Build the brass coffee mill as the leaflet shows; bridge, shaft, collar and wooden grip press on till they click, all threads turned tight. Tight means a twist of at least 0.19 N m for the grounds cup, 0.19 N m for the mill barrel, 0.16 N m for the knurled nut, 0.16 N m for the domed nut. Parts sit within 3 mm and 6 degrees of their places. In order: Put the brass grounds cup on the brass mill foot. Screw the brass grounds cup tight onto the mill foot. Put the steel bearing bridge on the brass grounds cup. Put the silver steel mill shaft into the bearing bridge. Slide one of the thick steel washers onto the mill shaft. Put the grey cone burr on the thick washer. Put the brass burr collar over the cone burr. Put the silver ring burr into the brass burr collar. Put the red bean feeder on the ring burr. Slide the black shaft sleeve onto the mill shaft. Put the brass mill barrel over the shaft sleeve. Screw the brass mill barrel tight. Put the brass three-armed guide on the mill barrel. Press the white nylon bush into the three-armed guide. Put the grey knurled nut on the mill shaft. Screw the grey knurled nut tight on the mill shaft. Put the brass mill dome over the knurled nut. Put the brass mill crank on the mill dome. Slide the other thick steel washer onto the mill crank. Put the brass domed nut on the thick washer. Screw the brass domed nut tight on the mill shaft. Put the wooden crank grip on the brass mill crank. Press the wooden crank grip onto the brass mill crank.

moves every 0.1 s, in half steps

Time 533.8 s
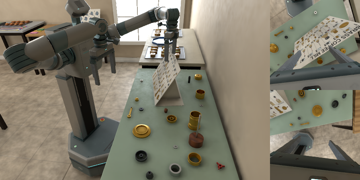C532 R455619468500600500451500413128e386566421 L551627547500600500549500587128e533574629

R499498503 L499498503
L499478503
L498446501
L498428501
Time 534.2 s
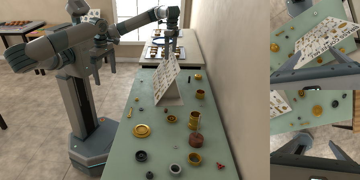C532 R455619468500600500451500413128e386566421 L551622547500600500549500587128e532572629

L496434501
L496456501
hold
hold
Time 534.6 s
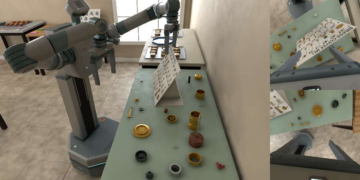C532 R455619468500600500451500413128e386566421 L551615547500600500549500587128e531568627

hold
L499498503
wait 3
L498496505
hold
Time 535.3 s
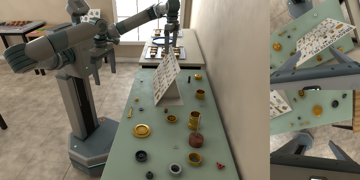C532 R455619468500600500451500413128e386566421 L551615547500600500549500587128e531568627

hold
hold
hold
B501498500
B504491500
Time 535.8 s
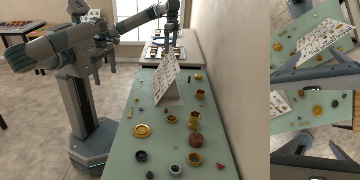C532 R455619468500600500451500413128e386566421 L551615547500600500549500587128e531568627

B509482500
B514473501
B518466501
B522458501
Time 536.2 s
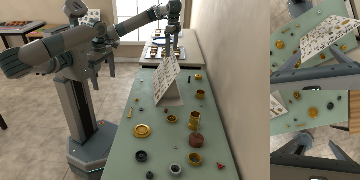C532 R455619454500600500451500413128e386566409 L550615533500600500549500587128e530568615

B525452501
L496498501499500498500 B527447501
L496498499 B529444501
B531441501
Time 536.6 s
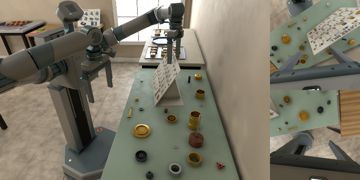C532 R454619428500600500451500413128e385566384 L550615507500600500549500587128e529568591

B531439501
B531439501
B531440501
B530443501
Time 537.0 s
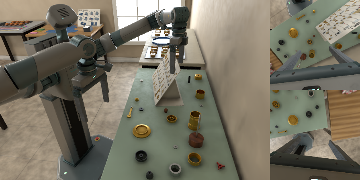C532 R454619398500600500452500412128e385566354 L549615477500600500548500588128e528568562

B528446501
B525451501
B522457501
B518465501
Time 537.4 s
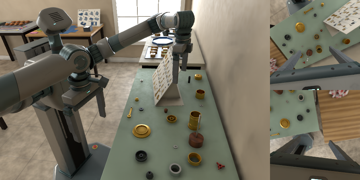C532 R453619375500600501452501412128e385566330 L548615455500600500548500588128e527568538

B514473500
B510481500
B506489500
hold
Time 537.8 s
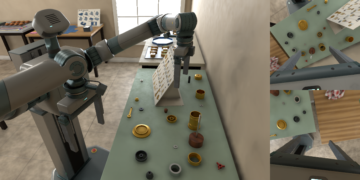C532 R453619367500600501452500412128e385566320 L548615447500600500548500588128e527568528

hold
hold
hold
hold
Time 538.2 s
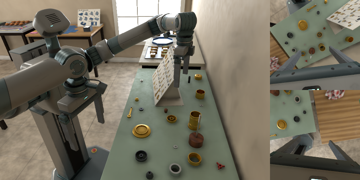C532 R453619368500600500452500412128e385566320 L548615448500600500548500588128e527568528

L509498514500490500483
L520500533500478500465
L539514562500468500500
L554534580500464500478
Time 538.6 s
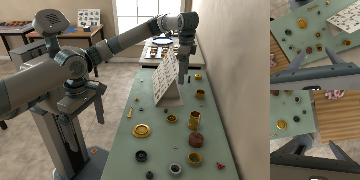C532 R453619367500600500452500412128e385566320 L552616454500600500536500593079e527569531

L563554592500464500500
L565562594500466500500e505540566
L565566592500468500500e502540565
L564566590500470500500e500540559
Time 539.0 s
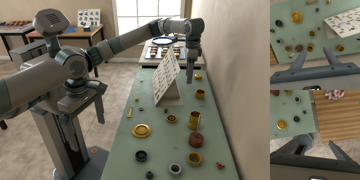C532 R453619368500600500452500412128e385566320 L564627470500600500516500599076e528576544

L561568589500472500500e499542556
L561570589500472500500
L561570589500472500500
L561572589502472499500
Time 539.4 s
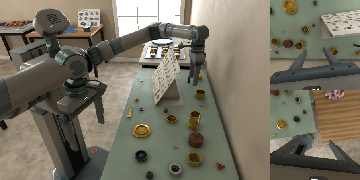C532 R453619368500600500452500412128e385566320 L575640485499600500499500600076e527583554

L559572587501472497500
L558574585501472497500
L557576584499472498500
L558576585499472498500e499534522
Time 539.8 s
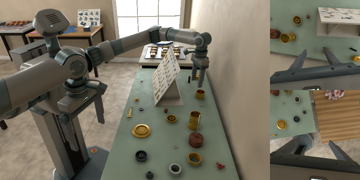C532 R453619368500600500452500412128e385566320 L586653500499600500482500598076e527591561

L558578585500472500500
L559578583501470497500
L556582580501470497500
L553580577501470497500
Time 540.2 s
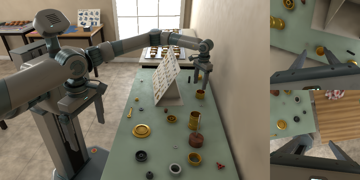C532 R453619368500600500452500412128e385566320 L596668515500600500464500593076e526597564

L544574565499472498500
L535564551500474500500
L520546533502480499500
L510530517501486497500
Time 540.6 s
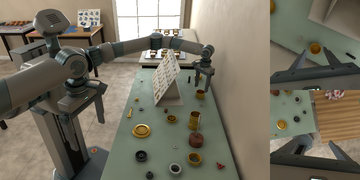C532 R453619368500600500452500412128e385566320 L602679523499600500451500587076e527603563

L503514508
hold
hold
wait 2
L497498499
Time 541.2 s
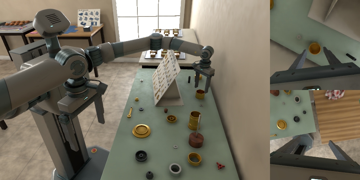C532 R453619368500600500452500412128e385566320 L603681524500600500449500586076e527604564

hold
L497498497
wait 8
L498496501
hold
hold
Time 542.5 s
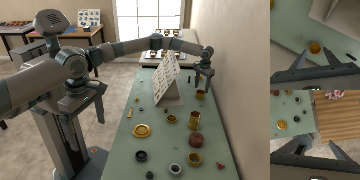C532 R453619368500600500452500412128e385566320 L603681524500600500449500586076e527604564

hold
L496504501
L496510501
L496518501
L496524501
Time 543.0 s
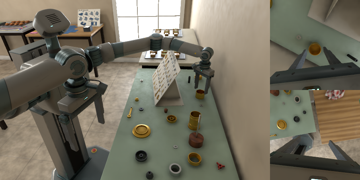C532 R453619368500600500452500412128e385566320 L603683524500600500449500586076e527605564

L496530501
L498534501
L498530501
L497520499
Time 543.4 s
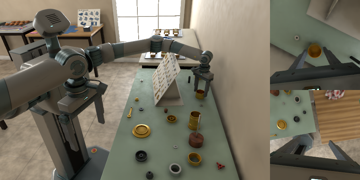C532 R453619368500600500452500412128e385566320 L603689524500600500449500586076e527608563

L497508499
hold
hold
hold
L498498501500500500477
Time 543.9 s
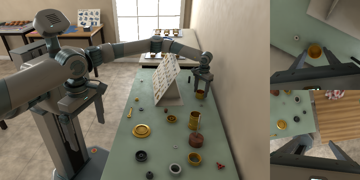C532 R453619368500600500452500412128e385566320 L603690524500600500449500586076e527608563

hold
hold
hold
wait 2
L496466501500498500490
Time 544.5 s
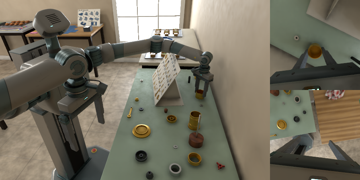C532 R453619368500600500452500412128e385566320 L603690524500600500449500586059e527608563

L497432503
L496394501e498454501
L496370501e497442497
L496360499e500440489
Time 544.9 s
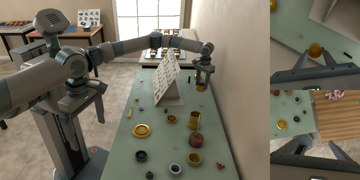C532 R453619368500600500452500412128e385566320 L603672525500600500448500586059e526602565

L497358497e500442483
L497358497e504442475
L497358499e503440471
L496358499e501440468
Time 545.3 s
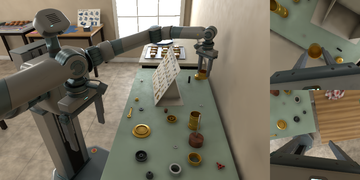C532 R453619368500600500452500412128e385566320 L603648525500600500448500586059e526591563

L495362498e501440461
L487372492500490500500
L478386485500478500500
L455408469502464499500
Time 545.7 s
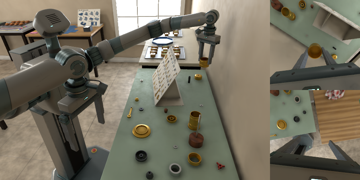C532 R453619368500600500452500412128e385566320 L600626523500600500442500581059e525581558

L435430455502458499500
L417450440500454500500
L406462432498452501500
L397474426498452501500e489482517
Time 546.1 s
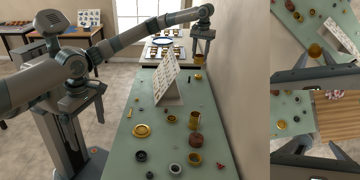C532 R453619368500600500452500412128e385566320 L587618512501600501421500562059e522577562

L393482421499452503500
L390490418499452503500
L388496417499452503500
L386502418498454501500
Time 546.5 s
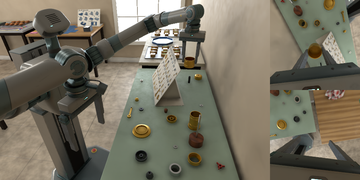C532 R453619368500600500452500412128e385566320 L568617498501600501407500537059e520574564

L386510418498454501500e499484490
L386516418498454501500e500482483
L386520418499454503500e503480473
L388526417499454503500e507484466
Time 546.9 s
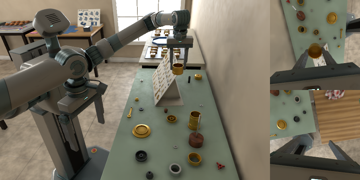C532 R453619368500600500452500412128e385566320 L549620484501600501400501510059e520571562

L388532419499456503500e509484461
L391540420498456501500e510484456
L391546422498456501500e511484447
L394554423499456503500e513486440
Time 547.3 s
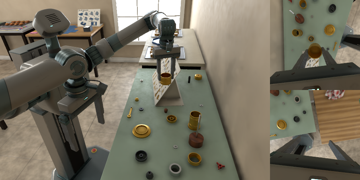C532 R453619368500600500452500412128e385566320 L531627470501600501402501483059e522567555

L397560426497456503500e514490433
L402570429499458503500e515490429
L406578432498460501500
L411588436498460501500
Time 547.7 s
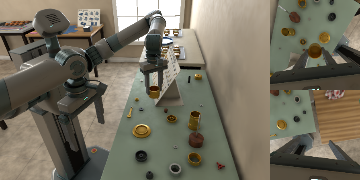C532 R453619368500600500452500412128e385566320 L515639457501600501409501458059e524565543

L417594440498462501500
L427606450498464501500
L436614457499466503500e521536416
L447622466499468503500e521546422
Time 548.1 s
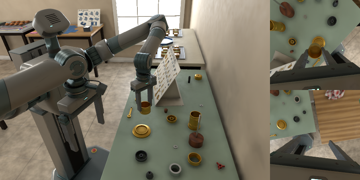C532 R453619367500600500452500412128e385566320 L503658448500600501421501439059e527568528

L459622474498472501500e520554431
L473610484498478501500e519560446
L482590492498486501500e516554462
L492562496498490501500e511540477
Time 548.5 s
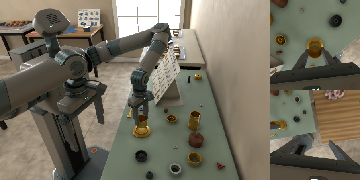C532 R453619367500600500452500412128e385566320 L498677445500600501429500430059e531577517

L496540501
L499520503
L499508503
hold
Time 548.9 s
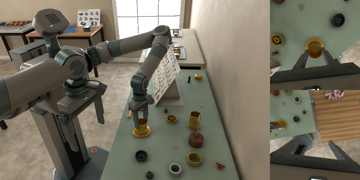C532 R453619367500600500452500412128e385566320 L498681445500600500430500428059e531581516

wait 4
L499498503
hold
hold
hold
L499498503
hold
hold
L500502506
L499506509
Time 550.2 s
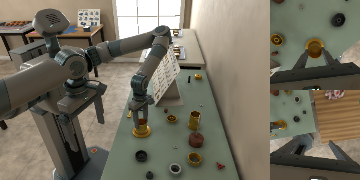C532 R453619367500600500452500412128e385566320 L498682445500600500430500429059e532581516

L499510509
L498512505
L499510503
L498506501500506500500
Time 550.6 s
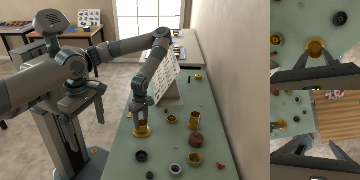C532 R453619367500600500452500412128e385566320 L498684446500600500430500429059e532583516

L499502503500542500500
L499502503500582500500e501506497
L501502502500610500500
L501502502500620500500e501506497
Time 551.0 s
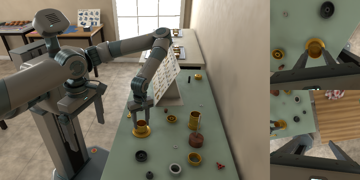C532 R453619367500600500452500412128e385566320 L498685446500600501405500469059e532584516

L501504502500624500500
L499502503498626501500e500506500
L499502503498626501500
L501502502498624501500
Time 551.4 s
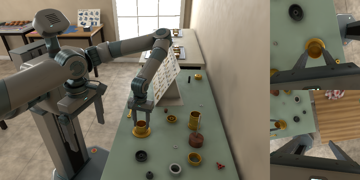C532 R453619367500600500452500412128e385566320 L498686446500600500410500544059e532585516

L501502502500624500500e501506497
L500502500500624500500
L500500500499626498500
L500500500500626500500e501506496
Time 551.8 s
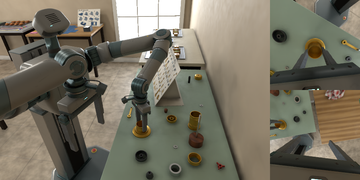C532 R453619367500600500452500412128e385566320 L499687446500600500464500593059e533586516

L498500501500626500500
L498500501500624500500e499498496
L498500501500624500500
L498500501500626500500
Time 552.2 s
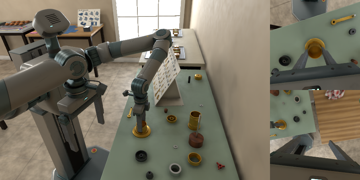C532 R453619367500600500452500412128e385566320 L499687446500600500538500592059e533586516

L498500501500626500500e501504497
L498500501500626500500
L498500501500626500500e501502496
L498500501500626500500
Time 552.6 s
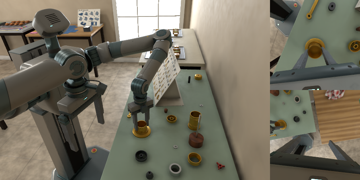C532 R453619367500600500452500412128e385566320 L498687446500600500592500540059e533586516

L498500501500624500500e499500498
L498500501500618500500
L498500501500582500500
L498500501500542500500
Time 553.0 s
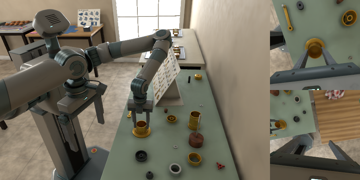C532 R453619367500600500452500412128e385567320 L498687446500600500598500479059e533587516

L498500501500514500500
hold
hold
L498500501500500500513
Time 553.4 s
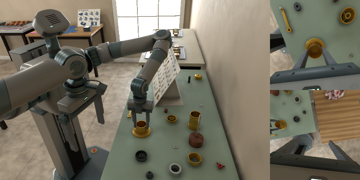C532 R453619367500600500452500412128e385567320 L498687446500600500597500476059e533587516

hold
hold
L499500503
L499500503500494500500
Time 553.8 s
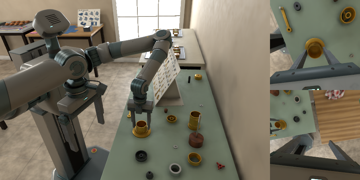C532 R453619367500600500452500412128e385567320 L498687445500600500597500476072e533587516

L499498504500458500500
L499498504500418500500e501496502
L499498504500388500500
L499498504500378500500
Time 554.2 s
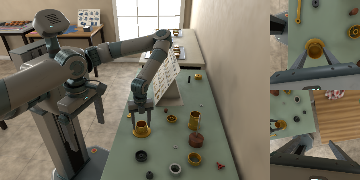C532 R453619367500600500452500412128e385566320 L498687446500600501597500524072e533586516

L499498503500374500500e501498502
L501498502500374500500
L499498503500374500500
L499498503500376500500e500500500
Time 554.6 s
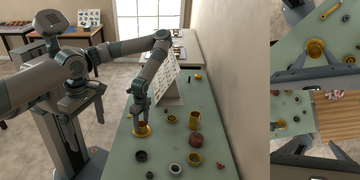C532 R453619367500600500452500412128e385566320 L498687446500600501553499584072e533586516

L499498503499376498500
L499498503499376498500
L498498501500374500500e500498500
L498498501498374501500
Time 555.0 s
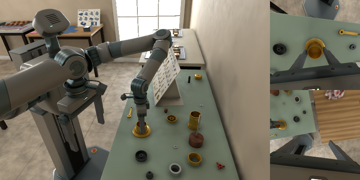C532 R453619367500600500452500412128e385566320 L498687446500600501481499598072e533586516

L501498502500374500500
L499498503500376500500e500500500
L499500503500376500500
L498498501499374498500
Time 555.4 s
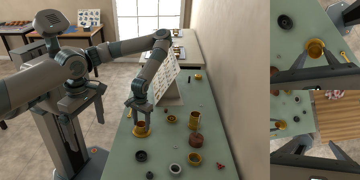C532 R453619367500600500452500412128e385566320 L498687446500600501418499558072e533586516

L499498503499374498500e499498496
L499498503500374500500
L499498503500376500500
L499500503500376500500e502502499
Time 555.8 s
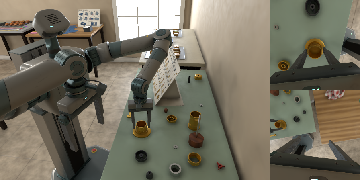C532 R453619367500600500452500412128e385566320 L498687446500600501401500485072e533586516

L501498502499376498500
L500498500499382498500e499494498
L499498503500416500500
hold
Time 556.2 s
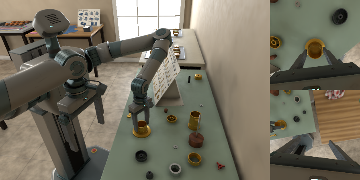C532 R453619367500600500452500412128e385567320 L498687446500600501428500430072e532585516

L499498503500486500500
hold
hold
L499500503500500500481
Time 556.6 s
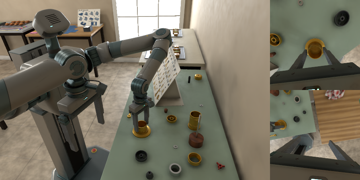C532 R453619367500600500452500412128e385566320 L498687446500600501431500428071e532585516

hold
hold
hold
L499500503500508500500
L499500503500542500490
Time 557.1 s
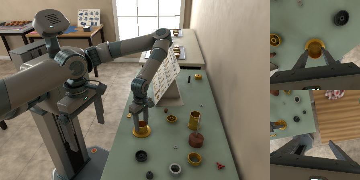C532 R453619367500600500452500412128e385566320 L498687446500600501429500430060e532585516

L499500503500584500500
L499500503500612500500e502504499
L499500503500622500500
L499500503500624500500e500498500
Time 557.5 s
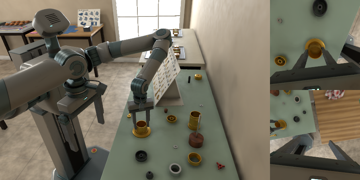C532 R453619367500600500452500412128e385566320 L498687446500600501402500478060e533585516

L499500503500626500500
L497500503500626500500
L497500503500626500500e502506499
L497500503500624500500
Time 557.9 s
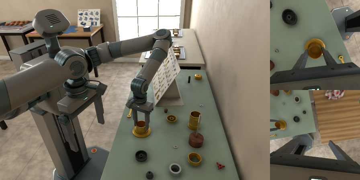C532 R453619367500600500452500412128e385566320 L498687446500600500420500560059e533586516

L497500503500624500500e499498498
L497500503500626500500
L497500503500626500500
L497500503500626500500e502506499
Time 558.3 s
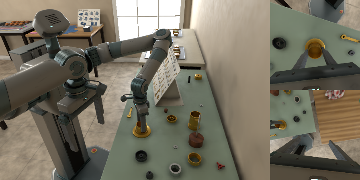C532 R453619367500600500452500412128e385567320 L498687446500600500483500599059e533586516

L498500505500626500500
L498500505500626500500
L498500505500626500500e499502498
L498500505500624500500
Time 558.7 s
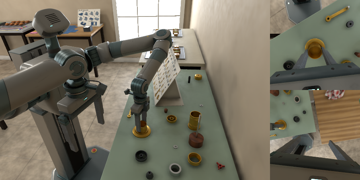C532 R453619367500600500452500412128e385566320 L498687446500600500556500583059e533586517

L498500505502624499500
L498500505502626499500e501504497
L498500505500626500500
L499500504502626499500e501502497
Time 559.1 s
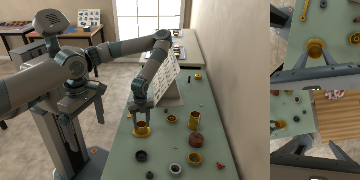C532 R453619367500600500452500412128e385566320 L498687446500600500598500522059e533587517

L499500504502618499500
L499500504500582500500
L499500504500542500500
hold
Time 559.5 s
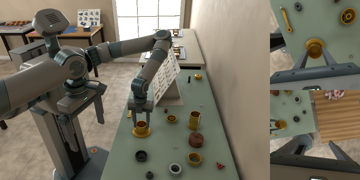C532 R453619367500600500452500412128e385566320 L498687446500600500597500476059e533587517

hold
hold
L499500504500500500512
hold
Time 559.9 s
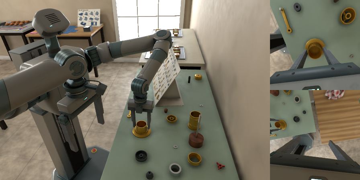C532 R453619367500600500452500412128e385566320 L498687446500600500597500475072e533587517

hold
L499498503
L498498501500492500500e498494494
L498498501500458500500e498494494
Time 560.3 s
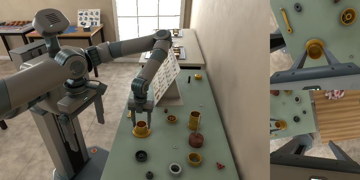C532 R453619367500600500452500412128e385566320 L498687447500600500598500478071e533587517

L498498501500418500500
L498498501500388500500
L498498501500378500500e499500496
L498498501500374500500
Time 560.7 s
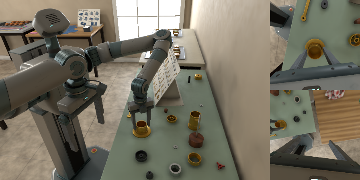C532 R453619367500600500452500412128e385566320 L498687446500600500591500542072e533587517

L499498503500374500500
L499498503500374500500e499500498
L499498503500376500500
L498498501500376500500
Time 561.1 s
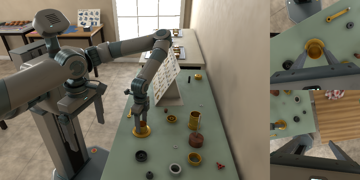C532 R453619367500600500452500412128e385566320 L498687446500600500537500593072e533586516

L498498501500376500500e499498496
L499500503500374500500
L499498503500374500500
L499498503500374500500e500498500
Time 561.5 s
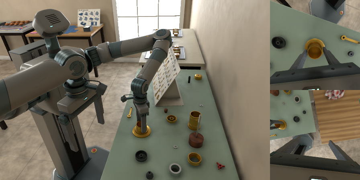C532 R453619367500600500452500412128e385567320 L498687446500600500462500593072e533586516

L499498503500376500500
L501498502500376500500
L501500502500374500500e499500498
L501500502499374498500
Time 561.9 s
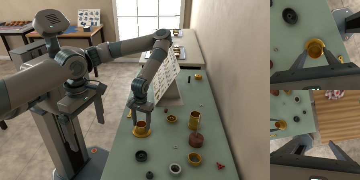C532 R453619367500600500452500412128e385566320 L498687446500600500409499541072e533586516

L498498501499374498500
L499498503500376500500
L499498503500376500500e499498498
L499498503500374500500
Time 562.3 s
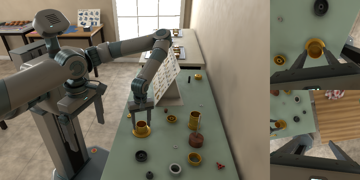C532 R453619367500600500452500412128e385566320 L498687446500600500406500467072e533586516

L498498501500382500500
L498500501500416500500
L499500503
hold
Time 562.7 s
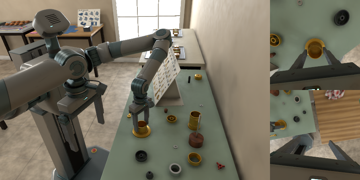C532 R453619367500600500452500412128e385567320 L498687446500600501430500428071e533586516

hold
hold
L499498503500500500481
hold
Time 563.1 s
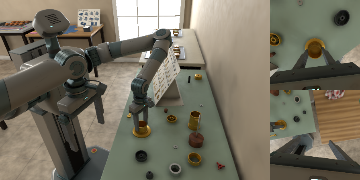C532 R453619367500600500452500412128e385567320 L498687446500600501430500428059e533586516

hold
hold
L501498502500508500500
L501498502500542500490e499496498
L501498502500582500500
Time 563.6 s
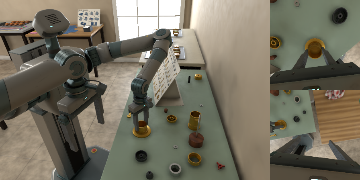C532 R453619367500600500452500412128e385567320 L498687446500600501421500438059e533586516

L501498502500612500500
L501498502500622500500e502504499
L499498503500624500500
L499498503500626500500e499498498
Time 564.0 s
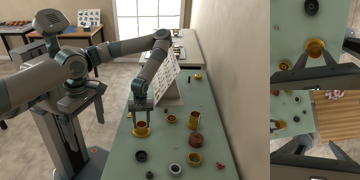C532 R453619367500600500452500412128e385566320 L498687446500600501400500507059e533586516

L499498503500626500500
L499498503500626500500
L499498503500624500500e500500500
L499498503500624500500
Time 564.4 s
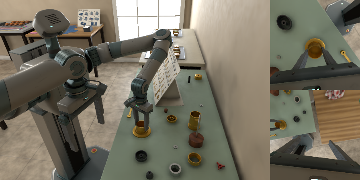C532 R453619367500600500452500412128e385567320 L498687446500600500432500574059e533586516

L499498503500626500500
L497498503500626500500e502506499
L497498503500626500500
L497498503500626500500e499498498
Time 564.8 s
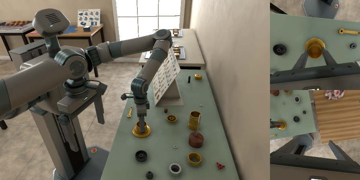C532 R453619367500600500452500412128e385566320 L499687446500600500502500600059e533586516

L497498503500626500500
L497498503500626500500
L497498503500624500500e500500500
L497498503500624500500
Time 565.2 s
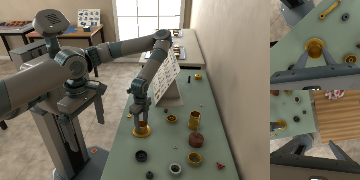C532 R453619367500600500452500412128e385566320 L498687446500600500570500571059e533586516

L498498505500626500500
L498498505500626500500
L498498505502626499500e501502497
L499498504502618499500
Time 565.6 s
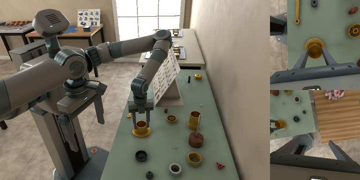C532 R453619367500600500452500412128e385566320 L498687446500600500600500503059e533587517

L499498504502582499500
L499498504502542499500
hold
hold
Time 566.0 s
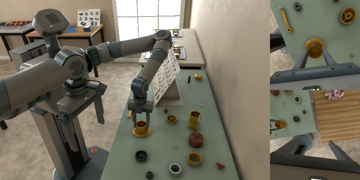C532 R453619367500600500452500412128e385566320 L498687446500600500597500476059e533587517

hold
L499498504500500500512
hold
hold
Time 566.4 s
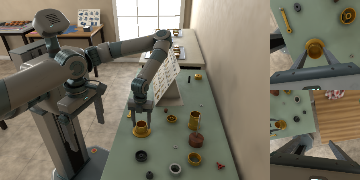C532 R453619367500600500452500412128e385566320 L498687446500600500597500475071e533587517

hold
L498500501502492499500
L498500501502454499500e500496494
L499498503500412500500
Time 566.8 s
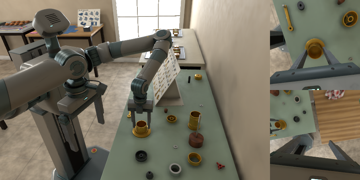C532 R453619367500600500452500412128e385566320 L498687446500600501600500490071e533587516

L501498502500382500500e499498498
L499498503500370500500
L499498503500368500500e499498496
L498498501500366500500
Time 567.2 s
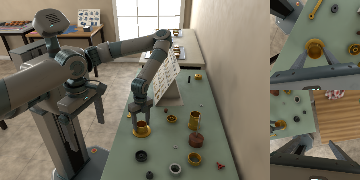C532 R453619367500600500452500412128e385566320 L498687446500600501578500563071e533587516

L498498501500368500500
L498498501500366500500e499500498
L499500503500366500500
L499498503499366498500
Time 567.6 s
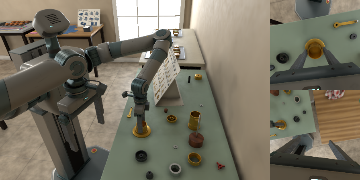C532 R453619367500600500452500412128e385566320 L498687446500600501508499600071e533586516

L499498503499368498500e500498500
L499498503500368500500
L499498503500368500500e500498500
L501498502500366500500
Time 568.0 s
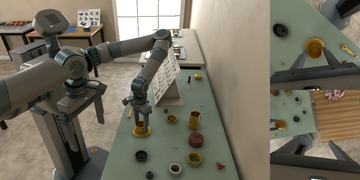C532 R453619367500600500452500412128e385566320 L498687446500600501434499575071e533586516

L500498500499366498500e501500497
L498500501499366498500e501500497
L498500501500368500500
L499500503500368500500e500500500
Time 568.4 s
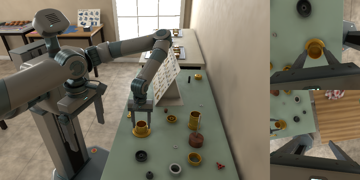C532 R453619367500600500452500412128e385566320 L498687446500600501400500504071e533586516

L499498503500368500500
L499498503499366498500e500498500
L499498503499366498500
L501498502499374498500e500498500
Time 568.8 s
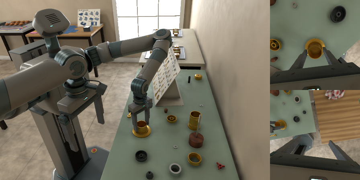C532 R453619367500600500452500412128e385566320 L498687446500600501428500430071e533586516

L499498503500412500500
hold
L499498503500486500500
hold
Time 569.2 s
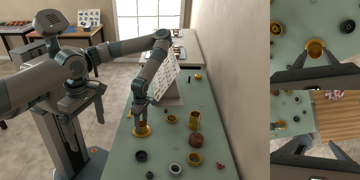C532 R453619367500600500452500412128e385566320 L498687446500600501451500413071e533586516

hold
L499500503500500500481
hold
hold
hold
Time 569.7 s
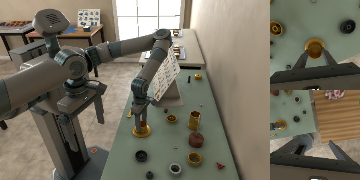C532 R453619367500600500452500412128e385566320 L498687446500600501452500413060e533586516

L499498503500508500500
L499498503500546500500
L499498503500588500490e499498498
L499498503500618500500
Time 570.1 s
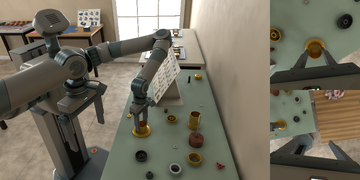C532 R453619367500600500452500412128e385566320 L498687446500600501433500426060e533586516

L498498501500630500500
L498498501500632500500e502504499
L498498501500634500500
L498498501500634500500e499498498
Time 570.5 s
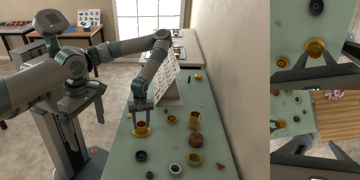C532 R453619367500600500452500412128e385566320 L498687446500600501400500496059e533586516

L496498501500634500500
L497498503500632500500
L497498503500632500500e500500500
L497498503500632500500
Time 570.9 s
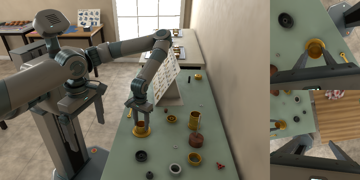C532 R453619367500600500452500412128e385567320 L498687446500600500428500570059e533586516

L497498503500634500500
L497498503500634500500e500502500
L497498503500634500500
L497498503500634500500
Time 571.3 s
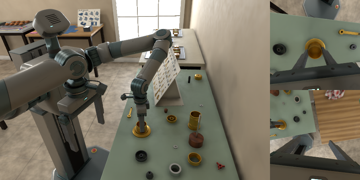C532 R453619367500600500452500412128e385567320 L498687446500600500501500600059e533586516

L497498503500632500500e499500498
L497498503500632500500
L497498503500634500500
L498498505502634499500e501504497
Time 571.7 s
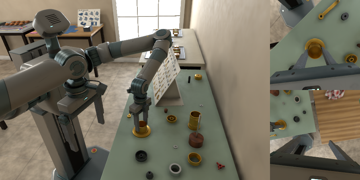C532 R453619367500600500452500412128e385567320 L498687446500600500573500568059e533586517

L498498505502634499500
L498498505500632500500e499498498
L499498504500626500500
L499498504500588500500
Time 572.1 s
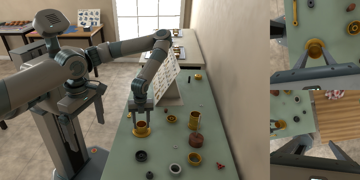C532 R453619367500600500452500412128e385566320 L498687446500600500600500495059e533586517

L499498504500546500500
hold
hold
hold
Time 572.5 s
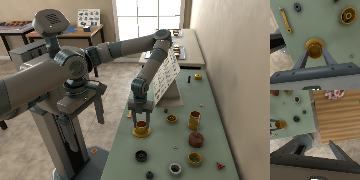C532 R453619367500600500452500412128e385566320 L498687446500600500597500475059e533587517

L499498504500500500512
hold
L499498503
hold
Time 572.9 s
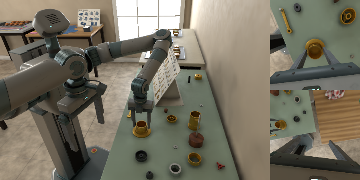C532 R453619368500600500452500412128e385566320 L498687447500600500597500475071e533587517

L498500501500492500500
L498500501500454500500
L498498501500412500500e498498494
L498498501500380500500
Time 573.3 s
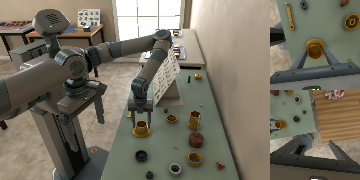C532 R453619367500600500452500412128e385566320 L498687447500600500600500498071e533587517

L498498501500370500500
L499498503500368500500e499498498
L499498503500368500500
L499498503500366500500
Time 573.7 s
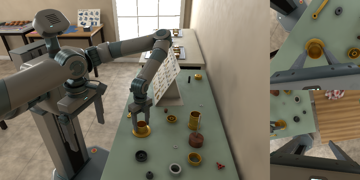C532 R453619367500600500452500412128e385566320 L498687446500600500571500570071e533586516

L499500503500366500500e502504499
L499500503500366500500
L498498501500368500500e499496496
L498498501500368500500
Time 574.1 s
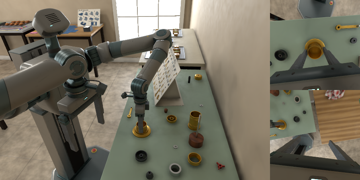C532 R453619367500600500452500412128e385566320 L498687447500600500498500600071e533586516

L500498500500368500500
L499498503500366500500e500500500
L499500503500366500500
L499498503500366500500
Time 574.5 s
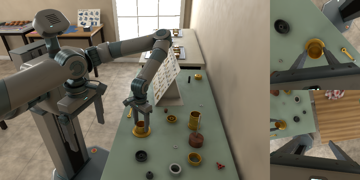C532 R453619367500600500452500412128e385566320 L498687446500600500426500568071e533586516

L499498503500368500500e499500498
L501498502500368500500
L499498503499368498500
L499500503499366498500e499498498
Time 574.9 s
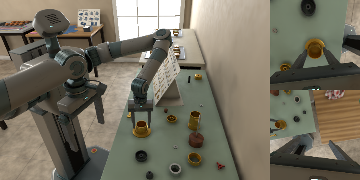C532 R453619367500600500452500412128e385566320 L498687446500600501400500494071e533586516

L499500503500366500500
L498498501500366500500
L499498503500374500500e502504499
L499498503500412500500
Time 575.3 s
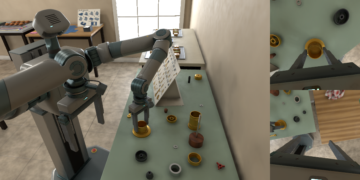C532 R453619367500600500452500412128e385566320 L498687446500600500435500424071e533586516

hold
L499500503500486500500
hold
hold
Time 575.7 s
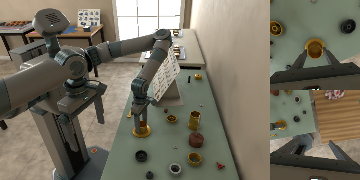C532 R453619367500600500452500412128e385566320 L498687447500600500452500413071e533586516

L498498501500500500481
hold
hold
hold
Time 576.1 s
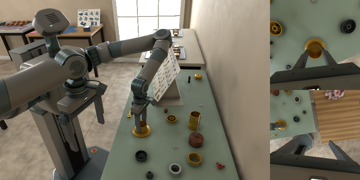C532 R453619367500600500452500412128e385566320 L498687446500600501452500413059e533586516

L499498503499508498500
L501498502500546500490
L501498502500590500500e500498500
L501498502500620500500
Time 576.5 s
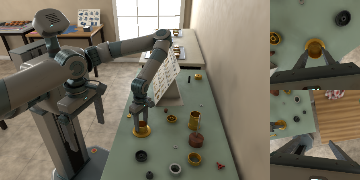C532 R453619367500600500452500412128e385566320 L498687447500600501426500433059e533586516

L501498502500630500500
L499498503500634500500e500502500
L499498503500634500500
L499498503500636500500e500498500
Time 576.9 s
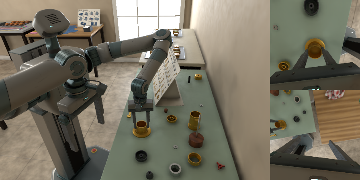C532 R453619367500600500452500412128e385566320 L498687447500600501400500507059e533586516

L499498503500634500500
L499498503500634500500e500498500
L499498503500634500500
L499500503500636500500
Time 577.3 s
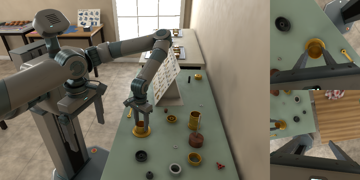C532 R453619367500600500452500412128e385566320 L498687446500600500437500578059e533586516

L499500503500636500500e500502500
L497502503501636502500
L497504503501634502500
L497504503501634502500e501506497
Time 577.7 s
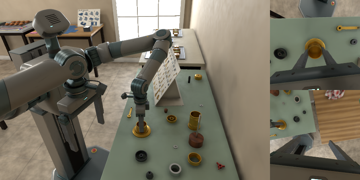C532 R453619367500600500452500412128e385567320 L498687446500600500514500599059e533586516

L497504503501634502500
L497504503500636500500e501504496
L497504503500628500500
L498504505500592500500
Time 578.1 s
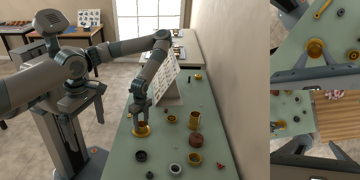C532 R453619367500600500452500412128e385566320 L498688446500600500579500561060e533587516

hold
L499502503500518500500
hold
hold
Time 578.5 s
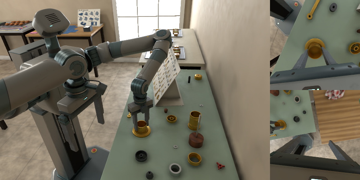C532 R453619367500600500452500412128e385566320 L498688447500600500586500551059e533587517

L498502501500502500510
hold
hold
hold
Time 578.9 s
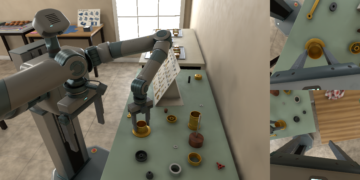C532 R453619367500600500452500412128e385566320 L498688447500600500587500550069e533587516

L499468503
L500438500e490458508
L498418477500494500500e486446490
L496420448500488500503e481448460
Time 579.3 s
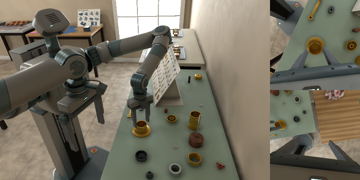C532 R453619368500600500452500412128e385566320 L498678445500600500586500551069e532581517

L494444413500484500500e481466424
L495472389500482500500
L494498377500480500500
L494512375500480500504
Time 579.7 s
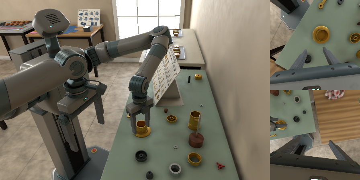C532 R453619367500600500452500412128e385566320 L498674425500600501579500561076e529578502

L492524377500480500500
L493534384498482501500e470534387
L495544402497484499500e473536406
L497550427497486499500e478538427
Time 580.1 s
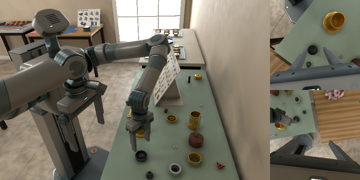C532 R453619367500600500452500412128e385566320 L497680405499600501572499569076e524583482

L498544458497490499500e488536455
L500534481497494499500e496530478
L501520496
L500508500
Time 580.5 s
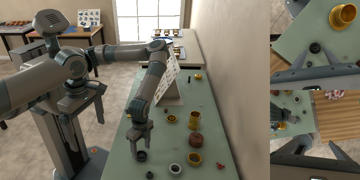C532 R453619367500600500452500412128e385566320 L497686401500600501570500571076e523588476

hold
hold
hold
hold
L499502504
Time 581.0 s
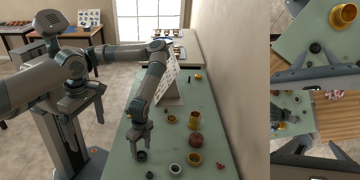C532 R453619367500600500452500412128e385566320 L497686401500600500570500571076e523588476

L498506507
L498510507
L498512505
L499516503
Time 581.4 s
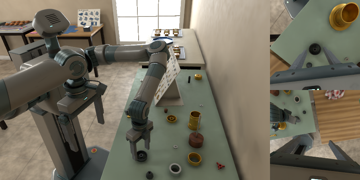C532 R453619367500600500452500412128e385566320 L496688402500600500570500571076e523589476

L499518503
L499516503
L499514503
L499512503
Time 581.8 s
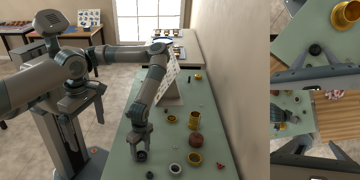C532 R453619367500600500452500412128e385566320 L496691402500600500570500571076e523591476

L499512503
hold
hold
hold
hold
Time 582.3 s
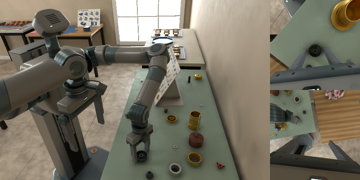C532 R453619367500600500452500412128e385566320 L496693402500600500570500571076e523592475

L499498503500500500476
hold
hold
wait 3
L501468502500498500490
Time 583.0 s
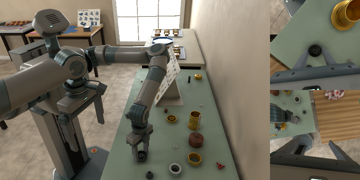C532 R453619367500600500452500412128e385566320 L496693402500600501570500571059e523592475

L501438508500496500500
L501418532500486500500
L501420561498476501500e513440561
L502432589500470500500e518440581
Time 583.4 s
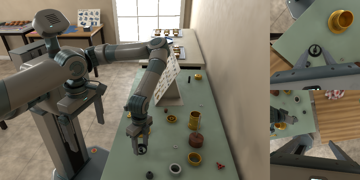C532 R453619367500600500452500412128e385566320 L496682406500600500565500576059e524584481

L505446604500468500500e520448591
L504460613501468502500e519460595
L505470615501468502500
L504478618503468501500
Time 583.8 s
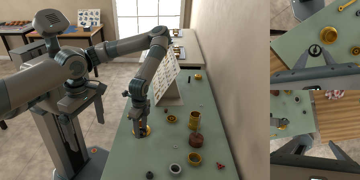C532 R453619367500600500452500412128e385566320 L497674424500600499549500587059e527575498

L503486616502468499500
L503496605502468499500e509488590
L501506587501472502500e505494575
L502514559501478502500e504504547
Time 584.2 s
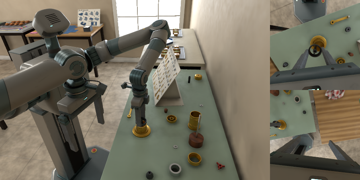C532 R453619367500600500452500412128e385566320 L498673443500600500531500595059e529572515

L500516536501486502500
L499514515502492499500
hold
hold
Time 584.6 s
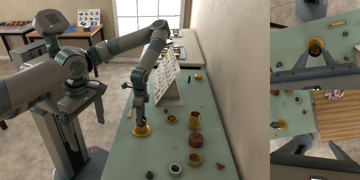C532 R453619367500600500452500412128e385566320 L498675447500600501525499597059e529574518

hold
hold
hold
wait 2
L499508503
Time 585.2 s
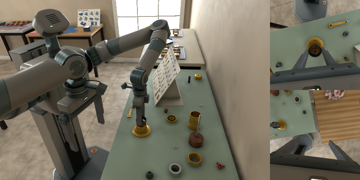C532 R453619367500600500452500412128e385566320 L498675447500600501525499597059e529573518

L499516504
L499524504
L499522503
L499518503
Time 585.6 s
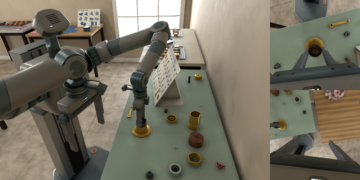C532 R453619367500600500452500412128e385566320 L498679447500600501525499597059e530576517

L499512503
hold
hold
L499510503
L499518503
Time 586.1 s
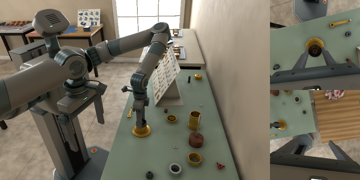C532 R453619367500600500452500412128e385566320 L498680447500600501525499597059e530577517

L499526503
L499532503
L499534503
hold
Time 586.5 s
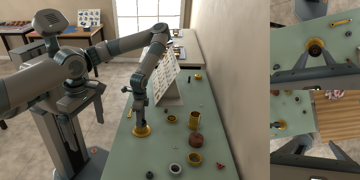C532 R453619368500600500452500412128e385566320 L498681447501600500525500597059e531578516

L499532504
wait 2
L499520504
L499508504
L499500504
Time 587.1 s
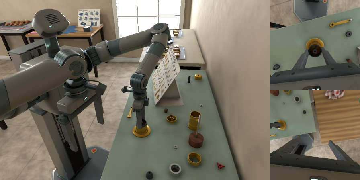C532 R453619367500600500452500412128e385567320 L498681447501600500525500597059e531578517

L499496504
hold
L499494503
hold
hold
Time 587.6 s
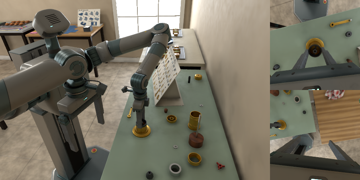C532 R453619367500600500452500412128e385566320 L498681447500600500525500597059e531578517

L499496503500500500510
hold
hold
hold
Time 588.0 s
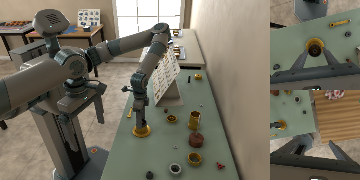C532 R453619367500600500452500412128e385566320 L498680447500600500525500597069e531578517

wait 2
L499498503
L499494503e497492499
L499468503
L499438503
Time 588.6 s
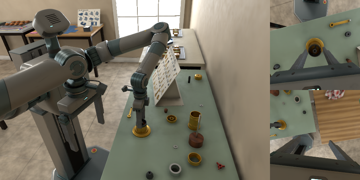C532 R453619367500600500452500412128e385566320 L498679447500600500525500597069e530576517

L503402501
L508382499500498500486e477436531
L530378489500494500500e477440530
L557388480500490500474e480454522
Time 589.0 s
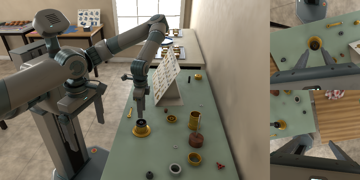C532 R453619367500600500452500412128e385566320 L500660446500600500524500597055e526566523

L585406470500488500500e489474510
L602424464500490500485e495488498
L613442460500490500500e498498484
L619454458500490500500e503506471
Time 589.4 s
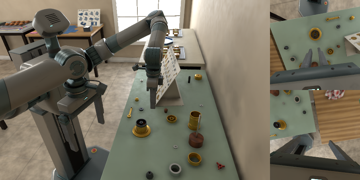C532 R453619367500600500452500412128e385566320 L517646440499600500517500599026e525562524

L622464456499488498500e506512462
L625470458499488498500e507516453
L625478458499488498500
L627486457499488498500
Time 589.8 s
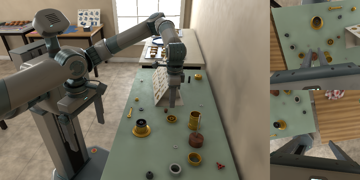C532 R453619367500600500452500412128e385566320 L539640432499600500510500599026e526564516

L628494454499488496500
L624504456501488496500
L607512462501488496500
L585518470501490497500
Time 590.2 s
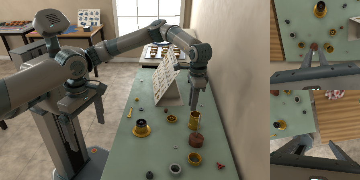C532 R453619367500600500452500412128e385566320 L560640425499600500503500600026e527571503

L557522480499492496500
L533520490499494496500
L514514497
L504508501
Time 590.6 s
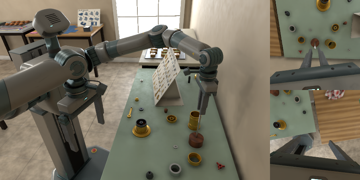C532 R453619367500600500452500412128e385566320 L568643422500600500499500600026e527575497

hold
hold
hold
hold
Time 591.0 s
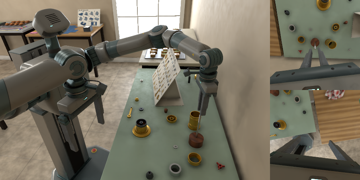C532 R453619367500600500452500412128e385566320 L568644422500600500499500600026e527575497

L497506503e498502494
L495512504
L495520504
L497524503
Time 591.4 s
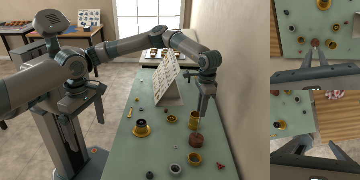C532 R453619367500600500452500412128e385566320 L568647422500600500499500600026e527575497

L499532503
L499538503
L499544503
L499542503
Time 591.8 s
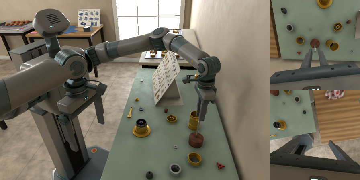C532 R453619367500600500452500412128e385566320 L568654422500600500499500600026e528579498

L499534503
L499522503
L499510503
hold
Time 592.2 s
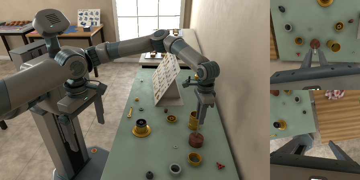C532 R453619367500600500452500412128e385566320 L568658422500600500499500600026e529581498

hold
hold
L499498503500500500474
hold
hold
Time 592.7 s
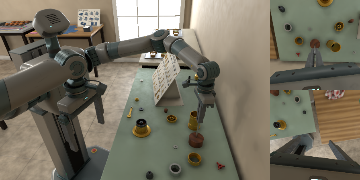C532 R453619367500600500452500412128e385566320 L568658422500600500499500600006e529581498

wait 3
L497468503
L495438504
L486408507500498500500
L469402513500494500500e483444512
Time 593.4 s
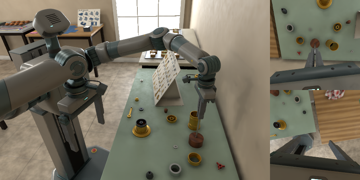C532 R453619367500600500452500412128e385566320 L567650422500600500498500600006e528577498

L439418524500492500500
L415440535501490502500
L396460541501490502500
L390470543499488503500
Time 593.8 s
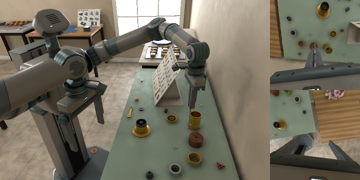C532 R453619367500600500452500412128e384566320 L555638426501600500493500600006e526567507

L386478545499488503500e490460561
L386484545501490502500e487460553
L386486545501490502500e485464548
L384490544501490502500e486468543
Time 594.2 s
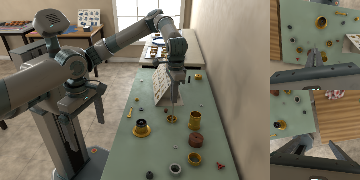C532 R453619367500600500452500412128e385566320 L535635434501600500487500599006e523559518

L384494544501490502500e484472540
L385496545501490502500e484472533
L386502545501488502500e485474529
L388506544499488503500e485476524
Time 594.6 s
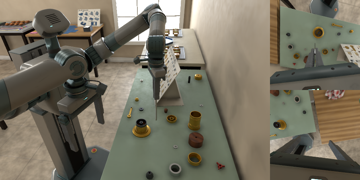C532 R453619367500600500452500412128e385566320 L516634441501600500480500598006e520553525

L399514538499490503500e488482515
L416518532501490502500e492488507
L442520523501492502500e497496499
L465520515501494502500e501502496
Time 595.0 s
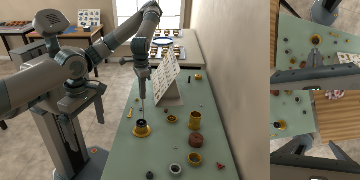C532 R453619367500600500452500412128e385566320 L500637446501600500474500597006e518550527

L484514508e503504497
L493508505
hold
hold
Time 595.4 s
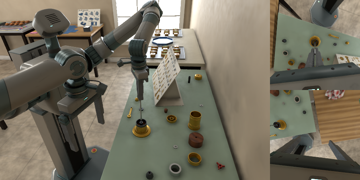C532 R453619367500600500452500412128e385566320 L498639447500600500473500596006e518550527

hold
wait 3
L498508501
L498516501
L499520503
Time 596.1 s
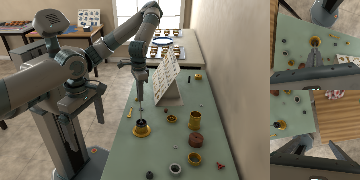C532 R453619367500600500452500412128e385566320 L498641447500600500473500596006e518551527

L499518503
L499514503
L499510503
hold
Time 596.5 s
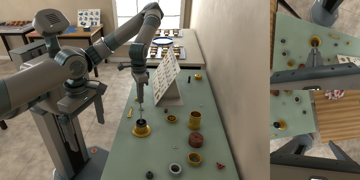C532 R453619367500600500452500412128e385566320 L498644447500600500473500596006e519552526

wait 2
L499500503
L499504503
L499508503
L499510503
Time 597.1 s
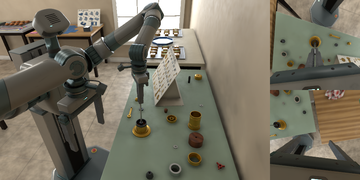C532 R453619367500600500452500412128e385566320 L499645447500600500473500596006e520553526

L499510503
L499508503
hold
hold
hold
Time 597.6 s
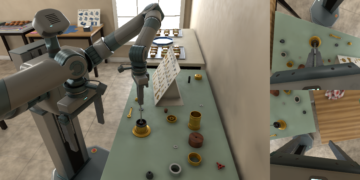C532 R453619367500600500452500412128e385566320 L499646447500600500473500596006e520554525

R499498503
L499506503
L499514503
L499522503
L499530503e507512489
L499532503
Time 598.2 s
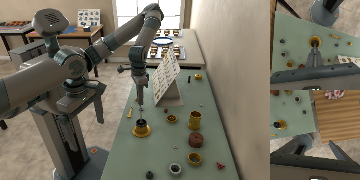C532 R453619368500600500452500412128e385566320 L498647447501600500473500596006e520554525

L499534503
hold
hold
hold
L499520504
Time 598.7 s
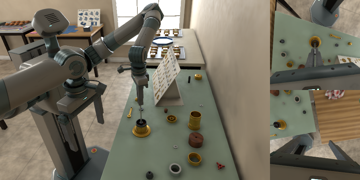C532 R453619368500600500452500412128e385566320 L498647447501600500473500596006e520553525

L499508504
L499500504
L499496504
hold
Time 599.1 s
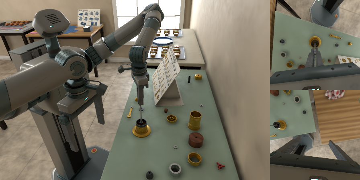C532 R453619367500600500452500412128e385566320 L498647447500600500473500596006e520554525

L499494503
hold
hold
L499496503500500500511
hold
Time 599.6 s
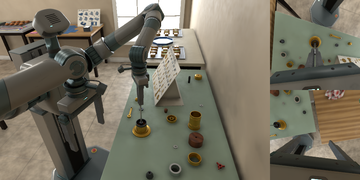C532 R453619367500600500452500412128e385566320 L498647447500600500473500596015e520554525

hold
hold
hold
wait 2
L499468503
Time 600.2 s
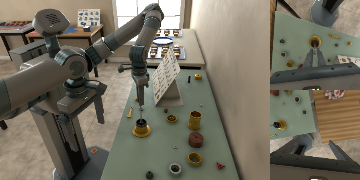C532 R453619367500600500452500412128e385566320 L499646447500600500473500596017e520553525

L500436500e484474514
L506406494498502505500e481472519
L516400486497506510500e489484517
L542426464496510518500e510516499
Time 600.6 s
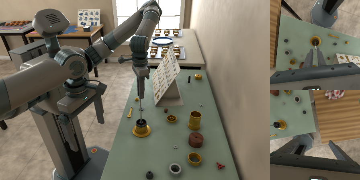C532 R453619367500600500452500412128e385566320 L500633446498600499474500597017e517549528

L570464445494514525506e529546473
L588504432495516527500e541568449
L593530428495516527505e543576436
L588548430496514525500
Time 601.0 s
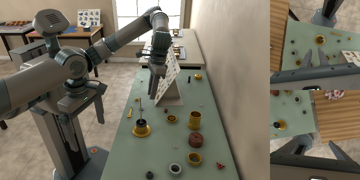C532 R453619367500600500452500412128e385566320 L513630435482598497483499599028e523558522

L579562436495512523506
L573576442496512518500
L568590448497512516500
L560600455497510516500
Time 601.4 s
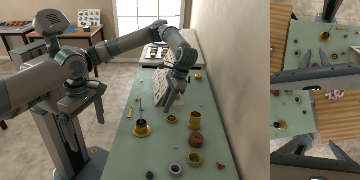C532 R453619367500600500452500412128e385566320 L527642424468595497491500600034e529573509

L554608460499508515500e512594426
L544616467498508513500e507590430
L536620475500506511500
L526624482499506509500
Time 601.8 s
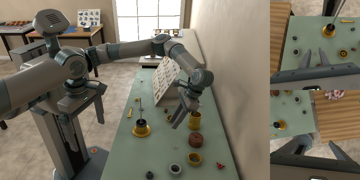C532 R453619367500600500452500412128e385566320 L536661418459591498496500600034e530589497

L519624487500504506500
L510612492499504504500
L505592496
L500564500498502501500
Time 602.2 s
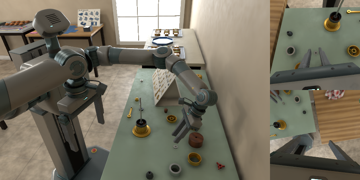C532 R453619367500600500452500412128e385566320 L538681415455589500498499600034e530604491

L499540503
L501522502
L501510502500500500500
hold
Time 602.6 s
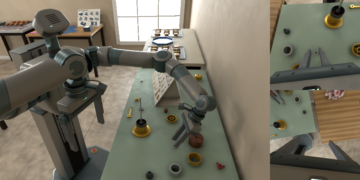C532 R453619367500600500452500412128e384566320 L539687415455589499499500600034e530608490

hold
hold
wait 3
L495502504
L494504506
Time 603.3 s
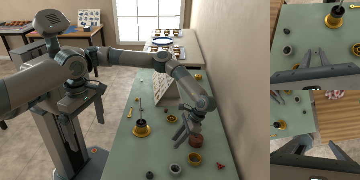C532 R453619367500600500452500412128e385566320 L539687415455589500499500600034e530608490

L496510506
L498512505
L499516503
L499518503
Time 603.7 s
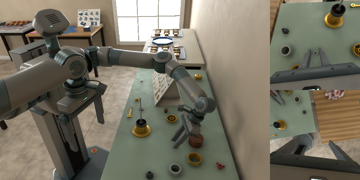C532 R453619367500600500452500412128e385566320 L538690416455589500499500600034e530609490

L499520503
L499522503
L499520503
L498516501
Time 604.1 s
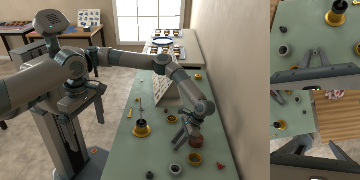C532 R453619367500600500452500412128e385566320 L538694416454589500499500600034e530612490

L498508501
hold
hold
hold
L499504503
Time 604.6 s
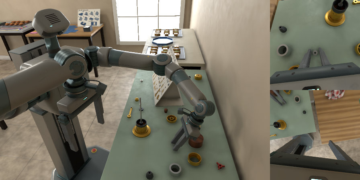C532 R453619368500600500452500412128e385566320 L538694416454589500499500600034e530612489

L499500503500500500485
hold
hold
L496500501499500498497
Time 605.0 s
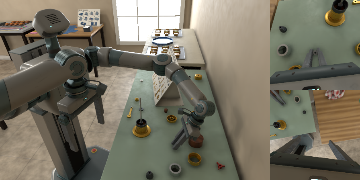C532 R453619367500600500452500412128e385566320 L538694416454589500499500600020e530612489

hold
hold
L499500503500500500496
L499500503500500500509
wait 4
L499468503e500478494
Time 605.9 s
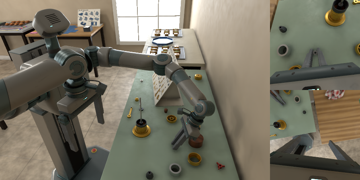C532 R453619367500600500452500412128e385566320 L538694416455589500499500600020e530612490

L496438506500502500500
L484404514500508500500
L470394528500516500500
L457390539500522500500
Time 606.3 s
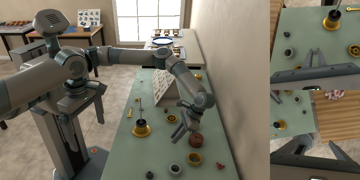C532 R453619367500600500452500412128e384566320 L536681417455589501503500600020e531602493

L448394544501524502500
L445398547501522502500e501434538
L441400549501522502500
L440400551501522502500
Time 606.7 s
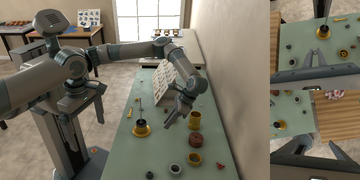C532 R453619367500600500452500412128e385566320 L527663425456590507516500599020e531590501

L438402552501522502500
L438402552501522502500
L437404554501522502500e491444533
L435406555501524502500e488444532
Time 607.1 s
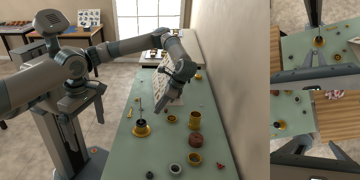C532 R453619367500600500452500412128e385566320 L516646433457590513529500596020e530579509

L435410555501524502500e487448530
L440424551501524502500e487456524
L448440544501524502500
L463468532501518502500
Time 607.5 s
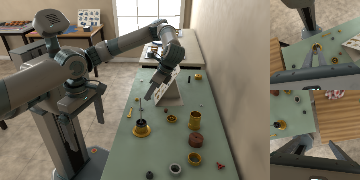C532 R453619367500600500452500412128e385566320 L505632442460589519543500590020e528570515

L476488521501514502500
hold
L496502506
hold
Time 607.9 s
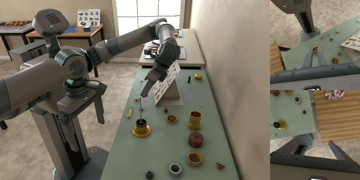C532 R453619367500600500452500412128e385566320 L503631444460589522549500587020e528570515

hold
hold
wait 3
L479502514
L463504522
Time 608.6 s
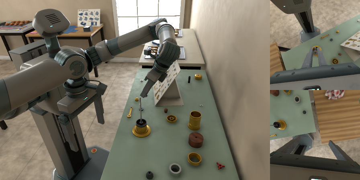C532 R453619367500600500452500412128e385566320 L502631445460589522548500587020e528570516

L460508525
L469508520
L483512510500500500500
L491514505
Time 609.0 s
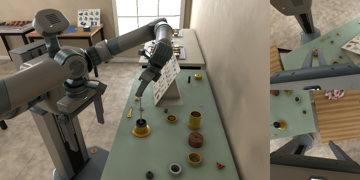C532 R453619368500600500452500412128e385566320 L496633448460589522549500587020e528570519

L497516503
L499516503
hold
L499504503
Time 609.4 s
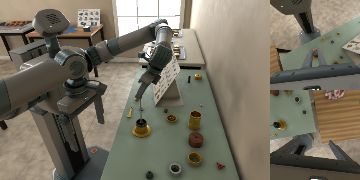C532 R453619367500600500452500412128e385566320 L496636448460589522549500587020e529572518

hold
hold
L499500503
L499504503e499498496
L499506503
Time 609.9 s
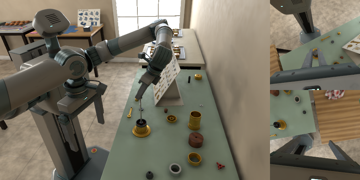C532 R453619367500600500452500412128e385566320 L496637448460589522549500587020e529572518

L498510501
L499532503
L499558503
L499576503
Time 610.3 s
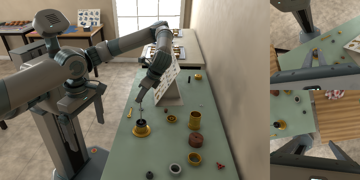C532 R453619367500600500452500412128e385566320 L496643448460589522549500587020e530574518

L499582503e514544491
L499582503e512542492
L499582503e511542490
L499582503e511548490
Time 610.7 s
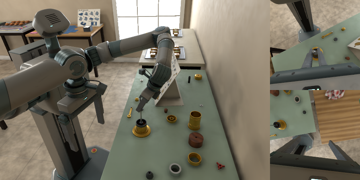C532 R453619367500600500452500412128e385566320 L496658448460589522549500587020e532582517

L499580503e510548486
L499582503e509548488
L499578503e508548487
L499562503e506536492
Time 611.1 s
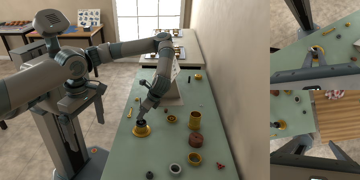C532 R453619367500600500452500412128e385566320 L496673448460589522549500587020e533590515

L499542503
L499524503
L499512503
hold
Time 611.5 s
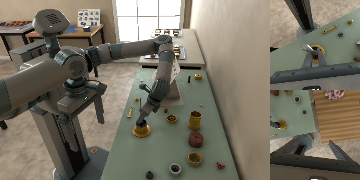C532 R453619367500600500452500412128e385566320 L496677448460589522549500587020e534593515

hold
L499500503
hold
hold
L499500503500500500510
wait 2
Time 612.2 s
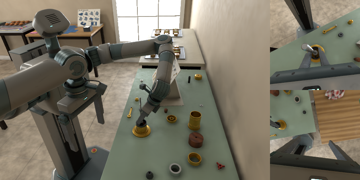C532 R453619367500600500452500412128e385566320 L496677448460589522549500587030e534593515

hold
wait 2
L518478491
L537454478
L550428463500496500500
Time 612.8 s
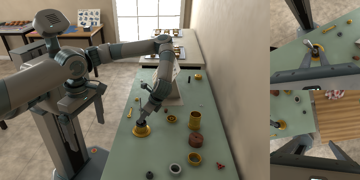C532 R453619367500600500452500412128e385566320 L499674447460589522549500587030e534592514

L549422446500490500500
L531440419500482500500e487472439
L510468392500476500505
L496498376500474500500
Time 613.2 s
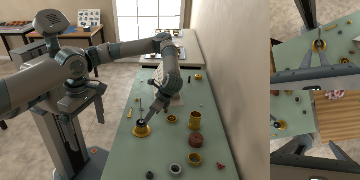C532 R453619368500600500452500412128e385566320 L505664434458589519540500591032e532588505

L493516369499474498508
L492526369499474498500
L492532369499474498506e467534391
L492536371497474499500e463536390
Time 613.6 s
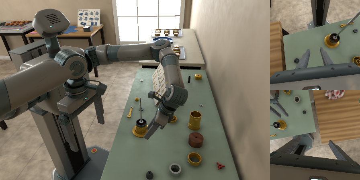C532 R453619367500600500452500412128e385566320 L504667410456589513526499597046e528592486

L493540373497474499500e457540392
L494546375497474499500
L494552381497474499500
L494554400499476498500
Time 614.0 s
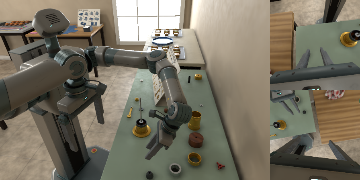C532 R453619367500600500452500412128e385566320 L504675388454589505511499599046e520600467

L495550421499478498500
L497542450497484499500
L499530473497488499500
L500518489
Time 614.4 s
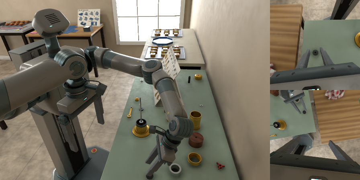C532 R453619367500600500452500412128e385566320 L503683377454589501500499600046e514607458

L499508498
hold
hold
hold
hold
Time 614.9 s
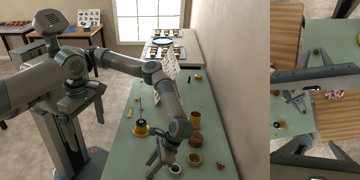C532 R453619367500600500452500412128e385566320 L503684376455589500499500600046e514607458

hold
hold
L499498504
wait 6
L496502506
L494504508
L494510508
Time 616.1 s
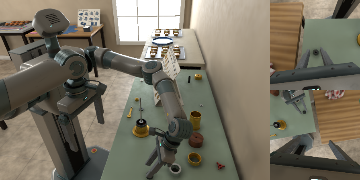C532 R453619367500600500452500412128e385566320 L503685377455589500499500600046e515608459

L498512505
L499516503
L499518503
L499526503
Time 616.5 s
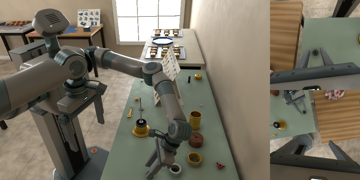C532 R453619367500600500452500412128e385566320 L503688377455589500499500600046e515609459

L499534503
L499530503
L499522503
hold
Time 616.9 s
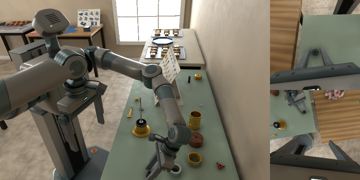C532 R453619367500600500452500412128e385566320 L503693377454589500499500600046e514613458

hold
hold
L499498504500500500482
hold
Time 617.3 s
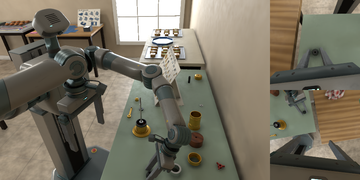C532 R453619367500600500452500412128e385566320 L503693377455589500499500600032e514613458

hold
hold
L499498503500500500494
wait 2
L497468503
L497436503
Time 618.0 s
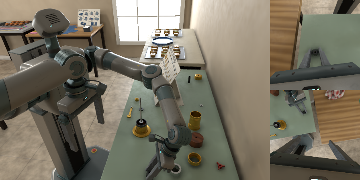C532 R453619367500600500452500412128e385566320 L503693377454589500499500600033e514613458

L498400507499498498500e508434510
L498384511
L499376520500496500500
L499376528
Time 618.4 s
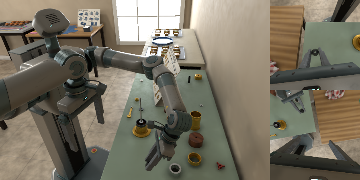C532 R453619367500600500452500412128e385566320 L503674378455590499498500600033e516600462

L500380540501496502500
L499384551501494502500e520428557
L499390564501492502500e524430568
L501396574500492500500e524430580
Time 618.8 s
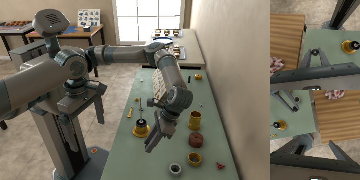C532 R453619367500600500452500412128e385566320 L503654386455589497494500600033e520587472

L500406583500494500500e525440587
L501414591500494500500e523444594
L500422600501492502500e523452600
L502430606501492502500e521458605
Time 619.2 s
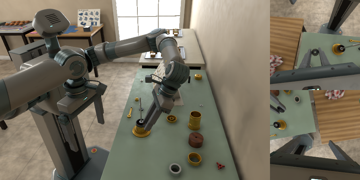C532 R453619367500600500452500412128e385566320 L503639401456590495489500599033e525575489

L501440610501490502500e517464613
L500450614501490502500e514470616
L500458619501490502500e511476619
L501468623501490502500e508484623
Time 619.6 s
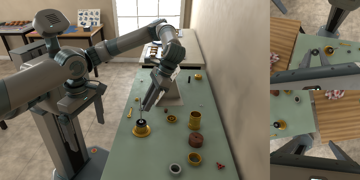C532 R453619367500600500452500412128e385566320 L503630420456589492483501599033e527569511

L502480625501490502500
L501490623501490502500
L500502608502490499500
L502510589502490499500
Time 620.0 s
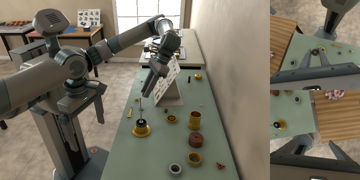C532 R453619368500600500452500412128e385566320 L503627441456589489477501597033e527568533

L500518559e496512559
L500518536501496502500e498510535
L499514515
L500506506500498500500
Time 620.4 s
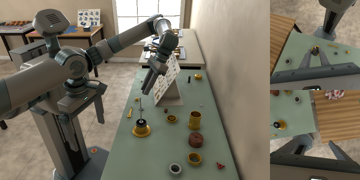C532 R453619368500600500452500412128e385566320 L503630449456589488473500596033e526570542

hold
hold
hold
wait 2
L497498499
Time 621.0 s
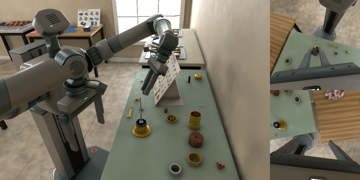C532 R453619368500600500452500412128e385566320 L504631449456589488473500596033e526570542

hold
hold
hold
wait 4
L477502495
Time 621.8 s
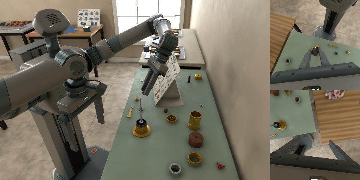C532 R453619368500600500452500412128e385566320 L503631448456589488473500596033e526570542

L457504492
L452508490
L464508494
L482510496
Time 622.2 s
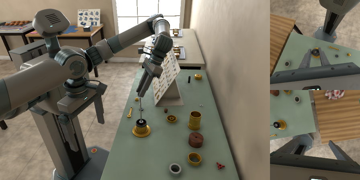C532 R453619367500600500452500412128e385566320 L497632447457589488473500596033e526570540

L492514501
L498516501
L498516501
L498510501
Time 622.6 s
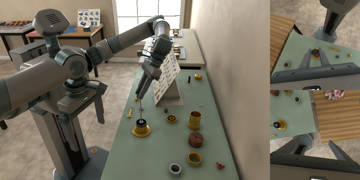C532 R453619368500600500452500412128e385566320 L496635446456589488473500596033e527571540

hold
hold
hold
L499500503
L499502503
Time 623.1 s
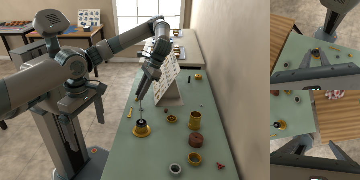C532 R453619368500600500452500412128e385566320 L496636446457589488473500596033e527571540

L499506503
L499510503
L498532501e506512494
L498554501e510524492
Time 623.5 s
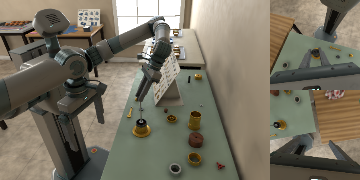C532 R453619368500600500452500412128e385566320 L496640446456589488473500596033e527572540

L498572501e512532492
L499578503e514538491
L499578503e514540491
L497578503e513540489
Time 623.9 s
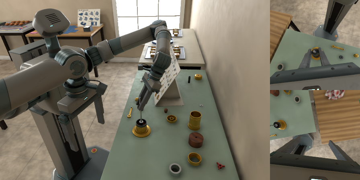C532 R453619368500600500452500412128e385566320 L496654446456589488473500596033e530578539

L499580503e512542487
L499580503
L499580503
L498574501
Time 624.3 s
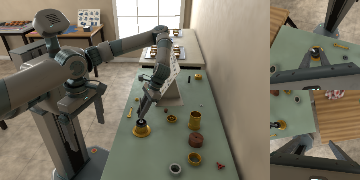C532 R453619367500600500452500412128e385566320 L496668446456589488473500596033e532586537

L498560501
L499540503
L499522503
L499512503
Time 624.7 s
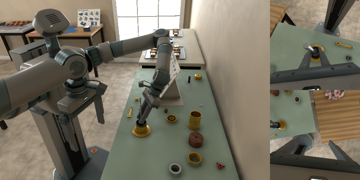C532 R453619367500600500452500412128e385566320 L496675446456589487473500596033e533591536

hold
hold
hold
L498500501500500500510
L498500501500500500509
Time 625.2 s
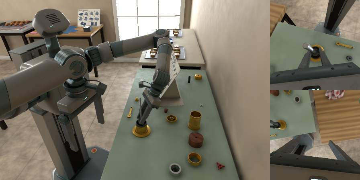C532 R453619367500600500452500412128e385566320 L496676446456589488473500596043e533591536

hold
hold
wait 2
L520478508e496484508
L541454513e493478517
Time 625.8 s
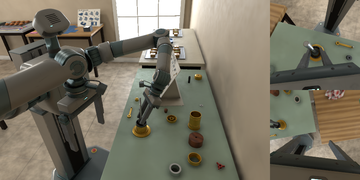C532 R453619367500600500452500412128e385566320 L498674447456589488473500596042e533591536

L560430513500496500500e492474524
L567424504500490500500e492476520
L577440471500478500500e497478491
L579468436500468500511
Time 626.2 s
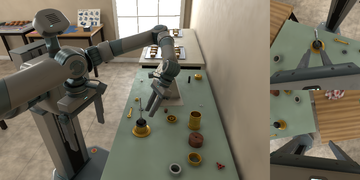C532 R453619368500600500452500412128e385566320 L510663445457589484465500594044e531586540

L583492411500464500500
L584508402500464500512
L585518400499464498500e508514416
L583524400499466498512e506518415
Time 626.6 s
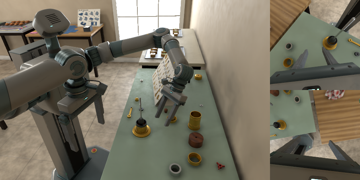C532 R453619367500600500452500412128e385566320 L525664428461589476446499584076e533587528

L584528402499466498500e504522409
L585532404499466498500
L585538404499466498500
L585540404499466498500
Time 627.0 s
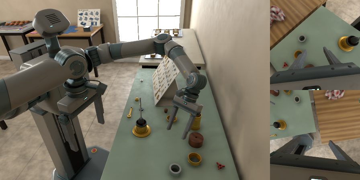C532 R453619367500600500452500412128e385566320 L541670411467589469430499572077e533591513

L583546405499466498500
L580548408499466498500
L568550423499468496500
L554546438499472496500
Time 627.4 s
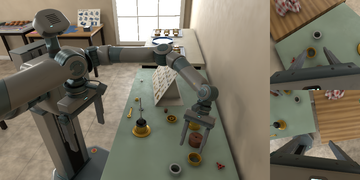C532 R453619367500600500452500412128e385566320 L554678396473589463418499557077e532600496

L535538462499478496500
L519528481499484498500
L508516493
L502508499
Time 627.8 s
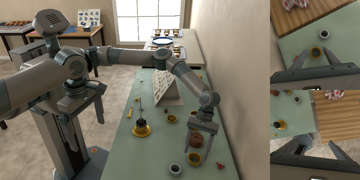C532 R453619367500600500452500412128e385566320 L558683392477589461413499549077e530604490

hold
L499500503
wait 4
L499498504
hold
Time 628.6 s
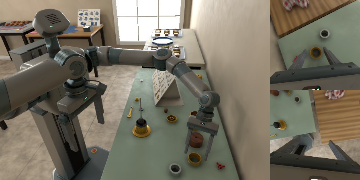C532 R453619367500600500452500412128e384566320 L558684392478589461413500549077e530605490

hold
hold
L496500506
L494504508e499500498
L496508508
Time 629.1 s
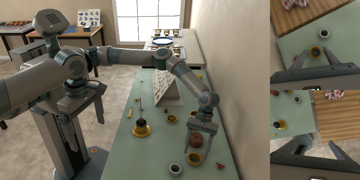C532 R453619367500600500452500412128e385566320 L558684392478589461413500549077e531604491

L498512505
L497516503
L499518503
L499520503
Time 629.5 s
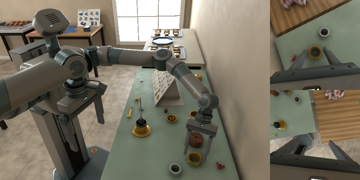C532 R453619367500600500452500412128e385566320 L558687393478589461413500549077e531605491

L499520503
L499518503
L499514503
hold
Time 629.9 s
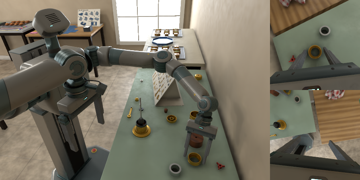C532 R453619367500600500452500412128e385566320 L558691393478589461413500549077e530608490

hold
hold
L497498503500500500476
hold
L499498503
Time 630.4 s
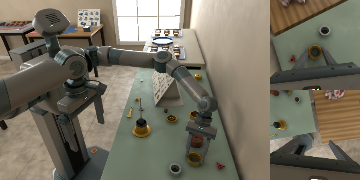C532 R453619367500600500452500412128e384566320 L558691393478589461413500549059e530608490

hold
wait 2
L499468503499500498490
L497434503
L494396506498504501500
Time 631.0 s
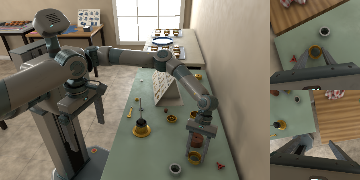C532 R453619367500600500452500412128e385566320 L558687393478589461413500549059e531605491

L489376510498510501500
L481368517500516500500
L471368525500520500500e495428515
L460372536501522502500e494428524
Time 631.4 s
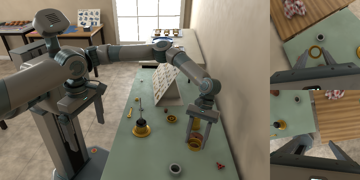C532 R453619367500600500452500412128e384566320 L555665395475589462417501556059e531593495

L450378545501526502500
L438386554501528502500
L431396563500532500500
L421406571500534500500
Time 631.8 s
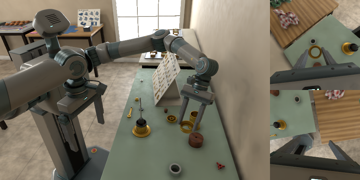C532 R453619367500600500452500412128e384566320 L545645403469589467427500568059e530581503

L417416576501536502500e496454559
L410426581501538502500e495458557
L407434584501540502500e494464560
L402446588501542502500e494474561
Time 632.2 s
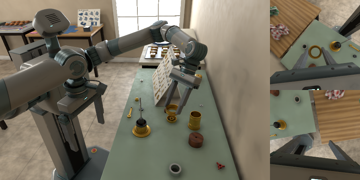C532 R453619367500600500452500412128e385566320 L530632416463589474444501583059e529572515

L401454593501542502500e496480559
L398464594501544502500e496486559
L398474596501544502500e496490554
L398486594501546502500e498500547
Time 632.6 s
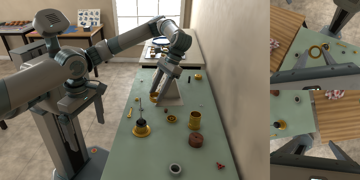C532 R453619367500600500452500412128e385566320 L513625432458589485467501594059e527568527

L404498589501546502500e498502541
L422508574501542502500
L443514554501534502500
L465518534501524502500
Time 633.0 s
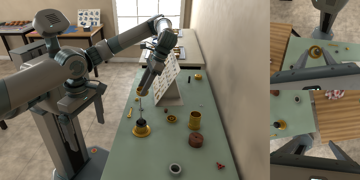C532 R453619368500600500452500412128e385566320 L499626445455589496491501600059e527569533

L481516517501516502500
L491510510
L495504504
hold
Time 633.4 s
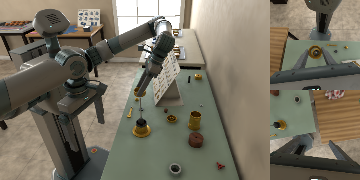C532 R453619367500600500452500412128e385566320 L496628447454589499498500600059e528571533

hold
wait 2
L500500500
hold
hold
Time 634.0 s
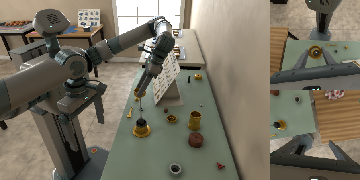C532 R453619367500600500452500412128e385566320 L496629447454589499498500600059e528571533

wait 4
L498506501
L498514501
L498524501
L499532503
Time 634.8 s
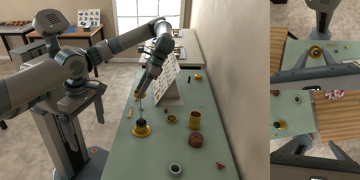C532 R453619367500600500452500412128e385566320 L496631447454589499498500600059e528572533

L499554503e509524495
L499578503e512534492
L499594503
L499598503499500498500
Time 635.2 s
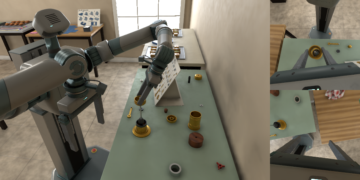C532 R453619367500600500452500412128e385566320 L496643447454589499499500600059e530577532

L499600503
L499598503e513552489
L499598503e512550485
L499594503e510548488
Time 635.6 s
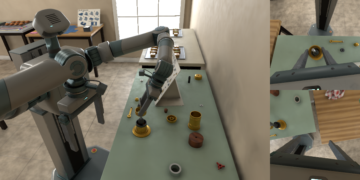C532 R453619368500600500452500412128e385566320 L496661447455589499499500600059e533587531

L498574501
L498548501
L498524501
L499512503
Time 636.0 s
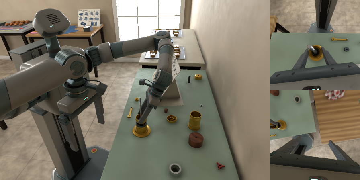C532 R453619367500600500452500412128e385566320 L496672447455589499499500600059e534592530

hold
hold
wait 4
L498500501
L498504501
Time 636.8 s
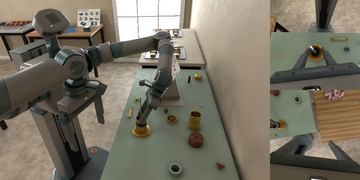C532 R453619367500600500452500412128e385566320 L496673447455589499499500600059e534593530

L498510501
L499512503
L499510503
L499508503
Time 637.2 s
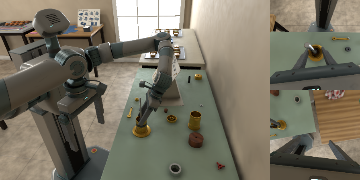C532 R453619367500600500452500412128e385566320 L496675447455589499499500600059e534594530

hold
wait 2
L496508501
L494516502
L494522500
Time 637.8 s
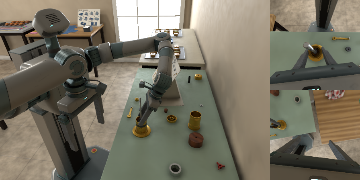C532 R453619368500600500452500412128e385566320 L496676447455589499498500600059e534594530

L492528501
L492530501
hold
L492524503
hold
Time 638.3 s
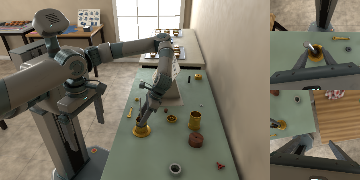C532 R453619368500600500452500412128e385566320 L496676447455589499498500600059e534595529

hold
L494514502
L496504501
L499500503
L501496502e499494498
L501494502
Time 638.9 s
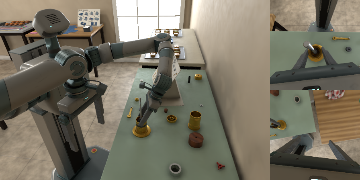C532 R453619367500600500452500412128e385566320 L496676447455589499498500600059e534595530

hold
hold
L500494500500500500510
hold
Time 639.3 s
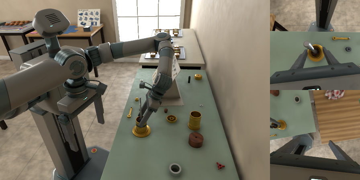C532 R453619367500600500452500412128e385566320 L497676447455589499498500600069e534594529

hold
L499500503
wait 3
L520478501
L540454500
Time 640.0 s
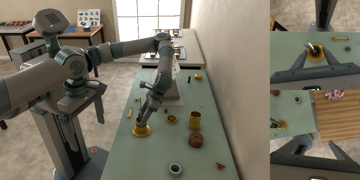C532 R453619367500600500452500412128e385566320 L497675447455589500498500600069e534594530

L560430496500498500500
L563424486500494500500
L560440453500486500500e497474467
L550466419500478500500e499484437
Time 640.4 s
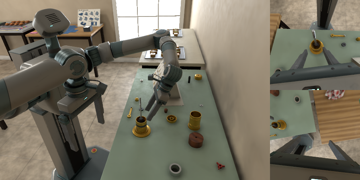C532 R453619368500600500452500412128e385566320 L508663444455589498495500600069e533589529

L541492394500476500500e500498411
L539506384499476498500
L537516385499476498500
L538522387499478498500
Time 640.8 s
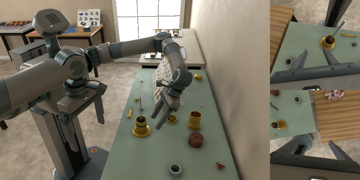C532 R453619367500600500452500412128e385566320 L516663424455589492481499598069e533590514

L539528388499478498500
L539530388497478499500
L539536388497478499500e479534395
L539538390497478499500
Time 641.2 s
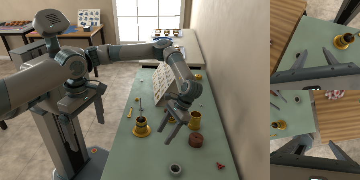C532 R453619367500600500452500412128e385566320 L523668405456589486468499595069e531595496

L538542393499478498500
L537546395499476498500
L532548410499478496500
L526546429499480496500
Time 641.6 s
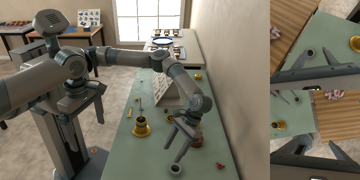C532 R453619367500600500452500412128e385566320 L530676386458589481456499590069e525603478

L517538453499486496500
L510530475499490498500
L505518490
L502510499497496499500
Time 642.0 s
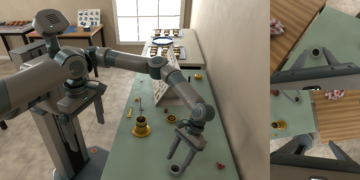C532 R453619367500600500452500412128e385566320 L532682379461589478450499586069e522608471

hold
hold
L497498503500500500500
hold
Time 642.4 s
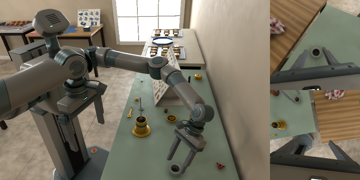C532 R453619367500600500452500412128e385566320 L532683379461589477449500586069e523608472

hold
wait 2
L499498504
L500496506
hold
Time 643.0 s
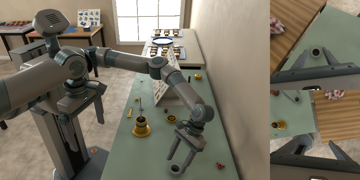C532 R453619367500600500452500412128e385566320 L532683379461589477449500586069e523608472

hold
hold
L496502506
L494506506
L494510508
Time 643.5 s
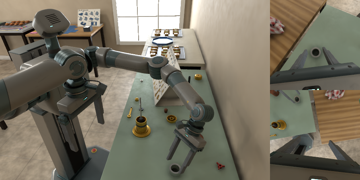C532 R453619367500600500452500412128e385566320 L532683380461589477449500586069e523608472

L498512505
L497516503
L499518503
L499516503
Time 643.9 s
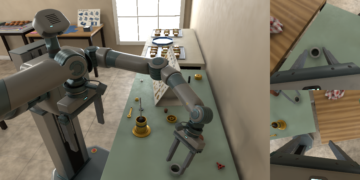C532 R453619367500600500452500412128e385566320 L532686380461589477449500586069e523610472

L499514503
L497514503
L498512505
L499508504
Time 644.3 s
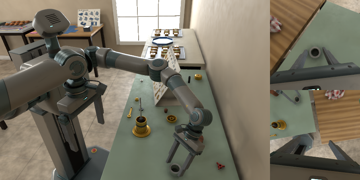C532 R453619367500600500452500412128e385566320 L532689380461589477449500586069e523611472

hold
hold
hold
L499496503500500500479
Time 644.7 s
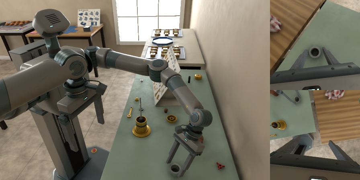C532 R453619367500600500452500412128e385566320 L532690380461589477449500586069e523612472

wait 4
L497498503500500500495
hold
hold
L499468503
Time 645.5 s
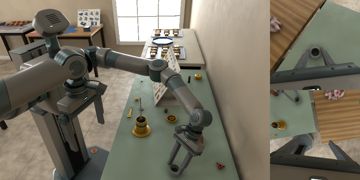C532 R453619367500600500452500412128e385566320 L532690380461589477449500586052e523612472

L499436503
L498398505
L494382513e504432511
L488374521e506420521
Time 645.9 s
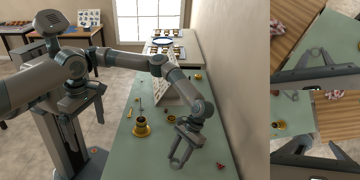C532 R453619367500600500452500412128e385566320 L532676381461589477449500586052e524603474

L485374529e507424531
L480378539e510428545
L474382547e509430556
L470388559e511432566
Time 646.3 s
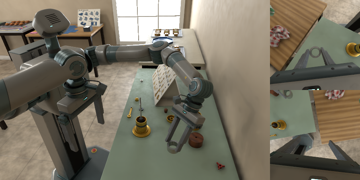C532 R453619367500600500452500412128e385566320 L529655386462589477449500586052e526589482

L465396568e509434573
L460406578e510440581
L454414586e508444588
L450424592e506450595
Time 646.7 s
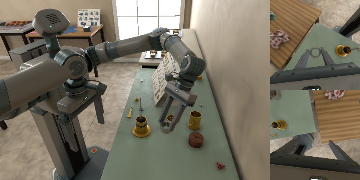C532 R453619367500600500452500412128e385566320 L522638399462589477449500586052e527577498

L448432597e503456599
L447442602e500462602
L447450606
L443458609
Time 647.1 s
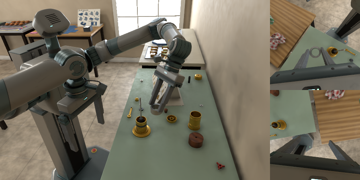C532 R453619367500600500452500412128e384566320 L513627416462589477449500586052e527569516

L442466612
L440478613e491490607
L442488610e488494604
L448502599e488502591
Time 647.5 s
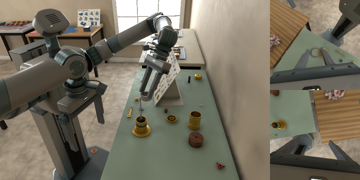C532 R453619368500600500452500412128e385566320 L503623435462589477449500586052e525566536

L457512581e491510575
L471518555
L484518531
L493514515
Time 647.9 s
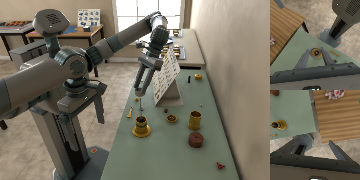C532 R453619368500600500452500412128e385566320 L497626446461589477449500586052e524567546

hold
hold
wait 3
L498498501
L497498499
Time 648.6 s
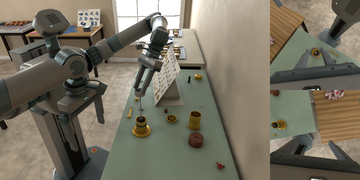C532 R453619368500600500452500412128e385566320 L497627446461589477449500586052e524568547

hold
hold
hold
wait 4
L499506503
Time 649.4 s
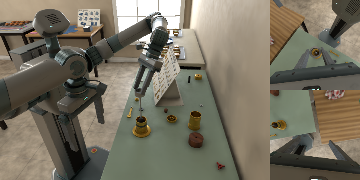C532 R453619368500600500452500412128e385566320 L497627446461589477449500586052e524568547

L499516503
L497526503
L498532501
L499548503
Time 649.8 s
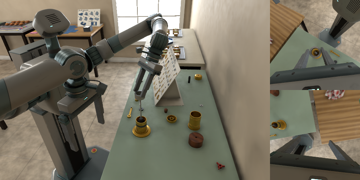C532 R453619368500600500452500412128e385566320 L497632446461589477449500586052e525570547

L499566503e512528498
L499580503e514534497
L499584503e515538495
L498586501e516542492
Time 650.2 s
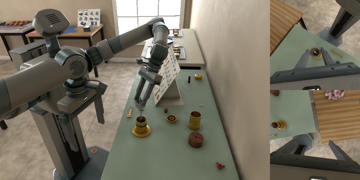C532 R453619368500600500452500412128e385566320 L497646446461589477449500586052e527575546

L498586501e516542490
L498584501e514540493
L499582503e513540489
L497564503
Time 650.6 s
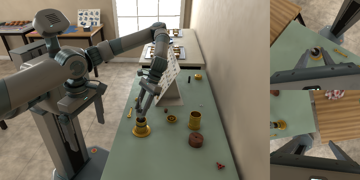C532 R453619368500600500452500412128e385566320 L497662446461589477449500586052e530583545

L499542503
L498520501
L498510501
hold
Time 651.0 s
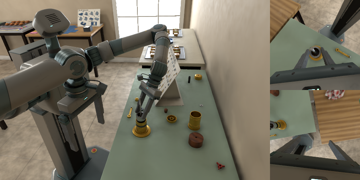C532 R453619368500600500452500412128e385566320 L496666446461589477449500586052e531586544

hold
L499498503
L499498503
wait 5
L498502501
L498506501
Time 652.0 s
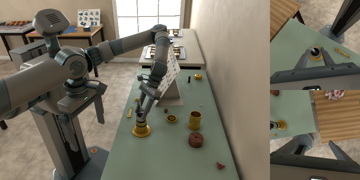C532 R453619368500600500452500412128e385566320 L497666446461589477449500586052e531586544

L498510501
L500510500
hold
L499502503
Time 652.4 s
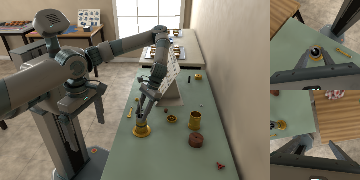C532 R453619368500600500452500412128e385566320 L497669446461589477449500586052e531587543

hold
hold
hold
L498498501
L498502501
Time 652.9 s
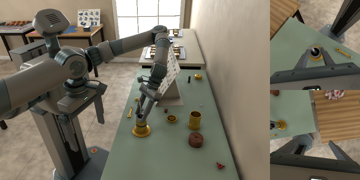C532 R453619368500600500452500412128e385566320 L497669446461589477449500586052e531587544

L498504501
L498506501
L498508501
L499510503
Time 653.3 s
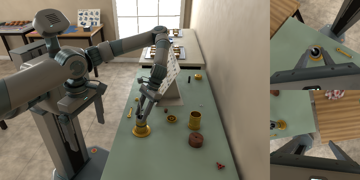C532 R453619368500600500452500412128e385566320 L497670446461589477449500586052e531588543

L499508503
L499506503
hold
hold
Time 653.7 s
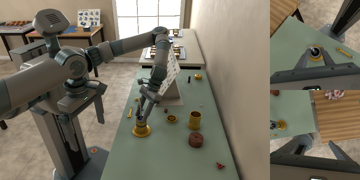C532 R453619368500600500452500412128e385566320 L497672446461589477449500586052e531589543

hold
L498500501500500500510
hold
hold
hold
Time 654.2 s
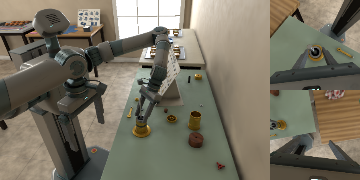C532 R453619368500600500452500412128e385566320 L497672446461589477449500586062e531589543

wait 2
L517476513
L536454523
L553434530498494501500e485476546
L555432529500488500500
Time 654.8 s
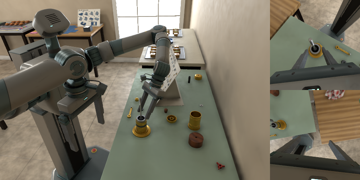C532 R453619367500600500452500412128e385566320 L502666449461589477448500586062e530587548

L551446507500476500500
L546466481500466500494
L547484460500458500500
L552494450500454500494
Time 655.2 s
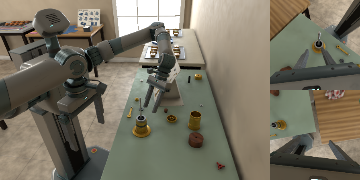C532 R453619368500600500452500412128e385566320 L511659447466589470434500575056e528584551

L559502445500454500500e504486471
L562506442499454498494
L565508439499454498500
L566512436499454498500
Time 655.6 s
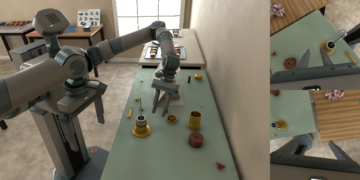C532 R453619368500600500452500412128e385566320 L522660437475589462416500554044e529581546

L570514435499454498500
L572516434499454498500
L573516436499452498500e505490437
L575518435497452499500e504488433
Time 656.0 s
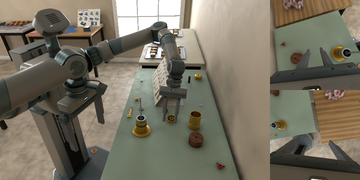C532 R453619368500600500452500412128e385566320 L535663426487589457404499528044e531580536

L574518433497454499500
L574520433499454498500
L575522435499454498500
L575524435499454498500
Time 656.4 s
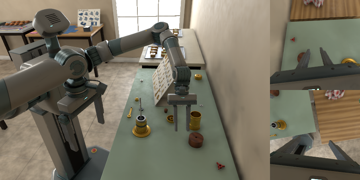C532 R453619368500600500452500412128e385566320 L548667414500589455400500500044e531578523

L575524435499454498500
L573526436499454498500
L571526438499452498500e488506402
L572528440499452498500e490522406
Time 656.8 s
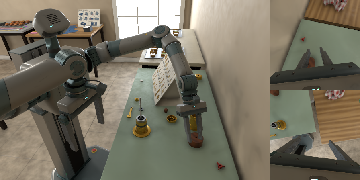C532 R453619367500600500452500412128e385566320 L561672402512589457404499472044e530580508

L571528443499454498500e491538410
L569530444499454498500
L566532447499454498500
L564530447499454498500e481556405
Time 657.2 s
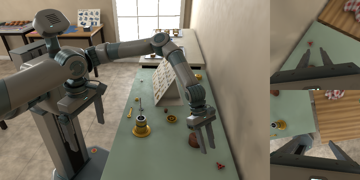C532 R453619367500600500452500412128e385566320 L574677392524589462415500447044e528585492

L560532453499454498500e479566412
L552536460499454498500
L541534473499458498500
L527528482499466498500
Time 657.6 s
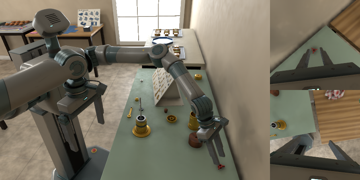C532 R453619367500600500452500412128e385566320 L584683384533589470433500426044e525595477

L516518492499476498500
L508512499499484498500
hold
L499502504500496500500
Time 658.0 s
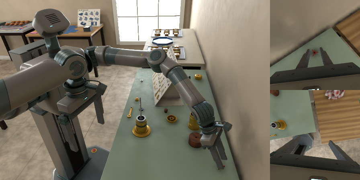C532 R453619367500600500452500412128e385566320 L586686383537589474442500418044e522598472

hold
hold
hold
L495500504500502500500
L493504505500504500500
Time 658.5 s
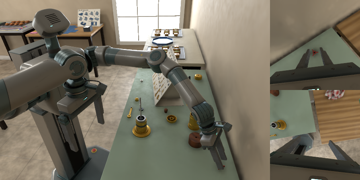C532 R453619367500600500452500412128e385566320 L586686383537589474442500418044e522598472

L493508505
L495512504
L497516503
L497518503e501530497
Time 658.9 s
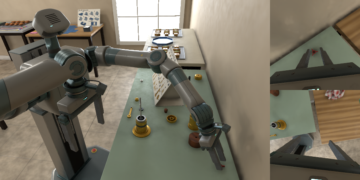C532 R453619367500600500452500412128e385566320 L585689383537589473441500419044e523599472

L499518503e500532500
L499514504e502530499
L499512504e499524498
L498512505
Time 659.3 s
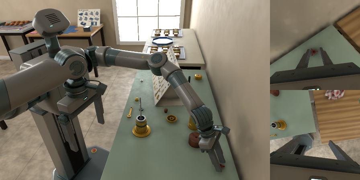C532 R453619367500600500452500412128e385566320 L585692383536589473441500419044e523603473

hold
hold
L499498503
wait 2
L499498503500500500483
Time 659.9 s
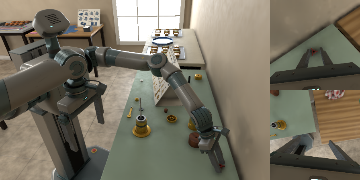C532 R453619367500600500452500412128e385566320 L585693383536589473441500419044e523604473

hold
hold
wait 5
L498496505
hold
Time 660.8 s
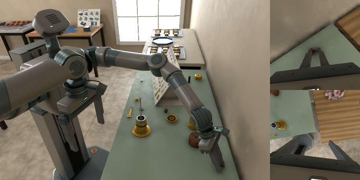C532 R453619367500600500452500412128e385566320 L585693383536589474441500419029e523604473

L499496504
hold
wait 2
L497468503
L497436503500502500500
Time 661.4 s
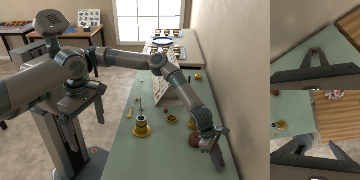C532 R453619367500600500452500412128e385566320 L585691383536589473441500419029e523603473

L494400506499508498500
L487384511500514500500
L477376519500520500500
L470378528500522500500
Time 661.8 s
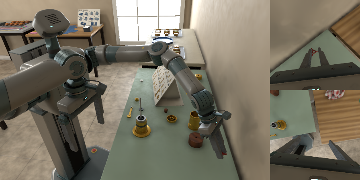C532 R453619367500600500452500412128e385566320 L583671385535589470434500425029e525591479

L455384535500526500500
L446392545501530502500
L436400553501532502500
L430408559501534502500
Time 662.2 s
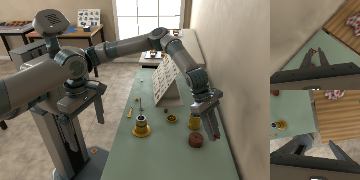C532 R453619367500600500452500412128e385566320 L574653392529589465422501437029e527578494

L423418564501536502500e505446596
L419426569501538502500
L414434573501538502500
L408442575501538502500
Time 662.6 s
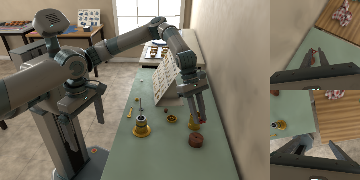C532 R453619367500600500452500412128e384566320 L560640404521589459410501456029e527568512

L407448578501538502500
L406452580501540502500
L404460583501540502500e494494596
L402464584501540502500e491496593
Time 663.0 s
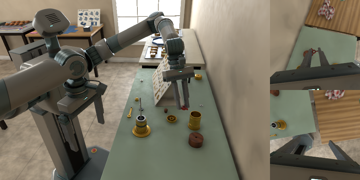C532 R453619367500600500452500412128e385566320 L543632417511589456402501478029e526565530

L401470584501540502500e489502589
L399474585501542502500e490510586
L399482585501542502500e489516582
L399484585501544502500e490520578
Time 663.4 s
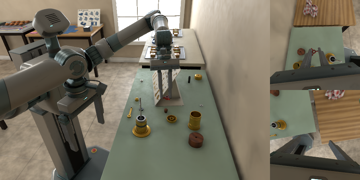C532 R453619368500600500452500412128e385566320 L526627432500589454400501503029e523565546

L399490587501544502500e488524574
L401494584501544502500e489526570
L404502581501544502500e490528561
L412508574503544501500e493530551
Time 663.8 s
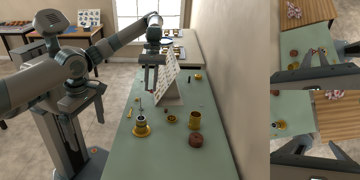C532 R453619368500600500452500412128e385566320 L509626446488589456404501529029e521569560

L430514559503540501500e496526537
L448518544503534501500
L467518527501524504500
L482514515501516504500
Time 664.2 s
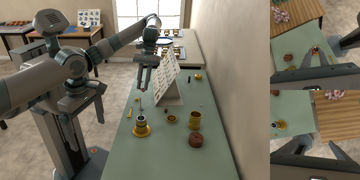C532 R453619368500600500452500412128e385566320 L500629453479589460411500546029e520573565

L492508507
L497504503500504500500
hold
hold
hold
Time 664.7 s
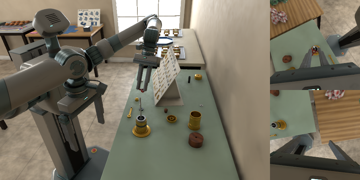C532 R453619368500600500452500412128e385566320 L500630454478589460413500549029e520574565

hold
hold
L497498499
L497498497
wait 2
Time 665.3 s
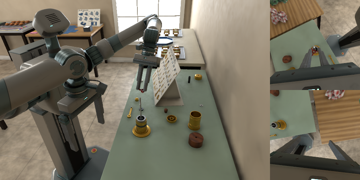C532 R453619368500600500452500412128e385566320 L500630453478589460413500549029e520574565

hold
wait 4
L488502483
L478506468
L474508463
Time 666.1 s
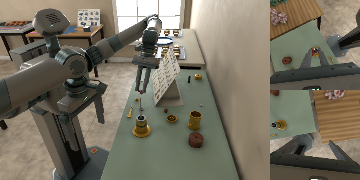C532 R453619368500600500452500412128e385566320 L498631450478589460413500549029e521573562

L481510471
L488510485
L494512496
L498514501
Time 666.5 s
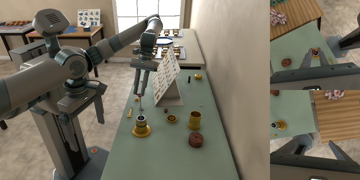C532 R453619368500600500452500412128e385566320 L496633447478589460413500549029e523573558

L499516503
L498512501
hold
hold
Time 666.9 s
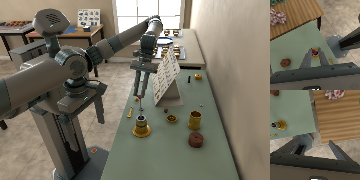C532 R453619368500600500452500412128e385566320 L496636447478589460413500549029e523574558

hold
L499500503
L499502503
L498506501
L498510501
L498532501e504510494
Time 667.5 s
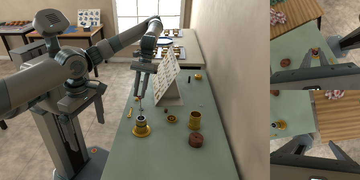C532 R453619368500600500452500412128e385566320 L496637447478589460413500549029e523575558

L498558501e509520495
L498576501
L499582503
L499582503
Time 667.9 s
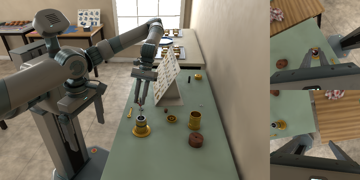C532 R453619368500600500452500412128e385566320 L496648447478589460413500549029e525579557

L497582503
L496582501e514538486
L498578501e512534487
L498562501
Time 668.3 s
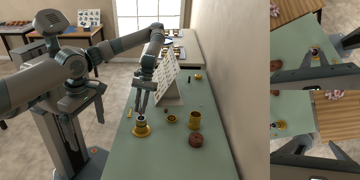C532 R453619368500600500452500412128e385566320 L496663447478589460413500549029e528586555

L499542503
L498522501
L499512503
hold
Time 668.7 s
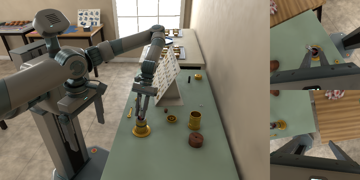C532 R453619368500600500452500412128e385566320 L496669447478589460413500549029e529589554

hold
L498500501
hold
hold
L498498501500500500510
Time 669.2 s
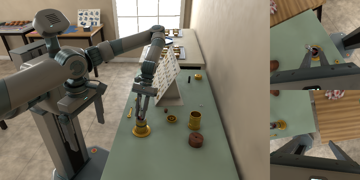C532 R453619368500600500452500412128e385566320 L496669447478589460413500549029e529589554

hold
hold
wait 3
L509478520
L520454539
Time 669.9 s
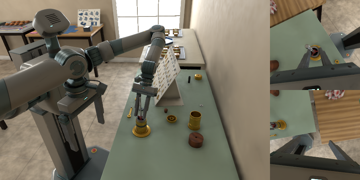C532 R453619367500600500452500412128e385566320 L497669447478589460413500549039e528589555

L528424556
L530406559502496499500
L535394556504490499500e462458560
L537388550508486497497
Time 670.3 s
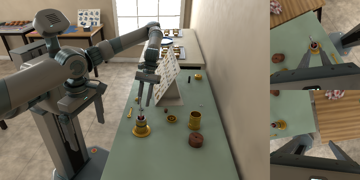C532 R453619368500600500452500412128e385566320 L502654457479589460411500546039e522585568

L545394556509482495500
L553404566511478494500
L564418579511476496500
L570430590509476497497
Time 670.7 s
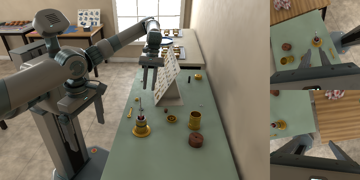C532 R453619368500600500452500412128e385566320 L511637468487592463406500535036e515579578

L576442594509478497500e463502556
L579450597511478496500e465504551
L580458599512476498500e469506543
L581464601512476498500e474514539
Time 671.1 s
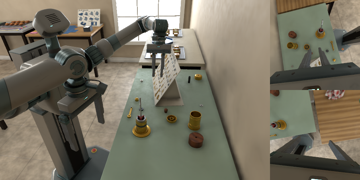C532 R453619368500600500452500412128e385566320 L525627485493594467402500522033e508581588

L581470603512476498500e476512534
L582474605512478498500e480512528
L584480604512478498500e483512523
L584482606512478498500e487510517
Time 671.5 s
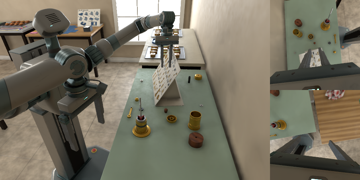C532 R453619368500600500452500412128e385566320 L539622503497596472400499508033e504583594

L584486606512476498500e488508515
L584488606512476498500
L584492606513476500500
L584496606513478500500
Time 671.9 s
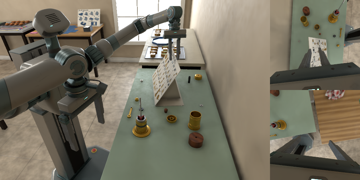C532 R453619368500600500452500412128e385566320 L554620522501597477400499494033e502585597

L584500606515478499500
L583502606515476499500
L583504606513476500500e509490488
L583508606513476500500e513486483
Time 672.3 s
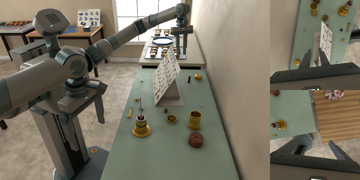C532 R453619368500600500452500412128e385566320 L569620540502599484402499481033e502586596

L583512606513476500500e517484477
L582518605515474501500
L582526605515474501500
L581534601515474501500
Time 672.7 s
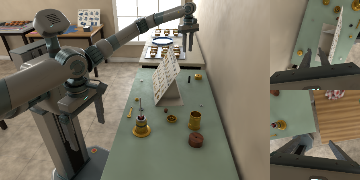C532 R453619368500600500452500412128e385566320 L583623559502600491406499466033e506583592

L575550596514472504500
L564566585514470504500
L542592559513476502500
L522612531
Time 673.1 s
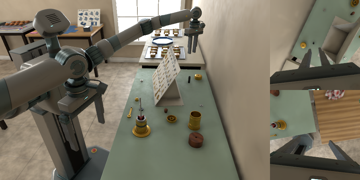C532 R454619368500600500452500412128e385566320 L594634574500600497413498451033e512585585

L506626511506494498500e503542514
L501630502
L498630501
L497626499
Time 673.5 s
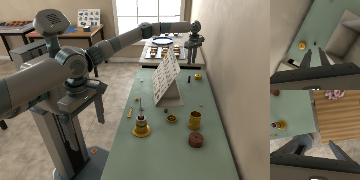C532 R453619368500600500452500412128e385566320 L596657575500600500414500449033e511593588

L497610499
L497590499
L497562499
L497540499
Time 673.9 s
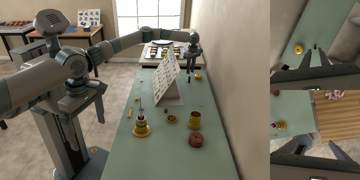C532 R453619368500600500452500412128e385566320 L596675575500600500414500449033e511599589

L497518499
L497506499500500500500
hold
L497498499
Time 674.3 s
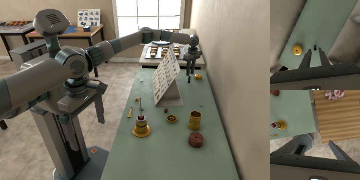C532 R453619368500600500452500412128e385566320 L596678575500600500414500449033e512600589

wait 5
L496494499
hold
hold
L497496499
hold
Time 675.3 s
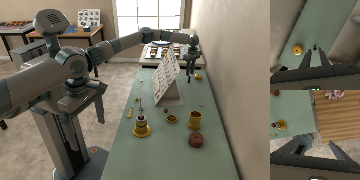C532 R453619368500600500452500412128e385566320 L596678575500600500414500449033e511600589

hold
L497504497
L497510497
L497518497
L497524499
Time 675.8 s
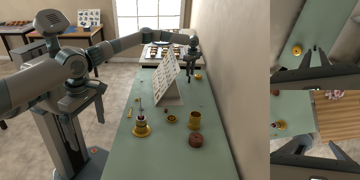C532 R453619368500600500452500412128e385566320 L595679575500600500414500449033e512601589

L497532499
L497538499
L497534499
L498524501
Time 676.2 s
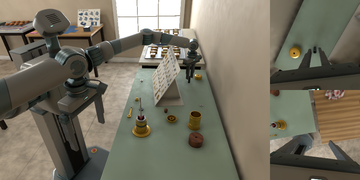C532 R453619368500600500452500412128e385566320 L596686575500600500414500449033e512603589

hold
hold
hold
L497496499500500500479
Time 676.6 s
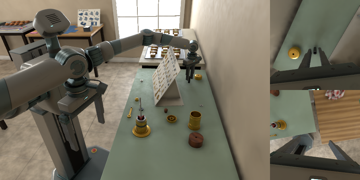C532 R453619368500600500452500412128e385566320 L596688575500600500414500449033e513604588

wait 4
L496496499500500500495
hold
hold
L497498499
hold
L497492499
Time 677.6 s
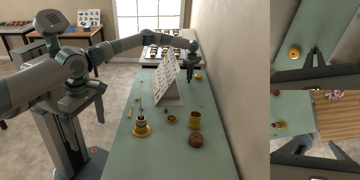C532 R453619368500600500452500412128e385566320 L595688575500600500414500449015e513604588

L497466499
L497434497
L494402496500498500500e492464503
L490382491502494499500e492458503
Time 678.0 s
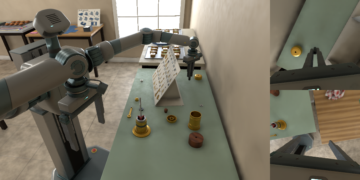C532 R453619368500600500452500412128e385566320 L596679574500600500414500449015e512601589

L484374485500490500500e492454503
L479372476500488500500
L471376466500488500500
L463382456501486502500
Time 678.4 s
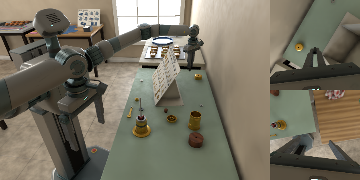C532 R453619368500600500452500412128e385566320 L593657571501600500418500443015e509593591

L456388448501486502500
L449394440501484502500
L444400431500484500500
L440408426500482500500e494466496
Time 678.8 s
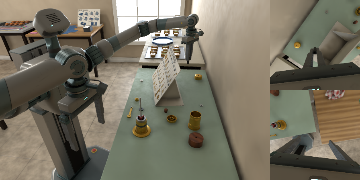C532 R453619368500600500452500412128e385566320 L585638561501600500423501436015e507588592

L436416421498482501500e495464493
L432422416499482503500
L429430413499482503500
L427436407499482503500
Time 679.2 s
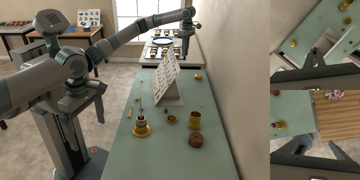C532 R453619368500600500452500412128e385566320 L574625546501600500431501427015e506583592

L424442406499480503500
L423448404498480501500
L423454402498480501500e508462474
L420458401498482501500e508456469
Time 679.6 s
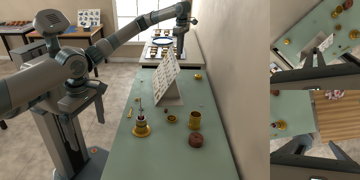C532 R453619368500600500452500412128e385566320 L561615530501600500440501420015e506577589

L419464399499480503500e510454462
L419468397499480503500e512456457
L418474395499480503500e513456453
L418476395498480501500e512454451
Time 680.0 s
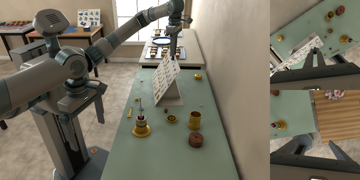C532 R453619368500600500452500412128e385566320 L548610512501600501451501413015e508569582

L416480396498480501500e513452447
L416484396498480501500e513450440
L416490396499480503500e513452436
L418494395499480503500e511450430
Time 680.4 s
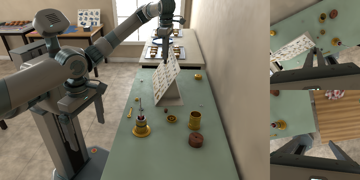C532 R453619368500600500452500412128e385566320 L534607494501600501462501408015e510560573

L419498397498480501500e510450426
L419502397498480501500e506450421
L417508398498480501500e506452417
L417512398498478501500e504454411
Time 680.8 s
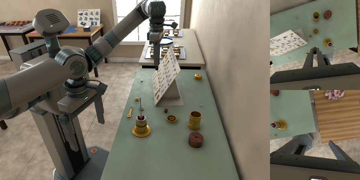C532 R453619368500600500452500412128e385566320 L520607476501600501473501404015e511551560

L419520399498478501500e503456408
L420528401498478501500e502462404
L423538404498476501500e501468402
L427548409498476501500e501474402
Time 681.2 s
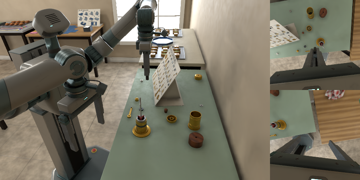C532 R453619367500600500452500412128e385566320 L506612458501600501487501401015e511543543

L440556428499478503500e502484416
L457558450499482503500e507496436
L475550473498486501500
L487536488
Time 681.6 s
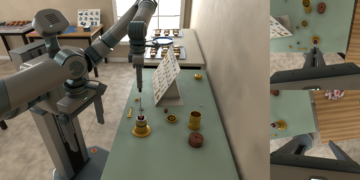C532 R453619367500600500452500412128e385566320 L498622447500600501499501400015e511541530

L495520498498496501500
L496508501498498501500
L499502503
hold
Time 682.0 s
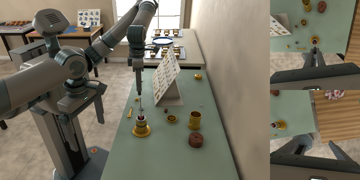C532 R453619367500600500452500412128e385566320 L497625447500600500501500400015e512542529

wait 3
L499500504
L502500506
hold
hold
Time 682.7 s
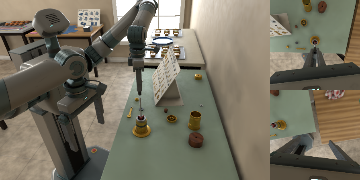C532 R453619367500600500452500412128e385566320 L498625447500600500501500400015e512542530

hold
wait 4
L496508501
L496516501
L496522501
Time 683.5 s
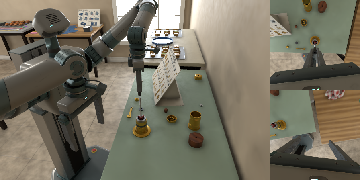C532 R453619367500600500452500412128e385566320 L498626447500600500501500400015e512543530

L499520503
L499516503
L499510503
hold
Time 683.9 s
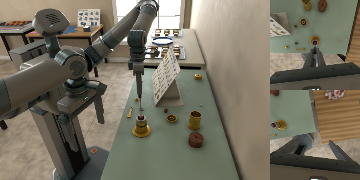C532 R453619367500600500452500412128e385566320 L498630447500600500501500400015e513544529

hold
L499500503
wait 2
L499500503
L499502503
L499506503
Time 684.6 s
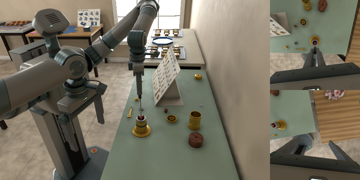C532 R453619367500600500452500412128e385566320 L498630447500600500501500400015e514544529

L499512503
L499530503
L499552503
L499568503
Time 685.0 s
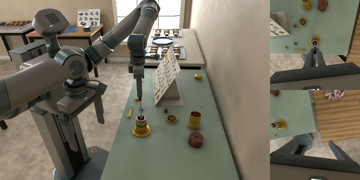C532 R453619367500600500452500412128e385566320 L498635447500600500501500400015e515546528

L499574503
L498574501e518528474
L497574503
L498574501
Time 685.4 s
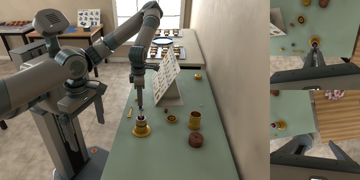C532 R453619367500600500452500412128e385566320 L498648447500600500501500400015e518551524

L499570503
L499556503
L499540503
L498522501
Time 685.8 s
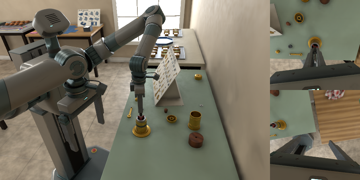C532 R453619367500600500452500412128e385566320 L498659447500600500501500400015e521556521

L499512503
L499506503
hold
hold
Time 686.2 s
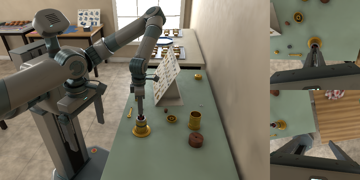C532 R453619367500600500452500412128e385566320 L498661447500600500501500400015e522557520

L499500503500500500511
hold
hold
hold
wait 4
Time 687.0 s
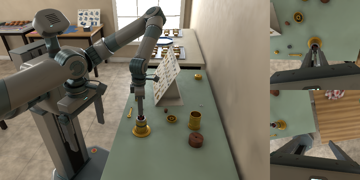C532 R453619367500600500452500412128e385566320 L498661447500600500501500400026e522557520

hold
hold
L498468501
L498436501
L498402501
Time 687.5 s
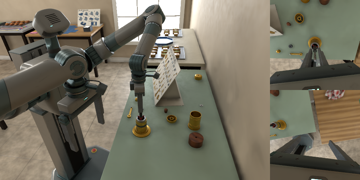C532 R453619367500600500452500412128e385566320 L498655447500600500501500400026e521555521

L497384503e468450530
L499376503e465448532
L506382504500504500500
L542420504500512500500
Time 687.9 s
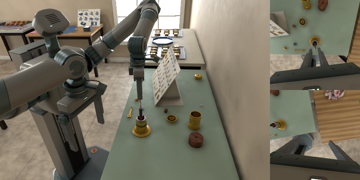C532 R453619367500600500452500412128e385566320 L498634447500600500500500400026e515546528

L580466505500520500517
L609508508500524500500
L620530508502524499525
L619540511502522499500
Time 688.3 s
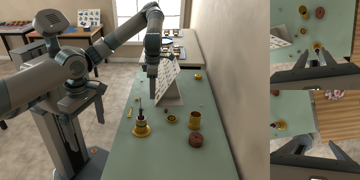C532 R453619367500600500452500412128e385566320 L517635448500600500486500401060e519552532

L616546510501520497517e531554504
L613550508499518498500e528552501
L613552508499518498500
L613554508499518498500
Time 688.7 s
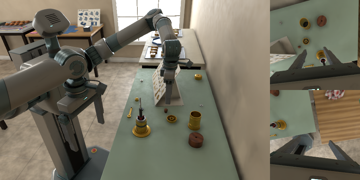C532 R453619368500600500452500412128e385566320 L537644449499600500475500403077e524562533

L611556507499518498500
L609560508499520498500
L607562509499520498500
L607564509499520498500
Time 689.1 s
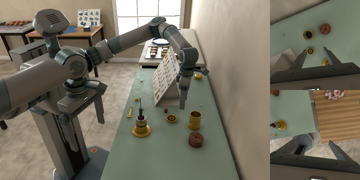C532 R453619368500600500452500412128e385566320 L556654451499600500463500407077e528572531

L602566506499518496500
L587562505499518496500
L569556503499516496500
L543544502499512498500e510532473
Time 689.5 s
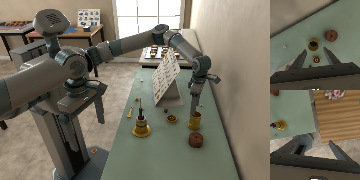C532 R453619368500600500452500412128e385566320 L571665452499600500454500411077e532582527

L524532502499508498500
L509518501
hold
hold
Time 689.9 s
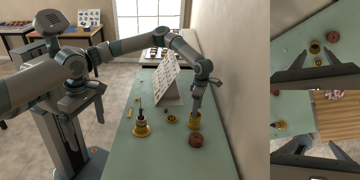C532 R453619368500600500452500412128e385566320 L574669452500600500451500413077e532584525

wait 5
L498498501
hold
hold
L496504501
L495512504
L495520504
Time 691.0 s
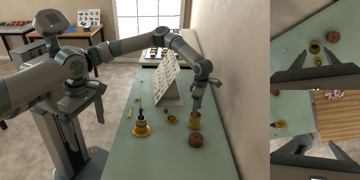C532 R453619368500600500452500412128e385566320 L573670451500600500452500413077e533584525

L497526503
L499538503
L499548503
L499544503
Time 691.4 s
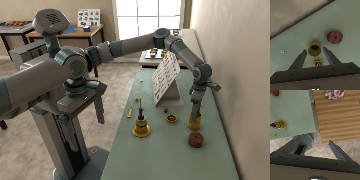C532 R453619368500600500452500412128e385566320 L573676452500600500452500412077e533588525

L500528500
L498512501
hold
hold
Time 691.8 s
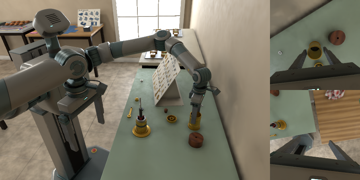C532 R453619368500600500452500412128e385566320 L573680452500600500452500413077e534590525

hold
L499498503500502500476
hold
hold
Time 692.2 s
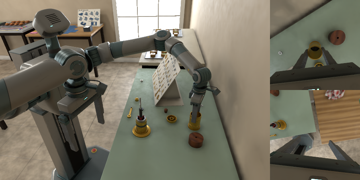C532 R453619368500600500452500412128e385566320 L573680452500600500451500413060e534590525

L498498501
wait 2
L498468501500500500490
L498436501
L496398499499498498500
L488378502e487440500
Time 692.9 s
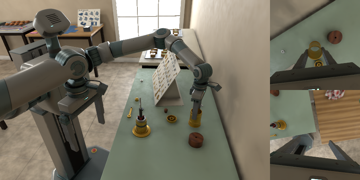C532 R454619367500600500452500412128e385566320 L573672452500600500451500413059e533586525

L479368501500496500500e482432502
L468370501500496500500
L457376498500494500500
L446382498500494500500
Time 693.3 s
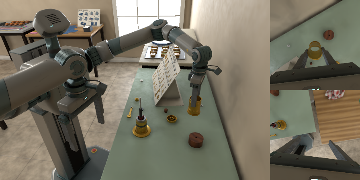C532 R453619368500600500452500412128e384566320 L569650451500600500453500412059e529574528

L433388496500494500500
L423396498500494500500
L410404498500492500500
L403412496500492500500e472442510
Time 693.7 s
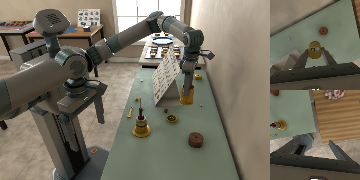C532 R453619368500600500452500412128e385566320 L556632451501600500457500410059e525563531

L396422495501490502500e471444508
L390432495501490502500e472448504
L385442494501490502500e472452504
L381450494500490500500e472454504
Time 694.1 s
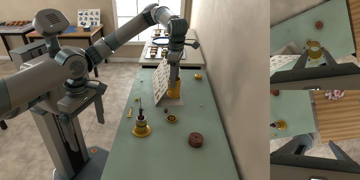C532 R453619368500600500452500412128e385566320 L538620449500600500463500407059e519553533

L377458495500490500500e470456500
L375466494500490500500e471458496
L373478494501490502500e471460491
L375488494499490503500e472460487
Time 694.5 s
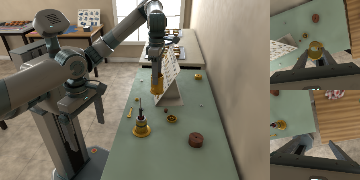C532 R453619368500600500452500412128e385566320 L516614448501600500468500405059e514545533

L388500495501490502500
L408508497499490503500
L438516499501492502500
L464518500
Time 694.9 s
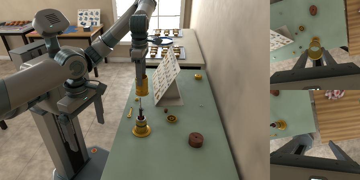C532 R453619367500600500452500412128e385566320 L500615447500600500474500403059e510540531

L483512500500498500500
L492506501
hold
hold
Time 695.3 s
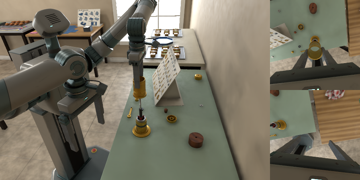C532 R453619367500600500452500412128e385566320 L498617447500600500475500403059e510540530

hold
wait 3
L499496504
hold
hold
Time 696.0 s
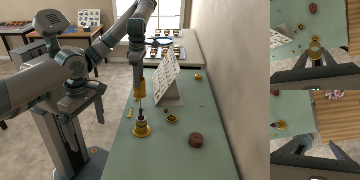C532 R453619367500600500452500412128e385566320 L498617447500600500475500403059e510540531

hold
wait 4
L499506503
L499514503
L497524503
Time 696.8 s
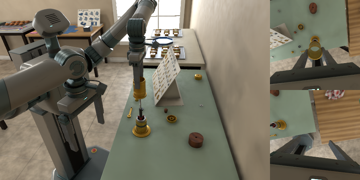C532 R453619367500600500452500412128e385566320 L498619447500600500475500403059e511541530

L497532503
L499556503
L499582503
L499602503e531540478
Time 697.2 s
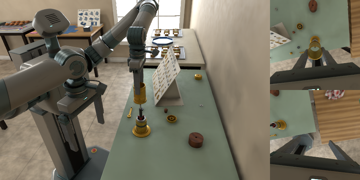C532 R453619367500600500452500412128e385566320 L498628447500600500475500403059e513544529

L499608503e531542474
L499610503e530544470
L497604503e529544468
L497578503e523536475
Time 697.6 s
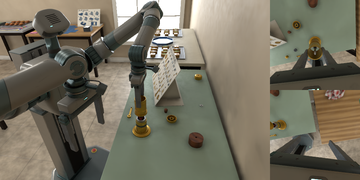C532 R453619367500600500452500412128e385566320 L498648447500600500475500403059e519552524

L497548503e515524484
L497522503
L497510503
L498502501
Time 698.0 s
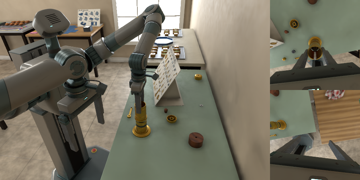C532 R453619367500600500452500412128e385566320 L498655447500600500475500403059e521555522

hold
hold
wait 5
L501498502
L501502502500506500500
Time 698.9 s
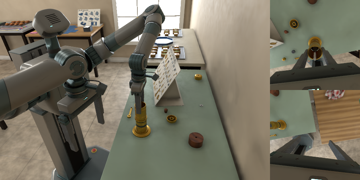C532 R453619367500600500452500412128e385566320 L498656447500600500475500403059e521555522

L501504502500542500500
L499502503500584500500
L499502503498614501500e520538508
L499502503500626500500
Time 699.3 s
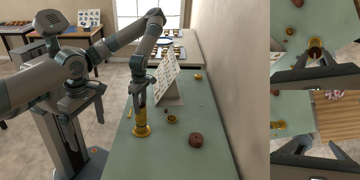C532 R453619367500600500452500412128e385566320 L498657447500600500439500421059e523559522

L499502503500628500500
L498502505500628500500e518540504
L499502503500628500500
L499500503498628501500e514534504
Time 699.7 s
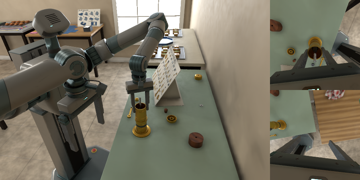C532 R453619367500600500452500412128e385566320 L498658447500600500401500487059e526566523

L499500503500628500500
L499502503500628500500e511530502
L498502501500630500500
L499502503500630500500
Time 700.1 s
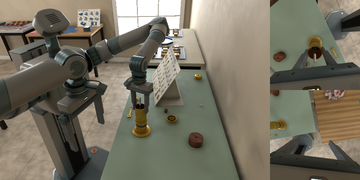C532 R453619367500600500452500412128e385566320 L498659447500600500420500561059e529571524

L499498503500628500500e511530500
L499498503500628500500
L499498503500628500500e509526501
L498498501498630501500
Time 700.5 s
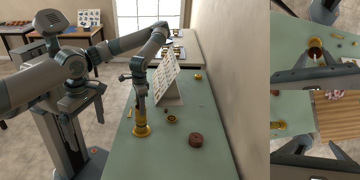C532 R453619367500600500452500412128e385566320 L498659447500600501486499599059e530576524

L498498501500630500500e507522502
L498498501500630500500
L498498501500628500500e508526499
L499498503498628501500e507528502
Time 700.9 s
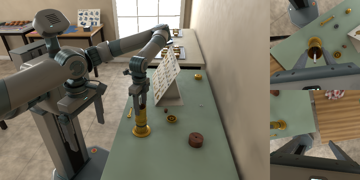C532 R453619367500600500452500412128e385566320 L498659447500600500561500580059e532581524

L499498503500628500500
L499498503500630500500e504520501
L499498503500630500500
L499498503500622500500
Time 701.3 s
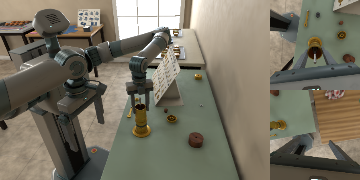C532 R453619367500600500452500412128e385566320 L498659447500600500599500513059e532584524

L499498503500586500500e504516499
hold
L499498503500514500500
hold
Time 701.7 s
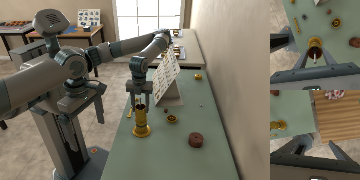C532 R453619367500600500452500412128e385566320 L498659447500600500597500476059e533586524

hold
L499500503500500500512
hold
hold
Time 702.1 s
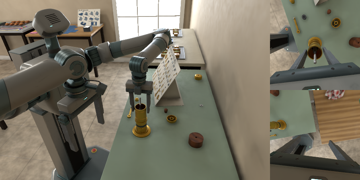C532 R453619367500600500452500412128e385566320 L498659447500600500597500476071e533586524

hold
L498500501500494500500
L499498503500458500500
L499498503500416500500e498488501
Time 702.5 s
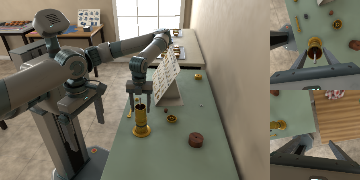C532 R453619367500600500452500412128e385566320 L498659447500600500599500489071e533586524

L499498503500384500500
L499498503500374500500e496480499
L499498503500372500500
L498498501498372501500e494478500
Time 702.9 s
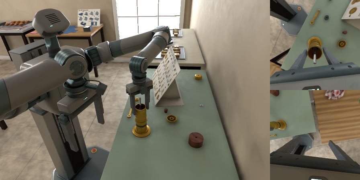C532 R453619367500600500452500412128e385566320 L498659447500600500580500560071e532583524

L499498503498370501500
L499498503500370500500e493474498
L499498503500370500500
L498498501500372500500
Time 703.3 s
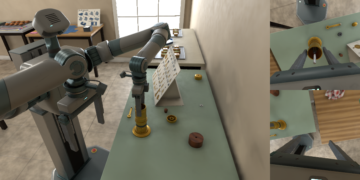C532 R453619367500600500452500412128e385566320 L498659447500600500514500599071e531578524

L498498501500372500500e493476498
L499498503500372500500
L499498503500370500500
L499498503498370501500e491476499
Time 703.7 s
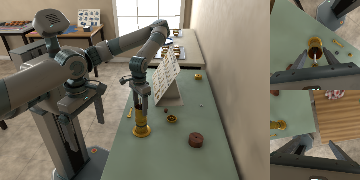C532 R453619367500600500452500412128e385566320 L498659447500600501440500580071e530574524

L499498503498370501500
L499498503498372501500
L499498503500372500500e488470496
L498498501500372500500
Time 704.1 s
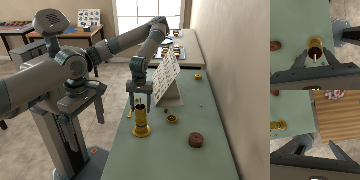C532 R453619367500600500452500412128e385566320 L498659447500600500401500514071e528569524

L498498501500370500500
L498498501500370500500e487472494
L499498503500370500500
L499498503500372500500
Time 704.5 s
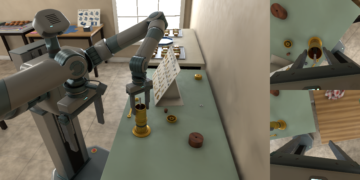C532 R453619367500600500452500412128e385566320 L498659447500600500420500440071e525564523

L499498503500372500500e484468491
L499498503500372500500
L499498503500370500500
L499498503500370500500e481464488
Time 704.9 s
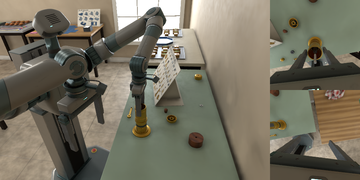C532 R453619367500600500452500412128e385566320 L498659447500600500486500401071e522558521

L499498503500370500500
L498498501500378500500
L498498501500416500500
L499498503500456500500
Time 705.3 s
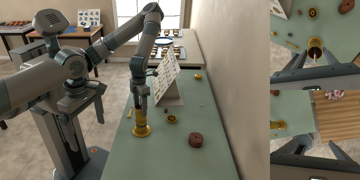C532 R453619367500600500452500412128e385566320 L498659447500600500549500413071e519552519

hold
hold
hold
L499498503499502498481
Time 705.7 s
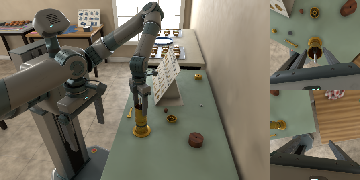C532 R453619367500600500452500412128e385566320 L498659447500600500551500414066e519551519

hold
hold
L499498503500500500500
L499498503500506500500
L499498503500544500490
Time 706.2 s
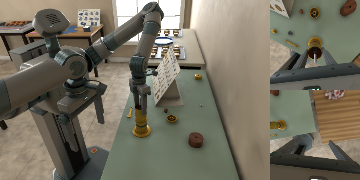C532 R453619367500600500452500412128e385566320 L498659447500600500550500414059e519551519

L499500503500586500500e517526505
L499500503500616500500
L499500503500626500500
L499500503499628498500
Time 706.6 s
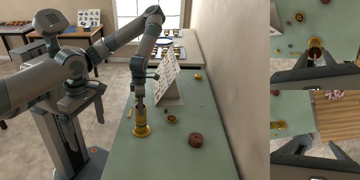C532 R453619367500600500452500412128e385566320 L498659447500600500493500400059e522556521

L499500503500628500500e520538508
L498500501500628500500
L498500501499628498500
L498500501499630498500e517534505
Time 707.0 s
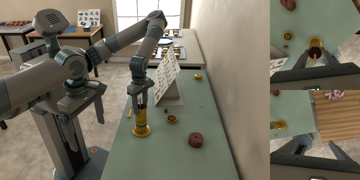C532 R453619367500600500452500412128e385566320 L498659447500600500425500434059e525563522

L499500503500630500500
L498500501500630500500
L498500501500628500500e514532504
L498500501500628500500
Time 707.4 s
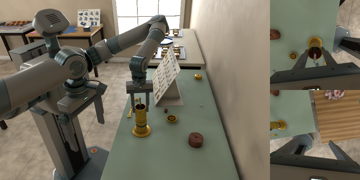C532 R453619367500600500452500412128e385566320 L498659447500600500400500507059e527568523

L498500501500628500500e511526502
L498500501500630500500
L498500501500630500500
L498500501500630500500e510526503
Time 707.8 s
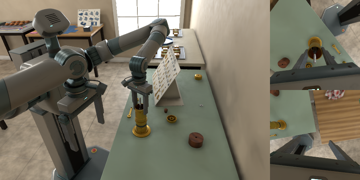C532 R453619368500600500452500412128e385566320 L498659447500600501434500575059e529573524

L499500503500628500500
L499500503500628500500
L499500503500628500500e510528503
L498500501500630500500
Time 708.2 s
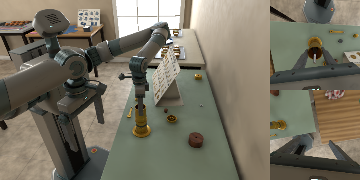C532 R453619367500600500452500412128e385566320 L498659447500600500506500600059e531578524

L498500501500630500500
L498500501500630500500e508526499
L499500503500628500500
L499500503500628500500e504518501
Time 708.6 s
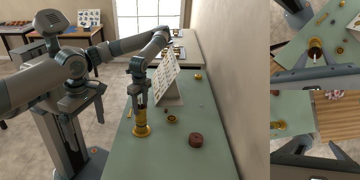C532 R453619368500600500452500412128e385566320 L498659447500600500575500566059e532582524

L499500503500628500500
L499500503500630500500
L499500503500622500500e506524498
L499500503500586500500
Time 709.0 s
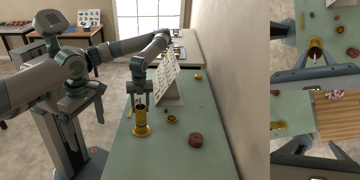C532 R453619367500600500452500412128e385566320 L498659447500600500600500494059e533586524

L499500503500544500500
hold
hold
hold
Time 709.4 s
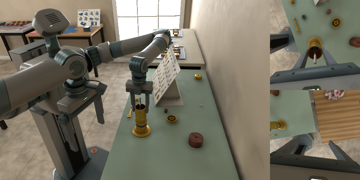C532 R453619367500600500452500412128e385566320 L498659447500600500597500475059e533586524

L499500503500500500512
hold
hold
hold
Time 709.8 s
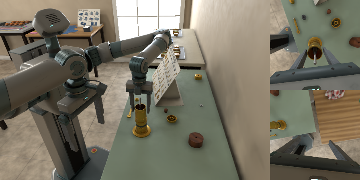C532 R453619367500600500452500412128e385566320 L498659447500600500597500475071e533587524

L498496501500492500500
L498496501500456500500
L498498501500414500500e497488499
L499498503500384500500
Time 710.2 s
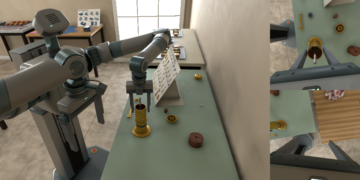C532 R453619367500600500452500412128e385566320 L498659447500600500600500507071e533586524

L499498503500374500500e494476502
L499498503500372500500
L499498503500372500500
L499500503500372500500e496480499
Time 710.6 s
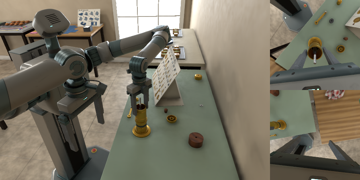C532 R453619367500600500452500412128e385566320 L498659447500600500567500575071e532582524

L499498503500370500500
L498498501500370500500
L498498501500370500500e493478498
L498500501498372501500
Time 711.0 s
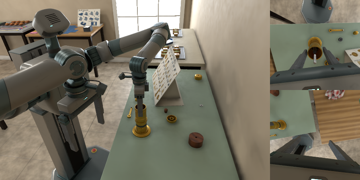C532 R453619367500600500452500412128e385566320 L498659447500600501494499600071e531578524

L499498503497372499500
L499498503500372500500e493476498
L499498503500370500500
L499498503500370500500e490472495
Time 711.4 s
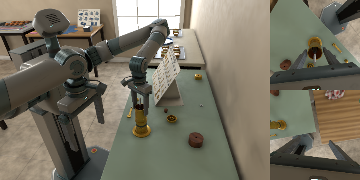C532 R453619368500600500452500412128e385566320 L498659447500600500425500566071e529573524

L498498501500370500500
L499498503500372500500e490472497
L499498503498372501500
L499498503500372500500e488470496
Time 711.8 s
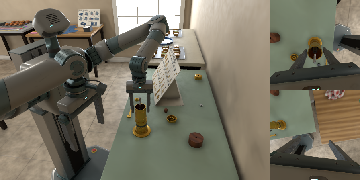C532 R453619367500600500452500412128e385566320 L498659447500600500400500494071e527568523

L499500503500370500500
L498498501500370500500
L498498501500370500500e487470492
L499498503500372500500
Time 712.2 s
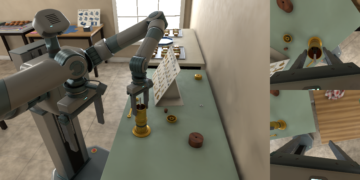C532 R453619367500600500452500412128e385566320 L498659447500600500434500425071e525563522

L501498502499372498500
L499498503500372500500e481466490
L499498503500372500500
L498498501500370500500
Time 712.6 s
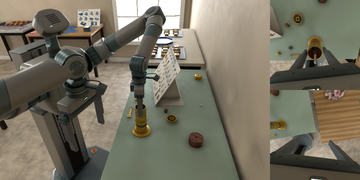C532 R453619367500600500452500412128e385566320 L498659447500600500506500400071e522557521

L498498501500378500500
L499498503500414500500e485474488
L499498503500456500500
hold
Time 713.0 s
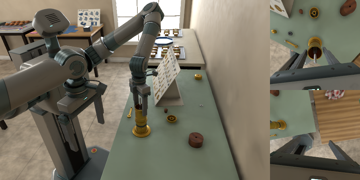C532 R453619367500600500452500412128e385566320 L498659447500600500551500414071e519552519

hold
hold
L499500503500500500481
hold
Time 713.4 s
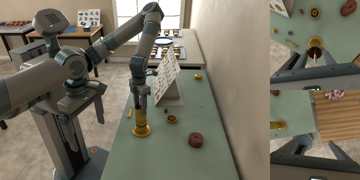C532 R453619367500600500452500412128e385566320 L498659447500600500551500414059e519551519

hold
hold
L499500503500508500500
L499500503500544500490
L499500503500586500500
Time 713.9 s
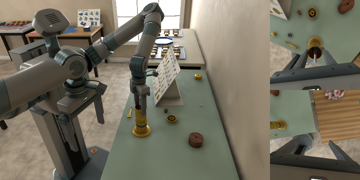C532 R453619367500600500452500412128e385566320 L498659447500600500539500408059e519552519

L499500503500616500500
L499500503500626500500e520538510
L499500503500628500500
L499500503500628500500
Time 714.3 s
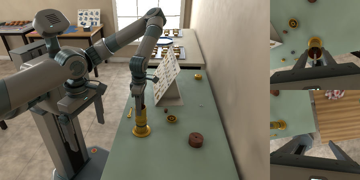C532 R453619367500600500452500412128e385566320 L498659447500600500465500406059e523558521

L499500503500630500500e520538508
L498500501500630500500
L498500501500630500500
L498500501500628500500e517534505
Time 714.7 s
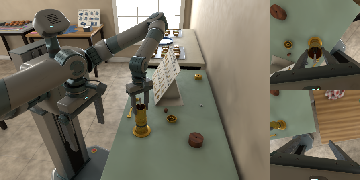C532 R453619368500600500452500412128e385566320 L498659447500600500409500459059e526565523

L498500501500628500500
L498500501500628500500e514530504
L498500501500630500500
L498500501500630500500e511528502
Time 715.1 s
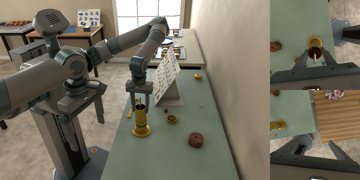C532 R453619368500600500452500412128e385566320 L498659447500600500406500535059e528570523

L498500501500630500500
L498500501500628500500e510526503
L498500501500628500500
L498500501500628500500
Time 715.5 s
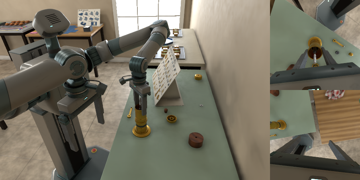C532 R453619367500600500452500412128e385566320 L498659447500600500459500591059e530575524

L498500501500630500500e509526501
L498500501500630500500
L499500503500630500500
L499500503500628500500e507524502
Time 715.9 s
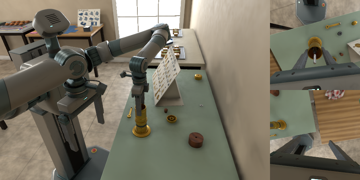C532 R453619367500600500452500412128e385566320 L498659447500600500535500594059e531579524

L499500503500628500500
L499500503500630500500
L499500503500630500500e506522498
L499500503500630500500
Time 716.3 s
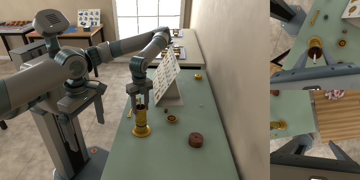C532 R453619367500600500452500412128e385566320 L498659447500600500591500541059e532583524

L499500503500628500500
L499500503500622500500e506524498
L499500503500586500500
hold
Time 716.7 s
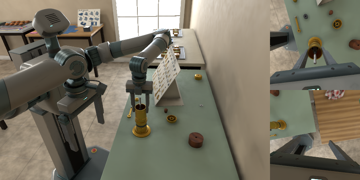C532 R453619367500600500452500412128e385566320 L498659447500600500598500478059e533586524

hold
hold
hold
L499500503500500500512
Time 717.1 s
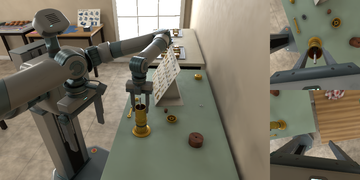C532 R453619367500600500452500412128e385566320 L498659447500600500597500475060e533587524

hold
hold
hold
L498498501500494500500
L498498501500456500500
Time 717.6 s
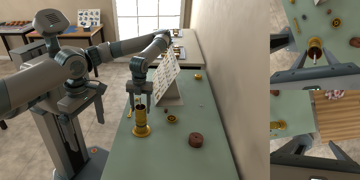C532 R453619367500600500452500412128e385566320 L498660447500600500597500476071e533587524

L499498503500414500500e496484499
L499498503500384500500
L499498503500374500500
L498498501500372500500e496480499
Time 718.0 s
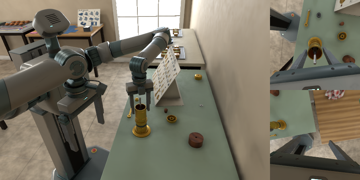C532 R453619367500600500452500412128e385566320 L498660447500600500594500535071e532584524

L498498501500372500500
L499498503500372500500
L499498503500372500500e496482499
L499498503500370500500
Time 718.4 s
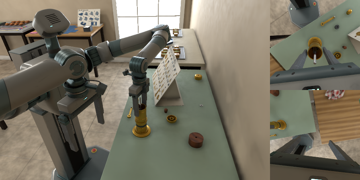C532 R453619367500600500452500412128e385566320 L498659447500600500542500591071e531580524

L499498503500370500500e493476498
L499500503500370500500
L498498501499372498500e493474498
L498498501500372500500
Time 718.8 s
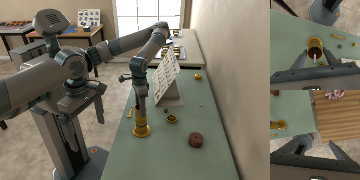C532 R453619367500600500452500412128e385566320 L498660447500600501465499594071e530576524

L498498501498372501500e491474499
L499500503498370501500
L499498503500370500500
L499498503500370500500e490474495
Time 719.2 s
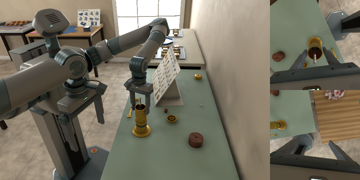C532 R453619367500600500452500412128e385566320 L498660447500600500409500542071e529571524

L499498503500372500500
L499498503500372500500
L499498503500372500500e487472494
L499498503500370500500
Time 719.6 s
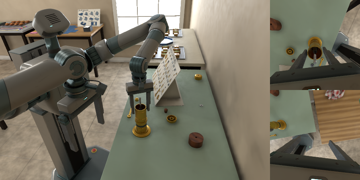C532 R453619367500600500452500412128e385566320 L498659447500600500406500466071e527567523

L498498501500370500500
L498498501500370500500e486470490
L499498503499372498500
L501498502499372498500e481462490
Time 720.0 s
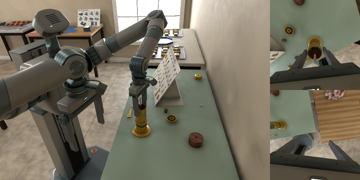C532 R453619367500600500452500412128e385566320 L498659447500600500458500409071e524561522

L499498503500372500500
L498498501500370500500
L499498503500378500500e481466488
L499498503500414500500
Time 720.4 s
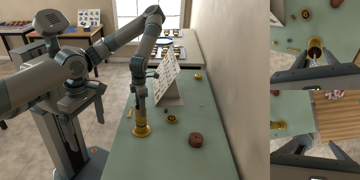C532 R453619367500600500452500412128e385566320 L498659447500600500534500406071e520554520

hold
L499500503500486500500
hold
hold
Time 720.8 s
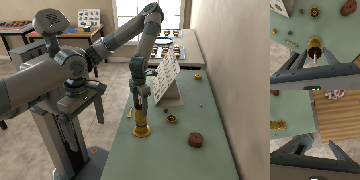C532 R453619367500600500452500412128e385566320 L498660447500600500551500414071e519552519

L499498503500500500481
hold
hold
hold
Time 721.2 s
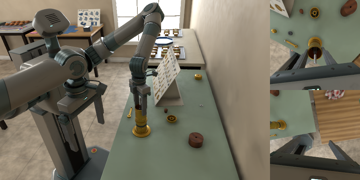C532 R453619367500600500452500412128e385566320 L498660447500600500551500414059e519552519

L499498503500508500500
L499498503500544500500
L499498503500584500490
L499498503500614500500e520536510
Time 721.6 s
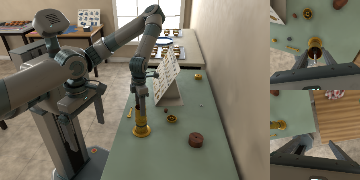C532 R453619367500600500452500412128e385566320 L498660447500600500522500403059e521555520

L499498503500624500500
L499498503500626500500
L499498503500626500500e520538508
L499498503500626500500
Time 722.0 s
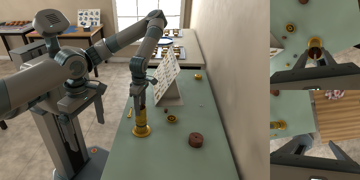C532 R453619367500600500452500412128e385566320 L498660447500600500449500414059e524561522

L499498503500628500500e515530505
L499498503500628500500
L499498503500628500500
L499498503500626500500e514532504
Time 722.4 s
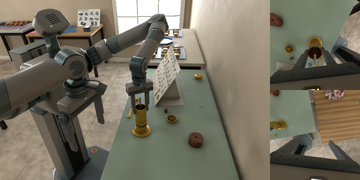C532 R453619367500600500452500412128e385566320 L498660447500600500403500475059e527567523

L499498503500626500500
L499498503500626500500
L499498503500628500500e510526503
L499498503500628500500
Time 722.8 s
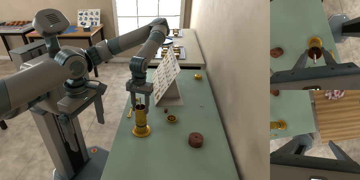C532 R453619367500600500452500412128e385566320 L498660447500600500413500550059e529572524

L499498503500628500500
L499498503500626500500e509526501
L499498503500626500500
L499498503500626500500
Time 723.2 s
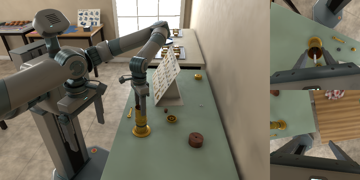C532 R453619367500600500452500412128e385566320 L498660447500600500472500596059e530576524

L499498503500628500500e508526499
L499498503500628500500
L499498503499628498500
L499498503499626498500e506524500
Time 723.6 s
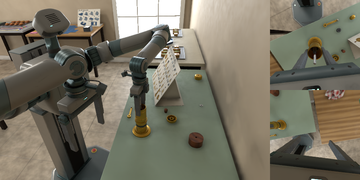C532 R453619367500600500452500412128e385566320 L498660447500600500547500588059e532581524

L499498503500622500500
L499498503500598500500
L499498503500572500500e502510499
L499498503500552500500
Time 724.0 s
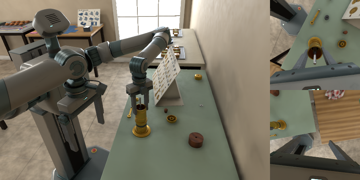C532 R453619367500600500452500412128e385566320 L498660447500600500587500549059e532584524

L499498503500544500500
L499498503500542500500
L499498503500542500500
L499498503500542500500
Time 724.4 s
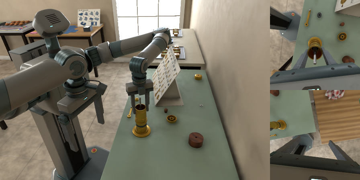C532 R453619367500600500452500412128e385566320 L498660447500600500597500524059e533585524

L499498503500544500500
L499498503500544500500e502504499
L499498503500542500500
L499498503500528500500
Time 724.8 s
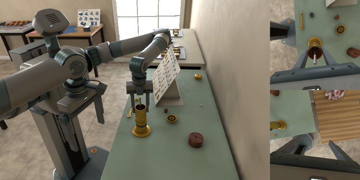C532 R453619367500600500452500412128e385566320 L498660447500600500600500500059e533586524

hold
L499498503500506500500
hold
hold
hold
L499496503
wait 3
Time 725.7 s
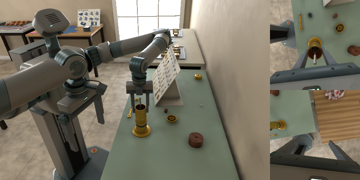C532 R453619367500600500452500412128e385566320 L498660447500600500600500496059e533586524

hold
L499494503
hold
L499492503
hold
hold
L499492503500502500510
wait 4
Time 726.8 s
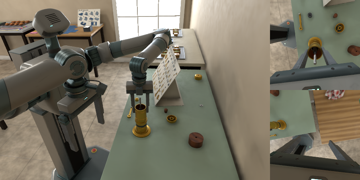C532 R453619367500600500452500412128e385566320 L498659447500600500600500496069e533586524

hold
L499498503500500500500
hold
hold
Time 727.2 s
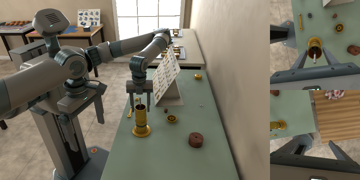C532 R453619367500600500452500412128e385566320 L498659447500600500600500496069e533585524

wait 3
L498500501
L498502501
hold
hold
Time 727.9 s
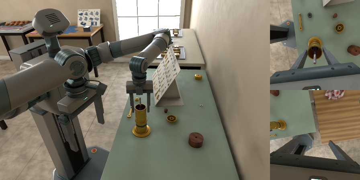C532 R453619367500600500452500412128e385566320 L498659447500600500600500496069e533586524

hold
L497468503
L499436503
L499406503e486446509
L499394503e482438509
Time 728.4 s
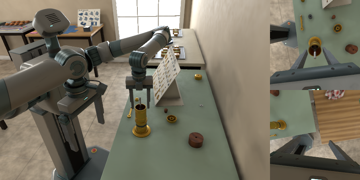C532 R453619367500600500452500412128e385566320 L498651447500600500600500496069e532581525

L499388503
L499392503500492500500
L499424503500456500500e481450507
L499462503500414500503e483456506
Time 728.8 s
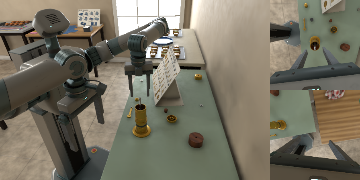C532 R453619367500600500452500412128e385566320 L498633447500600500600500504069e528570527

L498488501500384500500e483458506
L498496501500372500500e483460506
L499498503500368500500
L499498503500368500504e480460505
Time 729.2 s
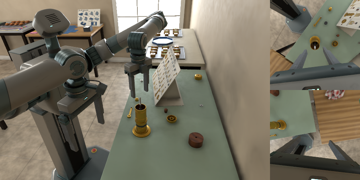C532 R453619367500600500452500412128e385566320 L498632447500600500572500570072e525563528

L499498503498368501500
L501500504498376501500e479462507
L519506512500408500500
L543516521500444500500
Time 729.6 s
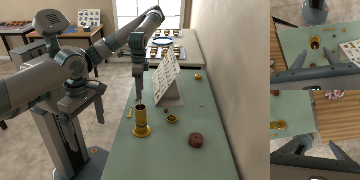C532 R453619367500600500452500412128e385566320 L499632448500600500507500600076e521556529

L568540529500472500500
L583568536498482501500
L589588541500486500500e526564544
L586594539500486500500e523564541
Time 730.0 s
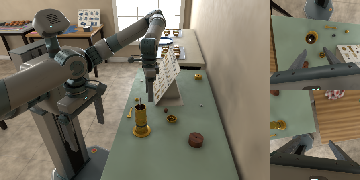C532 R453619367500600500452500412128e385566320 L512642453499600500491500600076e525564537

L584596538499488498500e519560536
L581598537499488498500
L581600537499488498500
L580602535499488498500
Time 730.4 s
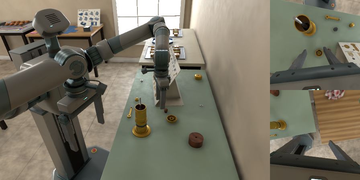C532 R453619367500600500452500412128e385566320 L527659459499600500484500599076e528575543

L575606533499488498500
L571606532501488497500e514562510
L558594526501488497500e511550502
L543578521499490498500
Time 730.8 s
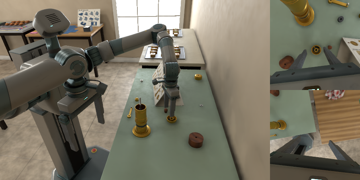C532 R453619368500600500452500412128e385566320 L540678465499600500476500597076e530586546

L527554511
L513536508499496498500
L506520504
L501508502
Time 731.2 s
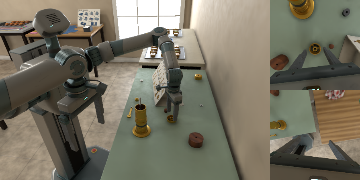C532 R453619368500600500452500412128e385566320 L544686466500600500473500596076e531591546

hold
hold
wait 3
L499498498
hold
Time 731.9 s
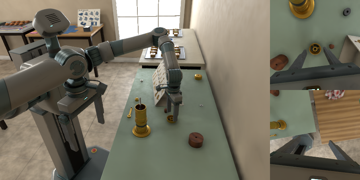C532 R453619368500600500452500412128e385566320 L544687466500600500473500596076e531591546

hold
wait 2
L499504503
L499512503
L499520503
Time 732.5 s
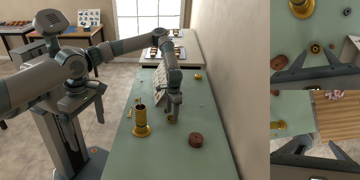C532 R453619368500600500452500412128e385566320 L544687466500600500473500596076e531592546

L499522503
L498520501
L498516501
L498514501
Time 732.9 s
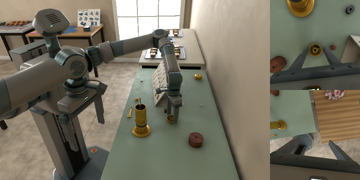C532 R453619368500600500452500412128e385566320 L544691466500600500473500596076e532594545

L498512501
L498508501
hold
hold
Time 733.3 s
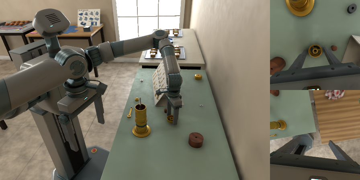C532 R453619368500600500452500412128e385566320 L544693466500600500473500596076e532595545

hold
L499498503500500500480
hold
hold
L498498501
hold
L498498501500500500496
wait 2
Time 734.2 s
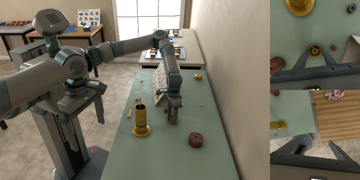C532 R453619368500600500452500412128e385566320 L544693466500600500473500596060e532595545

L498468501
L496436501500498500500e494468506
L496400499500496500500e489446510
L491380499500494500500e486438509
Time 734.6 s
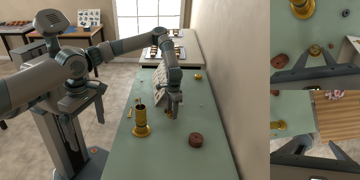C532 R453619368500600500452500412128e385566320 L544682466500600500472500596060e531590547

L486372496500492500500e485438505
L478370493501492502500e484438502
L471374489501490502500e483438495
L461376486500488500500e482436492
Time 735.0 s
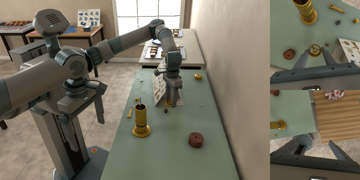C532 R453619368500600500452500412128e385566320 L540660465500600500467500594060e528579548

L451380481500484500500e481434488
L441386478500482500500
L429394474501480502500
L419404469501478502500
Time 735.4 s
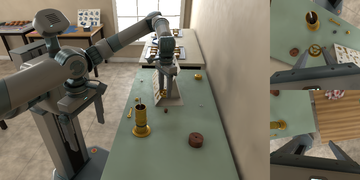C532 R453619368500600500452500412128e385566320 L530640461500600500456500590060e524567546

L409416465500476500500
L401428461500474500500e475434454
L392444458500470500500e473434448
L389460457501468502500e473440442
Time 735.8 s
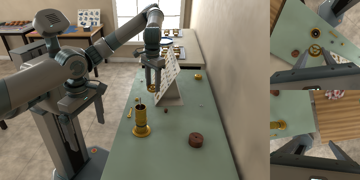C532 R453619368500600500452500412128e385566320 L512628453501600500442500581060e520556539

L399484460499470503500e480454443
L416504468499474503500
L445516482498480501500
L469520492498486501500
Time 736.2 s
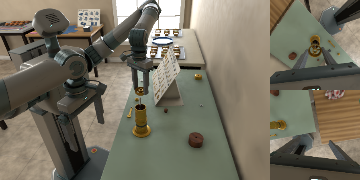C532 R453619367500600500452500412128e385566320 L499629448501600500430500571060e516548530

L487514498
L494508500
hold
hold
hold
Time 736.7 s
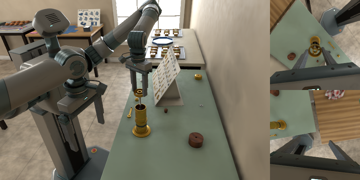C532 R453619367500600500452500412128e385566320 L498631447500600500429500570060e517548529

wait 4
L499506503502500499500
L499516503
L499526503
L499532503502500499500
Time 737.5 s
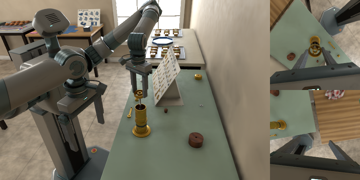C532 R453619367500600500452500412128e385566320 L498633447500600501429500570060e517549528

L499546503
L499558503e514522485
L499568503
L499568503
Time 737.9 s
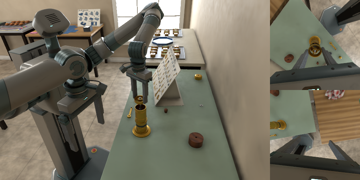C532 R453619367500600500452500412128e385566320 L498643447501600501429499570060e520553526

L499556503
L499538503
L499522503
L499512503
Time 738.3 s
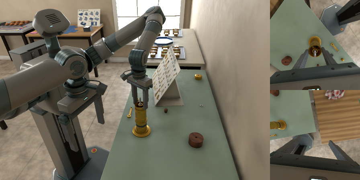C532 R453619367500600500452500412128e385566320 L498651447501600501429499570060e522557524

hold
L499500503
hold
hold
L499500503500498500510
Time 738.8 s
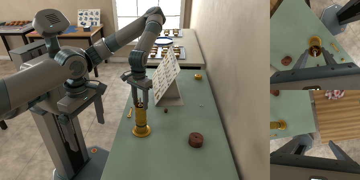C532 R453619367500600500452500412128e385566320 L498652447501600501429500570060e522557524

hold
hold
hold
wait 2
L498468501498500501500
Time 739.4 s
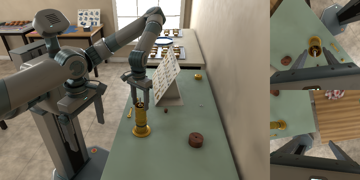C532 R453619367500600500452500412128e385566320 L498652447501600501428500569070e522557524

L498438501e485474518
L499412503e479464524
L497408503e478462521
L499422503e482470515
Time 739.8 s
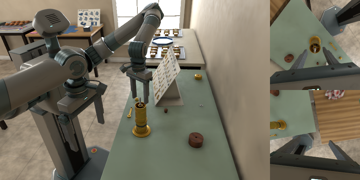C532 R453619368500600500452500412128e385566320 L498640447500600500428500569070e519552527

L498442501e486478509
L498468501e493490505
Le498498501
L499496503
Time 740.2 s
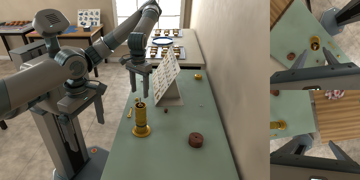C532 R453619367500600500452500412128e385566320 L498632447500600500428500569070e517549529

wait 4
L499500503
hold
hold
R499496503 L499496503
R499486503e504490499 L499488503e503490501
R499474503e504476499 L499474503e503476501
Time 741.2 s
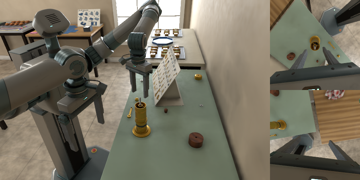C532 R453619367500600500452500412128e385566320 L498632447500600500428500569070e517549529

R499458503e504460499 L499458503e503462501
R497446503e503452501 L499446503e503454501
R499438503e503446501 L499438503e501450502
R499436503e504446501 L499438503e500448500
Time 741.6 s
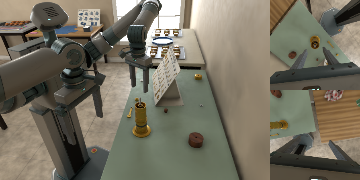C532 R453610367500600500452500412128e385558320 L498623447500600500428500569070e517541529

R499442503e504448501 L499442503e500448500
R499446503e504450501 L499446503e502450499
R499448503e504450501 L499448503e502452499
R499450503e504452499 L499450503e504454499
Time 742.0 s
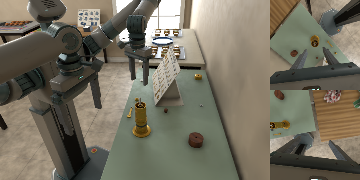C532 R453600367500600500452500412128e385549320 L498613447500600500428500569070e516531529

R499446503e504450499 L499448503e502452499
R499446503e502450499 L499448503e502452499
R499450503e502452499 L499450503e502452499
R497450503e504452499 L499450503e502454499
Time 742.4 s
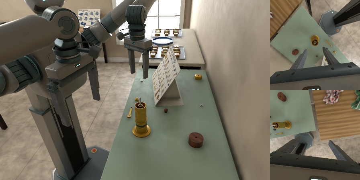C532 R453591367500600500452500412128e385540320 L498605447500600500428500569070e516523529

R499450503e504452499 L498450501e504454499
R499448503e504452499 L498450501e504452499
R499450503e504450499 L499450503e504452499
R499454503e504452499 L497454503e504452499
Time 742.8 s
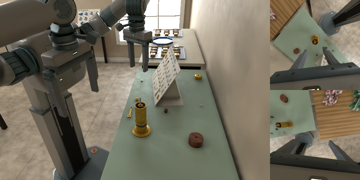C532 R453583367500600500452500412128e385531320 L498596447500600500428500569070e517514529

R497464503e503458497 L497464503e505460496
R499478503 L499478503e505476496
Le504492499
hold
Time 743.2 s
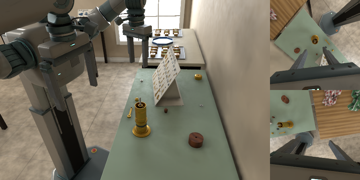C532 R453578368500600500452500412128e385525320 L498592447500600500428500569070e517508529

R499496503
hold
R497496503
hold
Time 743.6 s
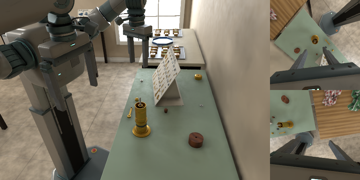C532 R453578367500600500452500412128e385525320 L498591447500600500428500569070e517508529

B498503500
B493510500
L498498505 B487518500
L498496511498500501500 B481527501
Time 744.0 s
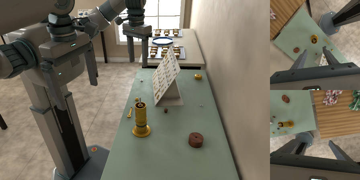C532 R453579371500600501452501412128e384525324 L498592451500600501428499569070e516508534

L496496514 B476534501
B471541501
B467546501
B464551501
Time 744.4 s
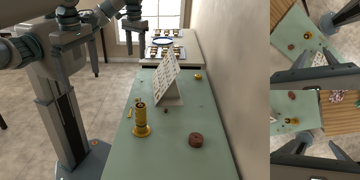C532 R451578393500600500452500412128e382525345 L495591474500600500428500569070e514508556

B462553501
B461555501
B461555501
B461554501
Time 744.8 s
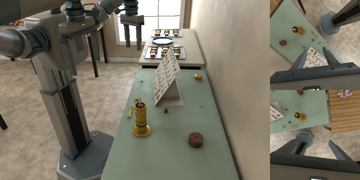C532 R447578422500600500453500412128e379525374 L492591502500600500428500569070e510508584

B463551501
B466548501
B470542501
B475536501
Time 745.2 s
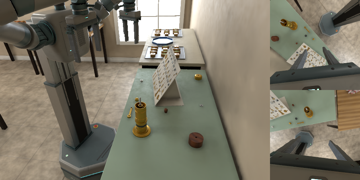C532 R444578449500600500453500412128e376526400 L489591529500600500427500569070e507508610

B480529500
B485521500
B491512500
hold
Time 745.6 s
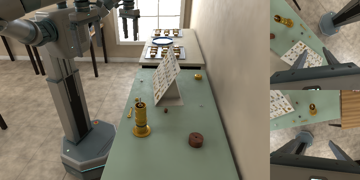C532 R443578461500600500453500412128e375526411 L487591541500600500427500569070e505509622

hold
hold
hold
hold
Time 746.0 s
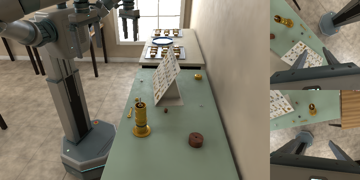C532 R443579459500600501453500412128e375526411 L487592539500600500427500569070e505508622

hold
hold
hold
hold
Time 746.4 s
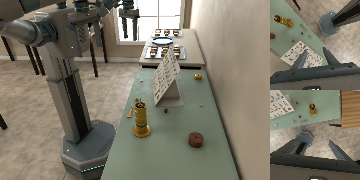C532 R443578460500600500453500412128e375525411 L487591540500600500427500569070e505508622

hold
hold
hold
L497498503500500500489
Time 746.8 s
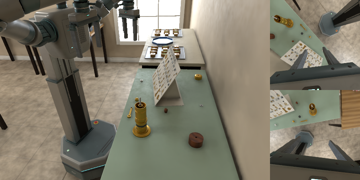C532 R443578460500600500453500412128e375525411 L487591540500600500427500569070e505508622

L499498503500508500478
L499498503500544500500
L499500503500586500489e522534501
L499500503500616500500
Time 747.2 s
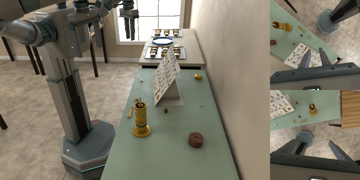C532 R443578460500600500453500412128e375526411 L487591540500600500445500583037e507511622

L499500503500628500500e527544499
L499498503499632498500
L499498503499632498500
L499498503500632500500e523546494
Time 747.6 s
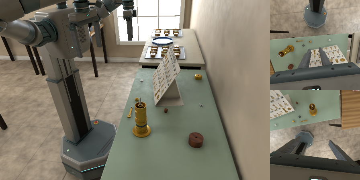C532 R443578460500600500453500412128e375525411 L487591540500600500520500598037e511519622

L499502504500622500500
L504514518500578500500
L508534533500528500500
L514562550500494500500e512538545
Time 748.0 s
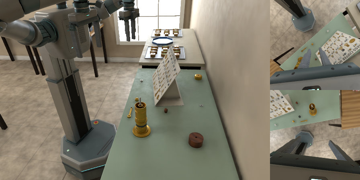C532 R443578459500600500453500412128e375526411 L488594542500600500567500574037e514526623

L517588560500482500500e514550552
L518604564500480500500e516562556
L518610562500480500500e516568556
L517612560500482500500e511568555
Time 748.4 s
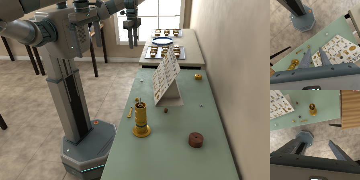C532 R443578460500600500453500412128e375525411 L491611552500600500558500581037e517535633

L516612558500484500500
L515612559500484500500
L516612558500484500500
L516612556500484500500e500572549
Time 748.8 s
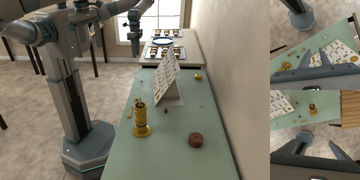C532 R443578460500600500453500412128e375526411 L494631562500600500550500587037e518548643

L516612556500484500500e496570548
L515612554499484498500e493570547
L515614554499484498500e490572544
L514614552499486498500e489570540
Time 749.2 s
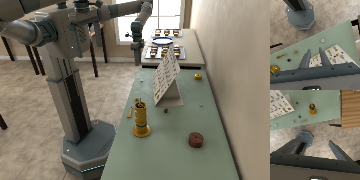C532 R443578460500600500453500412128e375526411 L497651572500600500541500591037e517561652

L514614552500486500500e488564538
Re504504499 L514614552500484500500e487562534
L515612548500484500500
L512600540499484498500
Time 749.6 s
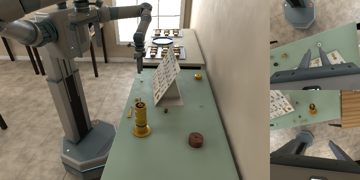C532 R443578460500600500453500412128e375526411 L500672580499600500532500595037e514572658

L508586533499486498500
L504560522499490498500
L502540512499492498500
L499520504
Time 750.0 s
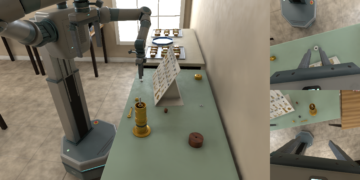C532 R443578460500600500453500412128e375526411 L502684585500600500526500597037e513579661

hold
L498502501
hold
hold
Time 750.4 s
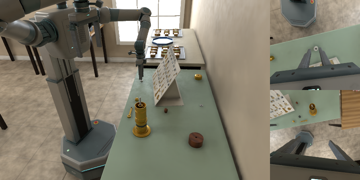C532 R443578460500600500453500412128e375526411 L502686585500600499525501597037e512580661

hold
hold
hold
L497496499
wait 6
L499502504
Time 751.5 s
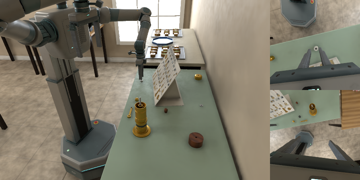C532 R443578460500600500453500412128e375526411 L502685585500600499525501597037e513580660

L501506508
L501510510
L500512506
L497516503
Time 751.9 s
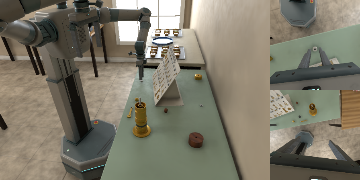C532 R443578460500600500453500412128e375526411 L502688586500600499525501597037e512580661

L496518501
L497518499
L500516500
L498514501
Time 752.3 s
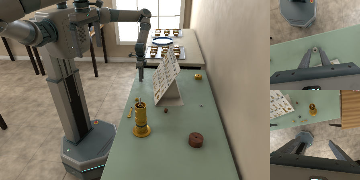C532 R443578460500600500453500412128e375526411 L502691586500600500525500597037e512582660

L498512501e504502488
hold
hold
hold
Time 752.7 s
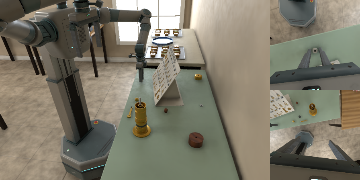C532 R443578460500600500453500412128e375526411 L502692586500600499525500597037e513582659

L498498501500500500482
hold
hold
L498498501500500500496
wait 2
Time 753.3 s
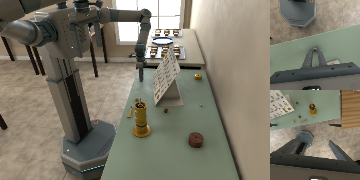C532 R443578460500600500453500412128e375526411 L502692586500600500525500597021e513582659

L498470501
L499438503
L499406503
L498390501
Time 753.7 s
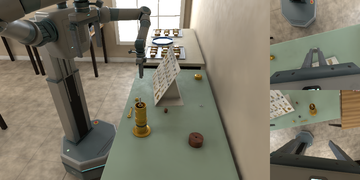C532 R443578460500600500453500412128e375526411 L502681586500600499525501597021e512578662

L498382501
L498386501e495440515
L498408501
L498434501
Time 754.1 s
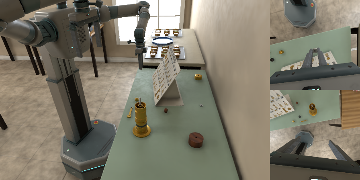C532 R443578460500600500453500412128e375526411 L502663586500600499525501597021e510568666

L498464501
hold
hold
hold
B500501499
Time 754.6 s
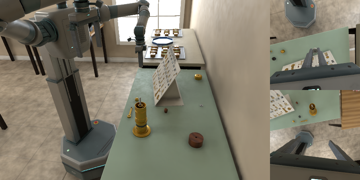C532 R443578460500600500453500412128e375526411 L502660586500600500525500597021e510566667

B502504491
B506511475
B511519458
B514526446
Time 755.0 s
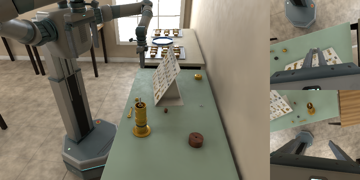C532 R438578458500600500447500415128e368526414 L506660580500600500531500595021e520566660

B517530438
B518531434
B517529435
B515526443
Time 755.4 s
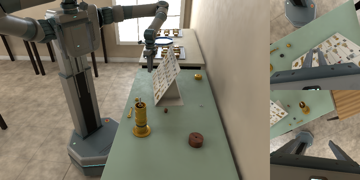C532 R430578455500600500432500427128e351526425 L520660562500600500549501587021e548566637

B511520455
B507513470
B503505487
hold
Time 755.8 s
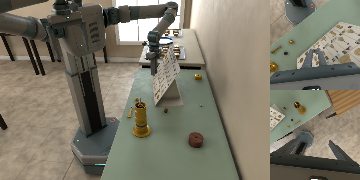C532 R425578454500600500425500434128e343526432 L524660551500600500557500582021e560566624

hold
hold
L500500500
hold
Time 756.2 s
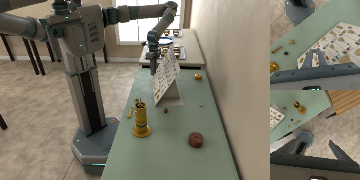C532 R424578454500600500425500434128e344526432 L524660551500600500557500582021e559566624

hold
hold
hold
L493480487500490500500
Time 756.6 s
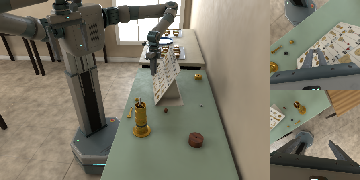C532 R425578454500600500425500434128e344526432 L524660551500600500557500582021e559566624

L491462469500478500500
L483444440500468500500
L477438419500462500500
L471438402500462500500
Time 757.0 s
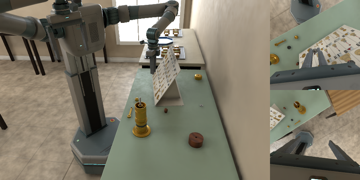C532 R425578454500600500425500434128e344526432 L522652543500600500543500590021e560563615

L471440394500462500500e496462382
L470444392500464500500e489460379
L470446392500464500500
L470448392498464501500
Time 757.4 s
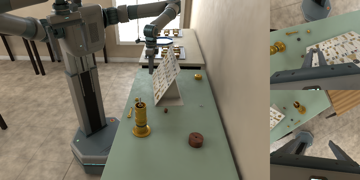C532 R424578453500600500425500434128e344526432 L517643524500600501521499598021e559556595

L469450390498464501500
L469454390498464501500
L469456388500464500500
L470458387497464499500e460476395
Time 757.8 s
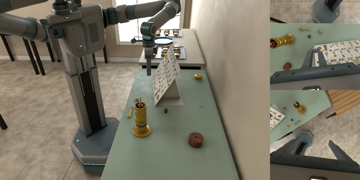C532 R424578453500600500425500434128e344526432 L512634504500600501499499600021e554552576

L470458387497464499500e455474397
L470460385497464499500e449474399
L470464385498462501500
L470470387498460501500
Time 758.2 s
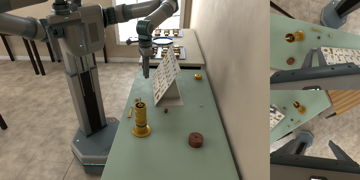C532 R424578453500600500425500434128e344526432 L507628483500600501476499597021e546547558

L472476393497460499500
L475488413497464499500
L482496436497468499500
L489504464498476501500
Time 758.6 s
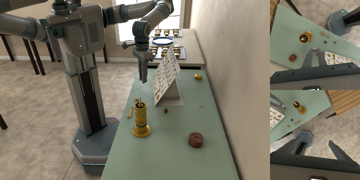C532 R424578453500600500425500434128e344526432 L503625466500600500455500589021e537546544

L497508484498484501500
L501506496
L501504502
hold
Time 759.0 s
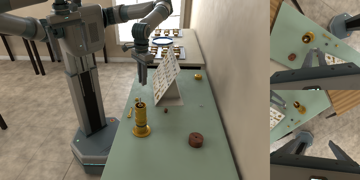C532 R424578453500600500425500434128e344526432 L502626464500600500449500586021e536547542

hold
hold
hold
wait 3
L502498506
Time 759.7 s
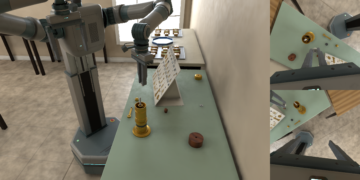C532 R424578453500600500425500434128e344526432 L502627464500600500449500586021e536547542

hold
hold
hold
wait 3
L488506462
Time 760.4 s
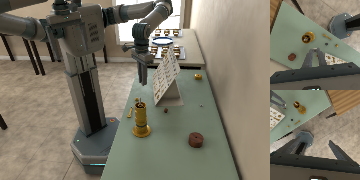C532 R424578453500600500425500434128e344526432 L502627464500600500449500586021e536547542

L479512423
L475516411501498497500
L479512429
L486506456
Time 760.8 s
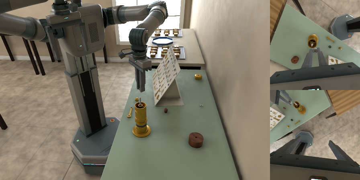C532 R424578453500600500425500434128e344526432 L499629451500600501448499586021e526551531

L494502479
L498500494
L500500500498500501500
hold
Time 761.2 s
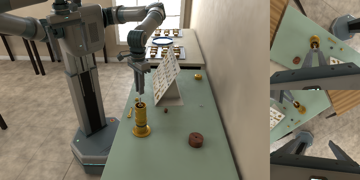C532 R424578454500600500425500434128e344525432 L498630448501600500448500586021e524552529

hold
hold
hold
hold
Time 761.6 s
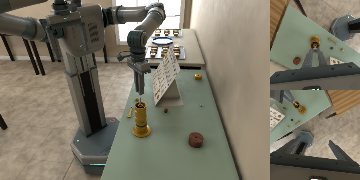C532 R424578453500600500425500434128e344526432 L498630447501600500448500586021e524552528

hold
hold
hold
L499506503
L499514504
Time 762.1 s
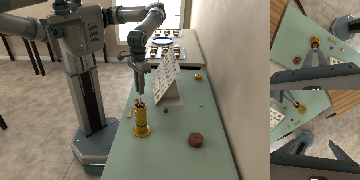C532 R424578453500600500425500434128e344526432 L498630447500600500448500586021e524552528

L499520504
L501520504
L501514504
L501510504
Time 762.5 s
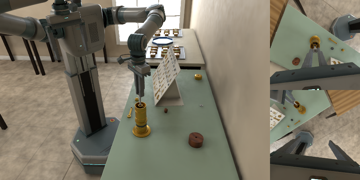C532 R424578453500600500425500434128e344526432 L498634447500600500448500586021e524554528

hold
hold
hold
hold
L499498504
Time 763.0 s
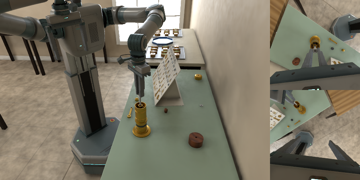C532 R424578453500600500425500434128e344526432 L498634447501600500448500586021e524554528

L499492504
hold
hold
L499494504
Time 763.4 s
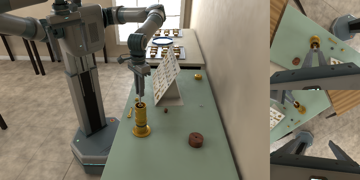C532 R424578453500600500425500434128e344526432 L498633447501600500448500586021e524554528

hold
hold
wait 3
L499500503
L499502503
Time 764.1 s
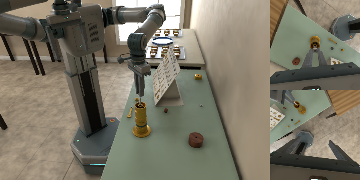C532 R424578453500600500425500434128e344526432 L498633447500600500448500586021e524554528

L499506503
L499510503
hold
hold
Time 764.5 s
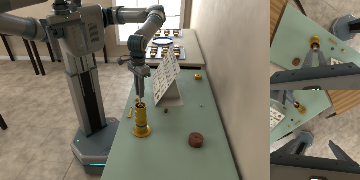C532 R424578453500600500425500434128e344526432 L498634447501600500448500586021e524555528

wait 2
L501500504
L501502504
L501506504
L499510503
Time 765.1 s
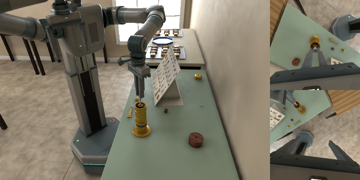C532 R424578453500600500425500434128e344526432 L498635447500600500448500586021e524555528

L499520503
L499532503
L501540504
L501542504
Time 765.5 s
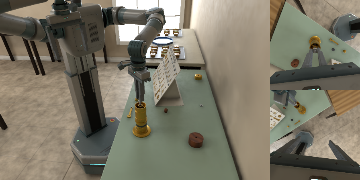C532 R424578453500600500425500434128e344526432 L498641447501600500448500586021e524558527

L499536504
L499528504
L499518503
L499512504
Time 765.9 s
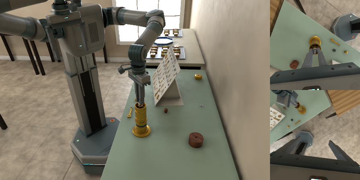C532 R424578454500600500425500434128e344526432 L498645447501600500448500586021e524561527

hold
hold
hold
L501506504
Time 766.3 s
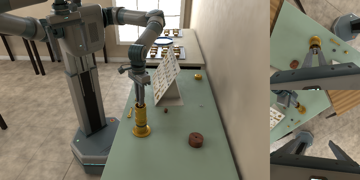C532 R424578453500600500425500434128e344526432 L498645447501600500448501585021e524561527

L499498504500502500510
L499496504500502500507
hold
hold
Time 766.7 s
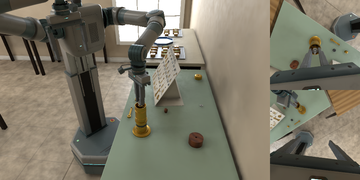C532 R424578453500600500425500434128e344526432 L498645447501600500449500586028e524561527

L499494504
L501488502
L501484502
L501486502
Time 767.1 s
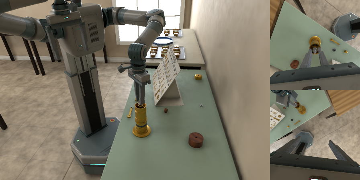C532 R424578453500600500425500434128e344526432 L498644447501600500449500586028e524560527

hold
hold
L499496504500500500483
hold
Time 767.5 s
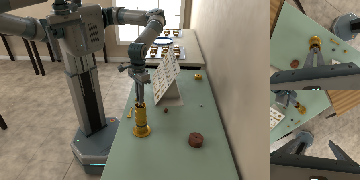C532 R424578453500600500425500434128e344526432 L498643447501600500449500586011e524560527

hold
hold
L501502502
L501516504
L501532504e493516492
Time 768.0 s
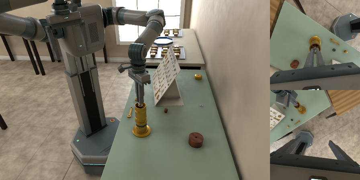C532 R424578453500600500425500434128e344526432 L498644447501600500449500586011e524560527

L499536504500510500500
L499534504500522500500
L499538504502534499500
L499542504503542501500
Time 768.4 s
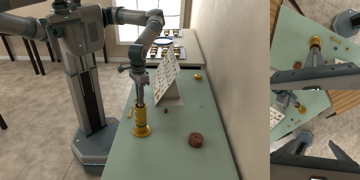C532 R424578454500600500425500434128e344526432 L498645447501600498460502592011e524561527

L499544504504546501500
L500542506504546501500
L500530506504534501500
L500520506
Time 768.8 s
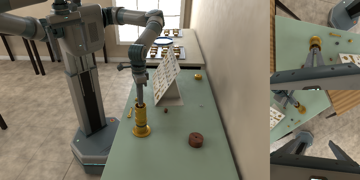C532 R424578454500600500425500434128e344526432 L498645447501600499482501598011e524562527

L500518506
hold
hold
hold
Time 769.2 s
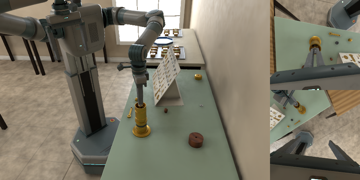C532 R424578453500600500425500434128e344526432 L498645447500600500484500599011e524562527

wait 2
L499520504500502500500
L499530504500512500500
L499542504502524499500
L500548506502536499500
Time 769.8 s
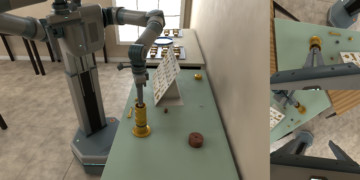C532 R424578454500600500425500434128e344526432 L498645447500600499487501599011e524562527

L500554506503542501500
L500556506504546501500
L500552506504546501500
L499536504504534501500
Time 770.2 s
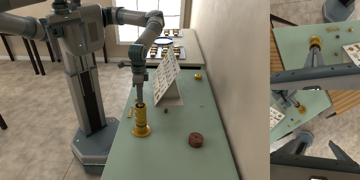C532 R424578454500600500425500434128e344526432 L498645447501600498514502599011e524563527

L499520504
L499518504
hold
L498516507
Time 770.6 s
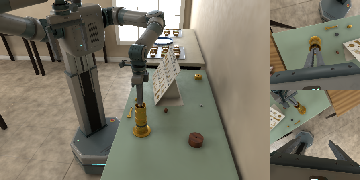C532 R424578453500600500425500434128e344526432 L498645447500600499521501598011e524563527

hold
hold
L499518504
L499520504502502499500
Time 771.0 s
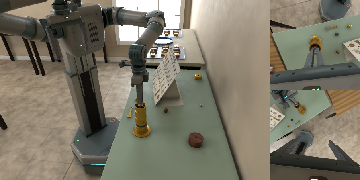C532 R424578453500600500425500434128e344526432 L498645447500600499521501598011e524562527

L499534504502512499500
L499550504502524499500
L500558506502536499500
L500566506503542501500
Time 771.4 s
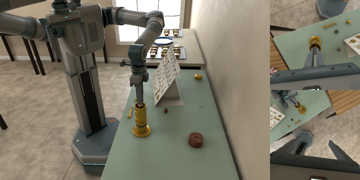C532 R424578454500600500425500434128e344526432 L498645447501600498534502594011e524563527

L500568506504546501500
L500564506504546501500
L500542506506534500500
L500522506
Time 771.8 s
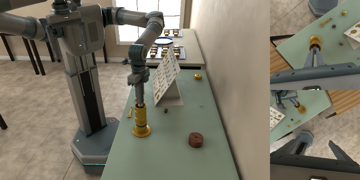C532 R424578454500600500425500434128e344526431 L498645447500600498554501584011e524564527

L500518506
L498516507
hold
L498516507500502500500
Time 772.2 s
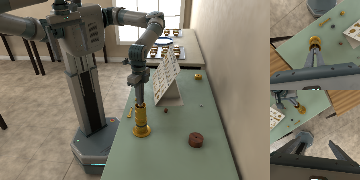C532 R424578453500600500425500434128e344526432 L498645447500600500556500583011e524563527

hold
hold
L500510506
L500502506
L500498506
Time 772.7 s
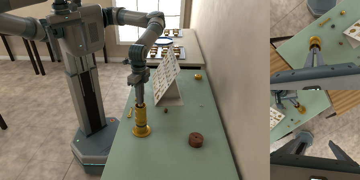C532 R424578453500600500425500434128e344526432 L498645447500600499556500583011e525563527

L500496506502500499526
L498494505
hold
L499496504
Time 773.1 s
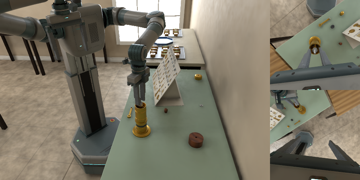C532 R424578453500600500425500434128e344526432 L498645447500600500556499583037e524563527

hold
hold
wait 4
L499504503
L499510503
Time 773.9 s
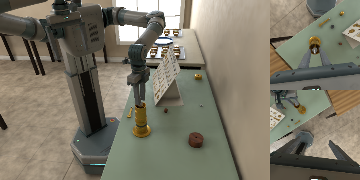C532 R424578453500600500425500434128e344526432 L498645447500600500556499583037e524563527

L499510503
L501506502
L501502504
hold
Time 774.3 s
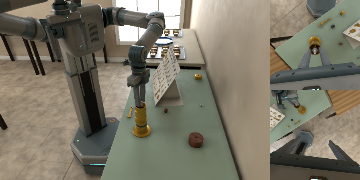C532 R424578453500600500425500434128e344526432 L498646447500600500556499583037e524564527

L499500504498500501481
hold
hold
hold
hold
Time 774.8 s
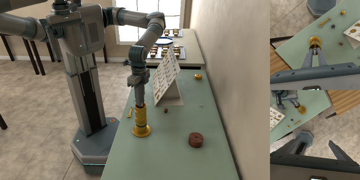C532 R424578453500600500425500434128e344526432 L498646447500600500556500583021e525564528

L501498504500500500496
hold
hold
hold
hold
hold
L501500504
L501502504
L501504504
hold
hold
L501502504
L501500504
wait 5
L499500504
hold
hold
hold
L499500503
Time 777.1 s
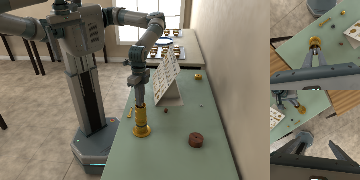C532 R424578453500600500425500434128e344526432 L498647447500600500556500583021e525564528

hold
hold
L501500502
hold
hold
L501500504
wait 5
L499502504
hold
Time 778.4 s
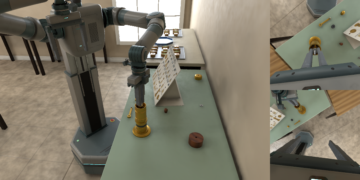C532 R424578453500600500425500434128e344526432 L498647447500600500556500583021e525564528

hold
L501498504
L501496504
hold
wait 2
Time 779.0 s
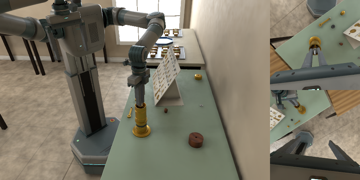C532 R424578453500600500425500434128e344526432 L498646447500600500556500583021e525564528

L501498504
L501500504
L501502504
L501504504
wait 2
L501502504
L501500504500494500500
L499500504500458500500
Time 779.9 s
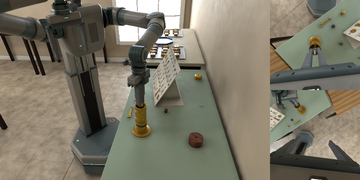C532 R424578453500600500425500434128e344526432 L498647447500600500555500583021e525564528

L499500504500416500500e494494494
L501500504500384500500
L501500502500374500500
L501500502500370500500
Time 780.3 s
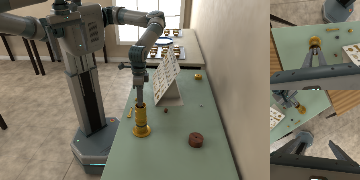C532 R424578453500600500425500434128e344525432 L498647447500600500500500600021e524563527

L501500502500370500500
L501500504500370500500e492490494
L501500504500378500500
L501498504499414498500
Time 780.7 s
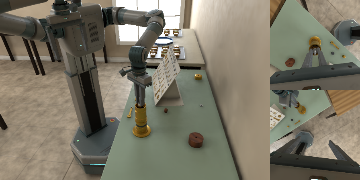C532 R424578453500600500425500434128e344526432 L498647447500600500430500571021e524561527

hold
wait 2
L501498504500500500500
hold
L501500504
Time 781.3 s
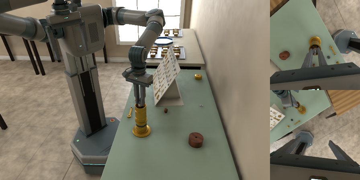C532 R424578453500600500425500434128e344526432 L498647447500600500417500556021e523560527

L501502504
L501508504
L501512504
hold
L501510504
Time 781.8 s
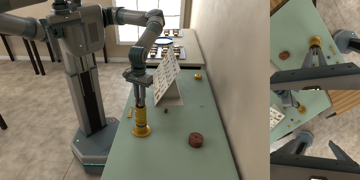C532 R424578453500600500425500434128e344526432 L498647447500600500417500556021e523561527

hold
hold
L501510504500462500500
L501512504500422500500
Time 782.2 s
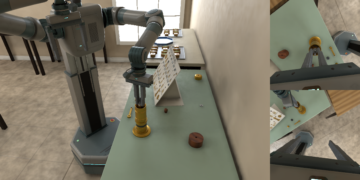C532 R424578453500600500425500434128e344526432 L498648447500600500411500546021e523561527

L501512504500394500500
L499510504500392500500
L499508504500424500500
L499504504500460500500
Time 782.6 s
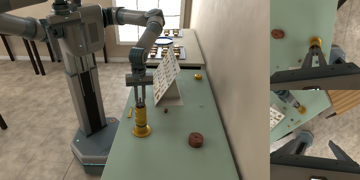C532 R424578453500600500425500434128e344526432 L498649447500600500400500493021e523560526

L499504504
hold
hold
L499500504
L499498504500500500511
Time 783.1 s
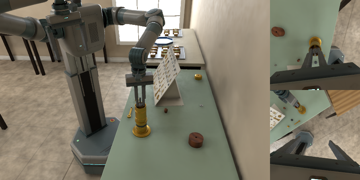C532 R424578453500600500425500434128e344526432 L498649447500600500401500490021e523560526

L499496504
hold
hold
hold
hold
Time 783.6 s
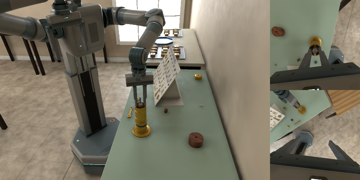C532 R424578453500600500425500434128e344526432 L498648447500600500401500490032e523560526

hold
hold
L499468504
L499436504
L500402506500504500500
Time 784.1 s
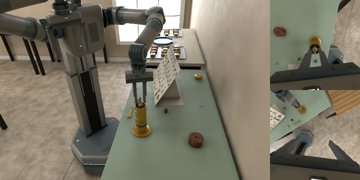C532 R424578453500600500425500434128e344526432 L498642447500600500401500490032e523557527

L500392517500508500500
L500414549500520500500
L502450584500532500504e548454557
L504490611501538502500e563476571
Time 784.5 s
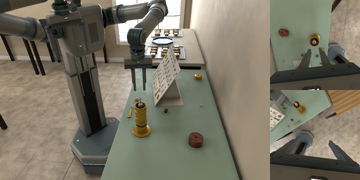C532 R424578453500600500425500434128e344526432 L498629456501600499400501503036e528547533

L504518619501538502503
L502546618501536502500
L502564612502534499503
L500580602502530499500
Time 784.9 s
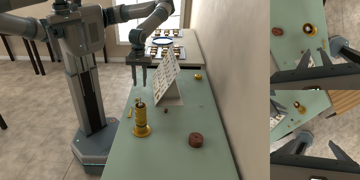C532 R424578453500600500425500434128e344526432 L498637476501600499403501525042e539547546

L501590591503526501500
L500600578501524502500
L501606568501522502500
L501612557500520500500e515566514
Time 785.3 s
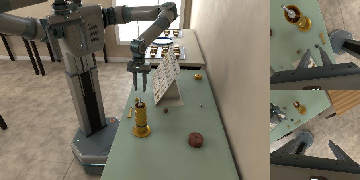C532 R424578453500600500425500434128e343526432 L499655489500600500408500539042e545557553

L500616547500516500500e508566506
L500620536500514500500
L500620530500512500500
L500608519500508500500
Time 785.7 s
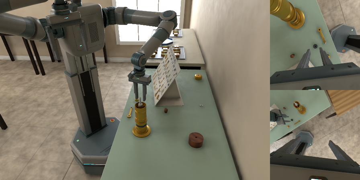C532 R424578453500600500425500434128e344525432 L499676495500600500412500547042e546569554

L500590513500506500500
L500564506
L499540504
L499520503
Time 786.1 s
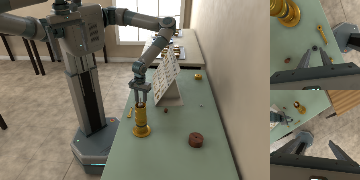C532 R424578453500600500425500434128e344525432 L499687495500600500412500548042e545578554

L499508503
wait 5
L498498501
hold
hold
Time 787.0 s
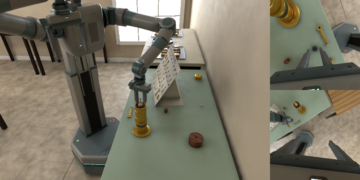C532 R424578453500600500425500434128e344525432 L498688495500600500412500548042e545579553

hold
L501506502
L501514502
L501520502500502500500
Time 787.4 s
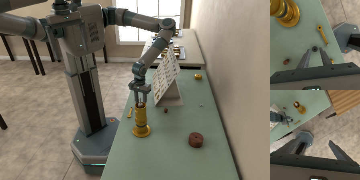C532 R424578453500600500425500434128e344525432 L498690495500600500412500548042e545580553

L501522502
L499520503
L499518503e496508495
L499514503
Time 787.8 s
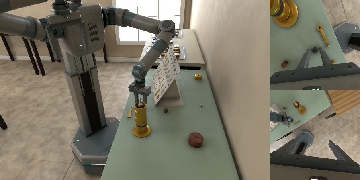C532 R424578453500600500425500434128e344526432 L498693495500600500413500549042e544582553

L501512502
L501508502
hold
hold
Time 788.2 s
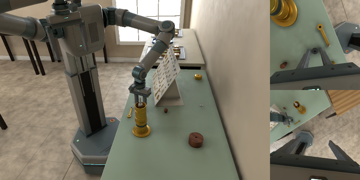C532 R424578453500600500425500434128e344526432 L498695495500600500413500549042e544583552

hold
L499498503500500500481
hold
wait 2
L501498502498500501494
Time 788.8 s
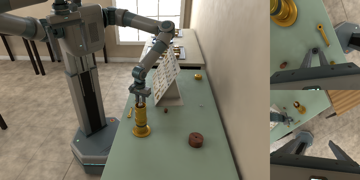C532 R424578453500600500425500434128e344526432 L498695495500600500413500549027e544583552

hold
hold
hold
L501468502
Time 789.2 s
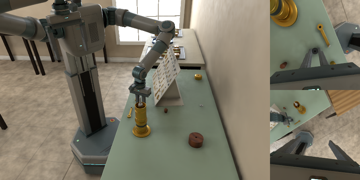C532 R424578453500600500425500434128e344526432 L498695495500600500413500549027e544583552

L501436502
L500398500500496500500
L499378498502492499500e511422507
Re504502499 L499366490502488499500e505412502
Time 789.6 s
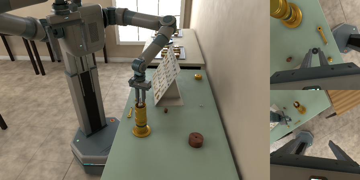C532 R424578453500600500425500434128e344526432 L499684495500600499412500548027e546574554

L500364481502484499500e499414498
L498368471500482500500e494420494
L498370458500478500500e487424488
L498376446500474500500
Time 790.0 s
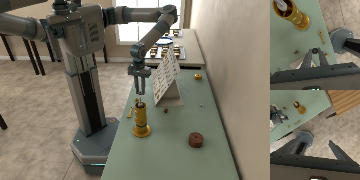C532 R424578453500600500425500434128e344526432 L499657490500600500407500537027e546559554

L498382435500470500500
L497392420500466500500
L497402408500462500500
L497418397500458500500
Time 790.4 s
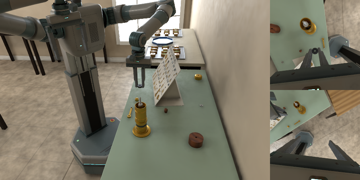C532 R424578453500600500425500434128e344526432 L498638476500600500402500518027e540549547

L497436391500456500500
L498456388497454499500
L498476394497454499500
L499496413497460499500
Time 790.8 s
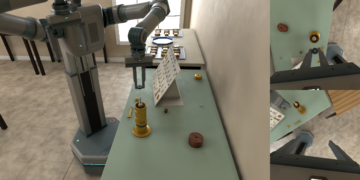C532 R424578453500600500425500434128e344525432 L498629456500600501400500490027e529547534

L499510439497468499500
L500516464497478499500
L500516483497484499500
L501512497
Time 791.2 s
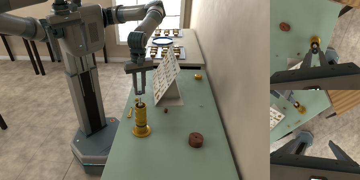C532 R424578453500600500425500434128e344525432 L498631447500600500403500475027e523550528

L501506502
hold
hold
hold
hold
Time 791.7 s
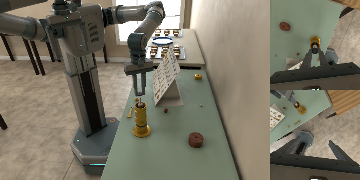C532 R424578453500600500425500434128e344525432 L498632447500600500404500473027e523550528

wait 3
L501506502
L501516502
L501522502
L499520504
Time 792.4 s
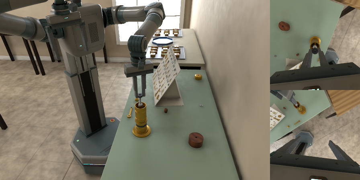C532 R424578453500600500425500434128e344525432 L498635447500600500404500473027e523552528

L499514504
L499510504
hold
hold
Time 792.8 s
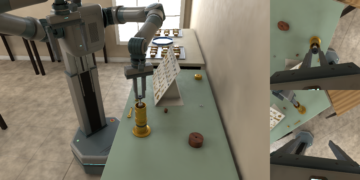C532 R424578453500600500425500434128e344525432 L498637447500600500404500473027e523553527

hold
L501500504
L501502504
L501506504
L499508503
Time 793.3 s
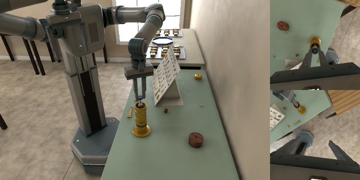C532 R424578453500600500425500434128e344525432 L498638447500600500404500473027e523554527

L499520503
L499530503e493516492
L499534504
L499528504
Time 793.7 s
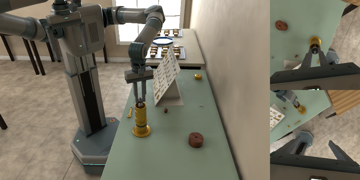C532 R424578453500600500425500434128e344526432 L498643447500600500404500473027e523556527

L501520504
L501512504
hold
hold
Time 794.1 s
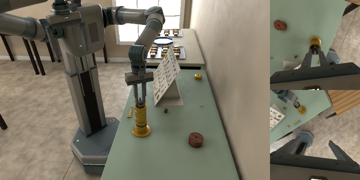C532 R424578453500600500425500434128e344525432 L498646447500600500404500473027e523557526

L499500503500542500500
L499500503500584500500
L499500503500614500500
L499500503500622500500
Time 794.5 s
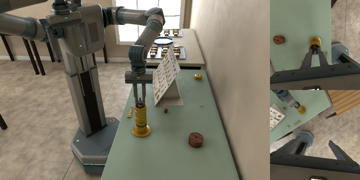C532 R424578453500600500425500434128e344526432 L498646447500600500402500520025e523559527

L499500503500624500500
L499500503500626500500
L499500504500626500500
L499500504500626500500
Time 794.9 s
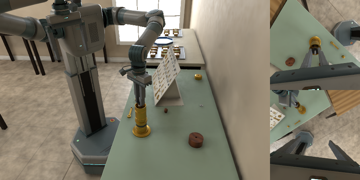C532 R424578453500600500425500434128e344526432 L498646447500600500443500582025e524561527

L499500504500626500500
L499500504500626500500
L499500504500624500500e497508497
L499500504500624500500
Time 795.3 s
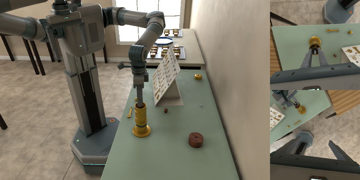C532 R424578453500600500425500434128e344526432 L498646447500600500515500599025e524563527

L499500503500624500500
L499500503500626500500
L501500504500626500500
L501500504498624501500
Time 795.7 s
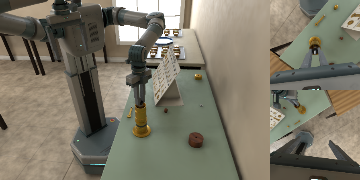C532 R424578453500600500425500434128e344525432 L498646447500600500579500562025e524564527

L501500504498624501500
L501500502500618500500
L499500503500584500500
hold
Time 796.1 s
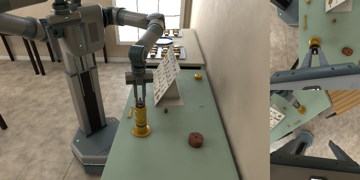C532 R424578453500600500425500434128e344525432 L498646447500600500600500504025e524565527

hold
hold
hold
L499500503498500501512
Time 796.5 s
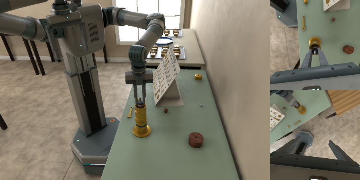C532 R424578453500600500425500434128e344525432 L498646447500600500600500501031e524566527

hold
L501498504500492500500
L501496504500456500500
L501496502500414500500
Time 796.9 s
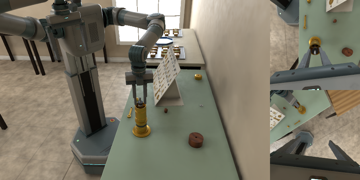C532 R424578453500600500425500434128e344525432 L498646447500600500599500515037e525566527

L501498502500384500500e491492493
L501498502500374500500
L501498504500372500500
L499494503498370501500
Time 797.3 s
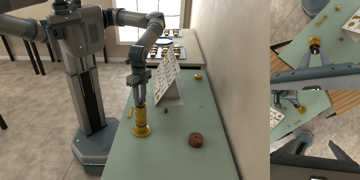C532 R424578453500600500425500434128e344526432 L498646447500600500562500579037e524564527

L499498504500370500500
L499498504500370500500
L499498504500372500500
L499496503498372501500
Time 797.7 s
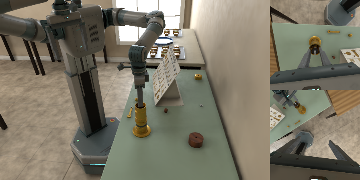C532 R424578453500600500425500434128e344526432 L498646447500600500488500599037e524562527

L499498503498372501500
L501498502498370501500
L501498504500370500500
L501496504500370500500
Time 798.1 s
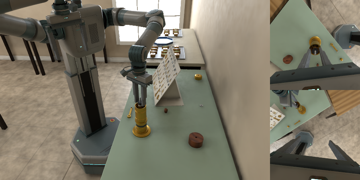C532 R424578453500600500425500434128e344526432 L498646447500600500421500561037e524561527

L499496504500370500500e494490496
L499498504500372500500
L499498504500372500500
L499500503498372501500e492488494
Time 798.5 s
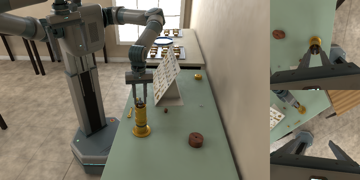C532 R424578453500600500425500434128e344525432 L498646447500600500401500488037e523559526

L501498502498370501500
L501496504500378500500
L499496504500414500500
L499498504500456500500
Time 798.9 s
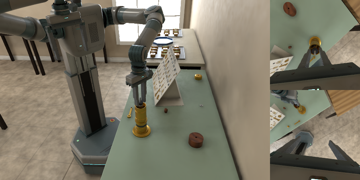C532 R424578453500600500425500434128e344526432 L498646447500600500428500430037e522556526

hold
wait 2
L501498502500500500485
hold
hold
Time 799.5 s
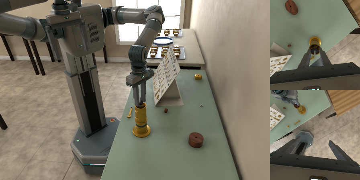C532 R424578453500600500425500434128e344526432 L498646447500600500430500428037e522556526

hold
hold
hold
L499498504500508500500
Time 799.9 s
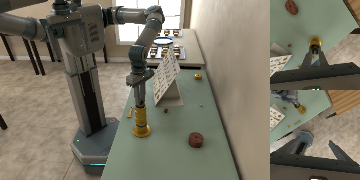C532 R424578453500600500425500434128e344526432 L498646447500600500430500428026e522556526

L499498503500544500496
L499498503500586500500
L499498503500614500500
L499498503498626501500
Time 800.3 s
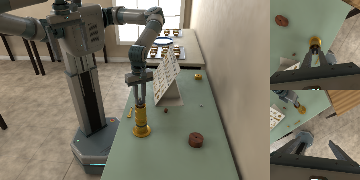C532 R424578453500600500425500434128e344526432 L498646447500600500404500471026e522558526

L497498503500628500500
L497498503500630500500
L497498503500630500500
L497498503498630501500
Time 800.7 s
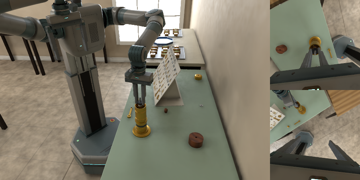C532 R424578453500600500425500434128e344526432 L498646447500600500412500547026e523560527

L497498503498628501500e499508498
L497498503500628500500
L497498503500630500500
L498498505500630500500
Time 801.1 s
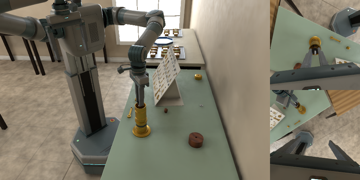C532 R424578453500600500425500434128e344525432 L498646447500600500471500596026e524561527

L498498505500630500500
L498498505500630500500
L498498505500630500500
L498498505500630500500
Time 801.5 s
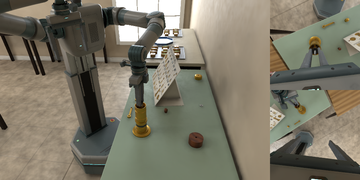C532 R424578453500600500425500434128e344525432 L498646447500600500547500588026e524563527

L498498505500628500500
L499498504500628500500
L499498504500630500500
L499498504500622500500
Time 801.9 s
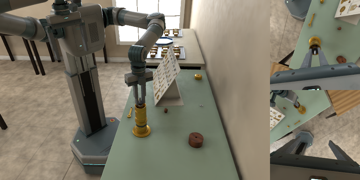C532 R424578453500600500425500434128e344525432 L498646447500600500596500529026e525565527

L499498504500586500500
L499498504500544500500
hold
hold
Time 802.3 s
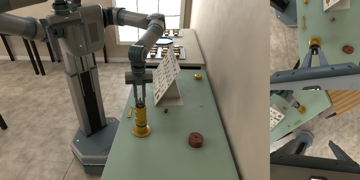C532 R424578453500600500425500434128e344525432 L498646447501600500600499501026e525566528

hold
L498498505501500502512
hold
hold
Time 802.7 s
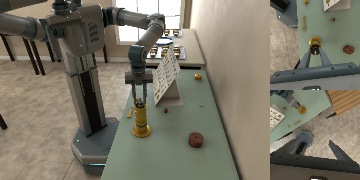C532 R424578453500600500425500434128e344525432 L497646447500600500600500501038e525566528

hold
L503498503500492500500
L503498501500456500500
L501498502499414498500e495494498
L498496501497384499500
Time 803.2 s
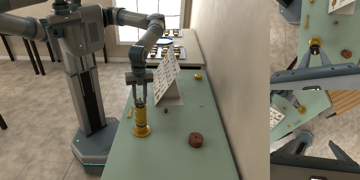C532 R424578453500600500425500434128e344525432 L498646447500600500597500523038e525566527

L499496503498374501500
L501498504500372500500
L501498504501370502500e494496496
L501498502500370500500
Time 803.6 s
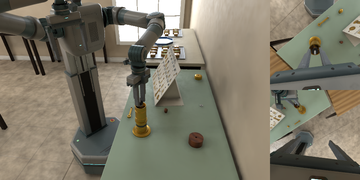C532 R424578453500600500425500434128e344525432 L498646447500600500553500585038e524564527

L499498503498370501500
L499496503500372500500
L499498504500372500500
L499498504500372500500e491490493
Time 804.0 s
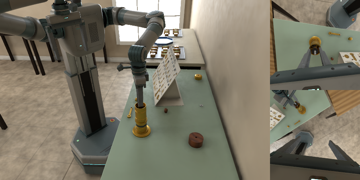C532 R424578453500600500425500434128e344525432 L498646447500600500478500598038e524563527

L499498504498370501500
L499498503498370501500
L499498504498370501500
L501496502500372500500
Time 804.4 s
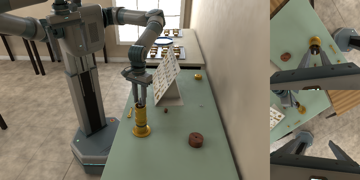C532 R424578453500600500425500434128e344526432 L498646447500600500421500561038e524560527

L501498504500372500500
L501498502500370500500
L499498504500370500500
L499498503498370501500e492486494
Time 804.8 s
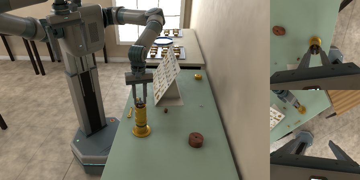C532 R424578453500600500425500434128e344526432 L498646447500600500403500478038e523559526

L499498504498372501500
L501496504500372500500
L501498504500370500500
L501498502500370500500
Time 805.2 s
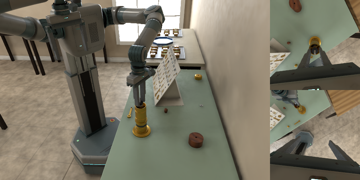C532 R424578453500600500425500434128e344526432 L498646447500600500447500415038e522555526

L499498503500378500500
L499496504500414500500
hold
L499498504
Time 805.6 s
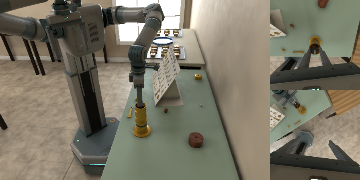C532 R424578453500600500425500434128e344526432 L498646447500600500500500400038e521553526

hold
hold
L501498504500500500485
hold
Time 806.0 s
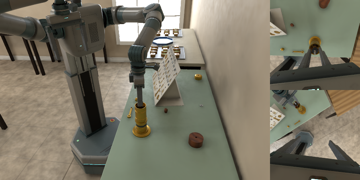C532 R424578453500600500425500434128e344526432 L498646447500600500501500400026e521553526

L499498504
hold
L499498504500508500500
L499498504500544500496
L499498504500584500500
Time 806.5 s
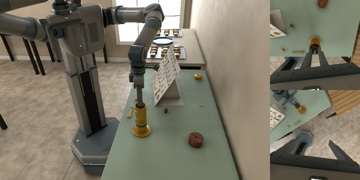C532 R424578453500600500425500434128e344526432 L498646447500600500494500400026e521554526

L499498504500614500500
L499498504500626500500
L501498504500630500500
L501498502500630500500e500514500
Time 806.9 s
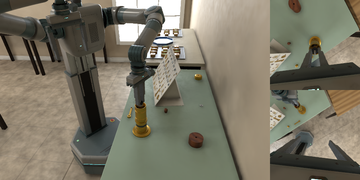C532 R424578453500600500425500434128e344526432 L498646447500600500429500429026e522557526

L501498502500628500500
L499498503500628500500
L499498503500630500500
L499498503500630500500
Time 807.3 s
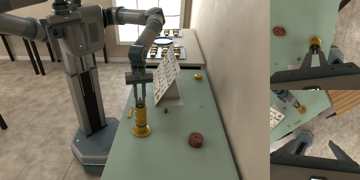C532 R424578453500600500425500434128e344526432 L498646447500600500400500500026e523559527

L499498503500630500500
L499498503500630500500
L499498503500630500500
L499498503500630500500
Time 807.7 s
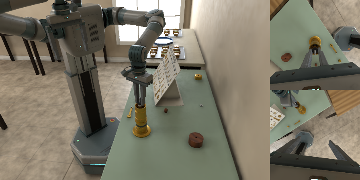C532 R424578453500600500425500434128e344526432 L498646447500600500429500571026e524561527

L497498503500628500500
L497498503500628500500
L497498503500630500500
L497498503500630500500e497506499
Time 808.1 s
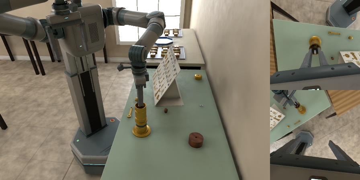C532 R424578453500600500425500434128e344526432 L498646447500600500499500600026e524563527

L497498503500630500500
L497498503500630500500
L498498505500630500500
L498498505500630500500
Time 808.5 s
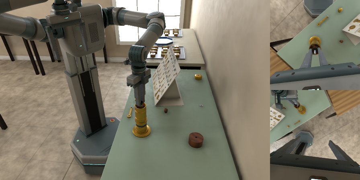C532 R424578453500600500425500434128e343526432 L498646447500600500571500571026e524564527

L498498505500630500500
L498498505500622500500
L498498505500586500500
hold
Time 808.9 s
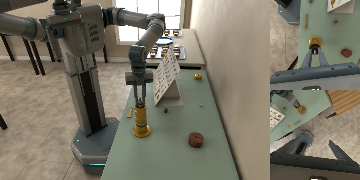C532 R424578453500600500425500434128e344525432 L498646447500600500600500508026e525566528

hold
hold
hold
L498498505500500500512
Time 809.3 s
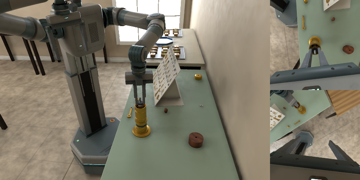C532 R424578453500600500425500434128e344525432 L498646447500600500600500501026e525566528

hold
hold
L501498504
L501498504500492500500
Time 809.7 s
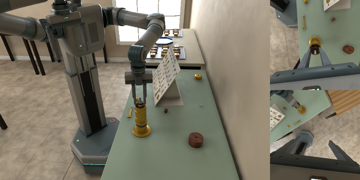C532 R424578453500600500425500434128e344525432 L497646447500600500600500501038e525566527

L501498504500456500500
L501498504500414500500
L501498504500384500500
L499498504500374500500e494496496
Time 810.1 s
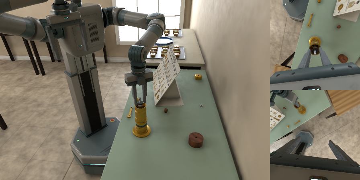C532 R424578453500600500425500434128e344525432 L498646447500600500591500541038e524565527

L499498503498372501500
L499498503498372501500
L499498503498372501500
L501498504501370502500e495492498
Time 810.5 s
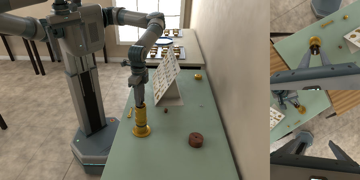C532 R424578453500600500425500434128e344525432 L498646447500600500536500593038e524564527

L501498504501370502500
L501498504500370500500
L499498503500372500500
L499496503498372501500
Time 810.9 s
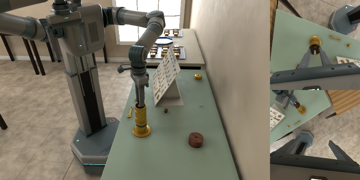C532 R424578453500600500425500434128e344525432 L498646447500600500459500591038e524562527

L499498503498370501500
L499498504500370500500
L499498504500370500500e491490493
L499496504500372500500
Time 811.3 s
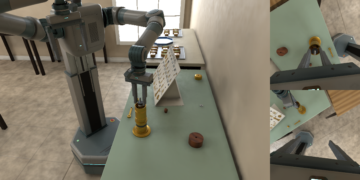C532 R424578453500600500425500434128e344525432 L498646447500600500407500536038e524561527

L499496503500372500500
L499498503500372500500
L501498504500370500500
L501498504500370500500
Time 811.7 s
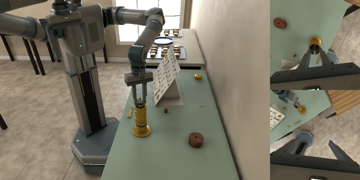C532 R424578453500600500425500434128e344525432 L497646447500600500409500459038e523558526

L501498504500370500500e492488496
L499498503498370501500
L501498502500372500500
L499498504500378500500
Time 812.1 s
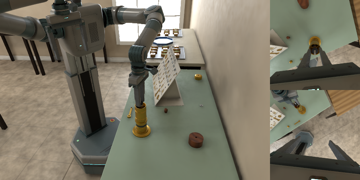C532 R424578453500600500425500434128e344525432 L498646447500600500464500407038e522555526

L501498504500414500500
hold
hold
hold
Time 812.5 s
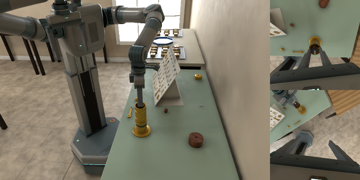C532 R424578453500600500425500434128e344525432 L498646447500600500501500400038e522554526

L499496503500500500500
L499496503500500500485
hold
L499498504
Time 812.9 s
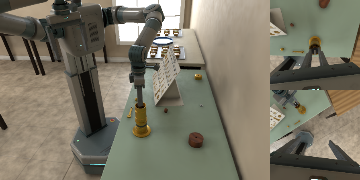C532 R424578453500600500425500434128e344525432 L498646447500600500501500400026e521554526

hold
L499498504500508500496
L499498504500544500500
L499498504500584500500
L499498504500614500500
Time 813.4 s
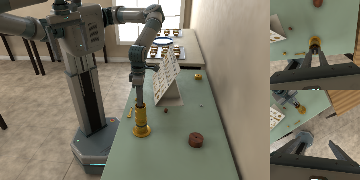C532 R424578453500600500425500434128e344525432 L498646447500600500479500402026e522555526

L499498504500626500500
L499498504500628500500e499514498
L499498504500630500500
L501498504500630500500
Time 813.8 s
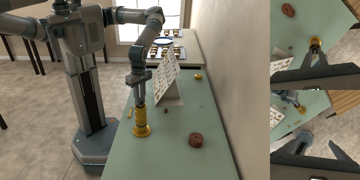C532 R424578453500600500425500434128e344525432 L498646447500600500417500444026e523557526

L501498502500630500500
L499498503500628500500
L499498503500628500500
L499498503498630501500
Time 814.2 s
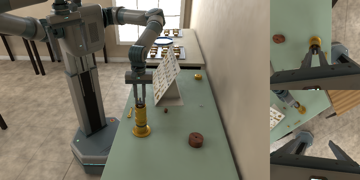C532 R424578453500600500425500434128e344525432 L498646447500600500402500519026e523560527

L499498503500630500500
L499498503500630500500
L499498503500630500500
L499498503500630500500
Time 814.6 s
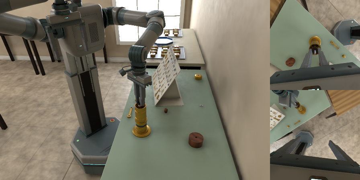C532 R424578453500600500425500434128e344526432 L498646447500600500444500583026e524562527

L499498503500630500500
L499498503500628500500
L499498503500628500500e497508499
L499498503500630500500
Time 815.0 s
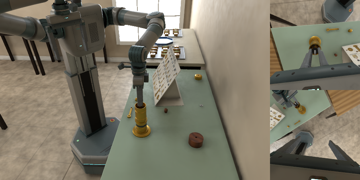C532 R424578453500600500425500434128e344526432 L498646447500600500519500598026e524564527

L499498503500630500500
L497498503500630500500
L498498505500630500500
L498498505500630500500
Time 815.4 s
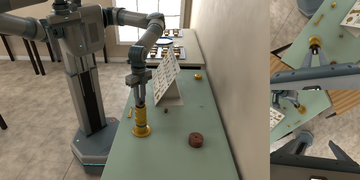C532 R424578453500600500425500434128e344526432 L498646447501600500583499556026e524565527

L498498505501622502500
L499498504501586502500
hold
hold
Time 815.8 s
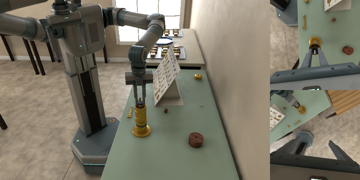C532 R424578453500600500425500434128e344526432 L498646447500600500600500502026e525566527

hold
hold
L499498504500500500512
hold
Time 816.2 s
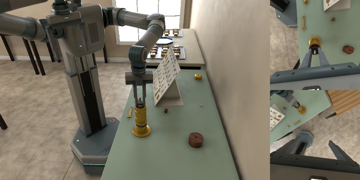C532 R424578453500600500425500434128e344526432 L498646447500600500600500501037e525566527

hold
hold
L499498503500492500500
L499498503500456500500
L499498504500416500500e494494496
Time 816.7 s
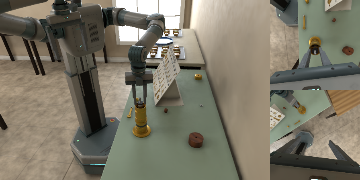C532 R424578453500600500425500434128e344526432 L498646447500600500600500509038e524566527

L501498504498386501500
L501498504498374501500
L499498504498372501500
L499498504500370500500
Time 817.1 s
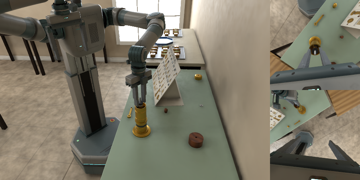C532 R424578453500600500425500434128e344526432 L498647447500600500569500572038e524565527

L499498503500370500500
L501498502500370500500
L501496502498372501500
L501496504498372501500e497490499
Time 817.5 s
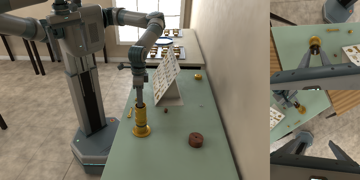C532 R424578453500600500425500434128e344526432 L498646447500600500497500600038e524564527

L499498504498370501500
L499498504501370502500
L499500503501370502500
L501498502500372500500
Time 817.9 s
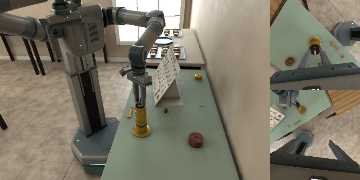C532 R424578453500600500425500434128e344525432 L498646447500600500427500569038e524562527

L499498504500372500500
L499498504500372500500e492488494
L499496504498370501500
L501496502497370499500
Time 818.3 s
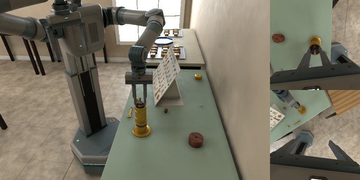C532 R424578453500600500425500434128e344526432 L498647447500600500400500498038e523559527

L499498504500370500500
L501498504500370500500
L501498502500372500500
L499496503500372500500
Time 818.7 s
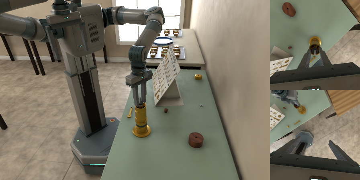C532 R424578453500600500425500434128e344526432 L498646447500600500431500427038e522557526

L499498504500372500500
L499498504500378500500
L499498504500414500500
L501498504500456500500
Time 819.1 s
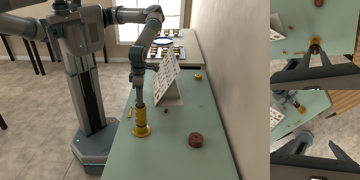C532 R424578453500600500425500434128e344526432 L498647447500600500495500400038e522555526

hold
hold
hold
L499498503500500500485
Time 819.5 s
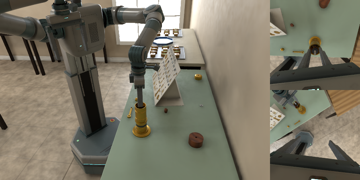C532 R424578453500600500425500434128e344526432 L498646447500600500501500400038e522555526

hold
hold
hold
L499498504498508501500
L499498504498544501496
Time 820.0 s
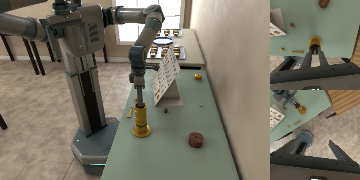C532 R424578453500600500425500434128e344526432 L498646447500600500500500400026e521555526

L499498504500584500500
L499498503500614500500e499514498
L499498504500626500500
L499498504498628501500
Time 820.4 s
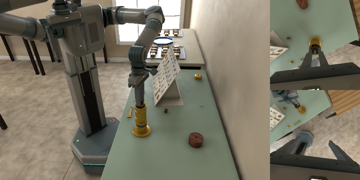C532 R424578453500600500425500434128e344525432 L498647447500600500445501417026e522556526

L499498504498630501500
L499498504500630500500
L499498503500630500500
L499498503500628500500
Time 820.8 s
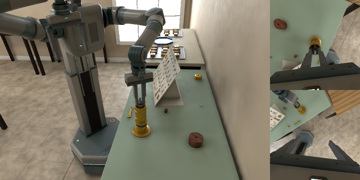C532 R424578453500600500425500434128e344525432 L498647447501600500402501481026e523559527

L499498503500628500500
L499498503500630500500
L499498503500630500500
L499498504500630500500
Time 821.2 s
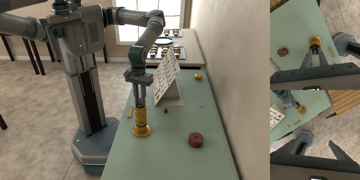C532 R424578453500600500425500434128e344525432 L498647447500600500417500555026e524561527

L499498504500630500500
L499498504500630500500
L499498503500628500500
L499498503500628500500e494506494
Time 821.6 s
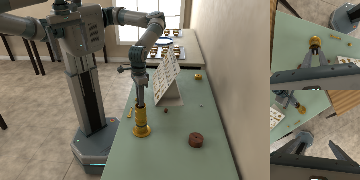C532 R424578453500600500425500434128e344525432 L498647447500600500480500598026e524564527

L499498503500630500500
L499498503500630500500
L499498503500630500500
L499498504500628500500
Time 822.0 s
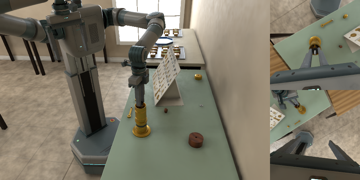C532 R424578453500600500425500434128e344526432 L498647447500600500555500583026e524564527

L499498504500630500500
L499498504500630500500
L499498503500622500500
L499498504500586500500
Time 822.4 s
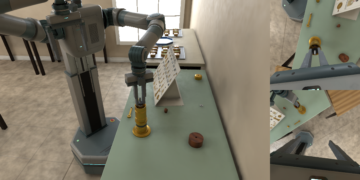C532 R424578453500600500425500434128e344526432 L498647447500600500598500521026e525566527

hold
hold
hold
hold
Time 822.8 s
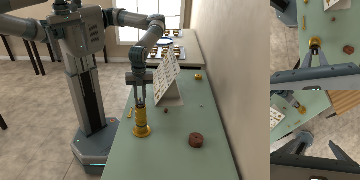C532 R424578453500600500425500434128e344526432 L498647447500600500600500502026e525566528

L499498504500500500512
hold
hold
hold
L501498502500494500500
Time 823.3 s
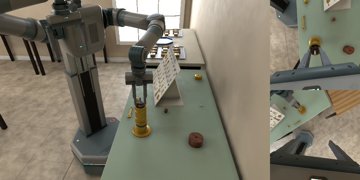C532 R424578453500600500425500434128e344526432 L498647447500600500600500502038e525567528

L501498502500456500500
L499498503500414500500
L499496504500384500500
L499496504500374500500
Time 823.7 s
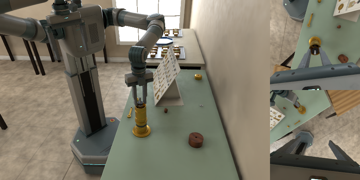C532 R424578453500600500425500434128e344526432 L498647447500600500591500541038e524566527

L499498504498372501500
L501498504498372501500
L501498504500372500500
L501498502500370500500e491490493
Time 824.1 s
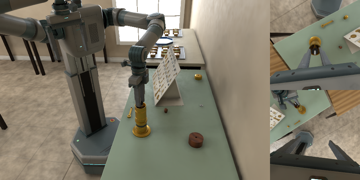C532 R424578453500600500425500434128e344526432 L498647447500600500536500593038e525565528

L499498503500370500500
L499496503500370500500
L499498504500372500500
L501498504498372501500
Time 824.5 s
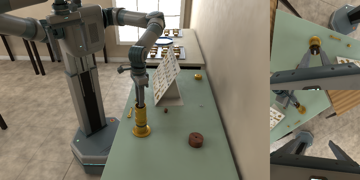C532 R424578453500600500425500434128e344526432 L498647447500600500459500591038e524563527

L501498504498372501500
L499498504498370501500
L499498503500370500500
L499498503500370500500
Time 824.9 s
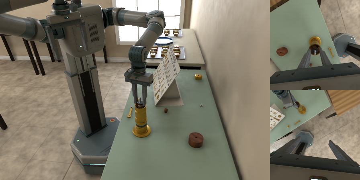C532 R424578453500600500425500434128e344526432 L498647447500600500407500536038e524562527

L501498502500370500500e489486493
L499496504500372500500
L501496504500372500500
L499496504500372500500
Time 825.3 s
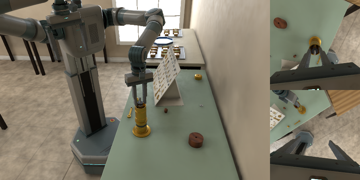C532 R424578453500600500425500434128e344526432 L498647447500600500409500460038e523559527

L501498504500370500500
L499498503498370501500
L501498502498370501500
L499498504500378500500
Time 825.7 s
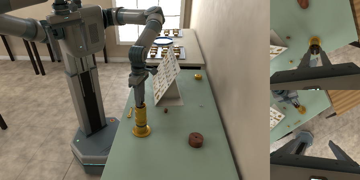C532 R424578453500600500425500434128e344526432 L498647447500600500464500407038e522557526

L499498504500414500500
L501498502500456500500
hold
hold
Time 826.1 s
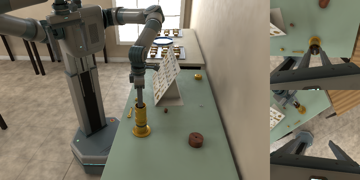C532 R424578453500600500425500434128e344526432 L498647447500600500502500400038e522556526

L499498504
L499498504500500500485
hold
hold
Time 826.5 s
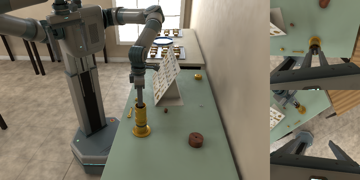C532 R424578453500600500425500434128e344526432 L498647447500600500502500400026e522556526

hold
L499498504500508500496
L499498504500544500500
L499498503500588500500
L501498502500618500500
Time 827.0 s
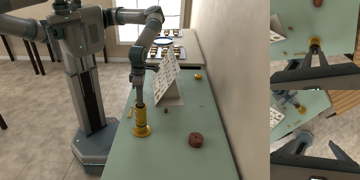C532 R424578453500600500425500434128e344526432 L498647447500600500479500402026e522557526

L501498502500628500500
L501498504500630500500
L501498502500632500500e500514500
L501498502500632500500
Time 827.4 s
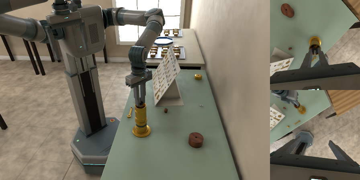C532 R424578453500600500425500434128e344526432 L498647447500600500416500446025e523560526

L501498502498632501500
L499498503498632501500
L499498503498632501500
L499498503499632498500
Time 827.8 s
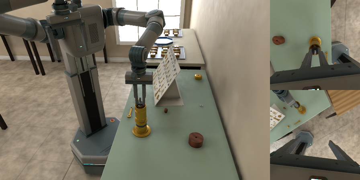C532 R424578453500600500425500434128e344526432 L498647447500600500403500523025e523562527

L499498503500630500500
L499498503500630500500
L499498503498632501500
L499498503498632501500
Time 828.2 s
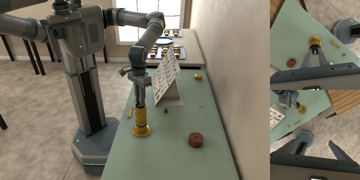C532 R424578453500600500425500434128e344526432 L498647447500600500448500585025e524564527

L499498503500632500500
L499498503500632500500e497508499
L499498503500626500500
L499498503500602500500
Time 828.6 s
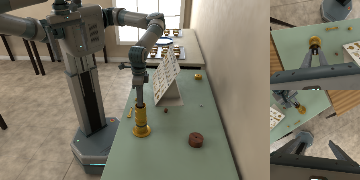C532 R424578453500600500425500434128e344526432 L498647447500600500524500597025e524565527

L499498503500574500500
L499498503498554501500
L499498503498548501500
L499498504500546500500
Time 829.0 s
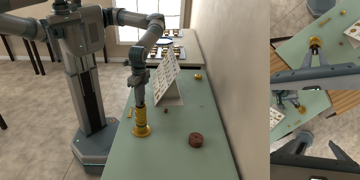C532 R424578453500600500425500434128e344526432 L498647447500600500559500580026e524566527

L499498504500544500500
L499498503500530500500
hold
L501498502
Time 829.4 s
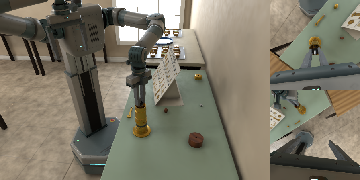C532 R424578453500600500425500434128e344526432 L498647447500600500573500568026e524566527

hold
hold
L501498502500502500510
L501498502500502500509
hold
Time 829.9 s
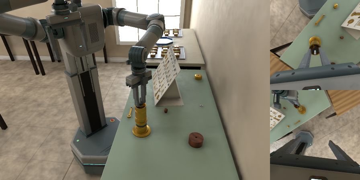C532 R424578453500600500425500434128e344526432 L498647447500600500574500567035e524566527

L499498504
hold
hold
hold
hold
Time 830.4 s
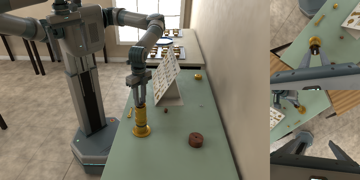C532 R424578453500600500425500434128e344526432 L498647447500600500574500567035e524566527

L501468504
L501434504
L505398507498498501500
L510384516498494501500
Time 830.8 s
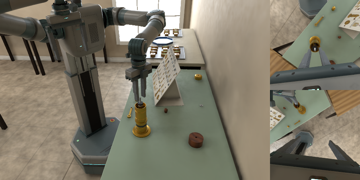C532 R424578453500600500425500434128e344526432 L498635447500600500574500567035e525561528

L529390541500488500500
L550408563500484500514
L570430583500482500500e561454576
L579448595501482502514e568466588
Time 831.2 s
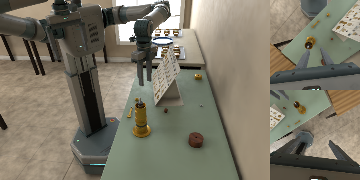C532 R424578453500600500425500434128e344526432 L507620458500600499567500574062e533551537

L582460600501482502500e567476593
L583470602503482501513e564486596
L583476602502484499500e558488598
L584484604502484499500e555494599
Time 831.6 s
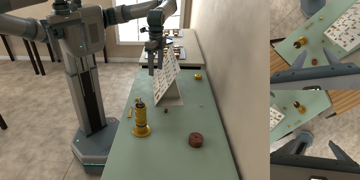C532 R424578453500600500425500434128e344526432 L522615475500600499559500581076e544547555

L586488603502484499500e551500601
L586490605500484500500e547500607
L586494605500486500500
L586498605500486500500
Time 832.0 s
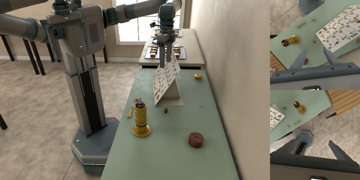C532 R424578453500600500425500434128e344526432 L537614493500600499551501586076e553546575

L586502603503486501500
L585506601502486499500
L583510602502486499500
L584512604502484499500e515514596
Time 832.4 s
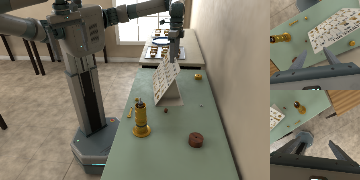C532 R424578453500600500425500434128e344526432 L552615511500600500544500590076e558549594

L584514604500484500500e511514596
L585516601500486500500
L582520600500486500500
L582524600502486499500
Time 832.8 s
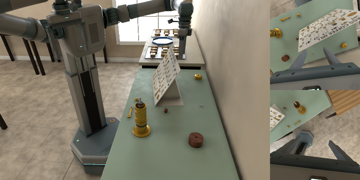C532 R424578454500600500425500434128e344526432 L567619529500600499535501594076e559552612

L582528600502486499500
L582532600502486499500
L580536599500486500500e493522568
L579538597499484498500
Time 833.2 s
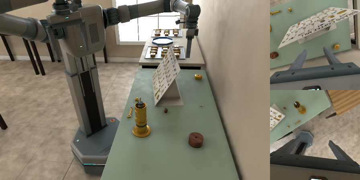C532 R425578454500600500425500434128e344526432 L581625546499600500527500596076e558557627

L579542595499486498500
L576548594501486497500
L575554592502486499500
L573560591502486499500
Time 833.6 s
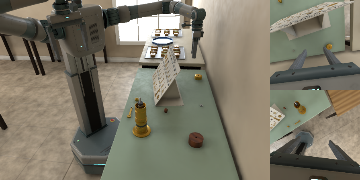C532 R425578454500600500425500434128e344526432 L595634563499600500519500598076e556562638

L571566587499486498500
L568574582499486498500e494522524
L562580578499486498500
L558586573501486497500
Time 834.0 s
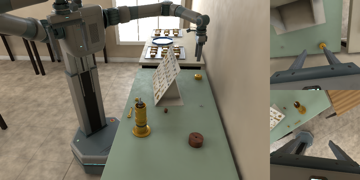C532 R425578454500600500425500434128e344526432 L607647577499600499510501599076e555566643

L553596566501486497500
L548604557501488497500
L538612548499490498500
L529616539499490498500
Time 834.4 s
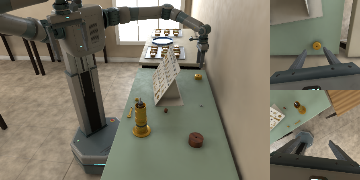C532 R425578454500600500425500434128e344526432 L616667587499600500503500600076e555572642

L518604526499492498500
L510586516501494497500
L505560507501496497500
L499540504e506514476
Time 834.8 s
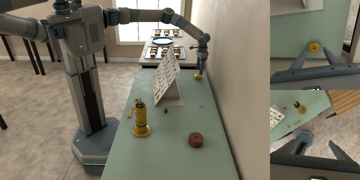C532 R425578454500600500425500434128e344526432 L618682590500600500499500600076e556579638

L498520501500498500500
L497506499
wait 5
L496496499
hold
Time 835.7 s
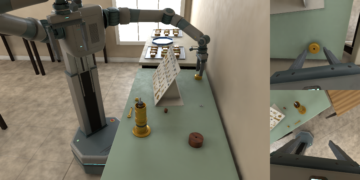C532 R425578454500600500425500434128e344526432 L618684589500600500499500600076e556579636

L496496499
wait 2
L494500496
L491504493
L492508494
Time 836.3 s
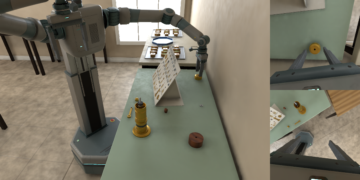C532 R425578454500600500425500434128e344526432 L617684588500600500499500600076e556579636

L495510498
L496514499
L497518499
L498524501
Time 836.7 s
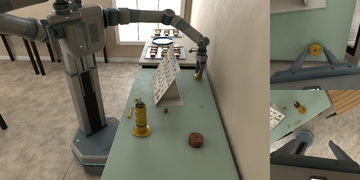C532 R425578454500600500425500434128e344526432 L617687588499600500498500600076e557581635

L498530501
L497526499
L496518499
L496508501
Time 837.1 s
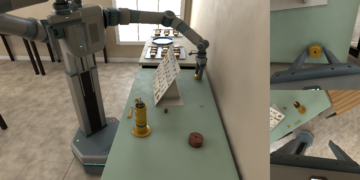C532 R425578454500600500425500434128e344526432 L617692588499600500498500600076e557583633

hold
L498498501
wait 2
L497496499499500498481
hold
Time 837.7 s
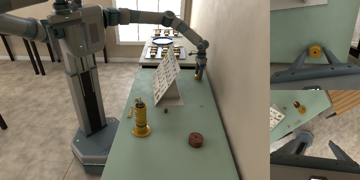C532 R425578454500600500425500434128e344526432 L617693588500600500499500600070e557584633

hold
L496496501500500500500
hold
L496496501500500500496
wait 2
L498466501
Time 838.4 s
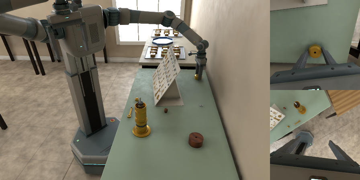C532 R425578454500600500425500434128e344526432 L617693588500600500499500600060e557584633

L496432499
L494394496500494500500
L486374490500490500500
L481366481500484500500
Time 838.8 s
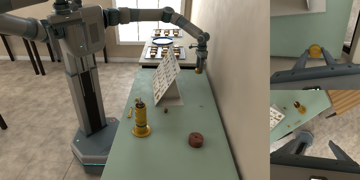C532 R425578454500600500425500434128e344526432 L616675587500600500495500600060e556577639

L473366471500482500500
L462372458501480502500e498454513
L455378450501480502500e497454503
L444386439501478502500
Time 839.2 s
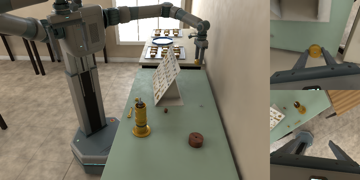C532 R425578454500600500425500434128e344526432 L610654580500600500483500599060e555569643

L440394432500476500500
L433404424498474501500
L429410419498474501500
L423418415501474502500
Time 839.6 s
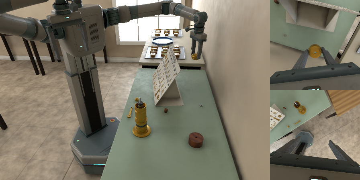C532 R425578454500600500425500434128e344526432 L599637567501600500468500595060e555564642

L422424411501474502500
L418434408500474500500e512468445
L416438407498474501500e512466438
L413444406498474501500e511466435
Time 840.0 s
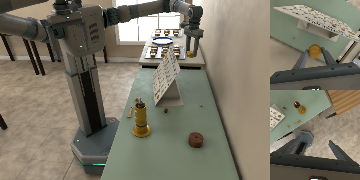C532 R425578454500600500425500434128e344526432 L585626551500600500453500588060e557558633

L413448404498474501500
L412454402500474500500
L414458401500474500500
L411464400501472502500
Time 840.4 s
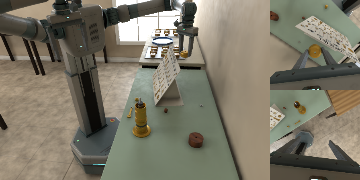C532 R425578454500600500425500434128e344526432 L570619533500600500439500579060e559553620

L411468400498472501500e499470403
L409470401498472501500e495470398
L409474401498474501500e490470395
L409476401498474501500e486474390
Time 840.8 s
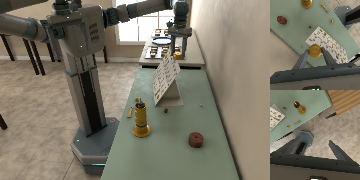C532 R425578454500600500425500434128e344526432 L555614515500600500427500568060e558548603

L411480398500472500500e481476388
L411484398500472500500e476480385
L409488399498472501500e471484383
L409494399498472501500e465488385
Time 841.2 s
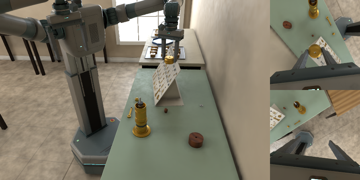C532 R424578453500600500425500434128e344526432 L540612497500600501416500554060e555544583

L409496399498472501500e459488385
L411500400500472500500e452490383
L411502400500472500500e446494385
L411508400497472499500e443502387
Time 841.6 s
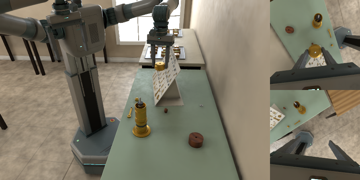C532 R424578453500600500425500434128e344526432 L524612478500600501408499539060e547541563

L411512400497470499500e437506389
L412518402497470499500e431510391
L413526404498468501500e426514393
L415536405498466501500e423526398
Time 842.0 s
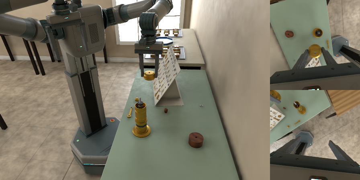C532 R424578453500600500425500434128e344526432 L509617460500600501402500521060e536542544

L419546410498466501500e423536404
L437552429497470499500e436540423
L455554450497474499500e452540443
L475544473497480499500e471530466
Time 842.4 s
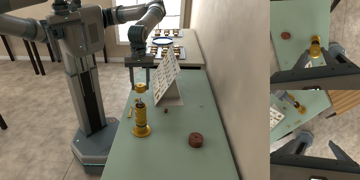C532 R424578453500600500425500434128e344526432 L498626448500600500400500503060e524548530

L488532490498488501500
L497516499498494501500
L499508503
hold
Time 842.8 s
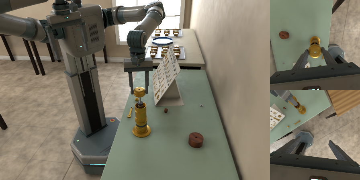C532 R424578453500600500425500434128e344526432 L498630446500600500400500499060e523551528

hold
hold
L499496504
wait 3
L502496506
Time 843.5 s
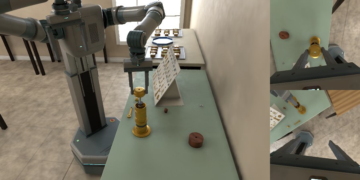C532 R424578453500600500425500434128e344526432 L497630446500600500400500499060e523551528

L503498508
hold
hold
hold
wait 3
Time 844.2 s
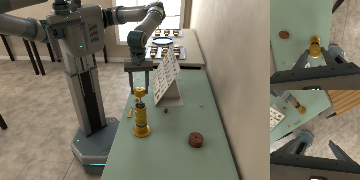C532 R424578453500600500425500434128e344526432 L498630447500600500400500499060e523551528

L501504504
L501514504
L501524504
L501528502
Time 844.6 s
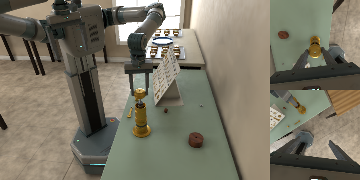C532 R424578453500600500425500434128e344526432 L498633447500600500400500499060e523552528

L501524502
L499520503
L499518504
L499520504
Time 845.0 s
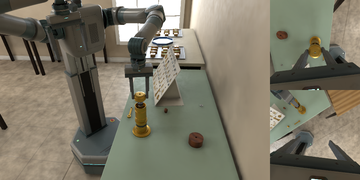C532 R424578453500600500425500434128e344526432 L498638447500600500400500499060e523555528

L499516504
L499510504
hold
hold
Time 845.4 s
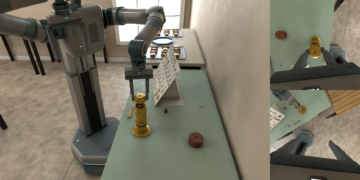C532 R424578453500600500425500434128e344526432 L498640447500600500400500499060e524556528

hold
L501500502
L501502502
L501504502
L499506504
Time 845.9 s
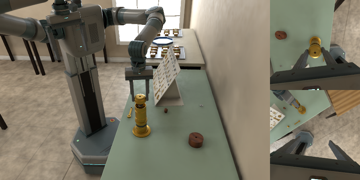C532 R424578453500600500425500434128e344526432 L498641447500600500400500499060e524557527

L499518504
L499528504
L499532504
L499526504
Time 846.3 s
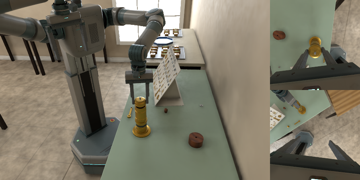C532 R424578453500600500425500434128e344526432 L498646447500600500400500499060e524560527

L499518504
L499510504
L501504502
hold
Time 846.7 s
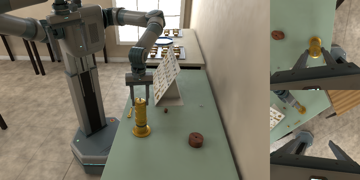C532 R424578453500600500425500434128e344526432 L498648447500600500400500499060e524561527

hold
hold
L501500504500500500510
hold
hold
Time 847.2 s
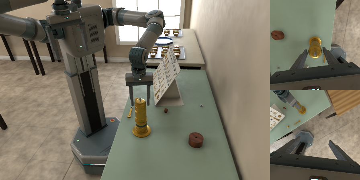C532 R424578453500600500425500434128e344526432 L498648447500600500400500499070e523562527

hold
hold
hold
L499468503
L499436504
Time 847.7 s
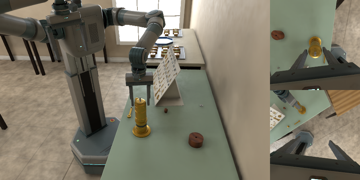C532 R424578453500600500425500434128e344526432 L498647447500600500400500499070e523561527

L497400510
L492392524500504500500
L475418556500508500500
L462464590500512500486e537460544
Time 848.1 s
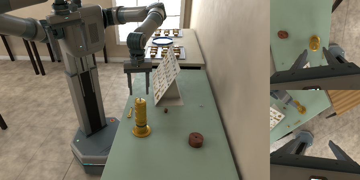C532 R424578453500600500425500434128e344526432 L496631450500600500400500501070e526551530

L452514610500514500500e545484550
L454546614501514502485e543504544
L457572605503512501500
L461590594503510501486
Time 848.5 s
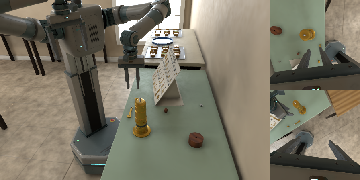C532 R424578454500600500425500434128e344526432 L488636469500600499400501509041e533549539

L465606580503508501500
L469614568501508502500
L475620556501508502500
L481624547
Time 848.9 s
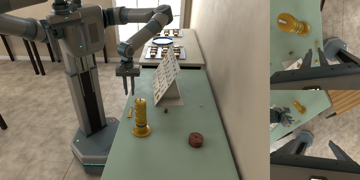C532 R424578453500600500425500434128e344526432 L483656481500600500401500514027e536560540

L487628536500504500500e496580489
L490628527500504500500
L493612517
L495592510
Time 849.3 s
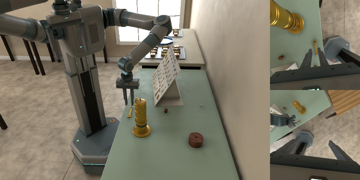C532 R424578453500600500425500434128e344527432 L481678485500600501401500516027e536574539

L498564507
L499542504
L499520504
L499508503
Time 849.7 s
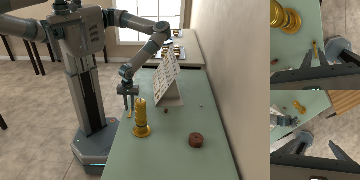C532 R424578453500600500425500434128e344526432 L480688486500600501401500517027e535580538

hold
L501500502
hold
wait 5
L501504502
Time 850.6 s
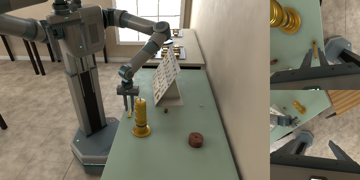C532 R424578453500600500425500434128e344526432 L480688486500600500401500516027e534581538

L501512502
L499520503
L499522503
L499520503
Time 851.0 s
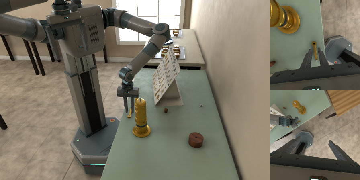C532 R424578453500600500425500434128e344526432 L480692486500600500401500516027e534583538

L499518504
L501514502
L501512502
L501508502
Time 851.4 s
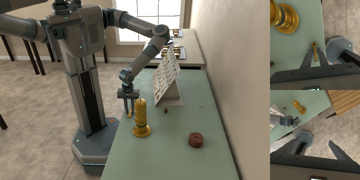C532 R424578453500600500425500434128e344526432 L481694486500600500401500516027e533585538

hold
hold
hold
L499498503500500500482
hold
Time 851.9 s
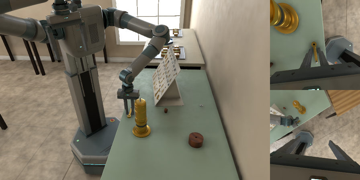C532 R424578453500600500425500434128e344526432 L481695486500600500401500516013e533586538

hold
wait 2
L501498504498500501496
hold
hold
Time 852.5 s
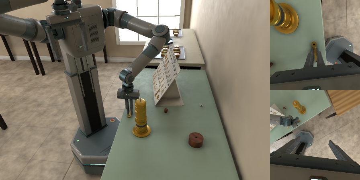C532 R424578453500600500425500434128e344526432 L481695486500600500401500516011e534586538

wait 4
L500500500
hold
hold
hold
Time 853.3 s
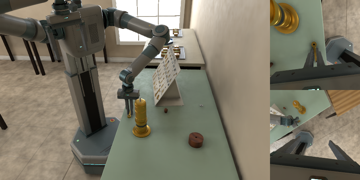C532 R424578453500600500425500434128e344526432 L481695486500600500401500516011e533586538

L499470503e501478497
L501436502e506452498
L502400499
L502380499500502500500
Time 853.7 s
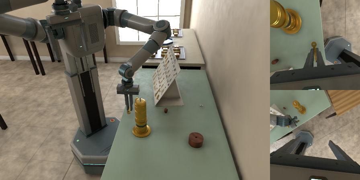C532 R424578453500600500425500434128e344526432 L481684485500600499401500516011e535579538

L505370496502506499500
L510370492502508499500
L514372486502508499500
L520374480500508500500
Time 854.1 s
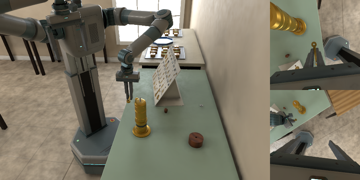C532 R424578453500600500425500434128e344526432 L483661483500600500402500521011e537564541

L526376472500510500500e503426514
L533380463500514500500e497430510
L542388451500516500500
L549398442500518500500
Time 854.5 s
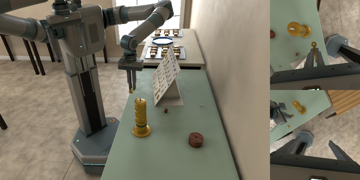C532 R424578453500600500425500434128e344526432 L489641476500600500404500529011e537552543

L561414432500522500500
L567432425500524500500
L564458428499524498500
L556484437497522499500
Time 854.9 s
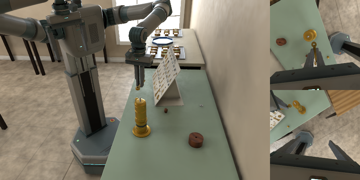C532 R424578453500600500425500434128e344526432 L500630463500600501409499542011e534548541

L538504459497518499500
L524512477497512499500
L510512492
L504506499
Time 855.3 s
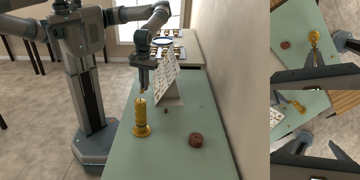C532 R424578453500600500425500434128e344526432 L504632458500600500412500548011e533551538

L501502502500502500500
hold
hold
hold
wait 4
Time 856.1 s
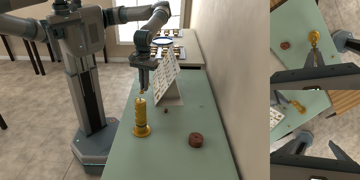C532 R424578453500600500425500434128e344526432 L504633458500600500413500549011e533552538

L492500490
L486502479
L486506478
L488510483
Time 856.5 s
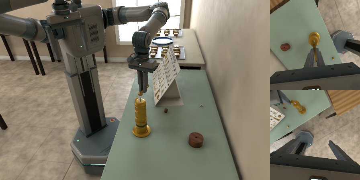C532 R424578453500600500425500434128e344526432 L502633455500600500413500549011e530553535

L494512494
L498512501
L501514504
L501518504
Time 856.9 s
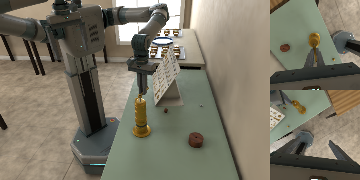C532 R424578453500600500425500434128e344526432 L502636454500600500413500549011e530554534

L499520503
L499520503
L499520504
L501520504
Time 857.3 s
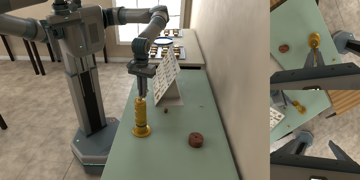C532 R424578453500600500425500434128e344526432 L501640454500600500413500549011e530557533

L501516504
L501512504
hold
hold
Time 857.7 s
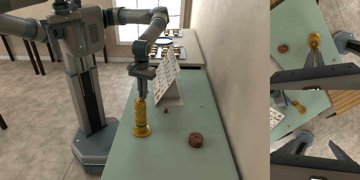C532 R424578453500600500425500434128e344526432 L502642454500600500413500549011e530558533

hold
L499500504500500500510
L499500504500500500509
hold
hold
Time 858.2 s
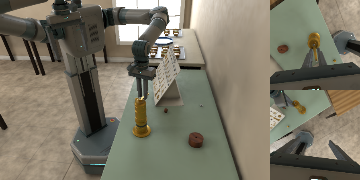C532 R424578453500600500425500434128e344526432 L502643454500600500413500549020e530558533

L501496502
hold
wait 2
L499468504
L499440504
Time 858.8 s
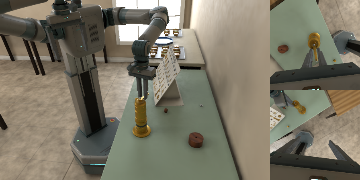C532 R424578453500600500425500434128e344526432 L502642454500600500413500549020e530558533

L499428504e494458502
L499440504
L499450504
L499458503
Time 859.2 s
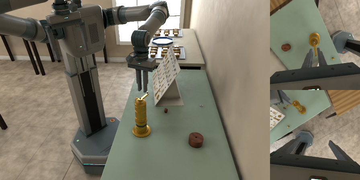C532 R424578453500600500425500434128e344526432 L502631454500600500413500549020e529551534

L501472502
hold
hold
L499496504
hold
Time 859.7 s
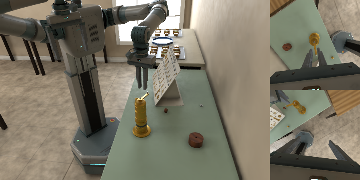C532 R424578453500600500425500434128e344526432 L502627454500600500413500549020e529549534

L499498504 B501501500
B506507501
B515519504
B524531506
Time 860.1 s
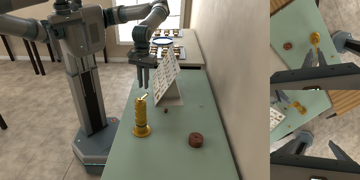C532 R427578453501600500425501434128e349526432 L505627454501600500413500549020e534549535

B528537507
B528536506
B522529505
L484492502499500498500 B512516503
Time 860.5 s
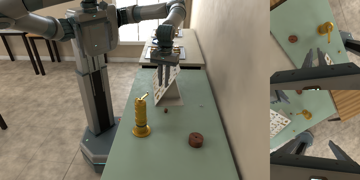C532 R454578456499600500427499432128e371526432 L531628458499600500412499547020e554549539

hold
hold
hold
hold
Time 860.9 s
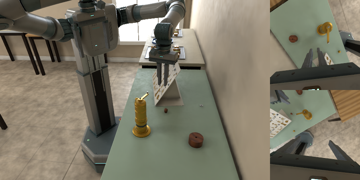C532 R449578456501600500427501432128e371526433 L527626458501600500412501547020e554548539

hold
L512502504
hold
hold
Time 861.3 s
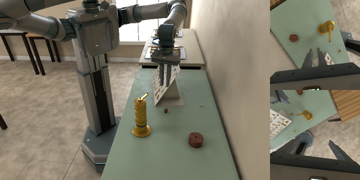C532 R453578456500600500427500432128e372526432 L530628459500600500411500546020e555549540

hold
hold
hold
hold
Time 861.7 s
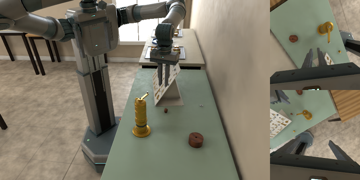C532 R451578456500600500427500432128e372526433 L529627458500600500412500547020e554549539

L523484517500508500505
L545472531500516500509
L572470547498522501500
L594486560500522500505
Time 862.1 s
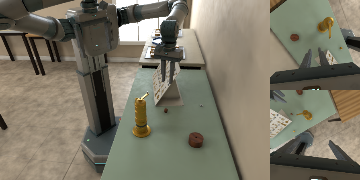C532 R452578456500600500427500432128e372526433 L535624462500600500415500553029e559547545

L606502566500522500500
R501498504 L609516567500522500500
L608526565500522500500
L606532564500520500500
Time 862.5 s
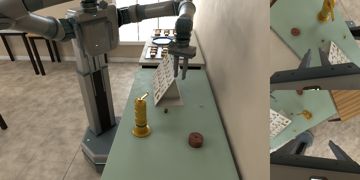C532 R452578456500600500427500432128e372526433 L554626473500600499423500564034e568550558

L603540563502520499500
L599550564502518499500e533532556
L596560561500518500500e530536553
L593566558500518500500
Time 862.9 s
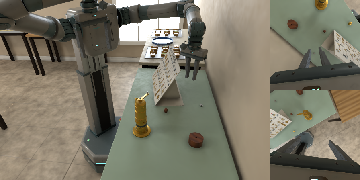C532 R452578456500600500427500432128e372527433 L572634484500600500431500573034e575555569

L587576554500518500500
L581584550499516498500
L574592546499514498500
L565598540499514498500
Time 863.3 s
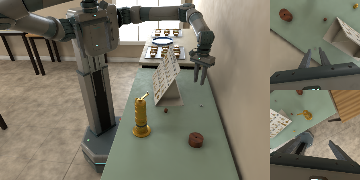C532 R452578456500600500427500432128e372526433 L587649493499600500439500579034e579564577

L555606536500514500500
L547612530500512500500
L537618525499510498500
L528618520499508498500
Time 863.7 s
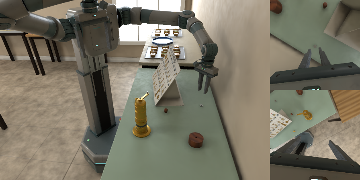C532 R452578456500600500427500432128e372526433 L596669498499600500445499584034e579576578

L517606513499506498500
L509588507499506498500e486550478
L504562505
L499540503
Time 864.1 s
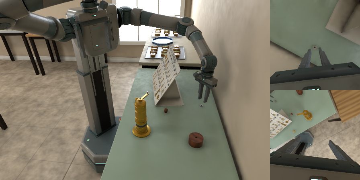C532 R452578456500600500427500432128e372526433 L598686500500600500448500586034e577585576

L499520503
hold
hold
hold
hold
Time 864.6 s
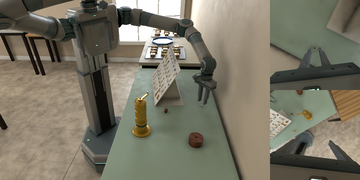C532 R452578456500600500427500432128e372526433 L598689500500600500449500586034e577587576

hold
L498498501
hold
hold
L498496501
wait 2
L496502501
L496506499
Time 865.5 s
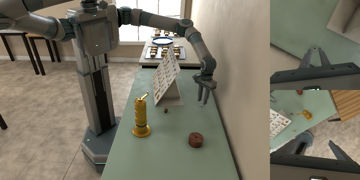C532 R452578456500600500427500432128e372526433 L598688499500600500449500586034e577587575

L496510499
L496512499
L496514501
L498516501
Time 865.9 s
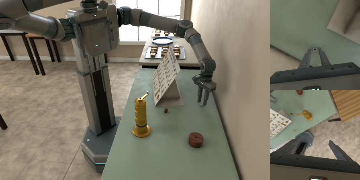C532 R452578456500600500427500432128e372526433 L598691499500600500449500586034e576588575

L499518503
L499516503
L499514503
L499512503
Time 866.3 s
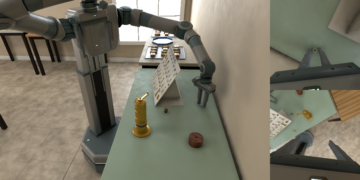C532 R452578456500600500427500432128e372526433 L598694499500600500449500586034e575590574

hold
hold
hold
L499498503500500500485
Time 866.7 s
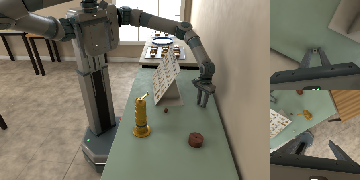C532 R452578456500600500427500432128e372526433 L598695499500600500449500586034e575591574

hold
hold
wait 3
L498468501
L496434499
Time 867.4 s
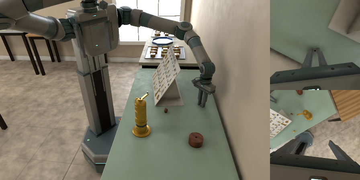C532 R452578456500600500427500432128e372526433 L597694499500600500449500586021e575591574

L493398498500494500500
L489382498500488500500
L478374493500484500500
L469374490501480502500
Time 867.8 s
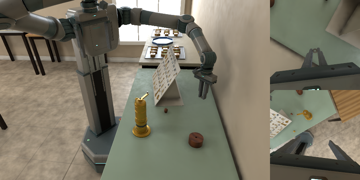C532 R452578456500600500427500432128e372526433 L596676498500600500444500583021e579579578

L455380482501476502500
Re504502499 L446386479501472502500e498434488
L433392473500470500500
L423398470500468500500
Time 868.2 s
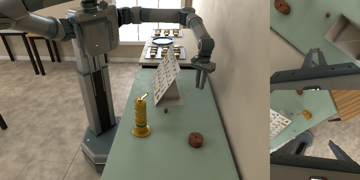C532 R452578456500600500427500432128e372526433 L587655494500600500431500573021e579567577

L414408467500466500500
L406418463501466502500
L400426459501464502500
L397434456501462502500
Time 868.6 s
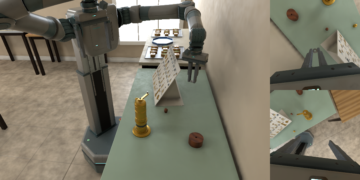C532 R452578456500600500427500432128e372526433 L572640487500600500418500557021e576558572

L393440455500462500500e468462441
L390448454500462500500e463458437
L386454456500460500500e459464434
L386460454501458502500e454468431
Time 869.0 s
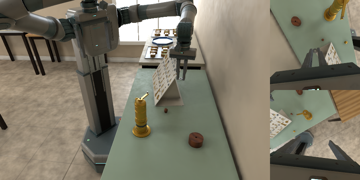C532 R452578456500600500427500432128e372526433 L553631479500600500407500536021e571551562

L384468454501458502500e451476428
L383474452498458501500
L383482452498458501500
L386488454498456501500
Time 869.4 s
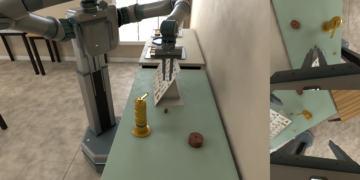C532 R452578456500600500427500432128e372526433 L532626470500600500401500511021e562546549

L391494456501456502500
L399502460501456502500
L418510468498460501500
L441516478498468501500
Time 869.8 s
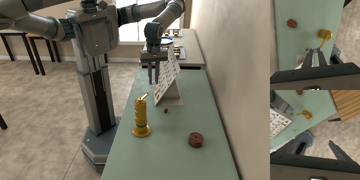C532 R451578456500600500427500432128e372526433 L515627462500600500401500484021e552545538

L467514491498476501500
L484512497500484500500
hold
L498504501
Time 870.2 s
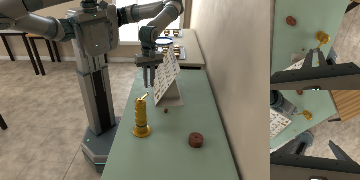C532 R452578456500600500427500432128e372526433 L510629460500600500404500473021e549546535

hold
L499500504498500501500
L501498504
hold
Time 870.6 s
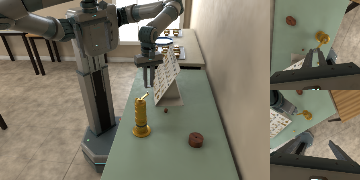C532 R452578456500600500427500432128e372526433 L510630460500600500404500473021e549546535

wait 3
L499498504
hold
L500498506
hold
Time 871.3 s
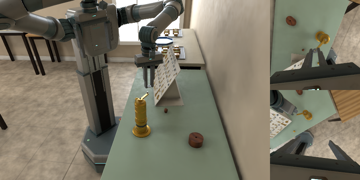C532 R452578456500600500427500432128e372526433 L510629460500600500404500473021e549546535

hold
hold
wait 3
L466506482
L437514465
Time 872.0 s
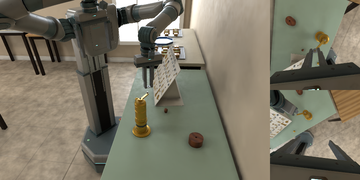C532 R452578456500600500427500432128e372526433 L508630459500600500404500473021e549546534

R499498503 L426516459
L439512466
L461506480500500500500
L478502491
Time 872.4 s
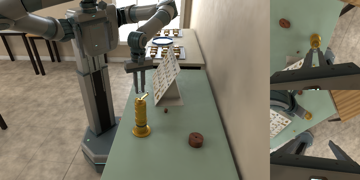C532 R451578455500600500427500432128e372526433 L497633452500600500404500473021e540549526

hold
L496498501
hold
hold
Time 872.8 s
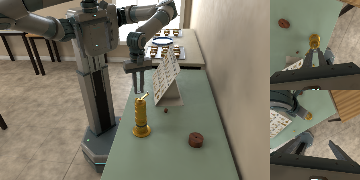C532 R452578456500600500427500432128e372526433 L497633452500600500404500473021e538549525

hold
hold
L501498504
hold
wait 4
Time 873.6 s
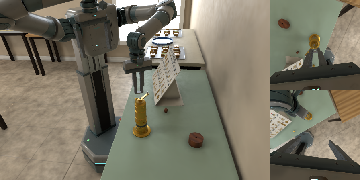C532 R452578456500600500427500432128e372526433 L497633452500600500404500473021e538549525

L502500489
L506504476
L508508474
L506510481
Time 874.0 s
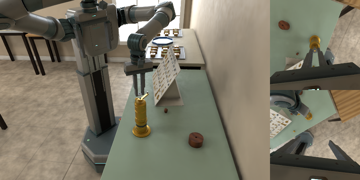C532 R452578456500600500427500432128e372526433 L498634448500600500404500473021e536551523

L503512490
L502512499
L501514502
L499516504
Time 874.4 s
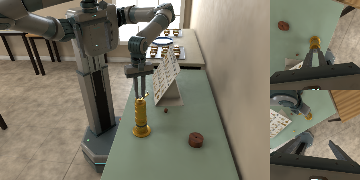C532 R452578456500600500427500432128e372526433 L498636447500600500404500473021e536553522

L499518504
L499516504
L499512503
L501508502
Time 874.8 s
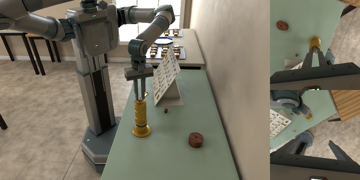C532 R452578456500600500427500432128e372526433 L498639447500600500404500473021e536555522

hold
hold
L499498504
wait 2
L501498504500500500507
hold
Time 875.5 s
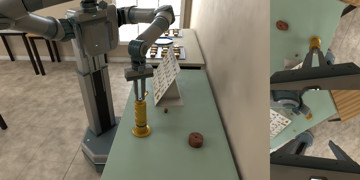C532 R452578456500600500427500432128e372526433 L498640447500600500404500473021e536555522

hold
L499498503
hold
hold
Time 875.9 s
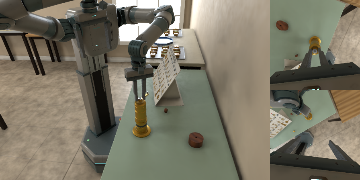C532 R452578456500600500427500432128e372526433 L498640447500600500404500473028e536555522

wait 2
L499468504
L500440511500498500500
L498428537500486500500e517446524
L496440572500472500504
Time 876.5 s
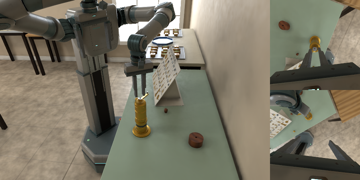C532 R452578456500600500427500432128e372526433 L498633448500600500404500471028e536550524

L494464602500464500500
L492486620500464500504
L491506629500466500500
L489518629501466502504
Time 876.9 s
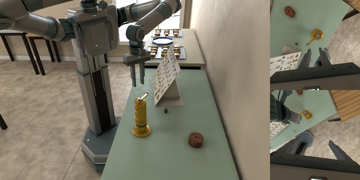C532 R452578456500600500427500432128e372526433 L496629467500600499413500451036e546541534

L488530627503468501500
L489538625503468501500
L491548622503470501500
L491554618501472502500e534506535
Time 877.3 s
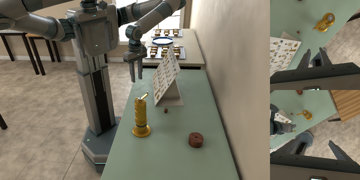C532 R452578456500600500427500432128e372526433 L494635488500600499424500435040e554539542

L492566613503474501500
L491574605503474501500
L490584597503474501500
L491590588500476500500
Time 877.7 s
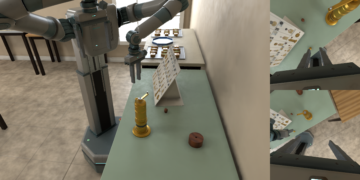C532 R452578456500600500427500432128e372526433 L493648507500600500435500424040e558543546

L494600579500478500500
L494606568500480500500e512584492
L496614554500482500500e507596489
L496614542500486500500e506600492
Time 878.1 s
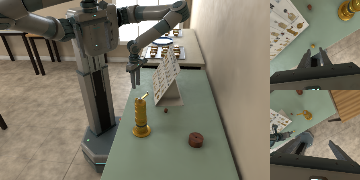C532 R452578456500600500427500432128e372526433 L492666518500600500446500416040e561557545

L496606529500488500500e504598494
L498588518500492500500
L500562511500494500500
L500542506
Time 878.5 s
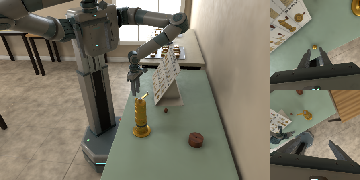C532 R452578456500600500427500432128e372527433 L491683522500600500451500413040e561573544

L501522504
L499510504
hold
hold
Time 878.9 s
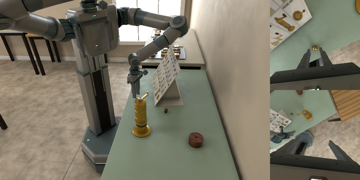C532 R452578456500600500427500432128e372527433 L491686522500600500451500413040e561576544

hold
L503502501
L504506501
L504510501
L503512501e508522512
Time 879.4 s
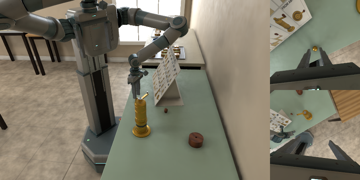C532 R452578456500600500427500432128e372527433 L492687522500600500451500413040e561576545

L501516502e507534514
L501520502e508540516
L501526502
L499532503
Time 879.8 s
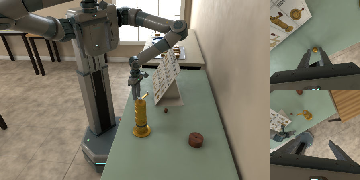C532 R452578456500600500427500432128e372526433 L492691522500600500451500413040e562583547

L501528502
L499520503
hold
hold
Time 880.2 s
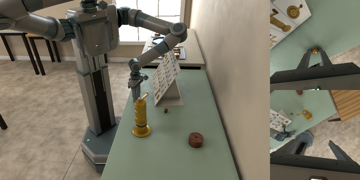C532 R452578456500600500427500432128e372527433 L492695522500600500451500413040e562586547

L501500504
hold
hold
L499500503500500500481
hold
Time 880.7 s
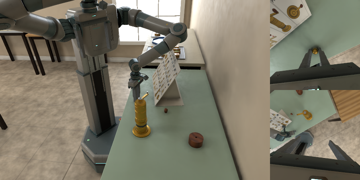C532 R452578456500600500427500432128e372526433 L492695522500600500451500413025e562587547

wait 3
L501498502500500500494
hold
hold
L501468502
L501436502e506452500
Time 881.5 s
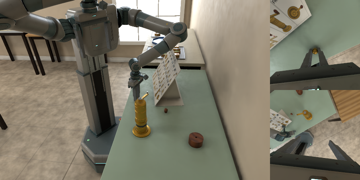C532 R452578456500600500427500432128e372527433 L492692522500600500451500413025e562586547

L499402498500496500500e510420499
L500384494500492500500e509410501
Re504502499 L501376485500490500500e508402504
L502376476500488500500e504400505
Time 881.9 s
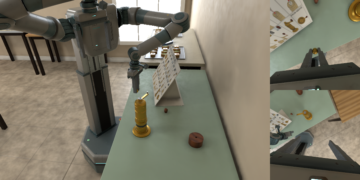C532 R452578456500600500427500432128e372526433 L492673520500600500455500411025e564571547

L504380463500484500500e499404504
L504384452500482500500e495410504
L503390437500480500500e489420500
L504398427500478500500e483432493
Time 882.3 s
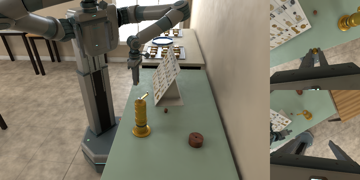C532 R452578456500600500427500432128e372526433 L493653510500600500466500406025e563555548

L506408417500476500500e479442488
L508414408500474500500e475452483
L507424402498474501500e470464477
L507432395498474501500e466472470
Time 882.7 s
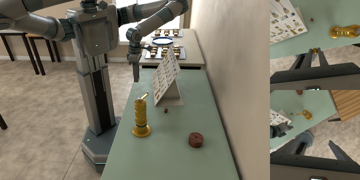C532 R452578456500600500427500432128e372526433 L494638494500600500480500402025e558545545

L507442389498472501500
L508452387500470500500
L509460382497470499500
L510468380497468499500
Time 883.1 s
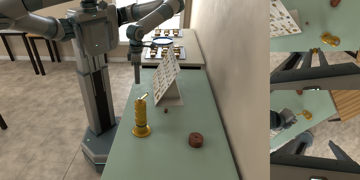C532 R452578456500600500427500432128e372526433 L496630473500600501498501400025e551543537

L510480380497466499500
L511492381497466499500
L510504397497468499500
L506514417497472499500
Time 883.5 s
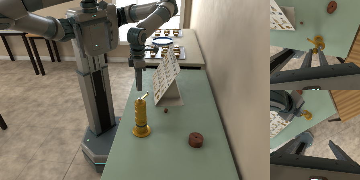C532 R452578456500600500427500432128e372526433 L497629453499600501518501402025e540546527

L505518447497478499500
L503518473497486499500
L504512492497492499500
L502506499
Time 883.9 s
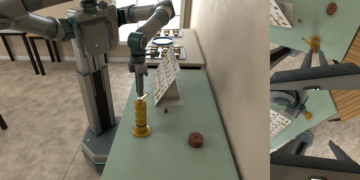C532 R452578456500600500427500432128e372526433 L498632447500600500527500404025e535549523

hold
hold
hold
hold
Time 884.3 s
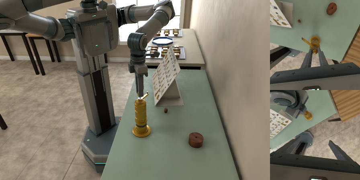C532 R452578456500600500427500432128e372526433 L498632447500600500527500404025e535549523

hold
hold
L499506504
L499514503
L497522503
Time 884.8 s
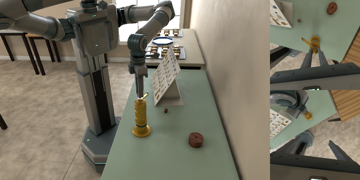C532 R452578456500600500427500432128e372526433 L498634447500600500527500404025e535550523

L499524503
L499520504
L501512504
L501508504
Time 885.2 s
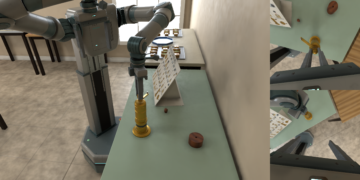C532 R451578456500600500427500432128e372526433 L498636447500600500527500404025e535551522

hold
hold
hold
hold
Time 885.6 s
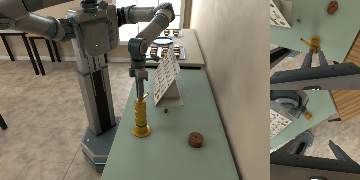C532 R452578456500600500427500432128e372526433 L498638447500600500527500404024e535552522

L499498503500544500500
L499498503500588500500
L501498502500622500500
L501498504500630500500
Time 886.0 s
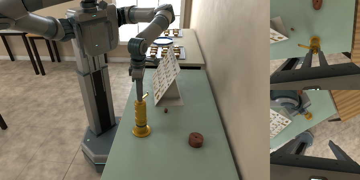C532 R452578456500600500427500432128e372526433 L498638447500600500476500403024e536554522

L501498504500632500500
L501498504500632500500
L501498504500634500500
L501498504500632500500
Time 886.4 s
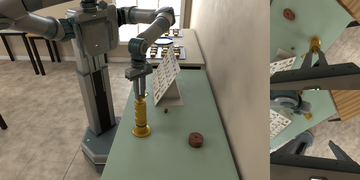C532 R451578456500600500427500432128e372526433 L498638447500600500413500450024e537557522

L499498504499632498500
L501498504499632498500
L501498504500632500500
L501498504500632500500
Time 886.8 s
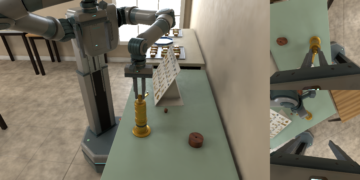C532 R452578456500600500427500432128e372526433 L498638447500600500404500527024e537560523

L501498504499632498500
L501498504499634498500
L501498504499634498500
L501498502500634500500
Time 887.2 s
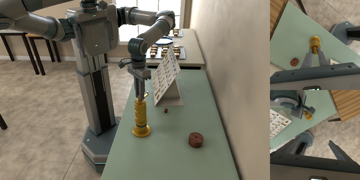C532 R452578456500600500427500432128e372526433 L498638447500600500453500588024e538562523

L501498502500632500500
L501498502499632498500
L501498504497632499500
L501498504498632501500
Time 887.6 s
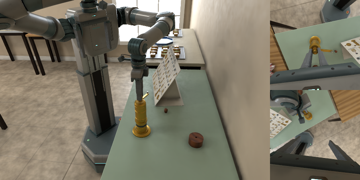C532 R452578456500600500427500432128e372526433 L498638447500600500531500595024e538563522

L501498502500632500500
L501498502499634498500
L501498502497634499500
L501498502498634501500
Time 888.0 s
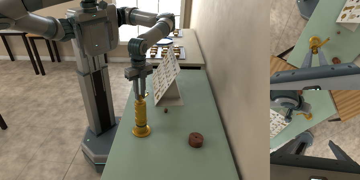C532 R452578456500600500427500432128e372526433 L498638447500600500590500543024e538565523

L501498502500632500500
L501498502500624500500
L501498502498588501500
L501498502498546501500
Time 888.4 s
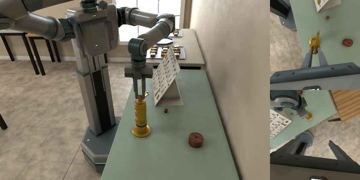C532 R452578456500600500427500432128e372526433 L498638447500600500598500479024e538566523

hold
hold
hold
L501498502500500500511
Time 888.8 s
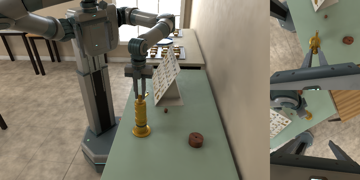C532 R452578456500600500427500432128e372526433 L498638447500600500597500475024e538566523

hold
hold
hold
L498498505498492501500
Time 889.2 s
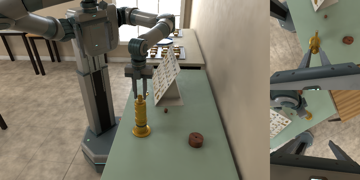C532 R452578456500600500427500432128e372526433 L498638447500600501597500475035e538566522

L499498504498456501500
L499498504500414500500
L501498504500384500500e494492496
L499498503500374500500
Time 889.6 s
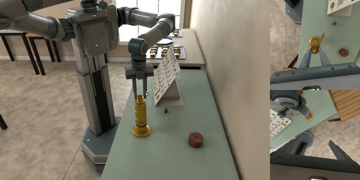C532 R452578456500600500427500432128e372526433 L498638447500600500597500526035e538565523

L499496503500372500500
L499496503500372500500
L501496504500370500500
L501498504500370500500
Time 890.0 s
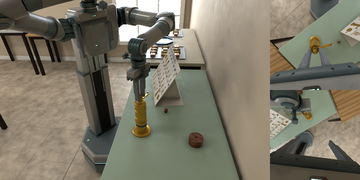C532 R452578456500600500427500432128e372526433 L498638447500600500550500586035e537563522

L499498504498370501500
L499498504498372501500
L499498504500372500500
L501498504501370502500
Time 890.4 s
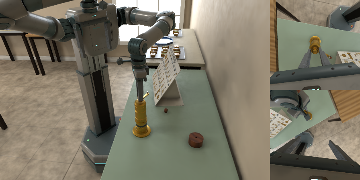C532 R452578456500600500427500432128e372526433 L498638447500600500475500597035e538562523

L499498503500370500500
L501498502500370500500e492488496
L499496503500372500500
L501496504498372501500
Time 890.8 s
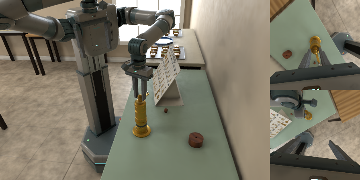C532 R452578456500600500427500432128e372526433 L498638447500600500414500551035e537560522

L499496504498370501500
L501498504500370500500
L499498503500370500500
L499498503500372500500
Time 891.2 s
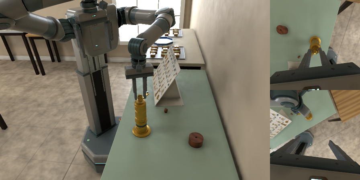C532 R452578456500600500427500432128e372526433 L498638447500600500403500474035e537558522

L499498504500372500500
L501496504500370500500
L501496504500370500500
L499498504500370500500
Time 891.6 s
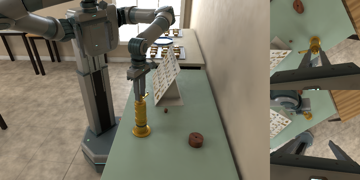C532 R452578456500600500427500432128e372526433 L498638447500600500450500414035e536556522

L499498504500372500500
L499498504500372500500
L499496503500372500500
L499498503500378500500e488482496
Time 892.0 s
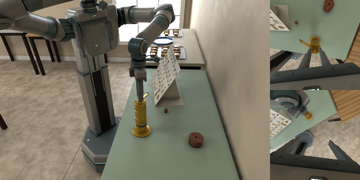C532 R452578456500600500427500432128e372526433 L498638447500600500525500403035e536554522

L501498502500414500500
L501498504500456500500
hold
L499498504
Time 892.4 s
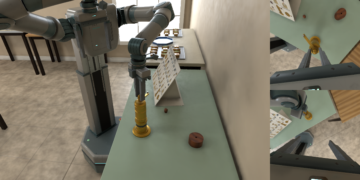C532 R452578456500600500427500432128e372526433 L498638447500600500551500414035e535551522

hold
L499498504500500500486
hold
hold
hold
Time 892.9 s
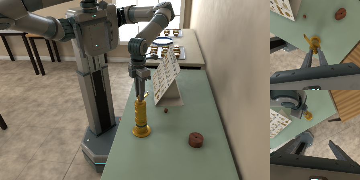C532 R452578456500600500427500432128e372526433 L498638447500600500551500414024e535551522

L501498502498506501496
L501498502498544501500
L499498503500586500500
L499498503500616500500
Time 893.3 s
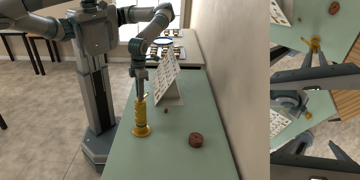C532 R452578456500600500427500432128e372526433 L498638447500600500522500402024e535552522

L499498504500626500500
L499498504498628501500
L499498504498628501500
L501498502500628500500
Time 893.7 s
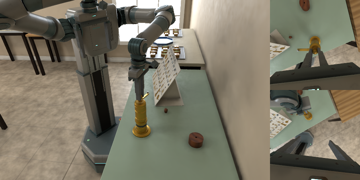C532 R452578456500600500427500432128e372526433 L498638447500600500448500415024e536555522

L501498502500630500500
L499498503500630500500
L499498504498630501500
L499498504498628501500
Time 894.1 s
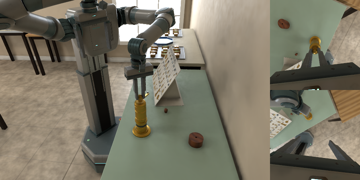C532 R452578456500600500427500432128e372526433 L498638447500600500403500477024e537558522

L501498504500628500500
L501498502500630500500
L499498503500630500500
L499498504500630500500
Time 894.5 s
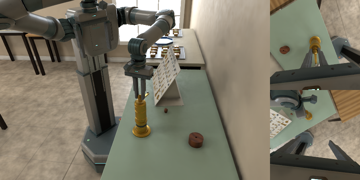C532 R452578456500600500427500432128e372526433 L498638447500600500415500553024e537560522

L499498504498630501500
L501498504498630501500
L501498504500628500500
L501498502500628500500
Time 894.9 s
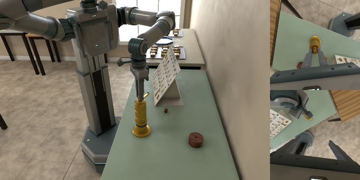C532 R452578456500600500427500432128e372526433 L498638447500600500477500597024e538562523

L499498503500628500500
L499498504500630500500
L499498504498630501500
L501498504498630501500
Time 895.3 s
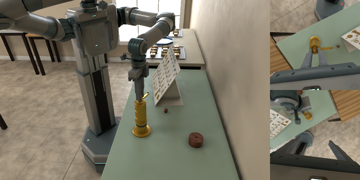C532 R452578456500600500427500432128e372526433 L498638447500600500552500585024e538564523

L501498504500630500500
L501498502499630498500
L499498503499630498500
L501498504500628500500
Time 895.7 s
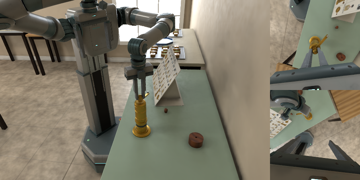C532 R452578456500600500427500432128e372526433 L498638447500600500597500523024e538565523

L501498504500622500500
L501498504498586501500
hold
L499498503500514500500
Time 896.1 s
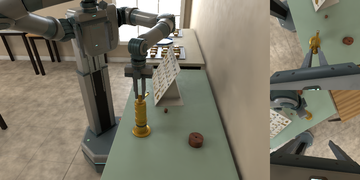C532 R452578456500600500427500432128e372526433 L498638447500600500597500476024e538566523

hold
hold
hold
L501498504498500501511
hold
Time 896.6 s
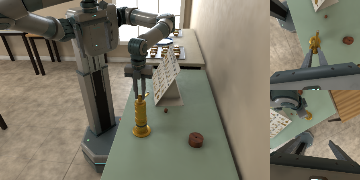C532 R452578456500600500427500432128e372526433 L498638447500600500597500476034e538566523

hold
L499498504500500500500
L499498503500492500500
L499498503500456500500
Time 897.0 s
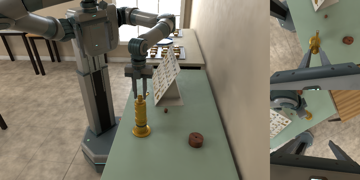C532 R452578456500600500427500432128e372526433 L498638447500600500597500477035e538566523

L499498503500416500500
L501498504500386500500e494494496
L501496504500374500500
L501496504500370500500
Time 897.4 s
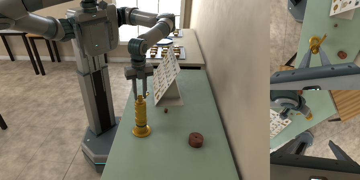C532 R452578456500600500427500432128e372526433 L498638447500600500594500535035e538565523

L499496503500370500500
L499498503500370500500
L499498503498372501500
L499498504498372501500
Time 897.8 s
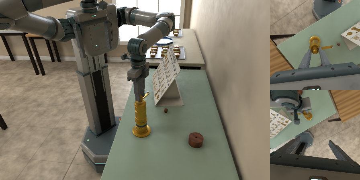C532 R452578456500600500427500432128e372526433 L498638447500600500542500591035e537564522

L501498504498372501500
L501498504501370502500e495490498
L501498504501370502500
L499498504500370500500
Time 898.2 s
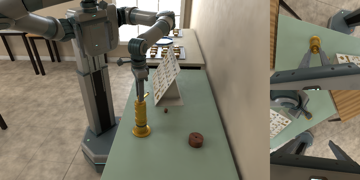C532 R452578456500600500427500432128e372526433 L498638447500600500465500594035e537562522

L499498504500372500500
L499496503498372501500
L499496503498370501500
L501498504500370500500
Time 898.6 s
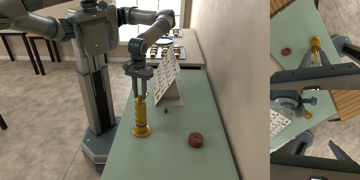C532 R452578456500600500427500432128e372526433 L498638447500600500409500542035e537560523

L501498504500370500500
L501498504500370500500
L499498503500372500500
L499498503500372500500
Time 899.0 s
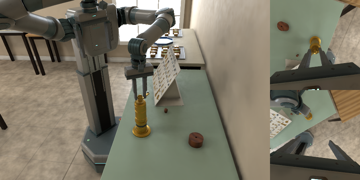C532 R452578456500600500427500432128e372526433 L498638447500600500406500465035e537558522

L499498504500372500500
L499496504500370500500
L499496504500370500500
L499498503500370500500
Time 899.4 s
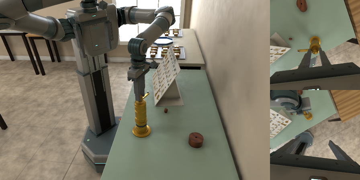C532 R452578456500600500427500432128e372526433 L498638447500600500458500409035e536556522

L501498504500370500500e490484497
L501498504500372500500
L499496504498378501500
L499498503500414500500
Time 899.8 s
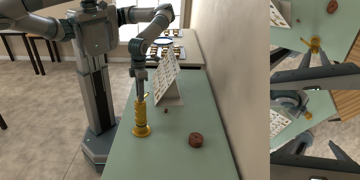C532 R452578456500600500427500432128e372526433 L498638447500600500534500406035e535553522

hold
L501498502500486500500
hold
L499498504
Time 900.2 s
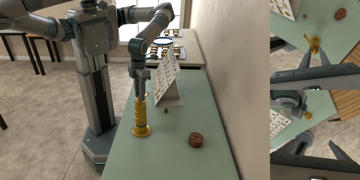C532 R452578456500600500427500432128e372526433 L498638447500600500552500414035e535552522

hold
L499498504500502500486
hold
L501498504500500500500
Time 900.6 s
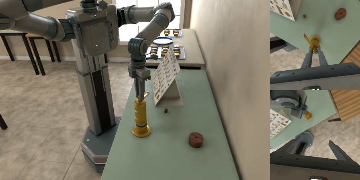C532 R452578456500600500427500432128e372526433 L498638447500600500551500414024e535552522

hold
L501498502500506500500
L499498503500544500496
L499498503500586500500
L501498502500616500500
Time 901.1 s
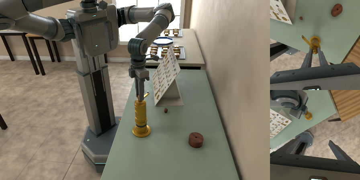C532 R452578456500600500427500432128e372526433 L498638447500600500531500405024e535553522

L501498504500626500500
L501498504498628501500
L499498503498628501500
L499498503500628500500
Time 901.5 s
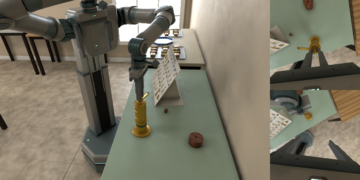C532 R452578456500600500427500432128e372526433 L498638447500600500456500410024e536556522

L499498503500630500500
L499498503498630501500
L499498503498630501500
L501498502498630501500
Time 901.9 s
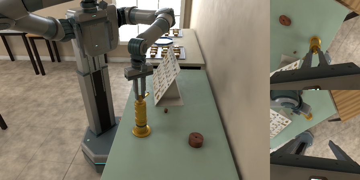C532 R452578456500600500427500432128e372526433 L498638447500600500405500468024e537559522

L501498502500628500500
L499498503500628500500
L499498503498630501500
L499498503498630501500
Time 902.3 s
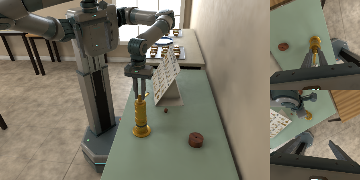C532 R452578456500600500427500432128e372526433 L498638447500600500410500544024e537561522

L499498503498630501500
L499498503498630501500
L499498503498630501500
L499498503500630500500
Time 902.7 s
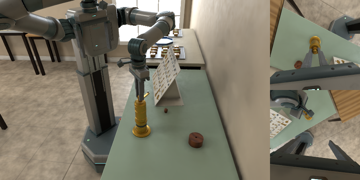C532 R452578456500600500427500432128e372526433 L498638447500600500468500595024e537563522

L499498504500628500500
L499498504500628500500
L499498504498630501500
L499498504498630501500
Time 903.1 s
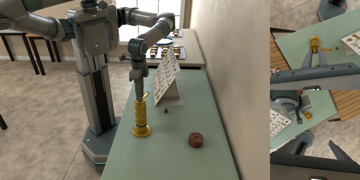C532 R452578456500600500427500432128e372526433 L498638447500600500544500590024e538564523

L499498504500630500500
L501498502500628500500
L501498502500630500500e494502496
L501498504498630501500
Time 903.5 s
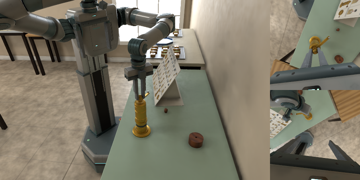C532 R452578456500600500427500432128e372526433 L498638447500600501595500533024e538565522

L499498504498622501500
L499498504498586501500
hold
L499498503500514500500
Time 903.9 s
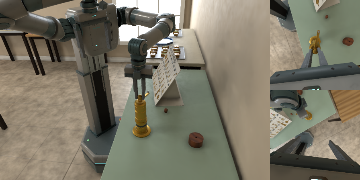C532 R452578456500600500427500432128e372526433 L498638447500600500597500477024e538565523

hold
hold
L501498504500500500511
hold
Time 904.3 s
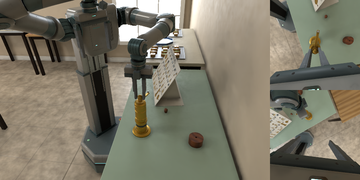C532 R452578456500600500427500432128e372526433 L498638447500600500597500476035e538565522

hold
L499498503498472501500
L499498503498430501500
L499498503500394500500
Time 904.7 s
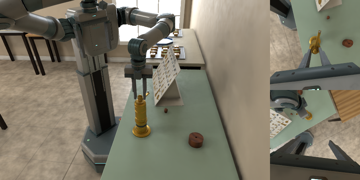C532 R452578456500600500427500432128e372526433 L498638447500600500600500491035e538565523

L501498504500378500500
L499498504500372500500
L499498504500370500500
L499498503500370500500
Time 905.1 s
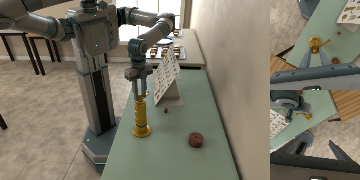C532 R452578456500600500427500432128e372526433 L498638447500600500578500562035e538564522

L501496502500372500500
L501496502498372501500
L501498504498370501500
L501498504498370501500e497490499
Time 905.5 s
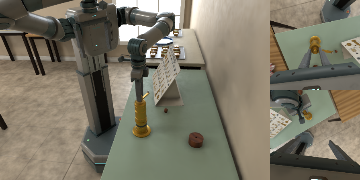C532 R452578456500600500427500432128e372526433 L498638447500600500512500599035e538564522

L501498504500370500500
L499496504500372500500
L499498503501372502500
L499498503498372501500
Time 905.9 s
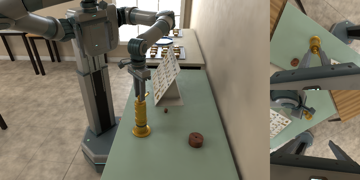C532 R452578456500600500427500432128e372526433 L498638447500600500438500579035e537561522

L501498502498370501500
L499498504500370500500
L501498504500370500500
L499498504500370500500
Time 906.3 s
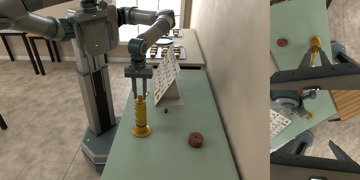C532 R452578456500600500427500432128e372526433 L498638447500600500401500512035e537560522

L499498504500372500500
L499498504500372500500
L499498504500372500500
L501496502498370501500e492484496
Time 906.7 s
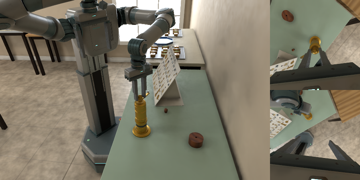C532 R452578456500600500427500432128e372526433 L498638447500600500421500438035e537558522

L501496502498370501500
L501496502500370500500
L499498504501370502500
L499498504500370500500
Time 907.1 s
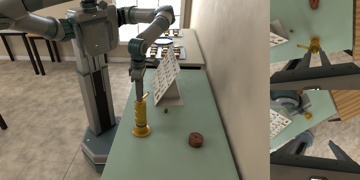C532 R452578456500600500427500432128e372526433 L498638447500600500489500401035e536555522

L499498504500372500500
L499498504500398500500
L499498504500440500500
hold
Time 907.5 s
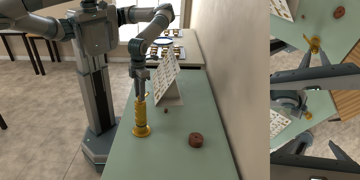C532 R452578456500600500427500432128e372526433 L498638447500600500550500413035e535553522

hold
hold
L501498502500502500486
hold
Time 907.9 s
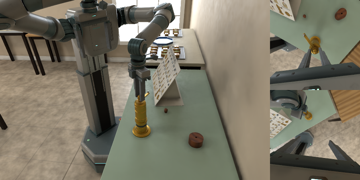C532 R452578456500600500427500432128e372526433 L498638447500600500551500414033e535553522

hold
hold
hold
L499498504500526500496
L499498504500568500500
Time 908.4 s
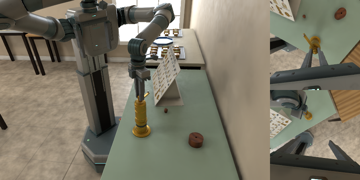C532 R452578456500600500427500432128e372526433 L498638447500600500548500412024e535553522

L499498504500606500500
L499498503500624500500
L501498502500628500500
L501498502500628500500
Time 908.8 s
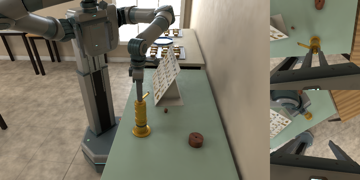C532 R452578456500600500427500432128e372526433 L498638447500600500482500402024e536556522

L499498503498628501500
L499498503498630501500
L499498503500630500500
L499498503500630500500
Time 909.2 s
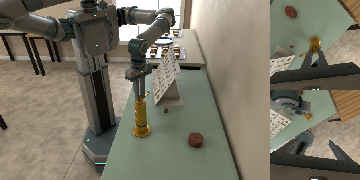C532 R452578456500600500427500432128e372526433 L498638447500600500418500443024e537558522

L499498503500630500500
L499498503498630501500
L499498503498630501500
L499498503498628501500
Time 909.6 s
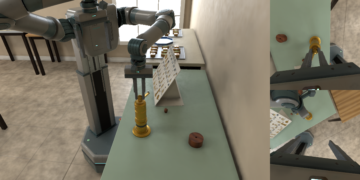C532 R452578456500600500427500432128e372526433 L498638447500600500402500518024e537561522

L499498503500628500500
L499498503500630500500
L499498503498630501500
L499498503498630501500
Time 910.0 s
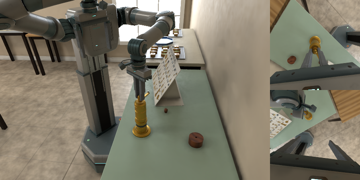C532 R452578456500600500427500432128e372526433 L498638447500600500443500582024e537562522

L499498503498630501500
L499498503500630500500
L499498503500628500500
L497498503500628500500
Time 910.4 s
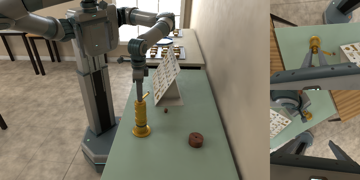C532 R452578456500600500427500432128e372526433 L498638447500600500518500598024e537564522

L498498505498630501500
L499498504498630501500
L499498504500630500500
L499498503500630500500
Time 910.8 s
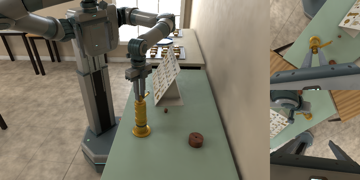C532 R452578456500600500427500432128e372526433 L498638447500600500582500557024e538565523

L499498503500630500500
L499498504500628500500
L499498504500602500500
L499498504498560501500
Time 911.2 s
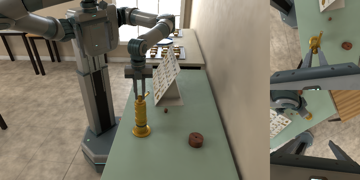C532 R452578456500600500427500432128e372526433 L498639447500600500599500486024e538566522

hold
hold
hold
L499498504500500500511
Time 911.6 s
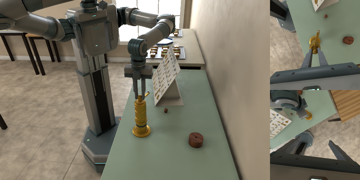C532 R452578456500600500427500432128e372526433 L498639447500600500597500476024e538566523

hold
hold
L501498502500472500500
L501498502500430500500
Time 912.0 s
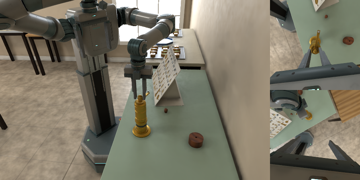C532 R451578456500600500427500432128e372526433 L498639447500600500598500479035e538566523

L501498502500394500500e496490499
L501498502498378501500
L499496503498372501500
L499496504500370500500
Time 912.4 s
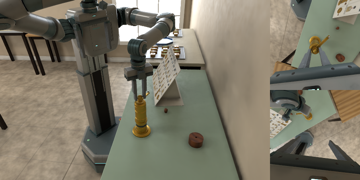C532 R452578456500600500427500432128e372526433 L498639447500600500589500545035e538564523

L501496504501370502500
L501498504501370502500
L501498502500372500500
L499498504500372500500
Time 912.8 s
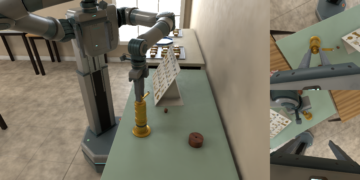C532 R452578456500600500427500432128e372526433 L498639447500600500531500595035e537563522

L499498503500372500500
L499498504498370501500
L499498504498370501500
L499498504500370500500
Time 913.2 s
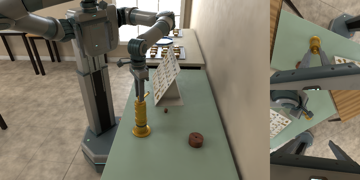C532 R452578456500600500427500432128e372526433 L498639447500600500454500589035e538562523

L501498502500370500500
L501498502500370500500
L499496503500372500500
L499496504500372500500
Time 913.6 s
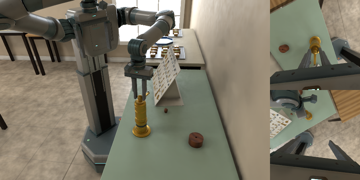C532 R452578456500600500427500432128e372526433 L498639447500600500405500531035e537561522

L499498504500372500500
L501498504498370501500
L499498504498370501500
L501498504500370500500
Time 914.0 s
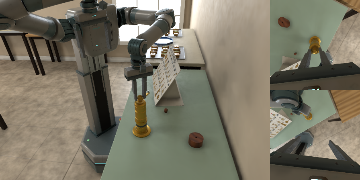C532 R452578456500600500427500432128e372526433 L498639447500600500411500454035e537559523

L499498504500372500500e489484493
L501498502500372500500
L501496502500370500500
L499498504500370500500
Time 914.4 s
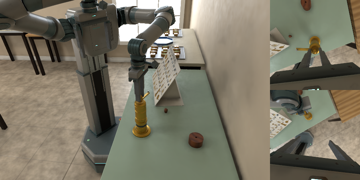C532 R452578456500600500427500432128e372526433 L498639447500600500469500405035e536556522

L499498504500370500500
L499498503500372500500
L499498503500398500500
L499498504500440500500
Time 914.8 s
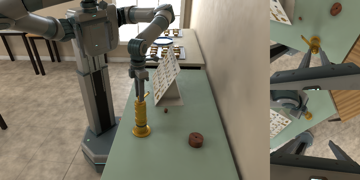C532 R452578456500600500427500432128e372526433 L498639447500600500542500409035e535554522

L499498504
hold
hold
L501498504500500500486
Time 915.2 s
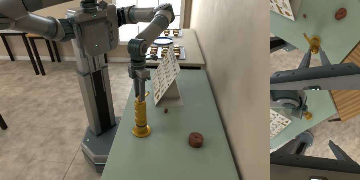C532 R452578456500600500427500432128e372526433 L498639447500600500552500414035e535553522

hold
hold
L499498504500526500500
L499498504500566500496
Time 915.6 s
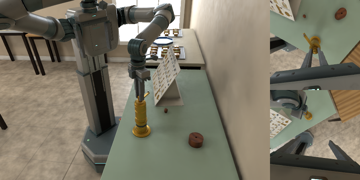C532 R452578456500600500427500432128e372526433 L498639447500600500549500413024e535553522

L499498503500600500500
L499498503500616500500
L501498502498620501500
L501498502498622501500
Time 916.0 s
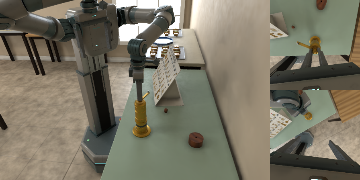C532 R452578456500600500427500432128e372526433 L498639447500600500486500401024e536556522

L501498502498622501500
L499498503500622500500
L499498503498622501500
L499498503498622501500
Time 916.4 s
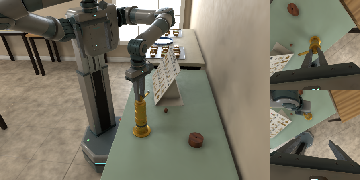C532 R452578456500600500427500432128e372526433 L498639447500600500423500436024e536558522

L499498503498622501500
L498498501500622500500
L498498501500622500500
L498498501498622501500
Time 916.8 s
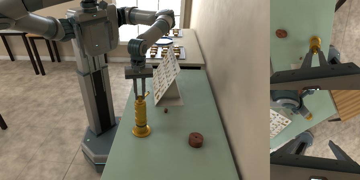C532 R452578456500600500427500432128e372526433 L498639447500600501400500505024e537561522

L499498503498622501500
L498498501498622501500
L496498501500622500500
L496498501500622500500
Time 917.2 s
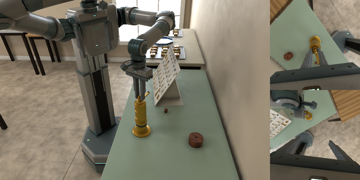C532 R452578456500600500427500432128e372526433 L498639447500600500429500571024e537562522

L497498503498606501500
L497498503498582501500
L497498503500560500500
L497498503500550500500
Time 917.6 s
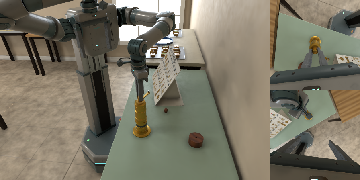C532 R452578456500600500427500432128e372526433 L498639447500600500476500597024e537563522

L497498503500546500500
L497498503500546500505
L498498505500536500500
L499498504
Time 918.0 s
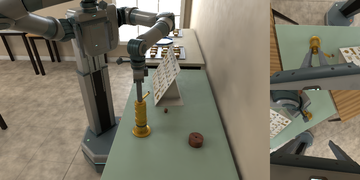C532 R451578456500600500427500432128e372526433 L497639447500600500501500600025e537564522

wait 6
L501498504
L501498504500502500500
hold
hold
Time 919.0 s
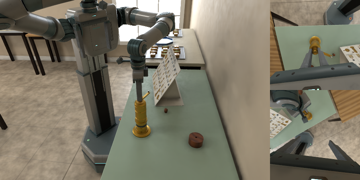C532 R452578456500600500427500432128e372526433 L497639447500600500505500600025e537564522

L501498504500502500510
L501498504500502500508
L501498504
hold
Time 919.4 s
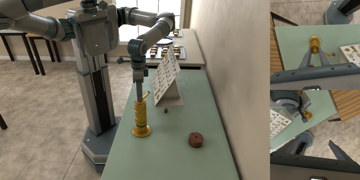C532 R452578456500600500427500432128e372526433 L498639447500600500505500600033e537564522

hold
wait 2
L499466504
L502438506500498500500
L512422517498486501500
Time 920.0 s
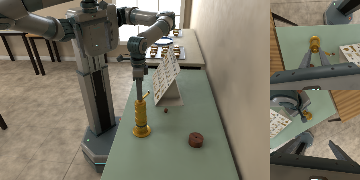C532 R452578456500600500427500432128e372526433 L498634447500600500505500600033e538561523

L529432534500474500500
L551454554500464500500
L569480569500458500503e567480557
L579508580501456502500e577494568
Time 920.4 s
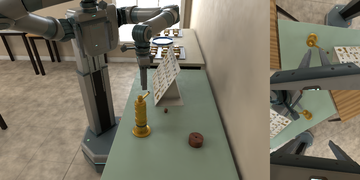C532 R451578456500600500427500432128e372526433 L505626454500600500486500599036e546555530

L583528585501454502500
L583544583501456502500
L580558582500458500500
L574572578502462499500
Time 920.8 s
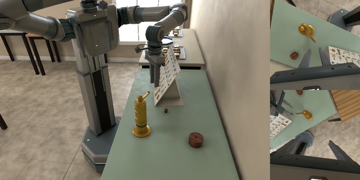C532 R452578456500600500427500432128e372526433 L520632468500600499460501592036e560557544

L570582571502464499500
L561594563500468500500
L554604555500470500500
L547612547500474500500
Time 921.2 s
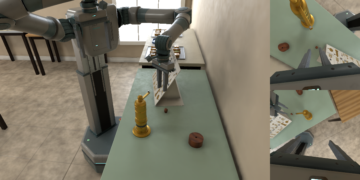C532 R452578456500600500427500432128e371526433 L531649480500600500442500582036e569566555

L538616540500476500500
L530620532500480500500
L521620524500482500500e502566512
L514608516500486500500e494562502
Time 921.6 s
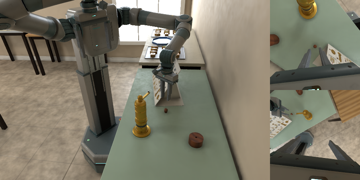C532 R452578456500600500427500432128e371527433 L537670485500600500432500573036e571578560

L508590510500490500500
L502564506
L499542504
L499520503
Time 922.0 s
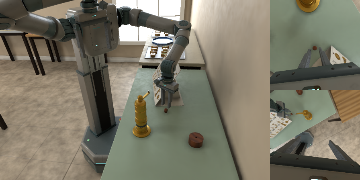C532 R452578456500600500427500432128e372526433 L538683486500600501429499570036e570586560

L499508503
hold
hold
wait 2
L501498502500498500500
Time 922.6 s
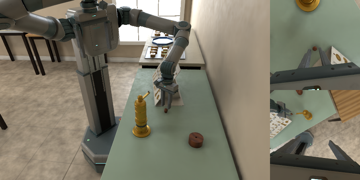C532 R452578456500600500427500432128e372526433 L538684486500600500429500570036e570587560

L501502502
L501508502
L499516503
L499522503
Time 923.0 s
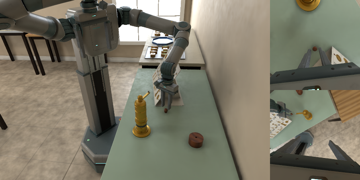C532 R452578456500600500427500432128e372526433 L538686486500600500428499569036e569588560

L499528503
L500536500
L499536503
L499528503
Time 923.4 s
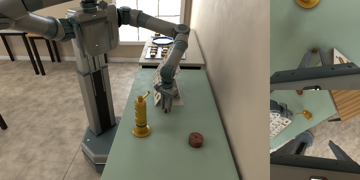C532 R452578456500600500427500432128e372526433 L538692486500600501428499569036e568592559

L501516502
L501506502
hold
hold
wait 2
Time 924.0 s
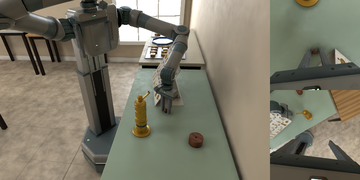C532 R452578456500600500427500432128e372526433 L538694486500600500428499569036e568593559

L499498503
hold
hold
L499498503500500500485
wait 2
L501498502497500499497
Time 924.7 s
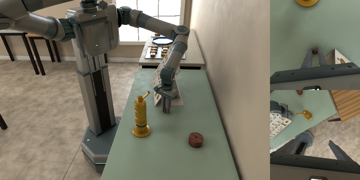C532 R452578456500600500427500432128e372526433 L537694486500600501428499569023e568593559

hold
L499498503500500500500
L499498503
hold
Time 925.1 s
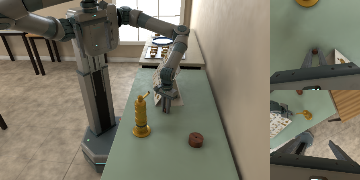C532 R452578456500600500427500432128e372526433 L537694486500600500428500569023e568593559

hold
L499468503
L499436503
L498404501498500501500
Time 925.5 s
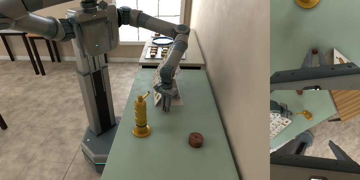C532 R452578456500600500427500432128e372526433 L537690486500600500428500569023e569591559

L496390499496498501500
L493384498497498503500e516432509
L490382495496496506500
L485382493496496506500
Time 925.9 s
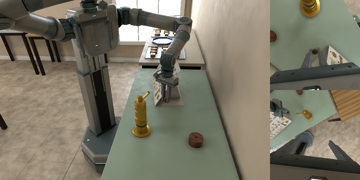C532 R452578456500600500427500432128e371526433 L537670485498600498427500568023e572579561

L477384489494494506500
L471384485492494507500
L464388481491492510500
L455392474489492510500
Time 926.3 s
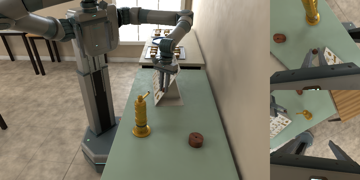C532 R452578456500600500427500432128e372526433 L532650482494600493425500566023e573569563

L446400466487490511500e491454486
L431412457484488514500
L421428452480484516500
L421452452478484516500
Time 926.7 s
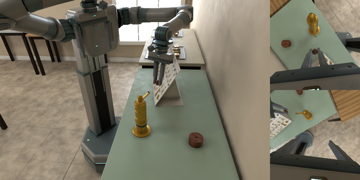C532 R452578456500600500427500432128e372527433 L521635475488598483420500560023e571562560

L432476458480486516500
L452498473485490512500
L473508484488492508500
L487510494
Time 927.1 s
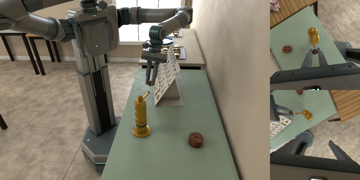C532 R452578456500600500427500432128e372527433 L511633469483595473416500554023e570564558

hold
hold
hold
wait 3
L501504497500500500496
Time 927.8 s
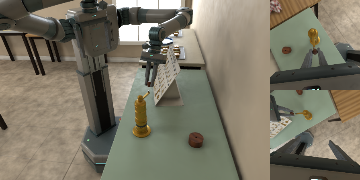C532 R452578456500600500427500432128e372527433 L511633468482594471415500553023e571565558

L501510491500500500509
L499516490
L495516491
L494512494
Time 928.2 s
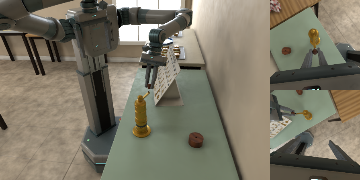C532 R452578456500600500427500432128e372527433 L511636466482594471415500553023e570567557

L497508497
L497504499
L497502497
L494500496
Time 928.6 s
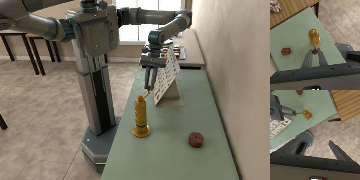C532 R452578456500600500427500432128e372527433 L510637465482594471415500553023e569568556

L494500496502500499500
L497500497512500492500
L498500501524500485500
L499500503532500478500
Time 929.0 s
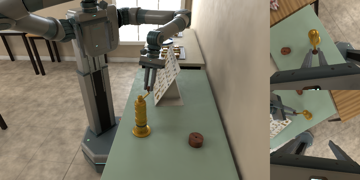C532 R452578456500600500427500432128e372527433 L509638464486596477415500553023e566566551

L499500504534500477500
L501498504526500482500
hold
hold
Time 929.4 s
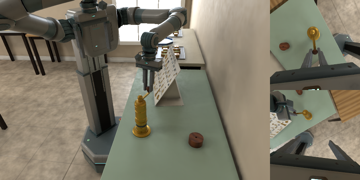C532 R451578455500600500427500432128e372527433 L509638464496600494415500553023e558561541

hold
hold
hold
L499500503
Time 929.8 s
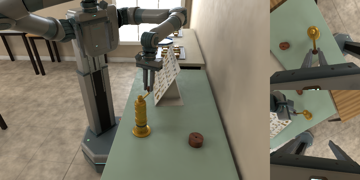C532 R452578456500600500427500432128e372527433 L510638464496600494415500553023e558561541

L499504503
L499506504
hold
hold
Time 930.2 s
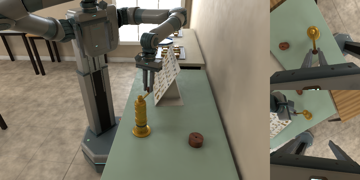C532 R452578456500600500427500432128e372527433 L509639464496600494415500553023e558562540

hold
hold
L499498503500500500510
hold
hold
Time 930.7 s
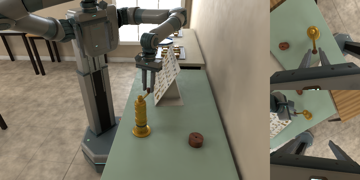C532 R452578456500600500427500432128e372527433 L509639464496600494415500553033e557562540

L501498504
L501498504504500499500
L501496504511500494500
L499496503512500492500
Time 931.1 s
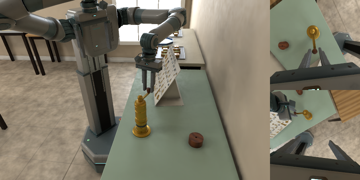C532 R452578456500600500427500432128e372527433 L510639464498600497415499553033e556562539

hold
hold
hold
hold
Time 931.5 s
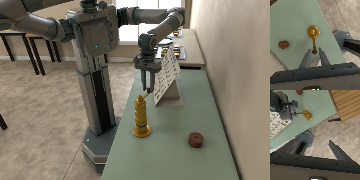C532 R452578456500600500427500432128e372527433 L509639464500600500415500553033e554561537

hold
L499468503
L499434503
L499398503
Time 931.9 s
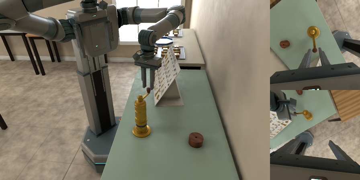C532 R452578456500600500427500432128e372527433 L509632464500600500415500553033e554558537

L501382504
L499398504e491440503
L501428504
L501462504
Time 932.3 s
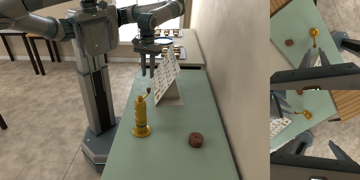C532 R451578456500600500427500432128e372526433 L509616464500600499415500553033e553548538

hold
hold
hold
hold
B500500499
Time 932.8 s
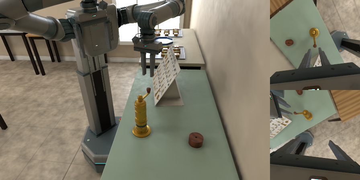C532 R452578456500600500427500432128e372526433 L510615464500600500415500553033e553546538

B503497490
B509492474
B515486458
B519481445
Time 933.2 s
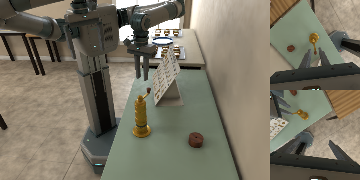C532 R441578449500600500421500439128e361526432 L499615452499600499421500561033e549547525

B521478437
B521478435
B520480440
L500494511 B517484450
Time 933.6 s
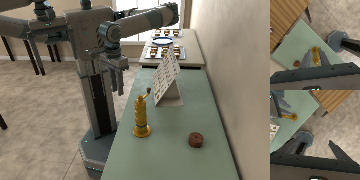C532 R412579433501600501411501455128e332526433 L470615425500600500433500574033e535546489

B511489464
B505495481
hold
hold
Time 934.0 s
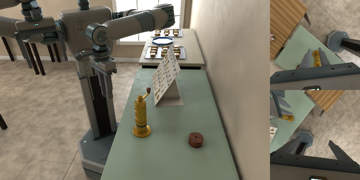C532 R406578432500600500409500459128e323526435 L463615421500600500437500578033e529546477

hold
hold
hold
hold
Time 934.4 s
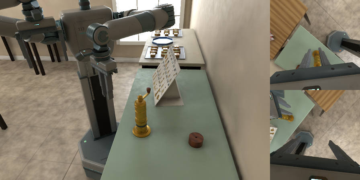C532 R406578431500600500409500459128e323526435 L463615421500600500437500578033e528547477

hold
hold
hold
hold
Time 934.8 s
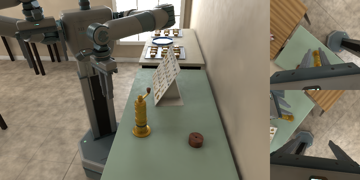C532 R406578431500600500409500459128e323526435 L464615421500600500437500578033e528546477

hold
hold
L503476509506494506510
L510454516515490512521
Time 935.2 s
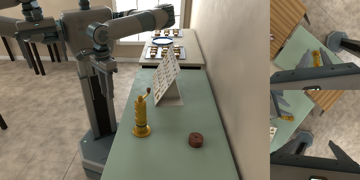C532 R406578431500600500409500459128e323526435 L463613421498600502436497576054e528546477

L522438526522484520500
L532438535526480525510
L541448543528478526500
L544456546527478529500
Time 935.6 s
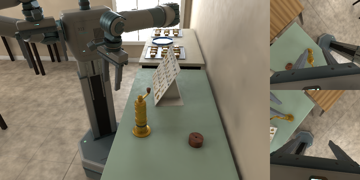C532 R406578431500600500409500459128e323526435 L469603427483597516429477566064e535546481

L547466549527478529500
L550470550526476531500
L554478551526478531500
L557482552524478532500
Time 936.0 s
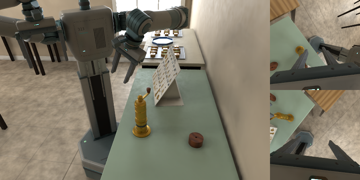C532 R406578431500600500409500459128e323526435 L478599435462589526427454551064e547551488

L556488550522478532500
L556492550521478535500
L556498550519478536500
L558502549519478536500
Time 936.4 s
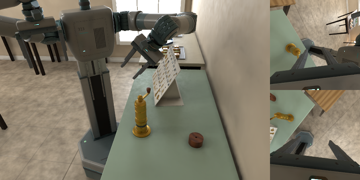C532 R406578431500600500409500459128e323526435 L487598443441575530433434534064e560560499

L558508549519478536500
L559512547517478536500e560558578
L559516547515476537500
L559522545513476538500
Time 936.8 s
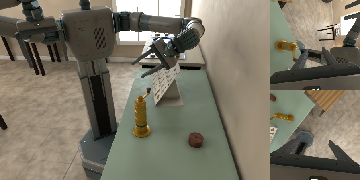C532 R406578431500600500409500459128e323527435 L498600451422557526446418518064e571570514

L558528543512478538500
L558536543512478538500
L556546539509478537500
L554556538507478538500
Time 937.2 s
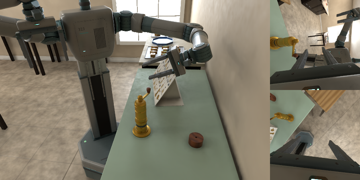C532 R406578431500600500409500459128e323527435 L508607458408535517465406507064e579583530

L551568537505478538500
L548580534505478538500
L542596528505480537500
L533604522503482533500
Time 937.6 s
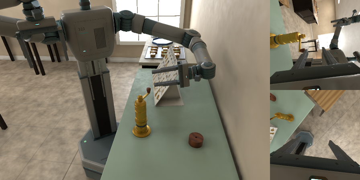C532 R406578432500600500409500459128e323527435 L516622464401513506487401501064e580596543

L522600515501486527500e483568517
L512584509500488519500
L503560503500492513500
L499538503
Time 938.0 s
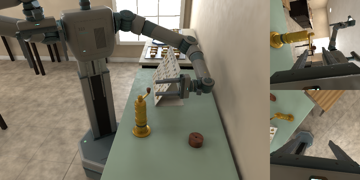C532 R406578431500600500409500459128e323526435 L519636465400500499500400500064e578607546

L497520503
L499508503
hold
L499500503500500500500
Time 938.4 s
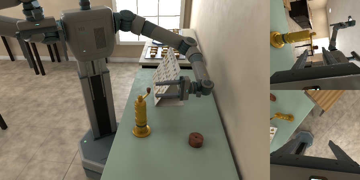C532 R406578431500600500409500459128e323526435 L519638465400500498500400500064e577608546

hold
hold
hold
hold
L496498501
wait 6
L477496502
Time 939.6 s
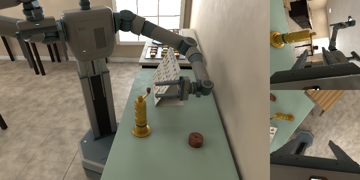C532 R406578431500600500409500459128e323526435 L519638465400500498500400500064e577609546

L454496502
L441496500
L441498502
L454498502
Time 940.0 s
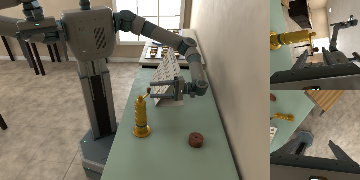C532 R406578432500600500409500459128e323526435 L510638465400500499500400500064e577610546

L468498501
L483498500
L490498501
hold
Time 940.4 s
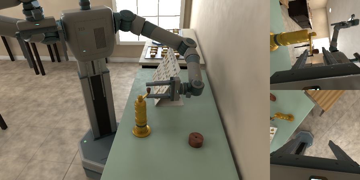C532 R406578431500600500409500459128e323526435 L506638464400500499500400500064e576610546

hold
hold
L499498503500498500460
L499498503500498500460
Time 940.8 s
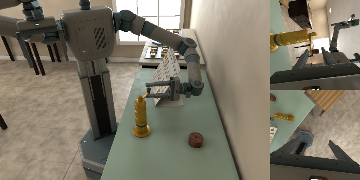C532 R406578431500600500409500459128e323526435 L506638464400500498500400500043e576610547

L499498503500498500464
hold
hold
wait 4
L498498501500500500530
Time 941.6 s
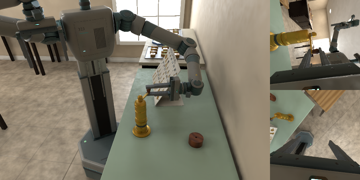C532 R406578431500600500409500459128e323526435 L506638465400500497500400500034e577610547

hold
hold
L499498503
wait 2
L529492503
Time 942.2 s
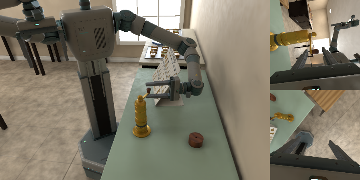C532 R406578431500600500409500459128e323526435 L506638464400500497500400500064e577610547

L558486503500502500500
L584480502
L588480503
L585480501
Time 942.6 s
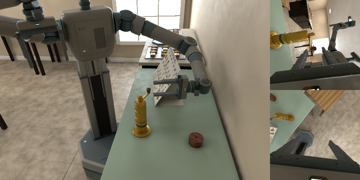C532 R406578431500600500409500459128e323526435 L518636465400500498500400500064e577608547

L577482502
L558486503e500486481
L539490503
L520494503
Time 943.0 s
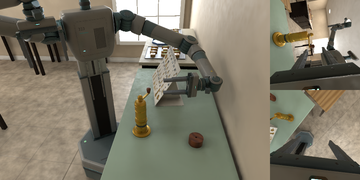C532 R406578431500600500409500459128e323526435 L530633465400500498500400500064e578606545

hold
L501496502
hold
hold
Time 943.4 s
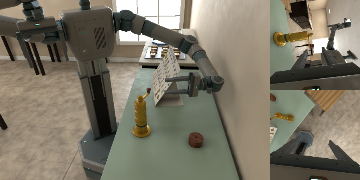C532 R406578432500600500409500459128e323526435 L531633465400500498500400500064e578605545

hold
hold
hold
hold
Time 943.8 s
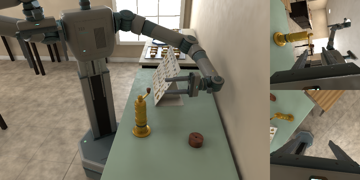C532 R406578431500600500409500459128e323526435 L531633465400500498500400500064e578605545

hold
hold
hold
hold
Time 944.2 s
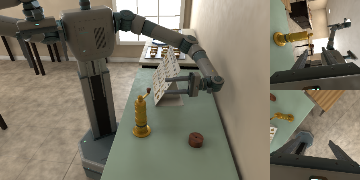C532 R406578431500600500409500459128e323526435 L531633465400500498500400500064e578605545

done
